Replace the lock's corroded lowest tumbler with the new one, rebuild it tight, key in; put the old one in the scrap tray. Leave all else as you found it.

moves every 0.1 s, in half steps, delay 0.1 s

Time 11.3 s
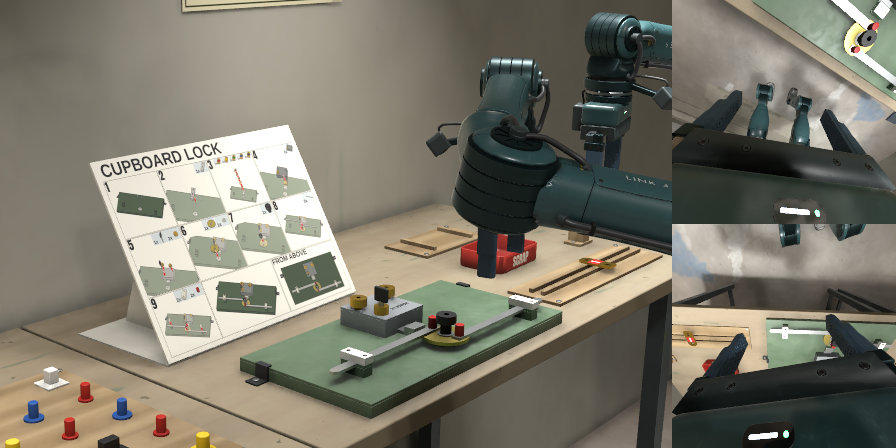C514 R594586636500600500459500409110e653544681 L552596577500600500540500592110e542552504

hold
B504499497
B515498489
B530495478
B544493468
B554491461
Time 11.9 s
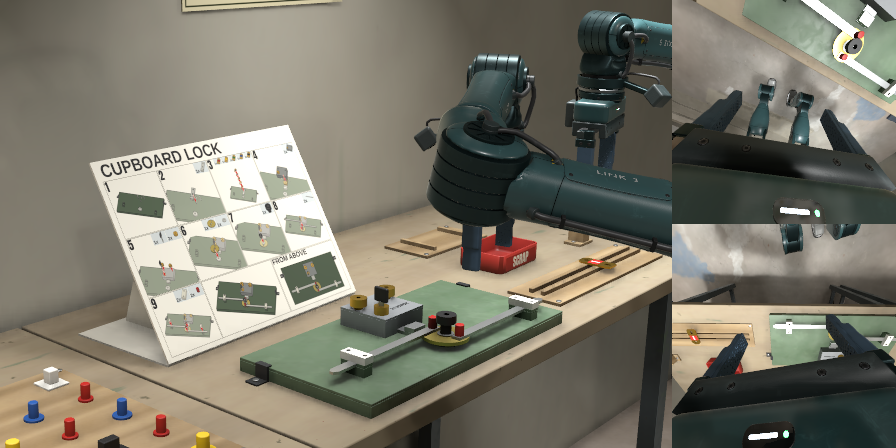C514 R591586643500600500455500410110e652544684 L547596585500600500543500590110e536552510

B560490458
B561489457
B556490459
B548492465
B536494474
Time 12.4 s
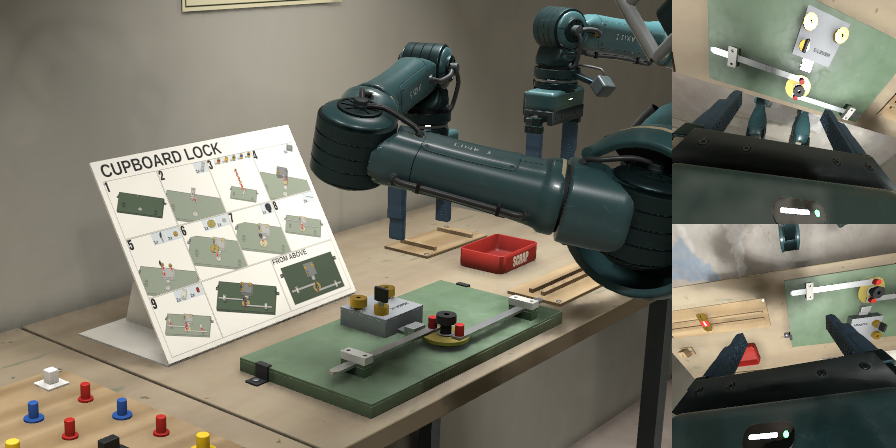C514 R581587669500600500443500418110e647544700 L528596619500600500556500583110e507552545

B521496484
hold
hold
hold
hold
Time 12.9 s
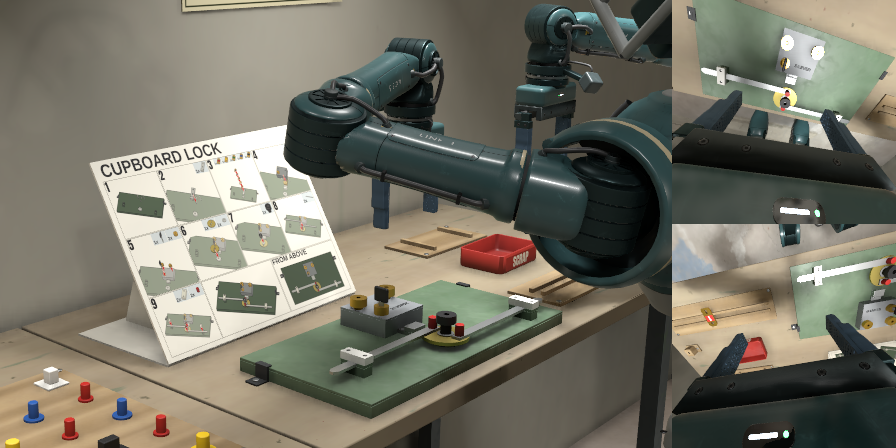C514 R579586675500600500439500420110e647544706 L525596627500600500559500580110e498553559

hold
hold
hold
R490506502500540500460 L493516503500500500460
R480514502500582500460 L483534509500502500460
R474518503500604500460e481490498 L472556516500504500460
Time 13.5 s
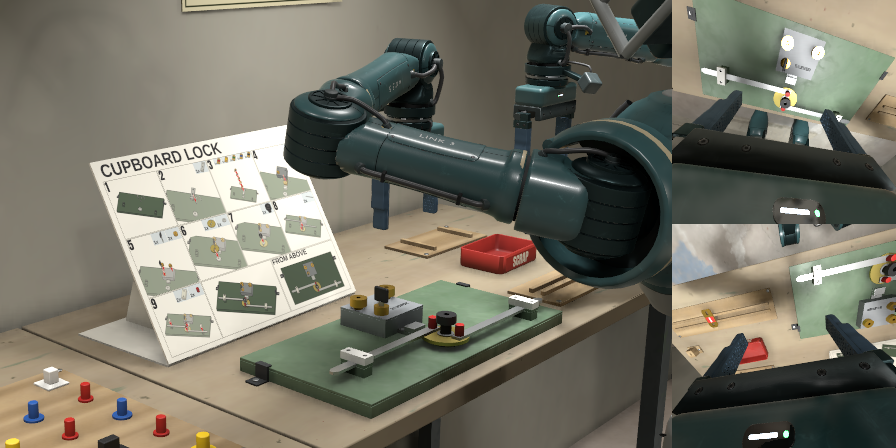C514 R579587676500600500432500426105e646544705 L525597627500600500559500580106e498553558

R472518503500606500460e481484496 L467568519500504500460
R472516503500608500460e481484496 L471572516500504500460
R474516503500608500460e481488496 L478566512500504500460
R474516503500608500500e481488496 L487550507502502502460
R474518503500606500500e481488496 L494534503
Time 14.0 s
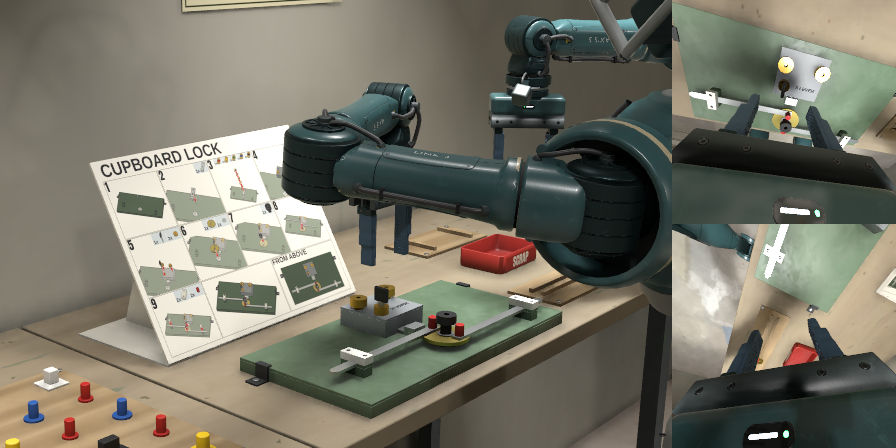C514 R572591677501600500401501512060e641541704 L518613631501600499562500578061e498561559

R474518503500606500500e481488496 L498516500500500500500
R474518503500608500500e478488494
R472516503500608502500 L500500500
R474516503500608502500
R474516503500608500500
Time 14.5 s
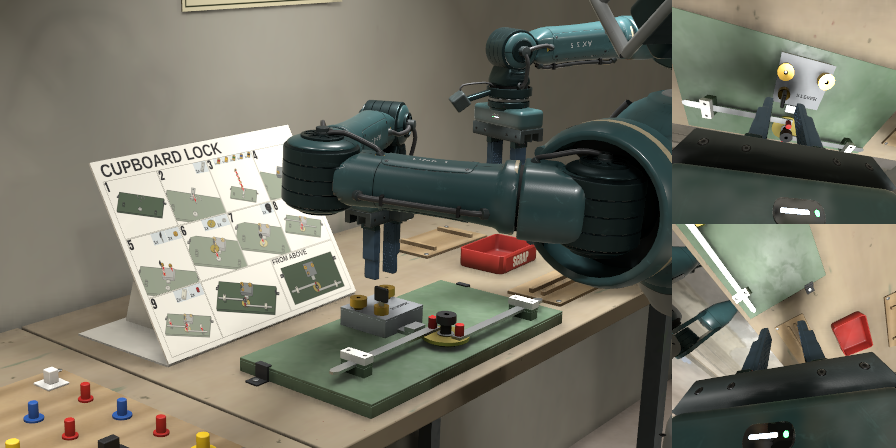C514 R565596677500600499453501588038e635538703 L517618632500600500563500578030e497564559

R474518503500608500500e476484490
R472518503500608500500e475482489
R474516503500608500500e475484489
R476518503500608500500e475488489
R476520505500608500500e475488489
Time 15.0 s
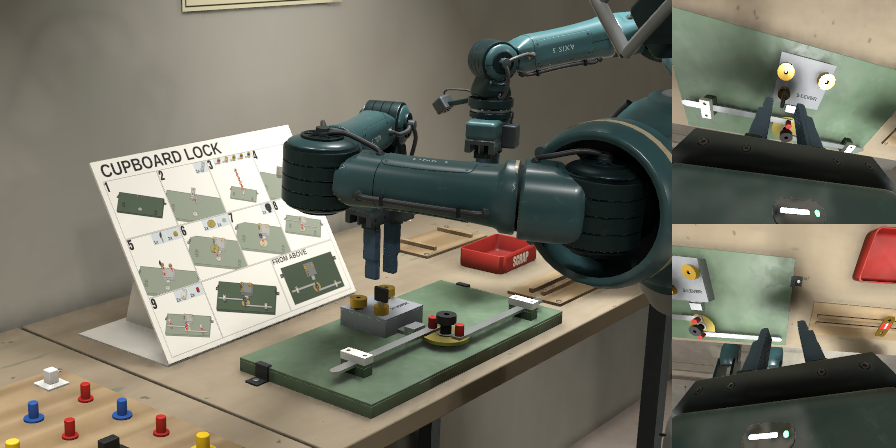C514 R558600678500600499545501589038e629534701 L517618632500600500563500578030e497564559

R476522505500608500500e475488489
R478524502500606500500
R482526501502606500500
R486528501502604500500
R490526502500582500500e486508501
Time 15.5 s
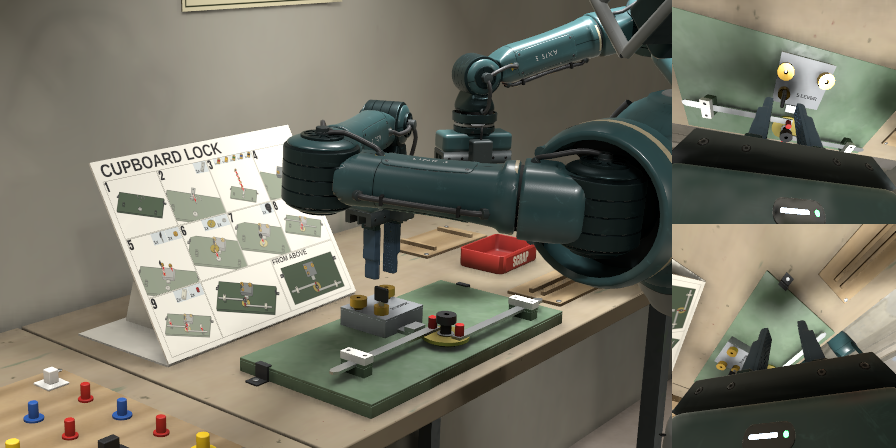C514 R552606679500600500599500514038e622532698 L517618632500600500563500578030e497564559

R494524501500554502500e493518507
R498516500500528500500
R500506500500510500500
hold
hold
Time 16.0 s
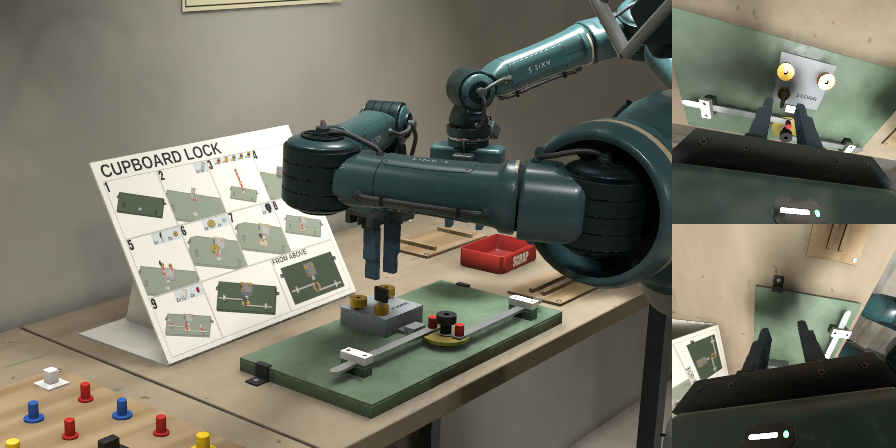C514 R551611679500600500595500470038e619533698 L517618632500600500563500578030e497564559

L502514500500500500491
L502528500
L502536498
L500536500
L500528500
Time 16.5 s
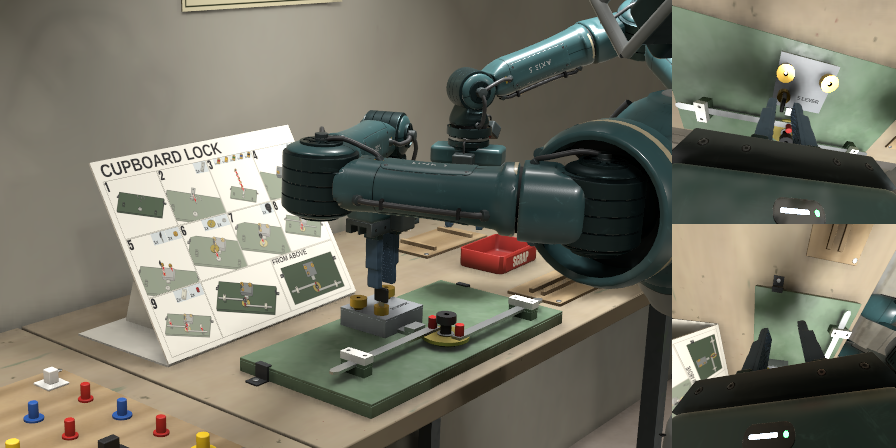C514 R551611679500600500596500470038e620533698 L517622631500600500563500578021e497566559

L500518500
L500508500
hold
hold
L500500500500500500478
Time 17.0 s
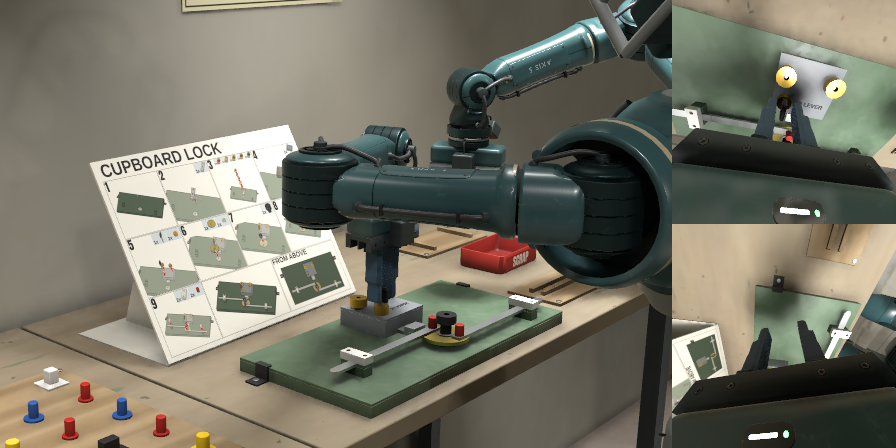C514 R551611679500600500596500470038e620533698 L517626631500600500563500578021e497568559

hold
hold
hold
hold
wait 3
L500486500
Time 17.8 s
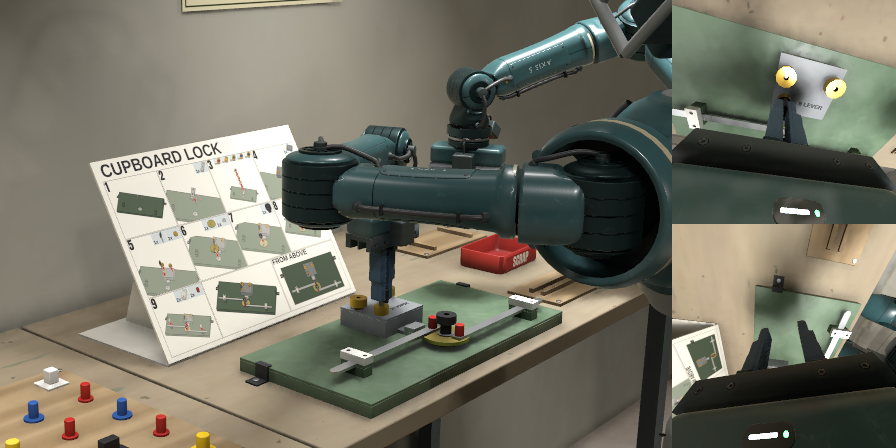C514 R551611679500600500596500470038e620533698 L517626631500600500563500578004e497568559

L500470500
L500458500
R497500496 L502458500
R487502486 L500456498
R472506473 L497458494
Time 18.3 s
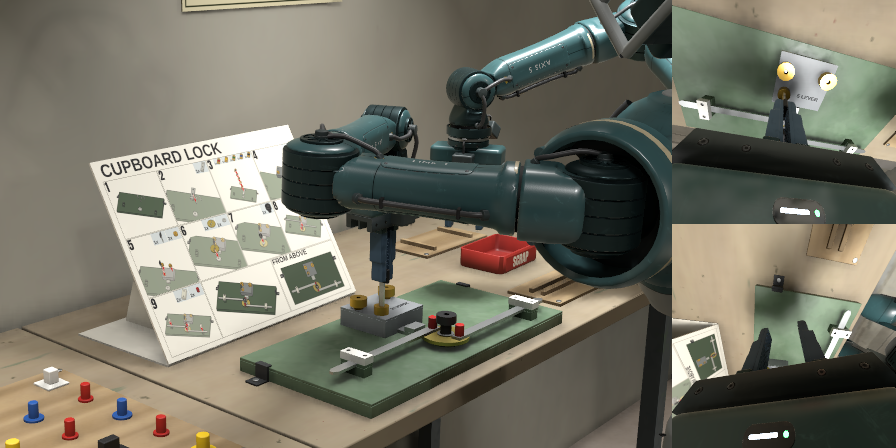C514 R551611679500600500596500470038e619533698 L518618631500600500563500578004e497565559

R453512456 L486466480
R437514441 L474476462
R427516431 L457488437
R425516427 L443496419
R423518427 L438502410
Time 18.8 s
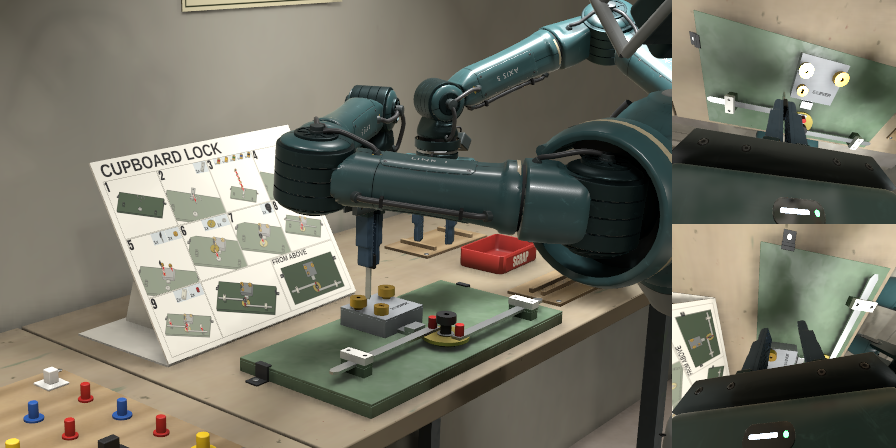C514 R536614666500600500596500470038e604535692 L511611622500600500562500578004e496562551

R427520431 L437502406e500500398
R440526442 L436502404
R455532458 L435500407
R473534475 L437502406
R487530488 L438502410
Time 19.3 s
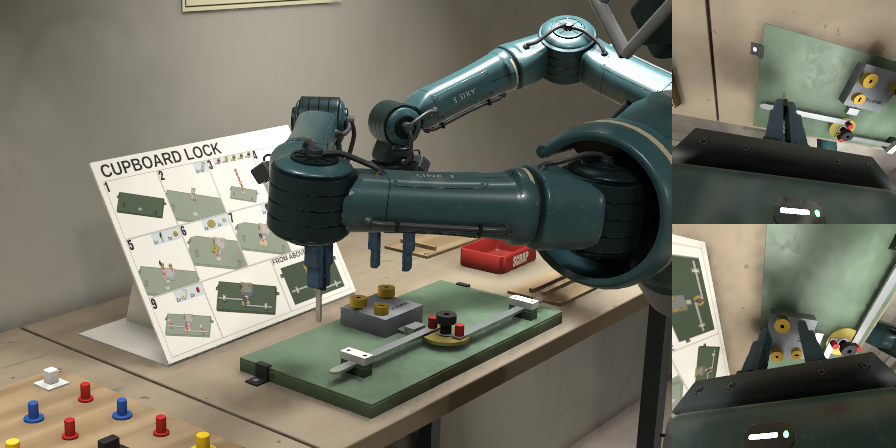C514 R520621651500600501596500470038e586541679 L494612598501600500563499578004e496563525

R496518499 L445500419
R498506500 L454500432
L466500450
L477500466
L489500484
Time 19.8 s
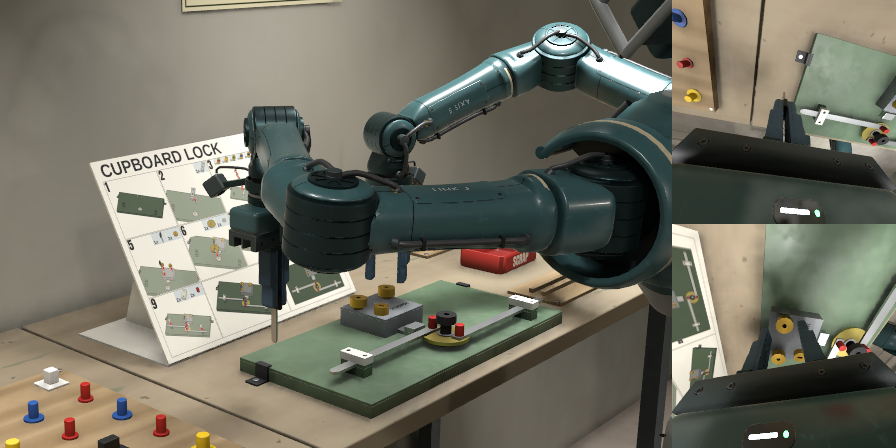C514 R519624650500600500596500470038e584543678 L482612580501600500563499578004e501565508

hold
hold
R502510502498500500495 L500500500
R502518502
R502522502
R500516500
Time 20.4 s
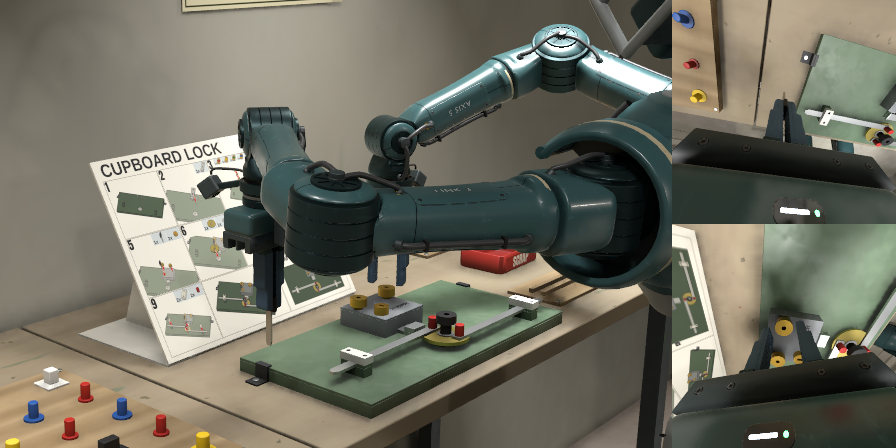C514 R520626650500600500596500470033e584544678 L481612578500600500563500578004e502565507

hold
R500502500
R500500500500500500467
hold
hold
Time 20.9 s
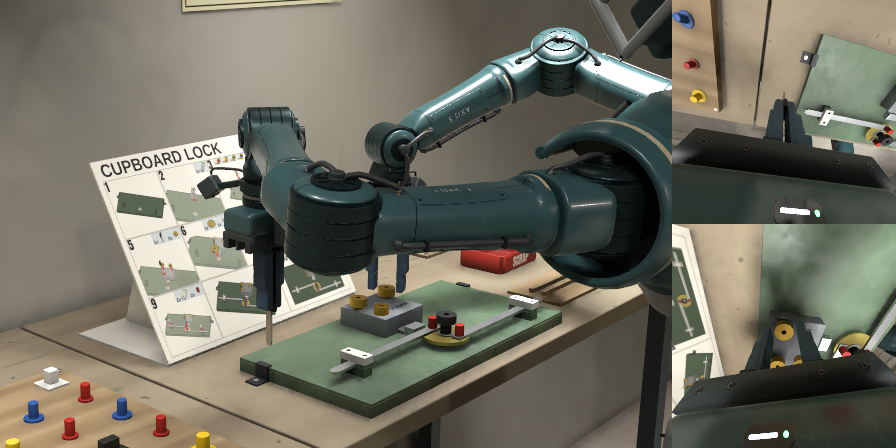C514 R520628651500600500596500470029e583545679 L481612579500600500563500578004e502565507

hold
R500500500500492500500
R500500500500456500500
R500500500500416500500
R500500500500394500500e501510506
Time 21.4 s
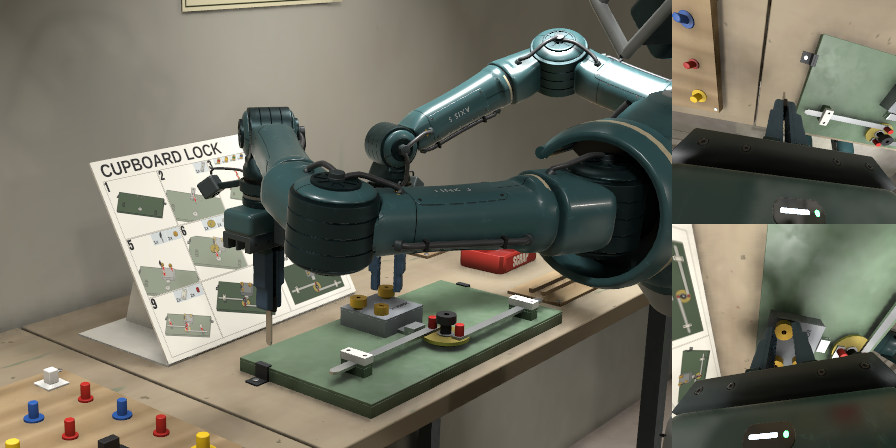C514 R520628651500600500598500482023e583546679 L481612579500600500563500578004e502565507

R500500500500390500500
R500500500500390502500
R500500500500390502500
R500500500500390502500
R500500500500388500500 L500500500
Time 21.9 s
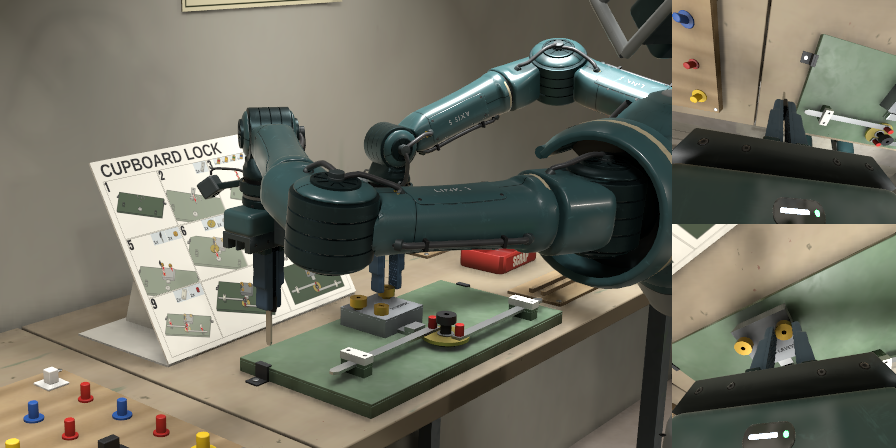C514 R520628650500600500571500570023e584550681 L481612579500600500563500578004e502565507

R500500500500388500500
R500500500500390500500
R500500500500390502500
R500500500500390502500
R500500502500390500500
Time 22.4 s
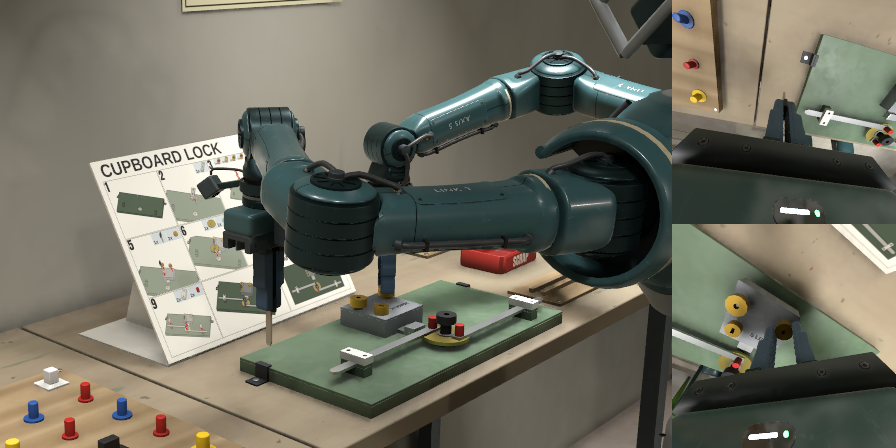C514 R520628650500600500481500598023e584554683 L481612579500600500563500578004e502565507

R500500502500390500500e500506502
R500500502500388500500
R500500502500390500500
R500500502500390500500
R500500502500390502500
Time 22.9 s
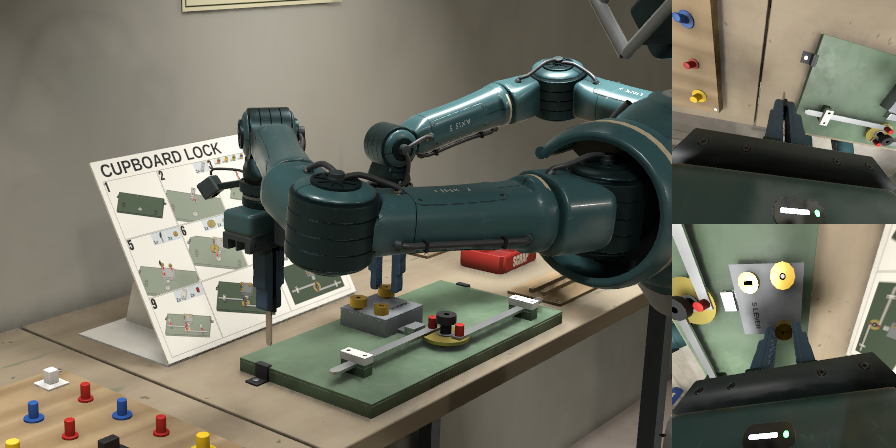C514 R520628650500600500407500538023e584557684 L481612578501600500563500578004e502565507

R500498502500390502500
R500498502500390502500
R498498502500390502500
R498498502500390502500e500504502
R498498502500390502500
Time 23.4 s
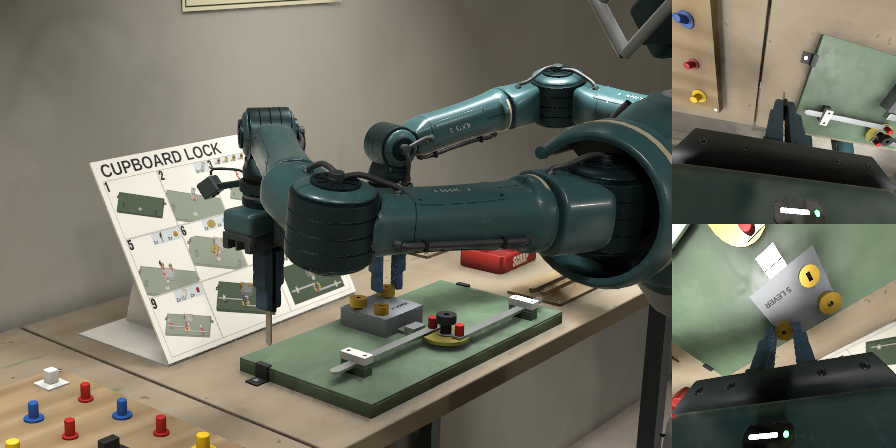C514 R520628650500600500417500444023e585560684 L481612579500600500563500578004e502565507

R498498502500388502500
R498498502500390502500
R498498500500396502500
R498500500500434502500
R498500500500474502500
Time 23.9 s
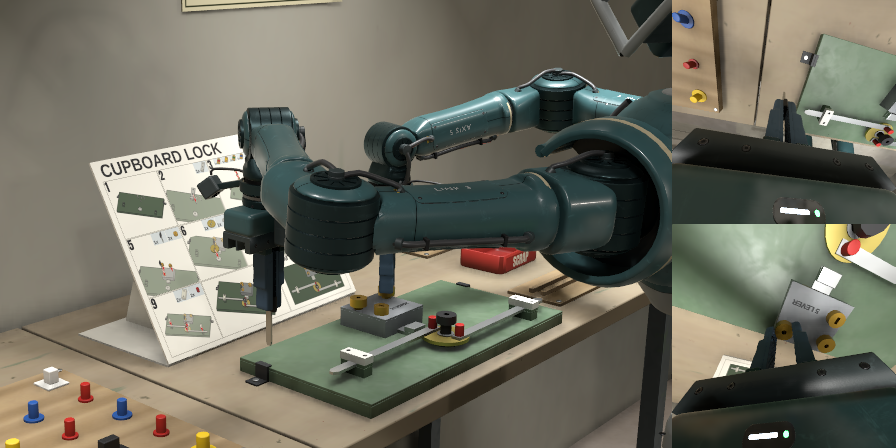C514 R520628650500600500499500400023e585561685 L481612579500600500563500578004e502564507

hold
hold
R498500500500500500510
R498500500500500500508
hold
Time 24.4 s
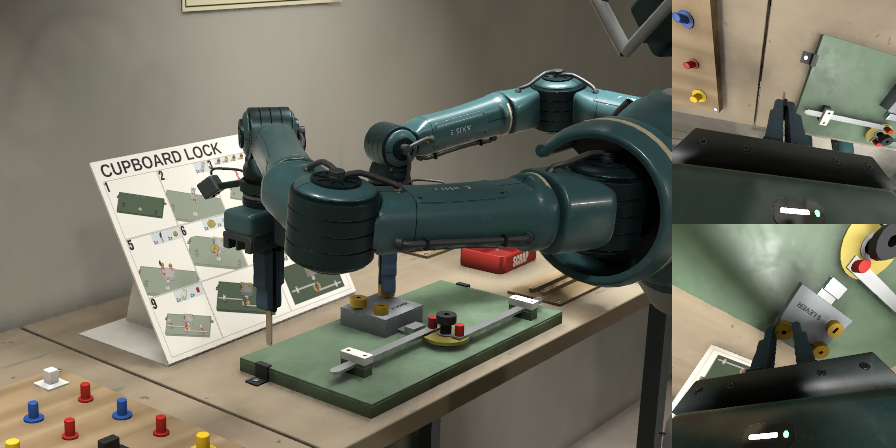C514 R520628650500600500511500401024e585562685 L481612579500600500563500578004e502564507

hold
R502500500500508500500
R500500500500546500500
R500500500500588500500e502490500
R500500500500612500500
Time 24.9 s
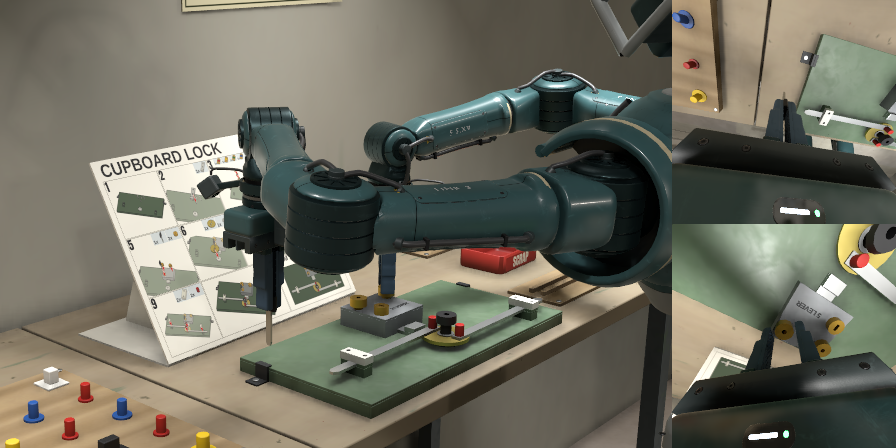C514 R520628651500600500498500400031e585561685 L481612579500600500563500578004e502564507

R500500500500616500500
R500500500500618500500
R500500500500618500500e499484496
R500500500498618500500
R500498500498616500500
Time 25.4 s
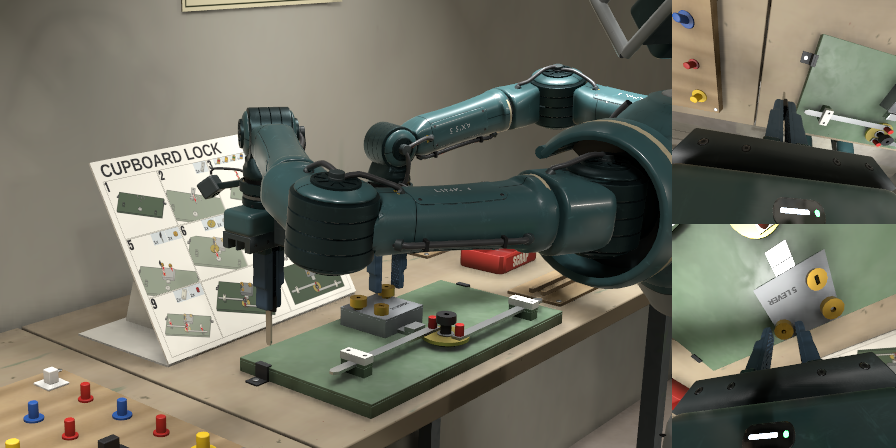C514 R520628651500600500414500449031e585559684 L481612579500600500563500578004e502565507

R500500500500618500500
R500500500500618500500
R500500500500618500500
R500500500500616500500
R500500500500616500500
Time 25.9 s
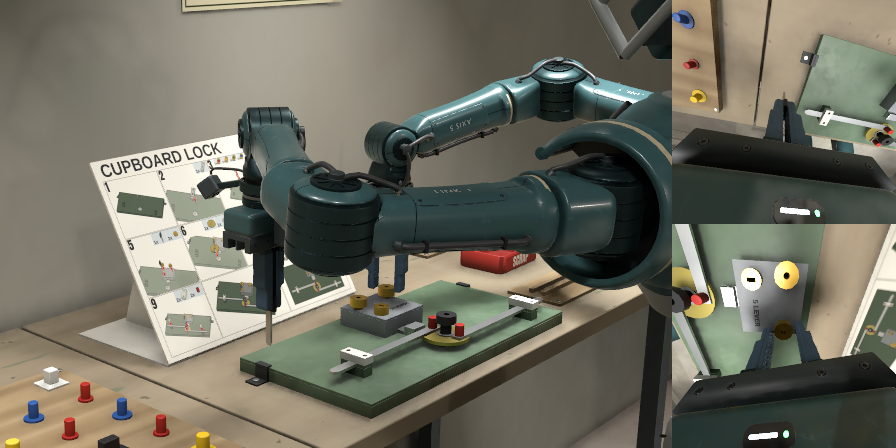C514 R520628651500600500413500549031e585556684 L481612579500600500563500578004e502565507

R500500498498618500500e499484496
R500500500498618498500
R500500500500616498500
R500502500500616498500
R500500500500618500500
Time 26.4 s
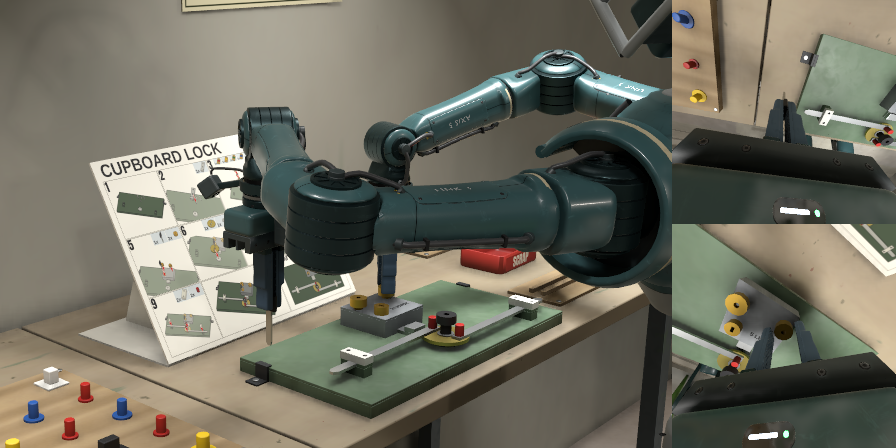C514 R520628651500600500499500600031e584553682 L481612579500600500563500578004e502564507

R500500500500618500500
R502500500500616500500e498478490 L500500500500500502500
R500500500500616500500
R500500500500618500500
R500500500500618498500
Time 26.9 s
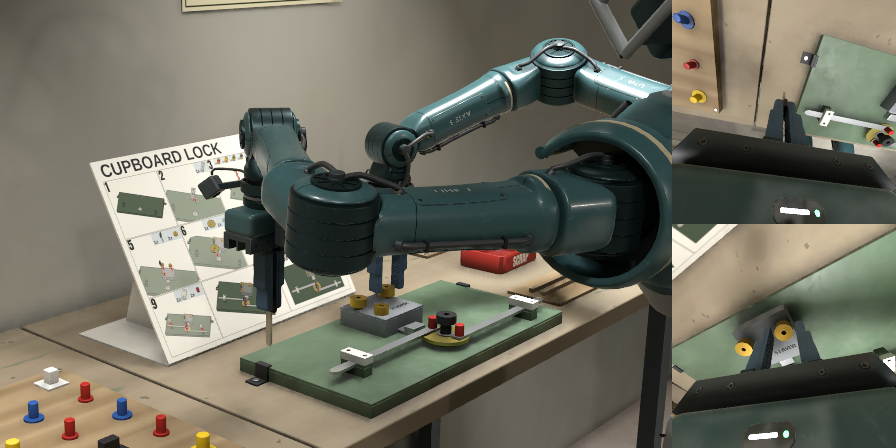C514 R520628651500600500586500552031e584549681 L481612579500600500563500578004e502565507

R500500500500618498500
R500500500500616500500
R500500500500608500500
R500500500500570500500
R500500500500530500500
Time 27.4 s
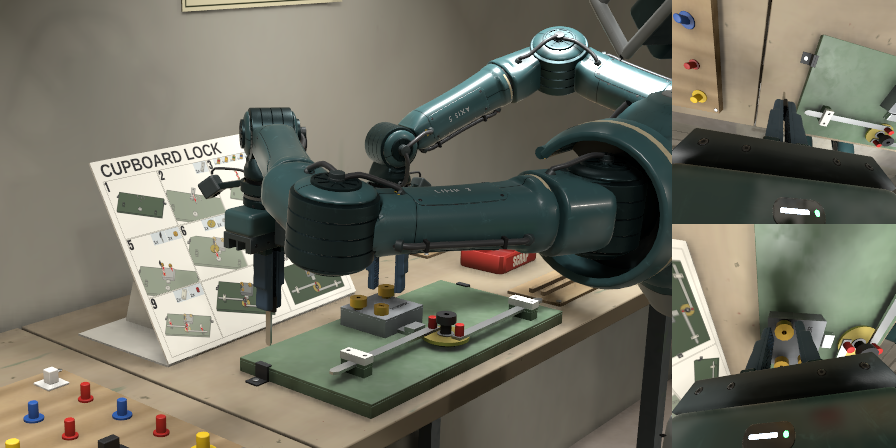C514 R520628650500600500589500453031e583544678 L481612579500600500563500578004e502565507

hold
R500500500500500500487
hold
hold
hold
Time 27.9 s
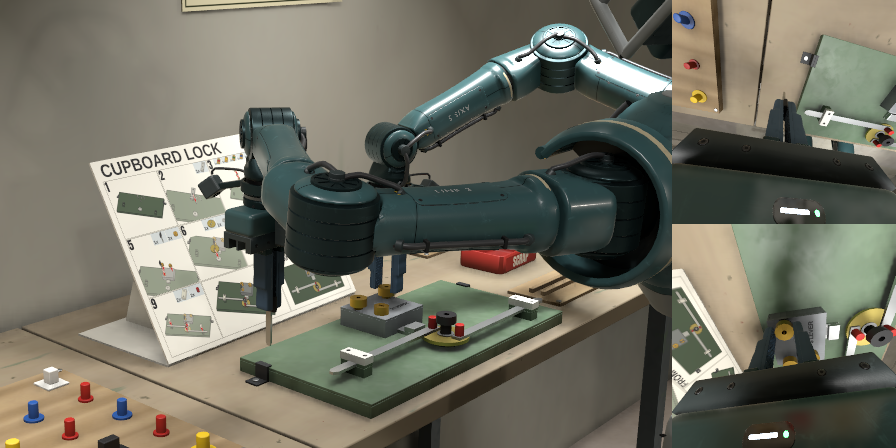C514 R520628650500600500582500442024e583544677 L481612579500600500563500578004e502565507

R500500500500492500500
R500500500500452500494
R500500500500410500500
R500500500500388500500
R500500500500384500500
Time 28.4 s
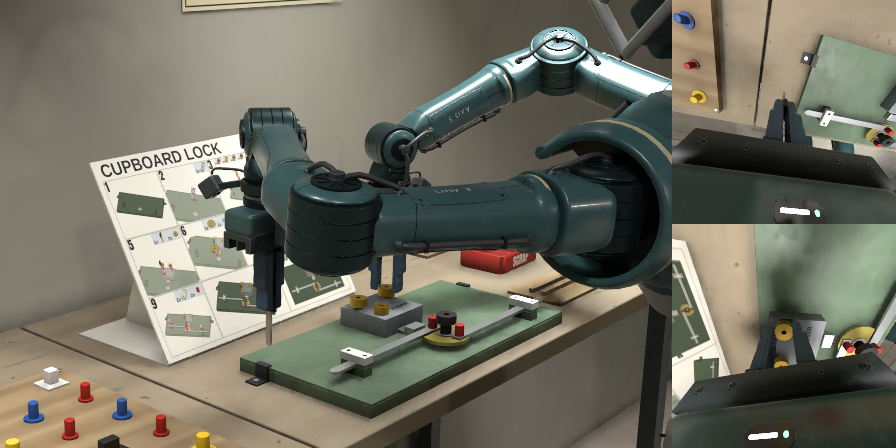C514 R520628650500600500596500471023e583545679 L481612579500600500563500578004e502565507

R500500500500384500500
R500500500500382500500e503510507
R500500500500382500500
R500500500500382500500
R500500500500382502500
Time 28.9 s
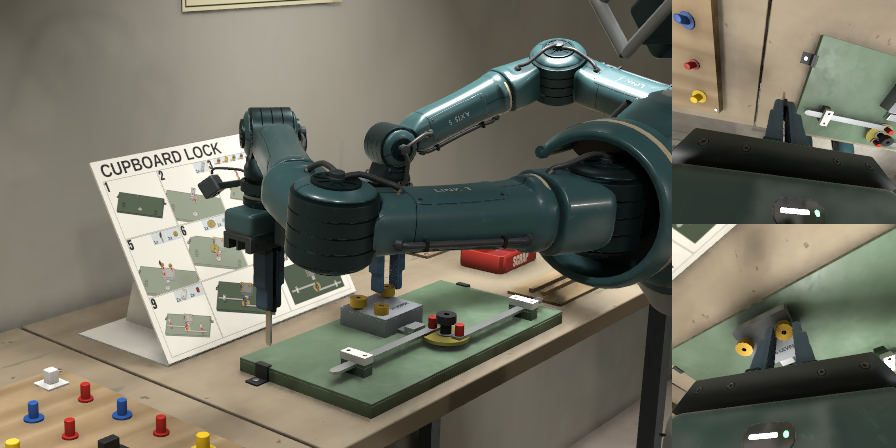C514 R520628650500600500574500568023e584550681 L481612579500600500563500578004e502565507

R500500500500382502500
R500500500500384500500
R500500500500384500500
R500500500500382500500
R500500500500382500500
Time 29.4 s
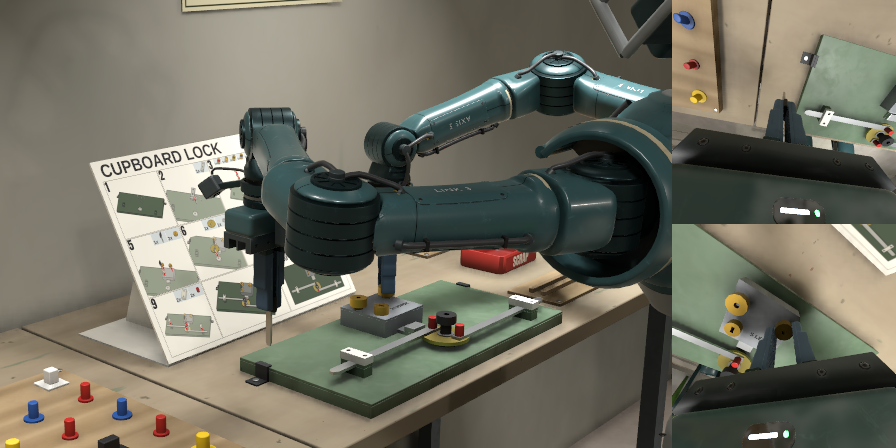C514 R520628650500600500479500598023e584554683 L481612579500600500563500578004e502565507

R500500500500382500500e500508502
R500500502500384500500
R500500502500384502500
R500500502500382502500
R500500500500382500500
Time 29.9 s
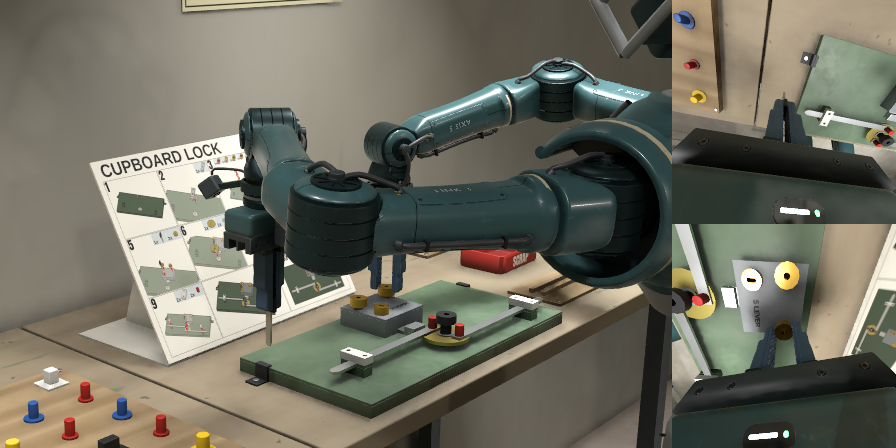C514 R520628650500600500405500531023e585557684 L481612578500600500563500578004e502565507

R500500500500382500500
R500500502500384500500
R500500502500384502500e500504502
R500500502500382502500
R500500500500382502500
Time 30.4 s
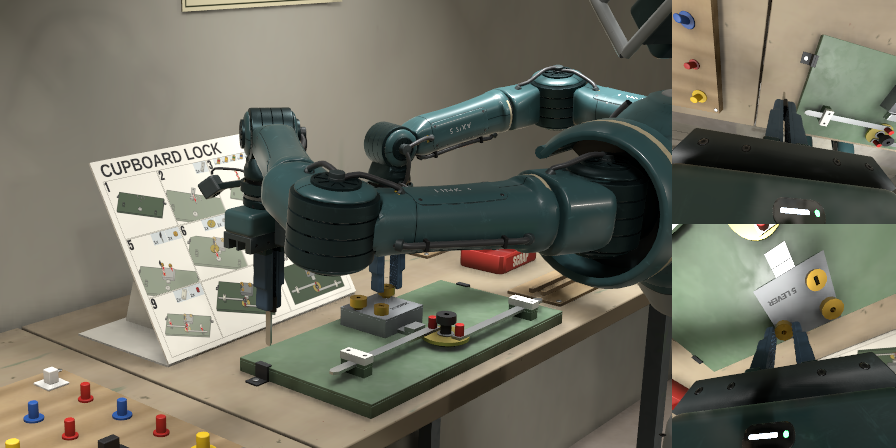C514 R520628650500600500426500433023e585560685 L481612579500600500563500578004e502565507

R498500500500382500500
R498498500500390500500
R498500500500428502500
hold
hold
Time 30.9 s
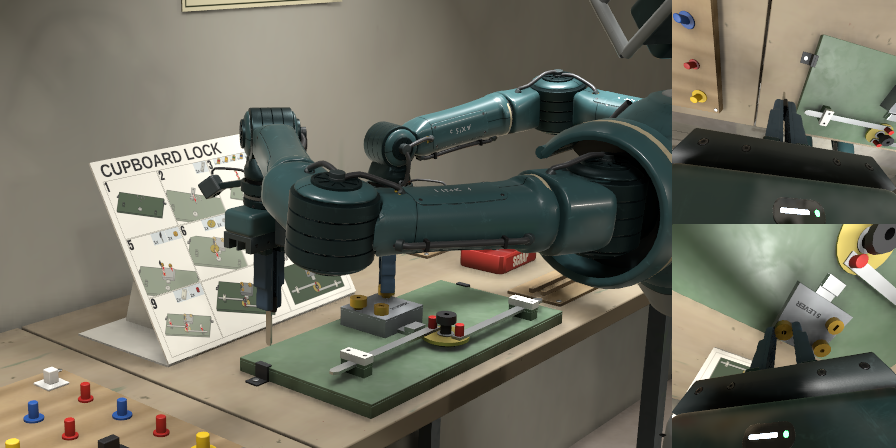C514 R520628650500600500509500400023e585562685 L481612579500600500563500578004e502565507

R500500500500500500500
hold
R500500500500500500510
R500500500500500500508
hold
hold
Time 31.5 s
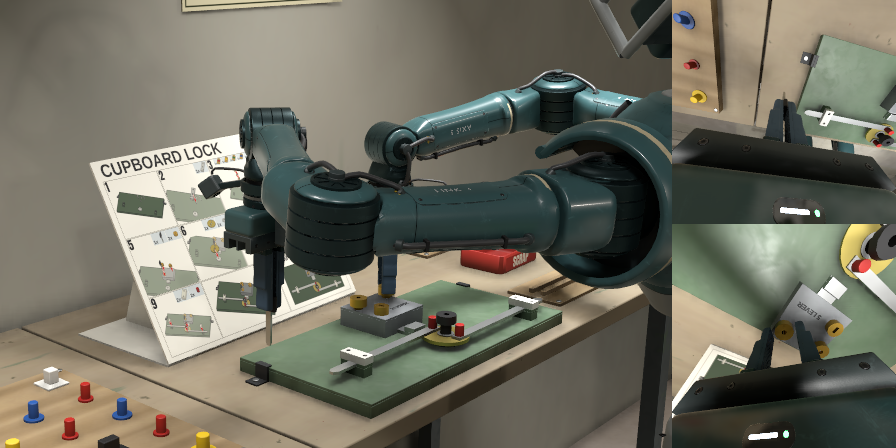C514 R520628650500600500511500401031e585562685 L481612579500600500563500578004e502565507

R500500500500508500500
R500500500500546500500
R500500500500588500500e497488496
R500500500500612500500
R500500500500618500500
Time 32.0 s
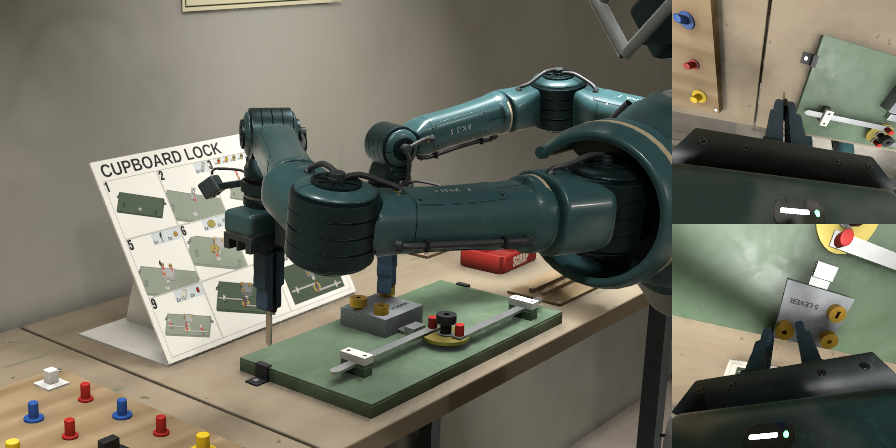C514 R520628651500600500470500405031e585561685 L481612579500600500563500578004e502565507

R500500500500618498500
R500500500500618498500
R500500500500616500500
R500500500500618500500e499484496
R500500500498618500500
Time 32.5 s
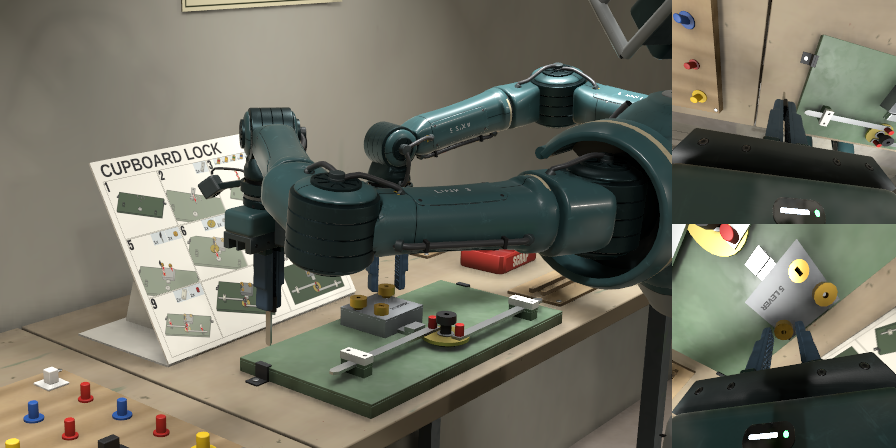C514 R520628650500600500402500478031e585559684 L481612579500600500563500578004e502565507

R500500500500618500500
R500500500500616500500
R500500500500616500500
R500500500500616500500
R500500500500618500500
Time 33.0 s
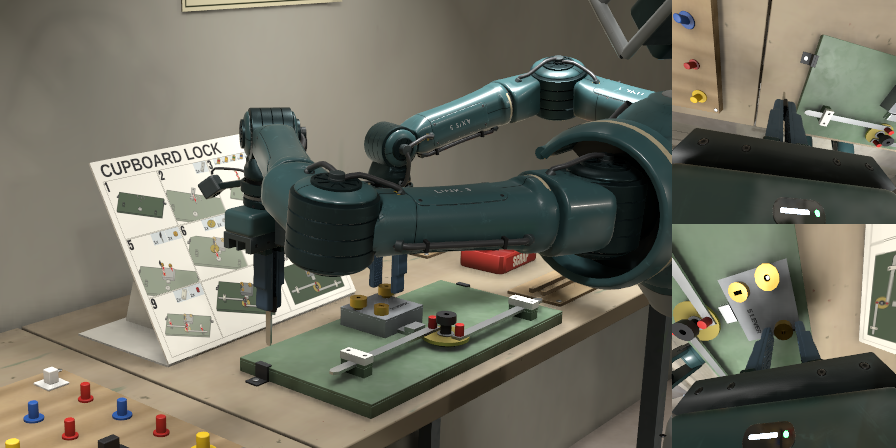C514 R520628651500600500432500573031e585556684 L481612579500600500563500578004e502565507

R500500500500618500500
R500500500500618500500e499482494
R500500498498616500500
R500500500500616500500
R500500500500618498500
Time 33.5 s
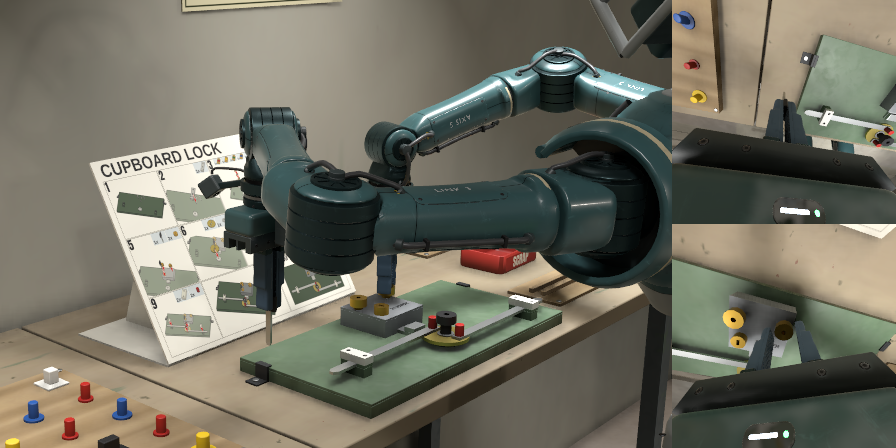C514 R520628650500600500529500596031e584552682 L481612579500600500563500578004e502565507

R500500500500618500500
R500500500500618500500
R500500500500616500500e498480490
R500500500500616500500
R500500500500618500500
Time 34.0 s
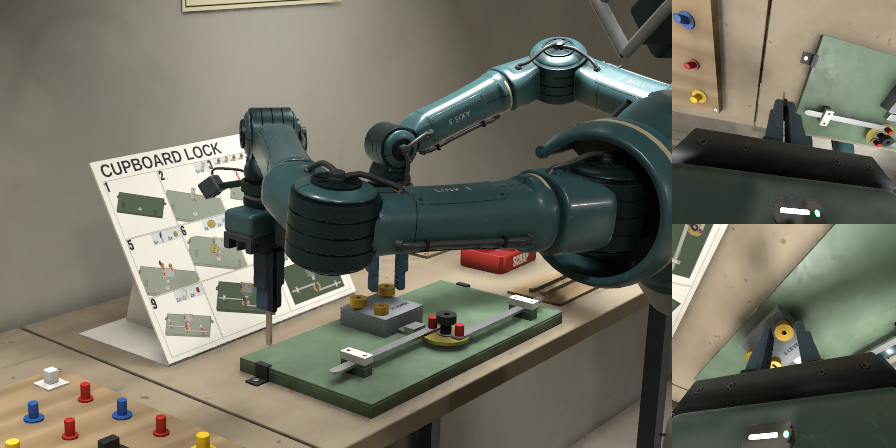C514 R520628651500600500597500523031e584549680 L481612579500600500563500578004e502565507

R500502500498618500500
R500500500498610500500
R500500500500570498500
R500500500500528498500
hold
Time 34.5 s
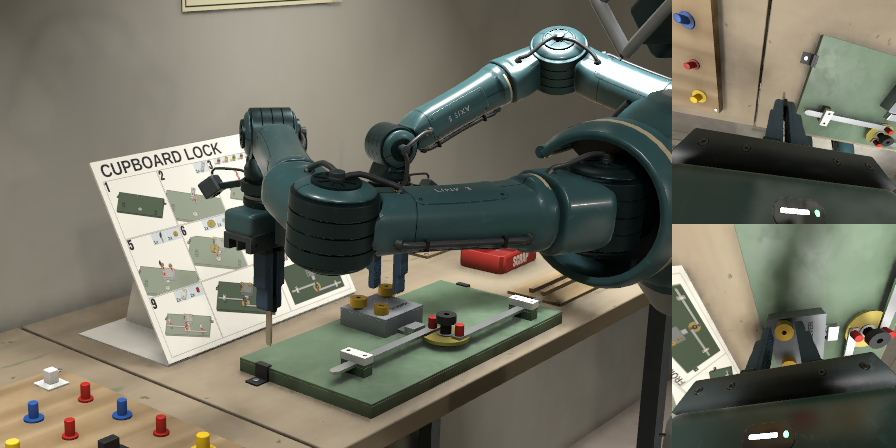C514 R520628650500600500582500443031e583545678 L481612579500600500563500578004e502565507

R500500502500500500487
hold
hold
hold
R500500500500492500500
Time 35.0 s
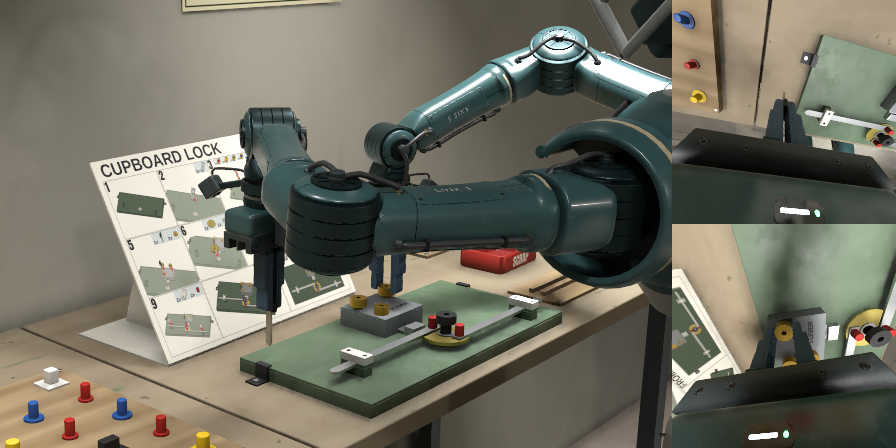C514 R520628651500600500582500443024e583545678 L481612579500600500563500578004e502565507

R500500500500454502494
R500500500500412502500
R500500500500388500500
R500500500500382500500e501512506
R500500500500382502500
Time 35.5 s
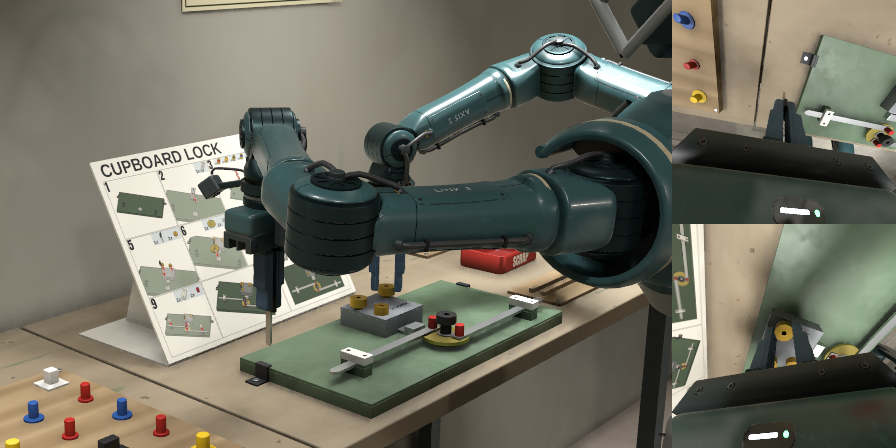C514 R520628651500600500600500501023e583547680 L481612579500600500563500578004e502565507

R500500500500382502500
R500500500500382500500
R500500500500384500500
R500498500500384500500
R500498500500384502500
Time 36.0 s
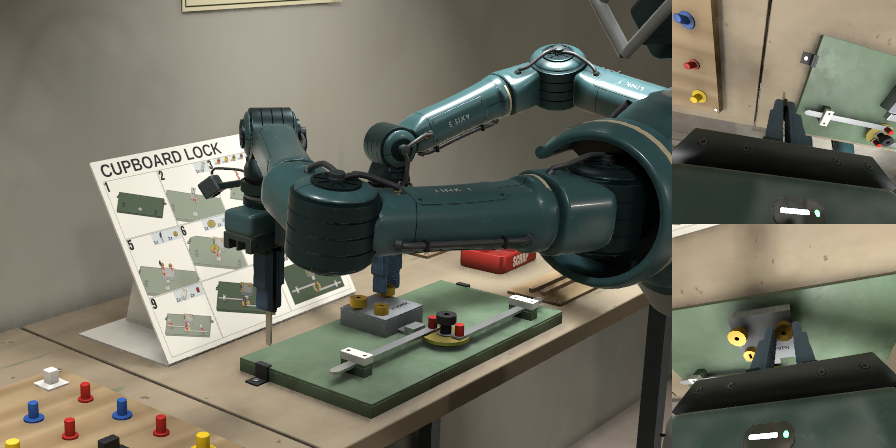C514 R520628650500600500549500587023e584551682 L481612579500600500563500578004e502565507

R500498500500382502500
R500498500500382500500
R500498500500382500500
R500498502500382500500e500506502
R500498502500382500500
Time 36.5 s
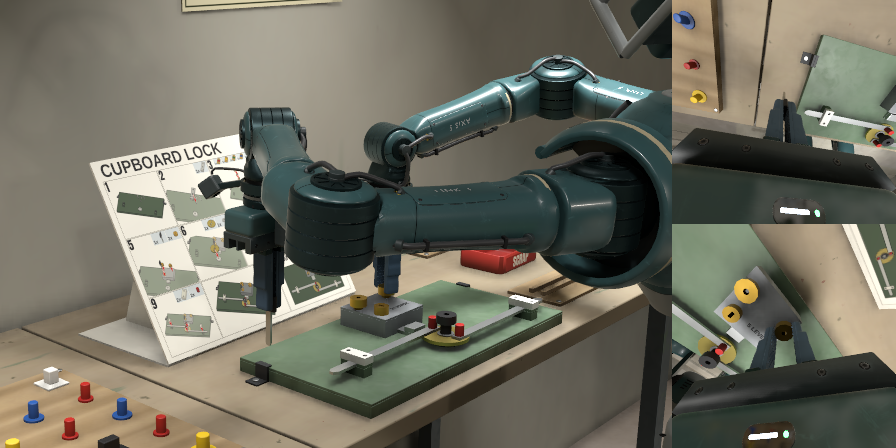C514 R520628650500600500449500586023e584555683 L481612579500600500563500578004e502565507

R500498502500384502500
R500498502500384502500
R500498502500382502500
R500498502500382500500
R500498502500382502500
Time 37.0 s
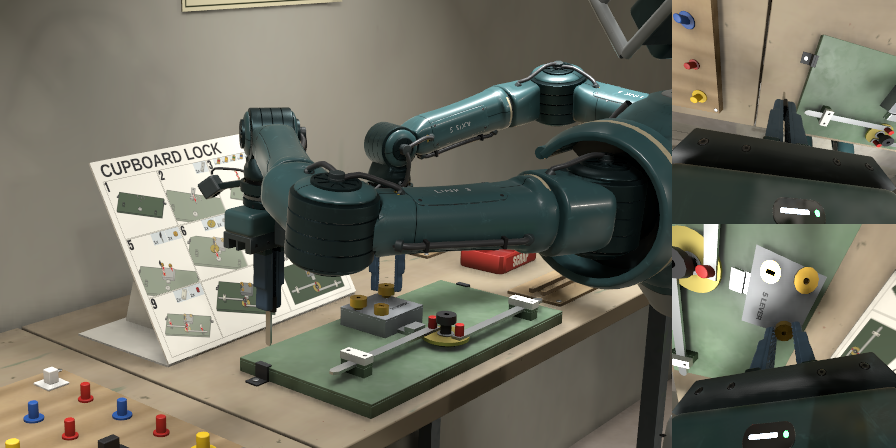C514 R520628650500600500400500499023e585558684 L481612579500600500563500578004e502565507

R498498502500384502500e502500502
R498498502500384502500 Le500496500
R498498502502384502500
R498498502502382502500
R498498502500382502500
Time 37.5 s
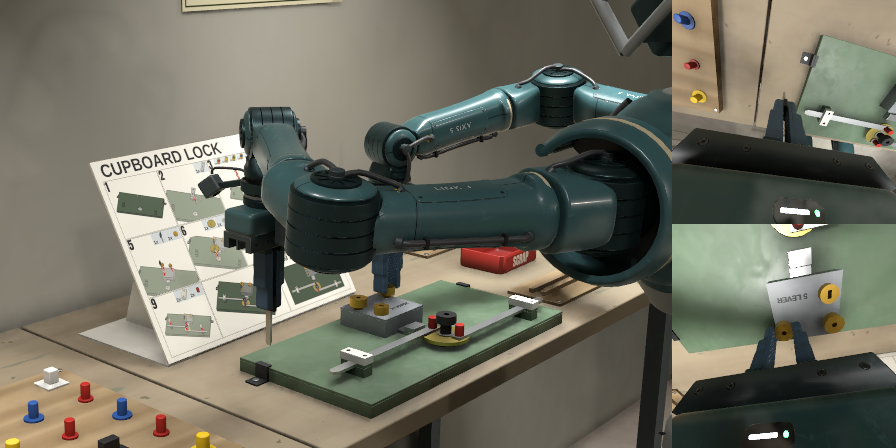C514 R520628650500600500450500413023e585559685 L481612579500600500563500578004e502564507

R498498502500390502500
R498498500500430502500
R498498500500472500500
hold
hold
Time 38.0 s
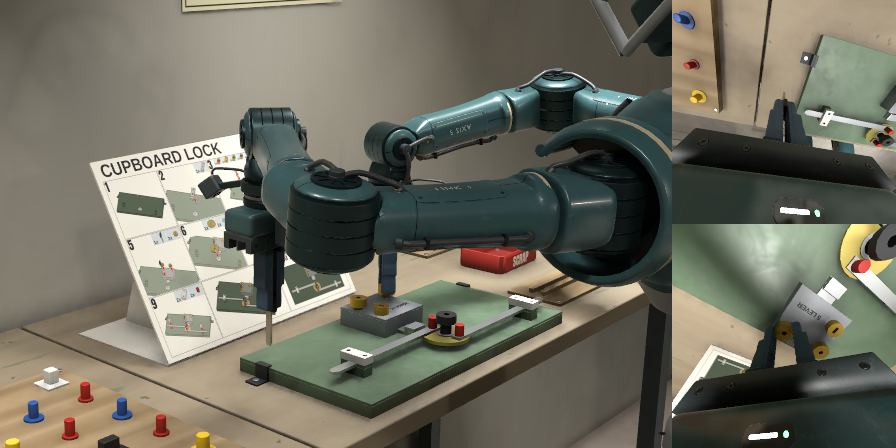C514 R520628650501600500511500401023e585561685 L481612579500600500563500578004e502564507

R498498500500500502510
R498498500500500502508
hold
hold
R500502500500508500500
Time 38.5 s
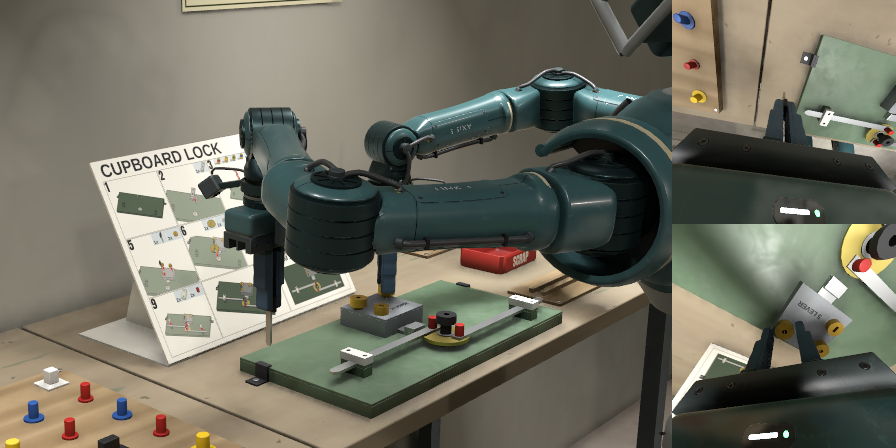C514 R520628651500600500511500401031e585561685 L481612579500600500563500578004e502564507

R500502500500548500500
R500500500500590498500
R502500498500612498500
R500500500500616500500
R500500500500618500500
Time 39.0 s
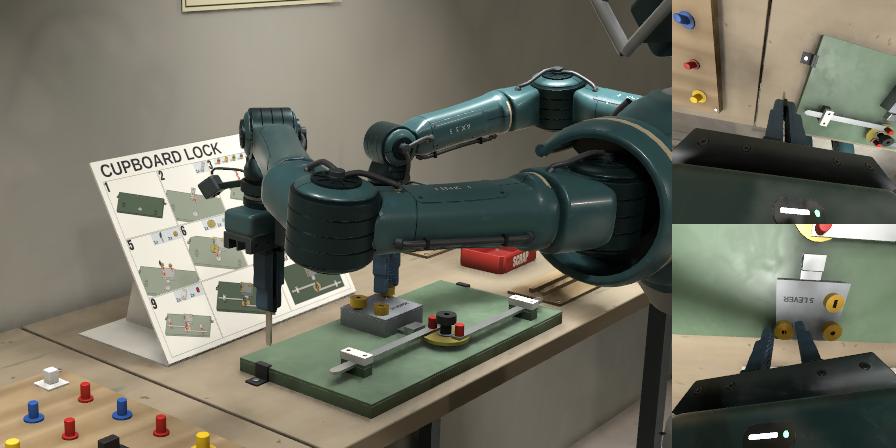C514 R520628650500600500451500413031e585560685 L481612579500600500563500578004e502564507

R500500500500618500500e499486496
R500500500500616500500
R500500500500616500500
R500500500498618500500
R500500500498618500500
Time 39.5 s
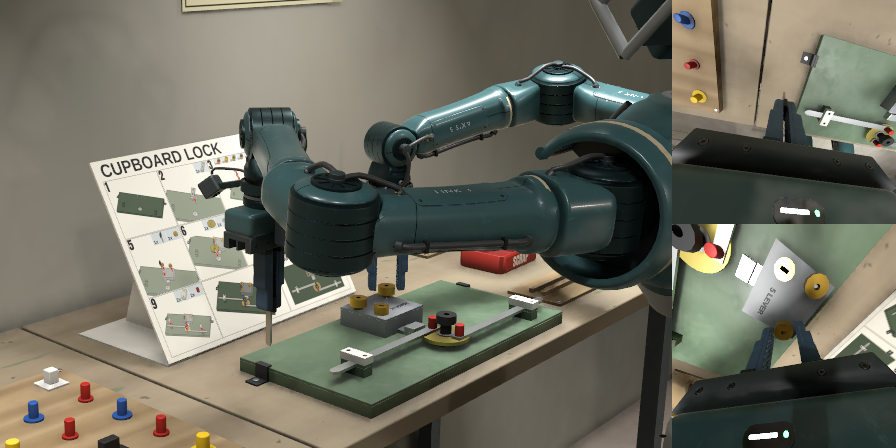C514 R520628650500600500400500499031e585558684 L481612579500600500563500578004e502565507

R500500500500618500500 L500500500
R500500500500616498500
R500500500500616500500e499484496
R500500500500618500500
R502500498500618500500
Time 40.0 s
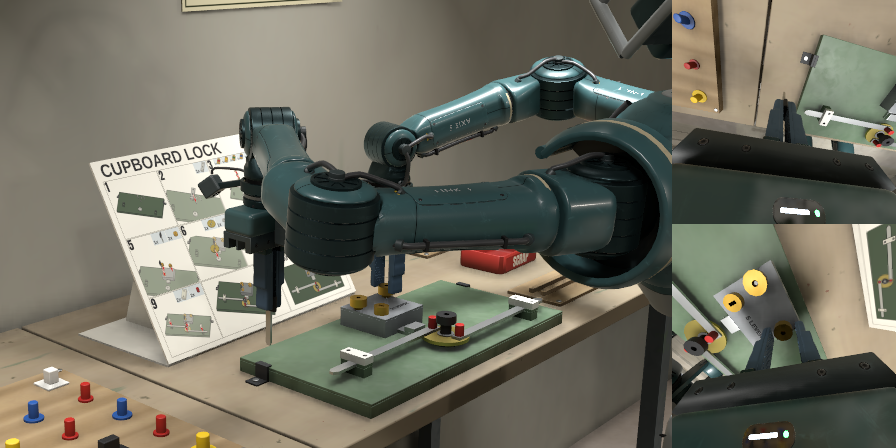C514 R520628651500600500449500586031e584556683 L481612579500600500563500578004e502565507

R500502500500618500500
R500500500500616500500
R500500500498616500500e497484493
R500500500500618500500
R500500500500618500500
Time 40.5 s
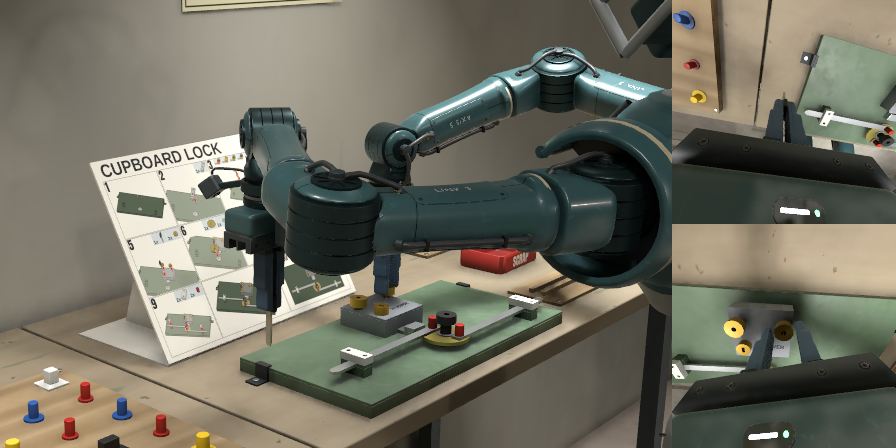C514 R520628650499600500549500587031e584552682 L481612579500600500563500578004e502565507

R500500500500616498500
R500500500498616498500
R500500500500618500500
R500500500500618500500e498476488
R500500500500616500500
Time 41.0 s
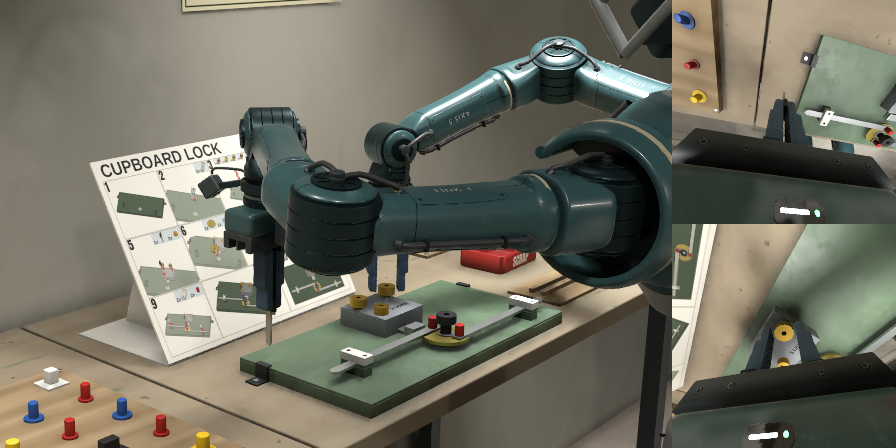C514 R520628650500600500600500502031e584548680 L481612579500600500563500578004e502565507

R500500500500610500500
R500500500500570500500
R500500500500528500500
hold
R500500500500500500487
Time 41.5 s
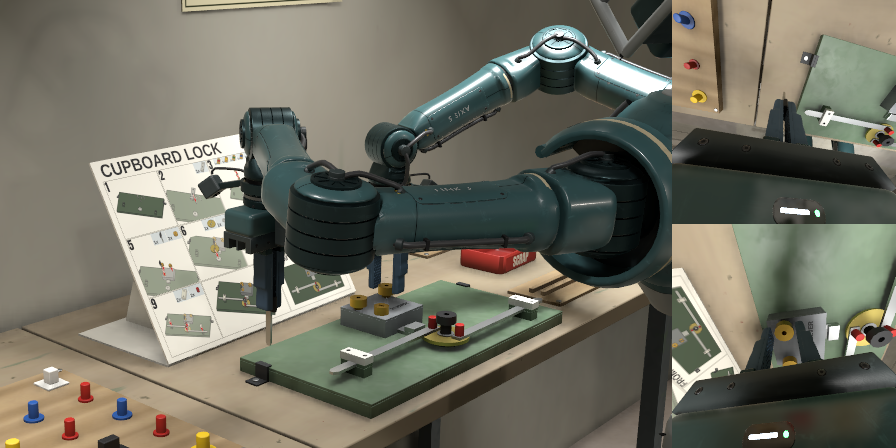C514 R520628650500600500582500442031e583544678 L481612579500600500563500578004e502564507

hold
hold
hold
R500500500500492500500
R500500500500454500494
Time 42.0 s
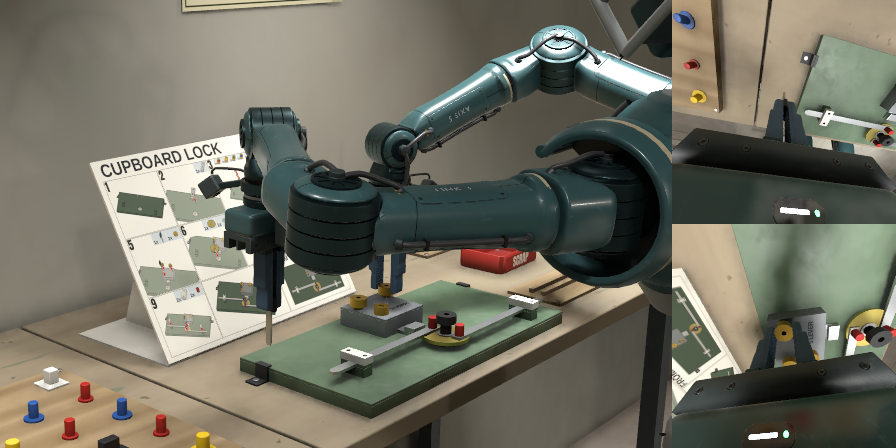C514 R520628650500600500582500443024e583544678 L481612579500600500563500578004e502564507

R500500500500412500500
R500500500500388500500
R500500500500384500500
R500500500500382500500
R500500500500382500500
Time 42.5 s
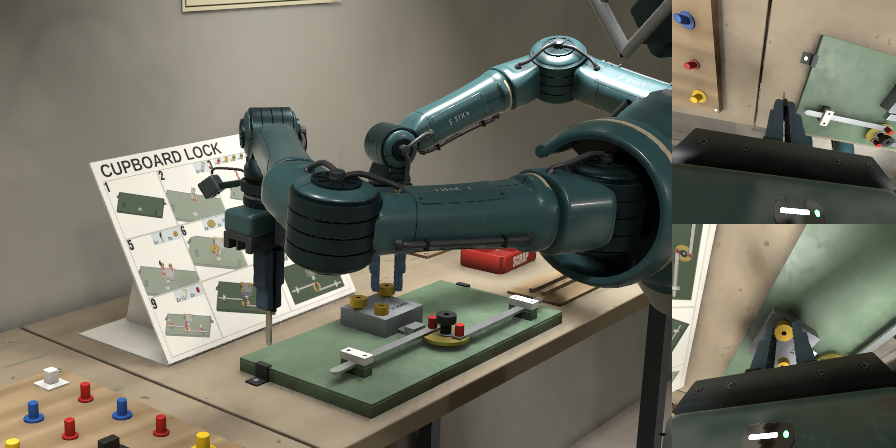C514 R520628650500600500598500522023e584548680 L481612579500600500563500578004e502564507

R500498500500382500500
R500498500500384502500
R500498500500384502500
R500498500500382500500e503506504
R500498500500382500500
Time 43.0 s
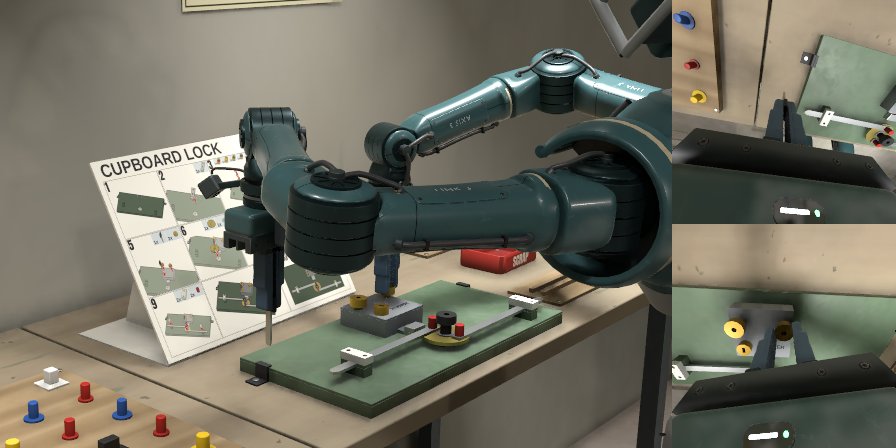C514 R520628650500600500530500595024e584553682 L481612579500600500563500578004e502564507

R500498500500382500500
R500498500500382500500
R500498500500384502500
R500498500500384502500
R500498500500382500500
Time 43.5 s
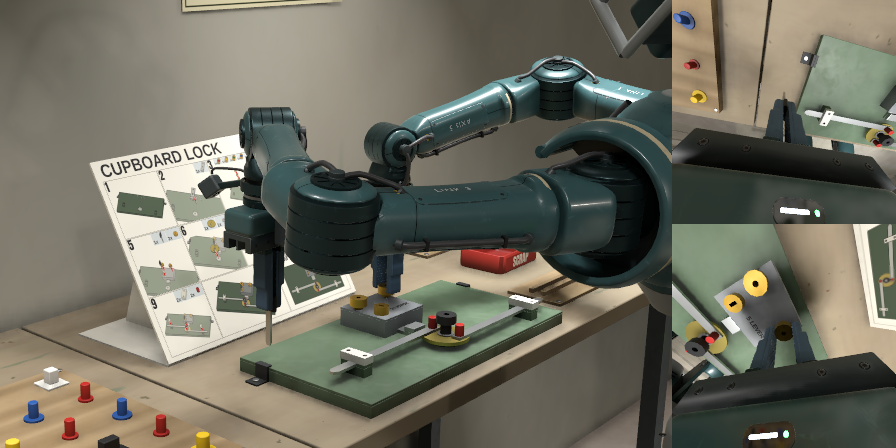C514 R520628650500600500433500574024e584556683 L481612579500600500563500578004e502564507

R500498500500382500500
R500498502500382502500
R500498502500384502500e500502502
R500498502500384500500
R500498500500382500500
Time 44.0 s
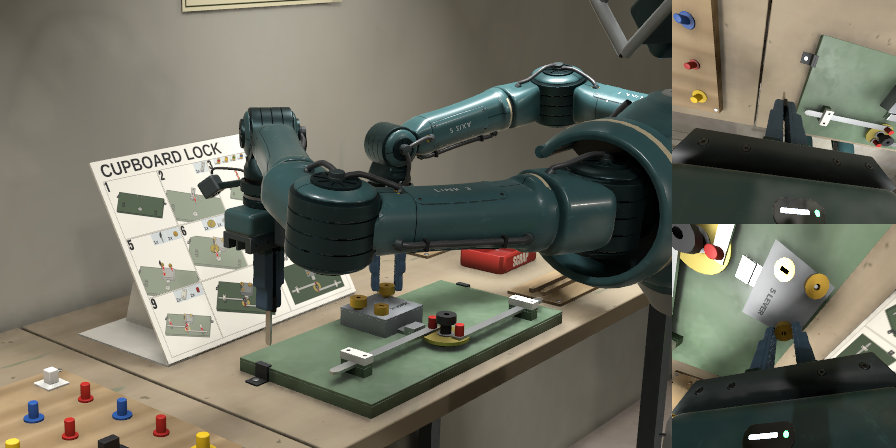C514 R520628650500600500402500479024e585559684 L481612579500600500563500578004e502564507

R500498500500382502500
R500498500500382502500
R500498500500382502500
R500498500500382502500
R498498500500390502500
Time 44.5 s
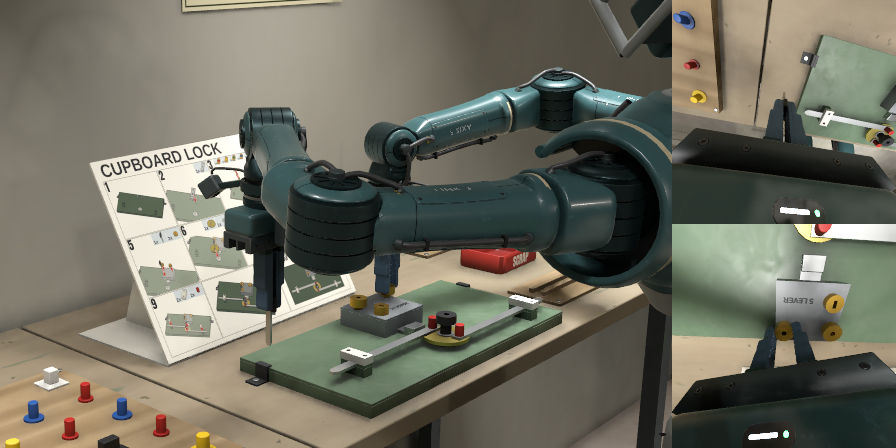C514 R520628650500600500470500405024e585561685 L481612579500600500563500578004e502564507

R500498500500430500500
R500498500500472500500
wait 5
R500496500
hold
hold
R500496500500500500510
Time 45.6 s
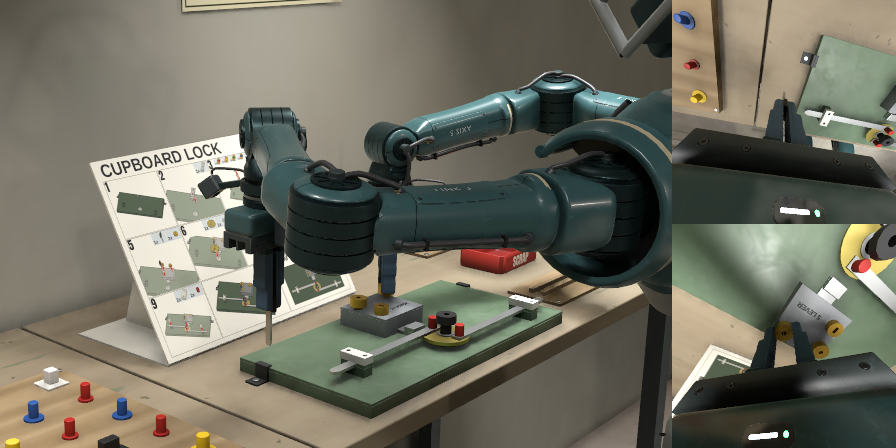C514 R520628650500600500511500401023e585562685 L481612579500600500563500578004e502564507

R500496500500500500508
hold
hold
R500502500500524500500
R500502500500566500500e500490498
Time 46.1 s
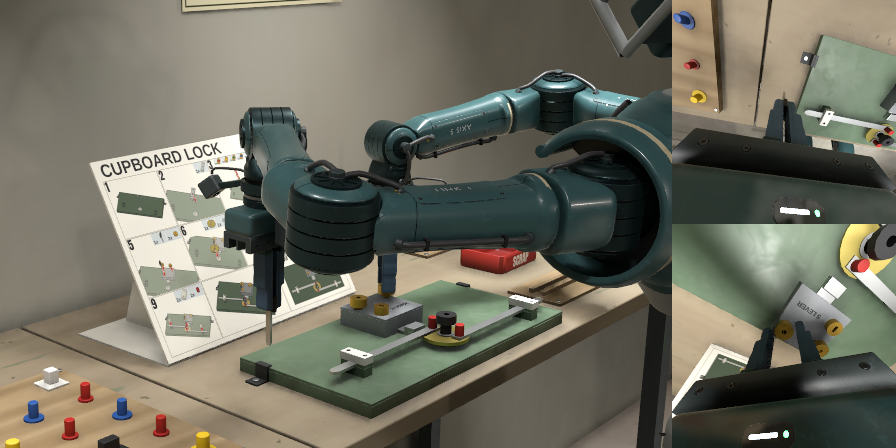C514 R520627650500600500511500401031e585562685 L481612579500600500563500578004e502564507

R500500500500596500500
R500500500500608500500
R502500498500610500500
R500500500500610498500
R500500500498610498500
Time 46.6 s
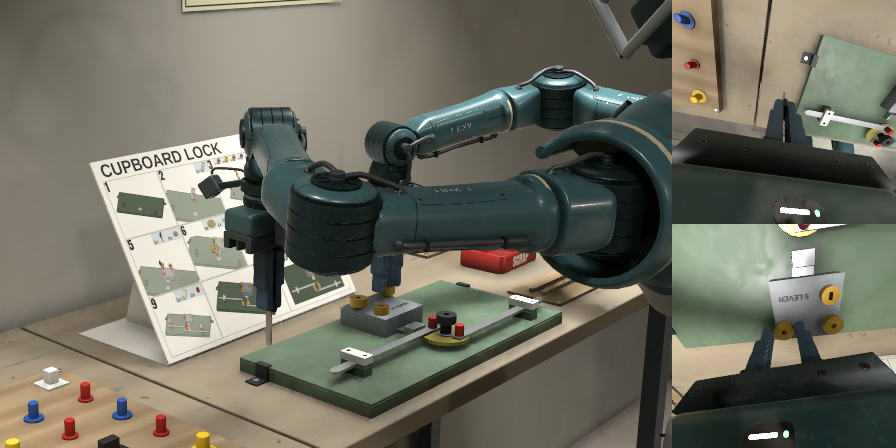C514 R520628650500600500438500422031e585560685 L481612579500600500563500578004e502565507

R500502500500610500500
R500500500500610500500e500488498
R500500500500610500500
R500500500500610500500
R500502500500610500500
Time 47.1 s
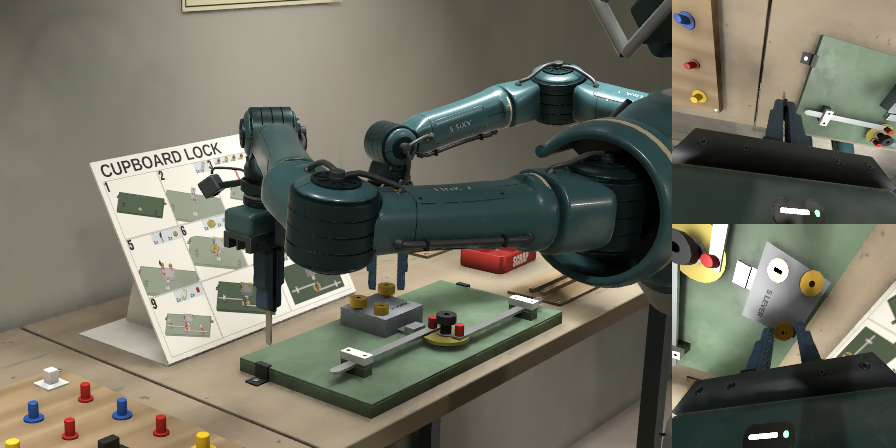C514 R520628650500600500400500508031e585558684 L481612579500600500563500578004e502564507

R500500500500610500500e499486496
R500498500500610500500
R500500500500610500500
R500500500498610500500
R500500500498610500500
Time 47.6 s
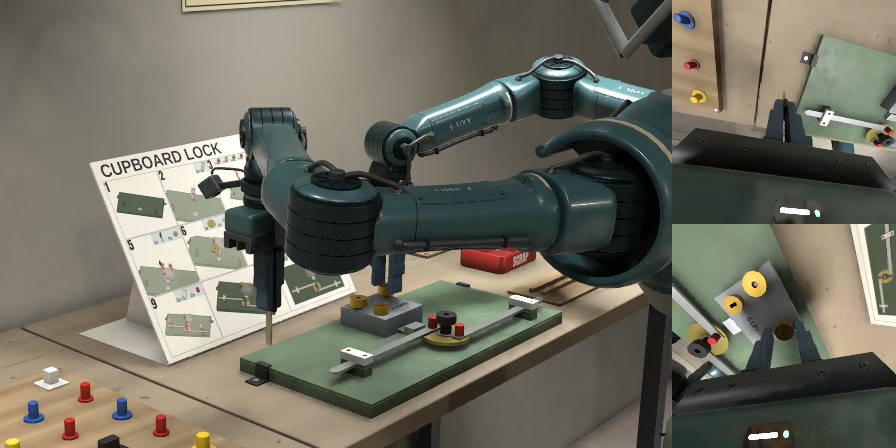C514 R520628650500600500452500587031e584555683 L481612579500600500563500578004e502564507

R500500500500610500500
R500500500500610498500e496482491
R500500500500610498500
R500500502500610500500
R500500500500610500500
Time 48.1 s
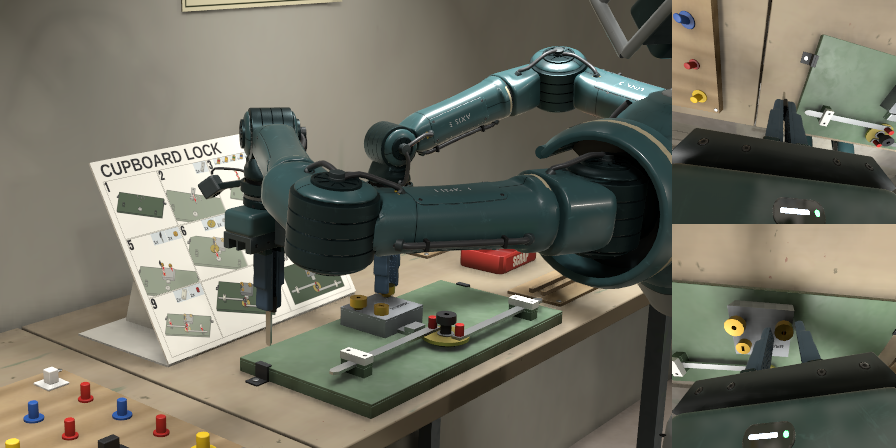C514 R520628650500600500546500589031e584552682 L481612578500600500563500578004e502565507

R500500500500610500500
R500500500500610500500
R500500500500586500500
R502500500500546498500
hold
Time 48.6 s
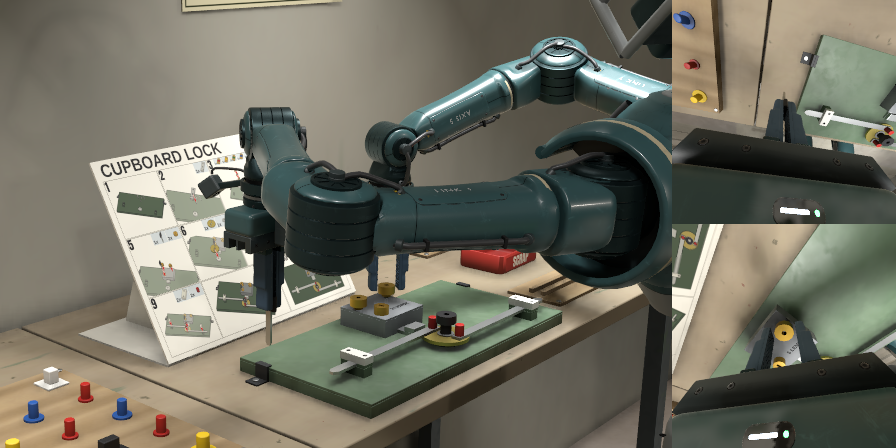C514 R520628650500600500599500517031e584548681 L481612579500600500563500578004e502565507

hold
R500500500500498500487
hold
hold
R500500500500500500500
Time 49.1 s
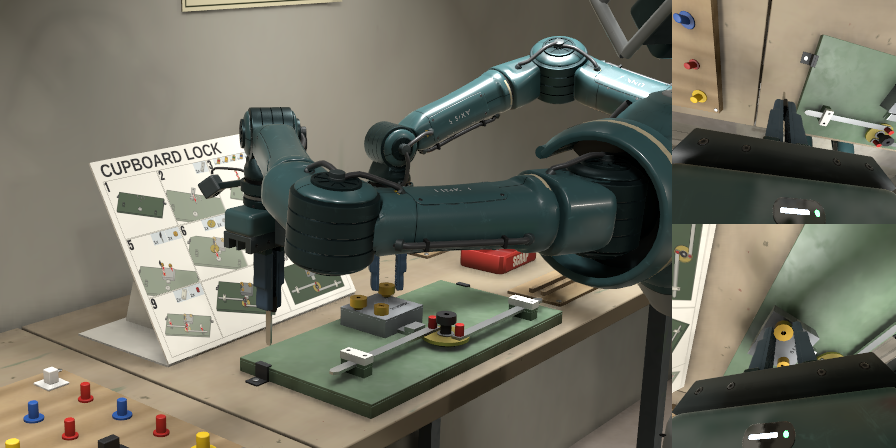C514 R520628650500600500599500511024e584548680 L481612579500600500563500578004e502565507

hold
R500500500500500500494
R500500500500476500500
R500500500500436500500
R500500500500404500500
R500500500500392502500
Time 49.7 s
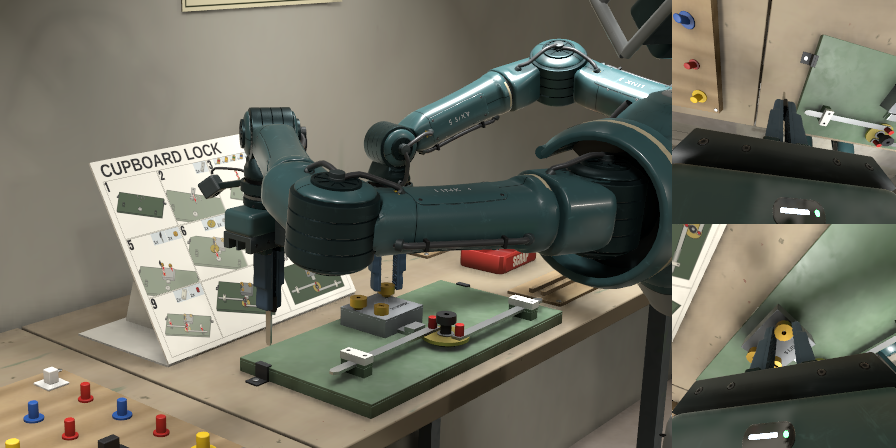C514 R520628650500600500592500539023e584549681 L481612579500600500563500578004e502565507

R500498500500390502500
R500498500500390500500e501508504
R500498500500390500500
R500498500500390500500
R500498500500390500500
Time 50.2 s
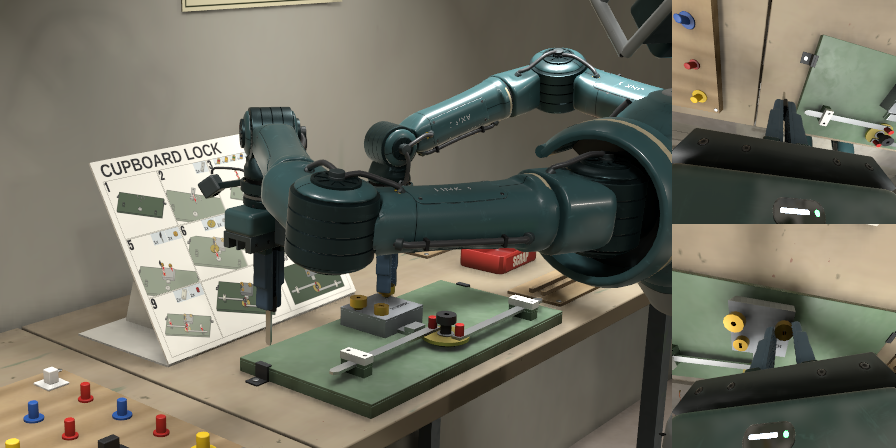C514 R520628650500600500519500598023e584553682 L481612579500600500563500578004e502564507

R500498500500390500500
R500498500500390502500
R500498500500390502500
R500496500500390500500
R500496500500390500500e500502500
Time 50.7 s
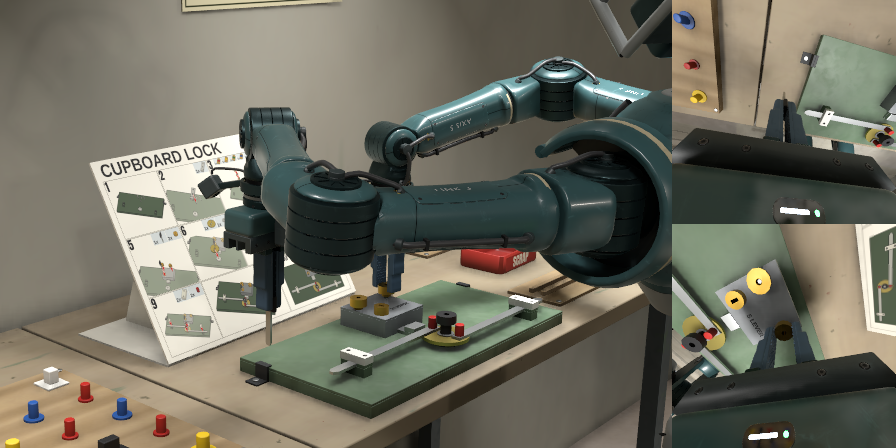C514 R520628650500600500429500570023e585556684 L481612579500600500563500578004e502564507

R500496500500390500500
R500496500500388500500
R500496500500388500500
R500496500500390502500
R500496500500390502500
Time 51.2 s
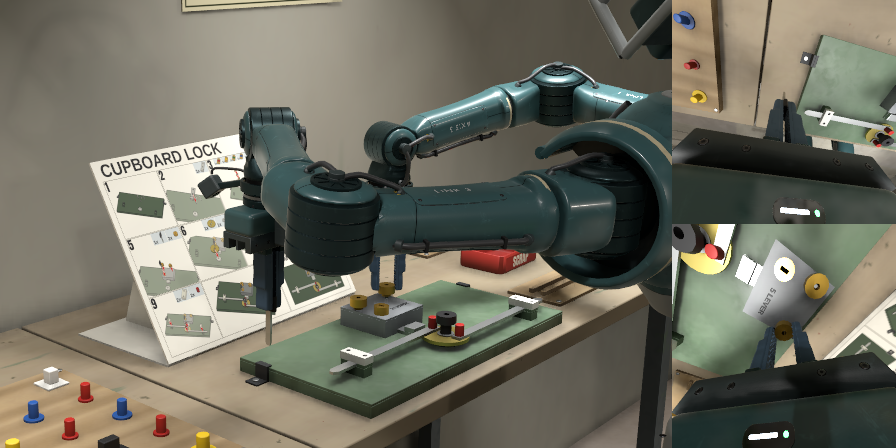C514 R520628650500600500402500479023e585558684 L481612579500600500563500578004e502565507

R500496500500390500500
R500496500500390500500
R502498500500390500500e502498502
R502500500500390500500
R500500500500390500500
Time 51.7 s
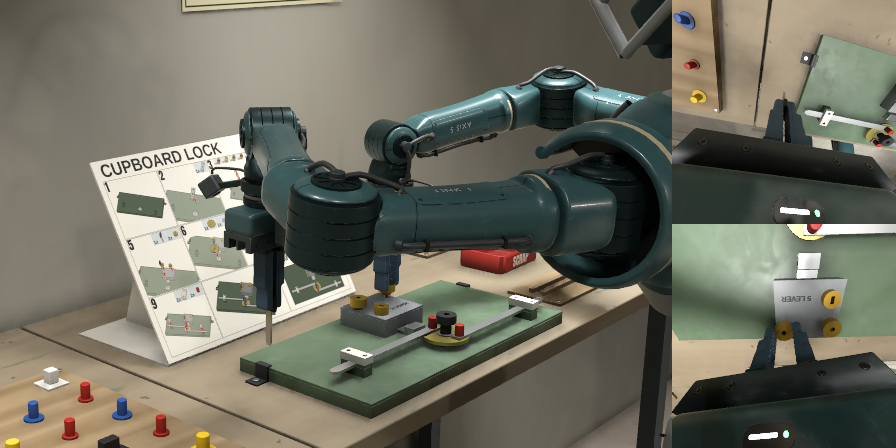C514 R520627650500600500462500407023e585560685 L481612579500600500563500578004e502565507

R500500500500412500500
R500500500500454500500
hold
hold
hold
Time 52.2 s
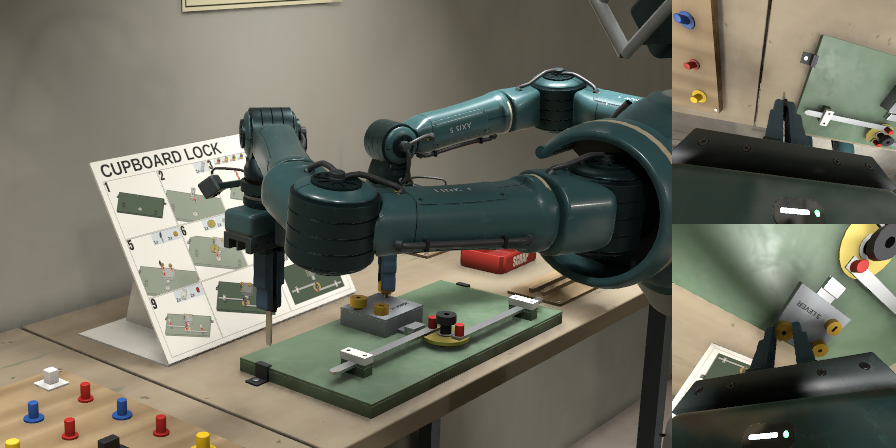C514 R520627650500600500511500401023e585561685 L481612579500600500563500578004e502565507

hold
hold
R500502500
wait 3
R502486500500508500500
R504472499500522500500
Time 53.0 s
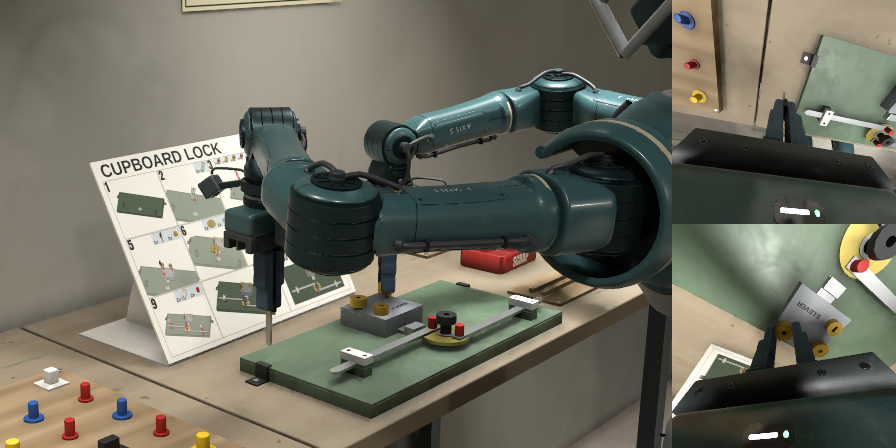C514 R520627650500600500511500401023e585561685 L481612579500600500563500578004e502565507

R515464503500554500500
R530466506500582500500
R545476510500600500500
R553490510500606500500
R557500511500608498500e540478529
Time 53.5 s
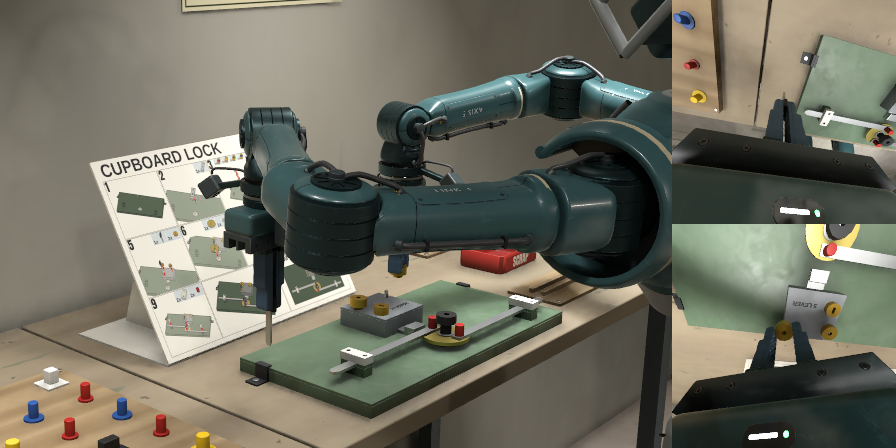C514 R525620651500600500459500409023e590556689 L481612579500600500563500578004e502565507

R559500511500608498500
R559500511500608498500
R557504511500608500500
R555514512500608500500
R551524510500608500500e536494519
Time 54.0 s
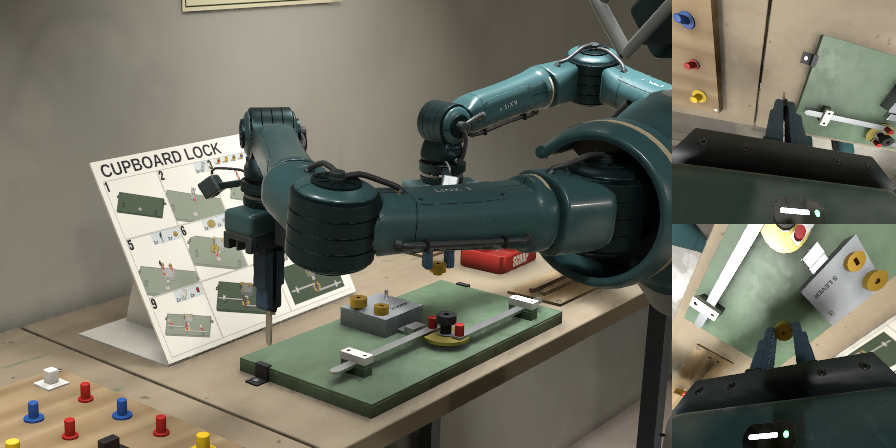C514 R540620654500600500402500481023e601552696 L481612579500600500563500578004e502565507

R538538507498608500500e525498513
R525548503498606498500e512512510
R515552501500590498500e499520504
R506550501500568500500e494520501
R500536500500540500500
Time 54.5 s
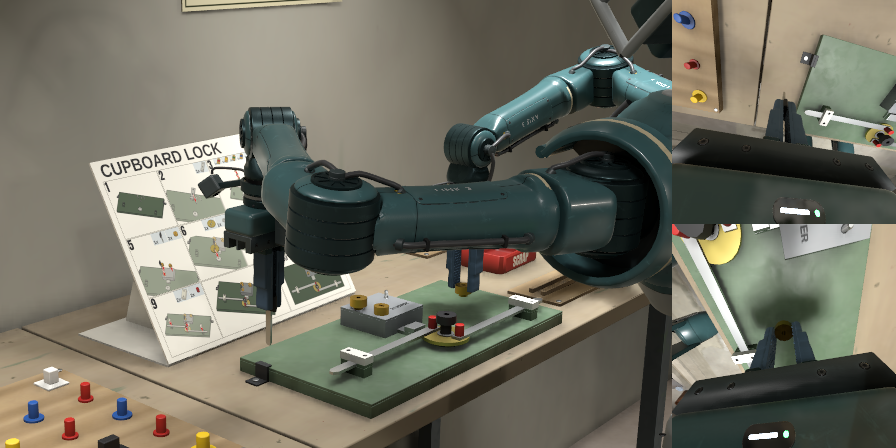C514 R549630656500600500426500567023e606553699 L481612579500600500563500578004e502564507

R500522500
R500510500
R500504500
hold
hold
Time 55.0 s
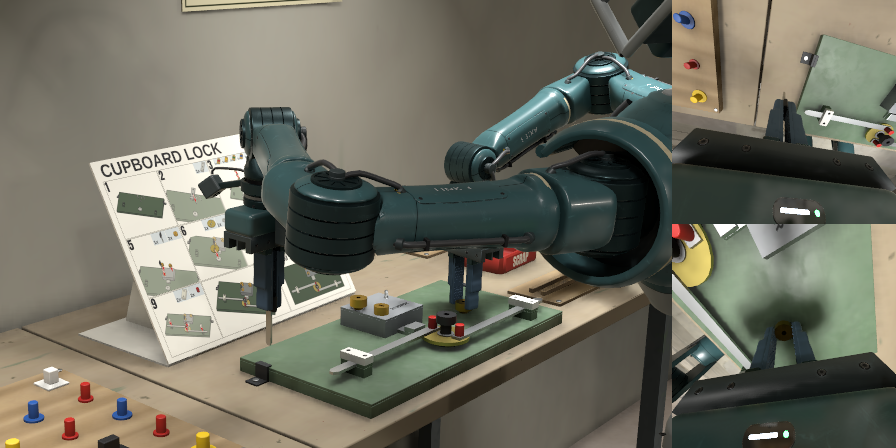C514 R550636656500600500438500579023e605556699 L481612579500600500563500578004e502564507

R500502500500500500513
hold
hold
hold
R500488500500502500500
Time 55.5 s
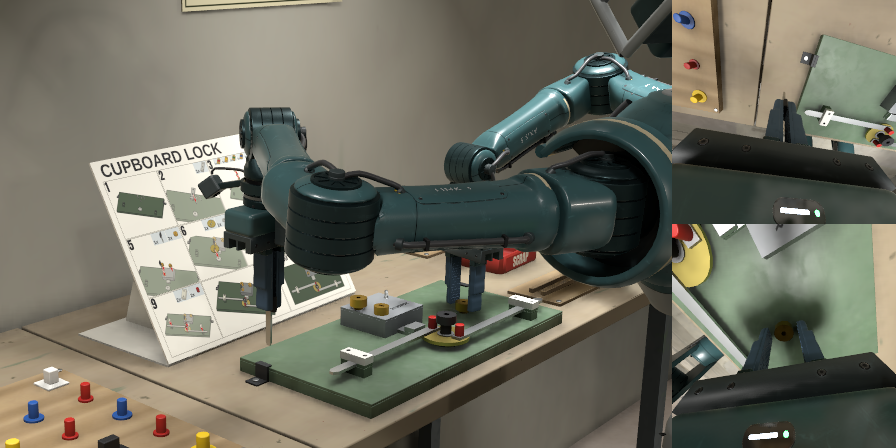C514 R550636656500600500438500579036e605556699 L481612579500600500563500578004e502564507

R500468500500508500500
R496446499500534500500
R489430494500572500500
R471432487500602500500
R451448477500612500500e463460467
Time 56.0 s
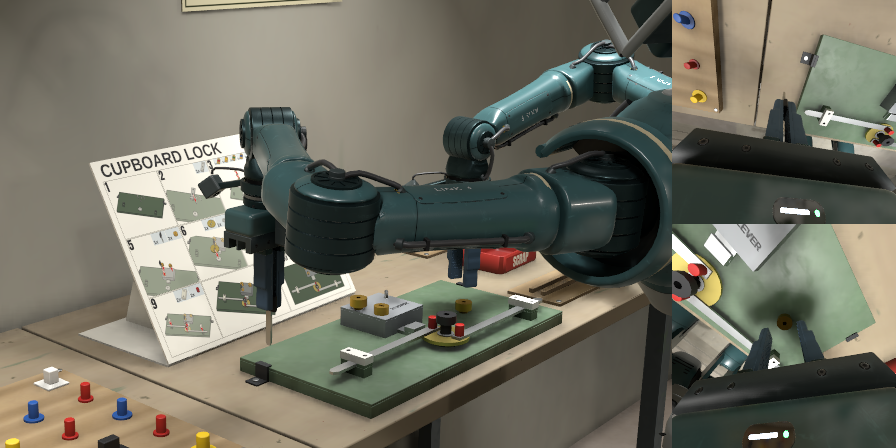C514 R548624655500600500469500595036e606551699 L481612579500600500563500578004e502564507

R435470470500614500500
R426488468500614498500
R424498464500616498500
R424502464500616500500
R424502464500614502500
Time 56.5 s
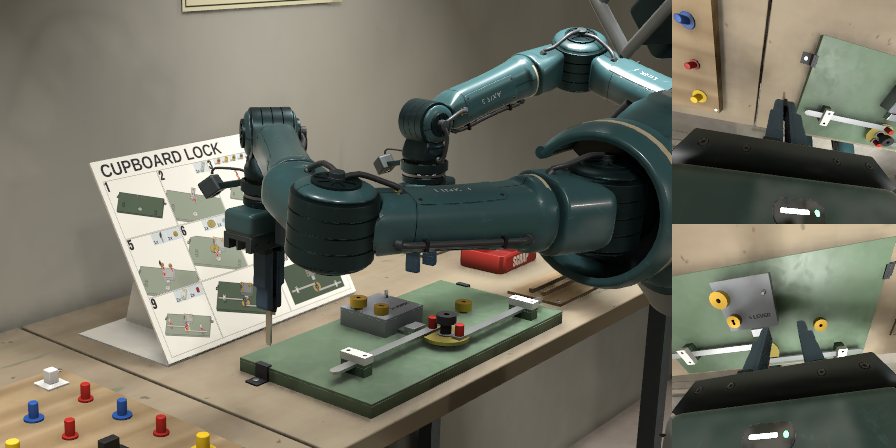C514 R530619647501600500565500576036e592545688 L481612579500600500563500578004e502565507

R424500466500614502500
R428504467500610500500
R433508468500602500500
R448516475500582500500
R471526487500556502500
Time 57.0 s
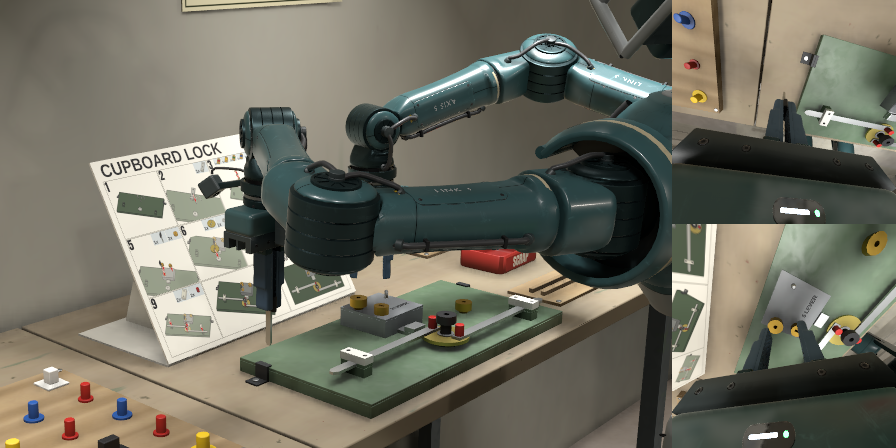C514 R512620639500600500599500490036e578547672 L481612579500600500563500578004e502565507

R489526496500530502500
hold
R500502500500502500500
hold
R500500502
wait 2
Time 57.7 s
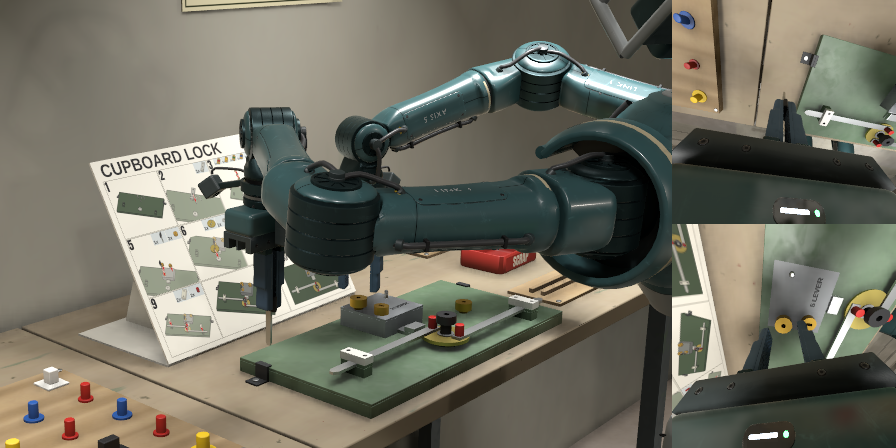C514 R509624638500600500596500471036e575549668 L481612579500600500563500578004e502565507

hold
R500510500500500500497
R500520502
R500522502
R500516500
R500510500
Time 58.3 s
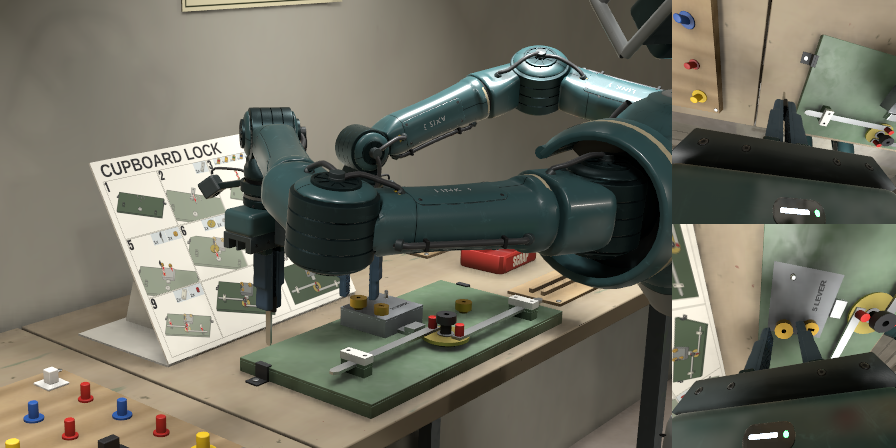C514 R509627638500600500596500471033e574551668 L481612579500600500563500578004e502565507

R500504500
hold
R500498500500500500467
hold
R500500500
hold
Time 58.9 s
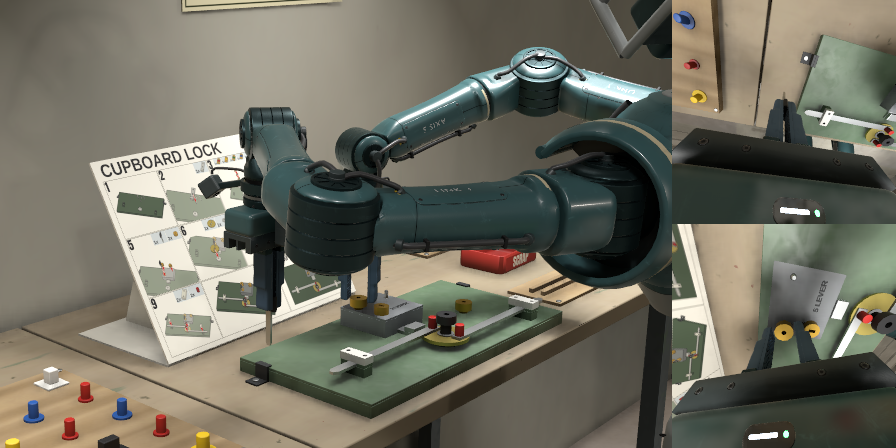C514 R509628638500600500596500471025e574551668 L481612579500600500563500578004e502565507

hold
hold
R500500500500494500500
R500500500500456500500
R500500500500416500500e501506504
R500500500500394500500
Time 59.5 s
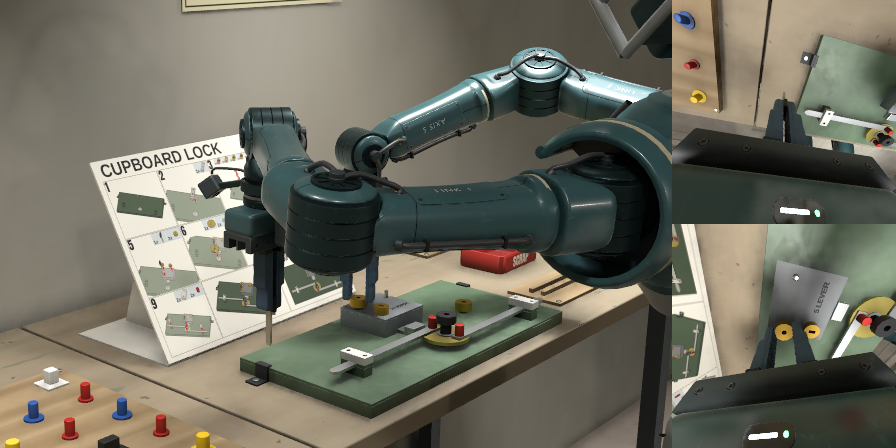C514 R509628638500600500598500482023e574552668 L481612579500600500563500578004e502565507

R500500500500390500500
R502500500500390500500
R502500500500388500500
R502500500500388500500
R502500500500390500500
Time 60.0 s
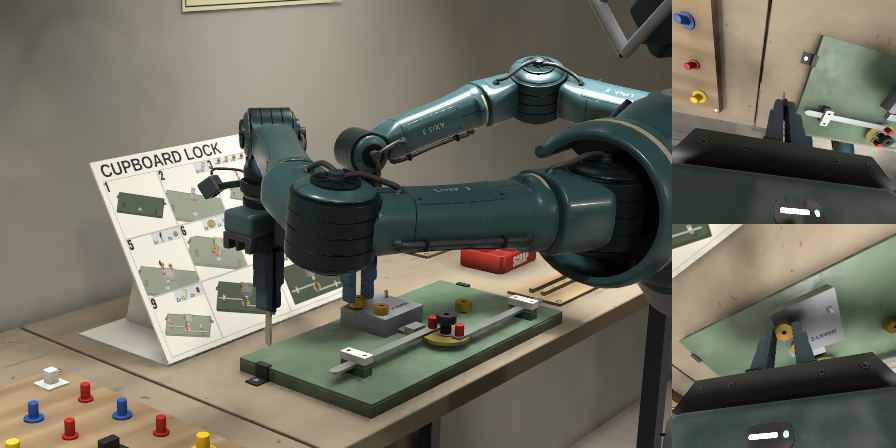C514 R509628638500600500571500570023e574555669 L481612579500600500563500578004e502564507

R502500500500390500500
R502500502500390502500
R502500502500390502500
R502500502500390500500
R502500502500390500500
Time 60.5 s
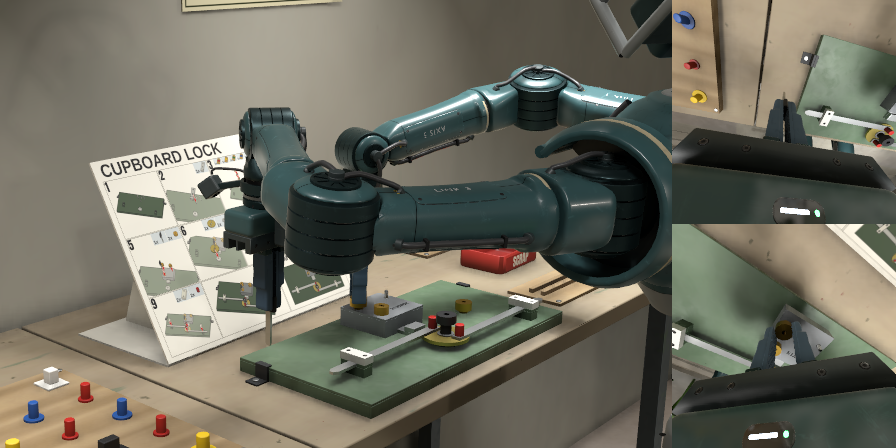C514 R509628638499600500481500598023e575558671 L481612578500600500563500578004e502564507

R502500502500390500500
R503500504500390500500
R503500504500390500500
R501500504502390500500e500498498
R501500504502390502500
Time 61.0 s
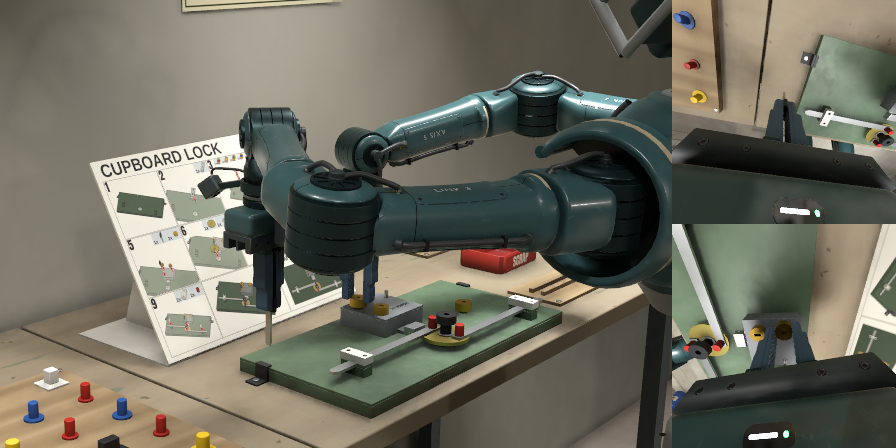C514 R509628637500600499408500538023e575561672 L481612578500600500563500578004e502564507

R501500504500390502500
R501500504500390502500
R501500504500390502500
R499500504502390502500
R499500504500390502500
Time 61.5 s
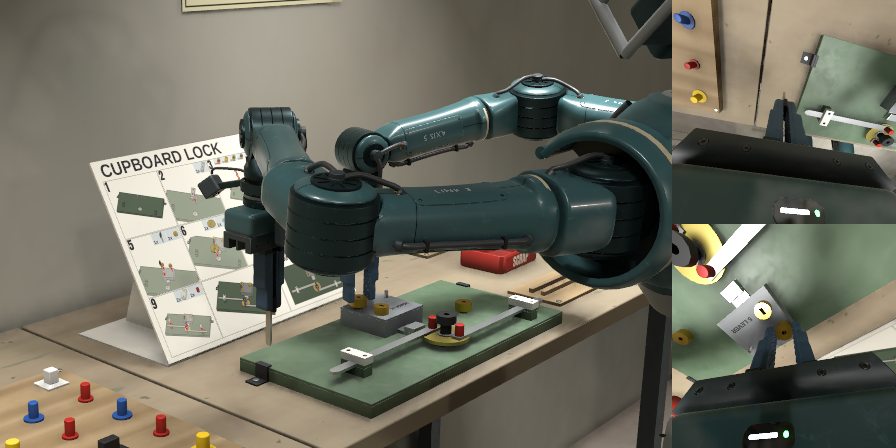C514 R509628637500600499417500444023e575562672 L481612578500600500563500578004e502565507

R498500502500390502500
R498500502500390502500
R498500502500396502500
R498500502500432502500
hold
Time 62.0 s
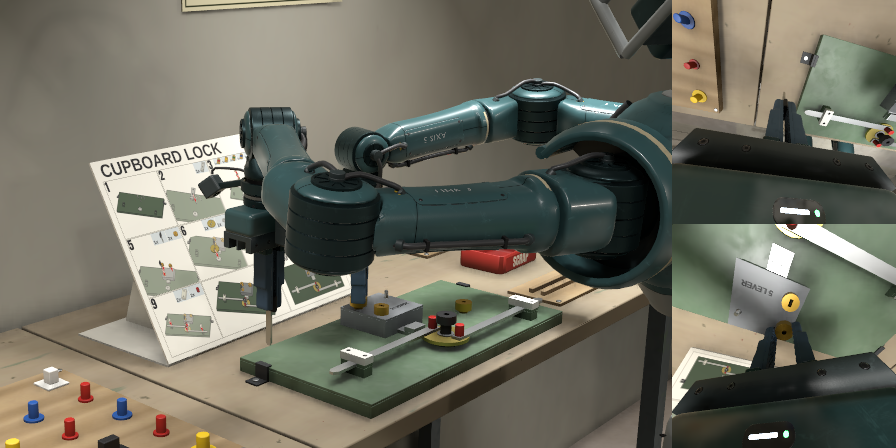C514 R510628638501600500499500400023e575564672 L481612579500600500563500578004e502565507

hold
hold
R498500502500500502510
R498500502500500502508
hold
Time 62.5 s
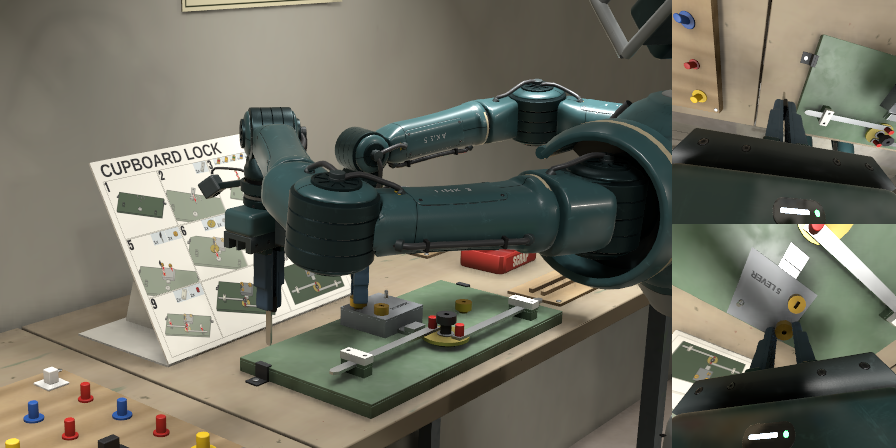C514 R509628638500600500511500401028e575564672 L481612579500600500563500578004e502565507

hold
R500500498500526500500
R500500498500570500500
R500500500500604498500
R500500500500614498500
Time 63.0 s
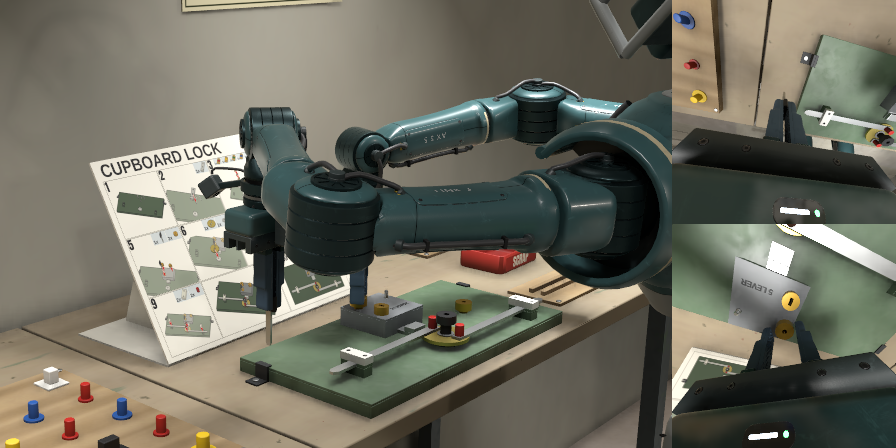C514 R509628638500600500479500402031e575564672 L481612579500600500563500578004e502565507

R500500500500616500500e500488498
R500500498500618500500
R500500500498618500500
R500500500498618500500
R500500500500618500500
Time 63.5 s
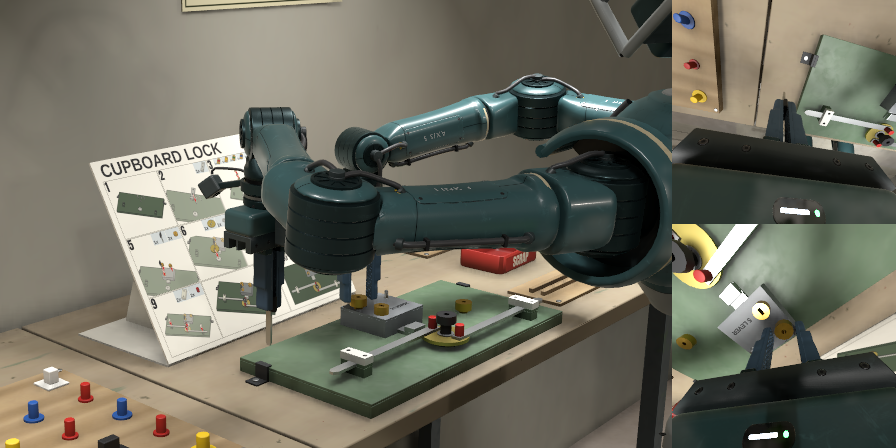C514 R509628638500600500405500469031e575562672 L481612579500600500563500578004e502564507

R500500500500616498500
R500500500500616498500
R500500500500616500500
R500500500500618500500e499484496
R500500500500618500500
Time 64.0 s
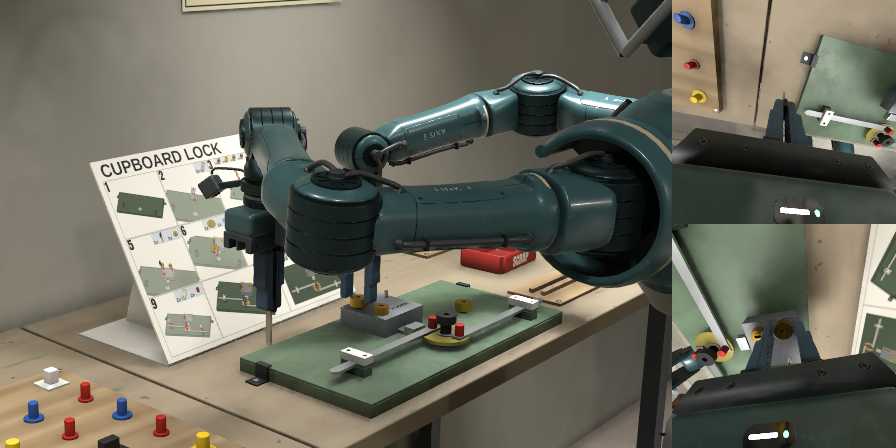C514 R509628638500600500425500566031e575560671 L481612579500600500563500578004e502564507

R500500500500618500500
R502500500500616500500
R500500500500616498500
R500500500500618498500
R500500500500618500500
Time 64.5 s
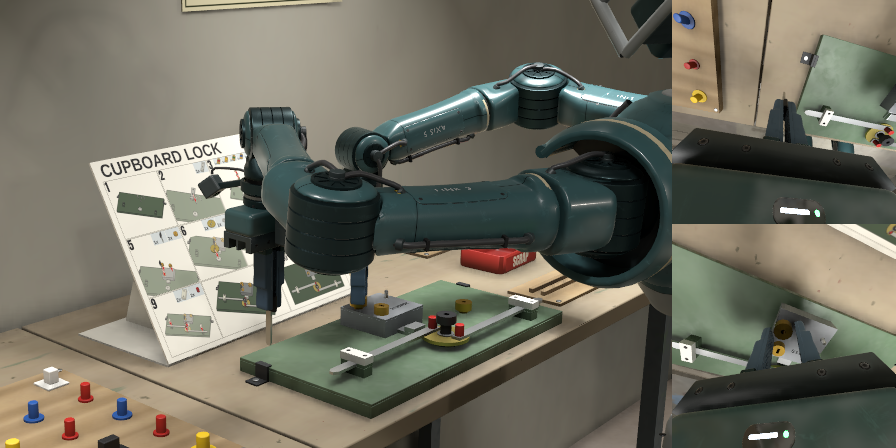C514 R509628638500600500519500598031e575557671 L481612579500600500563500578004e502564507

R500500500500618500500
R500500500500616500500
R500500500500616500500
R500500500500618500500e498480490
R500502500500618500500
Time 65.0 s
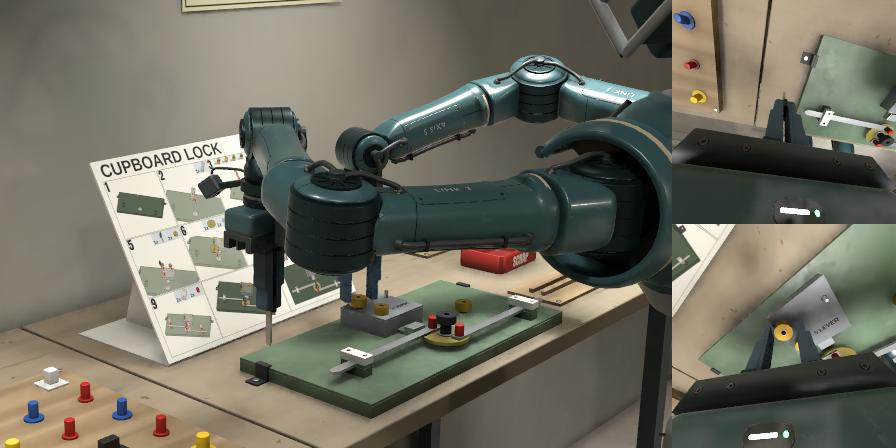C514 R509628638500600500595500532031e575554670 L481612579500600500563500578004e502564507

R500500500500616498500
R502500500498616498500
R500500500500592500500
R500500500500548500500
R500500498500514500500
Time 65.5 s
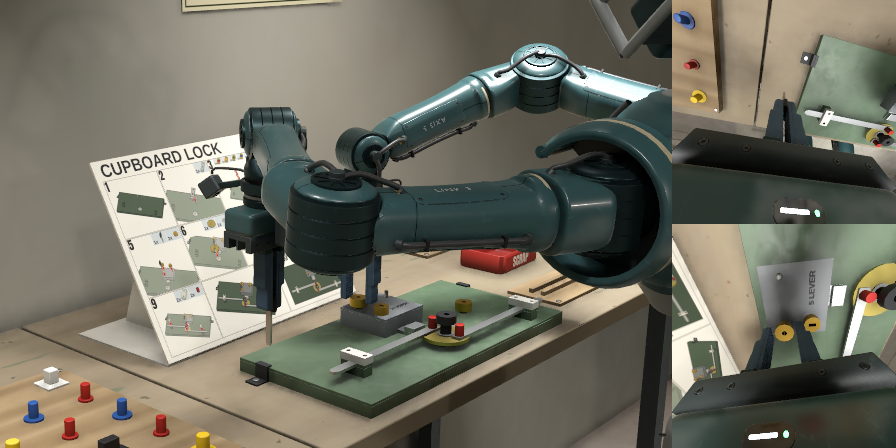C514 R509628638500600500583500444031e574550667 L481612579500600500563500578004e502565507

hold
R500500500500500500487
hold
hold
hold
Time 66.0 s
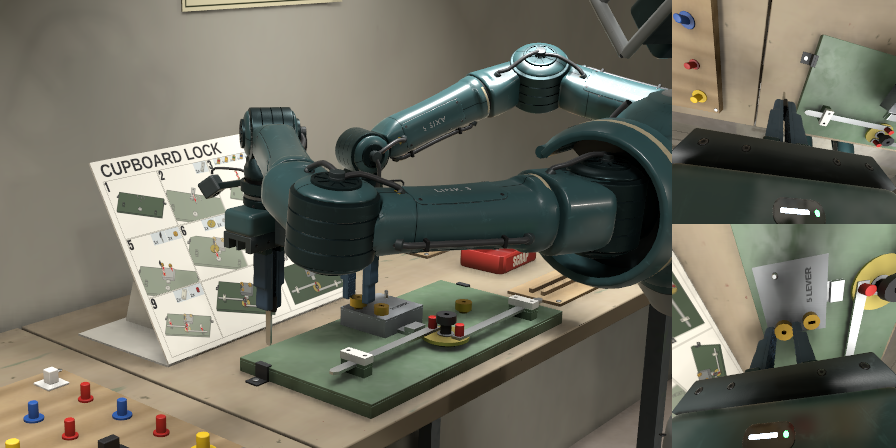C514 R509628638500600500581500442024e574550667 L481612579500600500563500578004e502565507

R500500502500474500500
R500500502500430500494
R500500500500396500500
R500500500500384500500
R500500500500384500500
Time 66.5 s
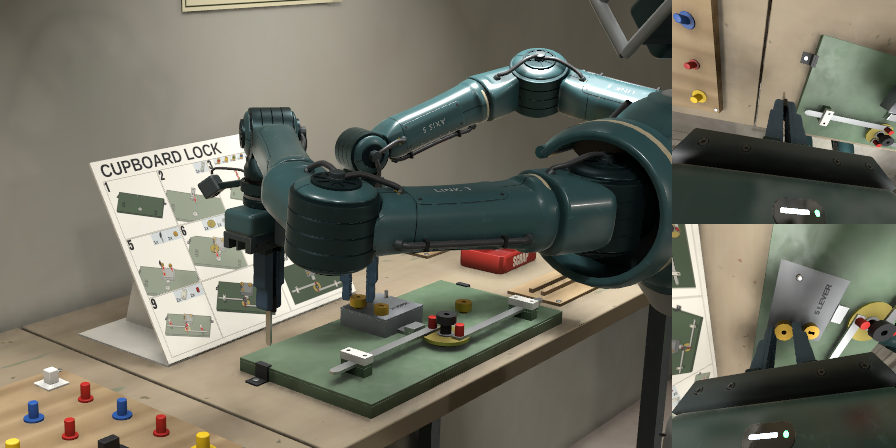C514 R509628638500600500600500491024e574552668 L481612579500600500563500578004e502565507

R500500500500384502500
R500500502500382502500
R500500502500382502500
R500500502500382500500
R500500502500384500500
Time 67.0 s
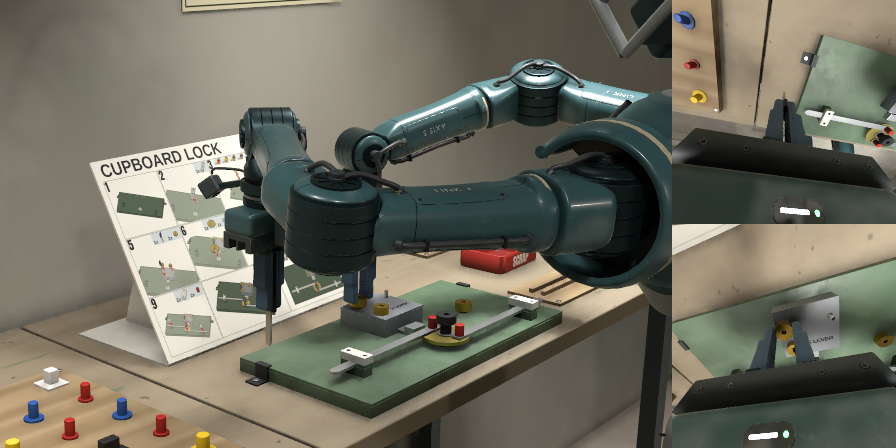C514 R509628638500600500558500581024e575556670 L481612578500600500563500578004e502565507

R500500502500384500500
R500500502500382502500
R500500502500382502500
R500500502500382502500e500500502
R500500502500384500500
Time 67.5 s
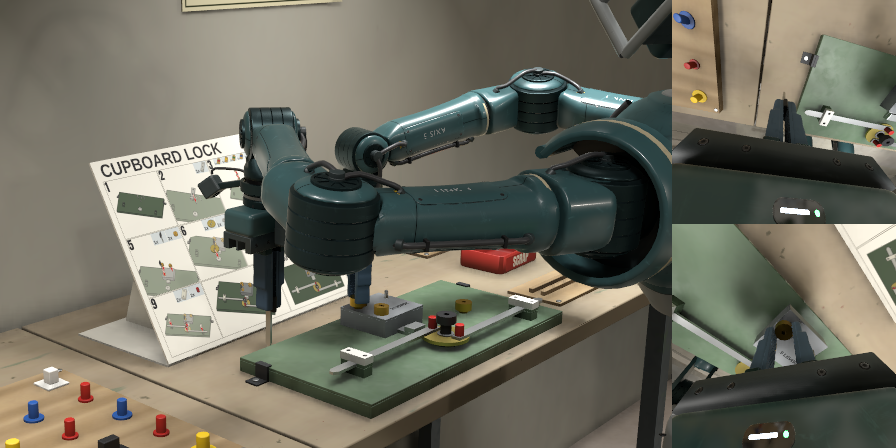C514 R509628638500600500459500591023e575559671 L481612579500600500563500578004e502565507

R500500502500382500500
R500500502500382500500
R500500502500384502500
R500500502500384502500
R500500502500382502500
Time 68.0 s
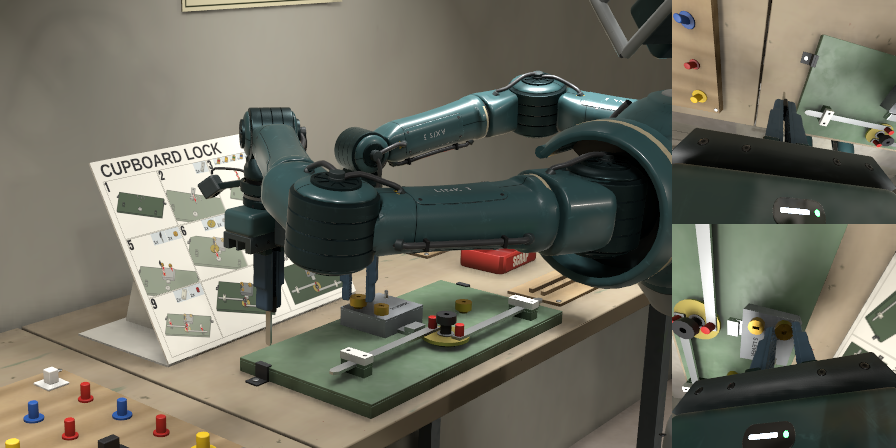C514 R509628638500600499401500511024e575561672 L481612578500600500563500578004e502565507

R500500502502382502500
R500500502502382502500
R500500502500384502500
R500500502500384500500
R500500502500382500500
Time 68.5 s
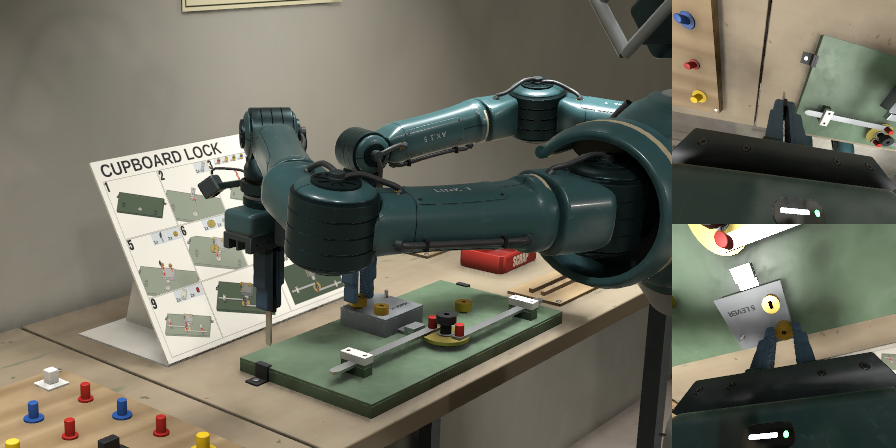C514 R509628638500600500441500419023e575563672 L481612578500600500563500578004e502565507

R500500502500382502500
R500500502500408502500
R500500502500452500500
hold
hold
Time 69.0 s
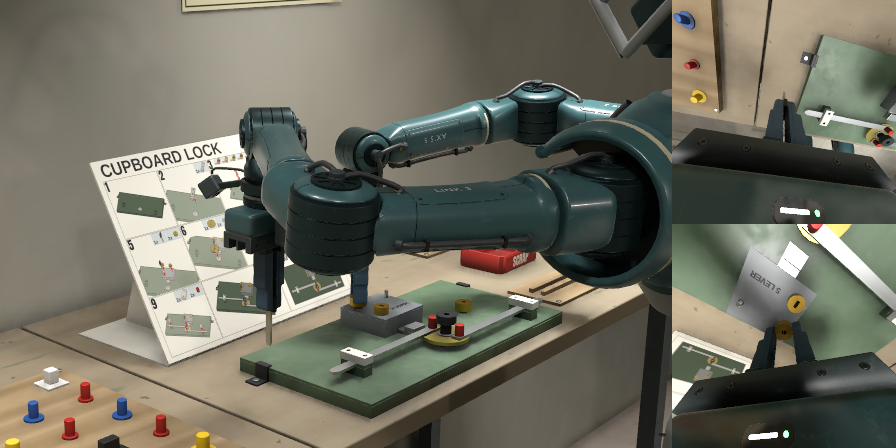C514 R509628638500600499511499401023e575564673 L481612578500600500563500578004e502565507

hold
R500500502502500500510
R500500502502500500508
hold
hold
R500498498500526500500
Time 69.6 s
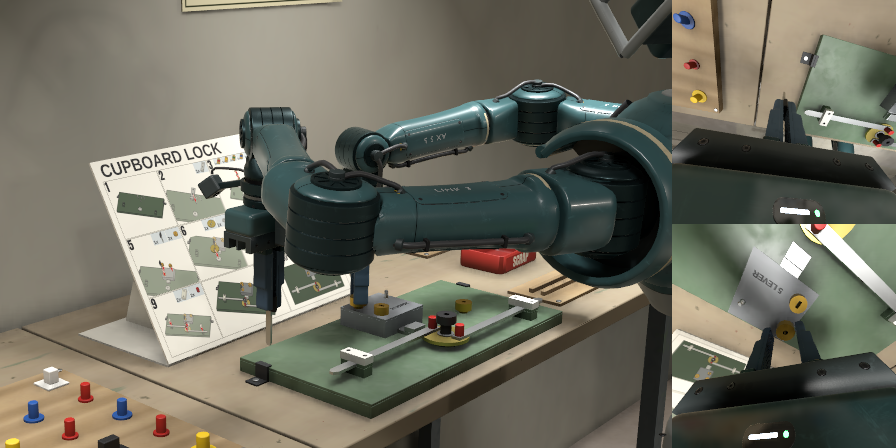C514 R509628638500600500511500401031e575564672 L481612579500600500563500578004e502565507

R500500498500570500500
R500500500500604500500e500488498
R500500500500616500500
R500500500500618500500
R500500498498618500500
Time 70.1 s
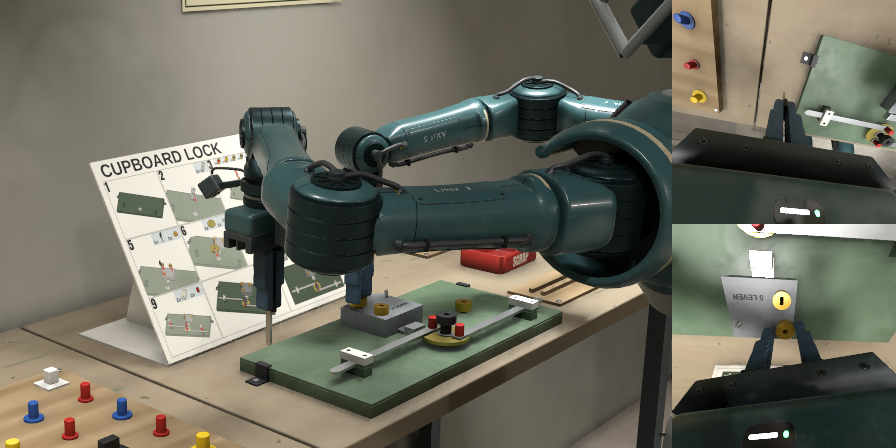C514 R509628638500600500450500413031e575562672 L481612579500600500563500578004e502564507

R500500500498616500500
R500500500500616500500
R500500500500618498500
R500500500500618498500
R500500500500616500500
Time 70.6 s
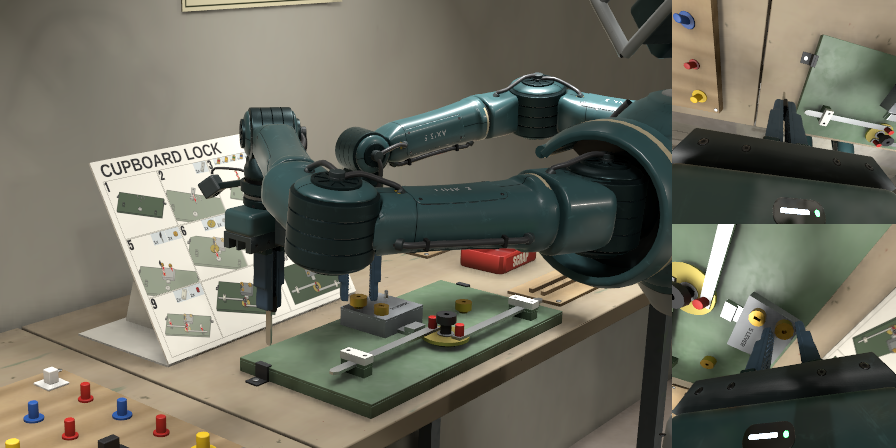C514 R509628638500600500400500499031e575561672 L481612579500600500563500578004e502564507

R500500500500616500500
R500500500500618500500e499486496
R500502500500618500500
R500500500500616500500
R500500500498618500500
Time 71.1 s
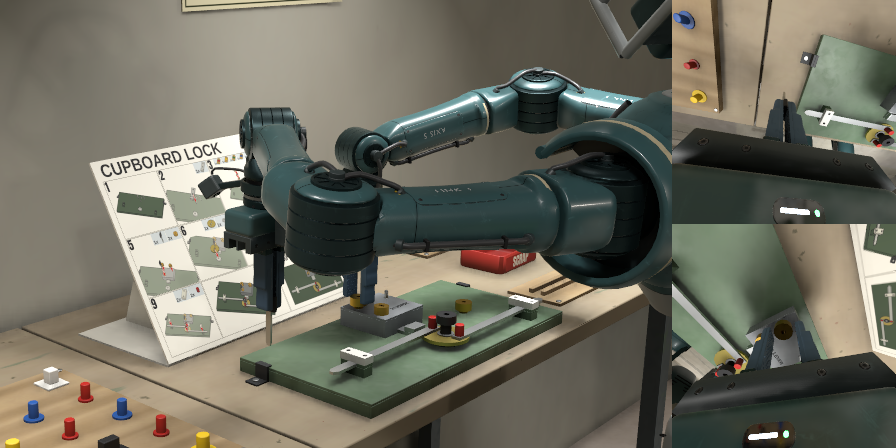C514 R509628638500600500449500586031e575559671 L481612579500600500563500578004e502565507

R500500500500618500500
R500500500500618498500
R500500500500616498500
R500500500500616500500
R500500500500618500500
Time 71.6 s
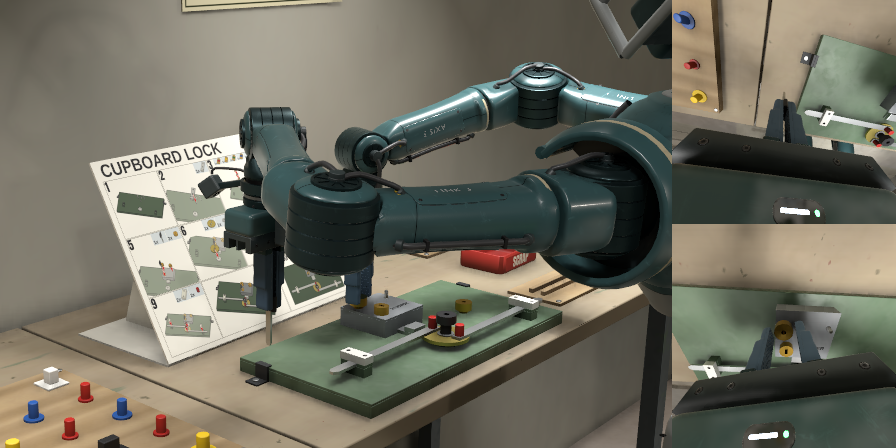C514 R509628638500600500549500587031e575557670 L481612579500600500563500578004e502565507

R500500500500618500500e498482492
R500500500500618500500
R500500500500616500500
R500500500500616498500
R500500500500616498500
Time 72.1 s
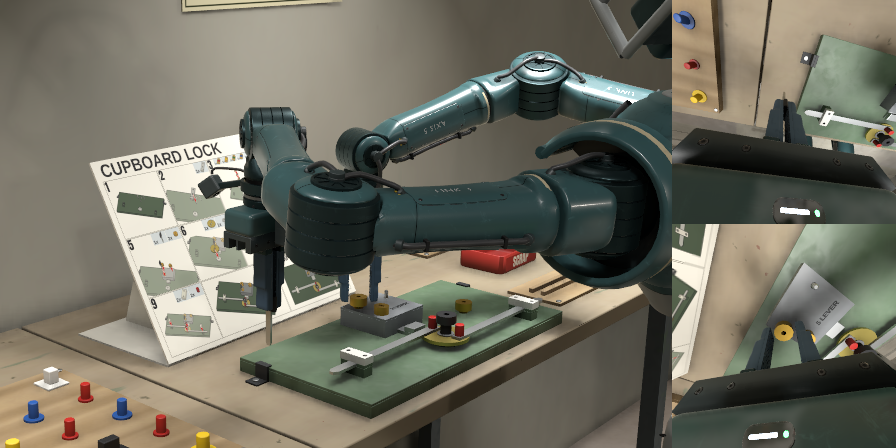C514 R509628638500600500600500501031e574553669 L481612579500600500563500578004e502565507

R500500500500592500500
R500500500500548500500
hold
R500500500500502500500
R500500500500500500487
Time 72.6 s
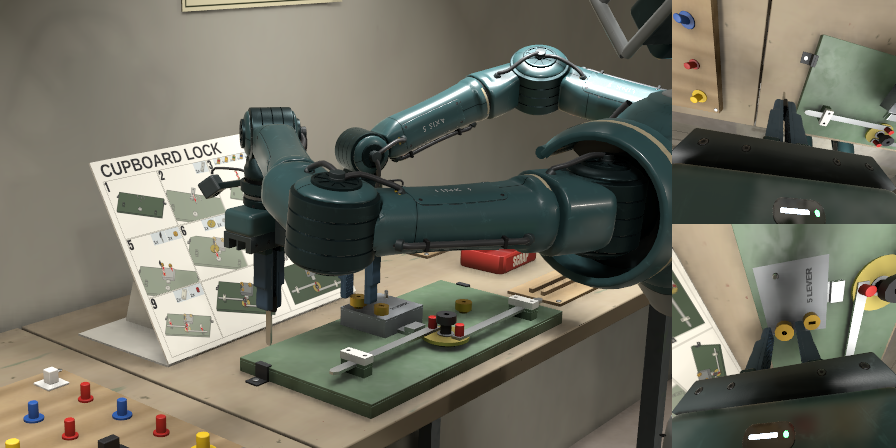C514 R509628638500600500582500442031e574551667 L481612579500600500563500578004e502565507

hold
hold
hold
R500500500500474500500
R500500500500430500494
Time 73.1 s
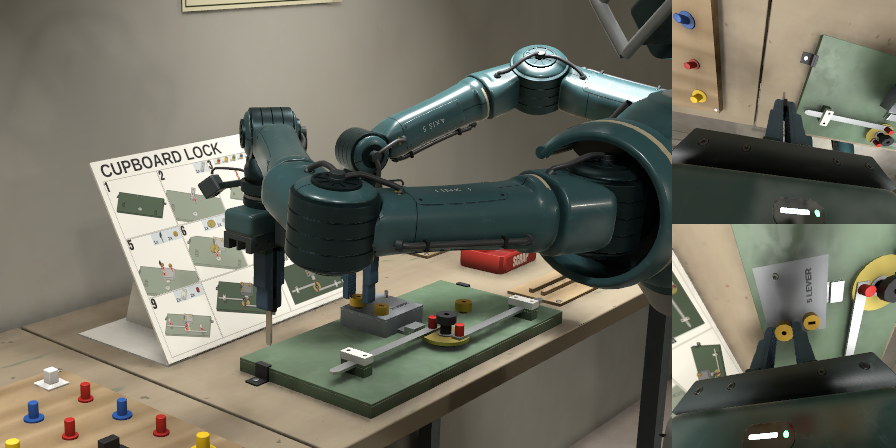C514 R509628638500600500582500442024e574551667 L481612579500600500563500578004e502565507

R500500500500398500500
R500500500500386500500
R500500500498382502500
R500500500498382502500
R502500500500382500500
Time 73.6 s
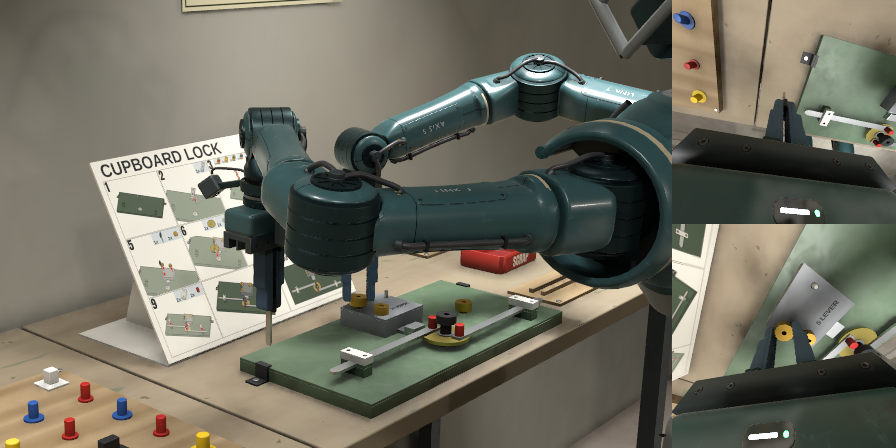C514 R509628638500600500598500521024e574554669 L481612579500600500563500578004e502565507

R502500500500382500500
R502500500500382500500
R502500500500384502500e501504504
R502500500500384502500
R502500502500382500500
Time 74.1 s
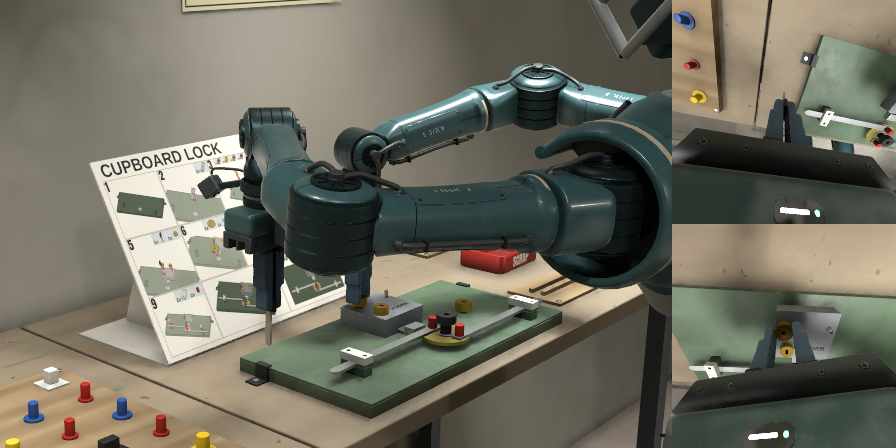C514 R509628638500600500531500595024e575557670 L481612579500600500563500578004e502565507

R502500502500382500500
R502500502500384500500
R502500502500384500500
R502500502502382500500
R503500504502382502500
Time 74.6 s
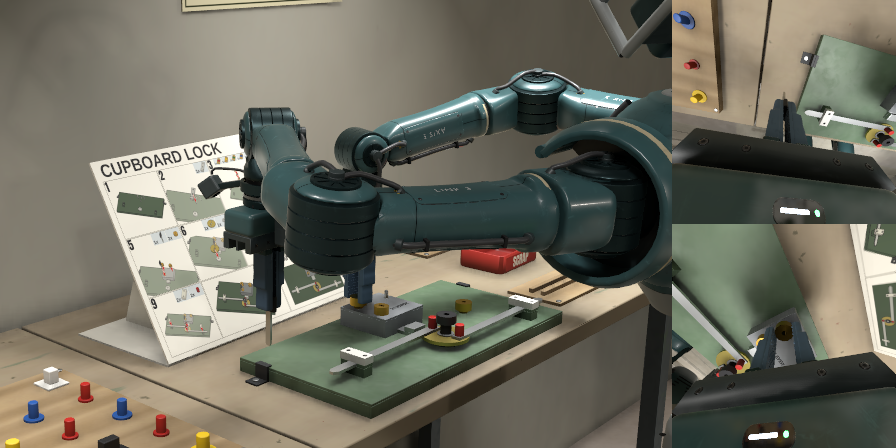C514 R509628638500600499433500574023e575560671 L481612579500600500563500578004e502564507

R501500504500382502500
R501500504500382500500
R501500504502384500500
R501500504502384502500
R501500504500382502500
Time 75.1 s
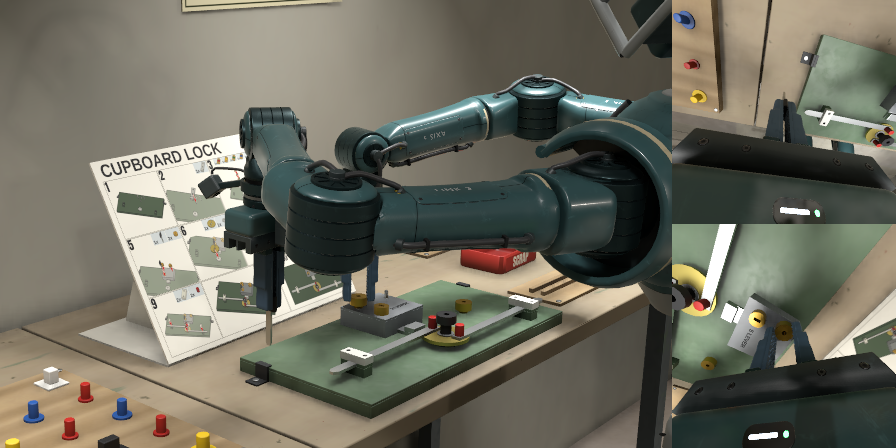C514 R509628637500600499402500479023e575562672 L481612578500600500563500578004e502564507

R501500504500382502500
R498500502500384502500
R498500502502384502500
R498500502500382502500
R498500502500406502500
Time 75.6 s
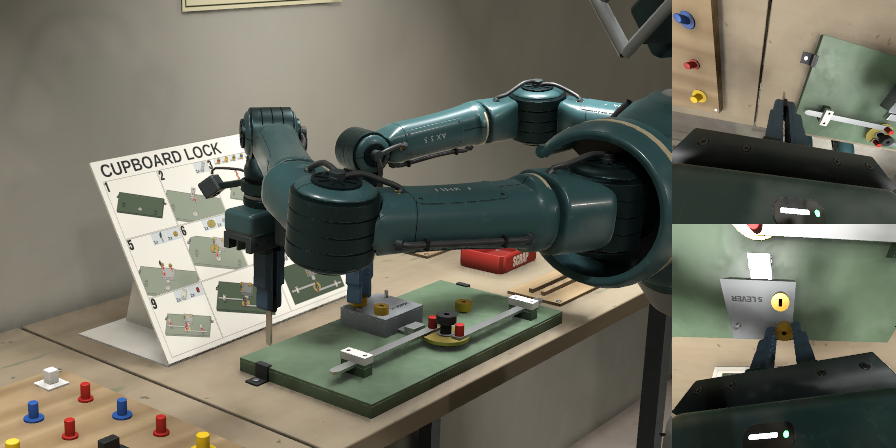C514 R509628638500600500469500405023e575564672 L481612579500600500563500578004e502564507

R498500502500452500500
hold
hold
hold
R498500502500500502510
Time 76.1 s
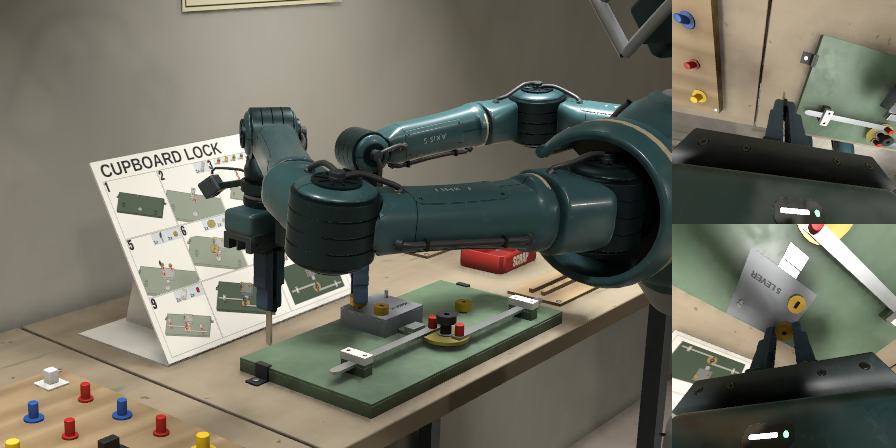C514 R509628638500600499511499401023e575565672 L481612579500600500563500578004e502564507

R498500502500500502508
hold
hold
R500500498500526500500e497492496
R500500498500570498500
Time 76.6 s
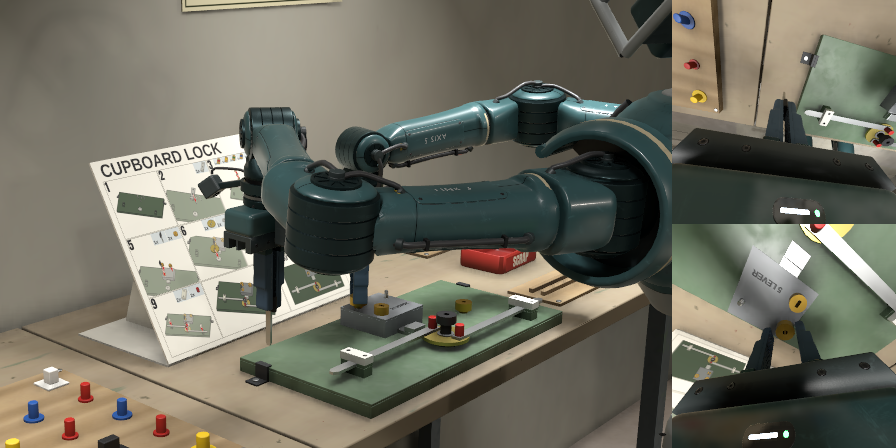C514 R509628638500600500510500400031e575565673 L481612579500600500563500578004e502564507

R500498500500604498500
R502500500500616500500
R502500500500618500500
R500500500500618498500
R498500500500618498500
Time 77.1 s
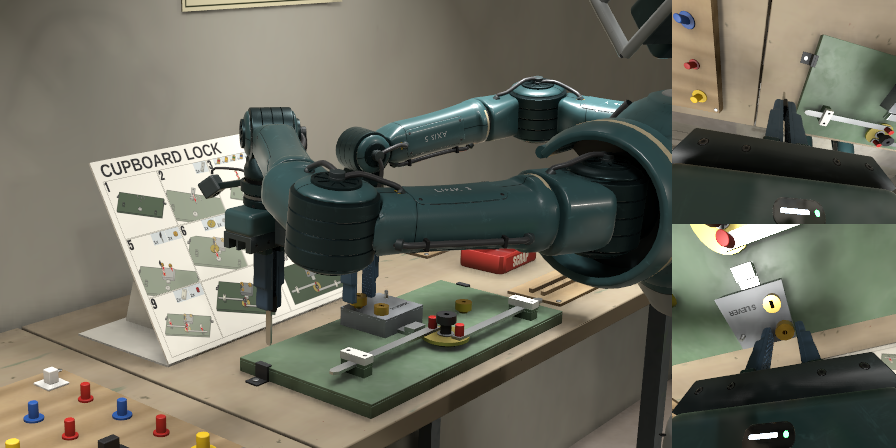C514 R509628638500600500426500433031e575563672 L481612579500600500563500578004e502565507

R500500500500616500500
R500500500500616500500
R500500500500618500500e499484496
R500500500500618500500
R500500500500616500500
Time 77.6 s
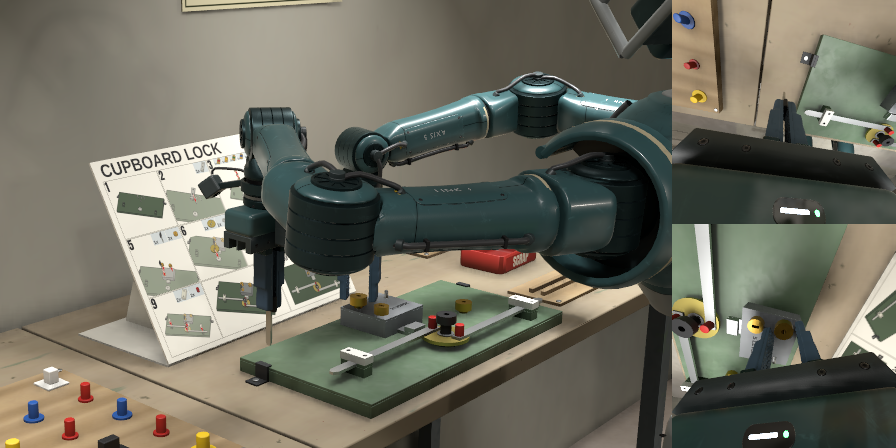C514 R509628638500600500405500531031e575561672 L481612579500600500563500578004e502565507

R500500500500616500500
R500500500500618500500
R500500500500618500500
R500500500498618500500
R500500500498618500500
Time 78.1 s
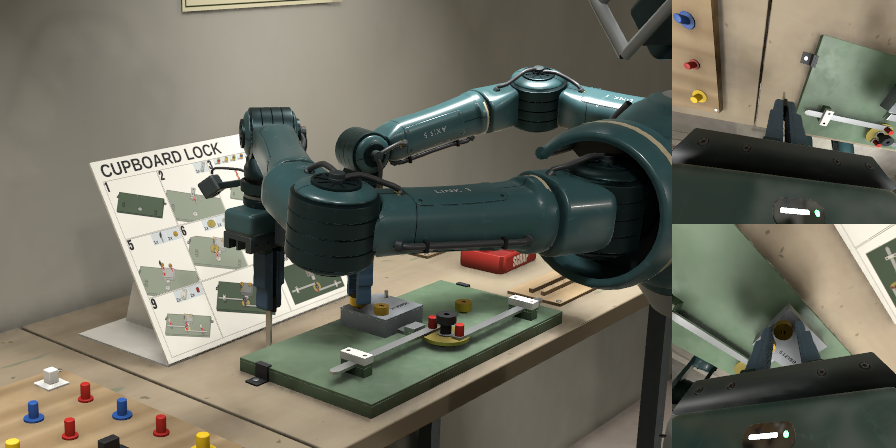C514 R509628638500600500478500598031e575558671 L481612579500600500563500578004e502565507

R500500500500618498500
R500500500500616498500
R500500500500616500500
R500502500500618500500
R500500500500618498500
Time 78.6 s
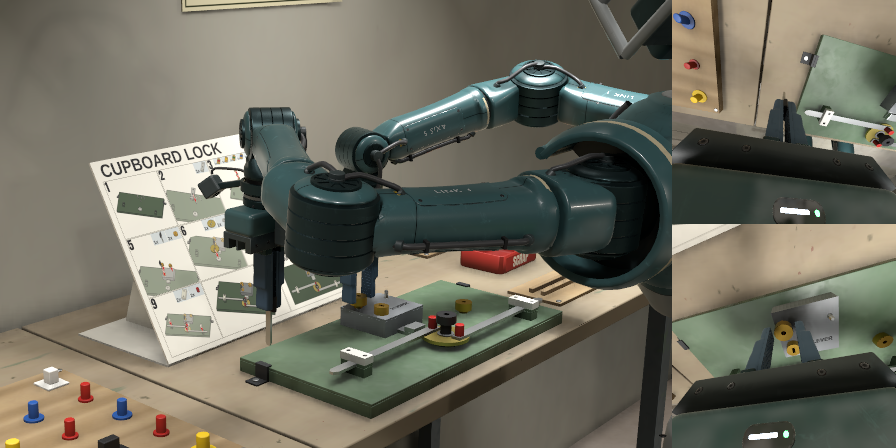C514 R509628638500600500573500568031e575556670 L481612579500600500563500578004e502565507

R500500500500616498500e500480492
R500500500500616500500
R500500498500618500500
R500500500500618500500
R500500502500592500500
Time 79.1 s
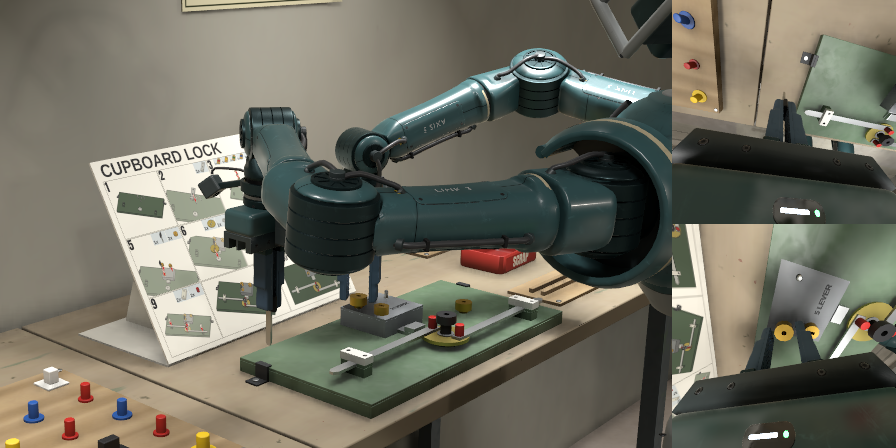C514 R509628638500600500595500470031e574552668 L481612579500600500563500578004e502565507

R502500500500548500500
hold
hold
R500500500500500500487
hold
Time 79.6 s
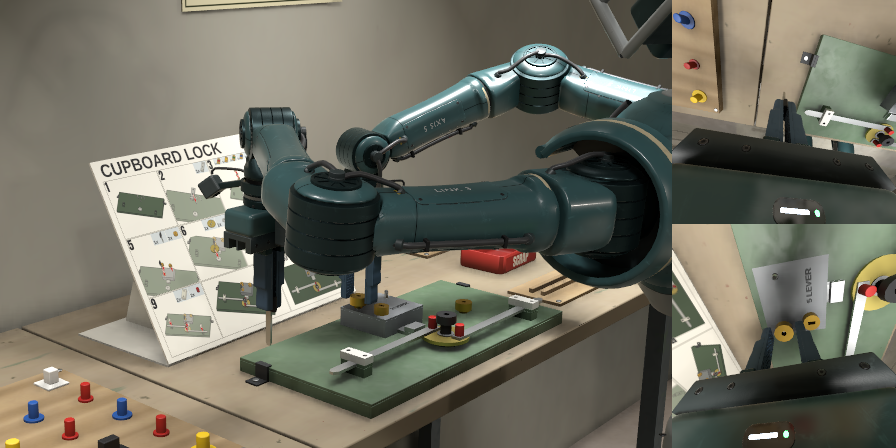C514 R509628638500600500581500442031e574550667 L481612579500600500563500578004e502565507

hold
hold
R500500500500474500500
R500500500500430500494
R500500500500396500500
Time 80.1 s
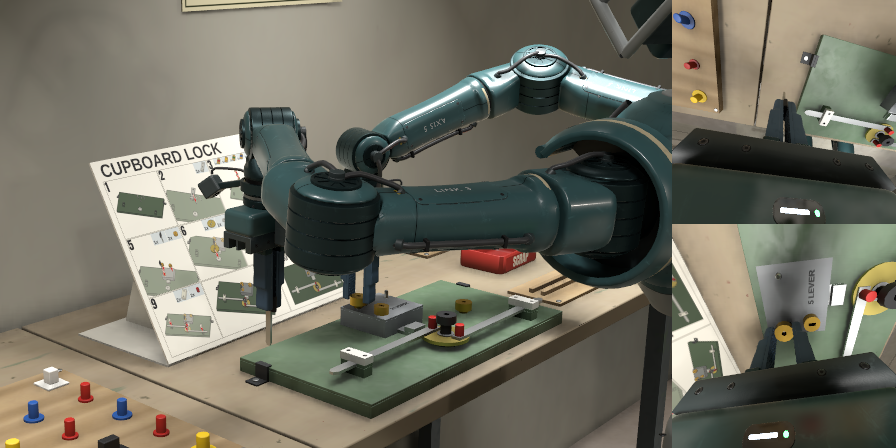C514 R509628638500600500588500452024e574550668 L481612579500600500563500578004e502565507

R500500500500384500500
R500500500500382500500
R500500500500384500500
R502500500500384500500
R502500500500382500500
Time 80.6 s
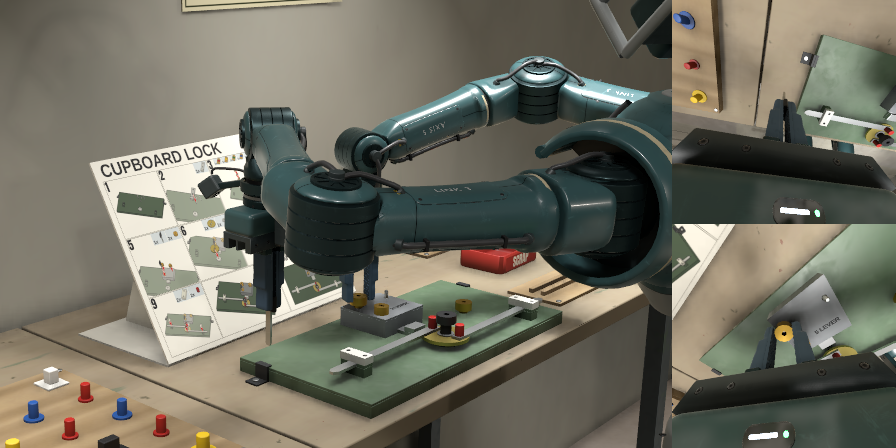C514 R509628638500600500586500550023e574555670 L481612579500600500563500578004e502565507

R502500500500382500500
R502500500500382500500
R502500500500382502500
R502500502500382502500
R502500502500384500500
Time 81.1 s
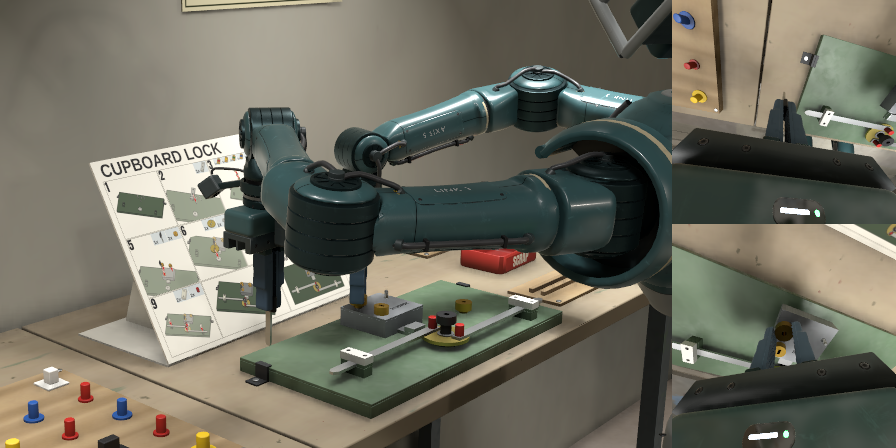C514 R509628638499600500499500600024e575558671 L481612579500600500563500578004e502565507

R502500502500384500500
R502500502500382500500
R502500502500382500500
R503500504502382500500e500500500
R501500504502384500500
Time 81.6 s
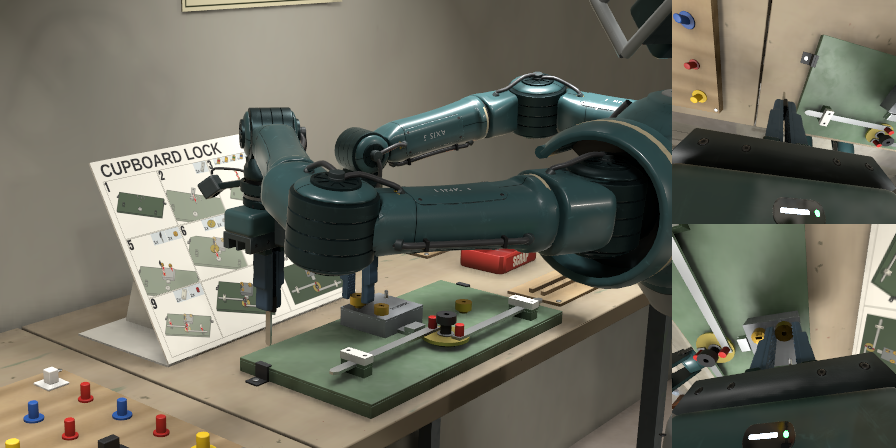C514 R509628637500600499413500550023e575561672 L481612579500600500563500578004e502565507

R501500504502384502500
R501500504500382502500
R501500504500382502500
R501500504500384502500
R499500504502384502500
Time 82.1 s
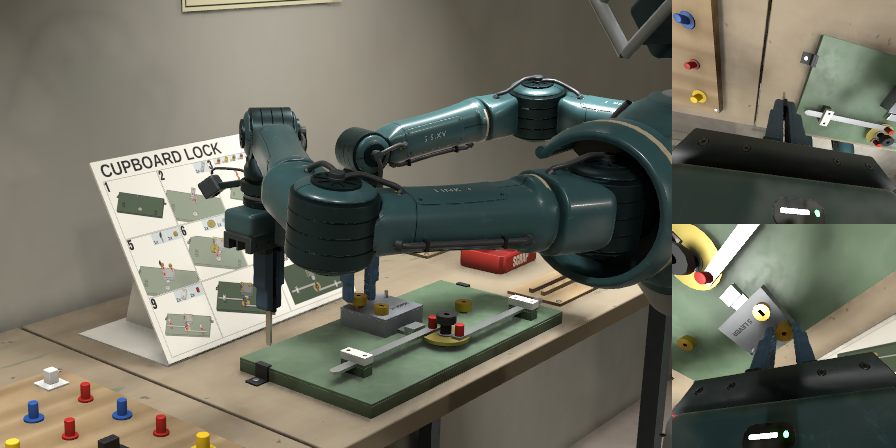C514 R509628637500600499413500450024e575562672 L481612578500600500563500578004e502565507

R499500504502382502500
R498500502500382502500
R498498502500384502500
R498498502500408502500
R498500502500452502500
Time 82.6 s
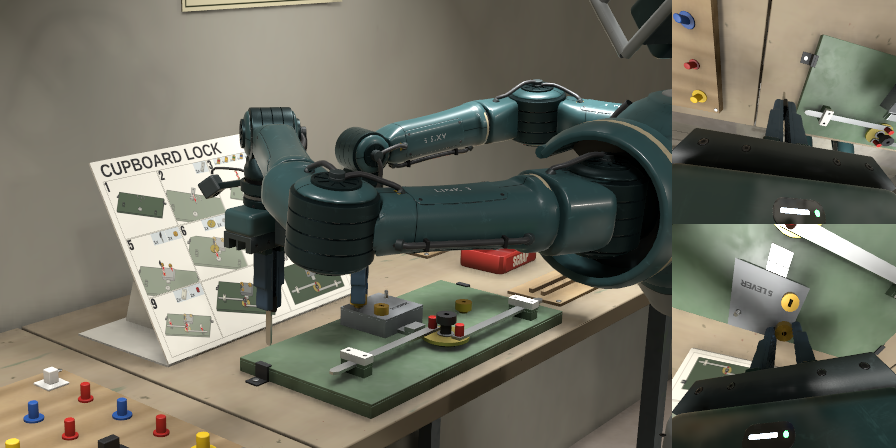C514 R509628638500600500498500400023e575564672 L481612579500600500563500578004e502565507

hold
hold
R498500502500500500510
R498500502500500500508
hold
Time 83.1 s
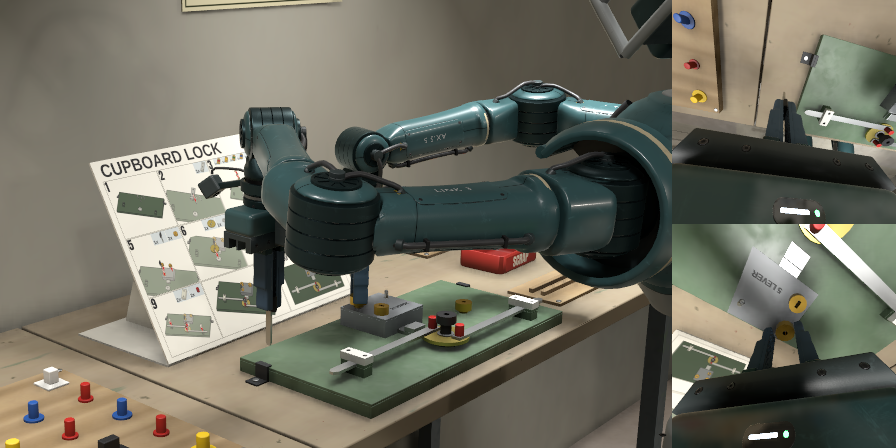C514 R509628638500600500511500401032e575564673 L481612579500600500563500578004e502565507

hold
R500500498500508500500
R500500500500544500500
R500500500500584500500
R500500500500606500500
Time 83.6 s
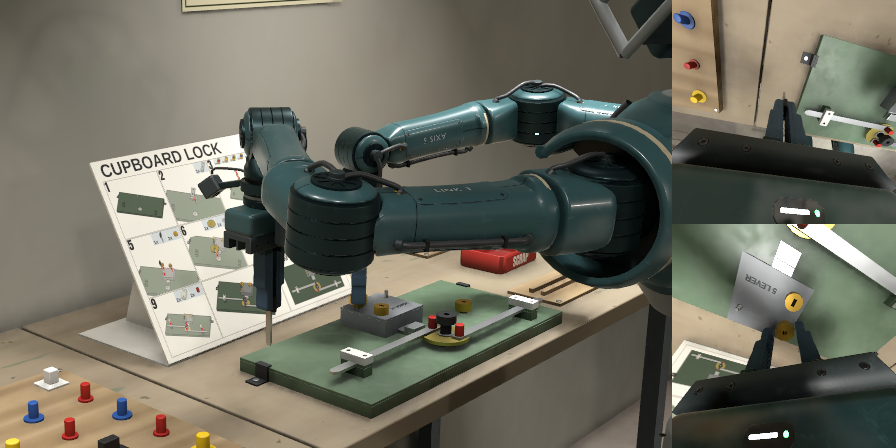C514 R509628638500600500491500400031e575564672 L481612579500600500563500578004e502565507

R500500500500610500500e500486498
R500500500500610498500
R500500500500610498500
R500500500500610500500
R500500500500610500500
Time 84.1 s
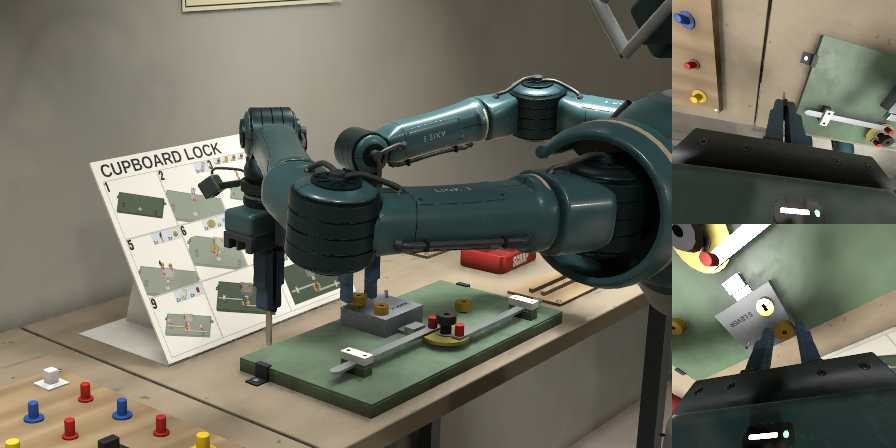C514 R509628638500600500412500452031e575562672 L481612579500600500563500578004e502565507

R502500500500610500500
R500500500500610500500
R500500498500610500500
R500500498498610500500
R500500500498610500500
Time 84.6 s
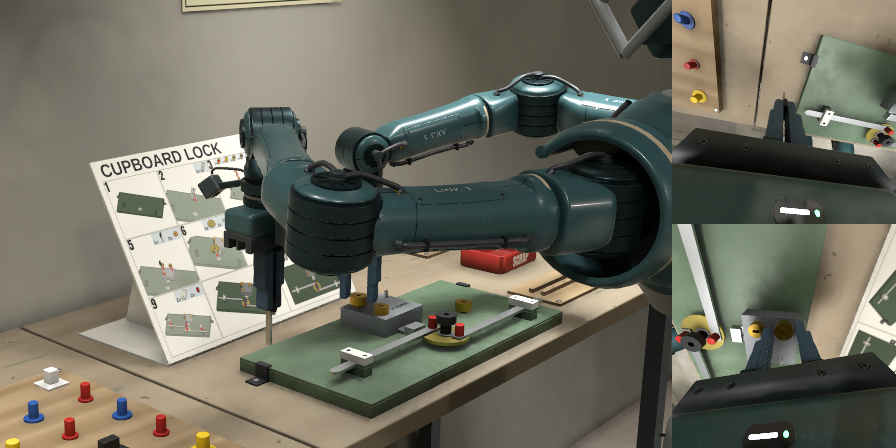C514 R509628638500600500411500546031e575561672 L481612579500600500563500578004e502565507

R500500502500610498500
R500500500500610498500
R500500500500610500500
R500500500500610500500e499486496
R500500500500610500500
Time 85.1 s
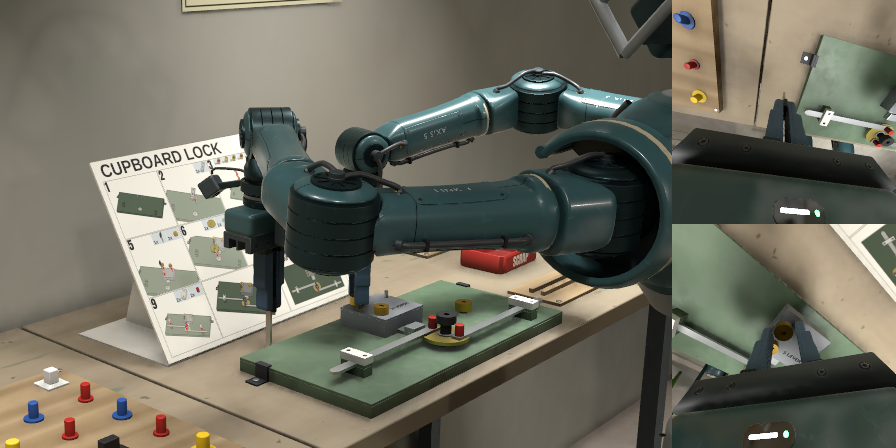C514 R509628638500600500490500599031e575559671 L481612579500600500563500578004e502565507

R500500498500610500500
R500500500500610498500
R500500500500610498500
R500500500500610500500
R500500500500610500500
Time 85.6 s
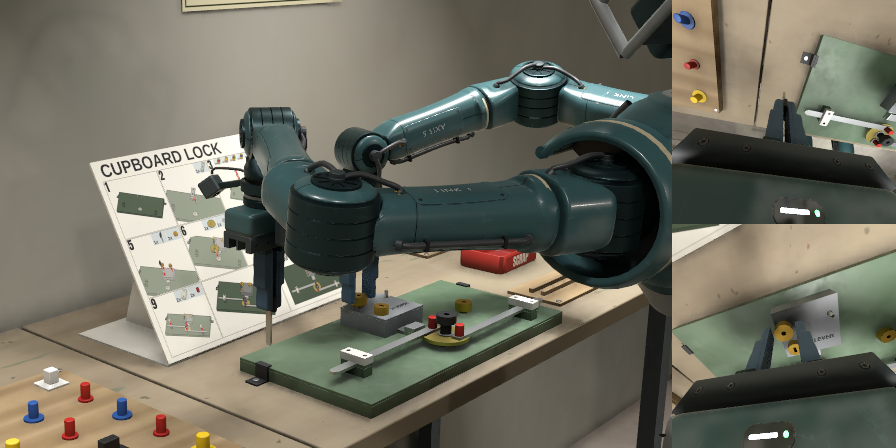C514 R509628638500600500577500564031e574556670 L481612579500600500563500578004e502565507

R500500500500602500500
R500500500500566500500
R500500500500526500500
hold
R500500500500500500487
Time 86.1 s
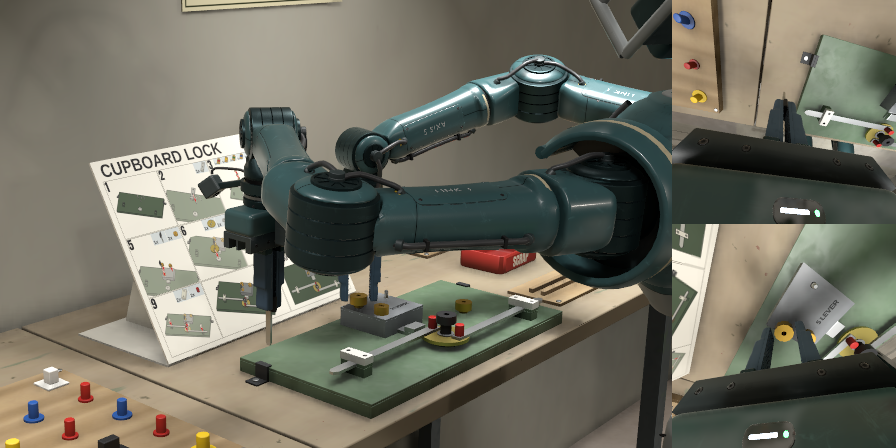C514 R509628638500600500599500510031e574554669 L481612579500600500563500578004e502565507

hold
hold
hold
R500500500500492500500
R500500500500456500494
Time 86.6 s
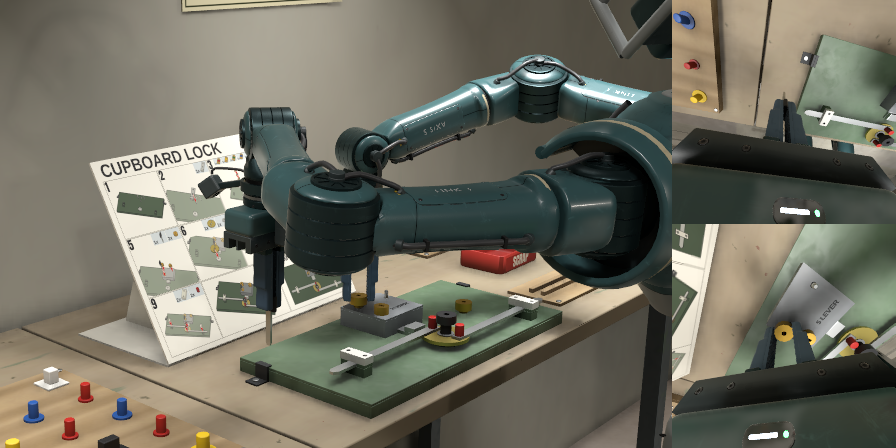C514 R509628638500600500599500511024e574554669 L481612579500600500563500578004e502565507

R500500500500416500500e500504502
R500500500500394500500
R502500500500390500500
R502500500500390500500
R502500500500390500500
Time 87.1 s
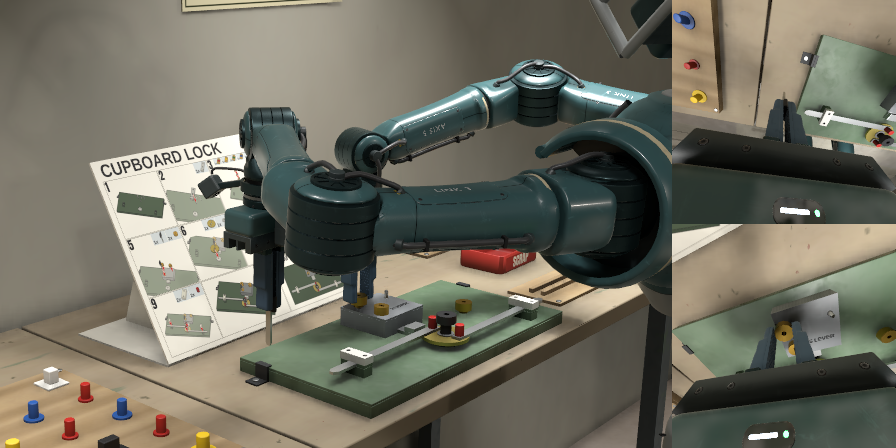C514 R509628638500600500563500578023e574556670 L481612579500600500563500578004e502565507

R502498502500390500500
R502498502500390500500
R502498502500390502500
R502498502500390502500
R502498502500390500500
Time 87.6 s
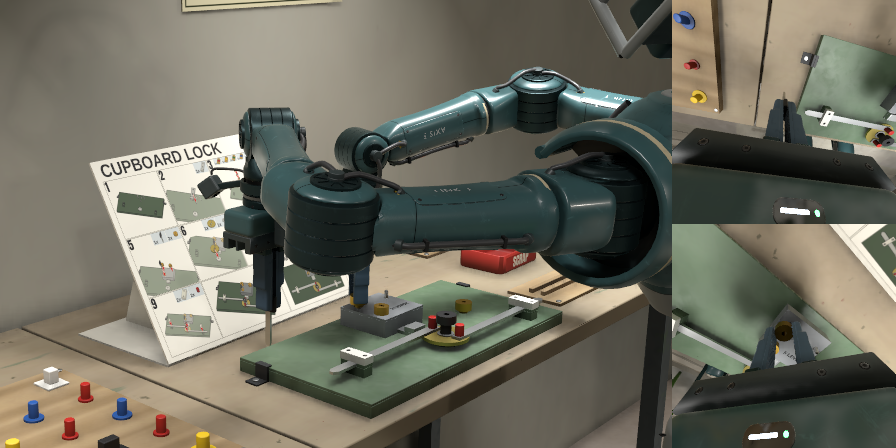C514 R509628638499600500470500595024e575559671 L481612578500600500563500578004e502565507

R502498502500390500500
R502498502500390500500
R500498502500390500500
R500496502502390500500
R500496502502390502500
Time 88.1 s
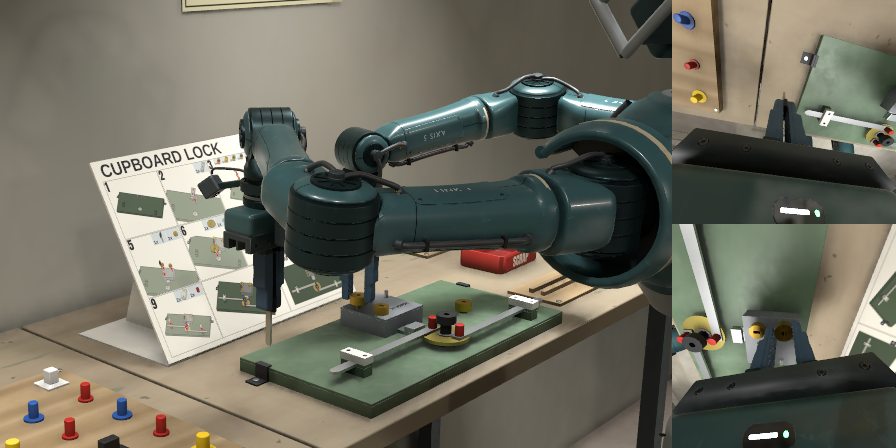C514 R509628638500600499404500528023e575561672 L481612579500600500563500578004e502565507

R501496504500390502500
R501496504500390502500e500496502
R500496502500390502500
R500496502500390502500
R500496502500390502500
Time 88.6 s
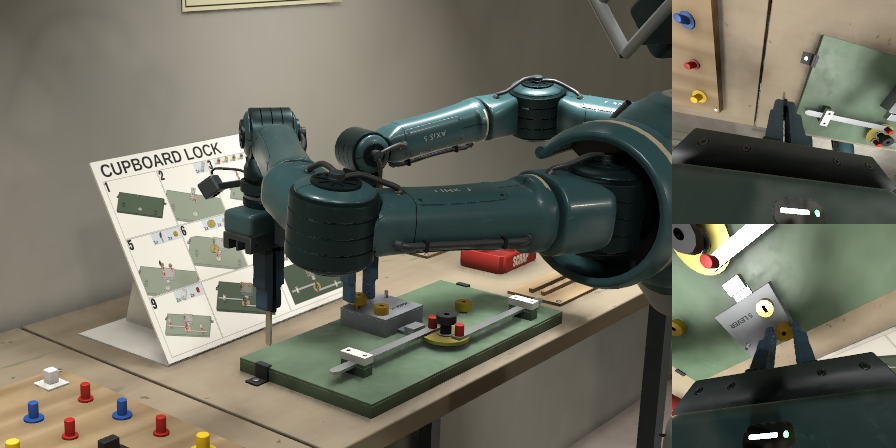C514 R509628638500600499423500436023e575562672 L481612579500600500563500578004e502565507

R500498502502390500500
R500500502502390500500
R500500500500398500500
R500500500500434500500
R500500500500472502500
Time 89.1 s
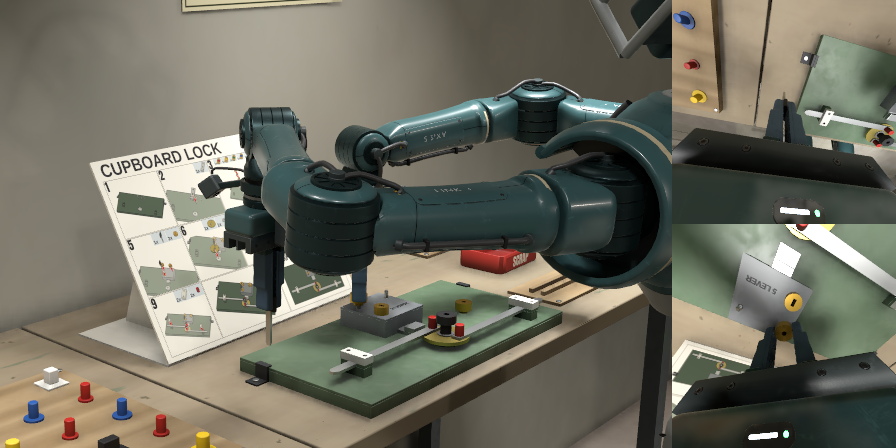C514 R509627638500600499505499400023e575564672 L481612579500600500563500578004e502565507

hold
R500498500500500500500
hold
hold
R500486500500508500500
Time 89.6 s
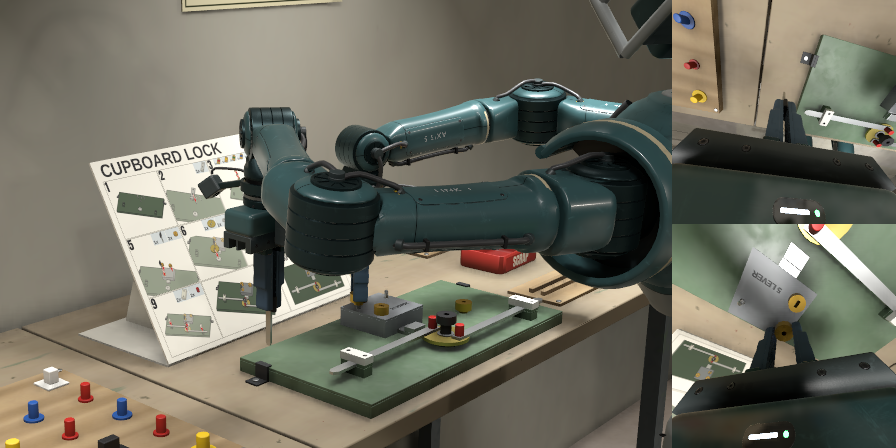C514 R509627638500600500511500401023e575564673 L481612579500600500563500578004e502565507

R502474502500520500500
R515464505500548500500
R530468508500576500500
R545478512500596500500
R558492515500604498500
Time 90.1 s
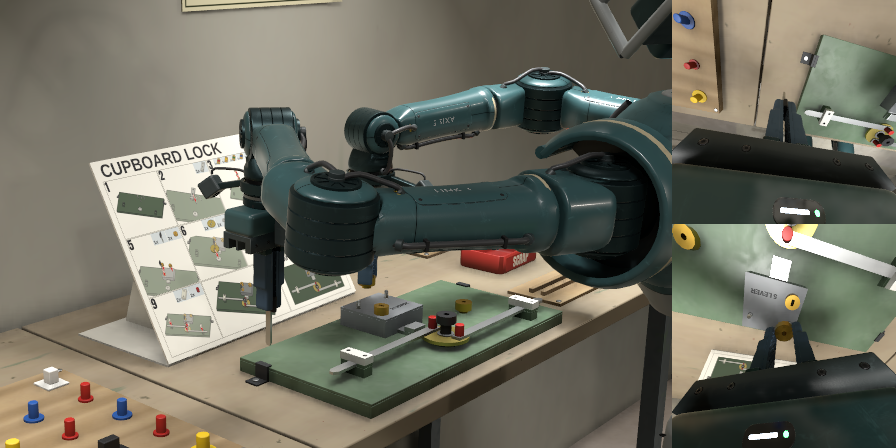C514 R513620639499600500470500404023e577560675 L481612579500600500563500578004e502565507

R563498518500608498500e539476543
R563500518498608498500
R562500516498608498500
R562504516500608498500
R560510517500608500500
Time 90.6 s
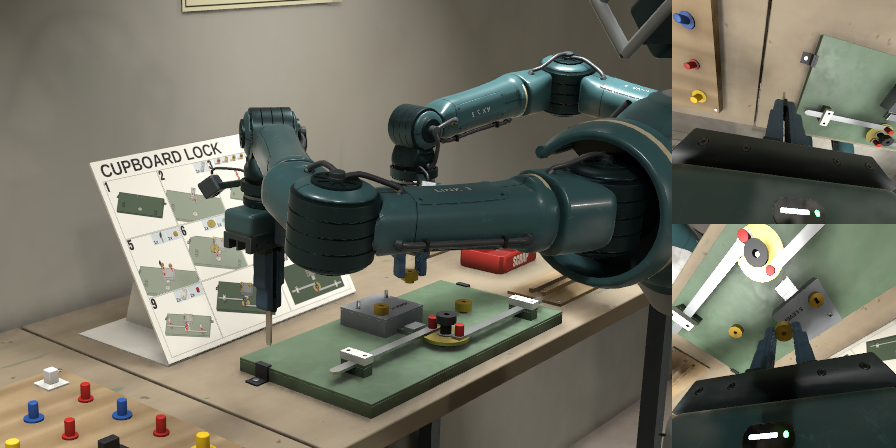C514 R530620643500600499405500469023e588555687 L481612579500600500563500578004e502565507

R556522516500608500500
R545538512500608498500e527500521
R530550506500604498500e510506508
R515554503500588498500
R506550501500568500500
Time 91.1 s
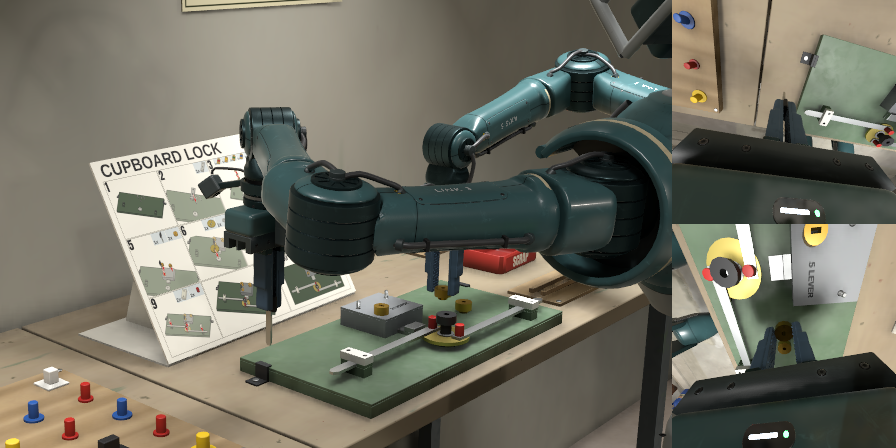C514 R541629646500600500419500558023e596554693 L481612579500600500563500578004e502565507

R502538500500538500500
R500524500
hold
hold
hold
R500500500500500500513
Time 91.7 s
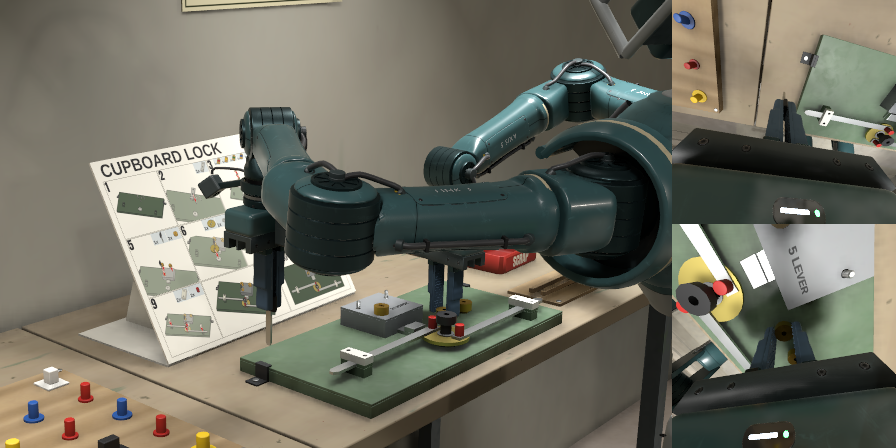C514 R541636646500600500434500575023e595558693 L481612579500600500563500578004e502565507

hold
hold
hold
R500492500
R500474500500502500500
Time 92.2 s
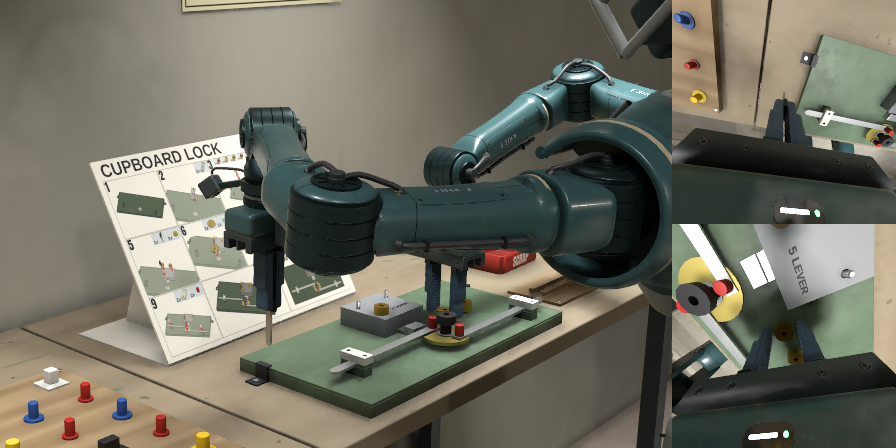C514 R541636646500600500434500575036e595558693 L481612579500600500563500578004e502565507

R494454499500522500540
R487438496500560500540
R470440494500588500540
R451454489500596500540
R434474486500598500540e459478459
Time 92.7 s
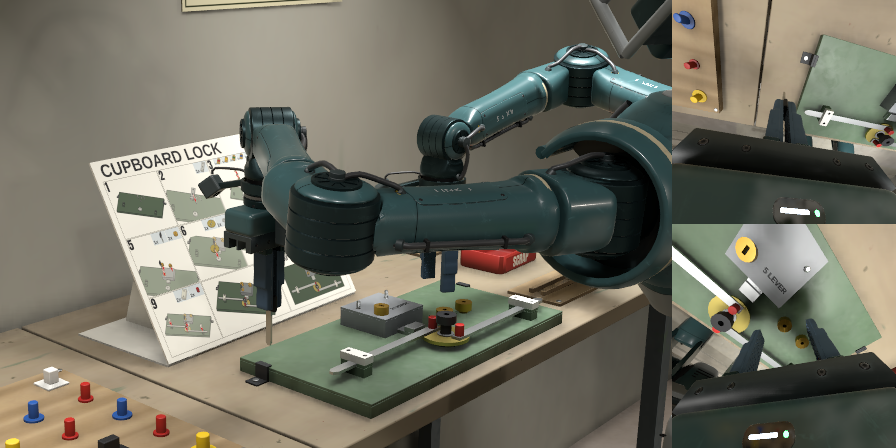C514 R537623645500600500474500596064e595552692 L481612579500600500563500578004e502565507

R426488484500600500537
R428500484500596500500
R440514485500584500500
R457520490500564500500
R476524494500540500500
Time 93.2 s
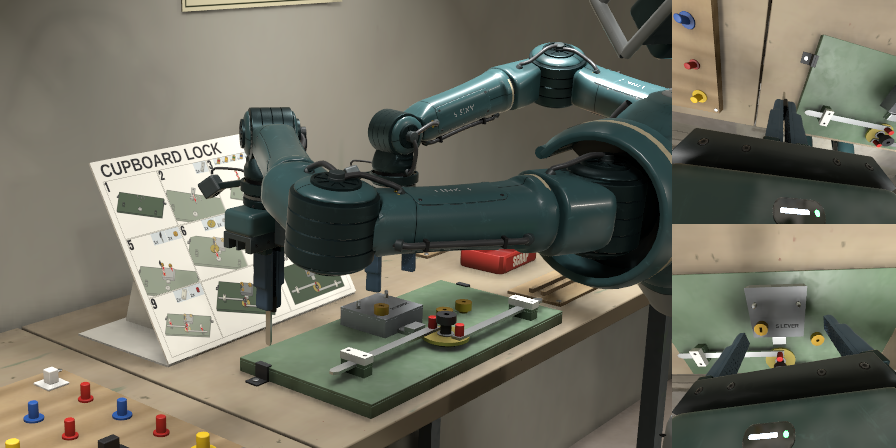C514 R520622642500600500552500585106e583550680 L481612579500600500563500578004e502565507

R492520500500522502500
R498512500
R500504500
hold
hold
hold
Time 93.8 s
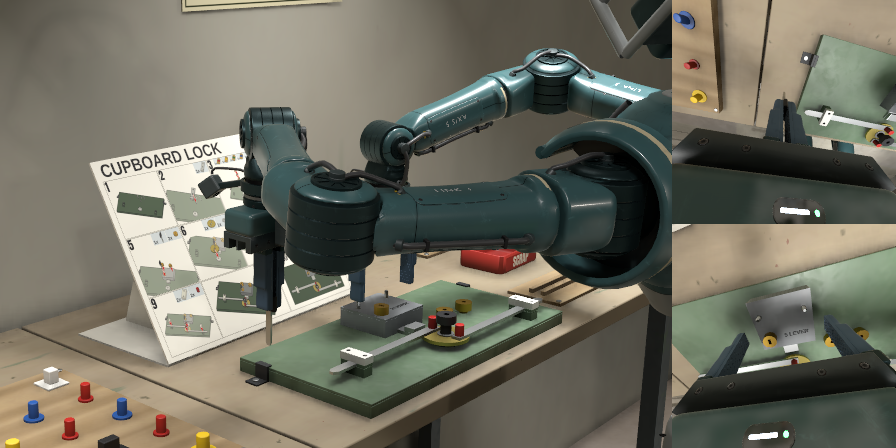C514 R518626641500600500564500577106e581552678 L481612579500600500563500578004e502565507

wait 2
R500516500500500500496
R500532500
R500544498
R500542498
R502534500
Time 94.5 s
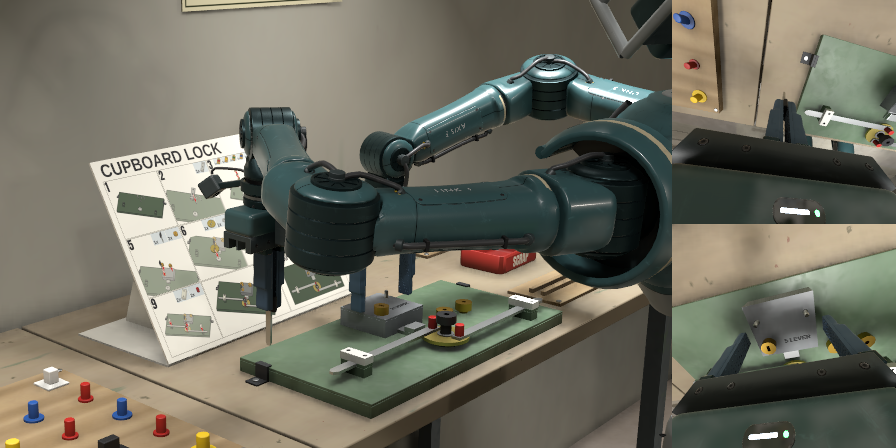C514 R518631641500600500564500577102e580555678 L481612579500600500563500578004e502565507

R500522500
R500510500
hold
hold
R500500500498500500460
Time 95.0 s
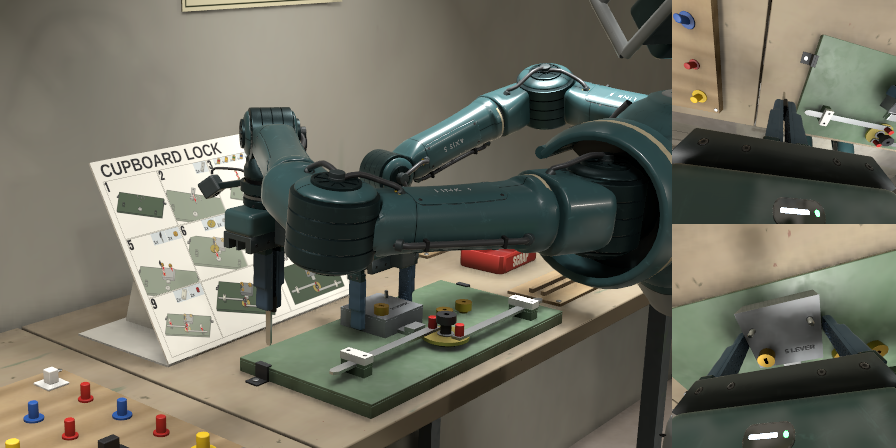C514 R518636641500600500564500577102e579558677 L481612579500600500563500578004e502565507

R500500500498500500460
R500500500500500500460
R500500500500500500460
R500500500500500500490
R500500500500500500490
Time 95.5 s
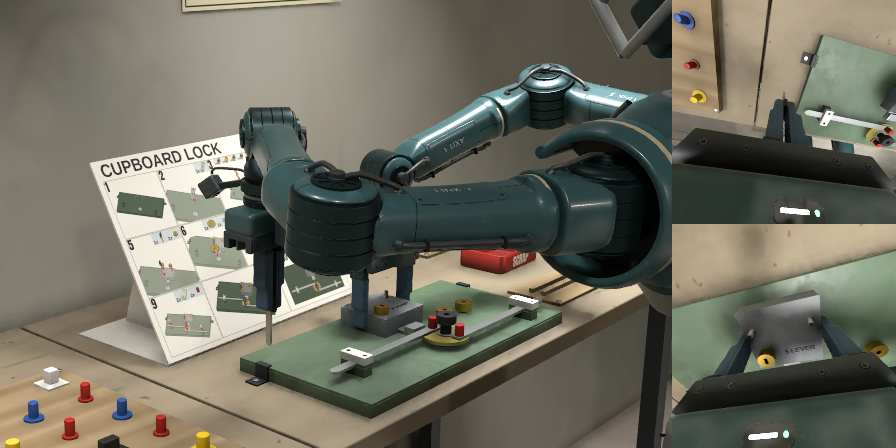C514 R518636641500600500564501577090e579558678 L481612579500600500563500578004e502565507

R500500500500500500490
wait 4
R500486500
R500472500
R500452500
R502440502
R511438512
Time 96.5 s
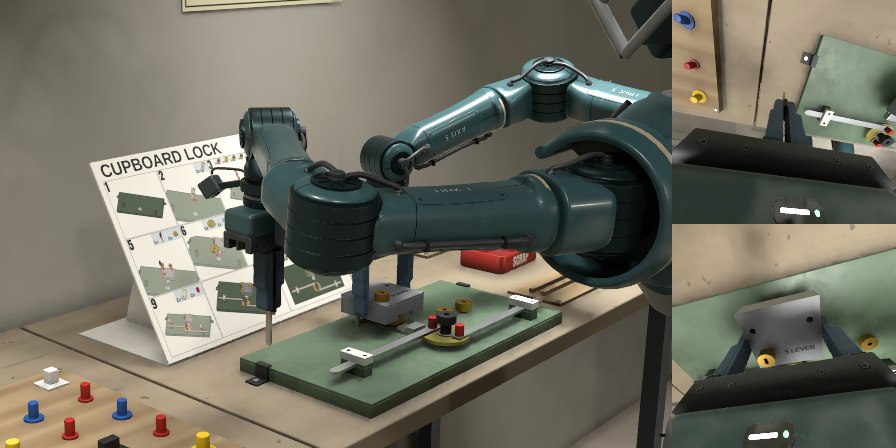C514 R518630641499600500564501577090e580556678 L481612579500600500563500578004e502565507

R522446528
R539466552
R553484571
R564496585
R569500591502500498500e579492560
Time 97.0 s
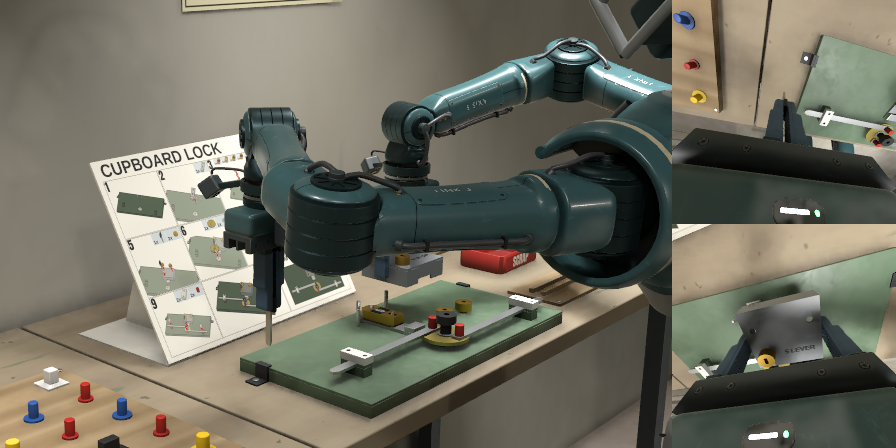C514 R527620653499600499564501577090e590549687 L481612579500600500563500578004e502565507

R569504591e579490552
R563510581
R550532566
R535552546500500500500
R519562525
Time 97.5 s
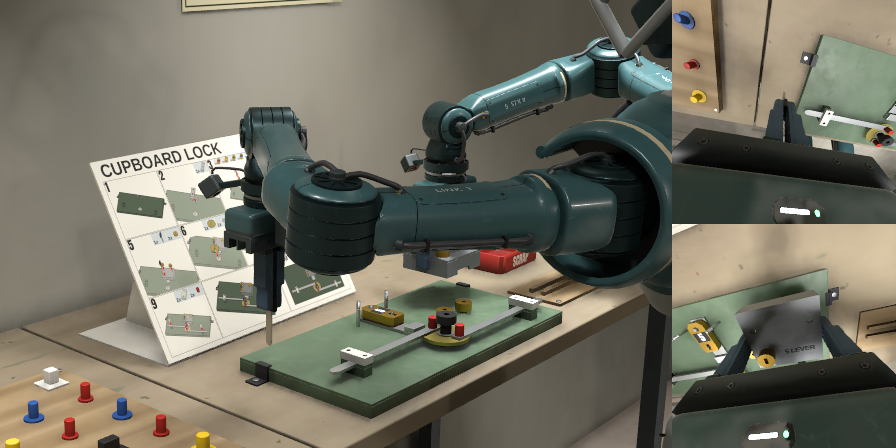C514 R543625673500600500564500577090e608549700 L481612579500600500563500578004e502565507

R508556509
R500542500
R498526498
R500510500
hold
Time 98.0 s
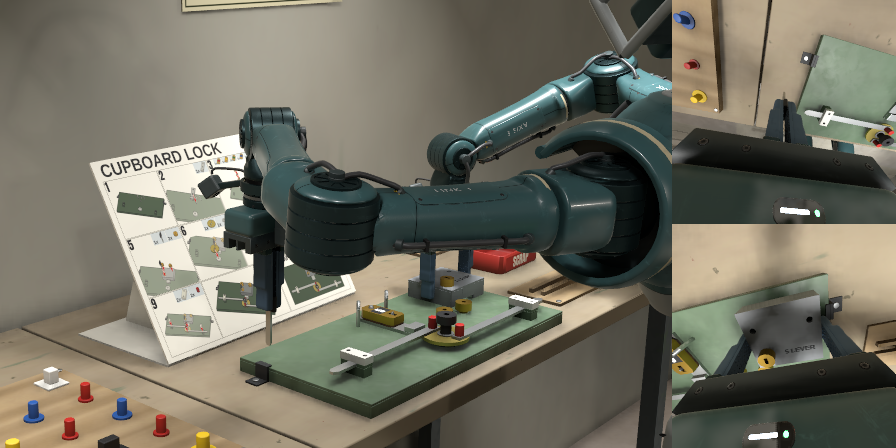C514 R544636675500600500564500577090e609555701 L481612579500600500563500578004e502565507

hold
R500500500
hold
hold
R500500500500500500512
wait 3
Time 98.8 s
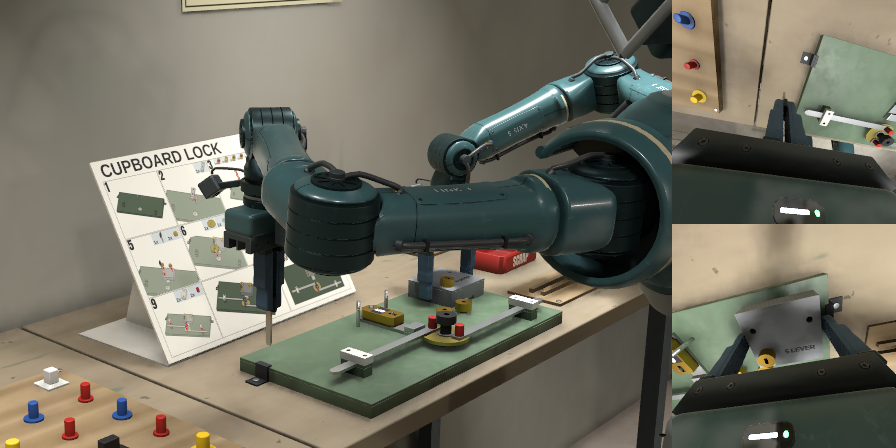C514 R544636675500600500564500577102e610556702 L481612579500600500563500578004e502565507

R500492500
R500474500
R500454498
R497442496
R489446486500500500460
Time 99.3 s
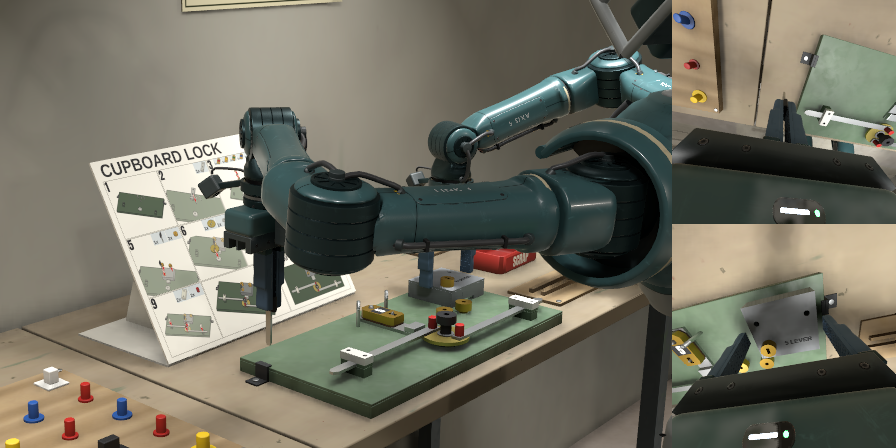C514 R544630675500600500564500577102e610553702 L481612579500600500563500578004e502565507

R478462472500500500460
R462480450500500500460
R448492433500500500460e435488462
R440498420500500498465
R437500417
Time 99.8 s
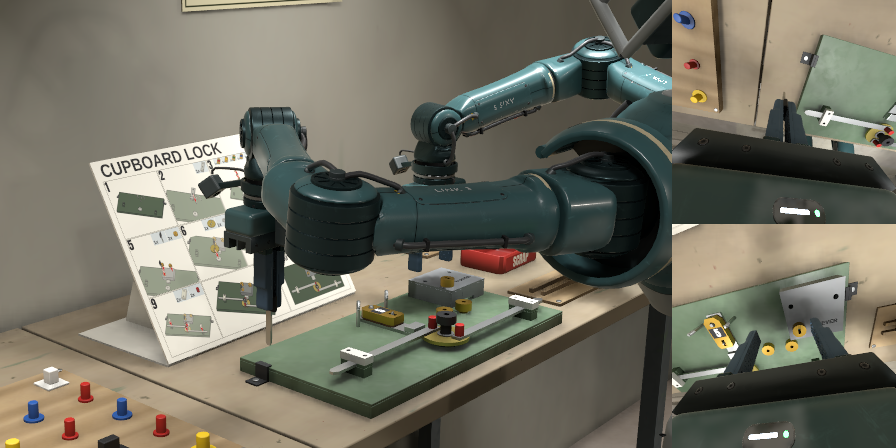C514 R535623664500600500564500577066e603549697 L481612579500600500563500578004e502565507

R439502418
R442500424
R450506434
R461518448
R475526468
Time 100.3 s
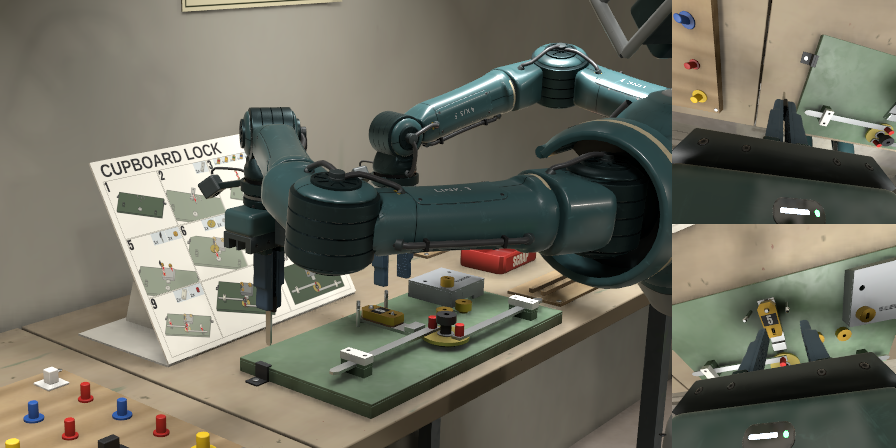C514 R521624644501600500564500577044e584551682 L481612579500600500563500578004e502565507

R487528484
R495522495
hold
R500504500
hold
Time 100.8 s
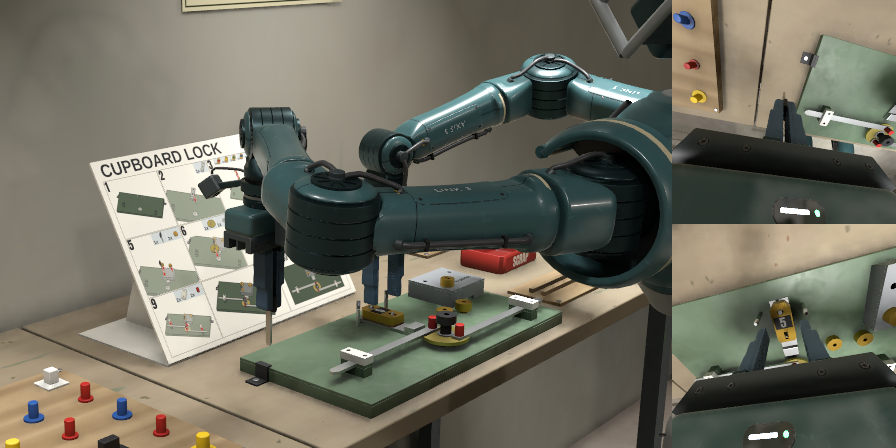C514 R518629641500600500564500577044e580554678 L481612579500600500563500578004e502565507

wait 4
R500510500500500500494
R500522500
R500530500
R500528500
R500522500
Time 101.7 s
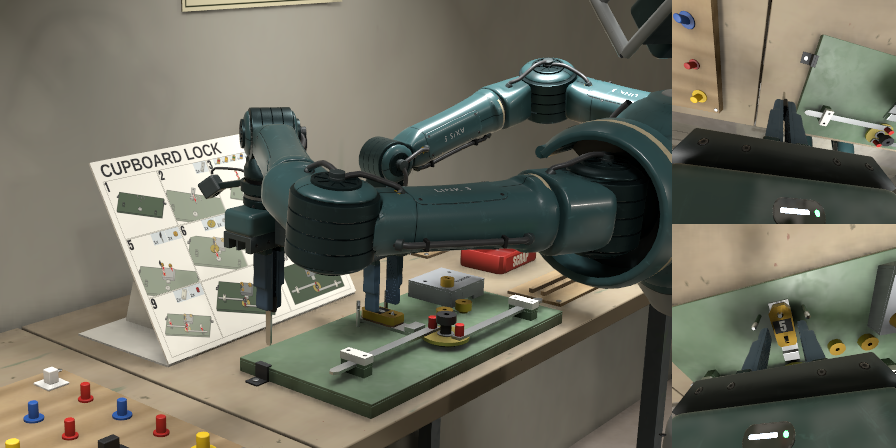C514 R518633641500600500564500577038e580556678 L481612579500600500563500578004e502565507

R500516500
hold
hold
hold
R500500500500500500462
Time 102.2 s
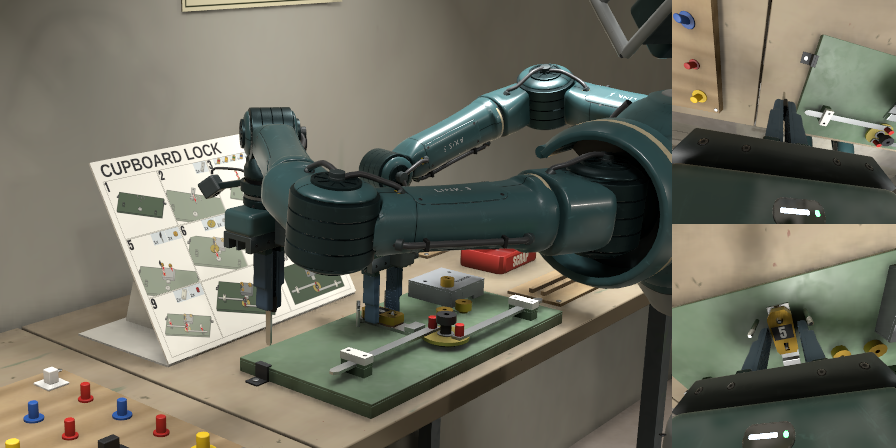C514 R518636641500600500564500577038e579558678 L481612579500600500563500578004e502565507

hold
hold
hold
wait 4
R500488500
R500474500
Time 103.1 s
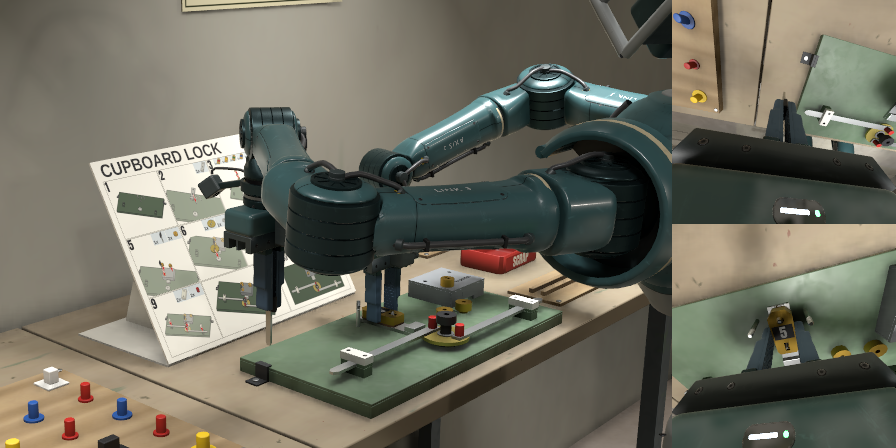C514 R518636641500600500564500577029e579558678 L481612579500600500563500578004e502565507

R500454502
R503446506
R514448520
R527458533
R543480551
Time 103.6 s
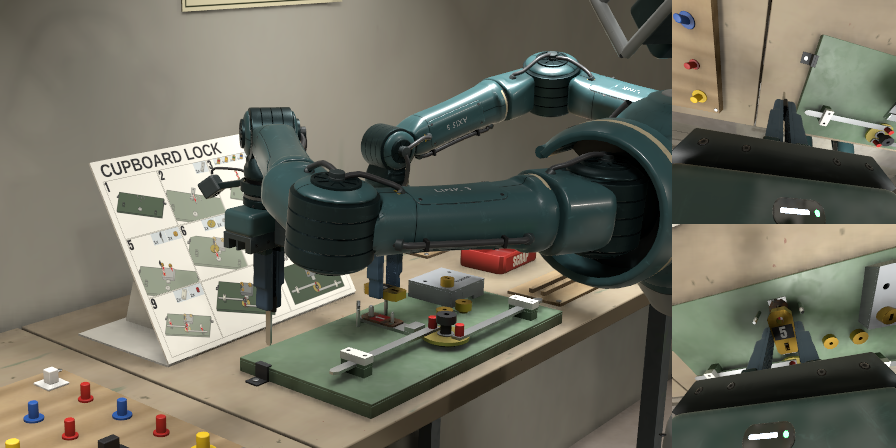C514 R519626643500600500564500577029e582553680 L481612579500600500563500578004e502565507

R550504559
R543530555500500500500
R530550539e525512526
R516558521e509520513
R507554507
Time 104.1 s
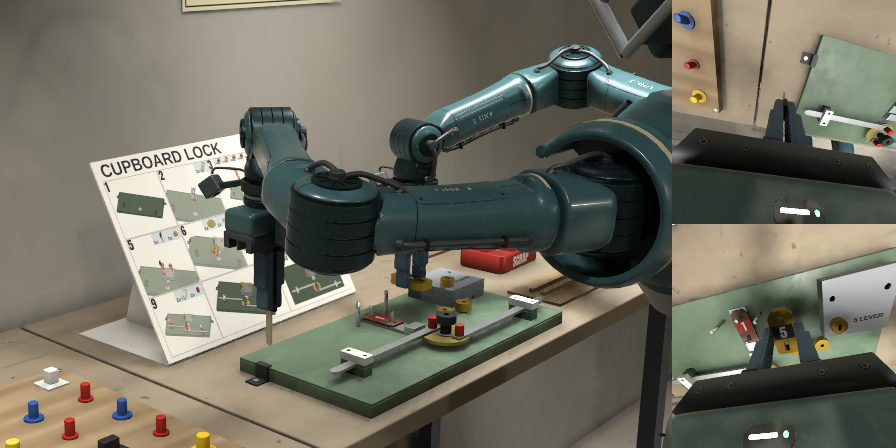C514 R530629655500600500564500577029e592552690 L481612579500600500563500578004e502565507

R502540502
R500524500
R498510500
hold
hold
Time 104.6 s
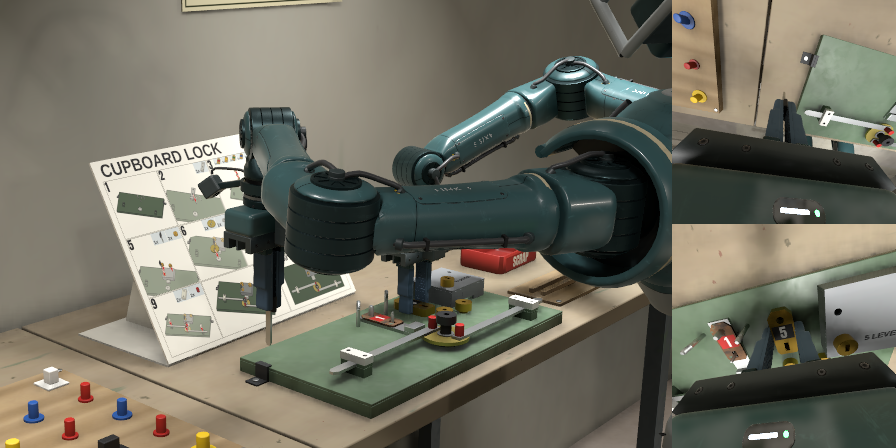C514 R531638656500600500564500577029e592557690 L481612579500600500563500578004e502564507

hold
hold
R500500500500500500510
R500500500500500500509
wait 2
R500490500
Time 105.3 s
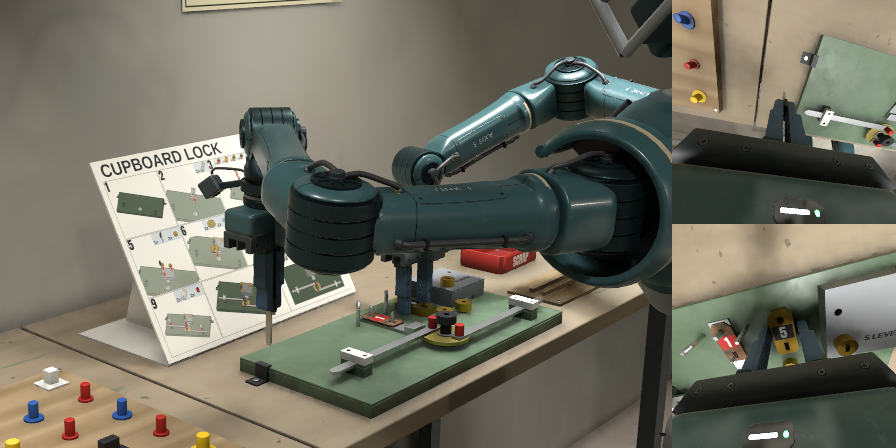C514 R531638656500600500564500577038e591557690 L481612579500600500563500578004e502564507

R500470500
R497450494500500500504
R489436484
R473442467
R455462448
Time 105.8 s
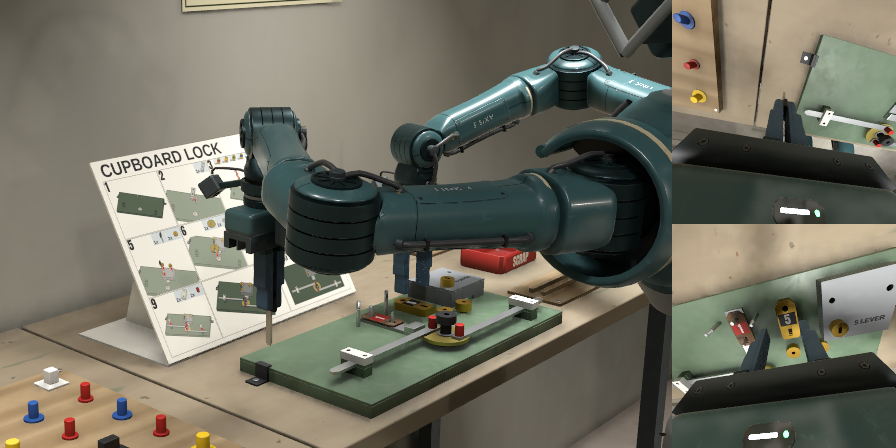C514 R529627654500600500564500577042e592552690 L481612579500600500563500578004e502564507

R451488438
R454510444
R468524461
R484530479
R495524493
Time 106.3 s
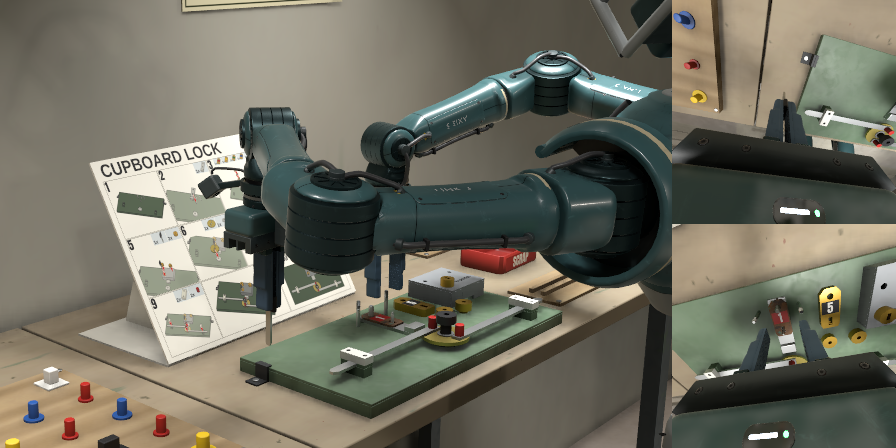C514 R518627642501600500564500577042e581553679 L481612579500600500563500578004e502564507

R498514498
hold
hold
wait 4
R500510500500500500496
R500522500
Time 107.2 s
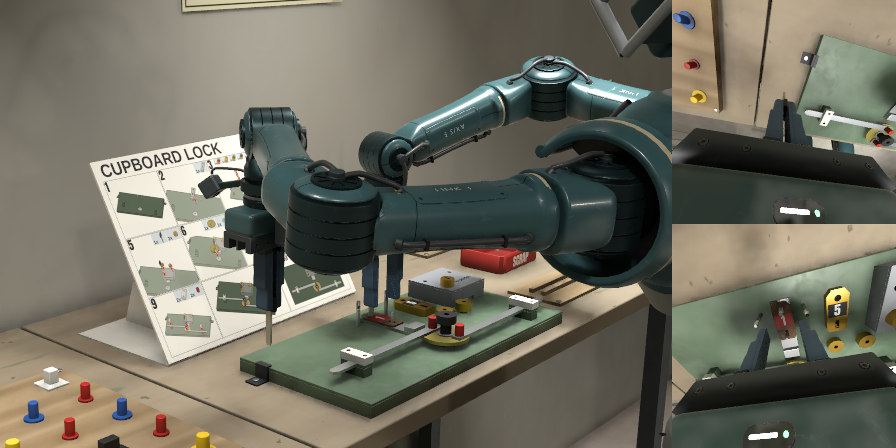C514 R518630641500600500564500577042e580555678 L481612579500600500563500578004e502564507

R500530500
R500528500
R500522500
R500514500
R500508500
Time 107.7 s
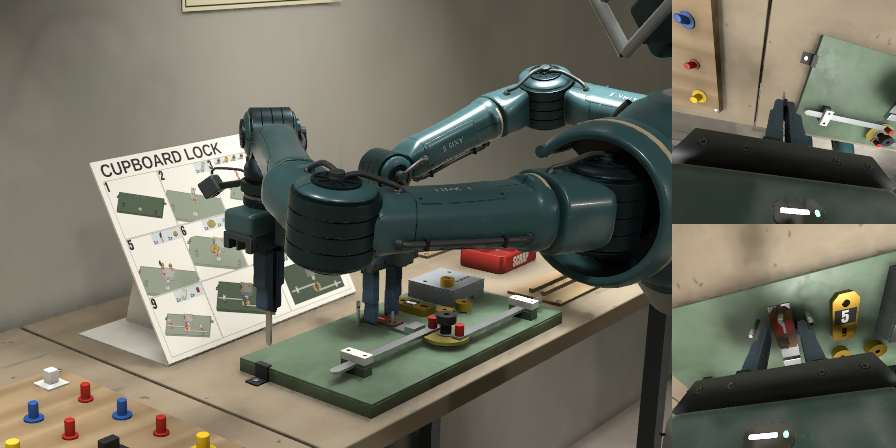C514 R518636641500600500564500577038e579558678 L481612579500600500563500578004e502564507

hold
hold
R500500500500500500462
hold
hold
hold
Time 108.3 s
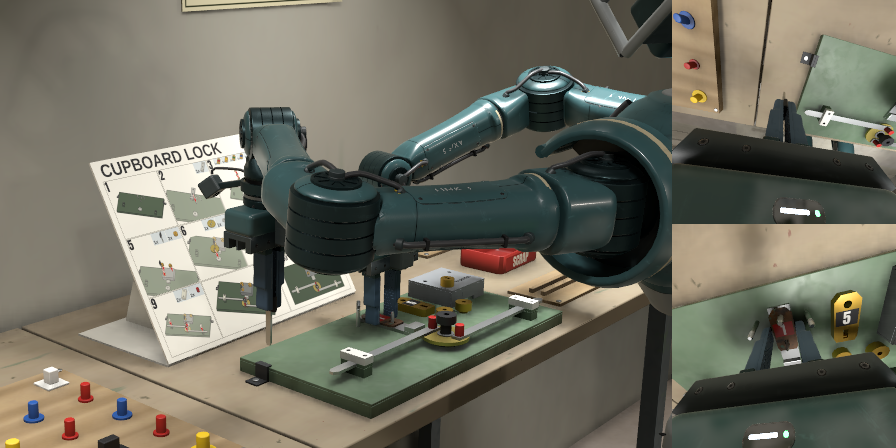C514 R518637641500600500564500577030e579559677 L481612579500600500563500578004e502564507

hold
hold
R500488500
R500474500
R500462500
R502458502
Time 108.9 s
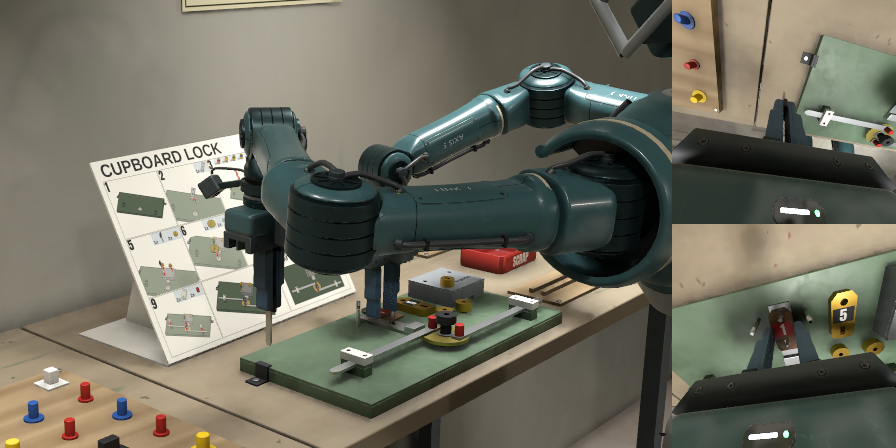C514 R518634641500600500564500577029e579558678 L481612579500600500563500578004e502564507

R507450513
R516446528
R528458552500498500500
R540478572e555478550
R548492588e564486557
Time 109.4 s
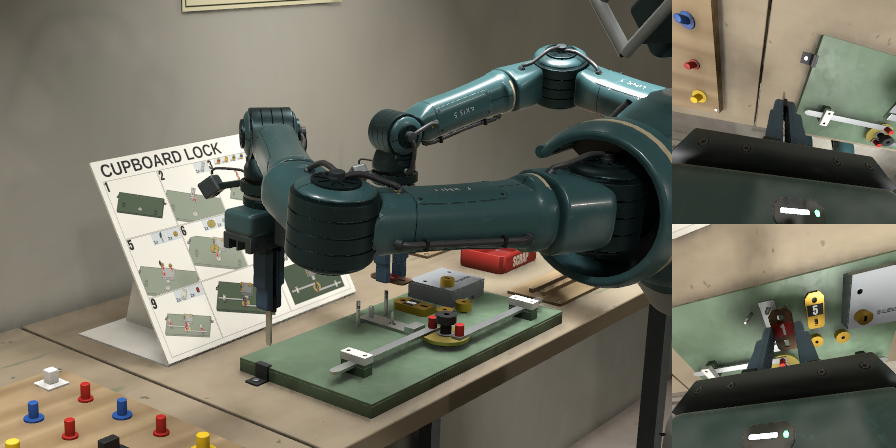C514 R522622649500600500563500578029e585551682 L481612578500600500563500578004e502564507

R551496594500500500500e568492556
R554500598e572498553
R554500598
R554500598
R553500596500498500500
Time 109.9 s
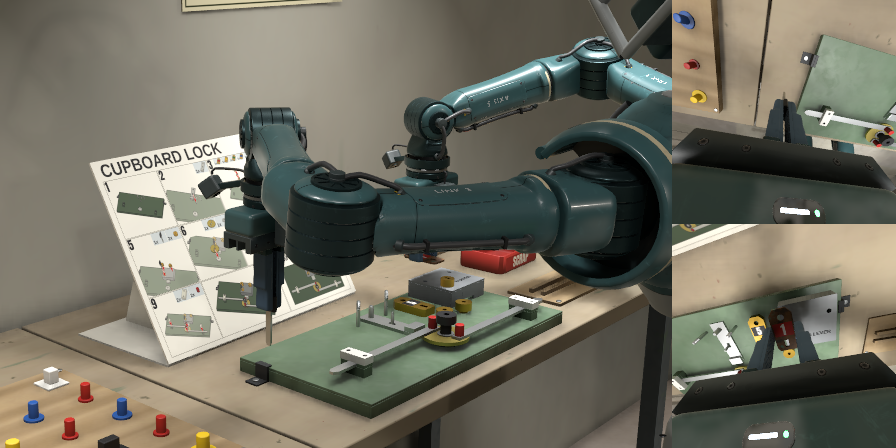C514 R536622673500600500563501578029e603549697 L481612579500600500563500578004e502565507

R555502595
R553500596
R553500596
R553500596e560502517
R554500598502500500500
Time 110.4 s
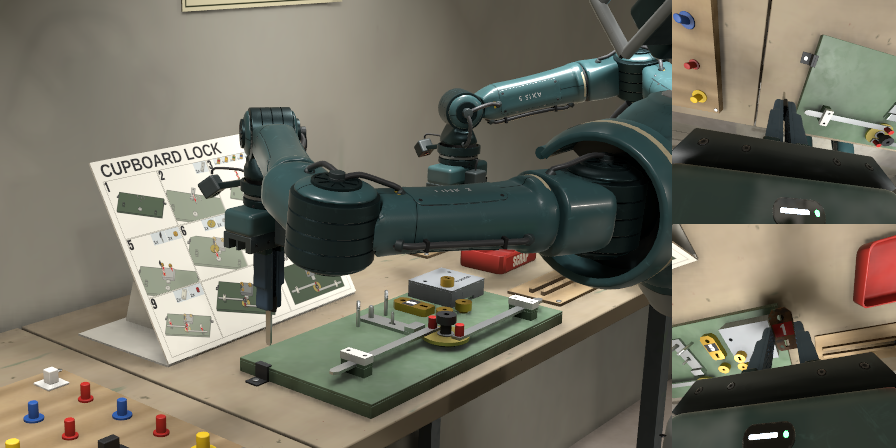C514 R550622698500600499562501578029e622552705 L481612579500600500563500578004e502565507

R552498598502498500500
R553500596
R553500594
R551500592
R548500588
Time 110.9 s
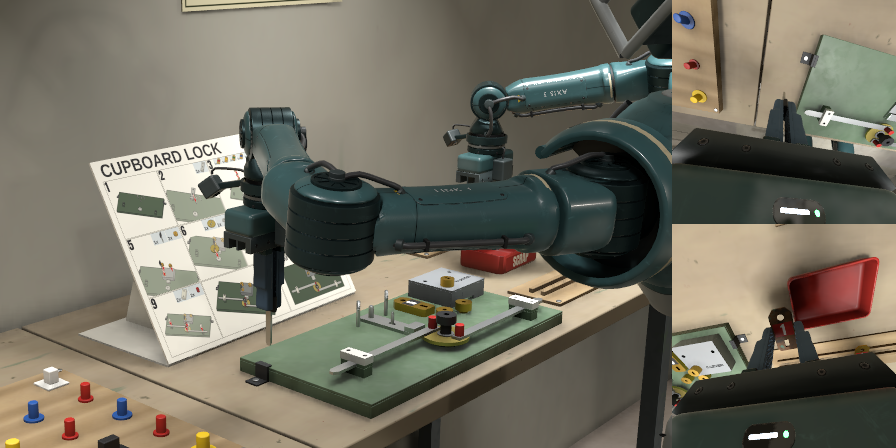C514 R564622722500600499561501579029e636554708 L481612579500600500563500578004e502565507

R539506572
R531514555
R518522531
R509524515
R501518504500498500500
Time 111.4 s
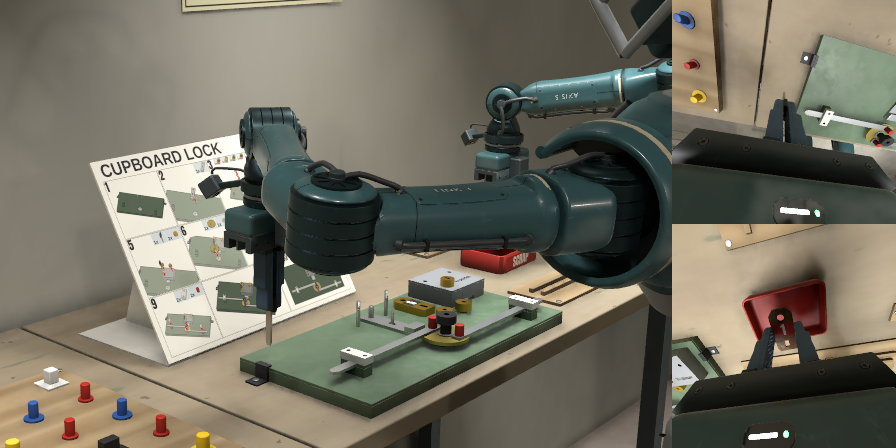C514 R573625737500600500561500579029e640557709 L481612579500600500563500578004e502565507

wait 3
R500500500
hold
hold
R502514498
R503530495e498502500
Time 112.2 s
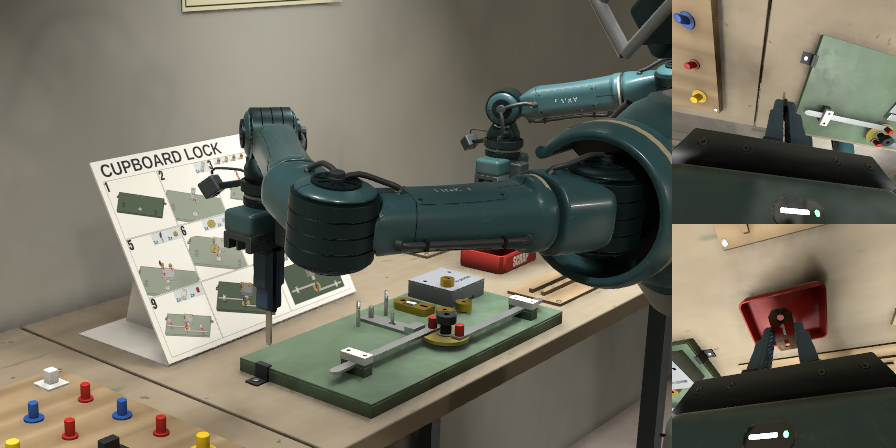C514 R573627737500600500561500579029e640558709 L481612579500600500563500578004e502565507

R503546495
R502552498
R502552500
R500542500
R500528500
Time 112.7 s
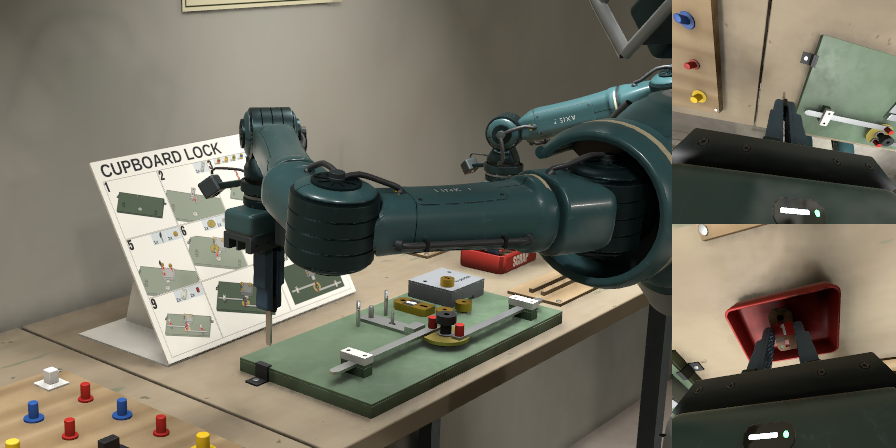C514 R573639737500600499561500579029e639561709 L481612579500600500563500578004e502565507

R500518500
R500510500
hold
R500500500
hold
R500500500500502500513
hold
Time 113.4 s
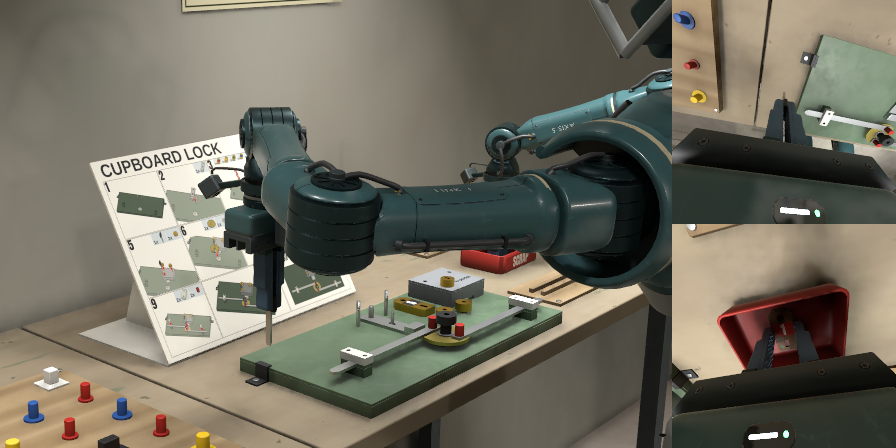C514 R573642737500600500561500579029e638563709 L481612579500600500563500578004e502565507

hold
hold
R500498500
R500482500
R500460500
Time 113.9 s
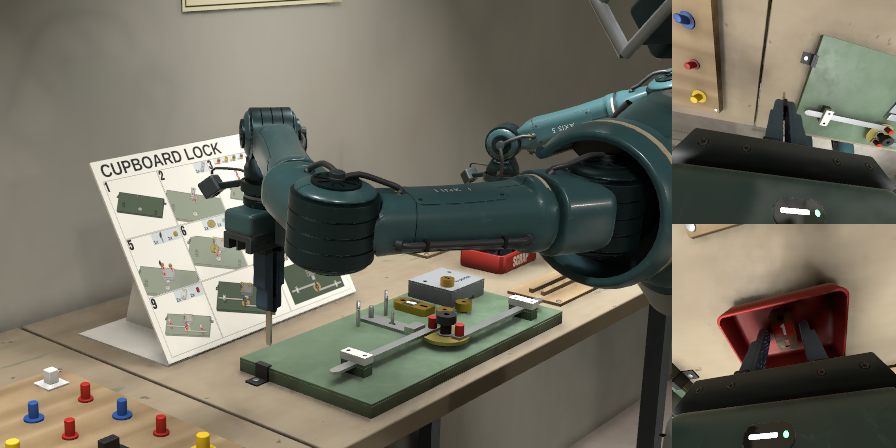C514 R573642737500600500561500579042e638563709 L481612579500600500563500578004e502565507

R502436500
R510424498500500500503
R528428497
R547446493
R573470488500502500500
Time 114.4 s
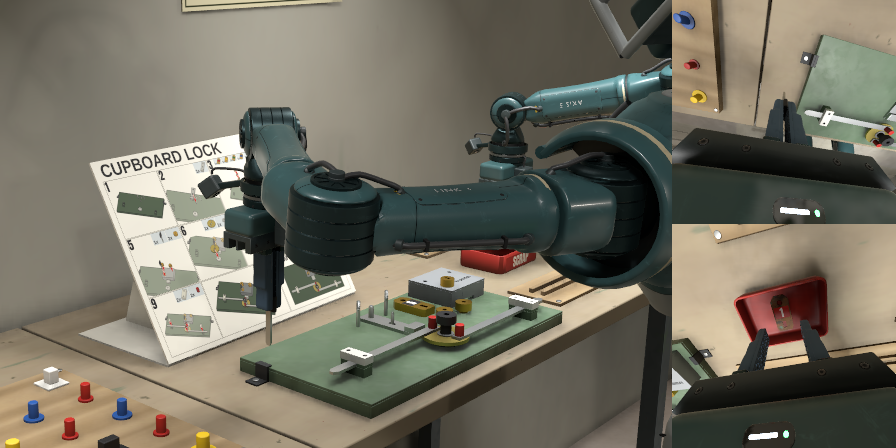C514 R575627736500600500561500579045e644558709 L481612579500600500563500578004e502565507

R593488484
R604498482500502498500
R605500484500502498500
R600502482500502500500
R593506484500502500500
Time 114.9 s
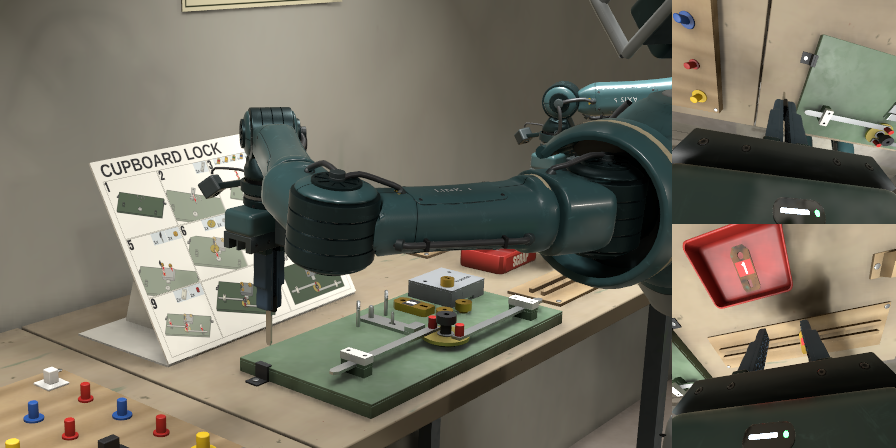C514 R598623732500600500563500578045e668561704 L481612579500600500563500578004e502565507

R571522488
R547536493500502498500
R526540495
R510530498
R502518500
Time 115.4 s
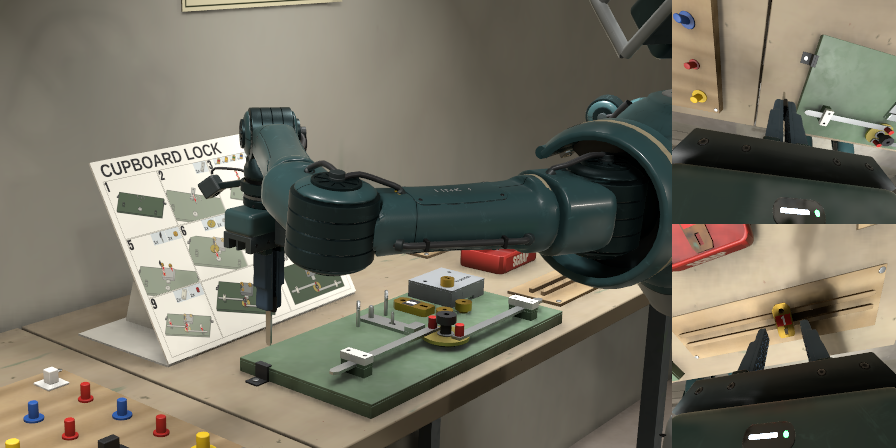C514 R615629729500600500564500577045e682567697 L481612579500600500563500578004e502565507

hold
R500502500
hold
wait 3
R501512496500500500493
R502526491
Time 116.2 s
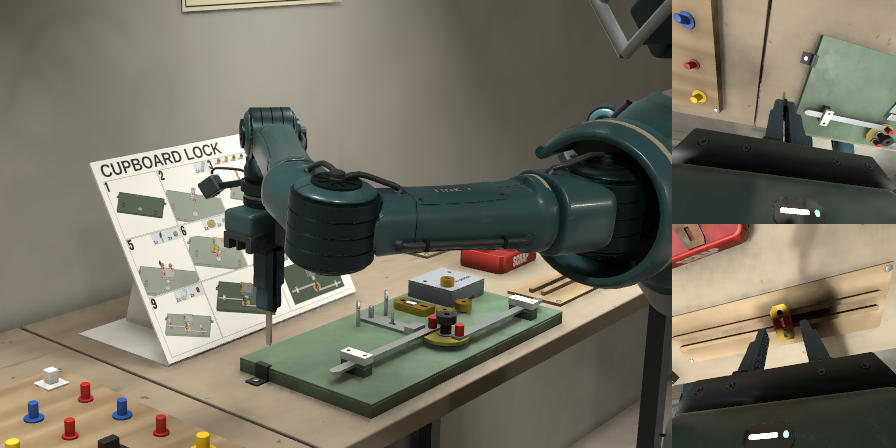C514 R615632729500600500564500577045e682567697 L481612579500600500563500578004e502565507

R503536493
R502534498
R500528500
R500518500
R500508500
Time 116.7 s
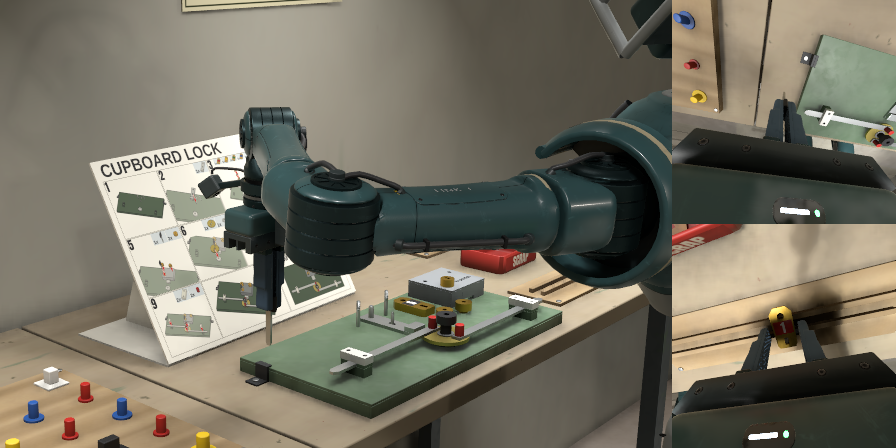C514 R616639728500600500564500577038e682568698 L481612579500600500563500578004e502565507

hold
hold
R500502500498500500462
hold
R500502500500500500500
hold
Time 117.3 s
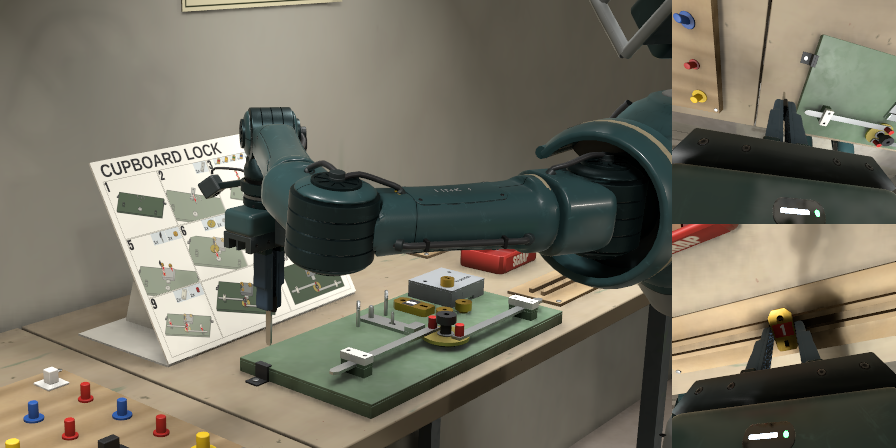C514 R616640728500600500564500577030e682568698 L481612579500600500563500578004e502565507

hold
hold
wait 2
R500482500
R500460498
R495434497
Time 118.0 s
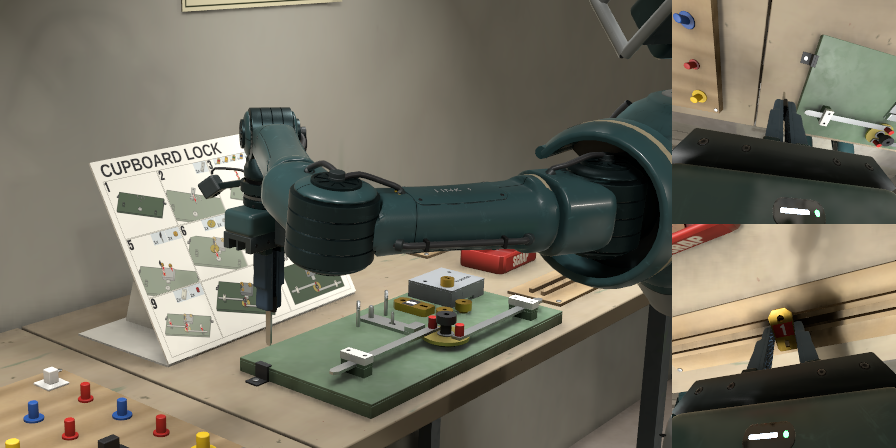C514 R616638728500600500564500577029e682568698 L481612579500600500563500578004e502565507

R490420492
R475428476
R457448459
R436472445e459476520
R422488434e444470527
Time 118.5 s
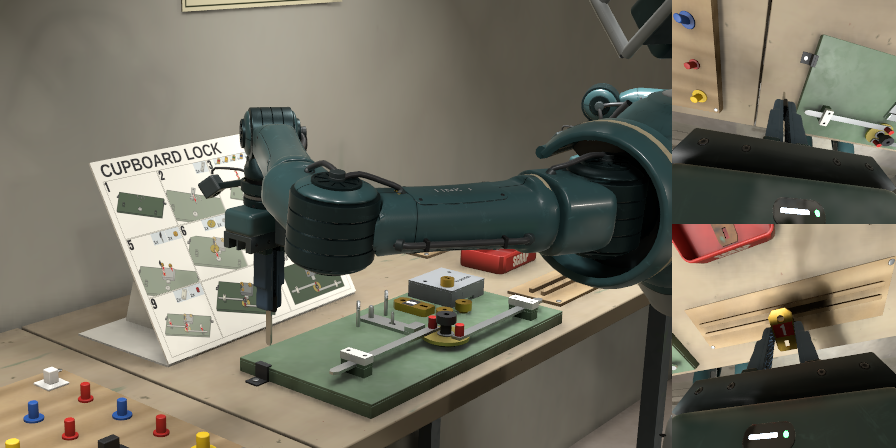C514 R609622722500600500564500577029e681566698 L481612579500600500563500578004e502565507

R416498425e434466529
R416500423e430468528
R416500423e421468526
R416500423e412468521
R416500423e405472516
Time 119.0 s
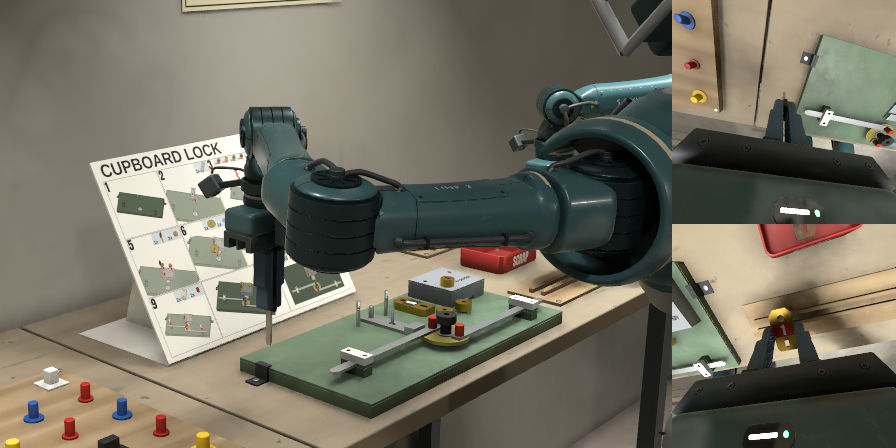C514 R587621703500600500564500577029e664558705 L481612579500600500563500578004e502564507

R414498423e396474510
R414500423e397472504
R414500423
R416500423
R416500423
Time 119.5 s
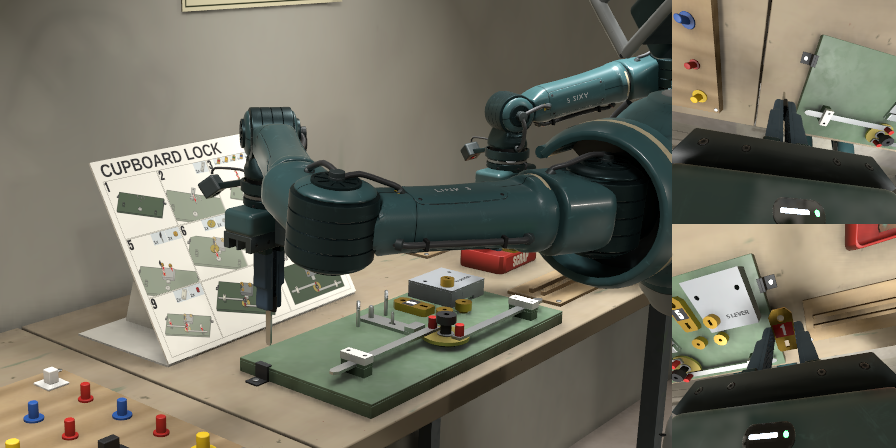C514 R565621683500600500564499577029e636551707 L481612579500600500563500578004e502565507

R416500425
R414500425e397488465
R416500423
R416498423
R416498423
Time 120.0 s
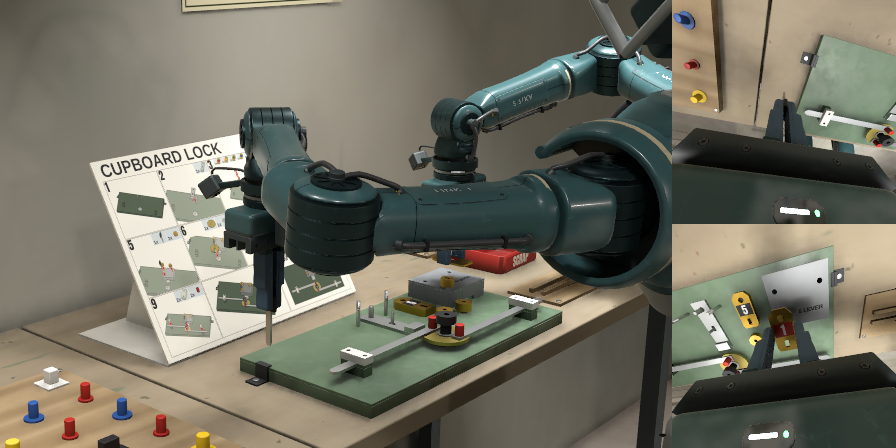C514 R543621663500600500564499577029e609548699 L481612579500600500563500578004e502565507

R416500425
R419504428
R426510433
R443526448
R461540465
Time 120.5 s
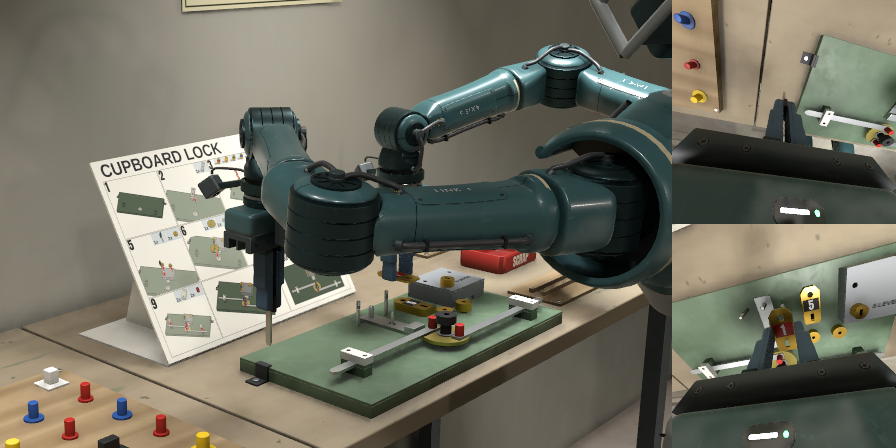C514 R522622645500600500564499577029e586551684 L481612579500600500563500578004e502565507

R478544484498500500500
R491536494
R498520500
hold
hold
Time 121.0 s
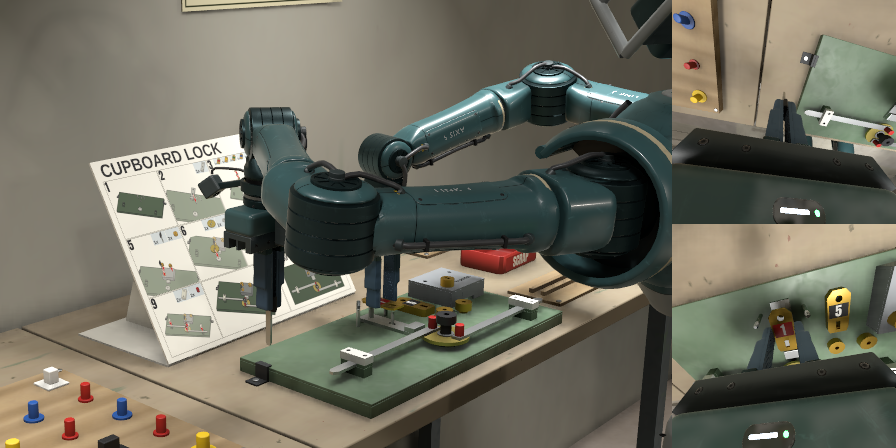C514 R518631641500600500564500577029e580557678 L481612579500600500563500578004e502565507

hold
R500502500
R500506500
R500510500
R500510500
R500510500
R500510500
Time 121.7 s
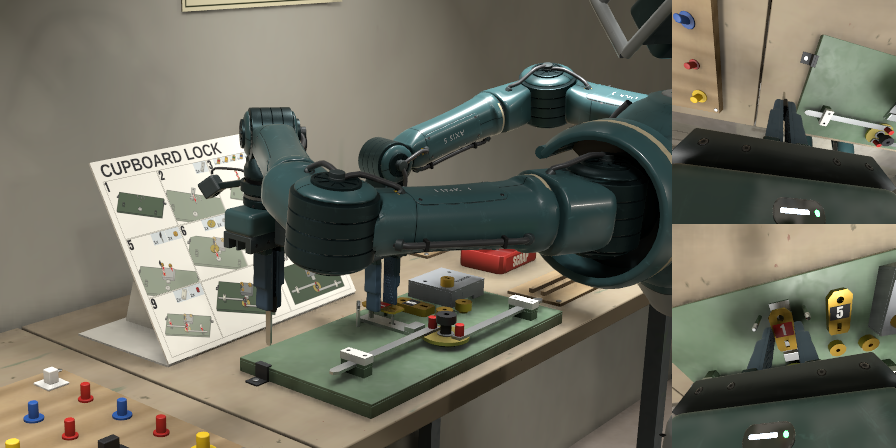C514 R518632641500600500564500577029e580558678 L481612579500600500563500578004e502565507

R500510500
R500510500
R500512500
R500512500
R500510500
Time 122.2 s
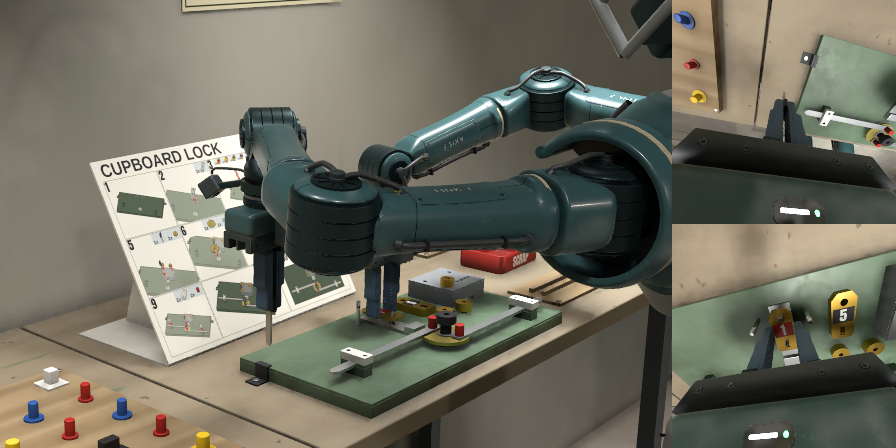C514 R518635641500600500564500577029e579559678 L481612579500600500563500578004e502565507

R500508500
R500506500
R500504500
hold
hold
R500502500500500500511
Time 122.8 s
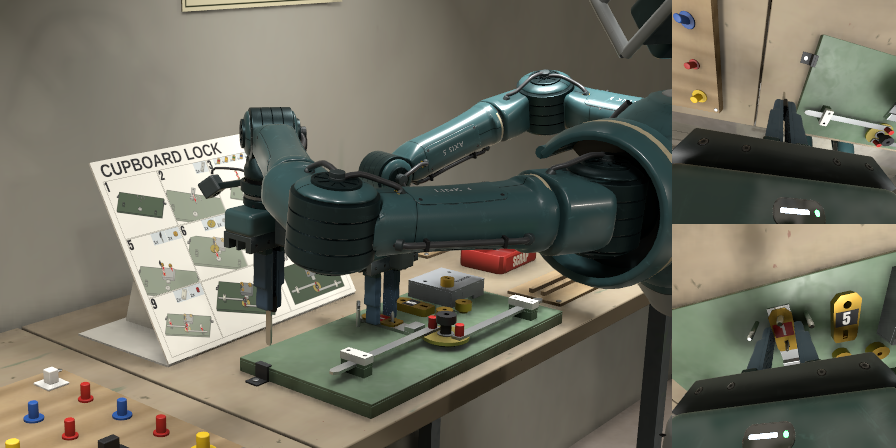C514 R518637641500600500564500577029e579561678 L481612579500600500563500578004e502565507

hold
hold
hold
R500490500
R500472500
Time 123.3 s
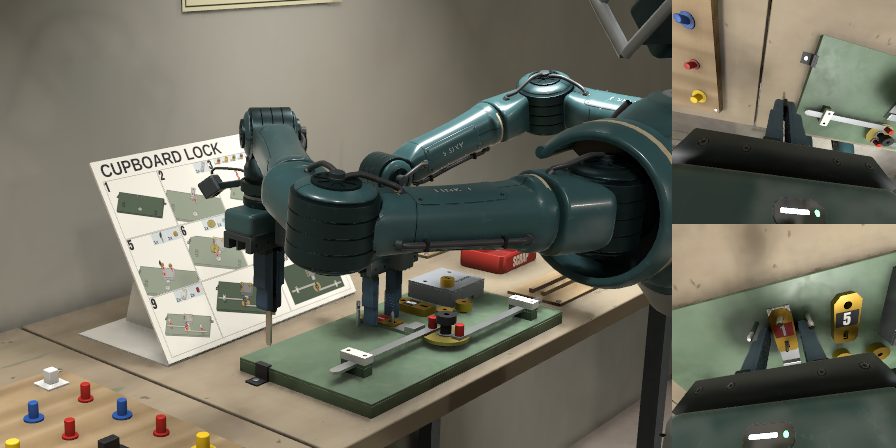C514 R518637641500600500564500577040e579561678 L481612579500600500563500578004e502565507

R500452502
R503440504
R511444514500500500504
R524458528
R537476544e540472537
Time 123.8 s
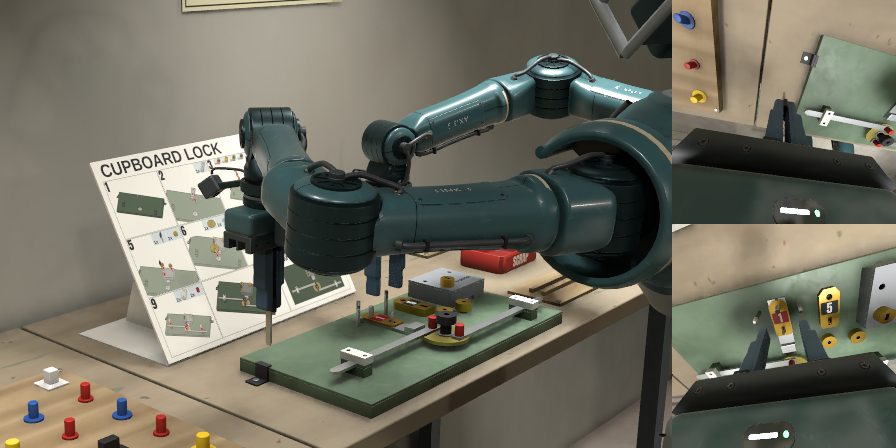C514 R519625643500600500564500577044e582555680 L481612578500600500563500578004e502565507

R546492556e547480544
R546508556e547494544
R537526546e538508535
R524534528e521518522
R511532512e506516509
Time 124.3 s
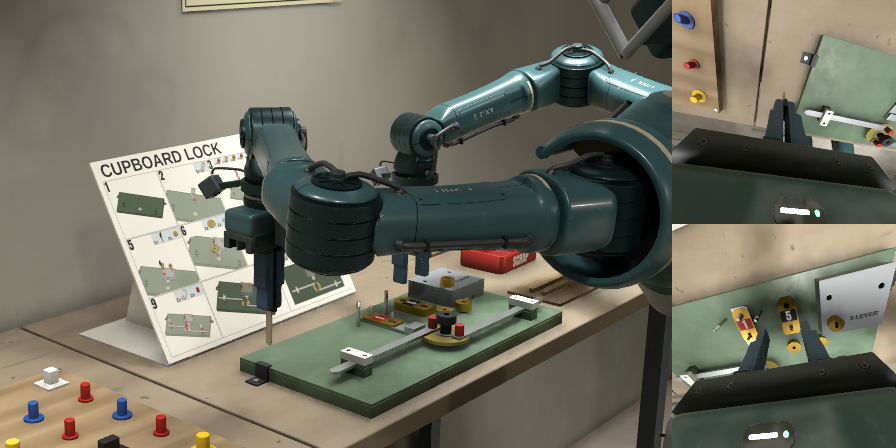C514 R530626656500600500564500577044e592551690 L481612579500600500563500578004e502565507

R503522504e501514504
R500512502e498508500
hold
hold
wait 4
R500512500500500500494
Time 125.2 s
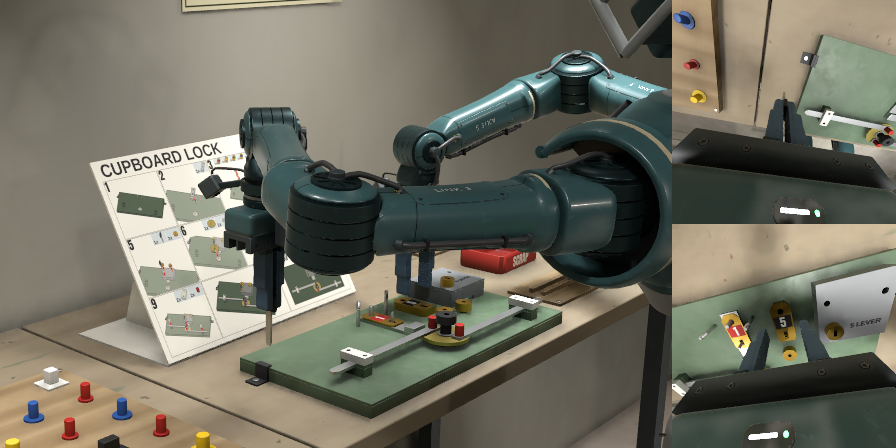C514 R531630657500600500564500577044e593554691 L481612579500600500563500578004e502565507

R500524498
R500534498
R498532500
R500524502
R500516500
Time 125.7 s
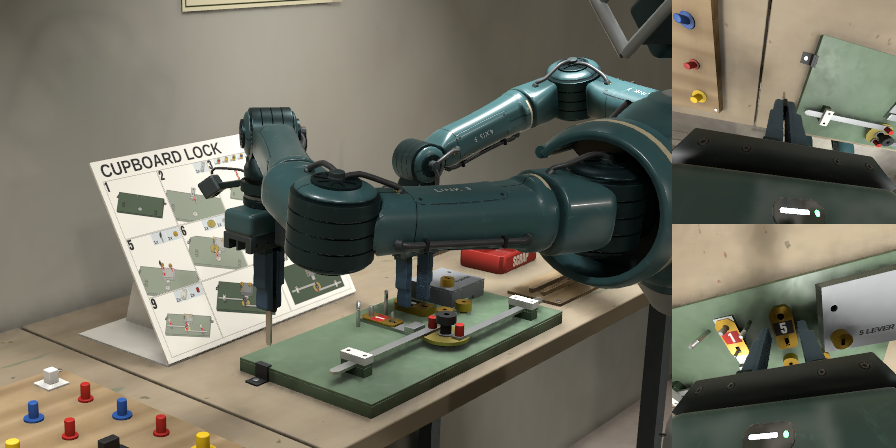C514 R530636656500600500564500577038e592558691 L481612579500600500563500578004e502565507

hold
hold
hold
R500500500500500500462
hold
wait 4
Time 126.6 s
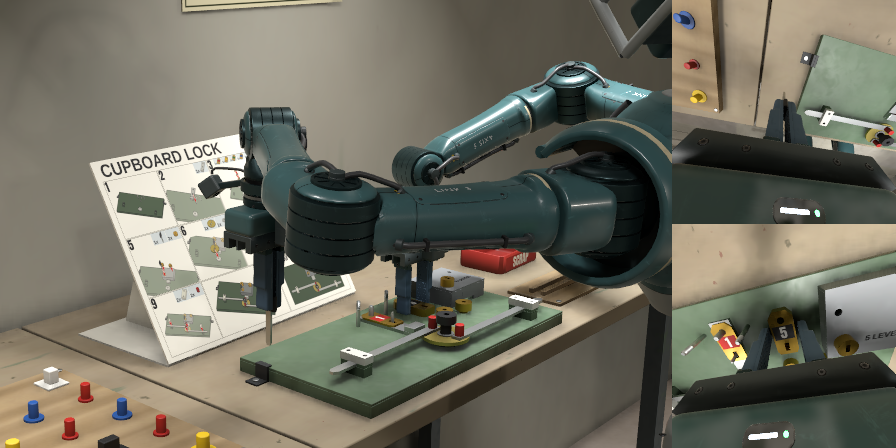C514 R530638656500600500564500577037e592559691 L481612579500600500563500578004e502565507

hold
hold
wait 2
R500480500
R500458498
R490438490
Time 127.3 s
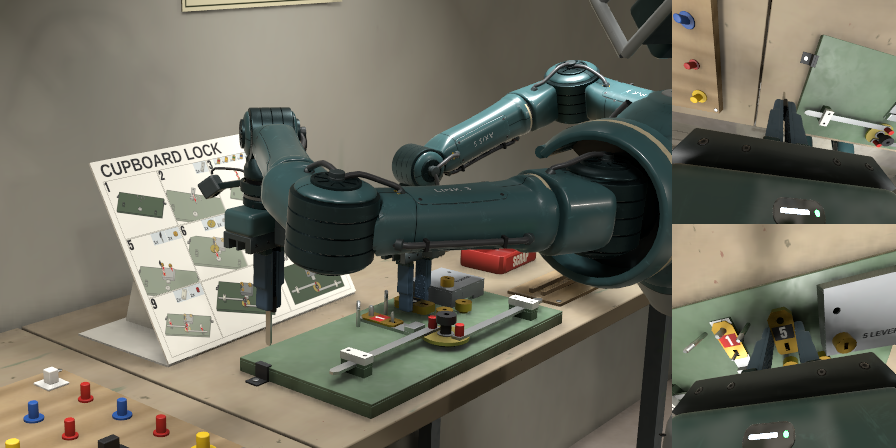C514 R530636656500600500564500577029e592558691 L481612579500600500563500578004e502565507

R481434475
R463448454
R452474440
R454502440
R462520452
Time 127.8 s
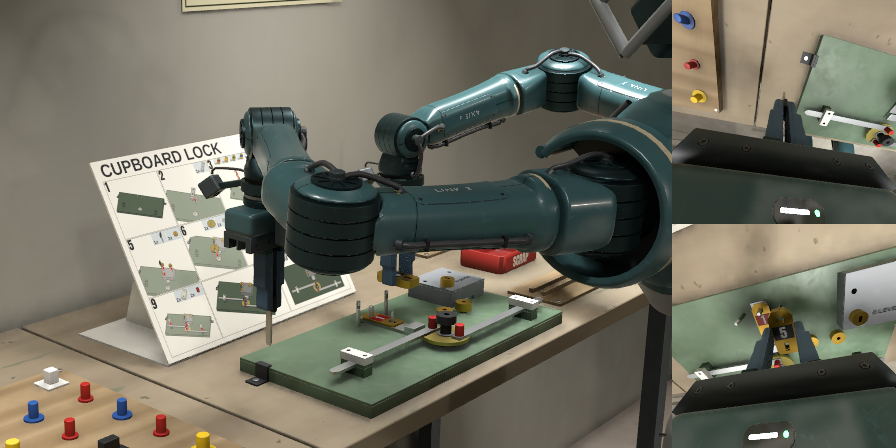C514 R522624647500600500564500577029e586553685 L481612579500600500563500578004e502565507

R476530472
R489532488
R497520496
hold
hold
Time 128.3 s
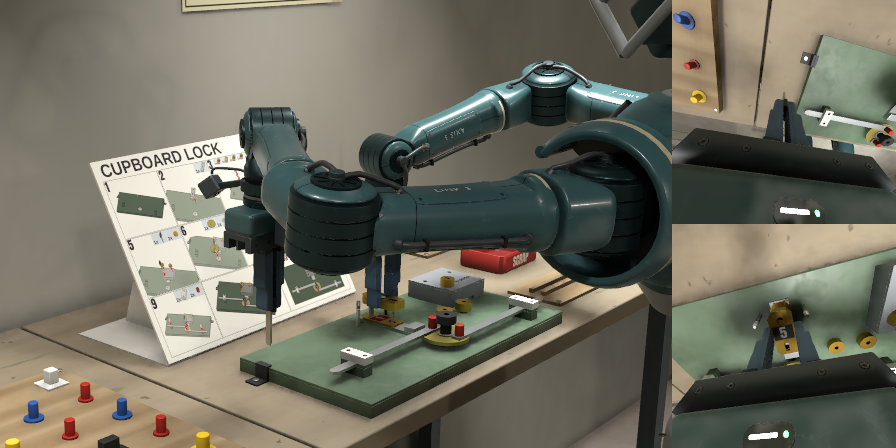C514 R518631641500600500564500577029e580557679 L481612579500600500563500578004e502565507

hold
R500502500
R500508500
R500510500
R500510500
R500510500
R500510500
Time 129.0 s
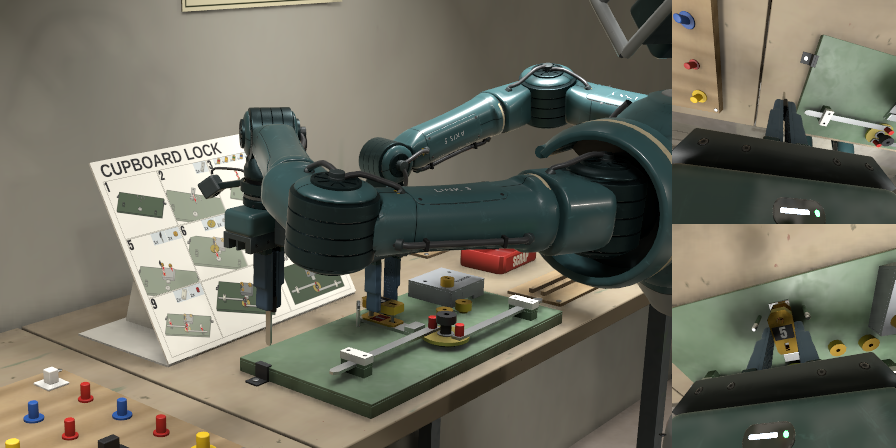C514 R518632641500600500564500577029e580558679 L481612579500600500563500578004e502565507

R500510500
R500510500
R500510500
R500508500
hold
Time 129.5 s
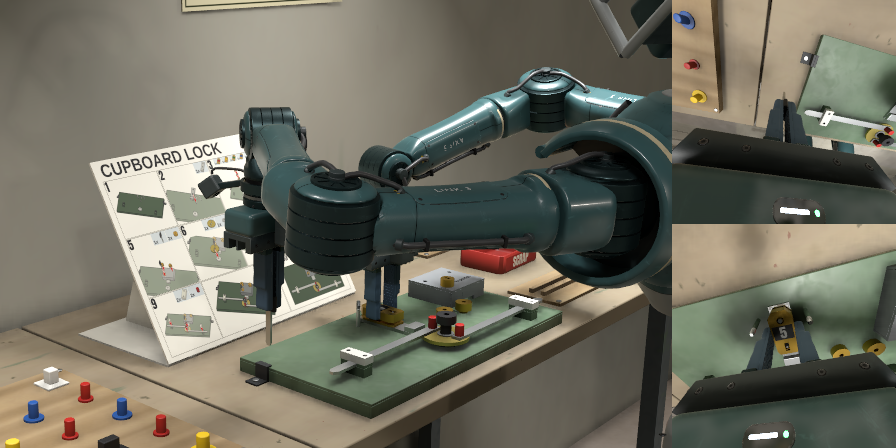C514 R518635641500600500564500577029e580560678 L481612579500600500563500578004e502565507

R500502498
hold
hold
R500500500500498500511
hold
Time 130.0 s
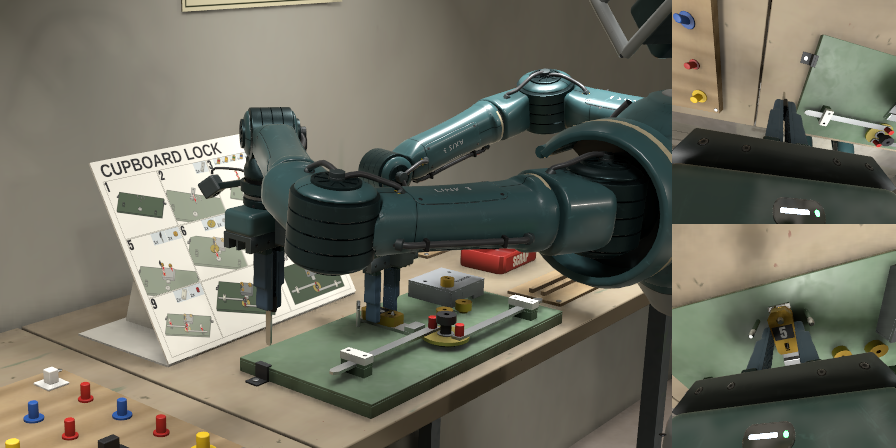C514 R518636641500600500564500577029e579560678 L481612579500600500563500578004e502565507

hold
hold
R500498500
R500482500
R500464502
R503444504e509460502
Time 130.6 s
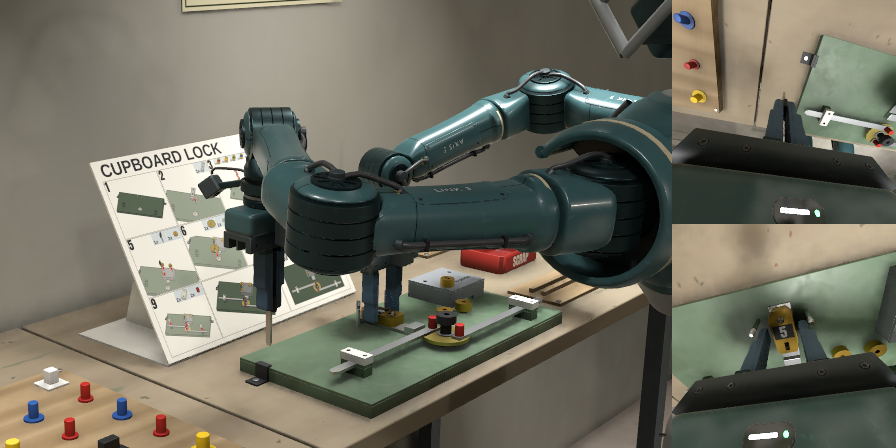C514 R518635641500600500563500578040e579560678 L481612579500600500563500578004e502565507

R507438507500500500540e514460508
R516444521500500500540e524466520
R530462537500500500540
R544480557500500500540
R555494573500500500540
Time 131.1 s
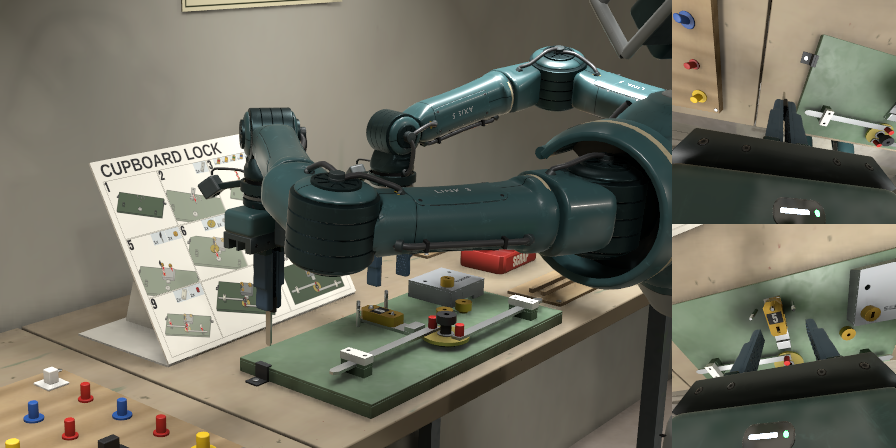C514 R521622645500600500563500578064e585551682 L481612579500600500563500578004e502565507

R561500582500502500535
R563502583
R560500580
R555502573
R546508558
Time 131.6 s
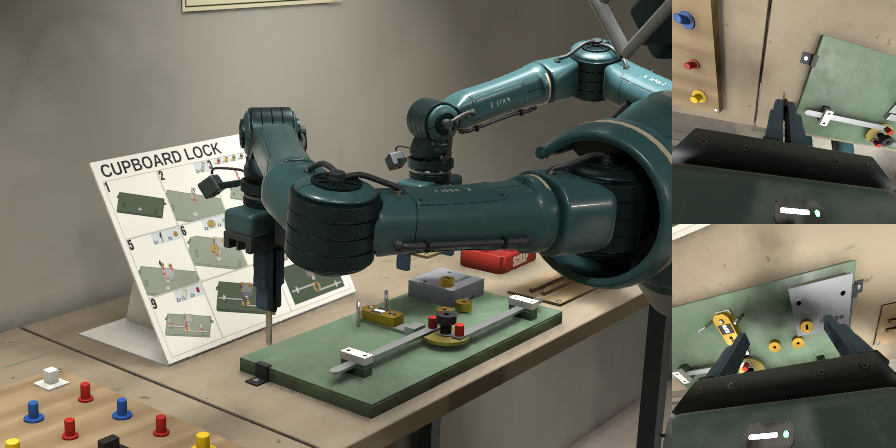C514 R537621665499600500564501577108e603550697 L481612579500600500563500578004e502565507

R535516544
R519522527
R509524513
R503518504
hold
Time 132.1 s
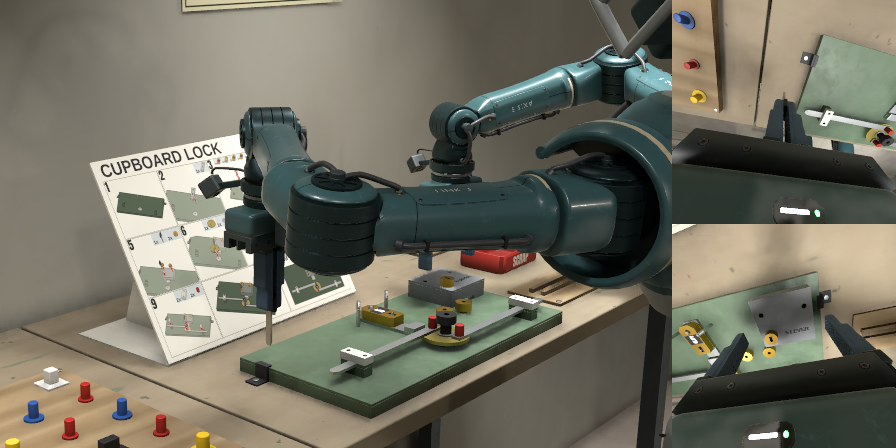C514 R544625675499600499564501577108e612553702 L481612579500600500563500578004e502565507

hold
hold
hold
R498516500502500500494
R500532500e494508499
R500544500e489512498
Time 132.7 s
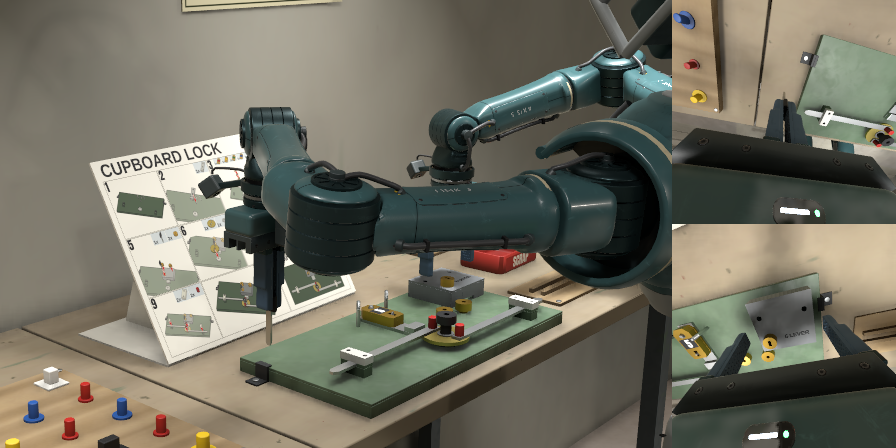C514 R544628675500600500564500577102e612553702 L481612579500600500563500578004e502565507

R500542500
R500534500
R500522500
hold
hold
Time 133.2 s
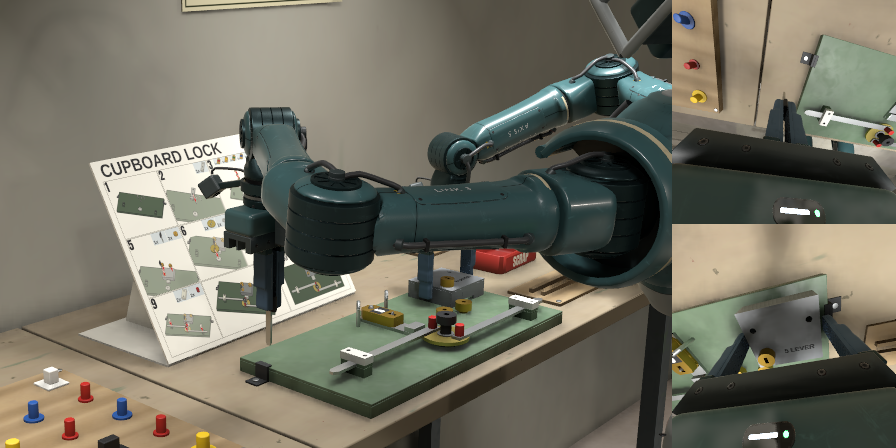C514 R544636675500600500564500577102e610557702 L481612579500600500563500578004e502565507

hold
R500500500498500500460
R500500500498500500460
R500500500500500500460
R500500500502500500460
R500500500500500500490
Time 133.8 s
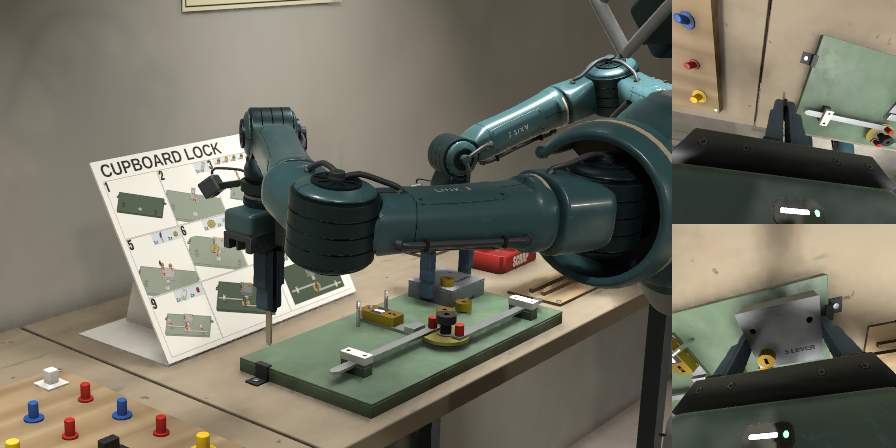C514 R544636675500600500564500577090e610557702 L481612579500600500563500578004e502565507

R500500500500500500490
R500500500500500500490
hold
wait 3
R500480500
R500458498
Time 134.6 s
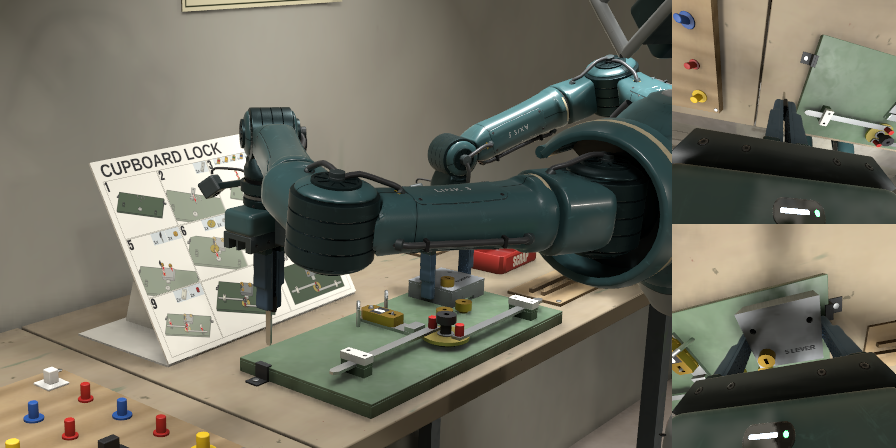C514 R545636675500600500564500577090e610557702 L481612579500600500563500578004e502565507

R492434491
R486428478
R467440457
R451462438
R440484422
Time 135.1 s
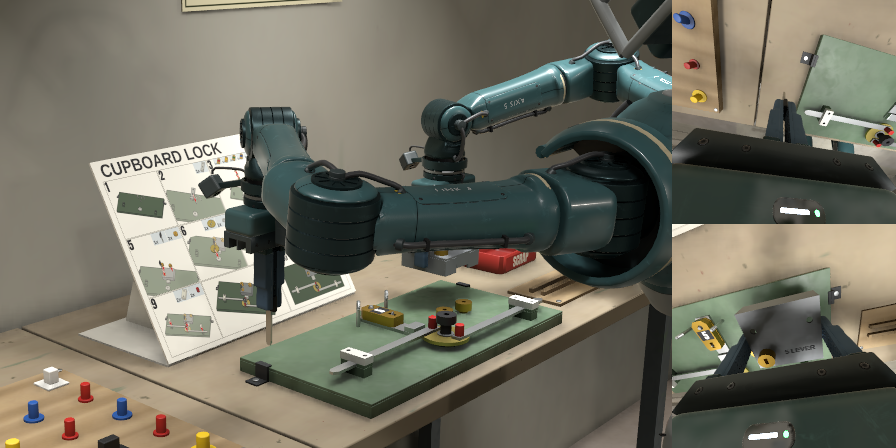C514 R540622669500600500564500577090e608551700 L481612579500600500563500578004e502565507

R434494413
R431500409e416498435
R432500413
R443506428
R459512445
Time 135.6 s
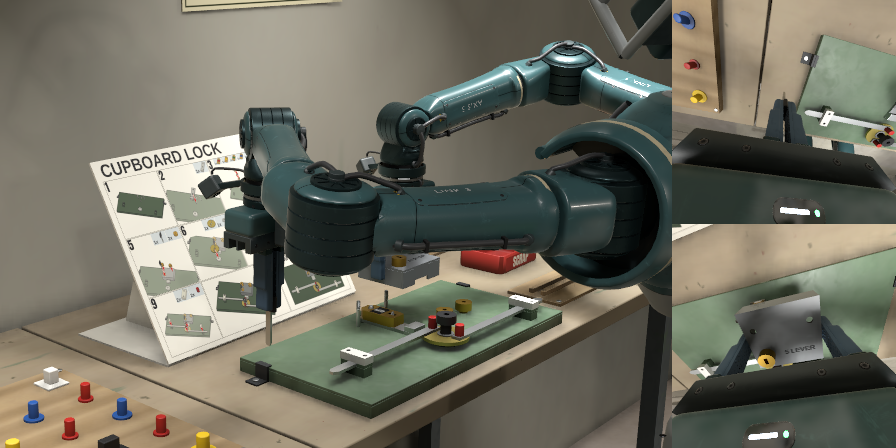C514 R523621647500600500564500577090e588550685 L481612579500600500563500578004e502565507

R475522468
R489526484
R497520496
hold
hold
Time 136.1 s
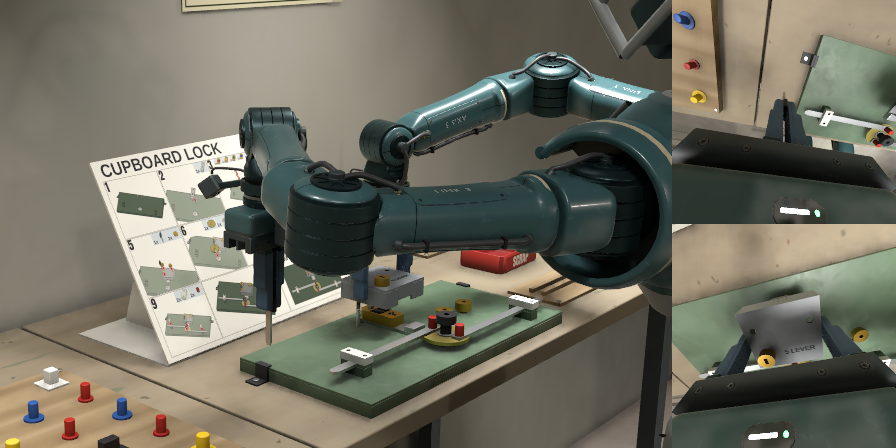C514 R518626641500600500564500577090e581554678 L481612579500600500563500578004e502565507

R500498500
hold
R500502500
R500508500
R500512500
R500510500
R500510500
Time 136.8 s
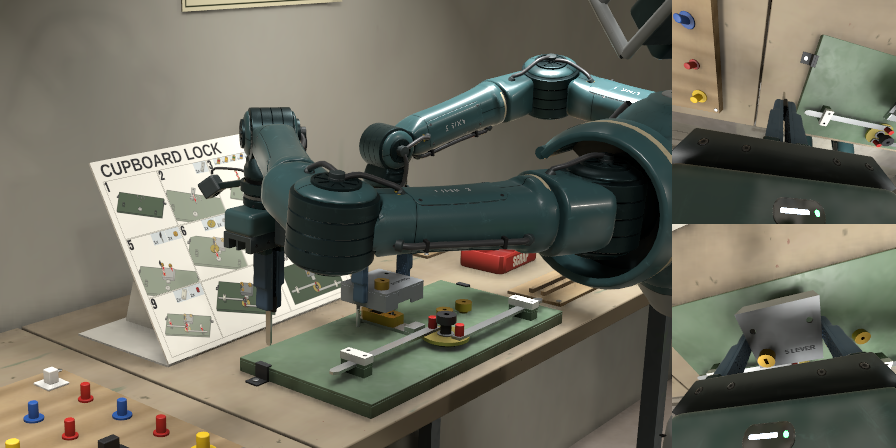C514 R518627641500600500564500577090e580555678 L481612579500600500563500578004e502565507

R500510500
R500510500
R500510500
R500510500
R500510500
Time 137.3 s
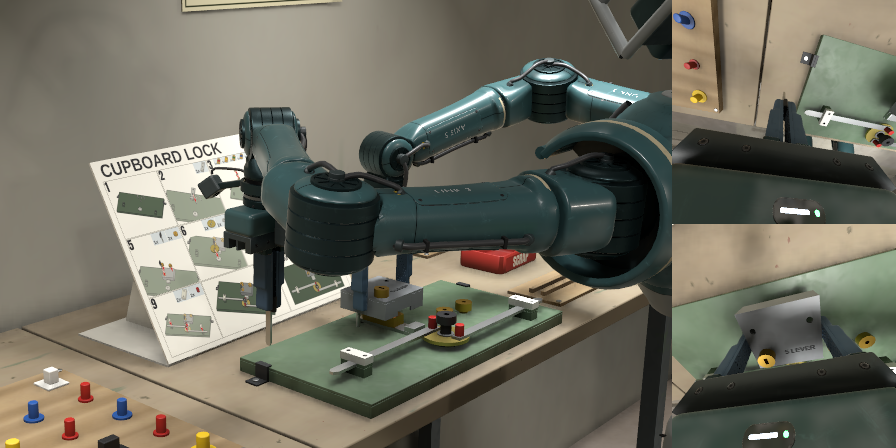C514 R518630641500600500564500577090e580556678 L481612579500600500563500578004e502565507

R500510500
R500512500
R500510500
R500510500
R500510498
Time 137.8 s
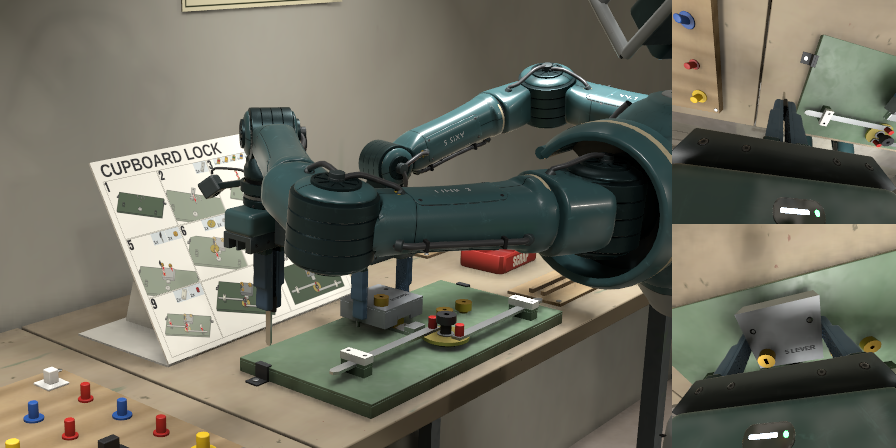C514 R518633641500600500564500577090e580558678 L481612579500600500563500578004e502565507

R500510498
R500510500
R500510500
hold
hold
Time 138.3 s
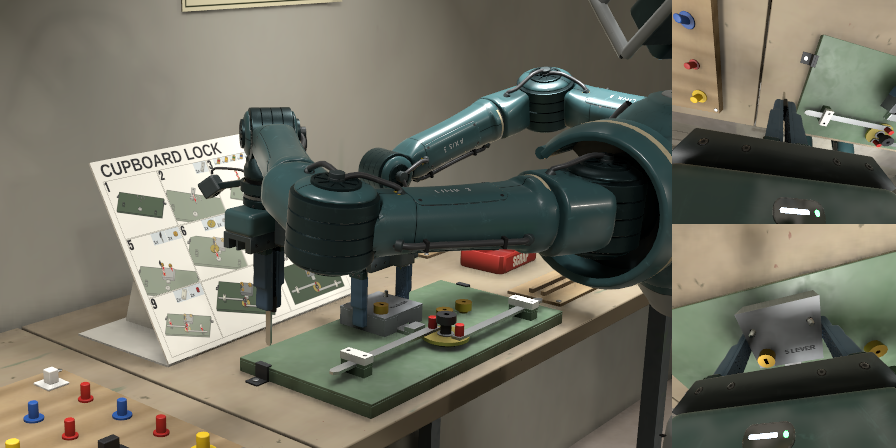C514 R518636641500600500564500577090e579560678 L481612579500600500563500578004e502565507

hold
R500500500500500500514
hold
hold
hold
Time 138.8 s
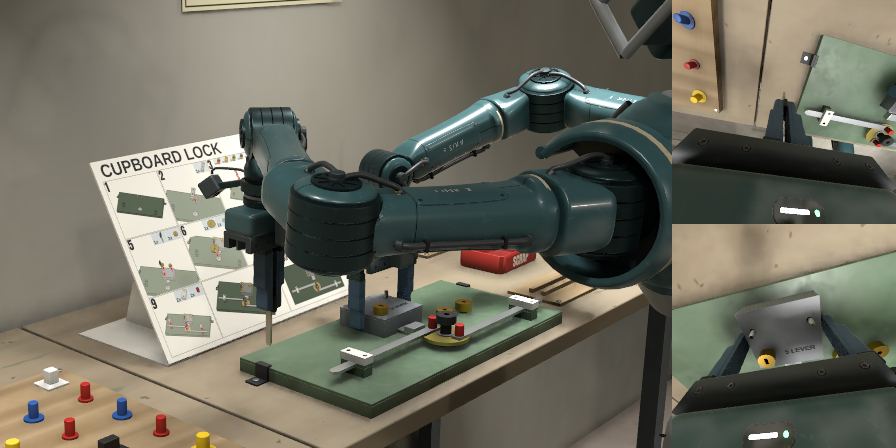C514 R518636641500600500564500577104e579560678 L481612579500600500563500578004e502565507

R502490500
R502470500
R502450502500486500500
R509438502500462500500
R526446507500436500460
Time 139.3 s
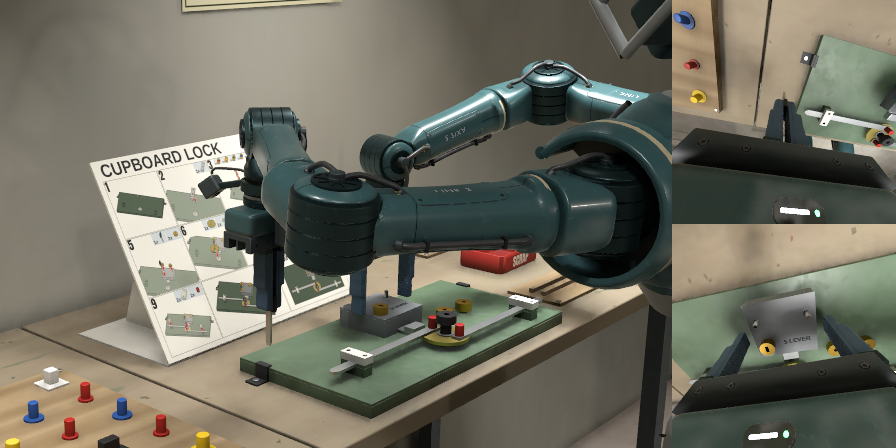C514 R518629641500600500558500581104e580557678 L481612579500600500563500578004e502565507

R547466511500416500460
R566486514500402500460
R576494516502394500460
R574504516502394500460e549494543
R566516514500400500465
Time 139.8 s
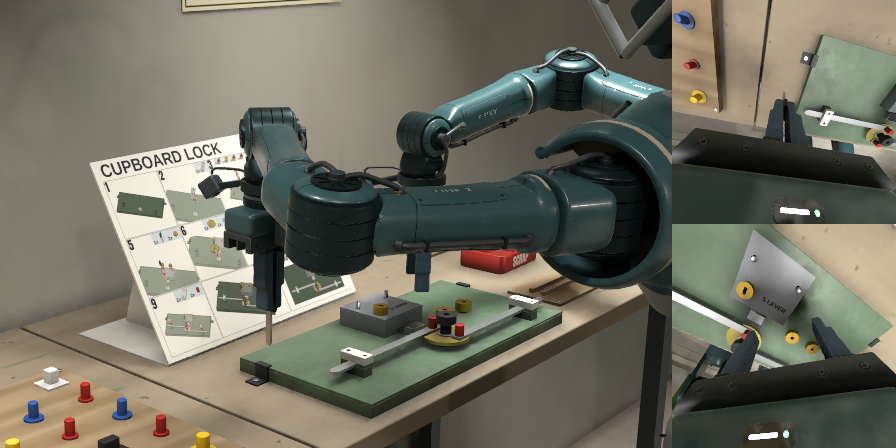C514 R533623644499600500481500598071e590553688 L481612579500600500563500578004e502565507

R549526511500420498500
R527530505500446498500
R509524502500472500500
R502514500500490500500
hold
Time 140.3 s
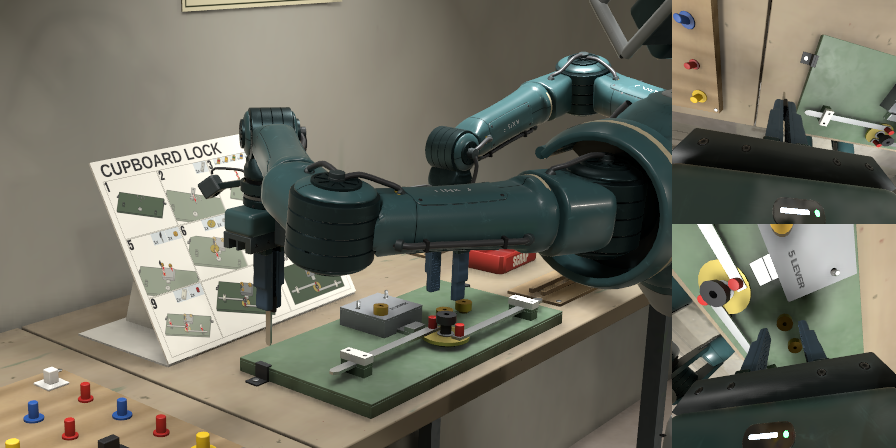C514 R541629646500600500434500575040e596556694 L481612579500600500563500578004e502565507

hold
R500500500
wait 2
R500518502500500500494
R500534502
R500538502
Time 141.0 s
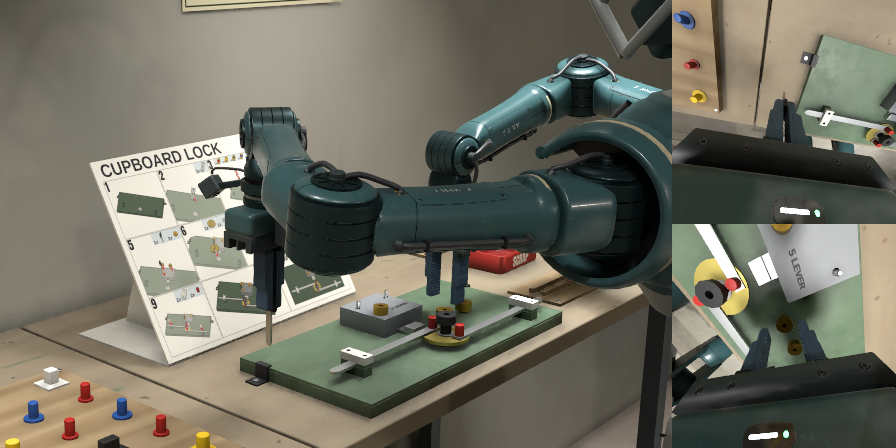C514 R542631646500600500434500575035e596556694 L481612579500600500563500578004e502565507

R498526500
R500514500
hold
hold
R500500500500500500484
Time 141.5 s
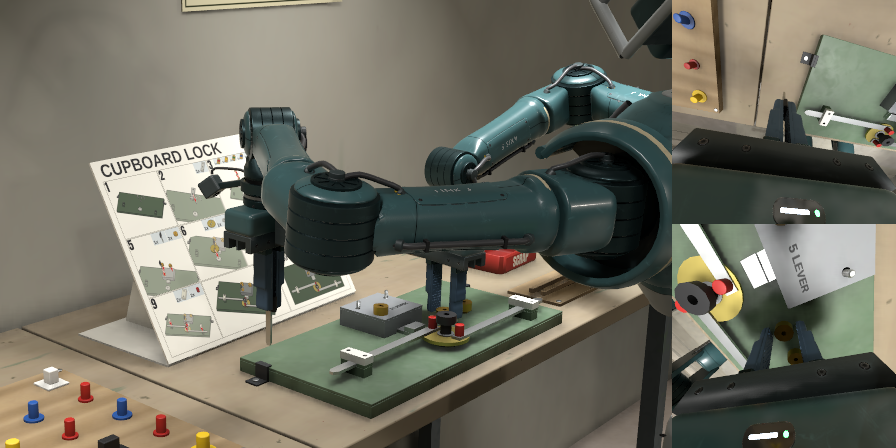C514 R542636646500600500434500575034e595560694 L481612579500600500563500578004e502565507

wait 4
R500500500500500500494
hold
hold
R500480500500494500500
R498460500500482500500
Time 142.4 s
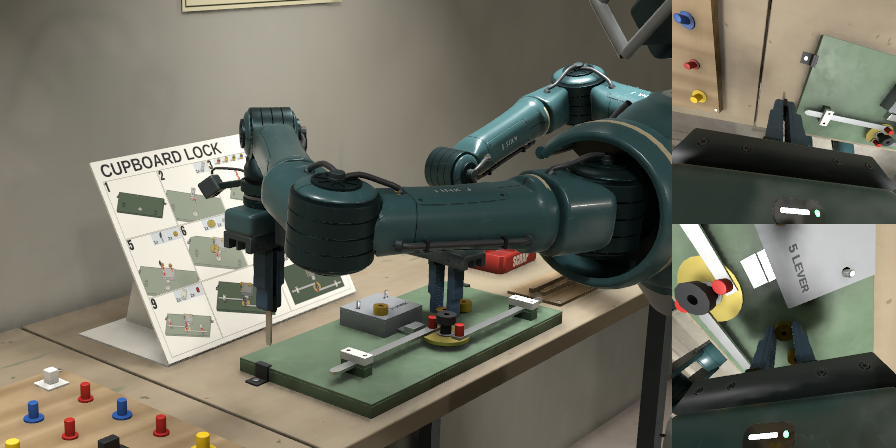C514 R542636646500600500434500575023e595560694 L481612579500600500563500578004e502565507

R496442499500448500500
R489438498500412500500
R473442495500392500500
R458452494500388500500e475486478
R443470491502388500500e464496470
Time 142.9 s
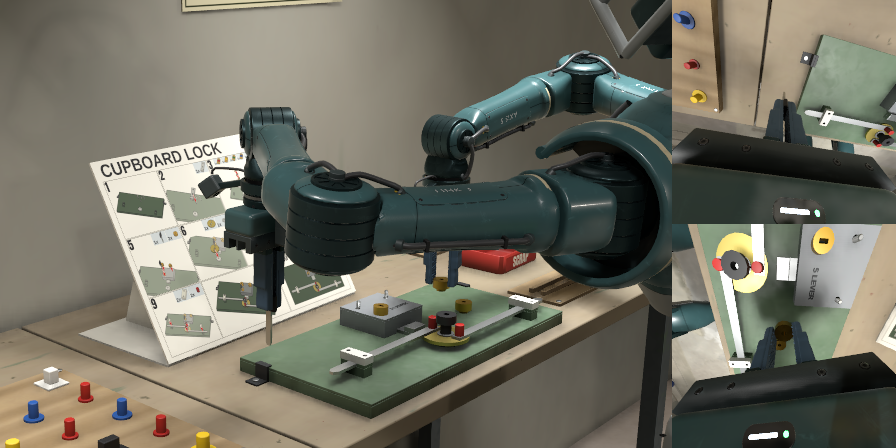C514 R539623646500600500405500530023e595555693 L481612579500600500563500578004e502565507

R435486488500388500500e456506464
R432498487500388500500
R433498489500386502500
R433500489500386502500
R433500489500388502500
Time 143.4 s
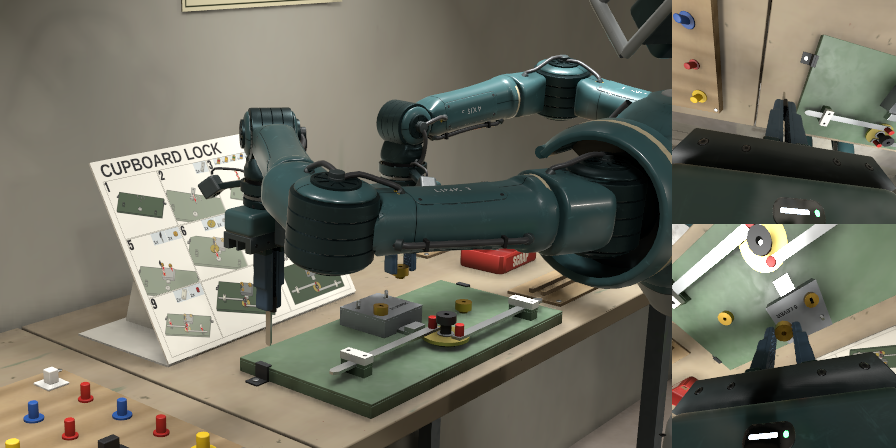C514 R523619643501600500423500436023e585557684 L481612579500600500563500578004e502565507

R435508488500392502500
R443514489500400502500
R462522493500426502500
R481524498500454502500
R494518501500478500500
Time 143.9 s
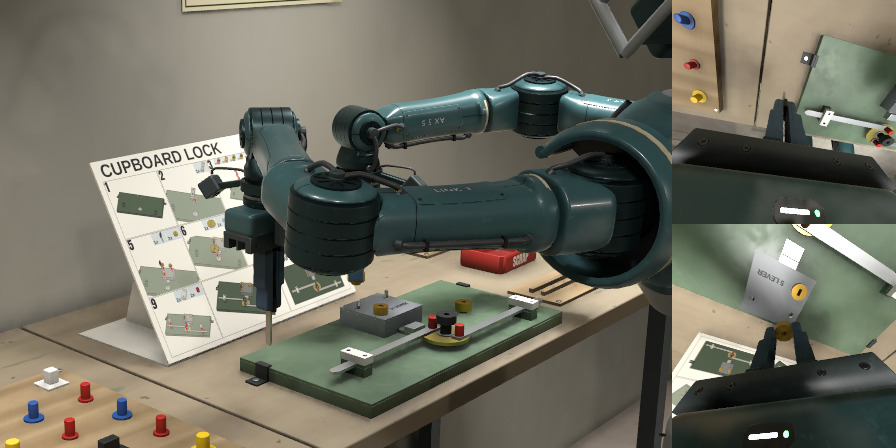C514 R508621641500600500501500400023e575562672 L481612579500600500563500578004e502565507

R498508500500492500500
hold
hold
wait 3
R502500498
R505502495
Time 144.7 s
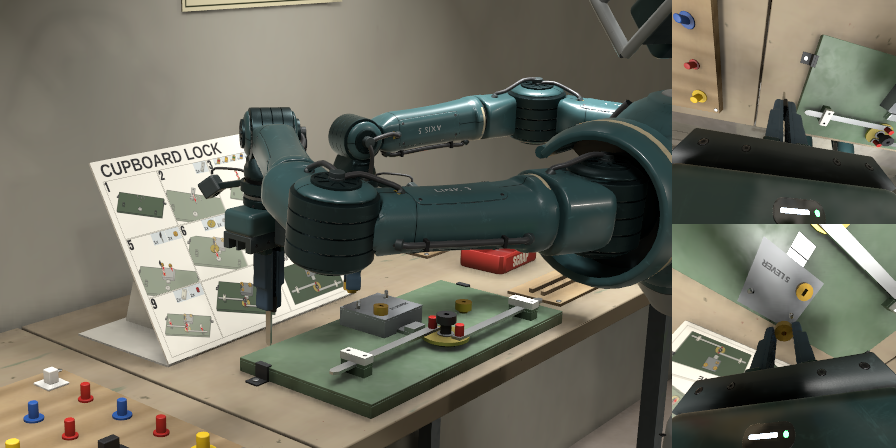C514 R507624641500600500511500401023e575563672 L481612579500600500563500578004e502565507

R507504493
R507504493
R506504491
R506504491
R507504493
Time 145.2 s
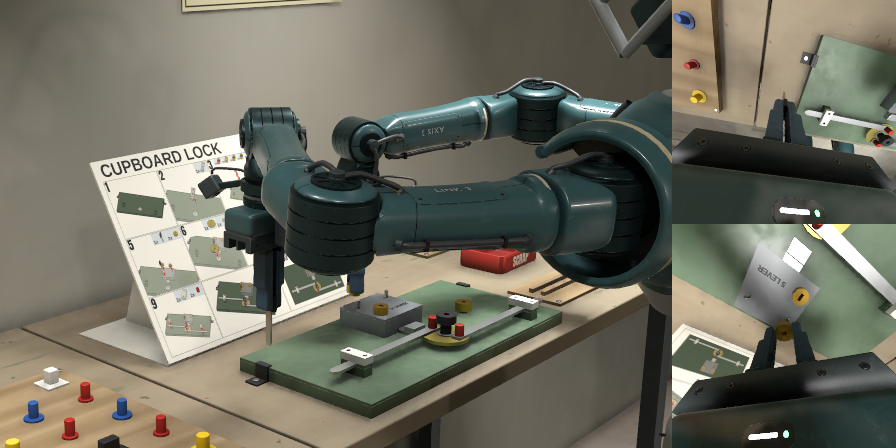C514 R508625639500600500510500401023e575564672 L481612579500600500563500578004e502565507

R505506495
R504508497
R502510498
R500510500
R500510500
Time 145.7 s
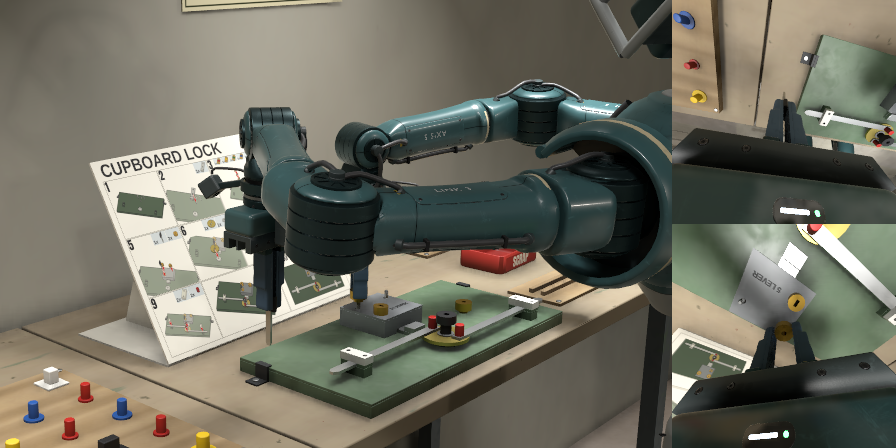C514 R509626638500600500510500401023e575564673 L481612579500600500563500578004e502565507

R500508500
hold
hold
hold
R500500500500546500500
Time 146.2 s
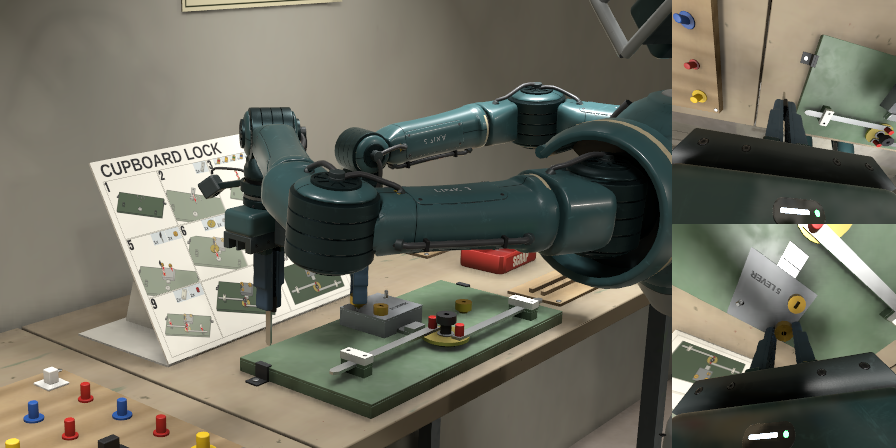C514 R509628638500600500510500401023e575565672 L481612579500600500563500578004e502565507

R500500500500592500500
R500500500500616500500
R500500500500616500500
R500500500500616500500e500488498
R500500500500616498500
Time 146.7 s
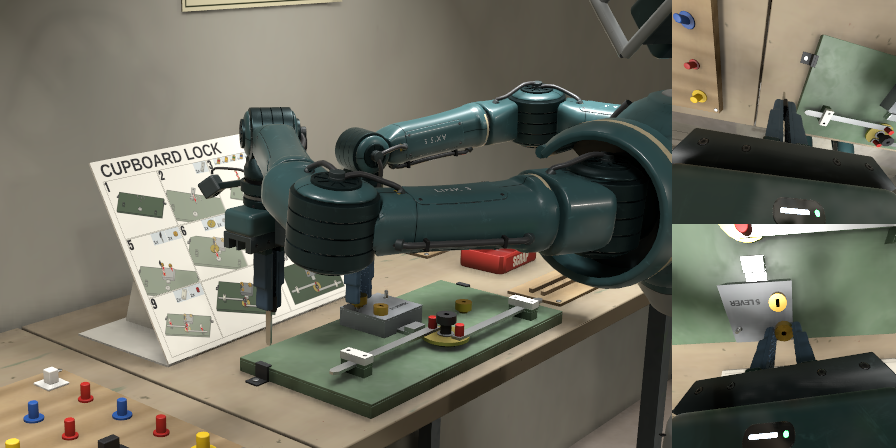C514 R509628638500600500442500419023e575565672 L481612579500600500563500578004e502565507

R500500500500618498500
R500500500500618500500
R500500500500618500500
R500500500500618500500
R500500500500618500500
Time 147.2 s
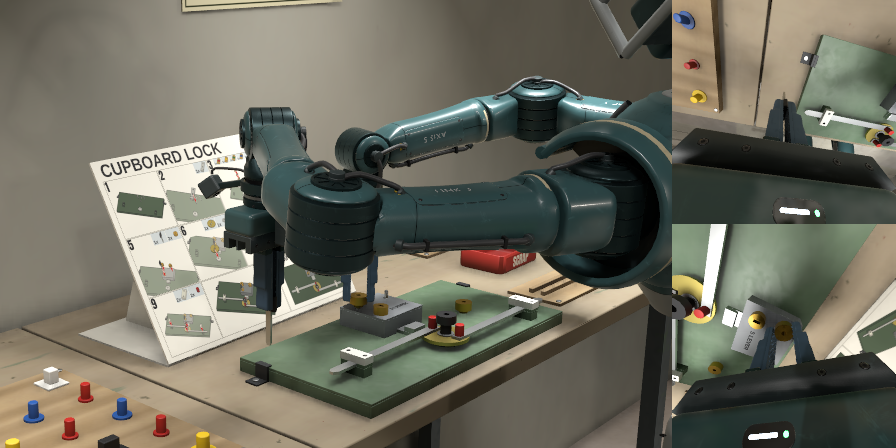C514 R509628638500600500400500509023e575563672 L481612579500600500563500578004e502565507

R500500500500616500500
R500500500500616500500
R500500500498618500500
R500500500498618500500
R500500500500618498500e501484496
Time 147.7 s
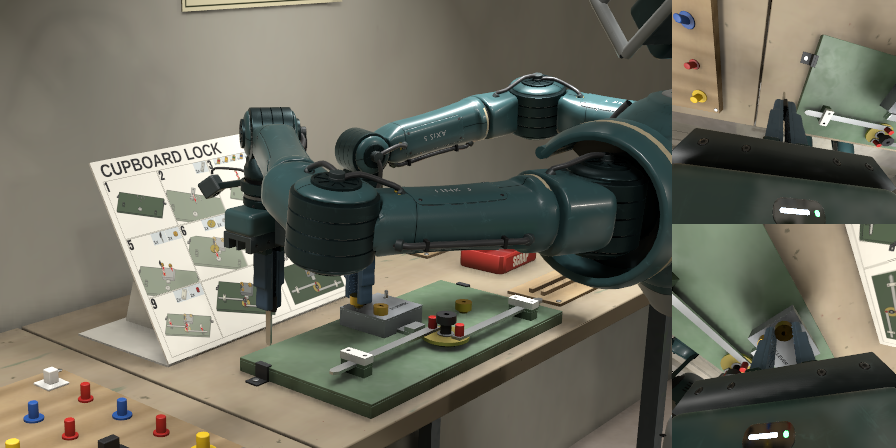C514 R509628638500600500458500591023e575561672 L481612579500600500563500578004e502565507

R500500500500618498500
R500500500498618498500
R500500500500618500500
R500500500500618500500
R500500500500616500500
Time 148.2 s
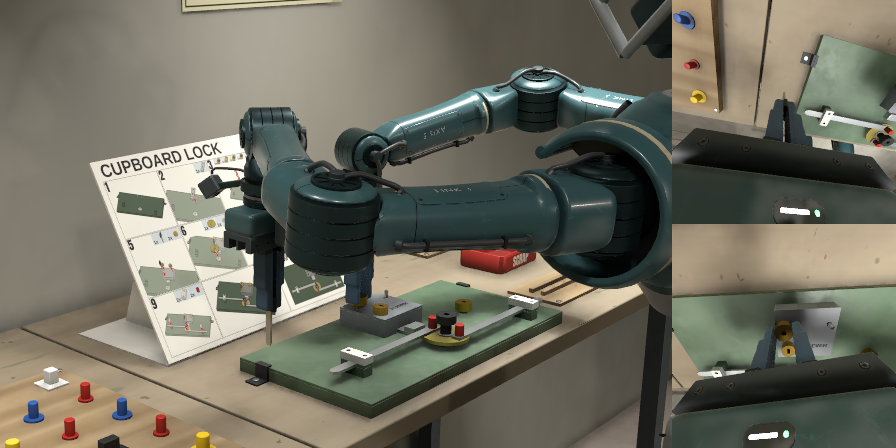C514 R509628638500600500558500582023e575558671 L481612579500600500563500578004e502565507

R500500500500616500500
R500502500500618500500
R500502500500618500500
R500502500500618500500
R500502500500610498500
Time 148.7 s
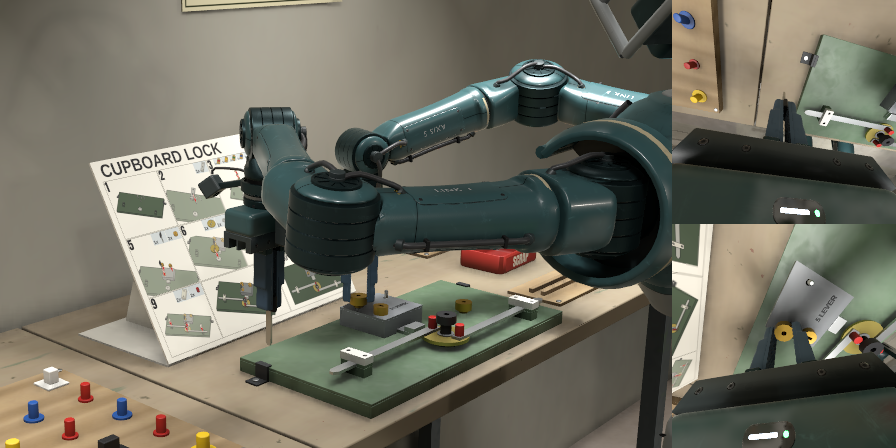C514 R509628638500600500600500491023e574556670 L481612579500600500563500578004e502565507

R500502500500570500500
R500502500500528500500
hold
hold
R500502500500500500510
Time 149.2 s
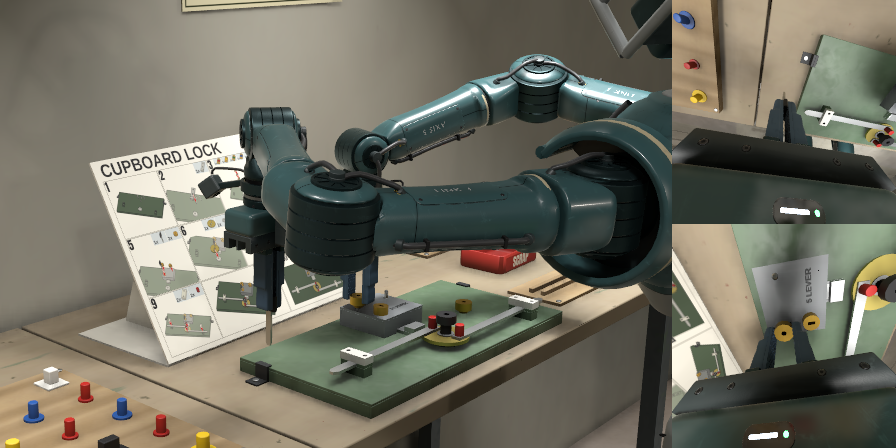C514 R509628638500600500582500442023e574554669 L481612579500600500563500578004e502565507

R500502500500500500508
hold
hold
R500498500500492500500
R500498500500454500500
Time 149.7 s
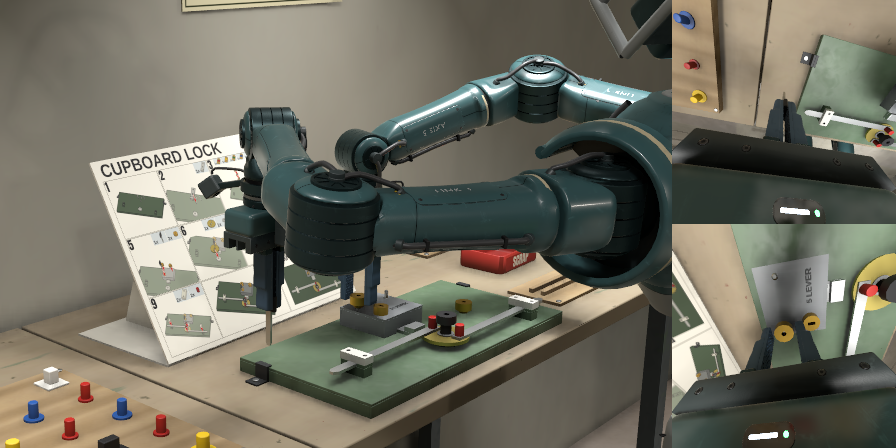C514 R509628638500600500582500442031e574554669 L481612579500600500563500578004e502565507

R500500500500412500500
R500500500500388500500
R500500500500382500500
R500500500500382500500
R500500500500384500500
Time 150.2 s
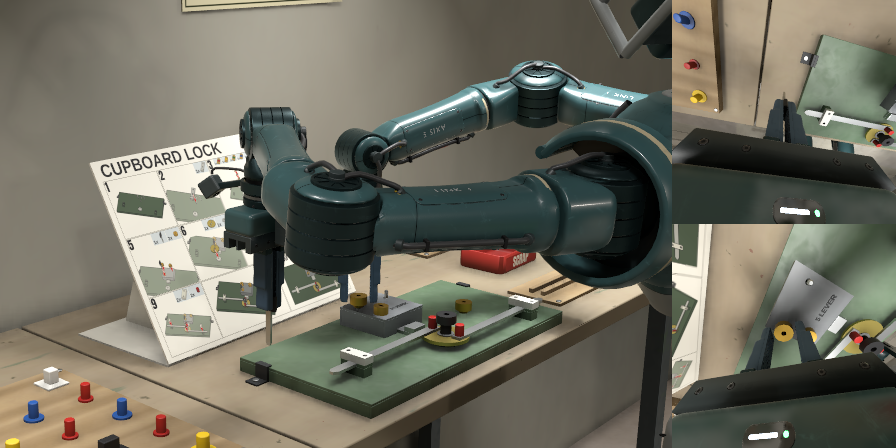C514 R509628638500600500599500511031e574557670 L481612579500600500563500578004e502565507

R500498500500384500500
R500498500500382500500
R500500500500382500500
R500500500500382500500
R500500500500384500500
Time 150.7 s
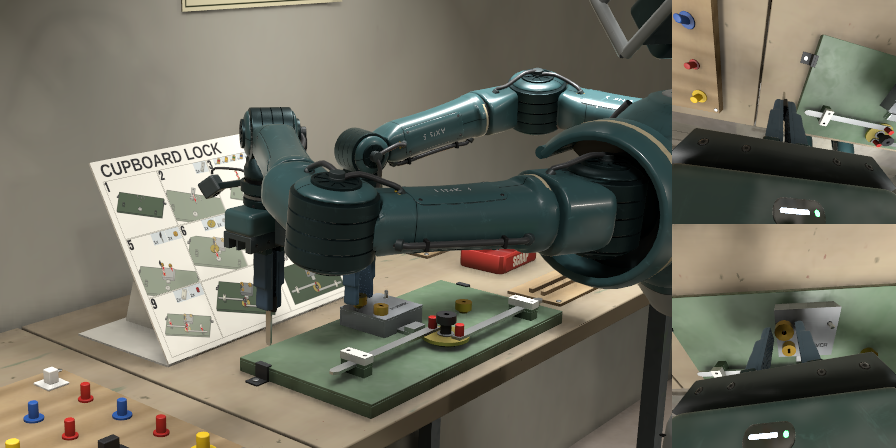C514 R509628638500600500540500592031e575560671 L481612579500600500563500578004e502565507

R500500500498384502500
R500500500498382500500
R500500500500382500500
R500500498500382502500e498498498
R500500500500382502500
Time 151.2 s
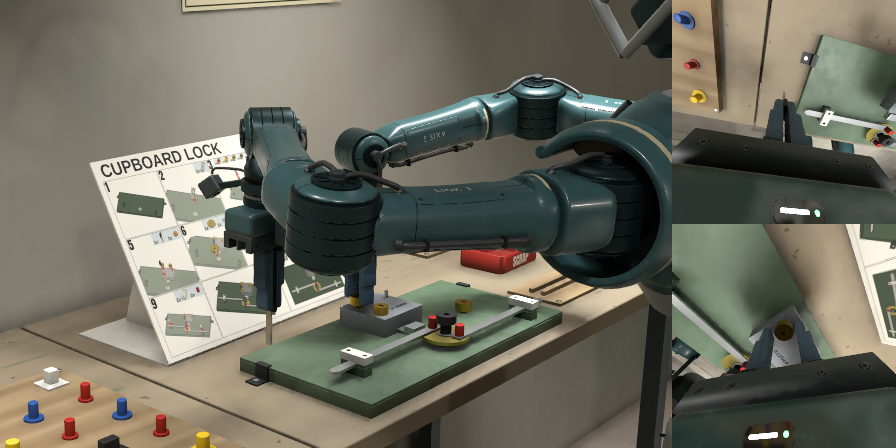C514 R509628638500600500441500581031e575562672 L481612579500600500563500578004e502565507

R500498502500384500500
R500500500500384500500
R500500500500382500500
R500500500500382500500
R500500500500384502500
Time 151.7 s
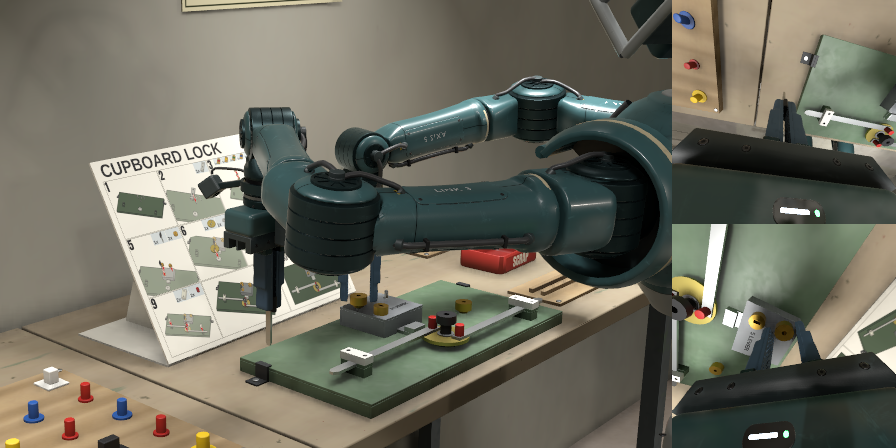C514 R509628638500600500401500489031e575563672 L481612579500600500563500578004e502565507

R500500500500384502500
R500500500500382500500
R500500500502382500500
R500500500500382500500
R500498500500390500500
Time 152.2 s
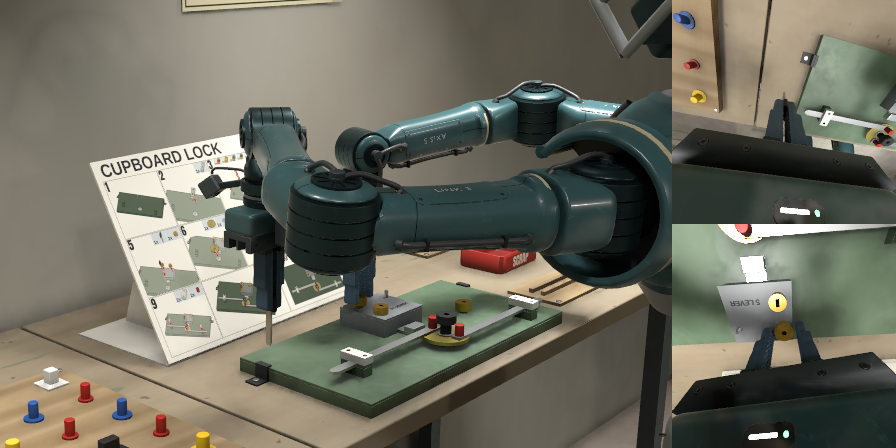C514 R509628638500600500459500409031e575564672 L481612579500600500563500578004e502565507

R500500500500430500500
R500500500500472500500
hold
R500500500500500500487
hold
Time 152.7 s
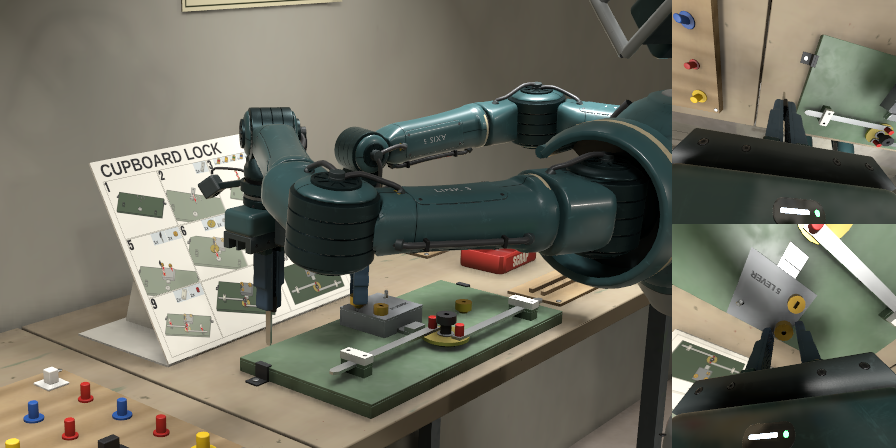C514 R509628638500600500511500401031e575565672 L481612579500600500563500578004e502565507

hold
hold
R500500500500508500500
R500500500500546500494
R500500500500590500500
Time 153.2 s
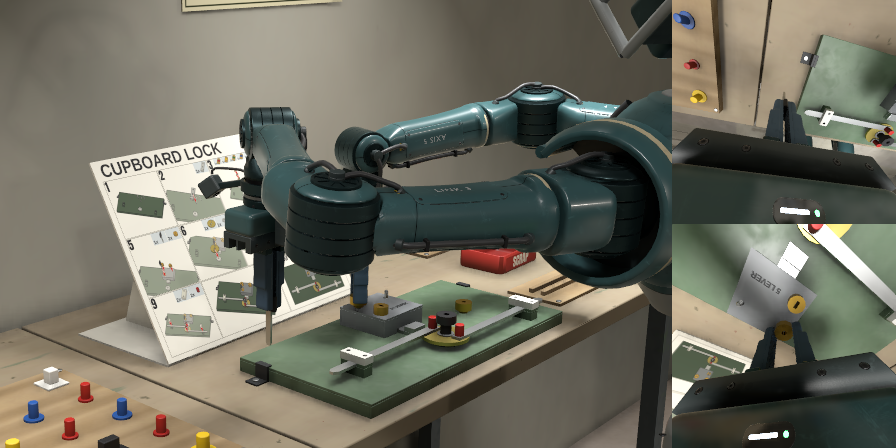C514 R509628638500600500509500400024e575565672 L481612579500600500563500578004e502565507

R500500500500612500500
R500500500500616500500
R500500500500618500500
R500500500500618500500e500488498
R500500500500618500500
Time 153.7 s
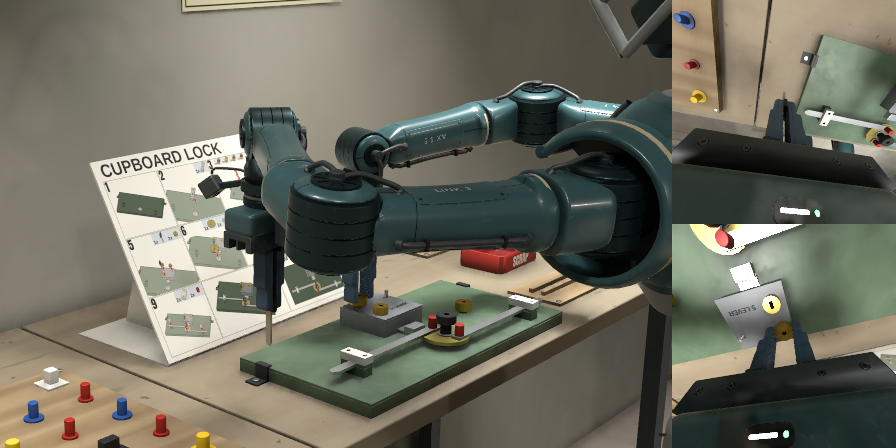C514 R509628638500600500426500433024e575564672 L481612579500600500563500578004e502565507

R500500500500616500500
R500500500500616500500
R500500500500618498500
R500500500498618498500
R500500500500618500500
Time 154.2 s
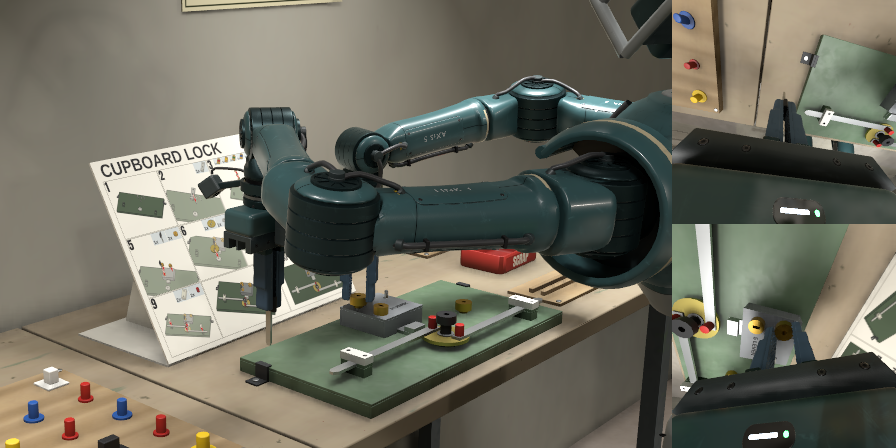C514 R509628638500600500405500530024e575562672 L481612579500600500563500578004e502565507

R500500500500616500500
R500500500500618500500
R500500500500618500500
R502500500500618500500
R502500500500616500500e499484496
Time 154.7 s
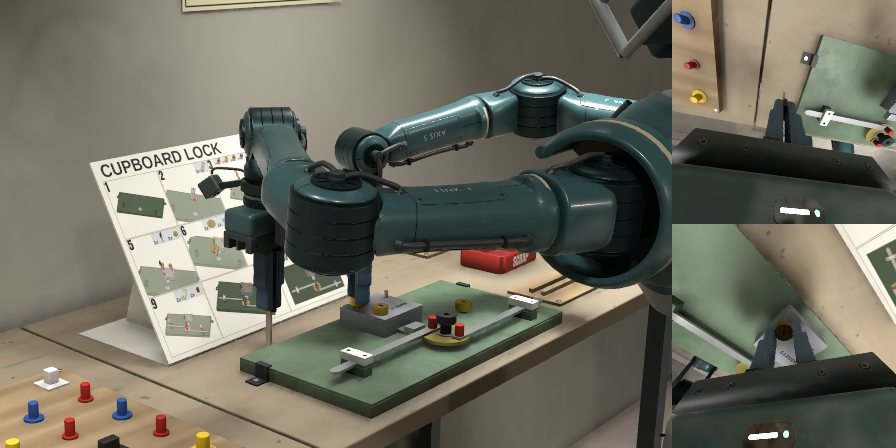C514 R509628638500600500478500598023e575561671 L481612579500600500563500578004e502565507

R502500500498616498500
R502500500500618498500
R502500500500618498500
R502500500500618500500
R502500500500616500500
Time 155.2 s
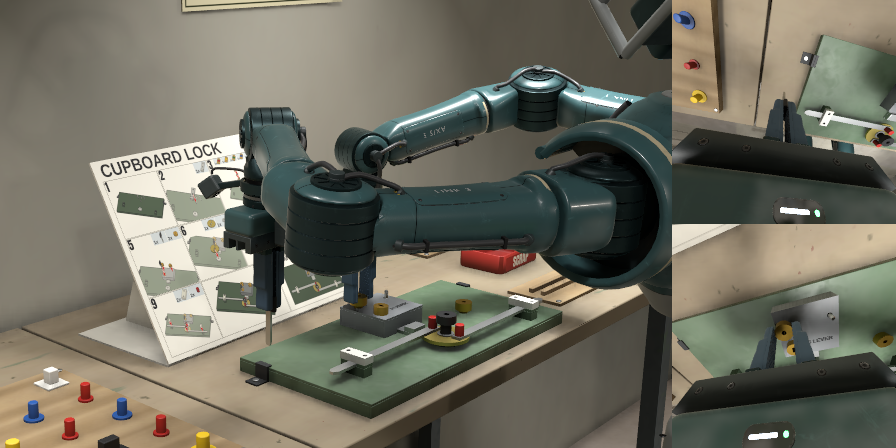C514 R509628638500600500574500568024e575558671 L481612579500600500563500578004e502565507

R502502500500616500500
R500502498500618498500
R500502498498618498500
R500502498498610500500
R500502500500570500500
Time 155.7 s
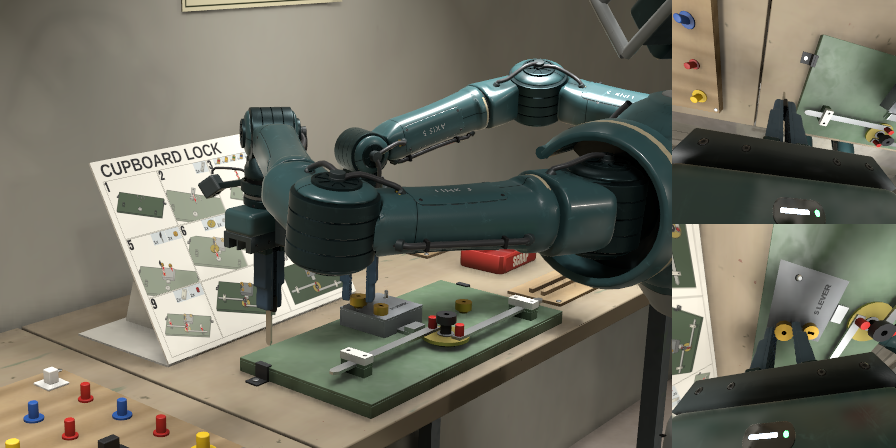C514 R509628638500600500596500470024e574555669 L481612579500600500563500578004e502565507

R500502500500528500500
hold
hold
R500502498500500500510
R500502498500500500508
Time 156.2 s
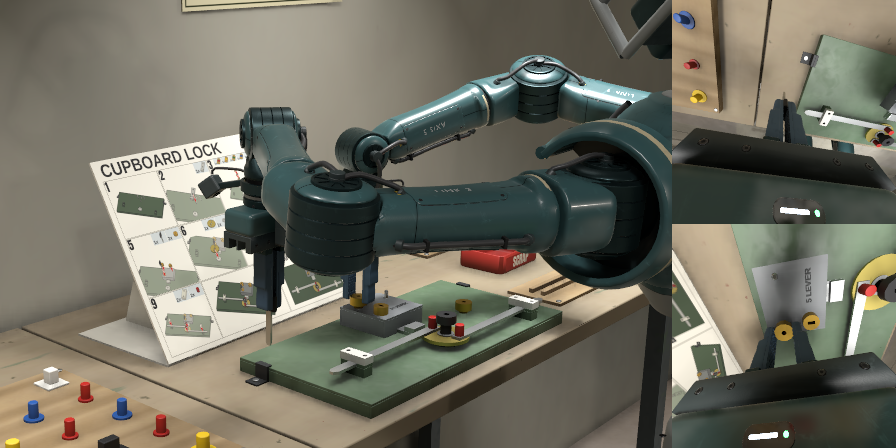C514 R509628638500600500582500442023e574554669 L481612579500600500563500578004e502565507

R500500500
hold
R500498502500492500500
R500500500500452500500
R500500500500410500500
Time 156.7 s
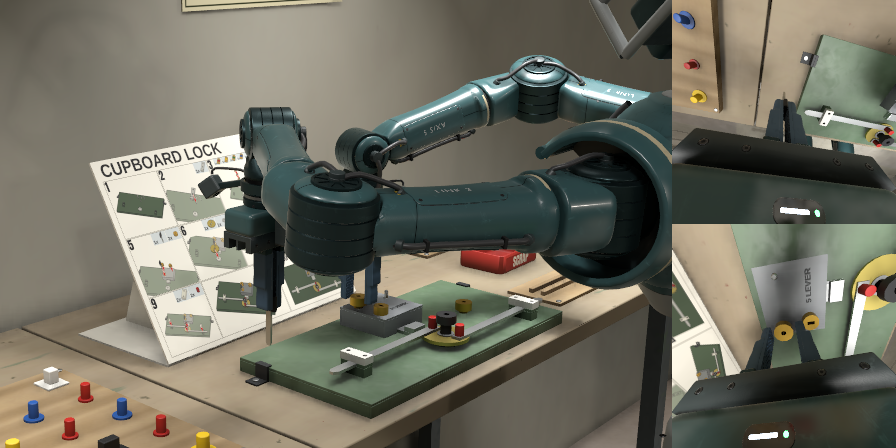C514 R509628638500600500582500443031e574554669 L481612579500600500563500578004e502565507

R500500500500388500500
R500500500500384500500
R500500500500384502500
R500500500500382500500
R500500500500382500500
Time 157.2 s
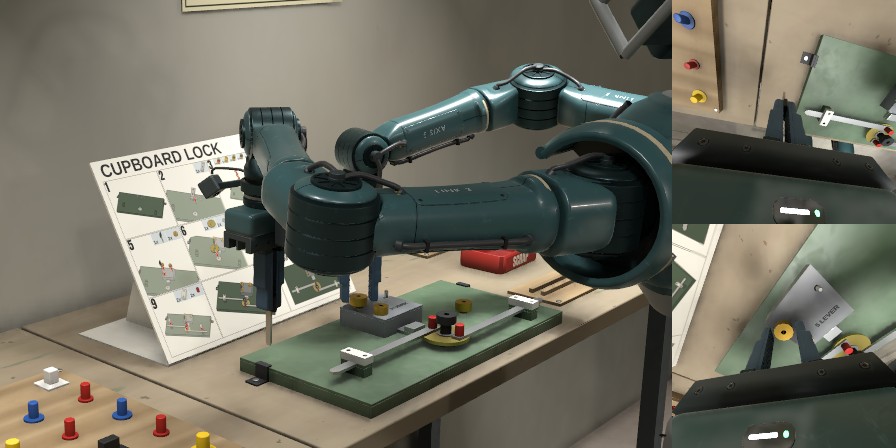C514 R509628638500600500595500532031e575557671 L481612579500600500563500578004e502565507

R500500500500384500500
R500500500500384502500
R500500500500382502500
R500500500500382500500
R500500500500382500500e500502500
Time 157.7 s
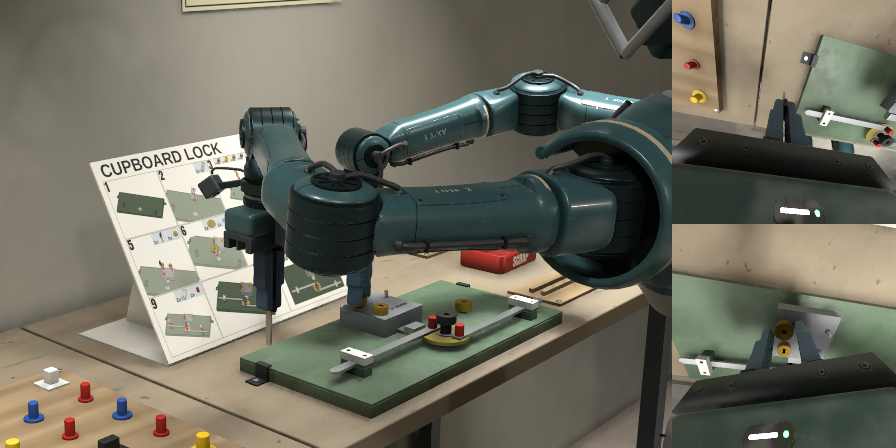C514 R509628638500600500520500598031e575560672 L481612579500600500563500578004e502565507

R500500500500382500500
R500500500500384500500
R500500500500384500500
R498500500500384502500
R500498500500382502500
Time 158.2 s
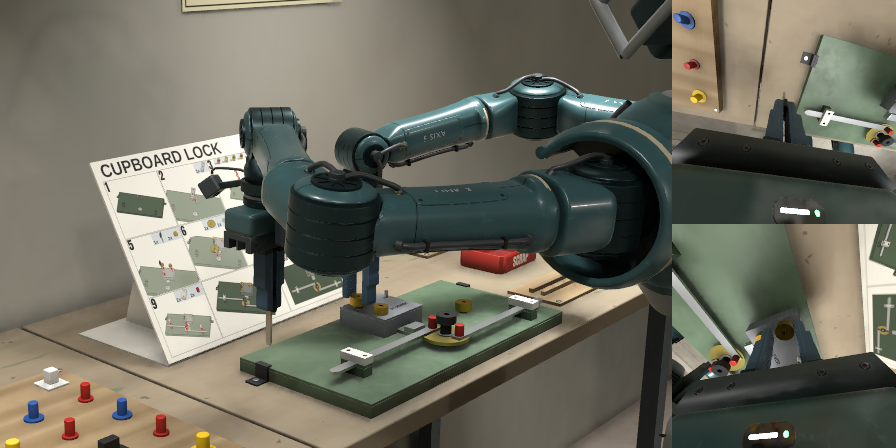C514 R509628638500600500426500567031e575562672 L481612579500600500563500578004e502565507

R500500500500382500500
R500500500500382500500
R500500500500384500500
R500500500500382500500
R500500500500382500500
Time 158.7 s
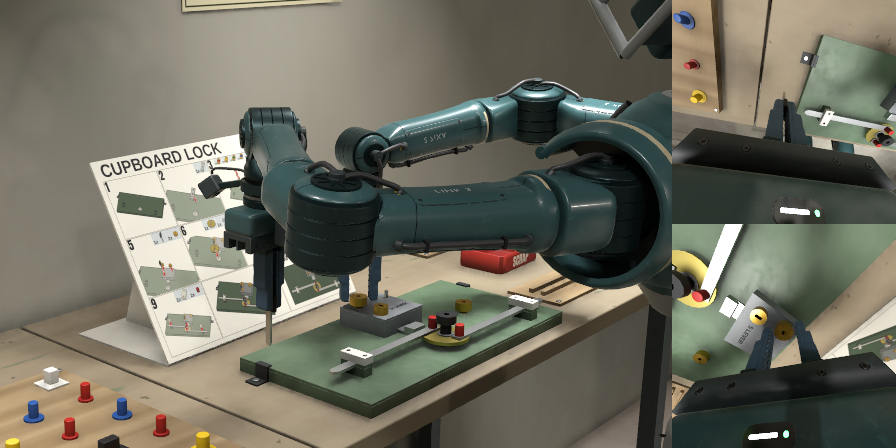C514 R509628638500600500405500469031e575564672 L481612579500600500563500578004e502565507

R500500500500382502500
R500500500500384502500
R500500500500384500500
R500500500502390500500
R500500500500428500500
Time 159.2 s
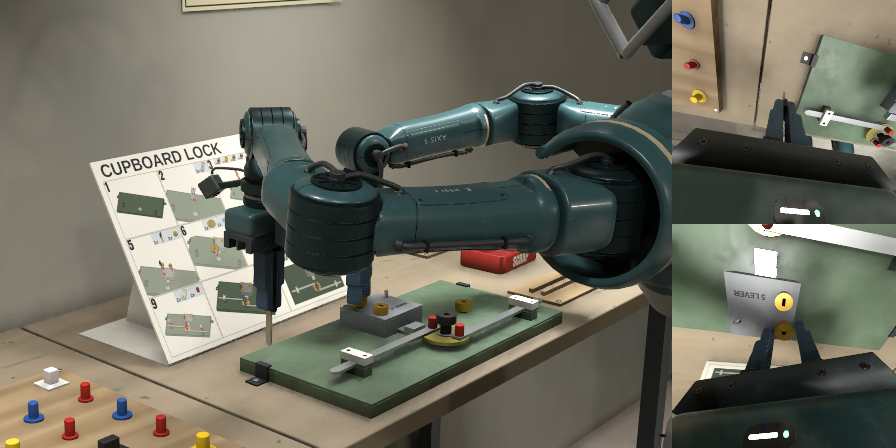C514 R509628638500600500479500402031e575565672 L481612579500600500563500578004e502565507

R500500500500472500500
hold
R500500500500500500487
hold
hold
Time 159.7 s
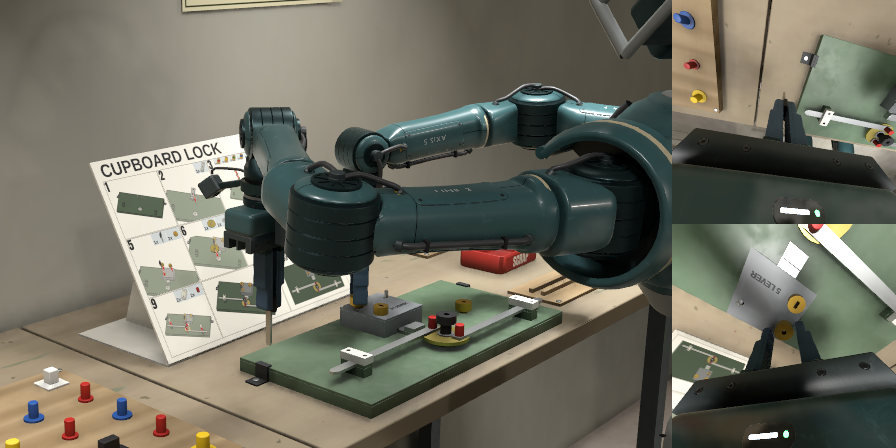C514 R509628638500600500511500401028e575566672 L481612579500600500563500578004e502565507

hold
R500500500500508500500
R500500500500546500494
R500500500500590500500e500492500
R500500500500612500500
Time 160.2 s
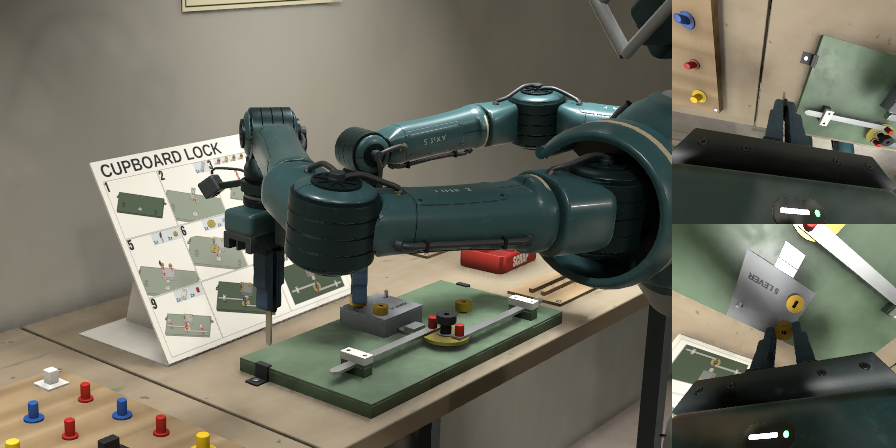C514 R509628638500600500498500400024e575566672 L481612579500600500563500578004e502565507

R500500500500616500500
R500500500500618498500
R500500500500618498500
R500500500500618500500
R500500500500618500500
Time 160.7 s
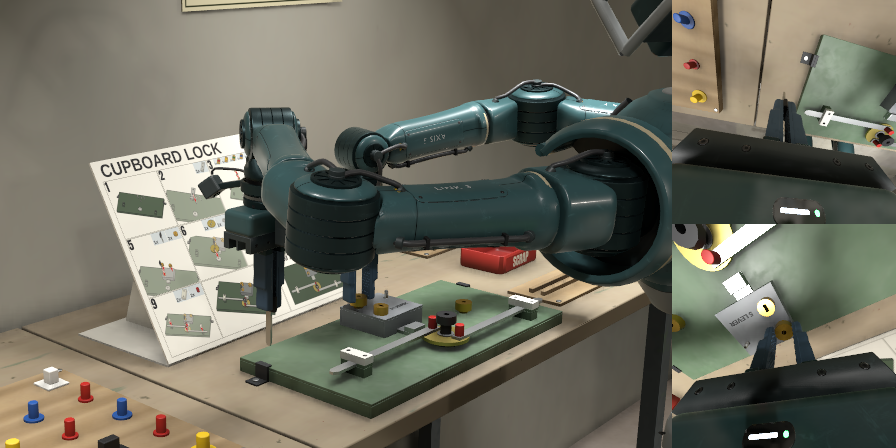C514 R509628638500600500414500449024e575564672 L481612579500600500563500578004e502564507

R500500500500616500500e502488500
R500500500500616500500
R500500500500618500500
R500500500500618500500
R500500500500618498500
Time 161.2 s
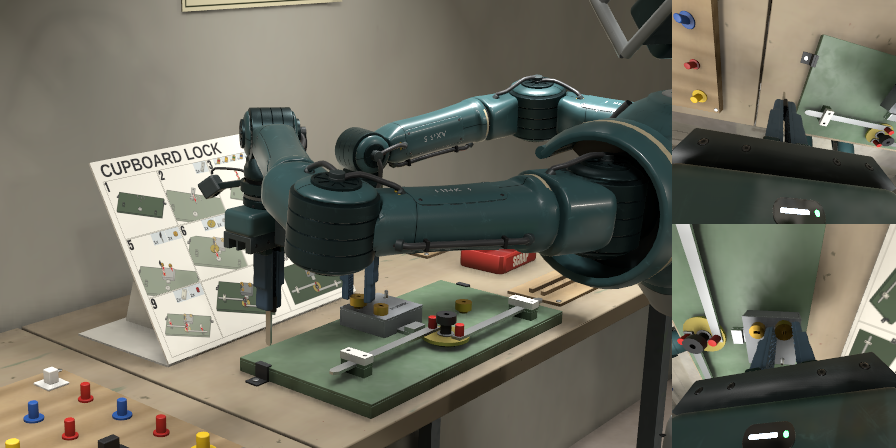C514 R509628638500600500413500549023e575562672 L481612579500600500563500578004e502565507

R500500500500618498500
R500500500500618500500
R500500500500616500500
R500500500500616500500
R500500500500618500500
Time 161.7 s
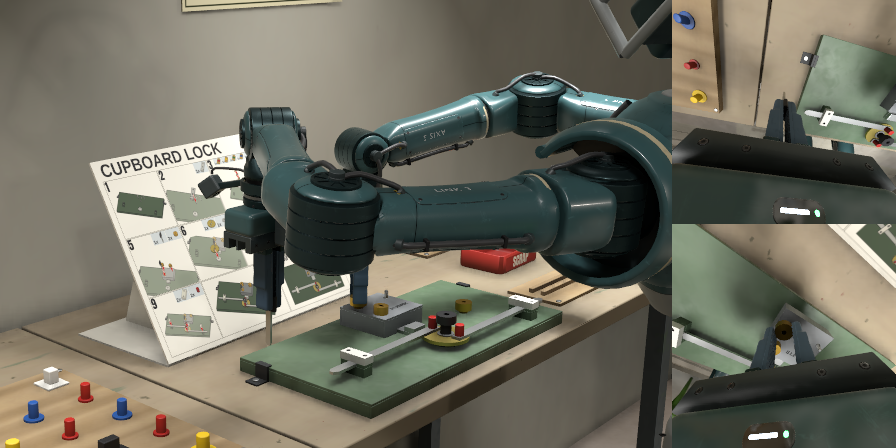C514 R509628638500600500499500600023e575561671 L481612579500600500563500578004e502565507

R500500500500618500500e502486498
R500500500500618500500
R500500500500618500500
R500500500500618500500
R500500500498616500500
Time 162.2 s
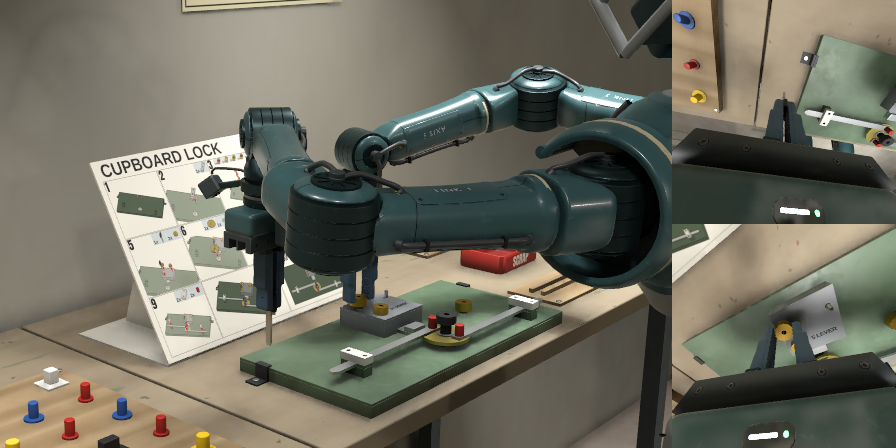C514 R509628638500600500586500551023e574558670 L481612579500600500563500578004e502565507

R500500500498616500500
R500500500500618500500
R500500500500610500500
R500500500500572500500
hold
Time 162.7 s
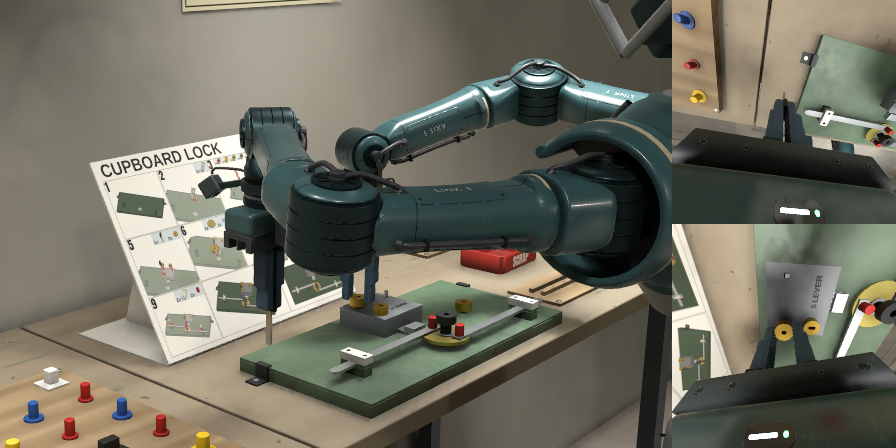C514 R509628638500600500588500453023e575555670 L481612579500600500563500578004e502565507

hold
R500500500500500500500
hold
R500500500500500500510
R500500500500500500508
hold
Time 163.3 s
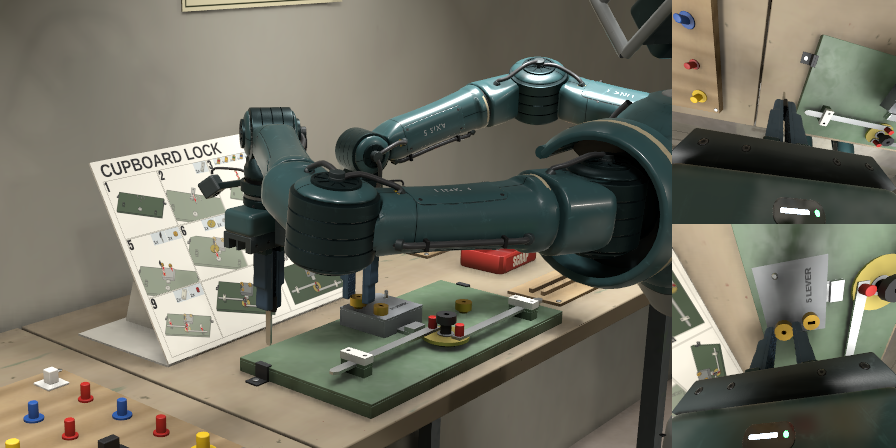C514 R509628638500600500582500442029e574555670 L481612579500600500563500578004e502565507

hold
R500500500500492500500
R500500500500454500500
R500500500500412500500
R500500500500388500500
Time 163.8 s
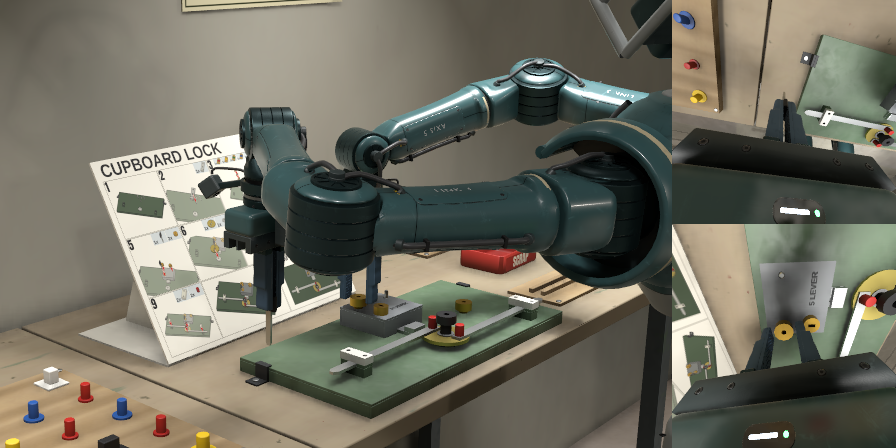C514 R509628638500600500592500461031e575555670 L481612579500600500563500578004e502565507

R500500500500382500500
R500502500500382500500
R500500500500384500500
R500500500500384502500e500502502
R500500500500382502500
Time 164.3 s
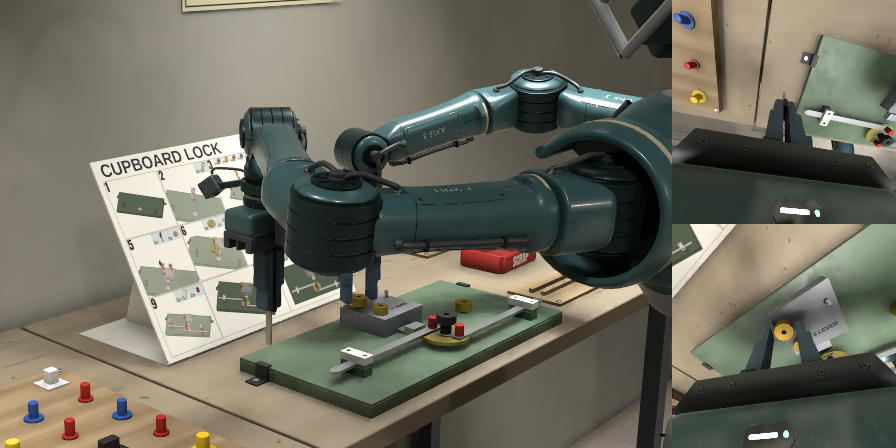C514 R509628638500600500581500559031e575559671 L481612579500600500563500578004e502565507

R500500500500382502500
R500500500500382500500
R500500500500382500500
R500498500500384500500
R500500500500384500500
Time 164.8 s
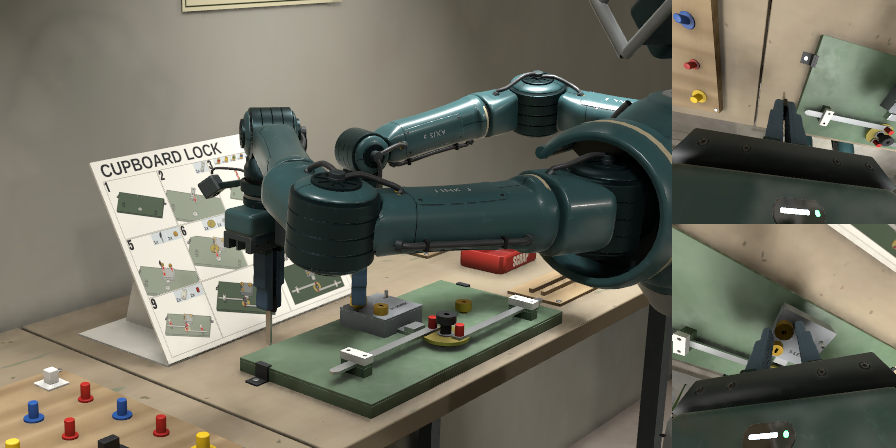C514 R509628638500600500489500599031e575560671 L481612579500600500563500578004e502565507

R500500500500384502500
R500500500500382502500
R500500500500382500500
R500500500500382500500
R500500500500382500500
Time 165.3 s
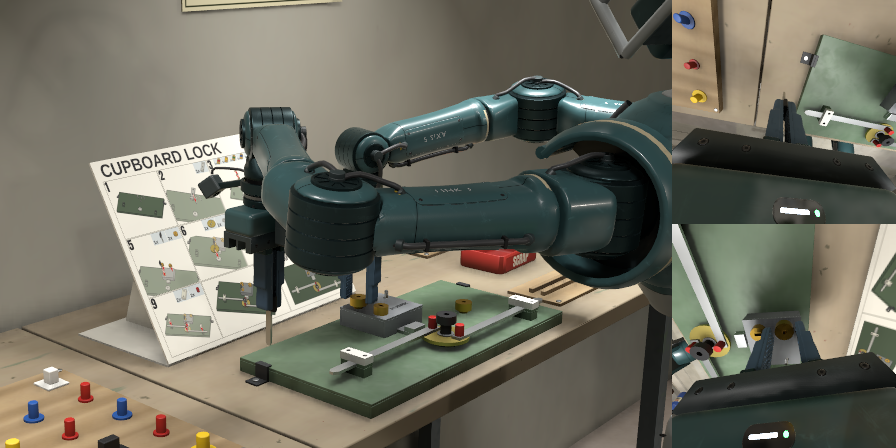C514 R509628638500600500408500540031e575563672 L481612579500600500563500578004e502565507

R500500500500384502500
R500500500500384502500
R500500500500382500500
R500500500502382500500
R500500500500382500500
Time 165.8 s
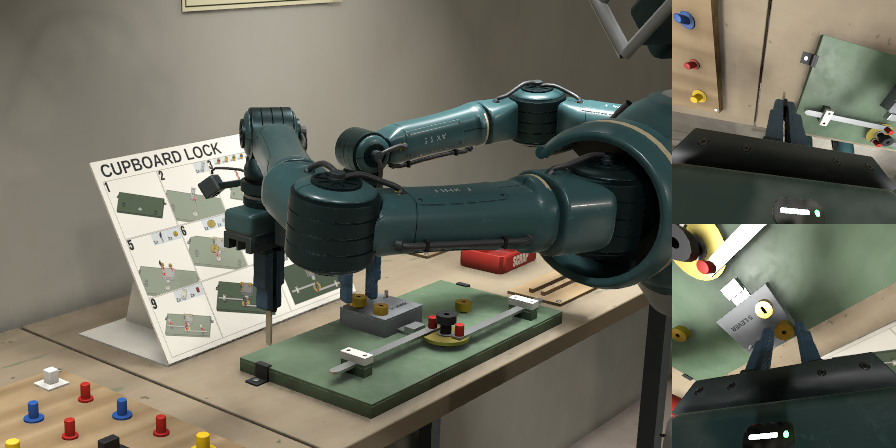C514 R509628638500600500419500441031e575564672 L481612579500600500563500578004e502565507

R500500500500382500500
R500500500500384500500
R500500500500392502500
R500500500500430500500
R500500500500470500500
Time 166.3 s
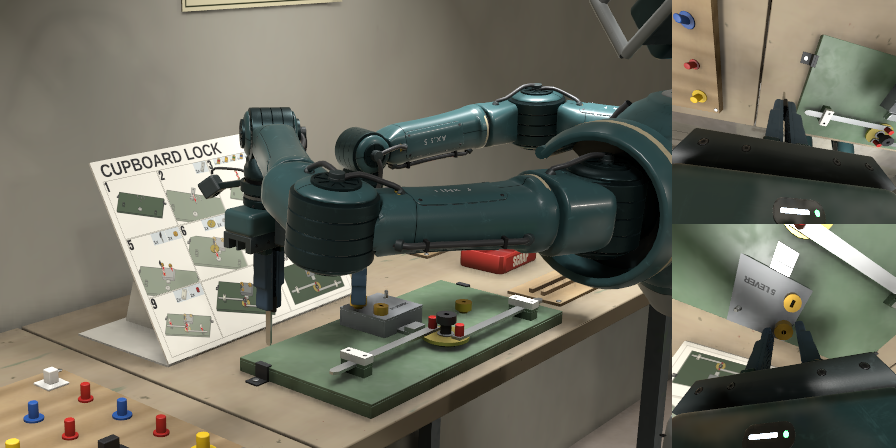C514 R509628638500600500505500400031e575566672 L481612579500600500563500578004e502565507

hold
R500500500500500500487
hold
hold
hold
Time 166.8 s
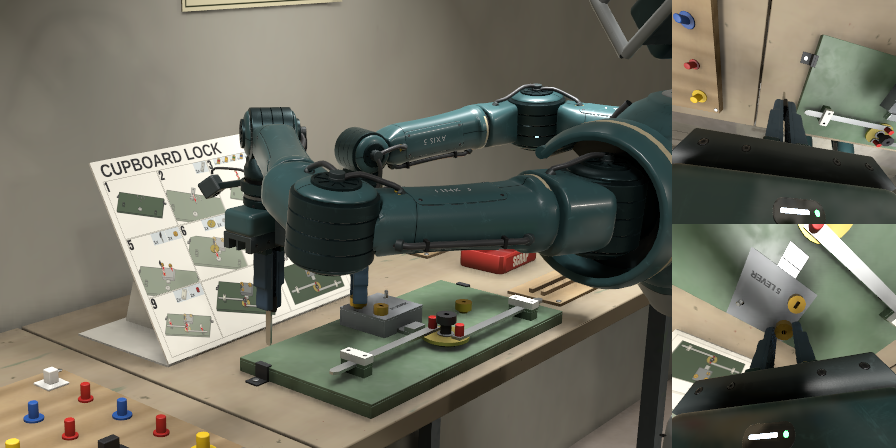C514 R509628638500600500511500401024e575566672 L481612579500600500563500578004e502565507

R500500500500508500500
R500500500500546500494e500492500
R500500500500590500500
R500500500500612500500
R500500500500616500500
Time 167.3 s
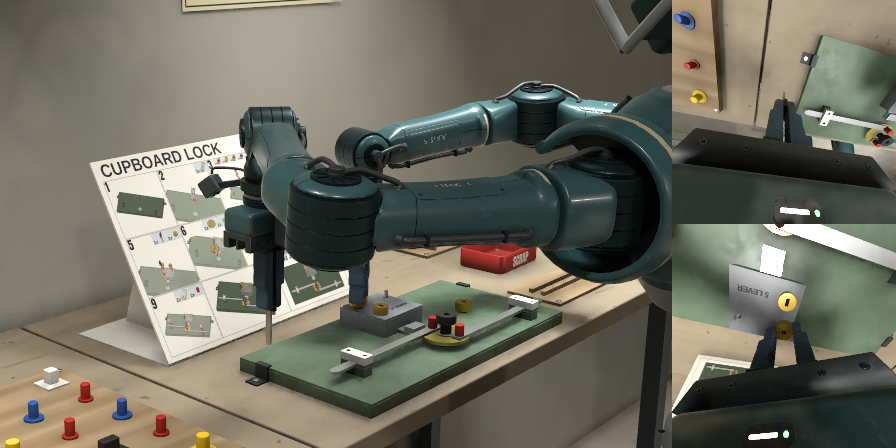C514 R509628638500600500470500405023e575565672 L481612579500600500563500578004e502564507

R500500500500618500500
R500500500500618500500
R500500500500618498500
R500500500500618498500e499490496
R500500500500618500500
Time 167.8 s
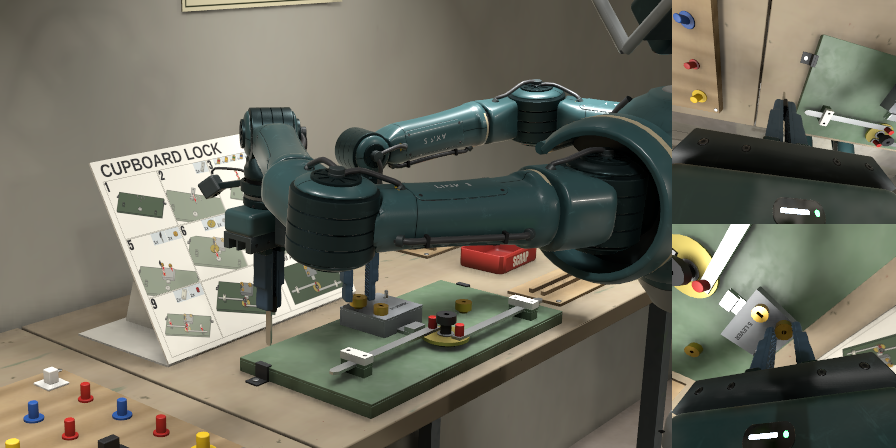C514 R509628638500600500402500479024e575564672 L481612579500600500563500578004e502564507

R500500500500616500500
R500500500500616500500
R500500500500618500500
R500500500500618500500
R500500500500618500500
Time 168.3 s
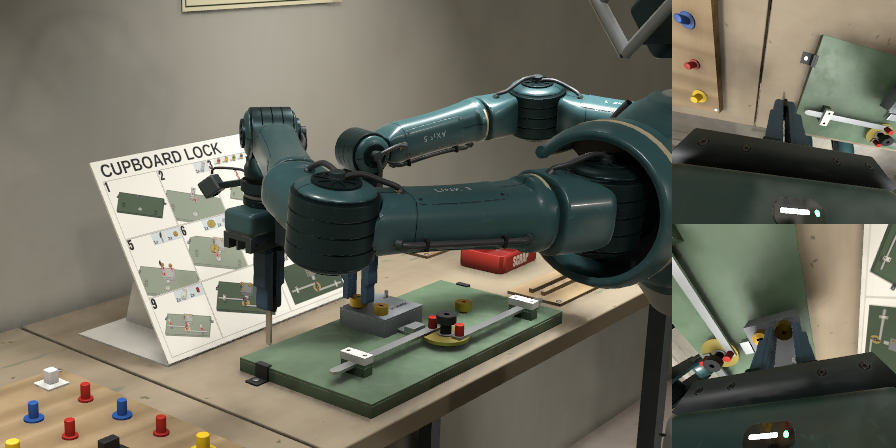C514 R509628638500600500432500574023e575562672 L481612579500600500563500578004e502565507

R500500500500616500500
R500500500500616500500
R500500500498618500500
R500500500498618500500e500488498
R500500500498618498500
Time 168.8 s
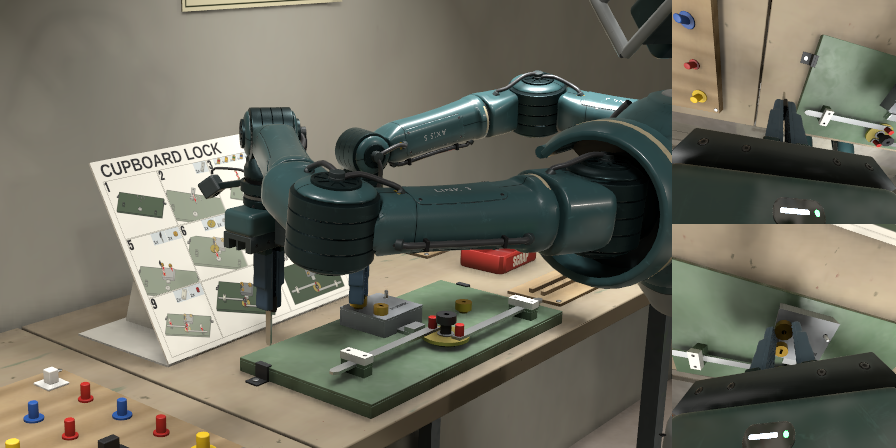C514 R509628638500600500530500595024e575560671 L481612579500600500563500578004e502565507

R500500500500618498500
R500500500500618500500
R500500500500616500500
R500500500500616500500
R500500500500618500500
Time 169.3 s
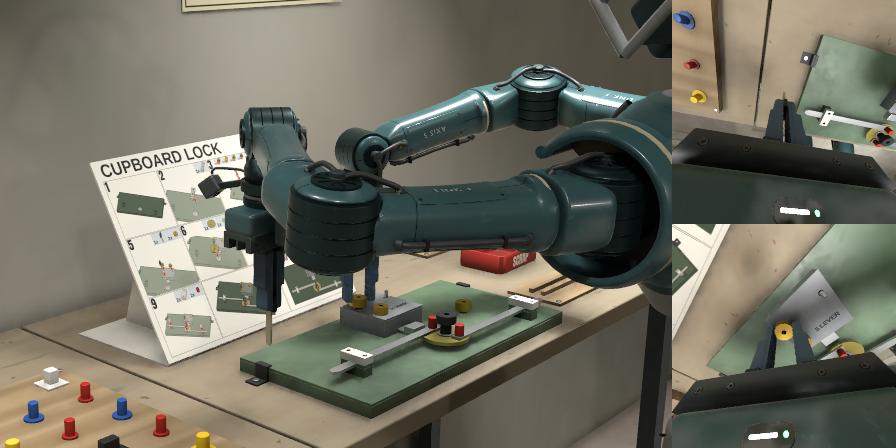C514 R509628638500600500597500523023e575558671 L481612579500600500563500578004e502565507

R500500500500618498500
R500500500500610498500
R500500500500572500500
hold
hold
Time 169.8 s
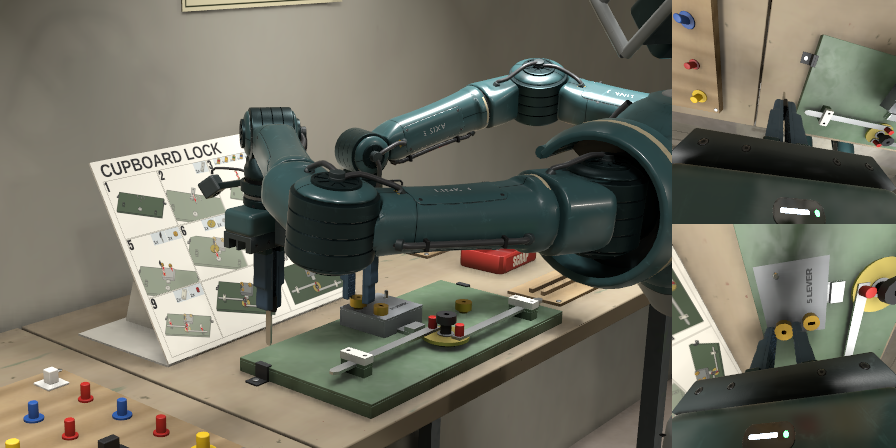C514 R509628638500600500582500443023e574555670 L481612579500600500563500578004e502565507

R500500500500500500500
R500500500500500500510
R500500500500500500508
hold
hold
R500500500500492500500
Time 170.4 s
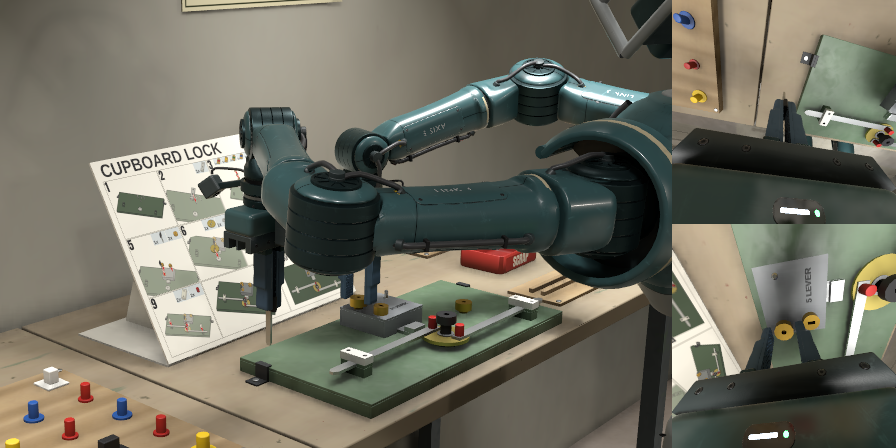C514 R509628638500600500582500442031e574555670 L481612579500600500563500578004e502565507

R500500500500456500500
R500500500500416500500
R500500500500396500500
R500500500500390500500
R500500500500390500500
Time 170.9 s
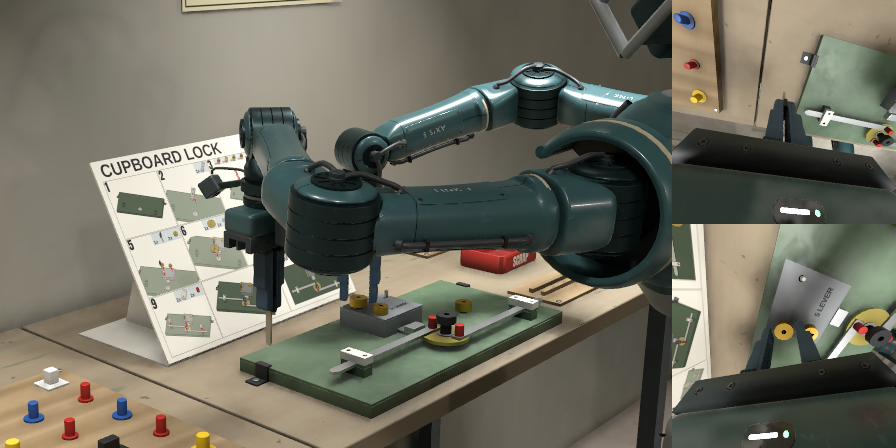C514 R509628638500600500600500497031e574557670 L481612579500600500563500578004e502565507

R500498500500390500500
R500500500500390500500
R500500500500390502500e500500502
R500500500500390502500
R500500500500390500500
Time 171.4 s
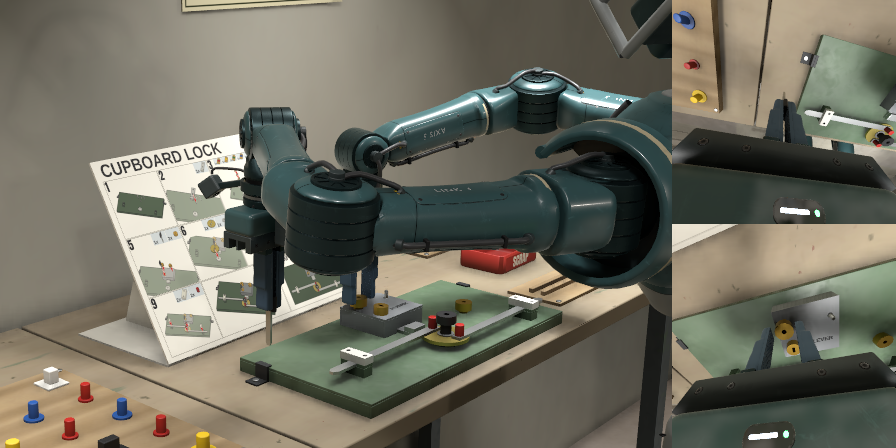C514 R509628638500600500558500582031e575559671 L481612579500600500563500578004e502565507

R500500500500390500500
R500500500500390500500
R500500500500390500500
R500500500500390500500
R500500500500390500500
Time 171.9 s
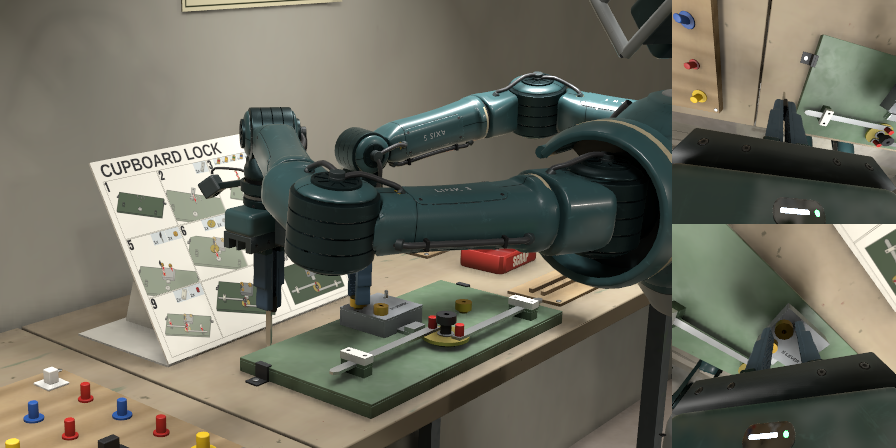C514 R509628638500600500464500593031e575561671 L481612579500600500563500578004e502565507

R500500500500390500500
R500500500500390500500
R500500500500390502500
R500500500500390502500
R500500500500398500500
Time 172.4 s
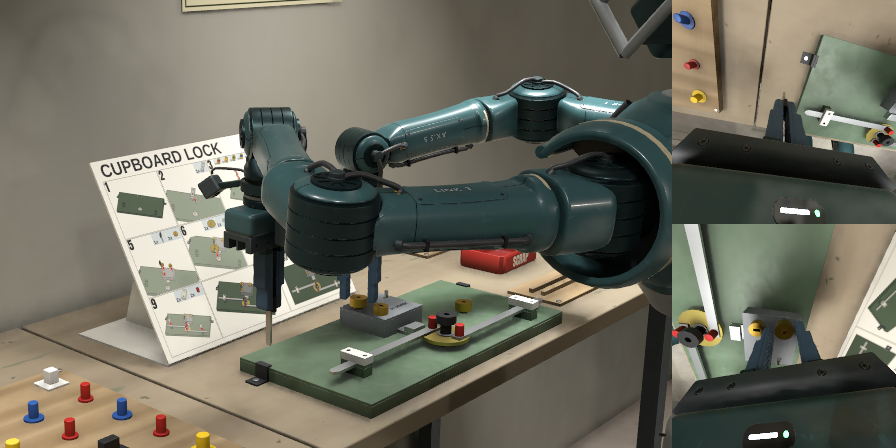C514 R509628638500600500403500522031e575563672 L481612579500600500563500578004e502565507

R500500500500434500500
R500500500500474500500
hold
R500500500500500500469
hold
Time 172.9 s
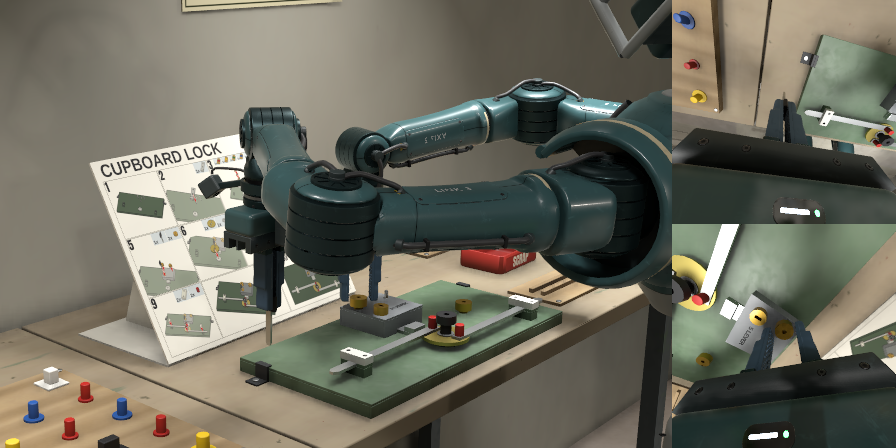C514 R509628638500600500401500483031e575564672 L481612579500600500563500578004e502565507

hold
hold
R500500500500508500500
R500500500500544498500
R500500500500582498500
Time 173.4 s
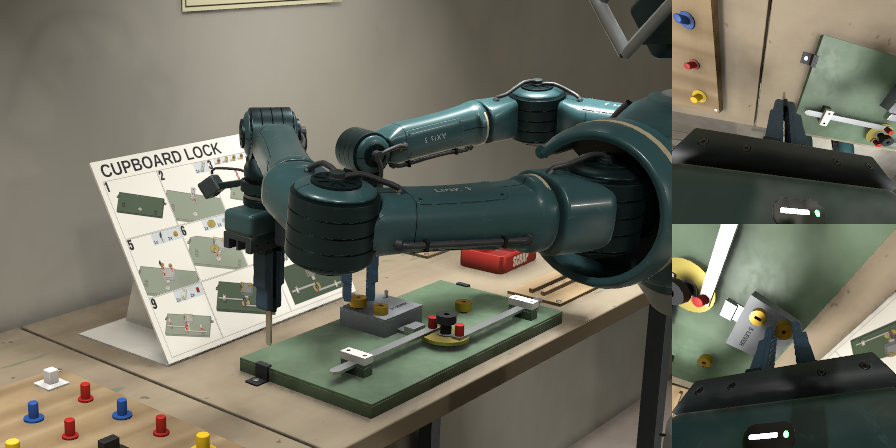C514 R509628638500600500401500488023e575564672 L481612579500600500563500578004e502565507

R500500500500604498500
R500500500500608500500
R500500500500610498500e499488496
R500500500500610498500
R500500500500610500500
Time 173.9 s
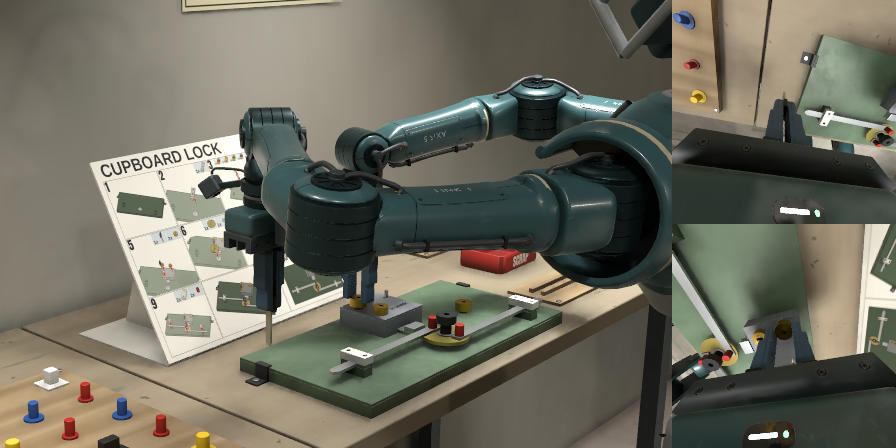C514 R509628638500600500431500572023e575562672 L481612579500600500563500578004e502565507

R500500500500610500500
R500500500500608500500
R500500500500608500500
R500500500500610500500
R500500500498610500500
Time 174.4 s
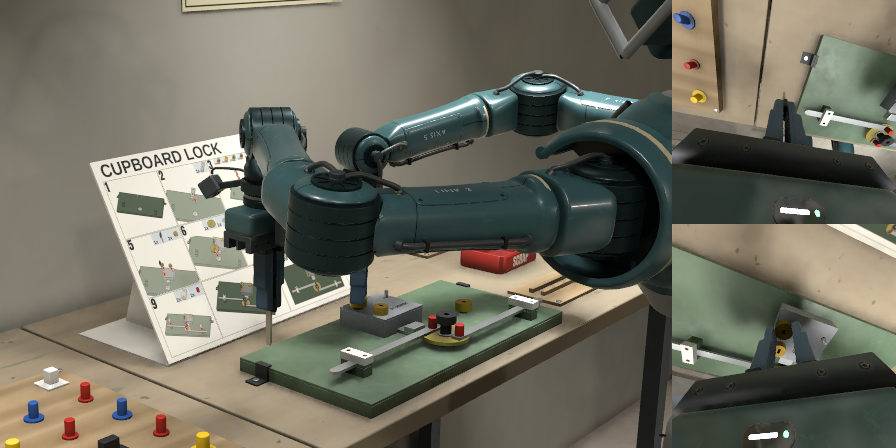C514 R509628638500600500520500598023e575560671 L481612579500600500563500578004e502565507

R500500500498610500500
R500500500498604500500
R500500500498582500500
R500500500498556500500
R500500500500542500500
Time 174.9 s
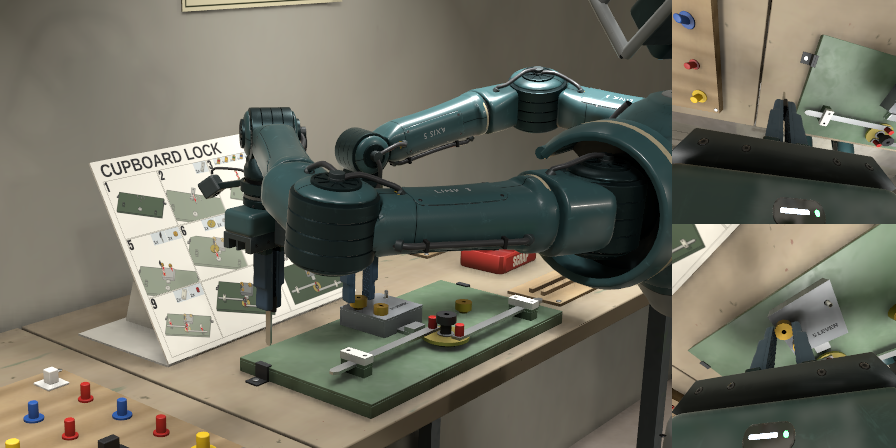C514 R509628638500600500587500549023e575559671 L481612579500600500563500578004e502565507

R500500500500538500500
R500500500500538500500
R500500500500534500500
R500500500500522500500
hold
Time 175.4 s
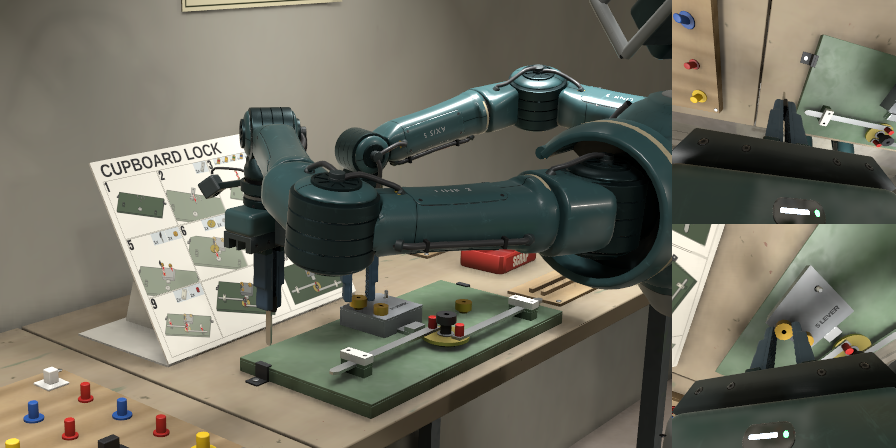C514 R509628638500600500598500520023e575558671 L481612579500600500563500578004e502565507

hold
R500500500500516500500
R500500500500530500500
R500500500500538500500
R500500500498538500500
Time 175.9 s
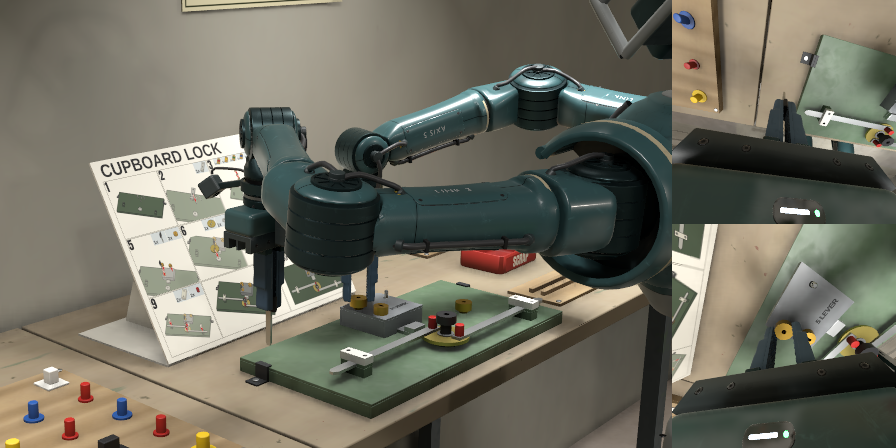C514 R509628638500600500600500506023e575557670 L481612579500600500563500578004e502565507

R500500500498538500500
R500500500500536500500
R500500500500526500500
hold
hold
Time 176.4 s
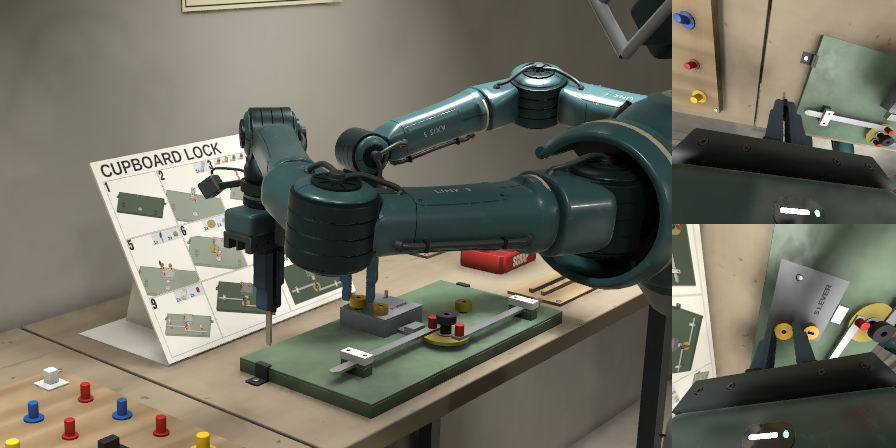C514 R509628638500600500598500481024e575557670 L481612579500600500563500578004e502565507

R500500500500504500513
hold
hold
hold
hold
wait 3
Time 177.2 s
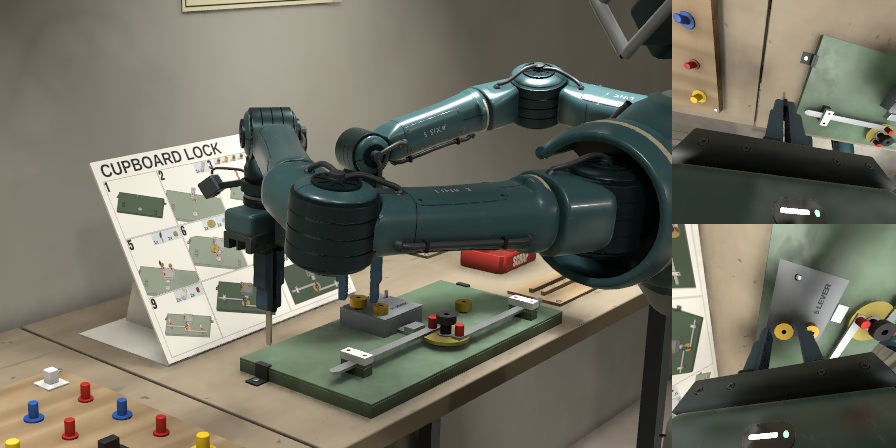C514 R509628638500600500598500480037e575557670 L481612579500600500563500578004e502565507

R500496500500498500500
R502480500500490500500
R506464501500476500504
R520460508500450500500e516472517
R536468517500426500500
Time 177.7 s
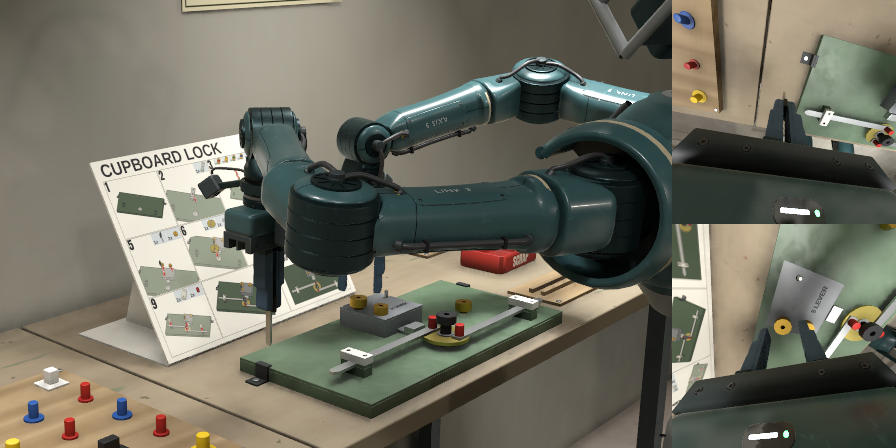C514 R510623638500600500600500491041e575555671 L481612579500600500563500578004e502565507

R554482528500406500500
R567494532500396500500
R572500533500390500500
R572500535502388500500
R574500534502388500500
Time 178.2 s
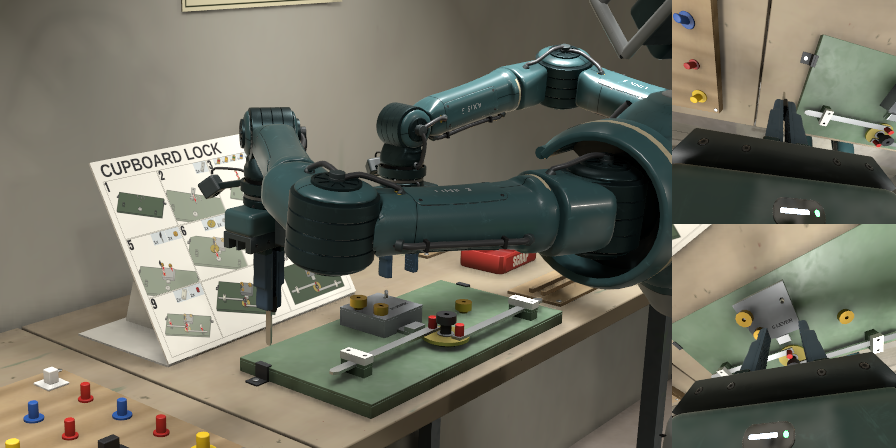C514 R526620645500600500570501571041e586551684 L481612579500600500563500578004e502565507

R574500532500388500500
R574504532500388500500
R570508533500390498500e561506543
R561522529502396498500e549508531
R545536522502404500500
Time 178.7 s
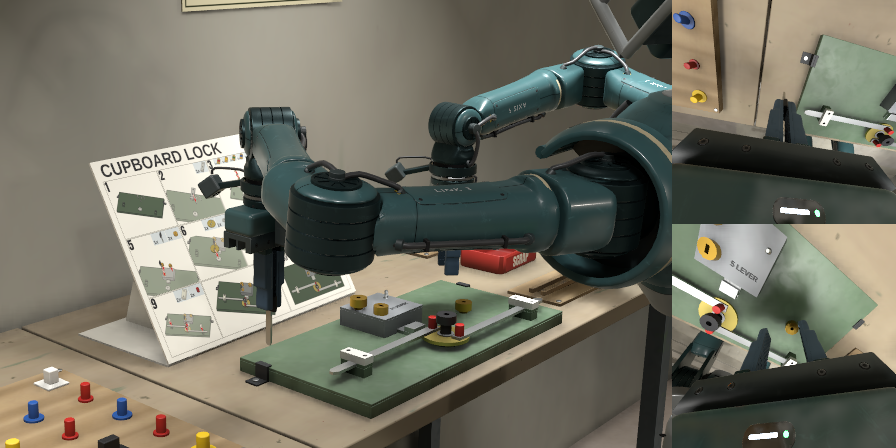C514 R544621654500600500479500598041e602553697 L481612579500600500563500578004e502565507

R527542511500430500500
R511534506500458500500
R504520501500482500500
R500508500500494500500
hold
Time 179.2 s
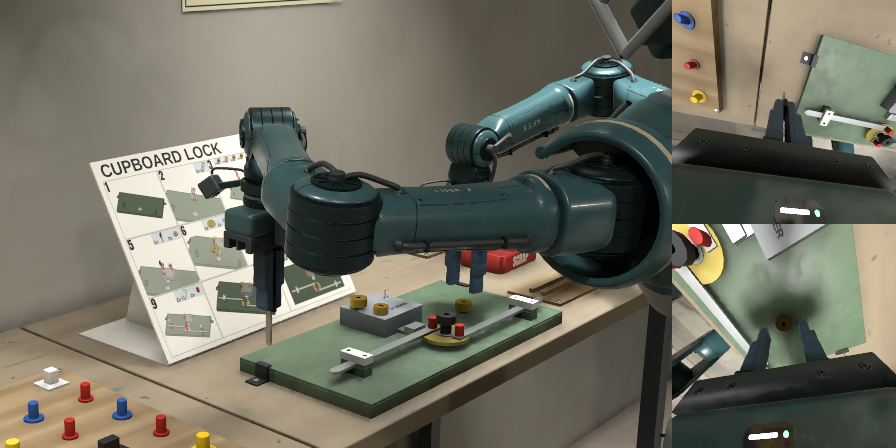C514 R549629656499600500438500579041e607558701 L481612579500600500563500578004e502565507

hold
hold
R500518500500500500494
R500534500
R500536500
R500526498
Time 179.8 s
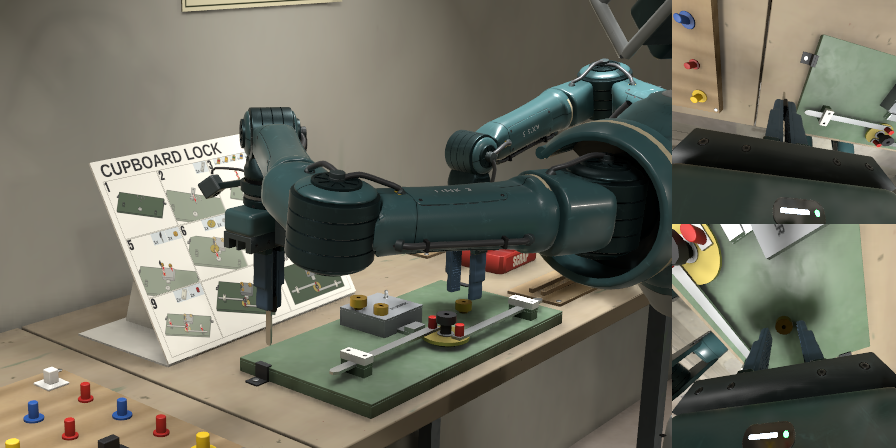C514 R549632656500600500438500579035e606560701 L481612579500600500563500578004e502565507

R500514500
hold
R500500500
R500500500500500500484
hold
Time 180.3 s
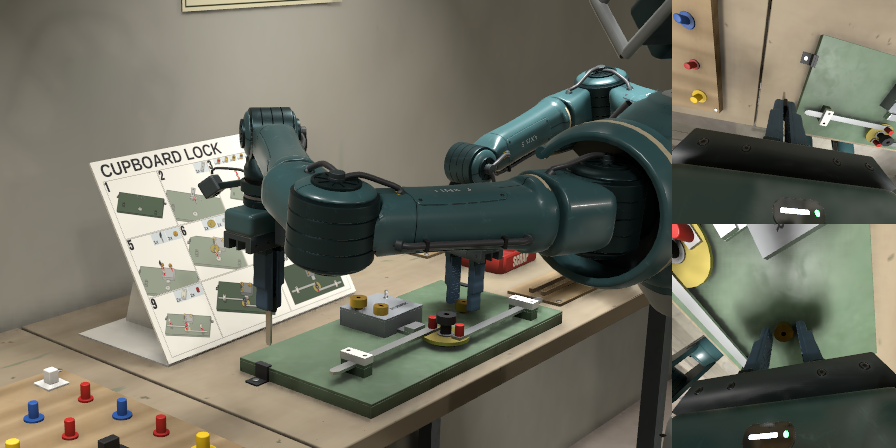C514 R549636656500600500438500579035e606561701 L481612579500600500563500578004e502565507

R500500500
hold
hold
R500500500500500500494
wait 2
R500482500500494500500
R500462500500482500500
R496444499500446500500
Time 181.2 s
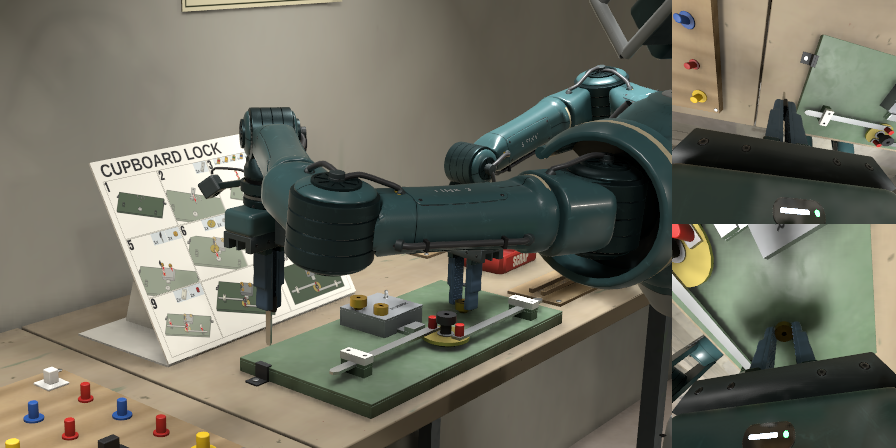C514 R549635656500600500437500578023e606561701 L481612579500600500563500578004e502565507

R491440498500412500500
R477444498502392500500e488474490
R463452499502386500500e477480484
R448468496500386500500e466494480
R442482495500386500500e459504476
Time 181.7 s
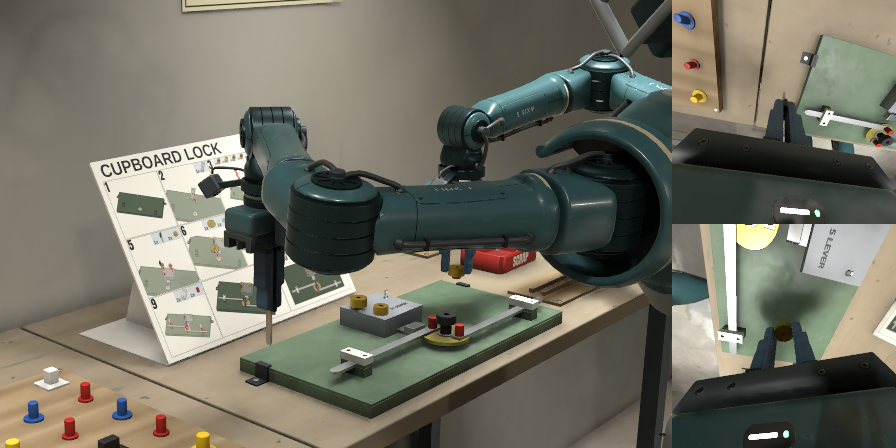C514 R545621655500600500401500515023e604555699 L481612579500600500563500578004e502564507

R438494494500386500500e454510472
R436498496500386500500e453514470
R436500496500386500500e455510468
R436502496500386502500
R438506496500390502500
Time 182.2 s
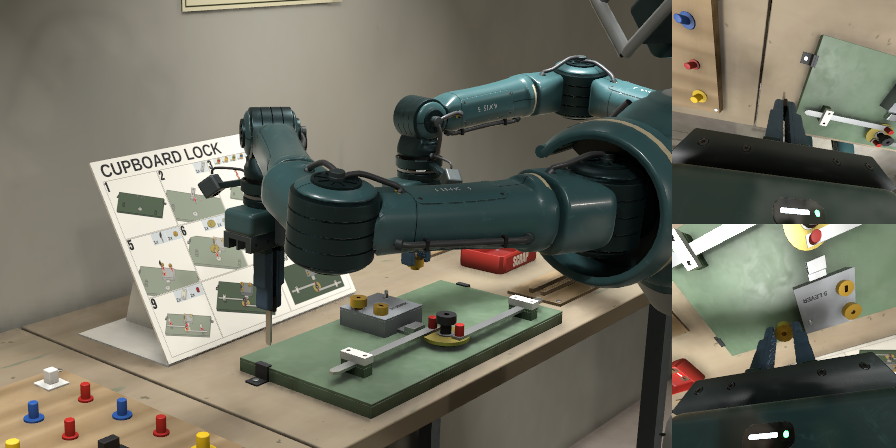C514 R529619654501600500435500424023e593557692 L481612579500600500563500578004e502564507

R444512495500396502500
R463522497500420502500
R481526498500448502500
R494520499500476502500
R498506500500492500500
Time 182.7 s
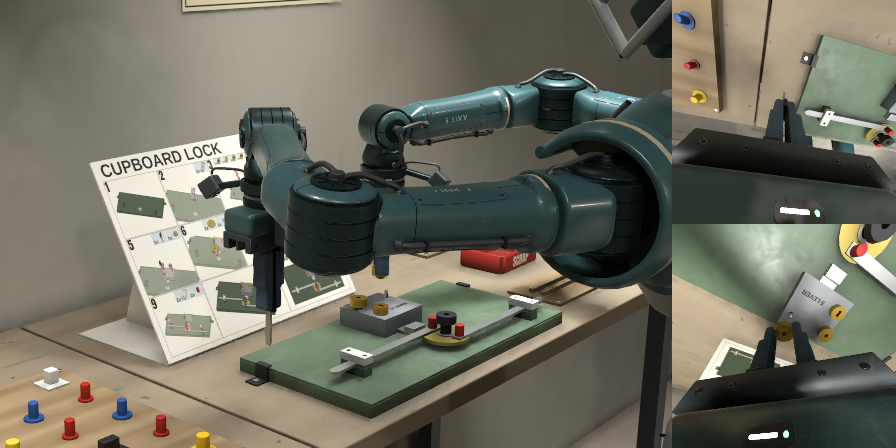C514 R517623653500600500507500400023e585562685 L481612579500600500563500578004e502565507

hold
R500500500500500500500
hold
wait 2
R504500499
R505502495
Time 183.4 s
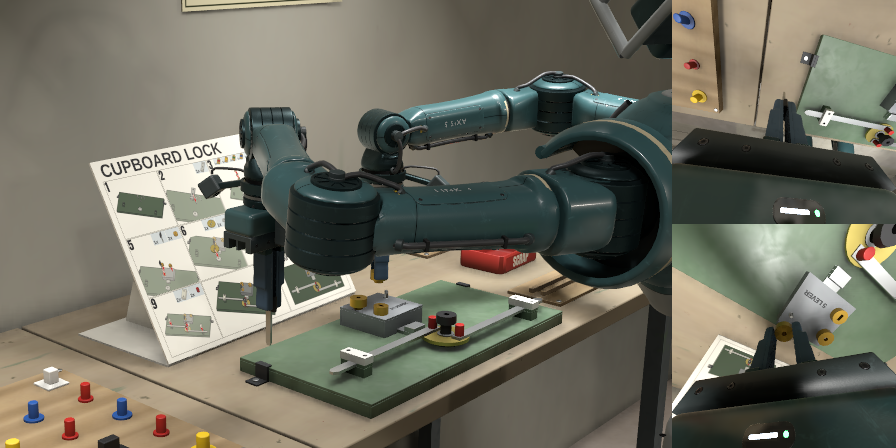C514 R517624653500600500511500401023e585562685 L481612579500600500563500578004e502565507

R507502493
R506504491
R508504490
R509504492
R507504493
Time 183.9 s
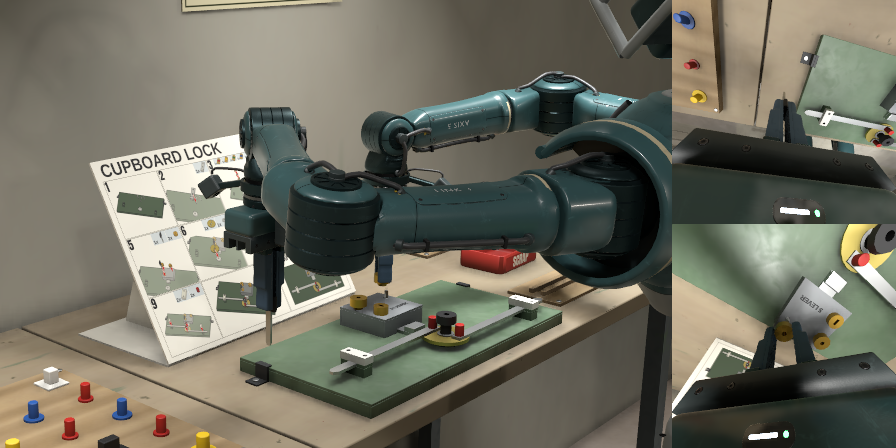C514 R519625652500600500511500401023e585563685 L481612579500600500563500578004e502565507

R505506495
R503510495
R502512498
R500512500
R498510500
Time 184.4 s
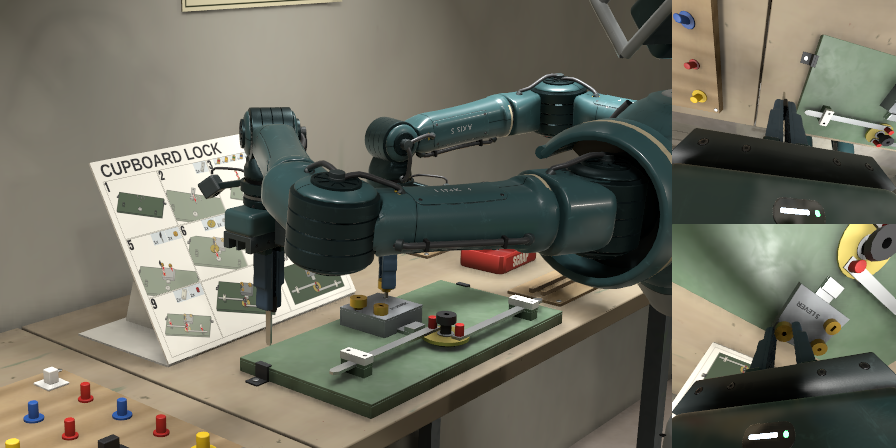C514 R520627650500600500511500401023e585564686 L481612579500600500563500578004e502565507

R500508500
hold
hold
R498502500500546500500
R498502500500592500500
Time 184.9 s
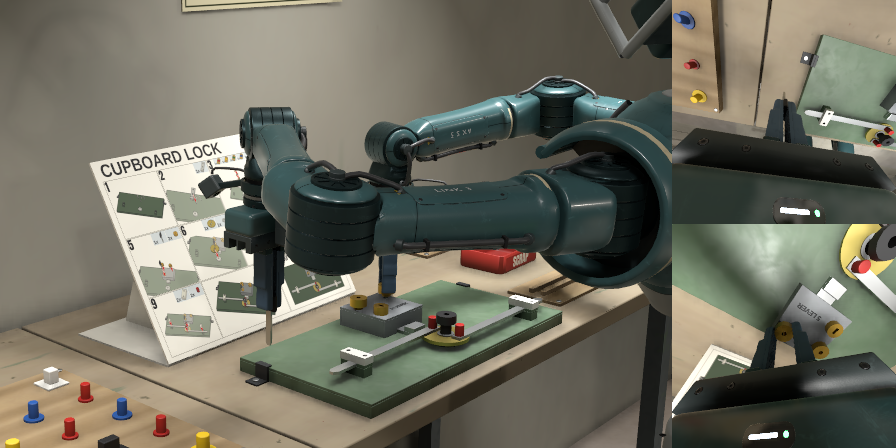C514 R520628650500600500511500401023e585564685 L481612579500600500563500578004e502565507

R498502500500616500500
R498502500500618500500
R500502500500618500500e500492500
R500502500500618500500
R500502500500618500500
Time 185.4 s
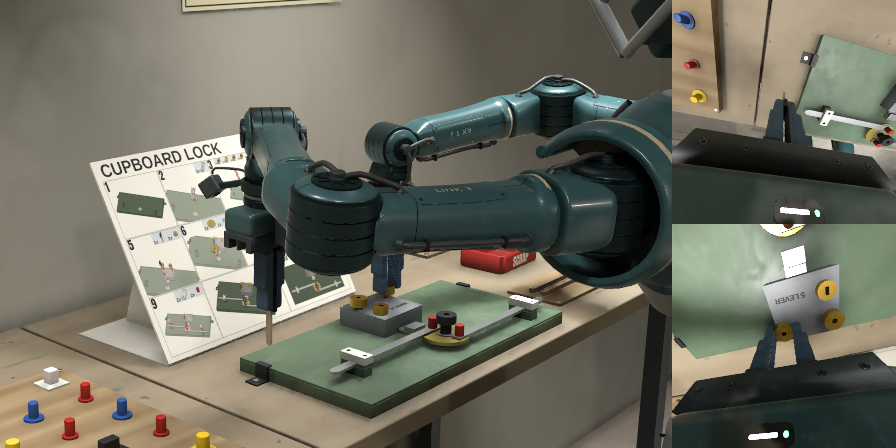C514 R520628650500600500427500432023e585564685 L481612579500600500563500578004e502564507

R500502502500618500500
R500502502500618500500
R500502502500618498500e500492498
R500502502498618498500
R500502502500618500500
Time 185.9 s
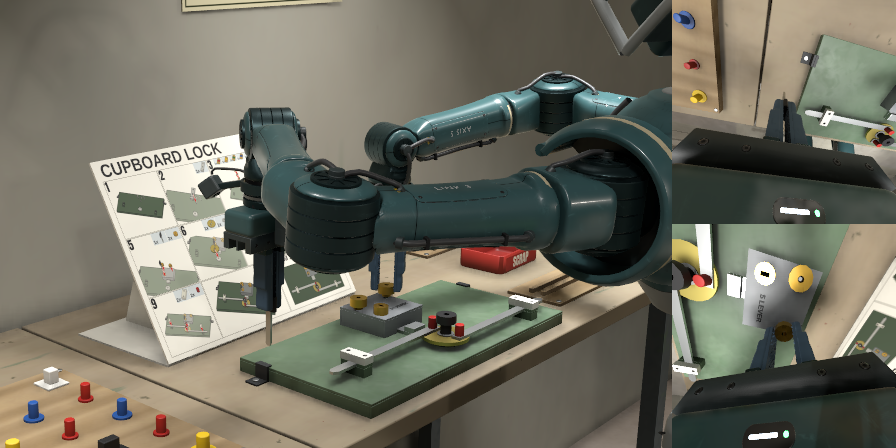C514 R520628650500600500404500529023e585562685 L481612578500600500563500578004e502564507

R502502502500618500500
R502502502500618498500
R502502502500618498500
R502502500500616498500e499486496
R502502500500616498500
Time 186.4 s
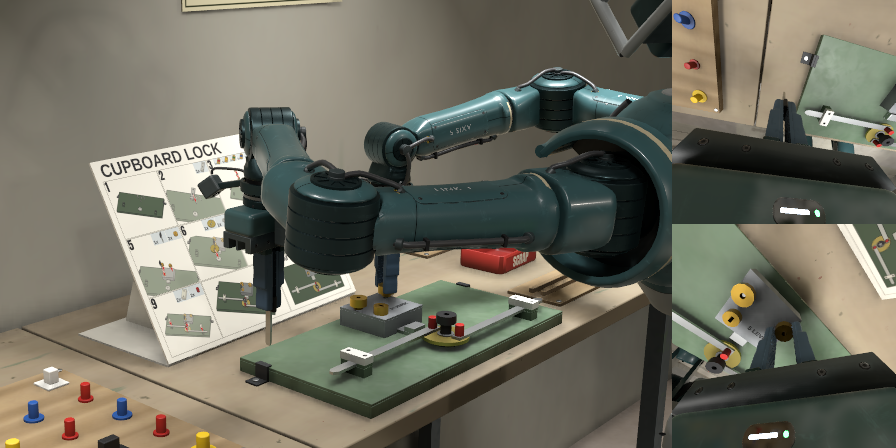C514 R520628650500600500478500598023e585561685 L481612578500600500563500578004e502564507

R502502500500618498500
R502502500500618498500
R502502500500618500500
R502502500498618500500
R502502500498618498500
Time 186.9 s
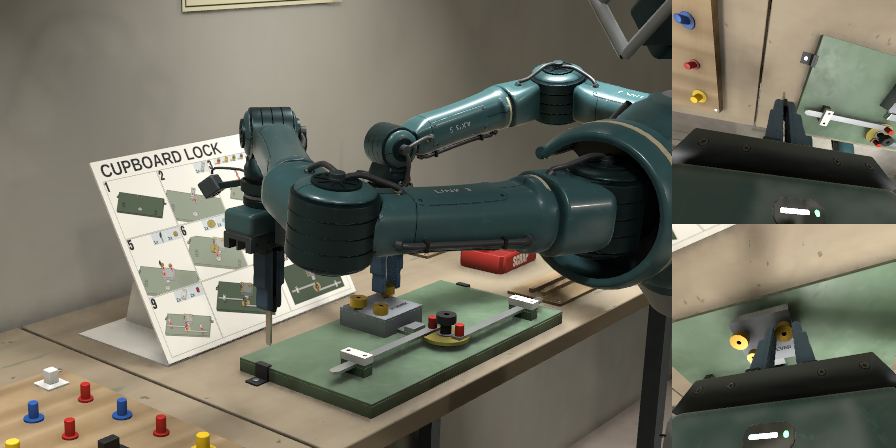C514 R520628651500600501573500568023e585558684 L481612579500600500563500578004e502565507

R502502500498618498500
R502502498500616500500
R502502498500616500500
R502502498500610498500
R500502498500572498500
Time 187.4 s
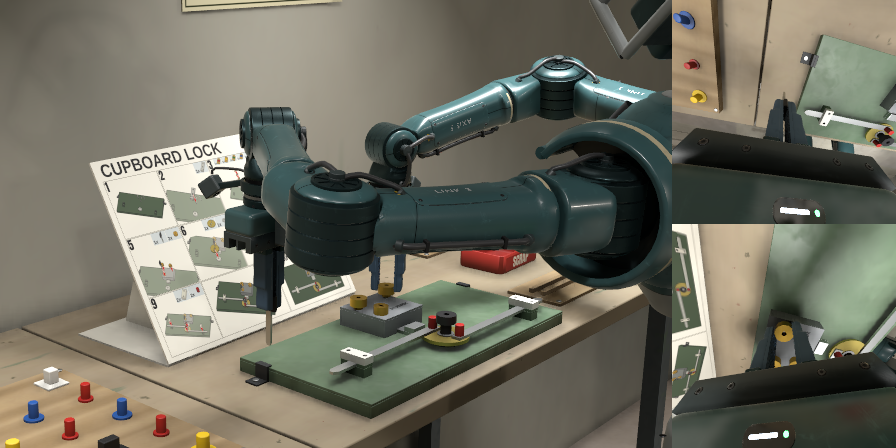C514 R520628651500600500596500471023e585555683 L481612579500600500563500578004e502565507

hold
R500502498498504500500
hold
hold
R500500500500500500500
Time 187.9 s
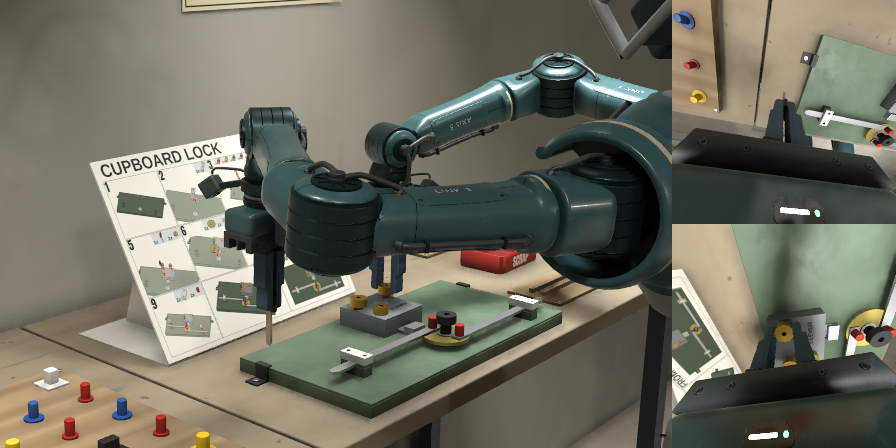C514 R520628651500600500582500442023e584555683 L481612579500600500563500578004e502565507

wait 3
R500500500500500500510
R500500500500500500508
hold
hold
R500500500500496500500
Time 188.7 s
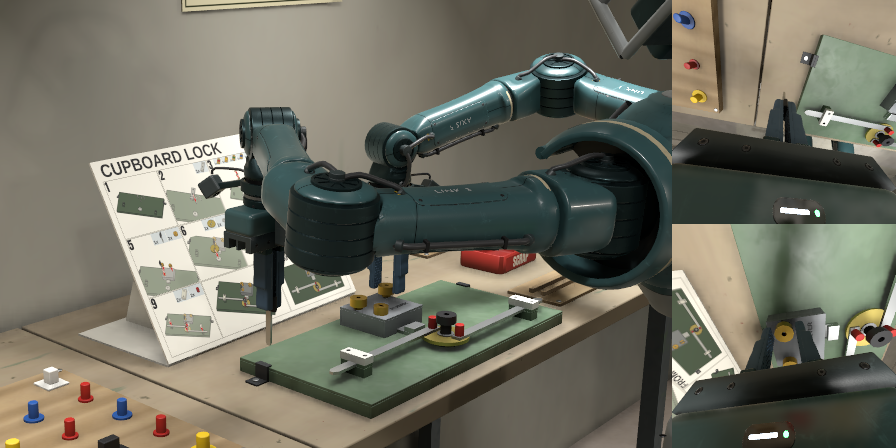C514 R520628651500600500581500442031e584555683 L481612579500600500563500578004e502565507

R500500498500460500500
R500502498500416500500
R500502500500390500500
R500502500500384500500
R500500500500384500500
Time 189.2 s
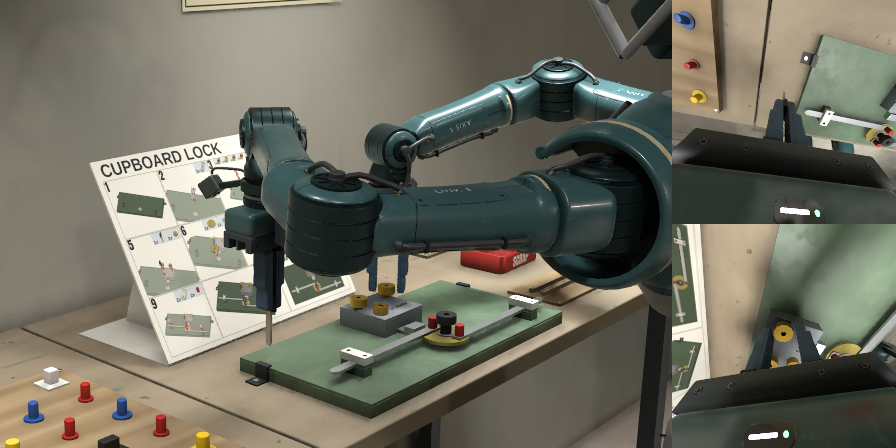C514 R520628650500600500600500497031e584556684 L481612579500600500563500578004e502565507

R500500500500384500500
R500498500500384500500
R500500500500382500500
R500500500500382502500
R500500500500382502500
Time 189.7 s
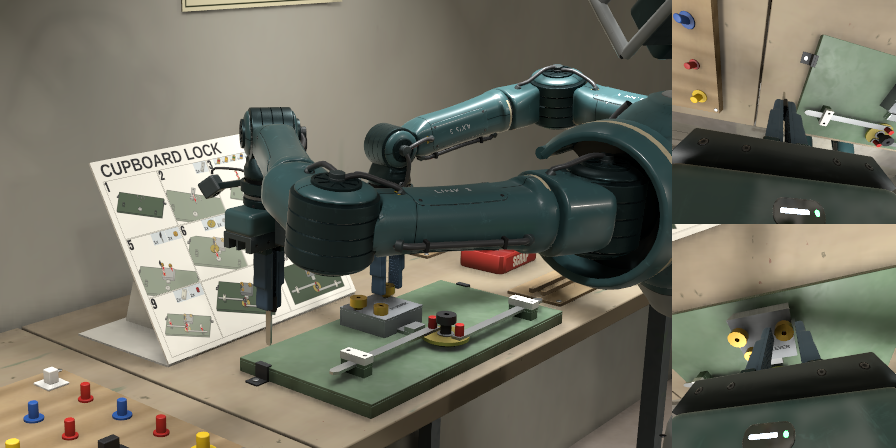C514 R520629650500600500552500585031e585559684 L481612579500600500563500578004e502565507

R500500500500384500500
R500500500500384500500
R500500500500382500500e502500502
R500500500500382500500
R500500500500382500500
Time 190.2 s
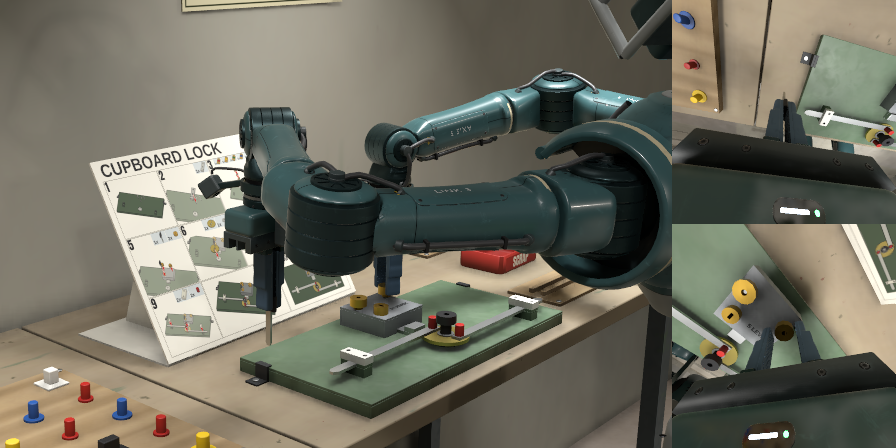C514 R520628650500600500453500588031e585561685 L481612579500600500563500578004e502565507

R500500500500384500500
R500500500500384500500
R500498500500382500500
R500500500500382502500
R500500500500382502500
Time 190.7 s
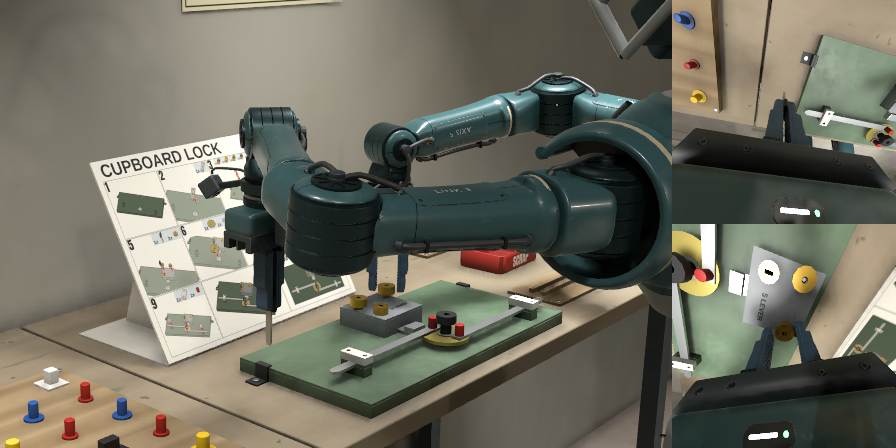C514 R520628650500600500400500503031e585563685 L481612579500600500563500578004e502565507

R500500500500382500500
R500500500500384500500
R500500500500384500500
R500500500500382500500
R500500500500382500500e498498498
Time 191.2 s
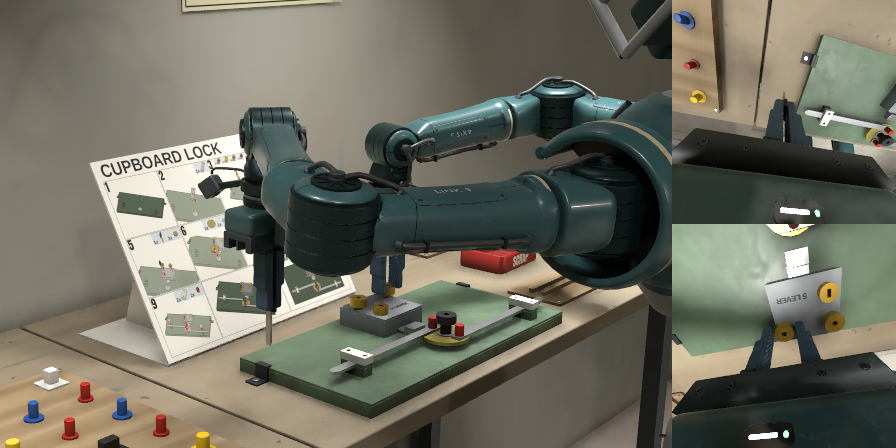C514 R520628650500600500447500415031e585565686 L481612579500600500563500578004e502565507

R500500500500386500500
R500500500500420500500
R500502500500464500500
hold
R500498500500500500487
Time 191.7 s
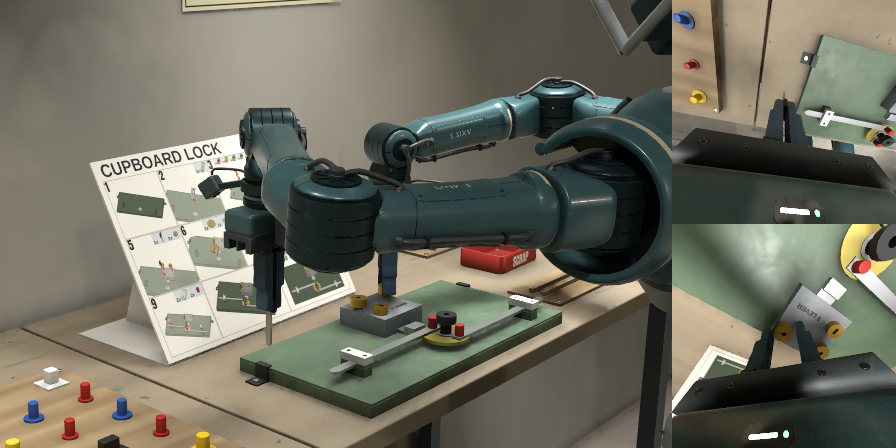C514 R520628650500600500512500401031e585565685 L481612579500600500563500578004e502564507

hold
R500500500
hold
R500500500500504500500
R500500500500538500494
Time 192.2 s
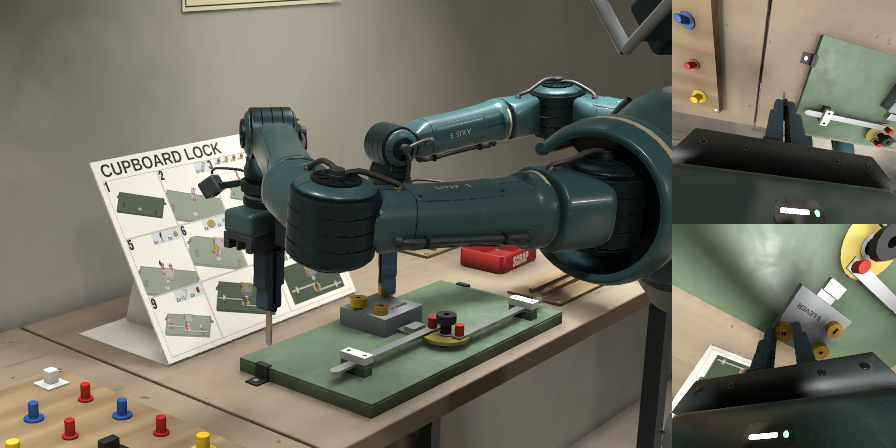C514 R520628650500600500511500401024e585565685 L481612579500600500563500578004e502564507

R500500500500582500500
R500500500500610500500
R500500500500616500500
R500500500500618500500
R500500500500618500500e500488498
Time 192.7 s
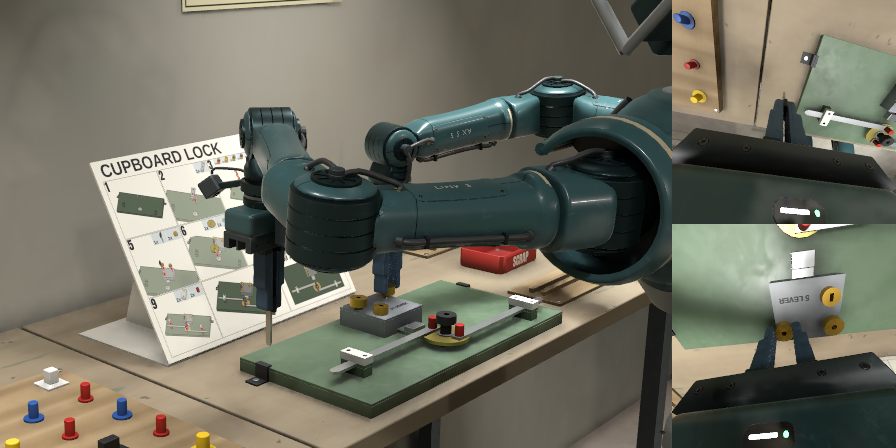C514 R520628650500600500437500422023e585564686 L481612579500600500563500578004e502564507

R500500500500618500500
R500500500500616498500
R500500500500616498500
R502500500500618500500
R502500500500618500500
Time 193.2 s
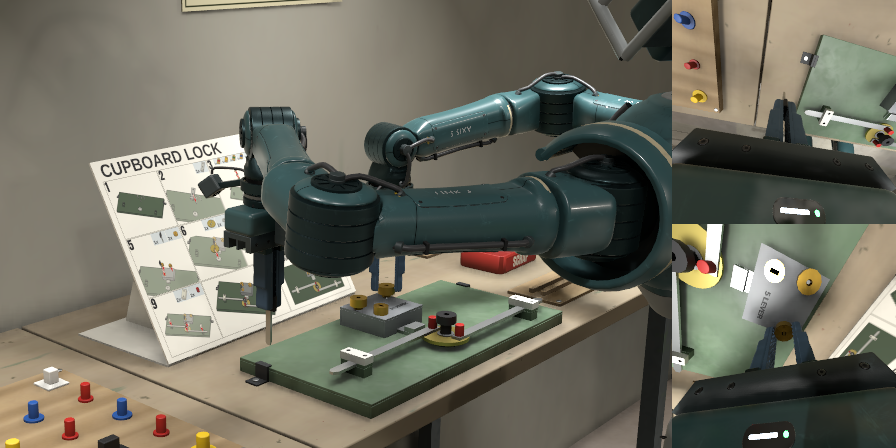C514 R520628650500600500401500515023e585562685 L481612579500600500563500578004e502565507

R502500500500618498500
R502500500500616498500
R502500500500616498500
R502500500500618498500
R502500500498618498500
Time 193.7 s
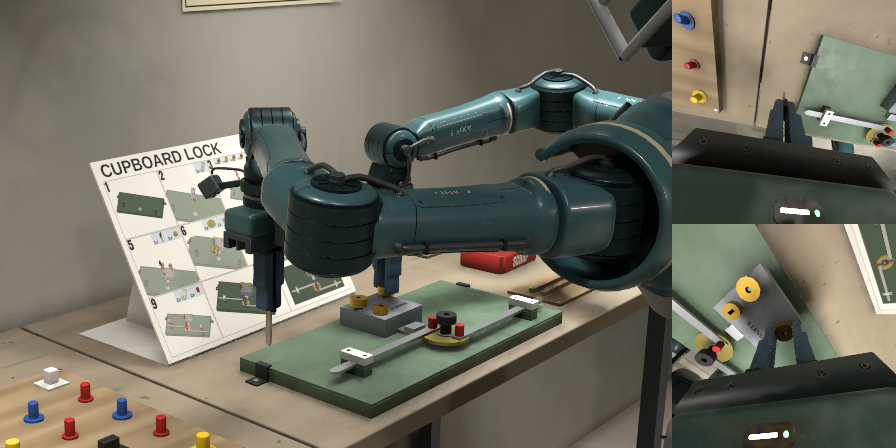C514 R520628650500600500463499593023e585561685 L481612579500600500563500578004e502565507

R502500500498618498500
R502500500498618498500
R502500500500618498500e500488498
R502500500500618498500
R502500498500618500500
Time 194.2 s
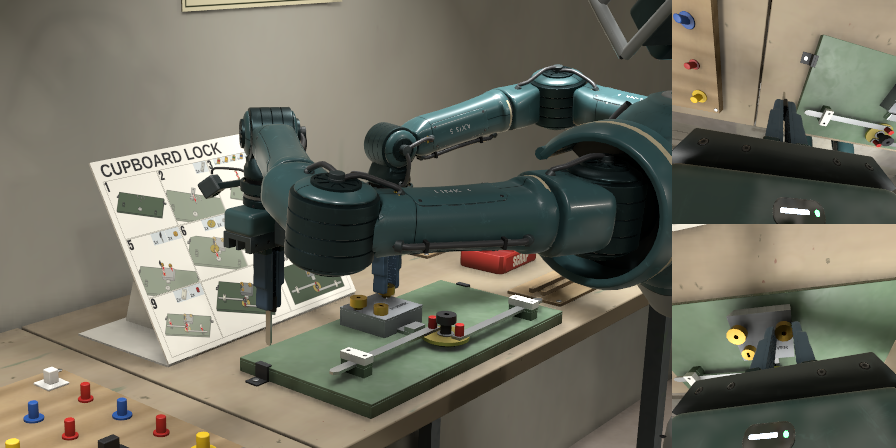C514 R520628651500600500562500578023e585560684 L481612579500600500563500578004e502565507

R502500498500616500500
R502500498498616498500
R502500498498618498500e499488496
R502500498500618500500
R502500498500614500500
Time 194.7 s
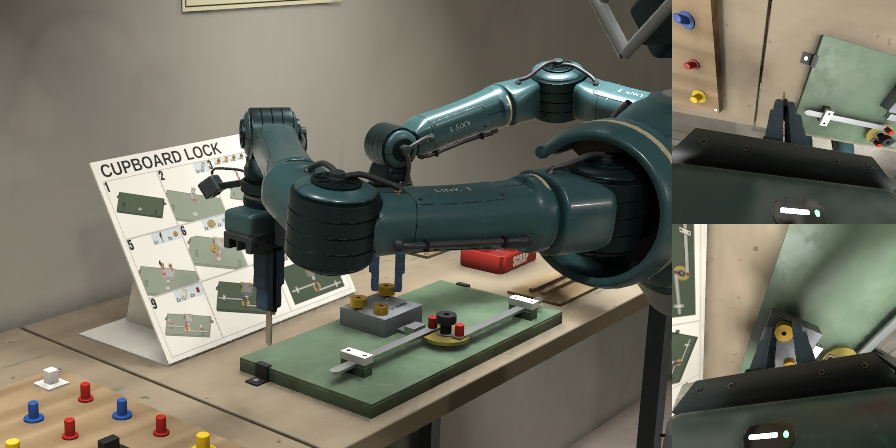C514 R520628651500600500599500485023e585557684 L481612579500600500563500578004e502565507

R502500498498580500500
R502500498498536500500
hold
hold
R502500498500498498510
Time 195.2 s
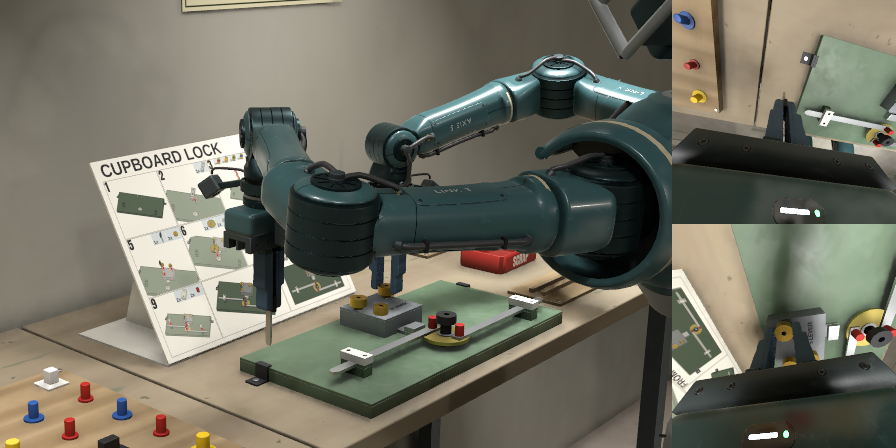C514 R520628651500600500582500442023e585555683 L481612579500600500563500578004e502565507

R502500498500498498508
hold
hold
R498500502500498500500
R498500500500462502500
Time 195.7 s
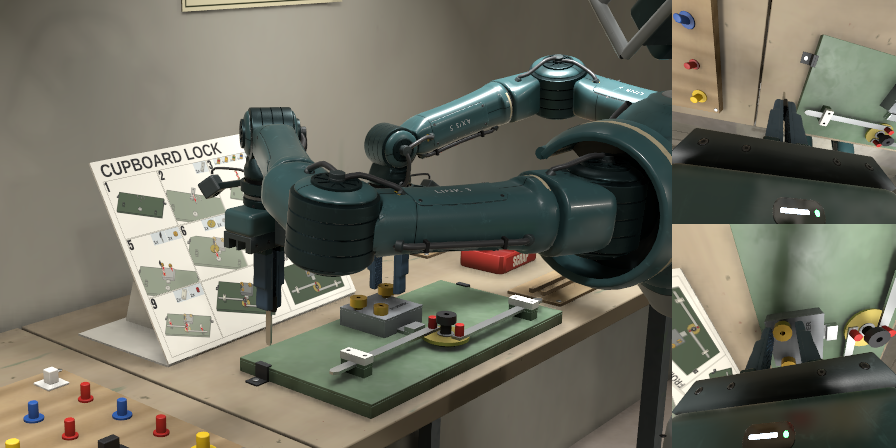C514 R520628650501600500582500443031e584555683 L481612579500600500563500578004e502565507

R500500500500418502500
R500500500500390500500
R500500500500384500500
R500500500500382500500
R500500500500382500500
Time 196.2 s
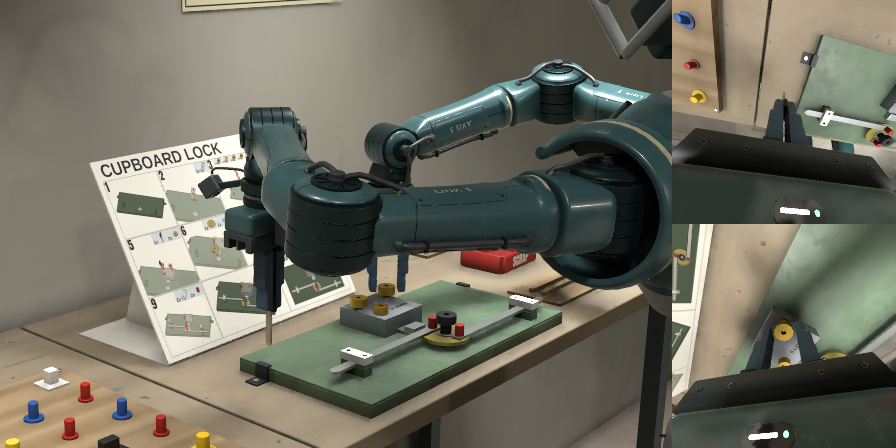C514 R520628650500600500598500518031e585557684 L481612579500600500563500578004e502565507

R500500500500384500500
R500500502500384500500
R500500500500384500500e500502500
R500500500500382502500
R500500500500382502500
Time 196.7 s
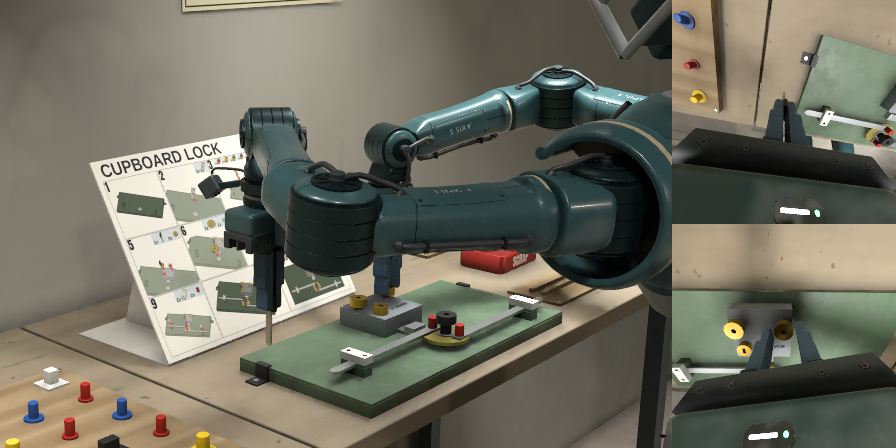C514 R520628650500600500534500594031e585560684 L481612579500600500563500578004e502565507

R500500500500382500500
R500500500500382500500
R500500498500384500500
R500500500500384500500
R500500500500382500500
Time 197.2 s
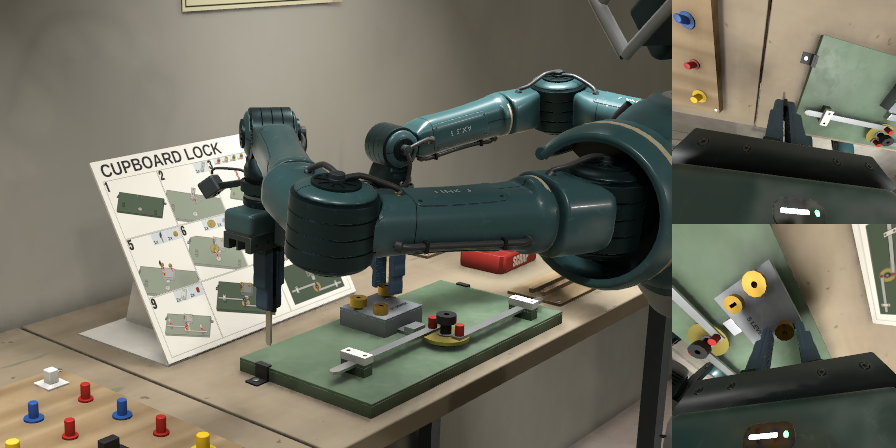C514 R520628650500600500436500577031e585562685 L481612579500600500563500578004e502565507

R500500500500382500500
R500500500500384500500
R500500500500384500500
R500500500500382500500e500500500
R500500500500382500500
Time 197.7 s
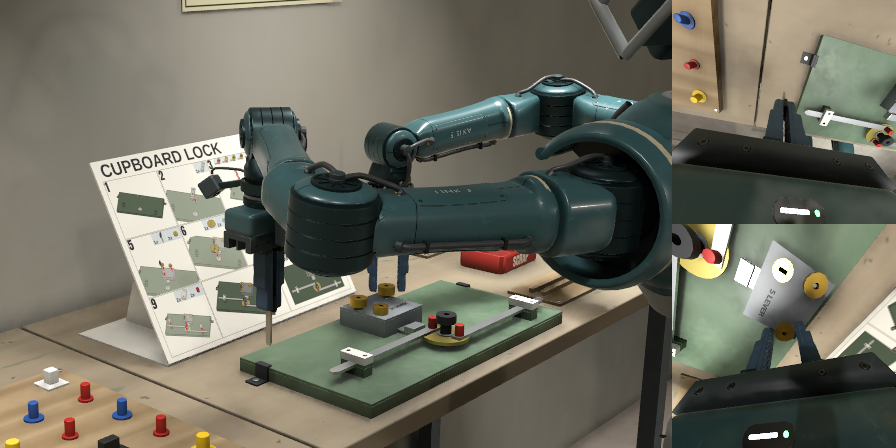C514 R520628650500600500401500483031e585564685 L481612579500600500563500578004e502565507

R500500500500384500500
R500500500500384500500
R500498500500382502500
R500498500500382502500
R500500500500386500500
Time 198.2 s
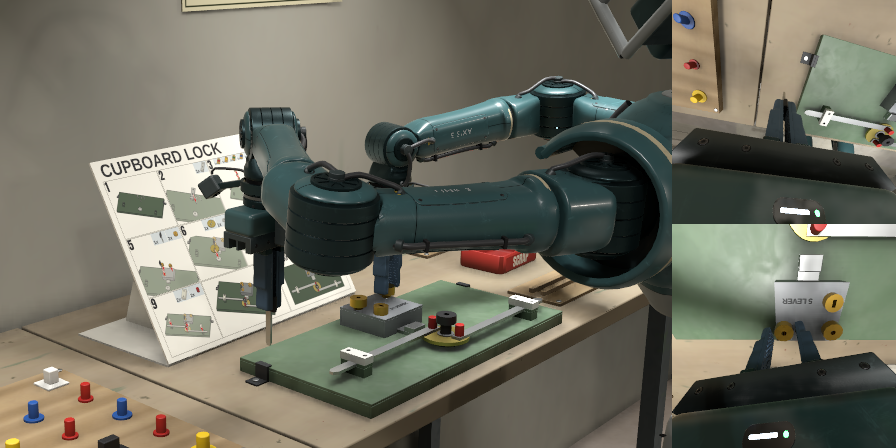C514 R520628650500600500466500406031e585564685 L481612579500600500563500578004e502565507

R500502500500420500500
R500500500500464500500
R500500500
R500500500500500500487
hold
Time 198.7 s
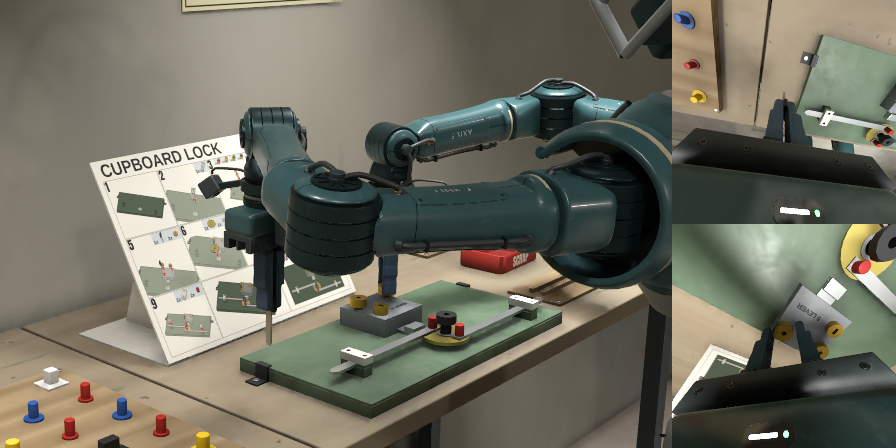C514 R520628650500600500511500401030e585565686 L481612579500600500563500578004e502565507

R500500500
hold
R500500498500504500500
R500500498500538500494
R500500500500582498500
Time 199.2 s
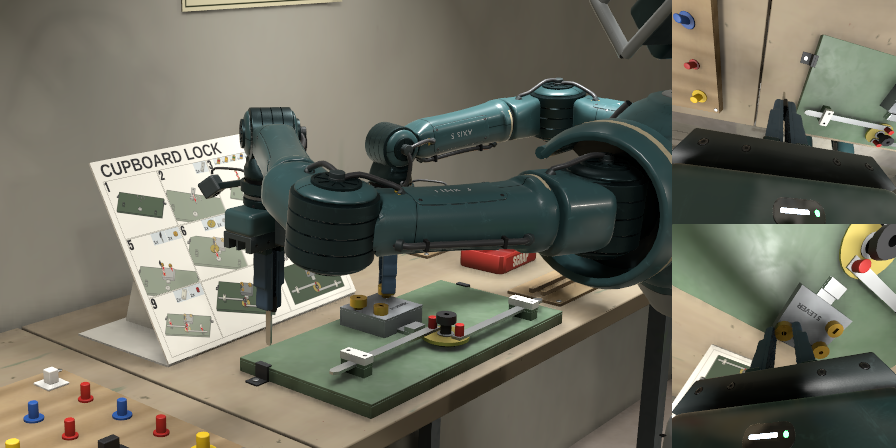C514 R520628650500600500508500400024e585565686 L481612579500600500563500578004e502565507

R500500500500610498500e500488498
R500500500500616500500
R500500500500618500500
R500500500500618500500
R500500500500618500500
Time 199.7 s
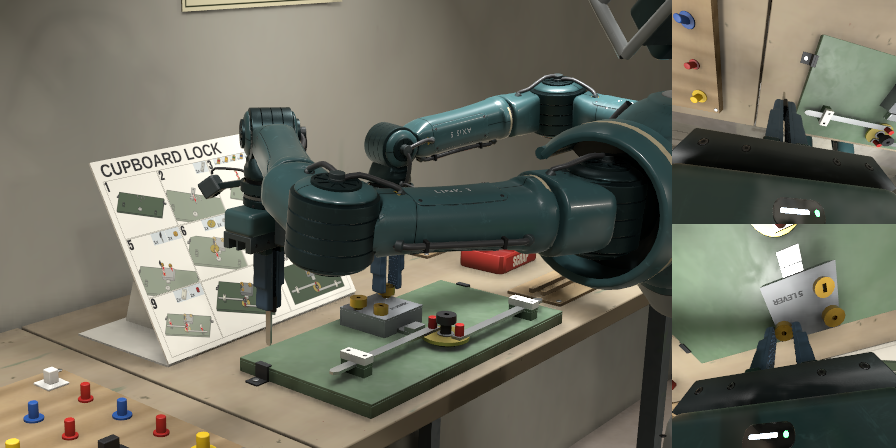C514 R520628650500600500422500437023e585563685 L481612579500600500563500578004e502565507

R500500500500616500500
R500500500500616500500
R502500500500618500500
R502500500498618500500
R502500500498618500500
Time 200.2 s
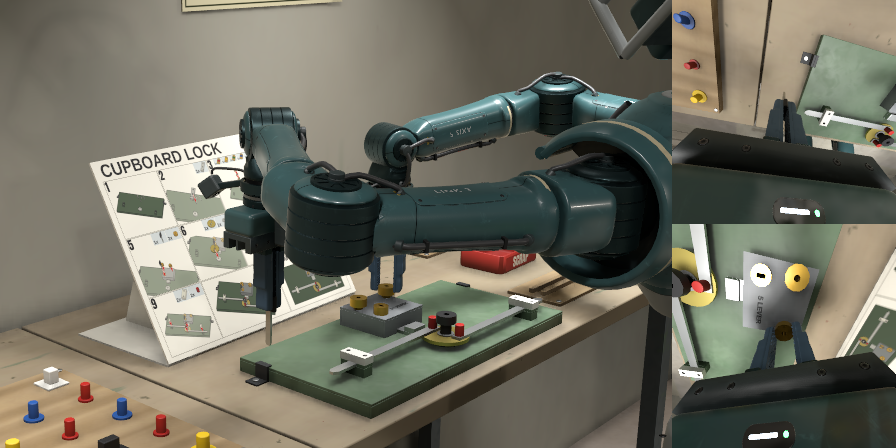C514 R520628650500600500407500535023e585563685 L481612579500600500563500578004e502565507

R502500500500618500500
R502500500500618498500e497490496
R502500500500616498500
R502500500500616498500
R504500499500618498500
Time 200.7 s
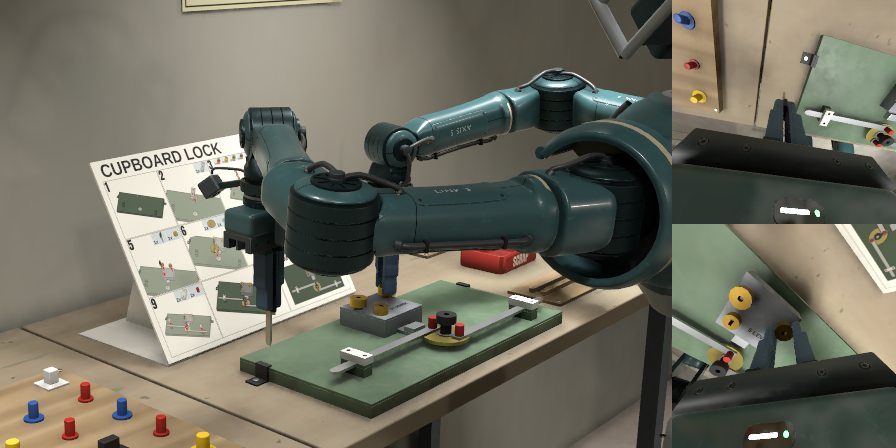C514 R520628650500600500484500599023e585561685 L481612579500600500563500578004e502565507

R504500499498618498500
R504500499498616498500
R504500499500618498500e499484496
R504500497500618498500
R502500498500618498500
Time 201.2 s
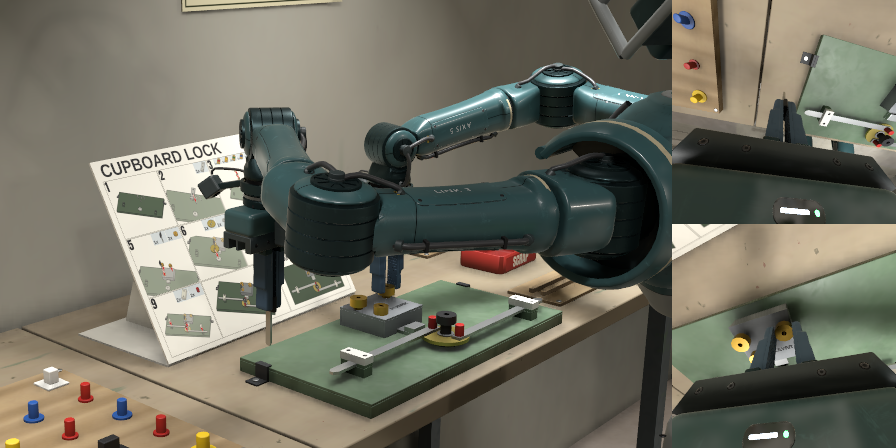C514 R520628651500600500577500563023e585559684 L481612579500600500563500578004e502565507

R502500498500616498500
R502500498500616500500
R502500498500618500500
R502500498498616500500
R502500498498580500500
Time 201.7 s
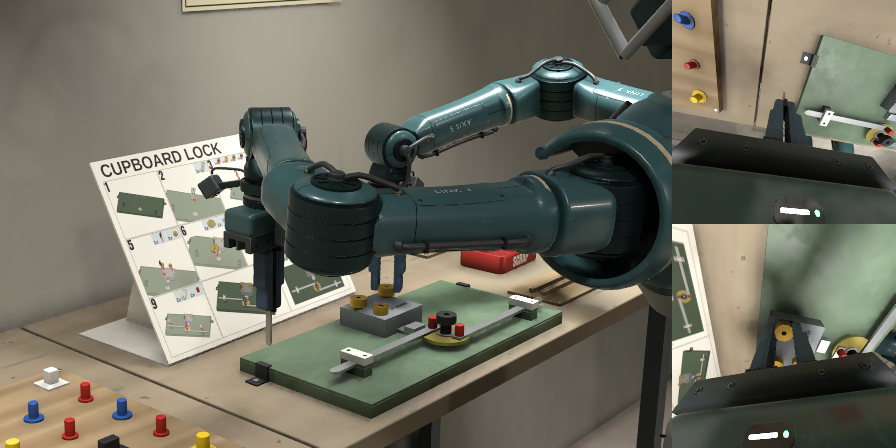C514 R520628651500600501594500465023e585556684 L481612579500600500563500578004e502565507

hold
R502500498500506498500
hold
hold
R502500498498500500510
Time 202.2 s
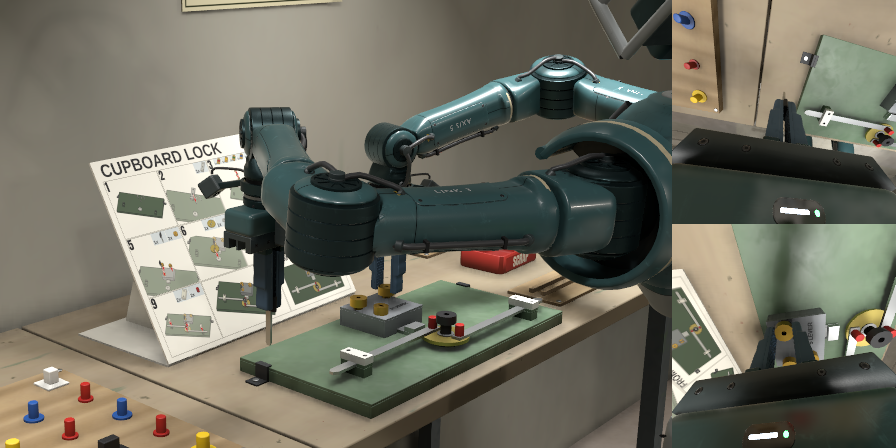C514 R520628651500600501582500442023e584555683 L481612579500600500563500578004e502565507

R502500498498500500508
hold
hold
R498500502500496500500
R498500500500462500500
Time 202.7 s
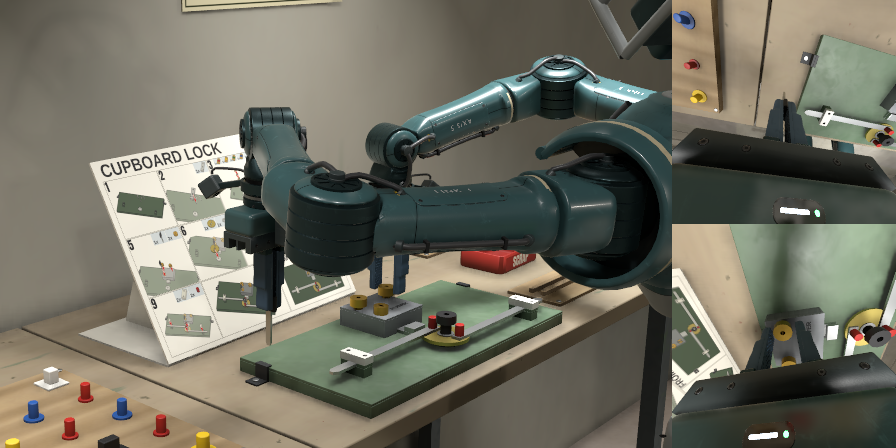C514 R520628650500600500582500443031e585555684 L481612579500600500563500578004e502565507

R500500500502418500500
R500500500502390500500
R500500500500384500500
R500500502500382500500
R500500500500382500500
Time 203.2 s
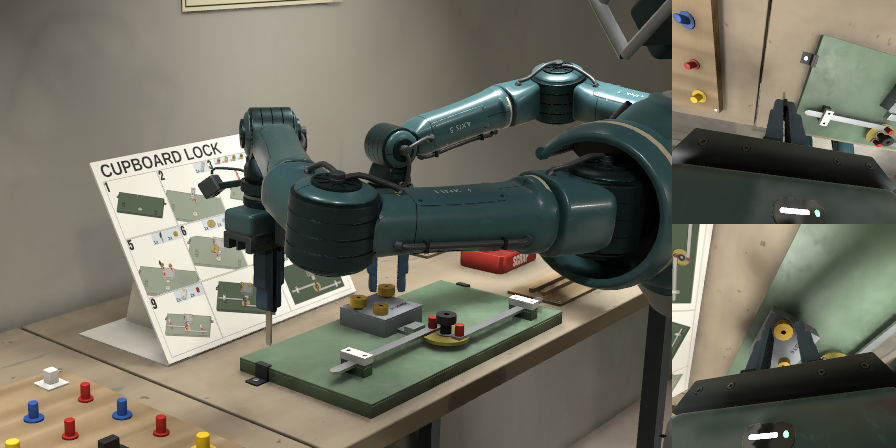C514 R520628650500600500598500518031e585558684 L481612579500600500563500578004e502565507

R500500500500382500500
R500500500500384500500
R500500500500384500500
R500500500500384502500e500504502
R500500500500382502500
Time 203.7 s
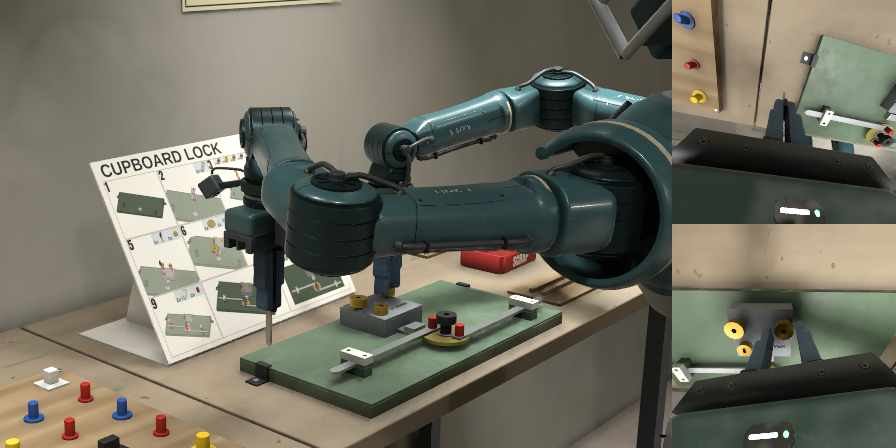C514 R520628650501600500534500594031e585560685 L481612579500600500563500578004e502565507

R500500500500382500500
R500500500500382500500
R500500500500382500500
R500500500500384500500
R500500500500384500500
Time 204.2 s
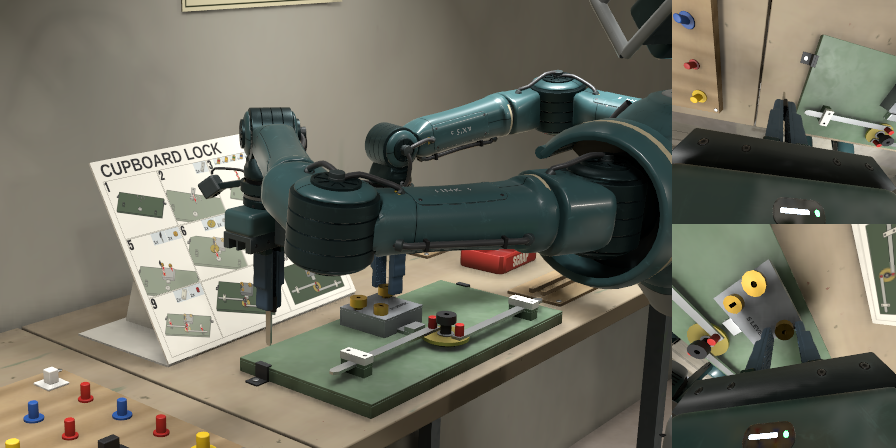C514 R520628650500600500435500576031e585562685 L481612579500600500563500578004e502565507

R500500500500382500500
R500500500500382500500
R500500500500382500500
R500500500500382500500e500500500
R500500500500382500500
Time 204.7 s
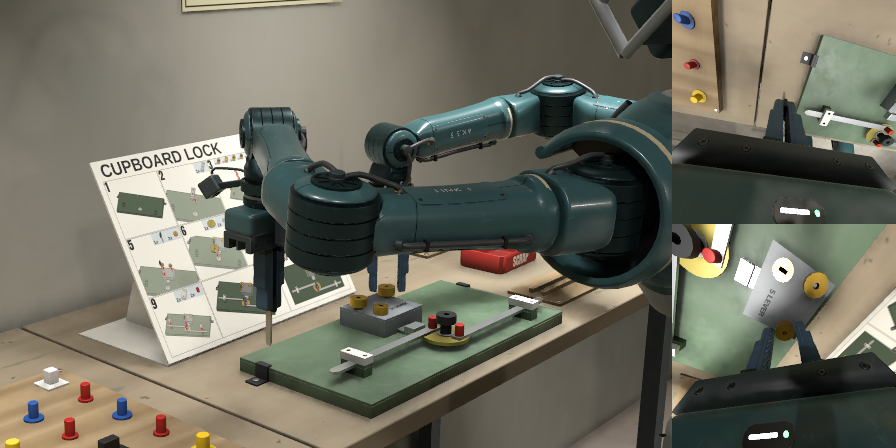C514 R520628650500600500402500483031e585564685 L481612579500600500563500578004e502565507

R500498500500384500500
R500500500500384500500
R500500500500382502500
R500500500500382500500
R500500500500386500500
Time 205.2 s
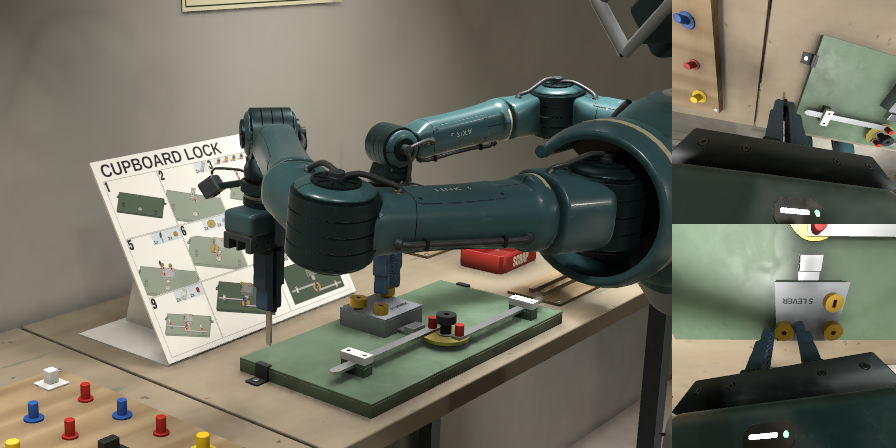C514 R520628650500600500466500406031e585565686 L481612579500600500563500578004e502564507

R500500500500420500500
R500500500
hold
R500500500500500500487
hold
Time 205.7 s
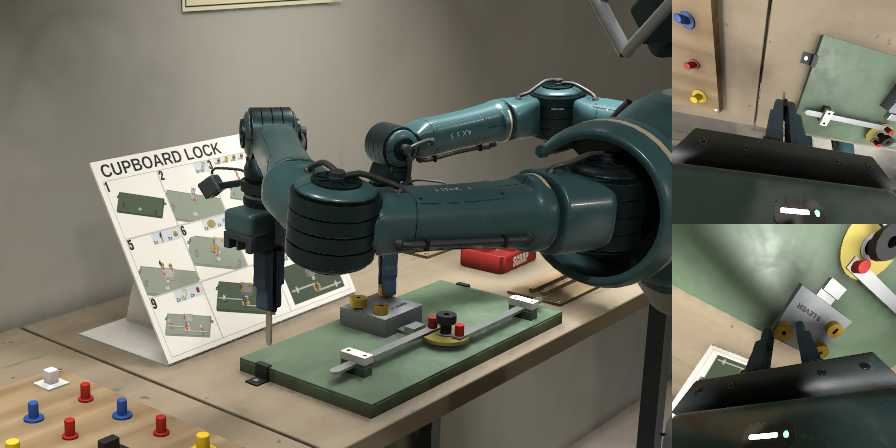C514 R520628650500600500511500401031e585565686 L481612579500600500563500578004e502564507

R500500500
hold
R500500498500504500500
R500500498500538500494
R500500498500582500500
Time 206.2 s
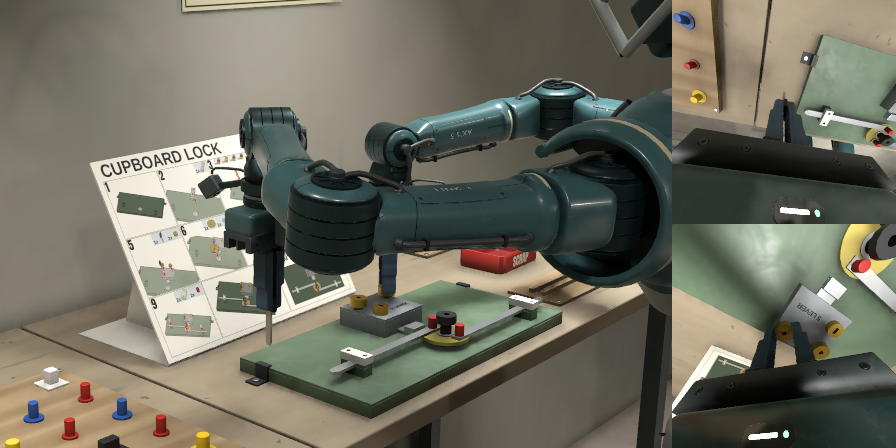C514 R520628650500600500508500400024e585565686 L481612579500600500563500578004e502564507

R500500500500608500500e500488498
R500500500500616500500
R500500500500618500500
R500500500500618500500
R500500500500616500500
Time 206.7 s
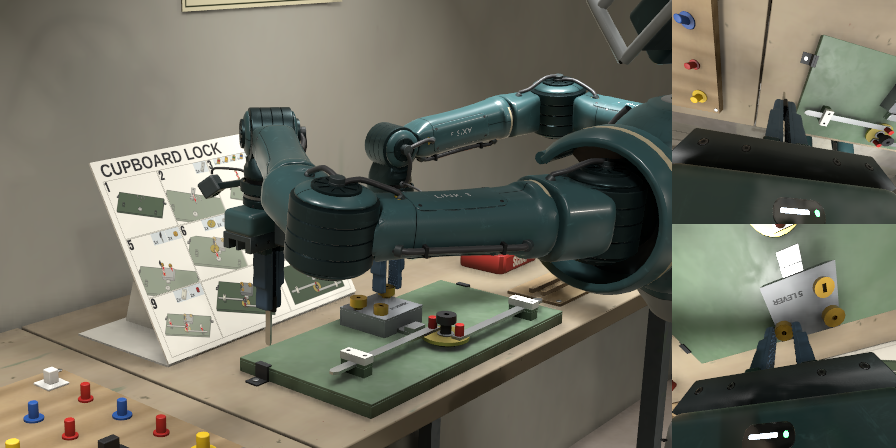C514 R520628650500600500422500437023e585563685 L481612579500600500563500578004e502566507

R500500500500616500500
R500500500498618500500
R500500500498618500500
R502500502500618500500
R502500502500618498500
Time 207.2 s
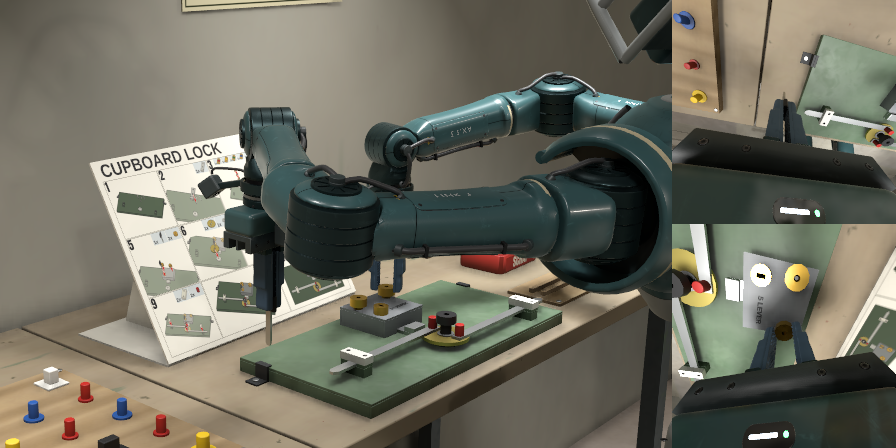C514 R520628650500600500407500535024e585563685 L481612579500600500563500578004e502566507

R502500502500618498500
R502500500500616498500
R502500500500616498500
R504500499500618498500
R504500499500618498500
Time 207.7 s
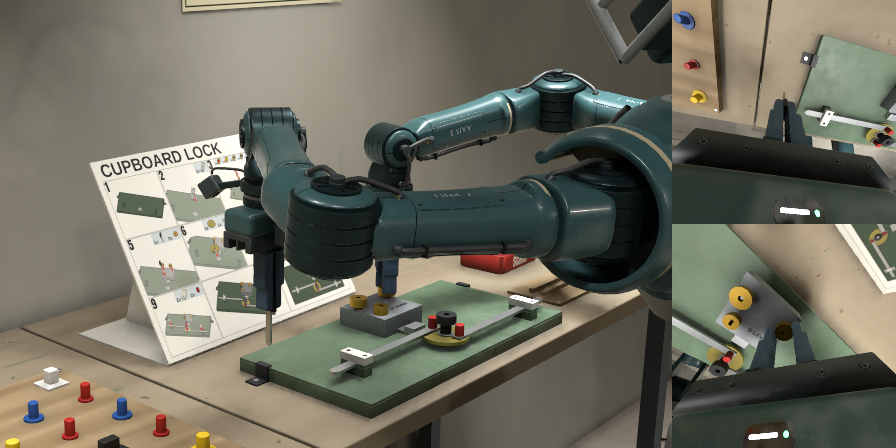C514 R520628650500600500484500599023e585561685 L481612579500600500563500578004e502566507

R504500499498618498500
R504500499498618498500
R504500499500618498500e500484498
R504500497500616498500
R504500497500616498500
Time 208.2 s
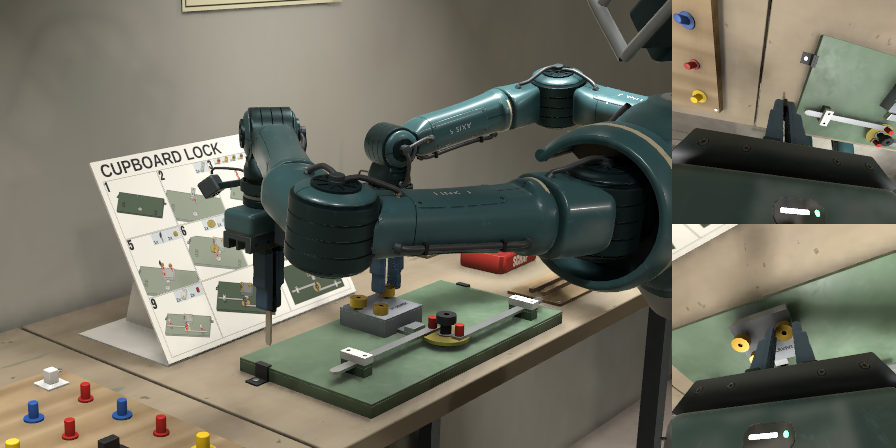C514 R520628651500600500577500563023e585559684 L481612579500600500563500578004e502565507

R502500498500618498500
R502500498498618498500
R502500498498618500500
R502500498500614500500
R502500498500578500500
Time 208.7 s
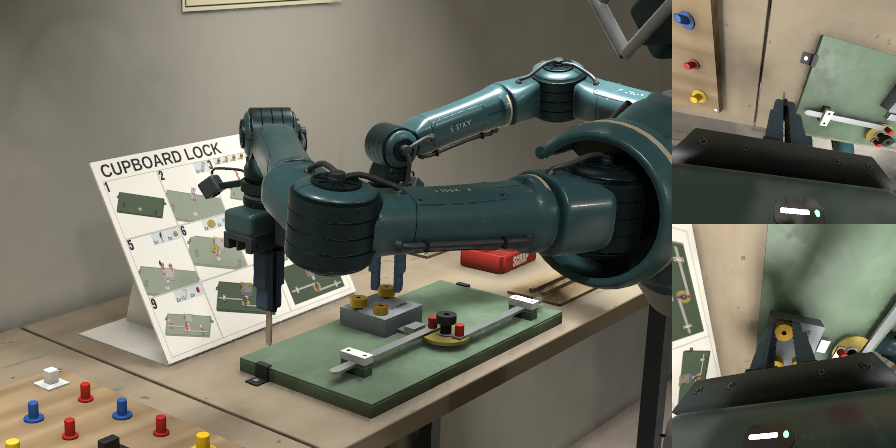C514 R520628651500600500594500465023e585557684 L481612579500600500563500578004e502565507

R502500498500534500500
hold
hold
R502500498500500500510
R502500498500500500508
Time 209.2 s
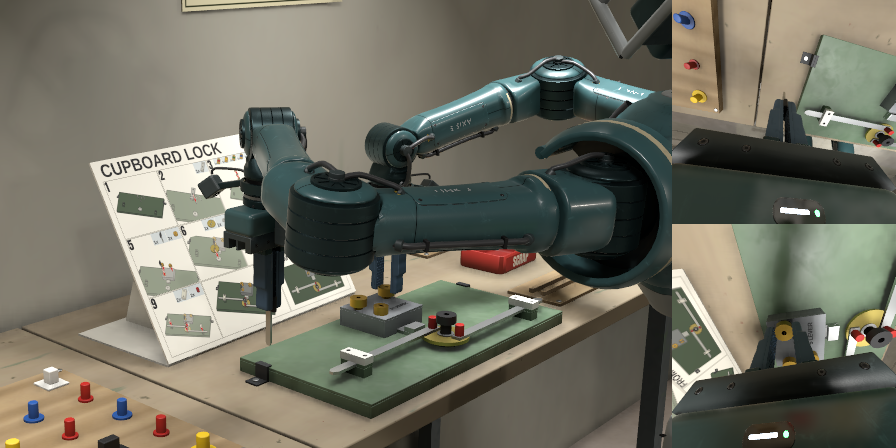C514 R520628651500600500582500443023e585556684 L481612579500600500563500578004e502565507

hold
hold
R498500500500496500500
R498500500500464500500
R500500500500424500500
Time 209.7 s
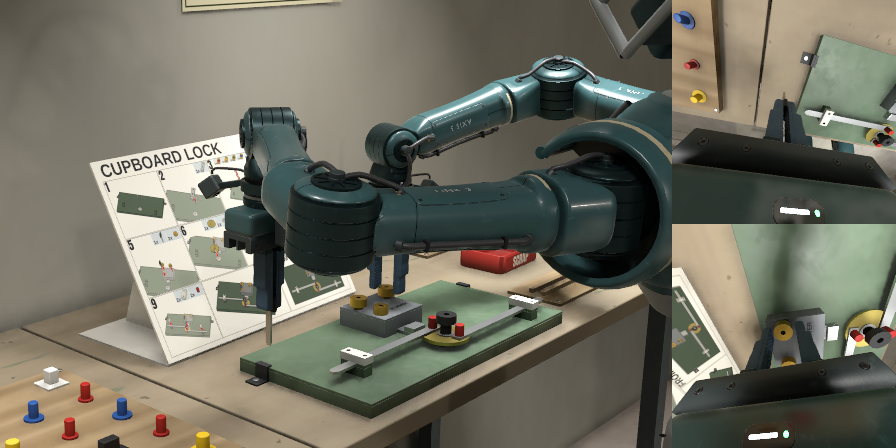C514 R520628650500600500584500445031e584556683 L481612579500600500563500578004e502565507

R500500500500398500500
R500500500500390500500
R500500502500390500500
R500500502500390500500
R500500500500390500500
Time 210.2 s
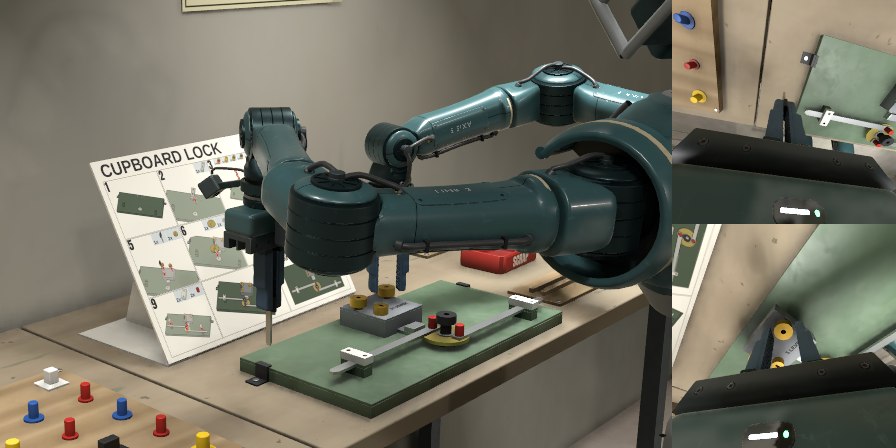C514 R520628650500600500595500532031e585558684 L481612579500600500563500578004e502565507

R500500500500390500500
R500500500500390500500
R500500500500390500500
R500500500500390502500e500498500
R500500500500390502500
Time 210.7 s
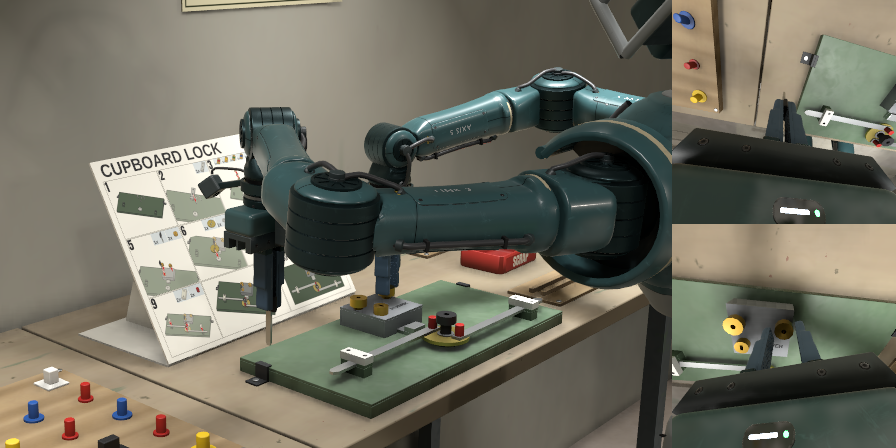C514 R520628650500600500526500597031e585561685 L481612579500600500563500578004e502565507

R500498500500390500500
R500500500500390500500
R500500500500390500500
R500500500500390500500
R500500500500390500500
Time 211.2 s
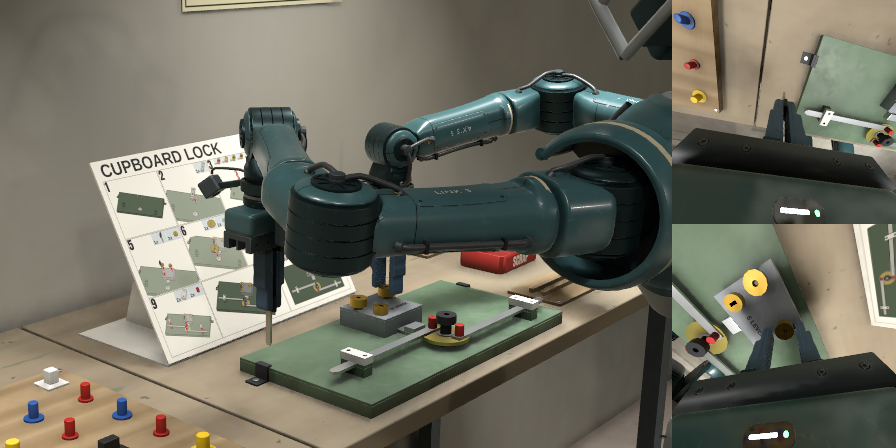C514 R520628650500600500434500575031e585562685 L481612579500600500563500578004e502565507

R500500500500390500500
R500500500500390500500
R500500500500392500500
R500500500500426500500
R500500500500466500500
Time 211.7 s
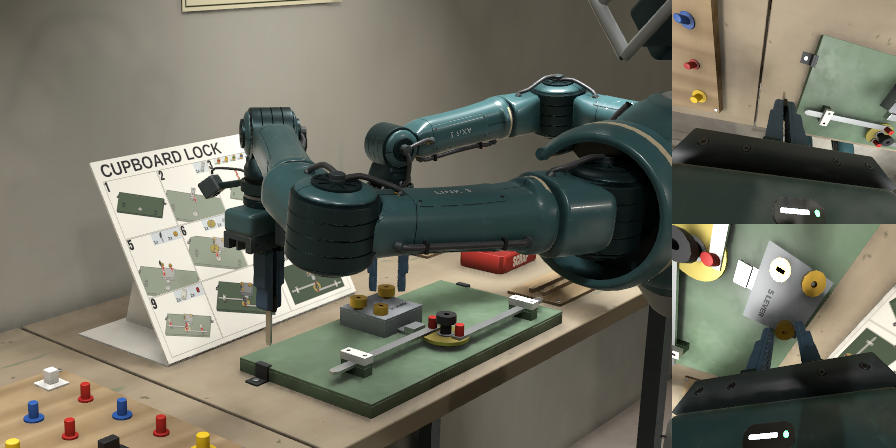C514 R520628650500600500401500489031e585564685 L481612579500600500563500578004e502565507

hold
R500500500500500500469
hold
hold
hold
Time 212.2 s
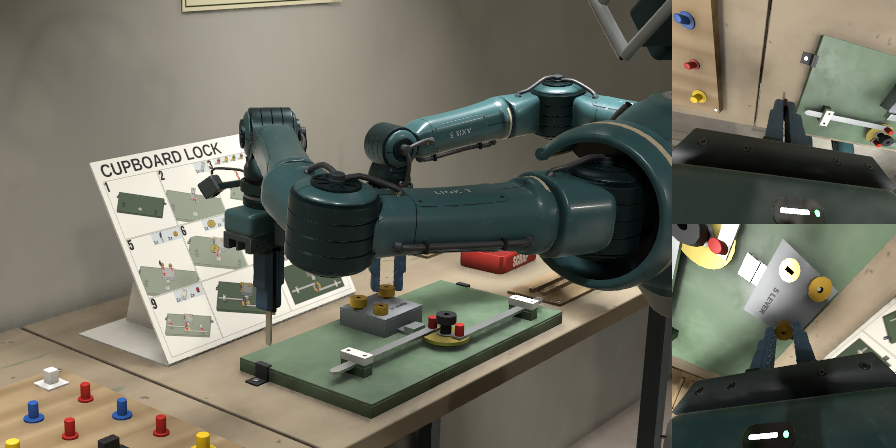C514 R520628650500600500402500482024e585564685 L481612579500600500563500578004e502565507

R502500500500504500500
R502500500500536500500
R502500500500576500500
R502500500500602500500e500486498
R502500500500610500500
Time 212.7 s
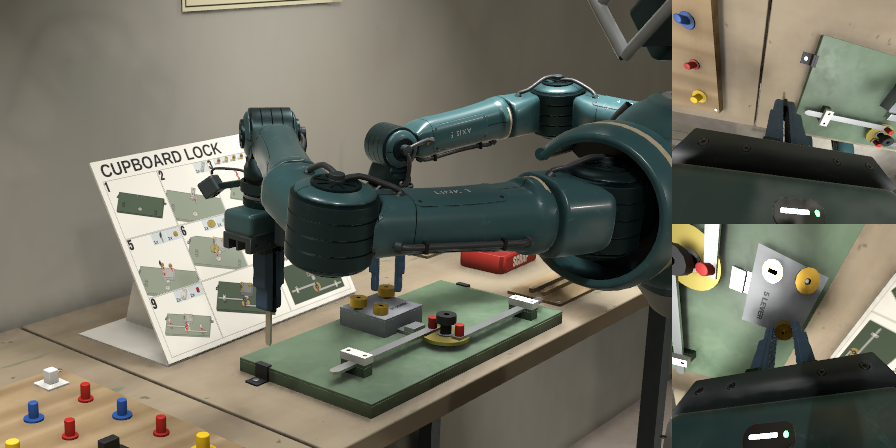C514 R520628650500600500401500517023e585564685 L481612579500600500563500578004e502565507

R502500500500610500500
R502500500500610500500
R502500500500612500500
R502500500500612498500
R502500500498610500500
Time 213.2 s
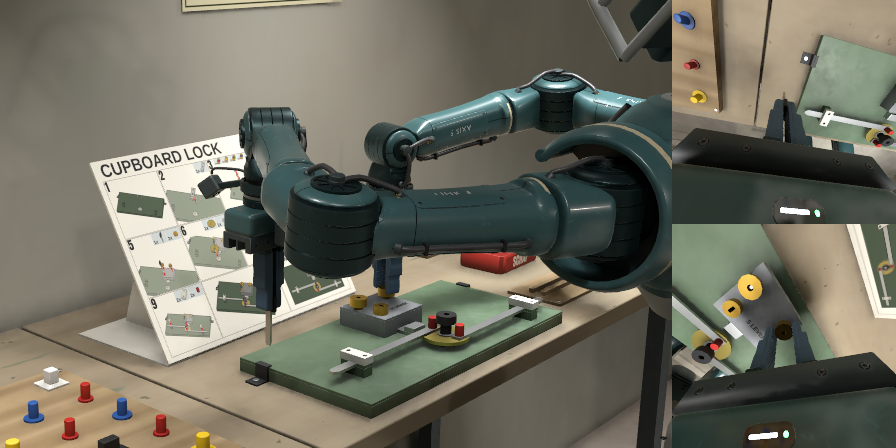C514 R520628650500600500459500591023e585561685 L481612579500600500563500578004e502565507

R502500500498610500500
R502500500500610498500
R502500500500610498500
R502500500498610498500
R502500500498608500500
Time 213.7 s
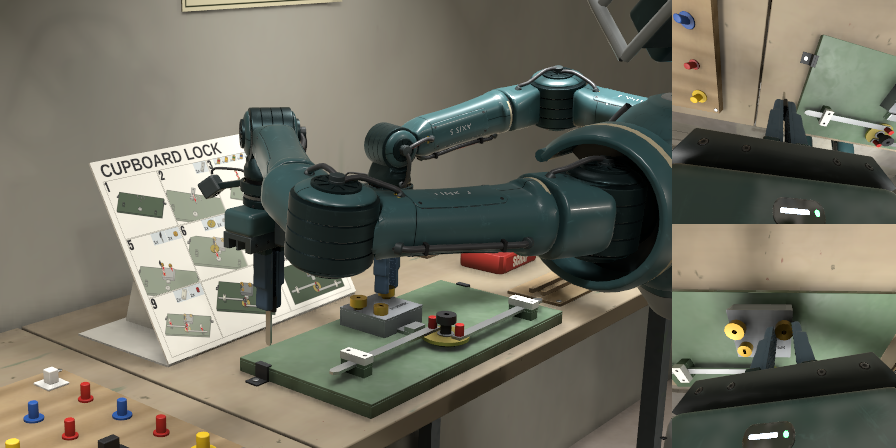C514 R520628650500600500552500585023e585560684 L481612579500600500563500578004e502565507

R502500500500588500500
R502500498500560500500
R502500498498544500500
R502500498498538500500
R502500498500538500500
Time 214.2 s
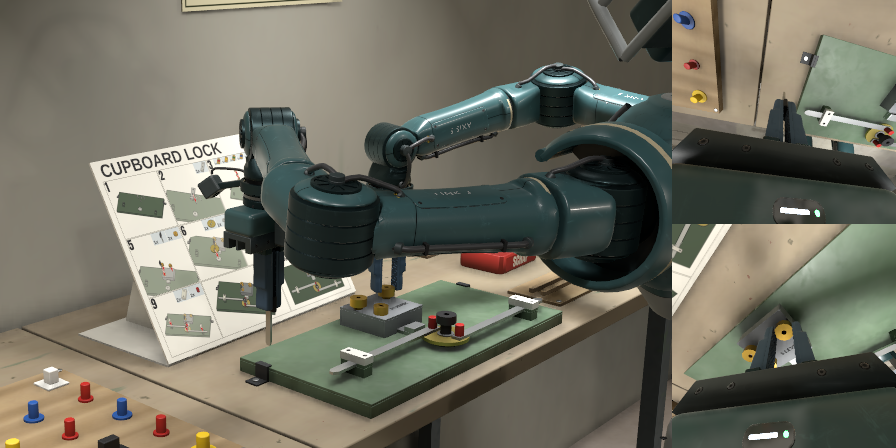C514 R520628650500600500593500538023e585559684 L481612579500600500563500578004e502565507

R502500498500536500500
R502500498500524500500
R502500498500510498500
hold
hold
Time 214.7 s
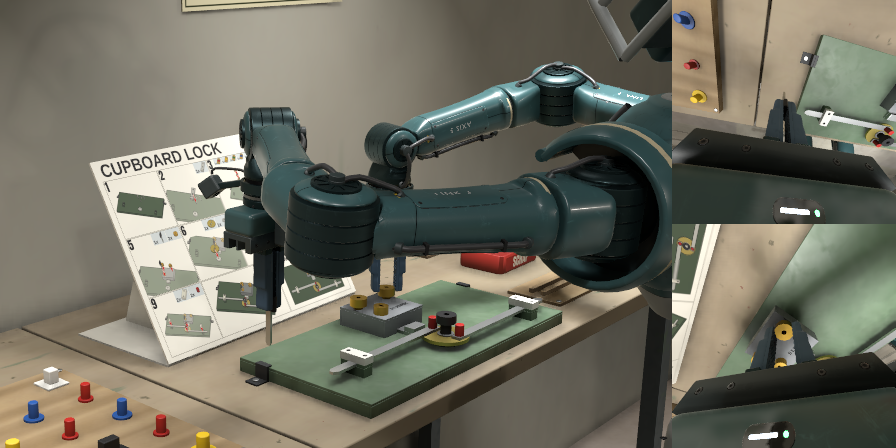C514 R520628650500600500598500517023e585558684 L481612579500600500563500578004e502565507

R502500498498514500500
R502500498498530500500
R502500498500536500500
R502500498500536498500
R502500498500538498500
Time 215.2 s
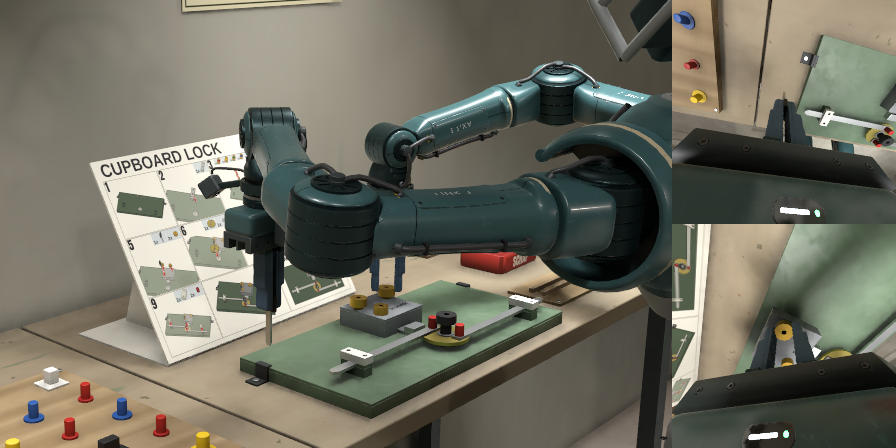C514 R520628650500600501600500498023e585558684 L481612579500600500563500578004e502565507

R502500498498536500500
R502500498498524500500
hold
hold
R502500500500502498513
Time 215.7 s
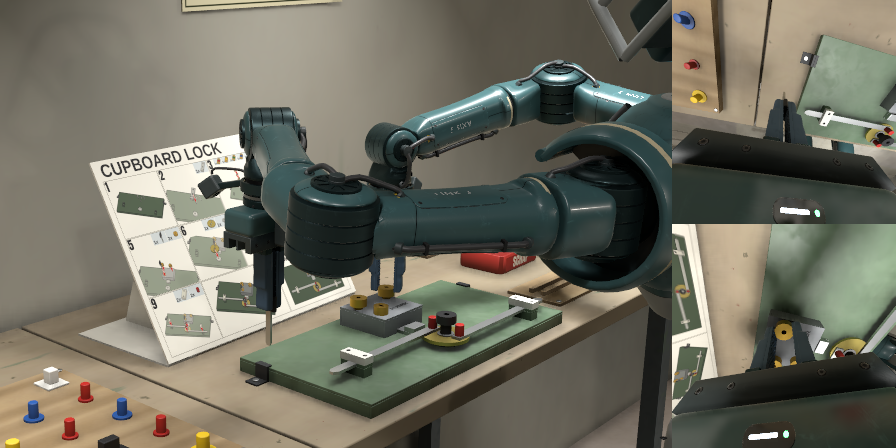C514 R520628650500600500598500479023e585558684 L481612579500600500563500578004e502565507

hold
R500500500500502500500
hold
R500498500
R500486500500498500500
R500472500500494500500
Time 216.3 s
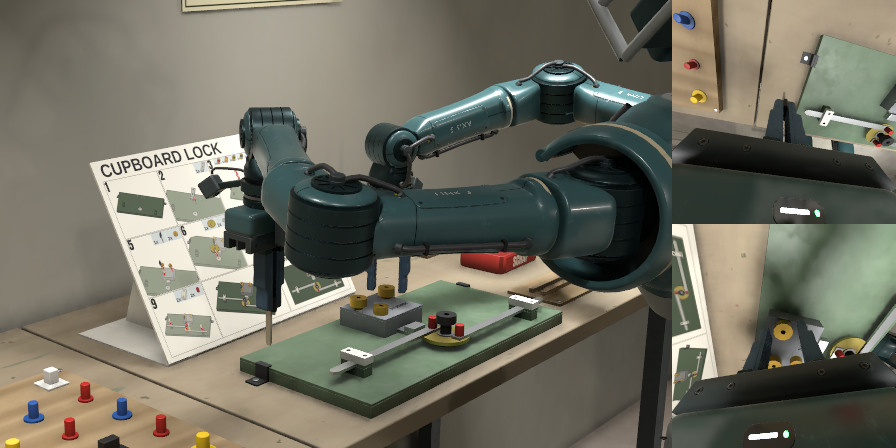C514 R520628650500600500598500478036e585558684 L481612579500600500563500578004e502565507

R495466497500482500500e499476494
R492468489500470500500e494478489
R486476482500464500500e487492484
R481486477500464500500
R479494474500464500500
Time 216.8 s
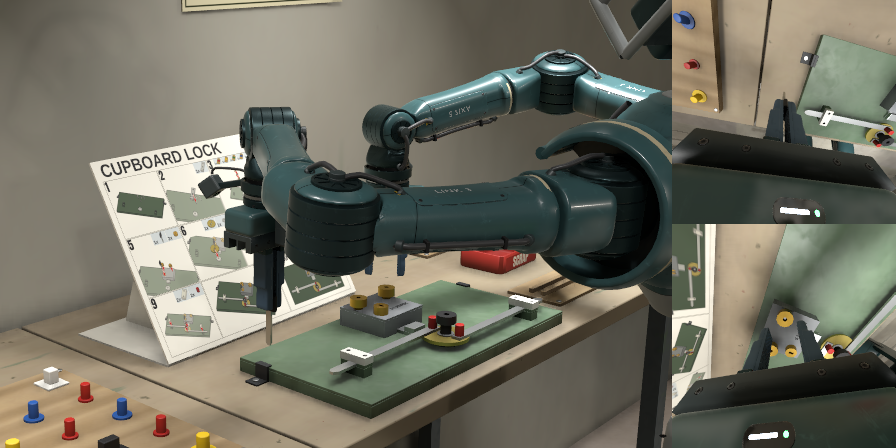C514 R518621648500600500600500496036e584554682 L481612579500600500563500578004e502565507

R478500472500464500500
R478502472500464500500
R476502472500464500500
R477506474500464500500
R481514475500464502500
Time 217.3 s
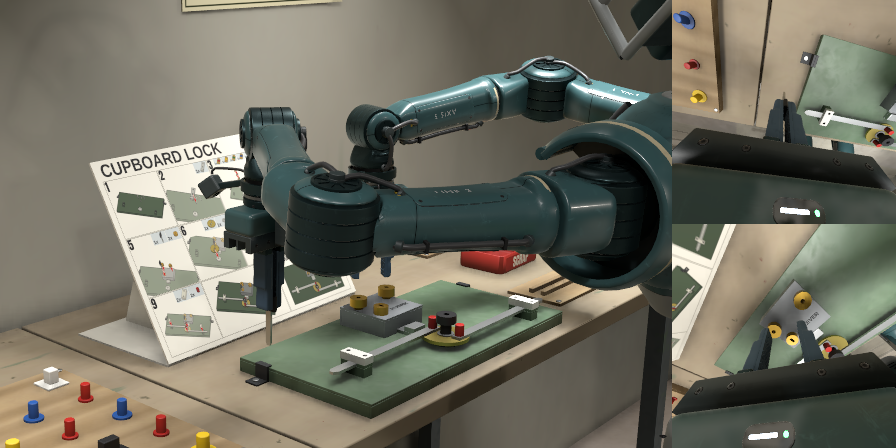C514 R513620641501600500596500528036e578556675 L481612579500600500563500578004e502565507

R486524482500466502500
R492530489500468500500
R495528497500480500500
R500524498
R500514500
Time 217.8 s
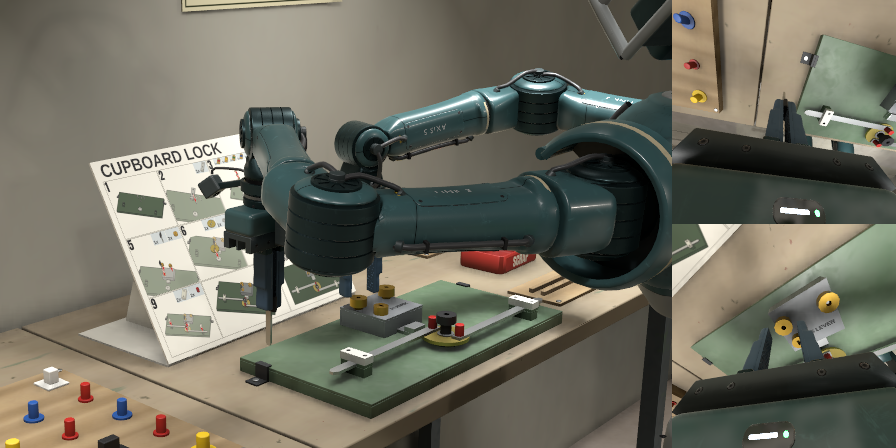C514 R509626637500600500584500554036e575560671 L481612579500600500563500578004e502565507

R500506502500500500500
hold
R500500500500500500464
hold
hold
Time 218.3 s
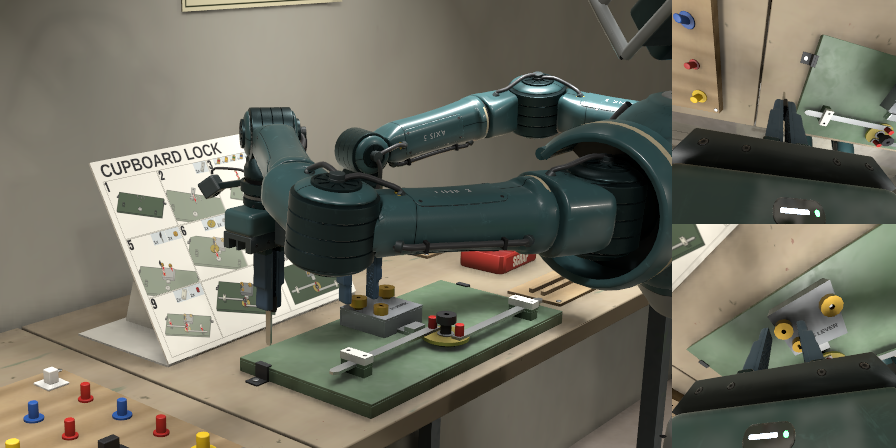C514 R509628638500600500584500554035e575561671 L481612579500600500563500578004e502565507

hold
hold
hold
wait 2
R500500500500512500500
R500500500500524500500
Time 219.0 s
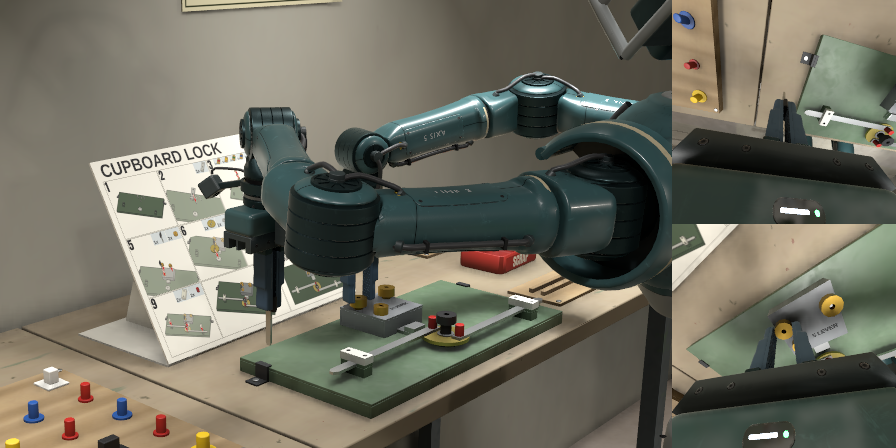C514 R509628638500600500584500554024e575561671 L481612579500600500563500578004e502565507

R500500500500534500500
R500500500500534500500
R500500500500522500500
hold
hold
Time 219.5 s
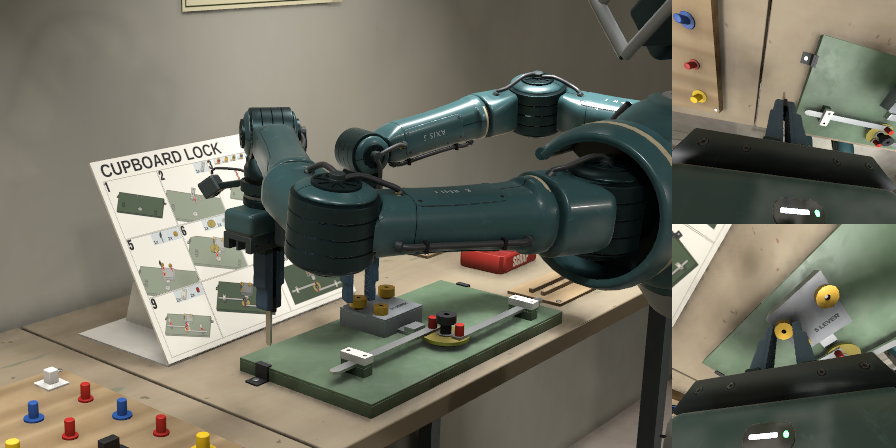C514 R509628638500600500593500537024e575560671 L481612579500600500563500578004e502565507

hold
hold
R500500500498514500500
R500500500498520500500
R500500500500518500500
hold
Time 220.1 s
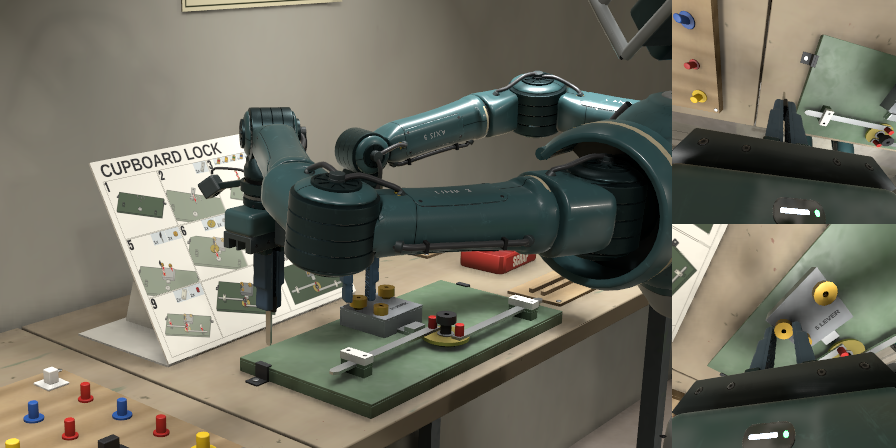C514 R509628637500600500595500530024e575560671 L481612579500600500563500578004e502565507

hold
hold
hold
R500500502500502500512
hold
hold
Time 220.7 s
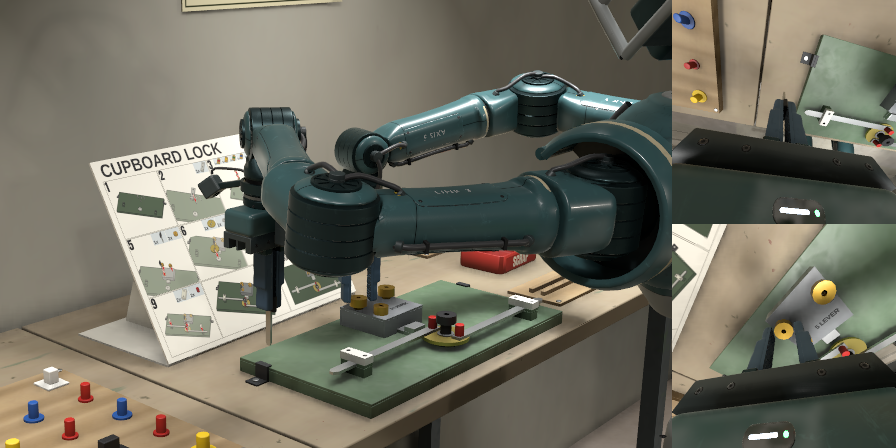C514 R509628638500600500596500528033e575560671 L481612579500600500563500578004e502565507

hold
R500490498
R500470500
R507450505 L506500509
R517438513 L517500525
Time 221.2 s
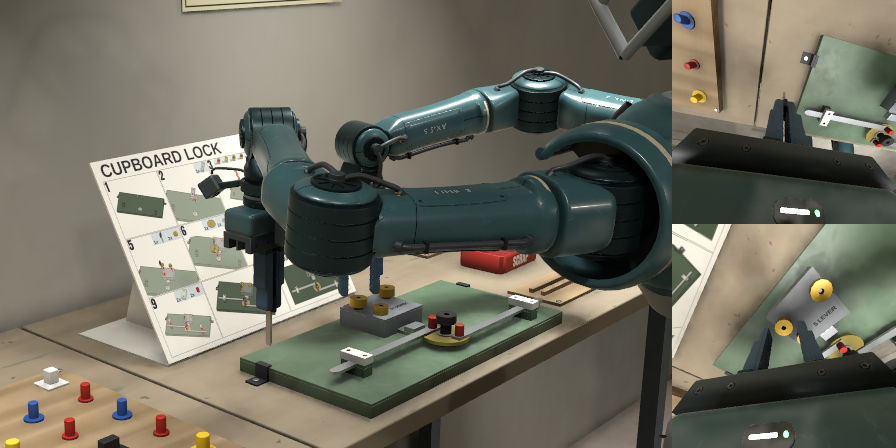C514 R509624638500600500596500527036e575559671 L481612579500600500563500578004e502565507

R534442526 L534500548
R554458545 L549500572
R571476560 L558500589
R581486568 L564500596
R585490569 L564500598e481488591
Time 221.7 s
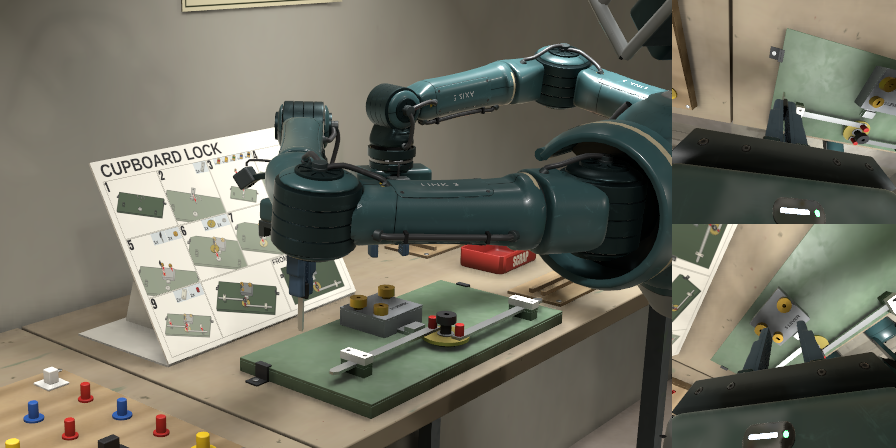C514 R522613648500600500596500527036e585551682 L492612595500600500563501578004e498565518

R587490569 L564502598
R587490571 L564500596
R585492571 L565502593
R585492571 L560502588
R585490569e599496538 L554506577
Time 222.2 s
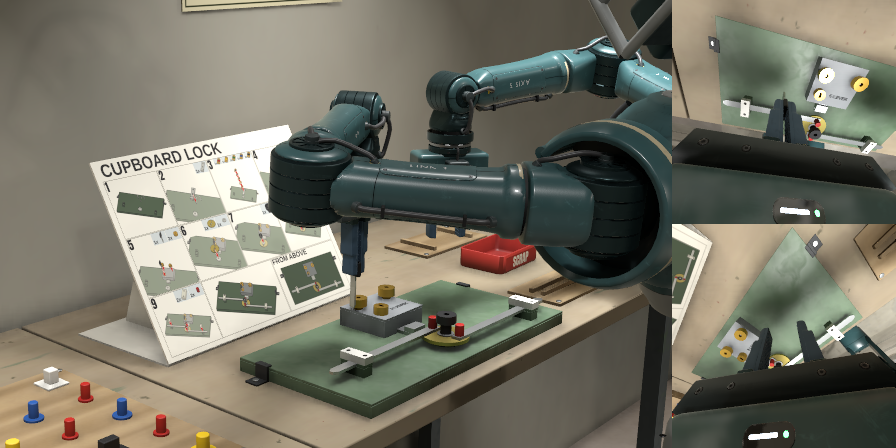C514 R544610666500600500596500527036e608549699 L509612620500600499563501578004e495563544

R577492562 L542508559
R568492554 L530508539
R553496543 L517506523
R537496532 L508504511
R522496518
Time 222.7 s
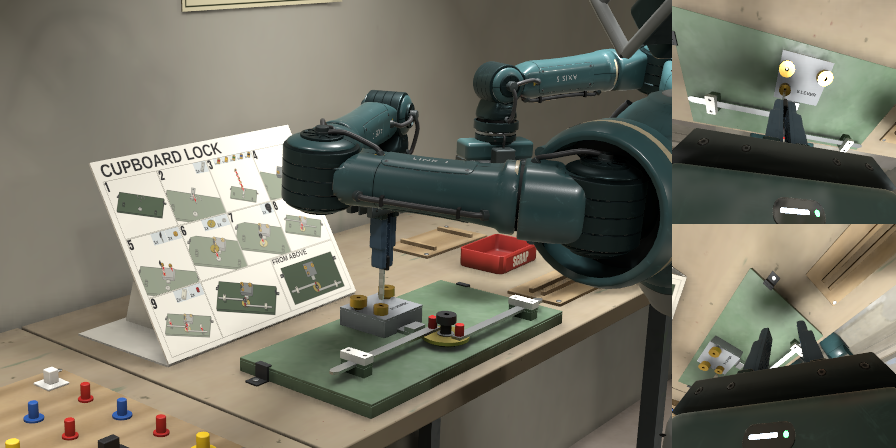C514 R562609680500600500596500527036e630550707 L517614631499600500563500578004e497563559

hold
hold
hold
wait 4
R498500502
hold
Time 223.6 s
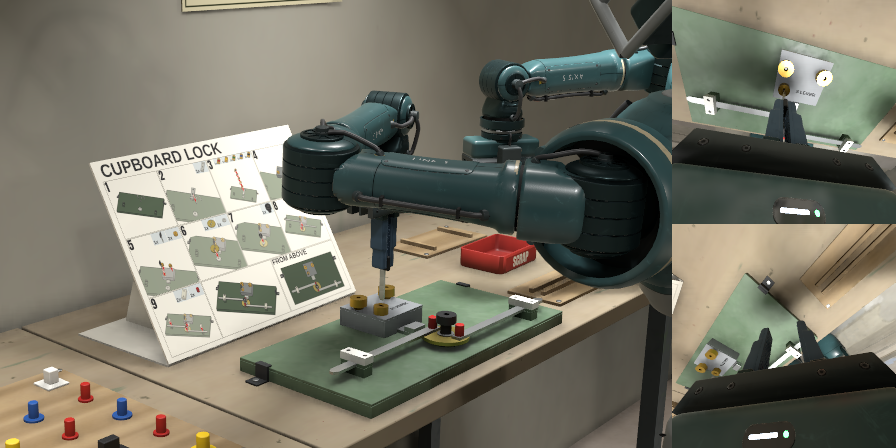C514 R564608681500600500596500527036e634550707 L518614631499600500563500578004e497563559

hold
hold
L500502500
L498506500500500498500
L498510500
L498512500
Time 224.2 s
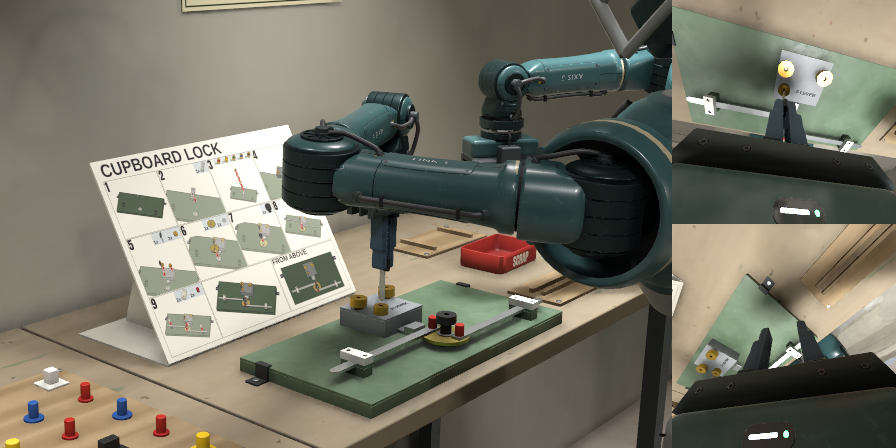C514 R564608681500600500596500527036e634550707 L517615631500600500563500578004e497564559

L500512500
L500512500
L500512500
L500512500
L500512500
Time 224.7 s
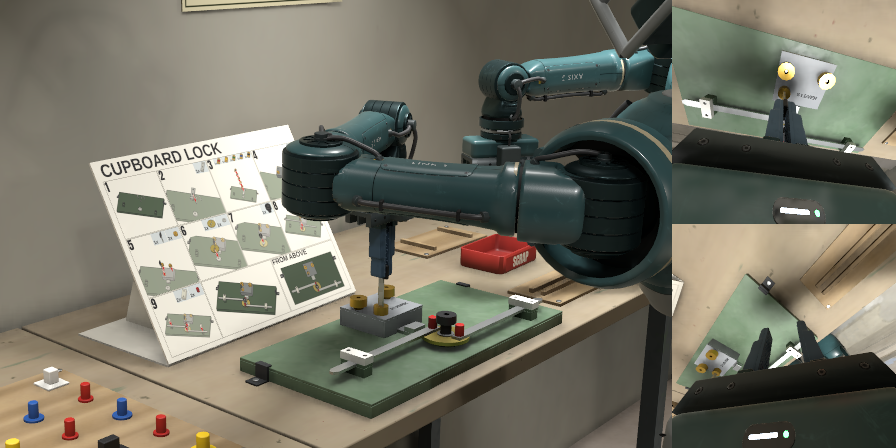C514 R564608681500600500596500527036e634550707 L517618631500600500563500578004e497565559

L500512500
L500512500
L500512500
L500512500
L500512500
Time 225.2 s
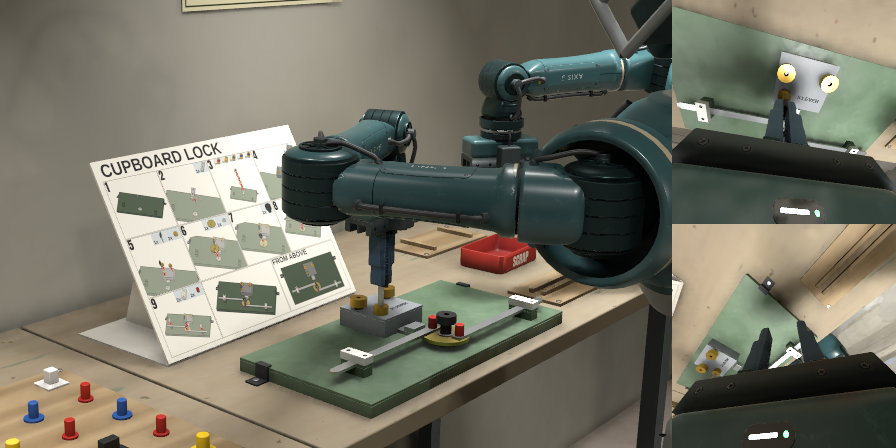C514 R564608681500600500596500527036e634550707 L517621631500600500563500578004e497567559

L500512500
L500512500
L500512500
L500512500
L500512500
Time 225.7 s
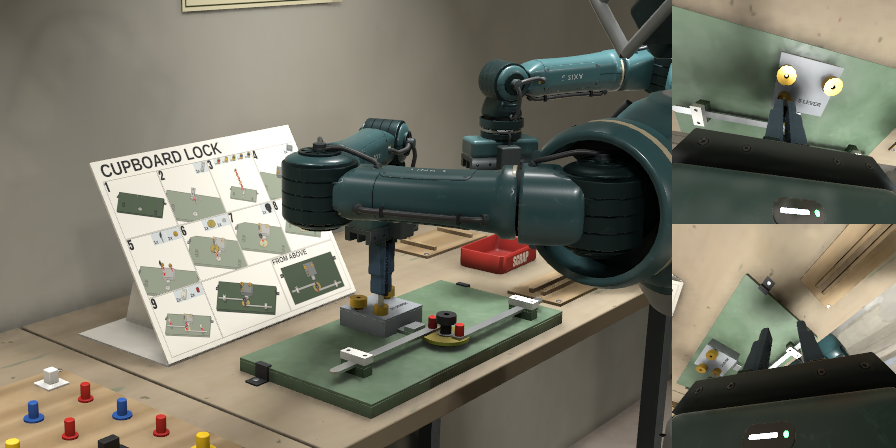C514 R564608681500600500596500527036e634550707 L517624631500600500563500578004e497568559

L500512500
L500510500
hold
hold
L500502500500500500535
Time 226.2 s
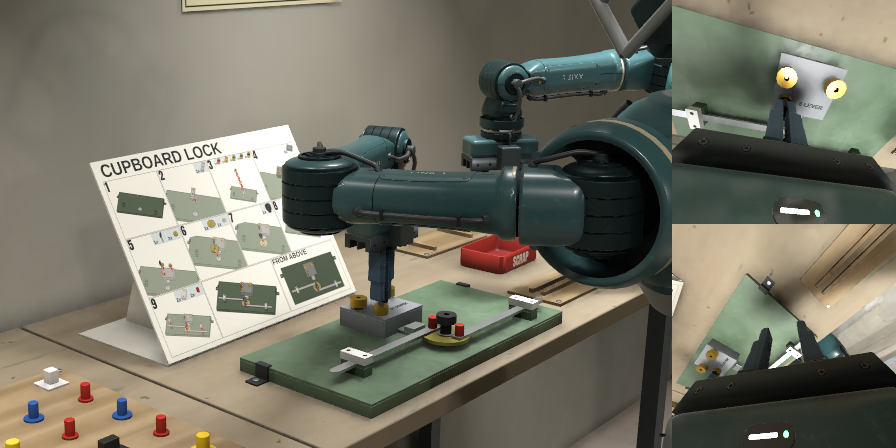C514 R564608681500600500596500527036e634550707 L517626631500600500563500578004e497570559

hold
hold
hold
hold
hold
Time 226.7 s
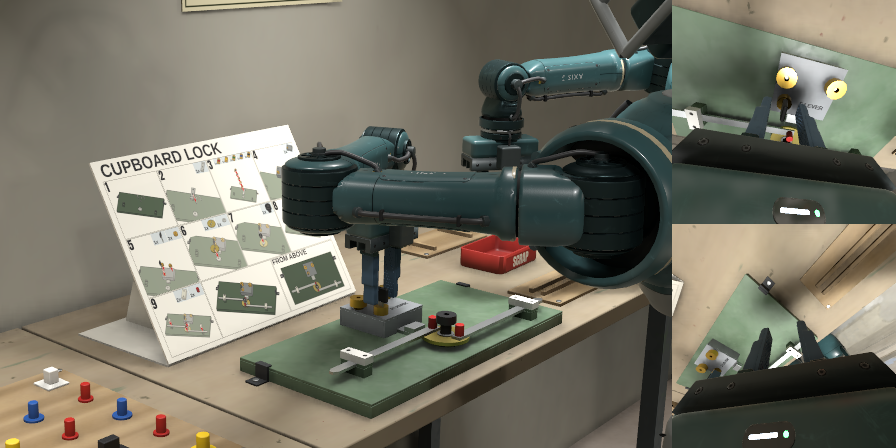C514 R564608681500600500596500527036e634551707 L517627631500600500563500578039e497570559

L500496500
L500480500
L500462500
L497440493
L491428483
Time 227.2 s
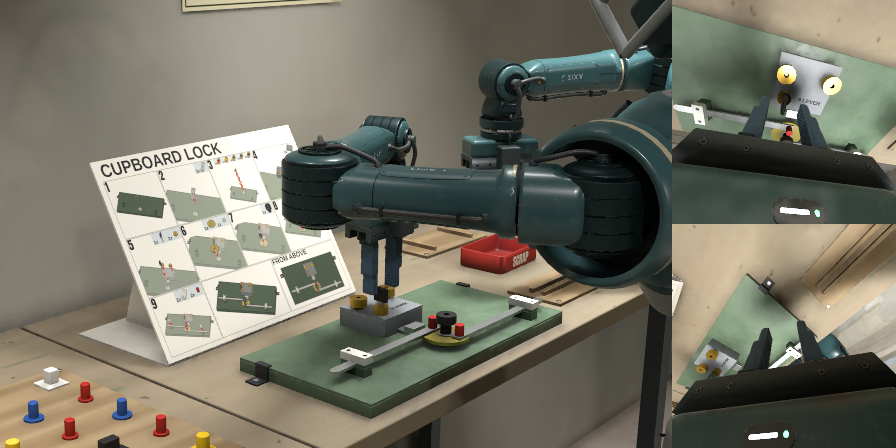C514 R564608681500600500596500527036e634550707 L517622631500600500563500578039e497568559

L478432461
L466448439
L456462421
L455470415500500500500
L458474423e499490421
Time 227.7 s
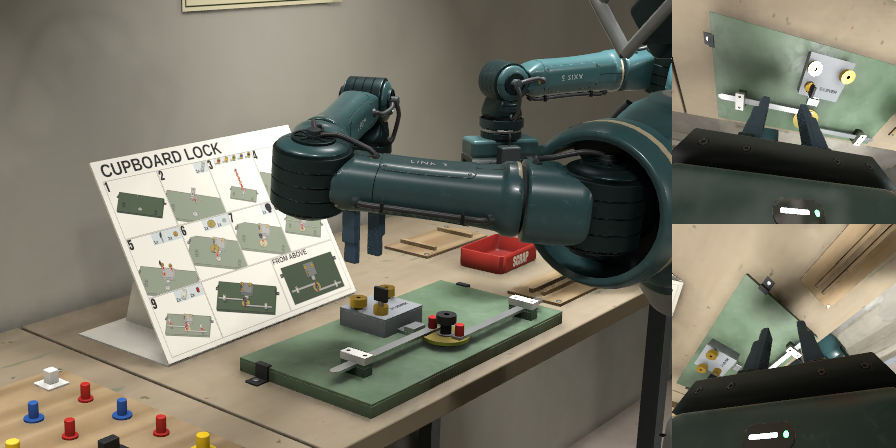C514 R564608681500600500596500527036e634551707 L509607618500600500563500578039e495562547

L465478436e503488432
L475484454
L484492469
R500500500 L491494485
L495498495
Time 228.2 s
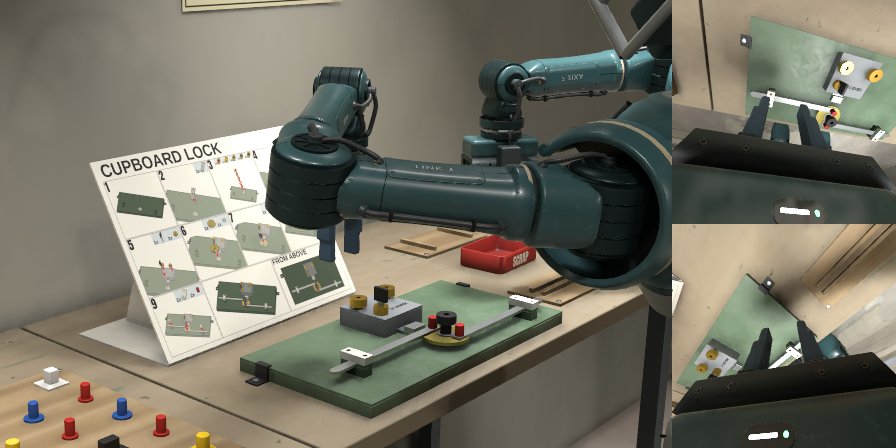C514 R564608681500600500596500527036e634551707 L502603604500600500562499578039e496560531

hold
hold
hold
hold
hold
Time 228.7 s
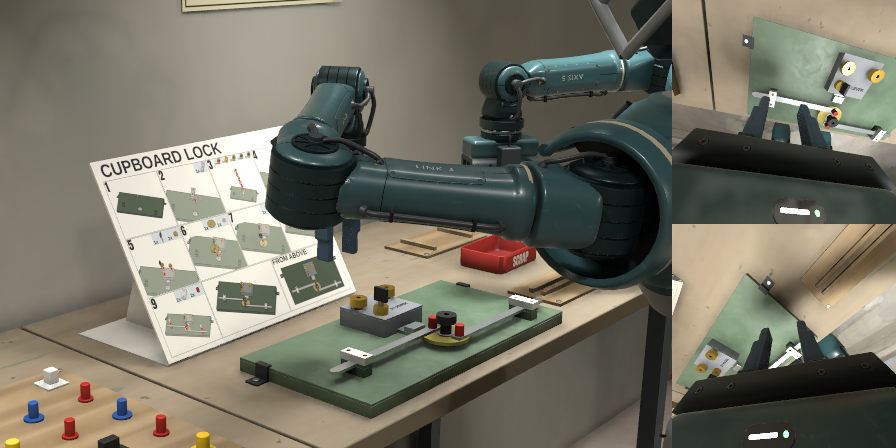C514 R564608681500600500596500527036e634551707 L502603604500600500562500578039e496560530

hold
hold
hold
hold
hold
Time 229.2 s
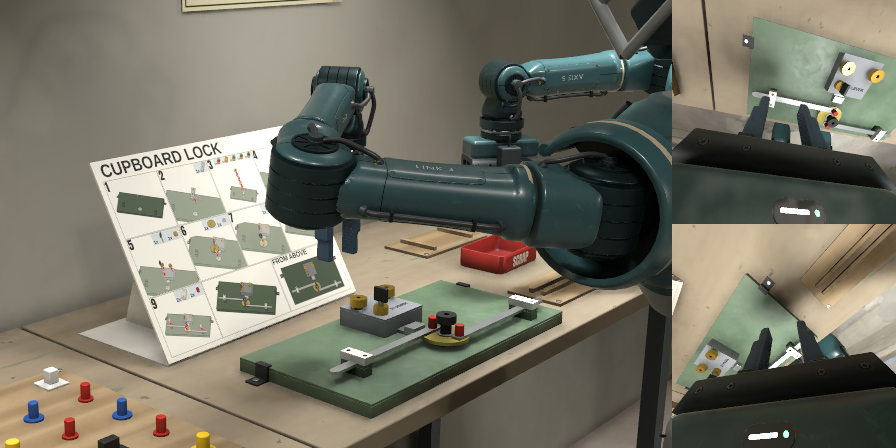C514 R564608681500600500596500527036e634551707 L502603604500600500562500578039e496560530

done
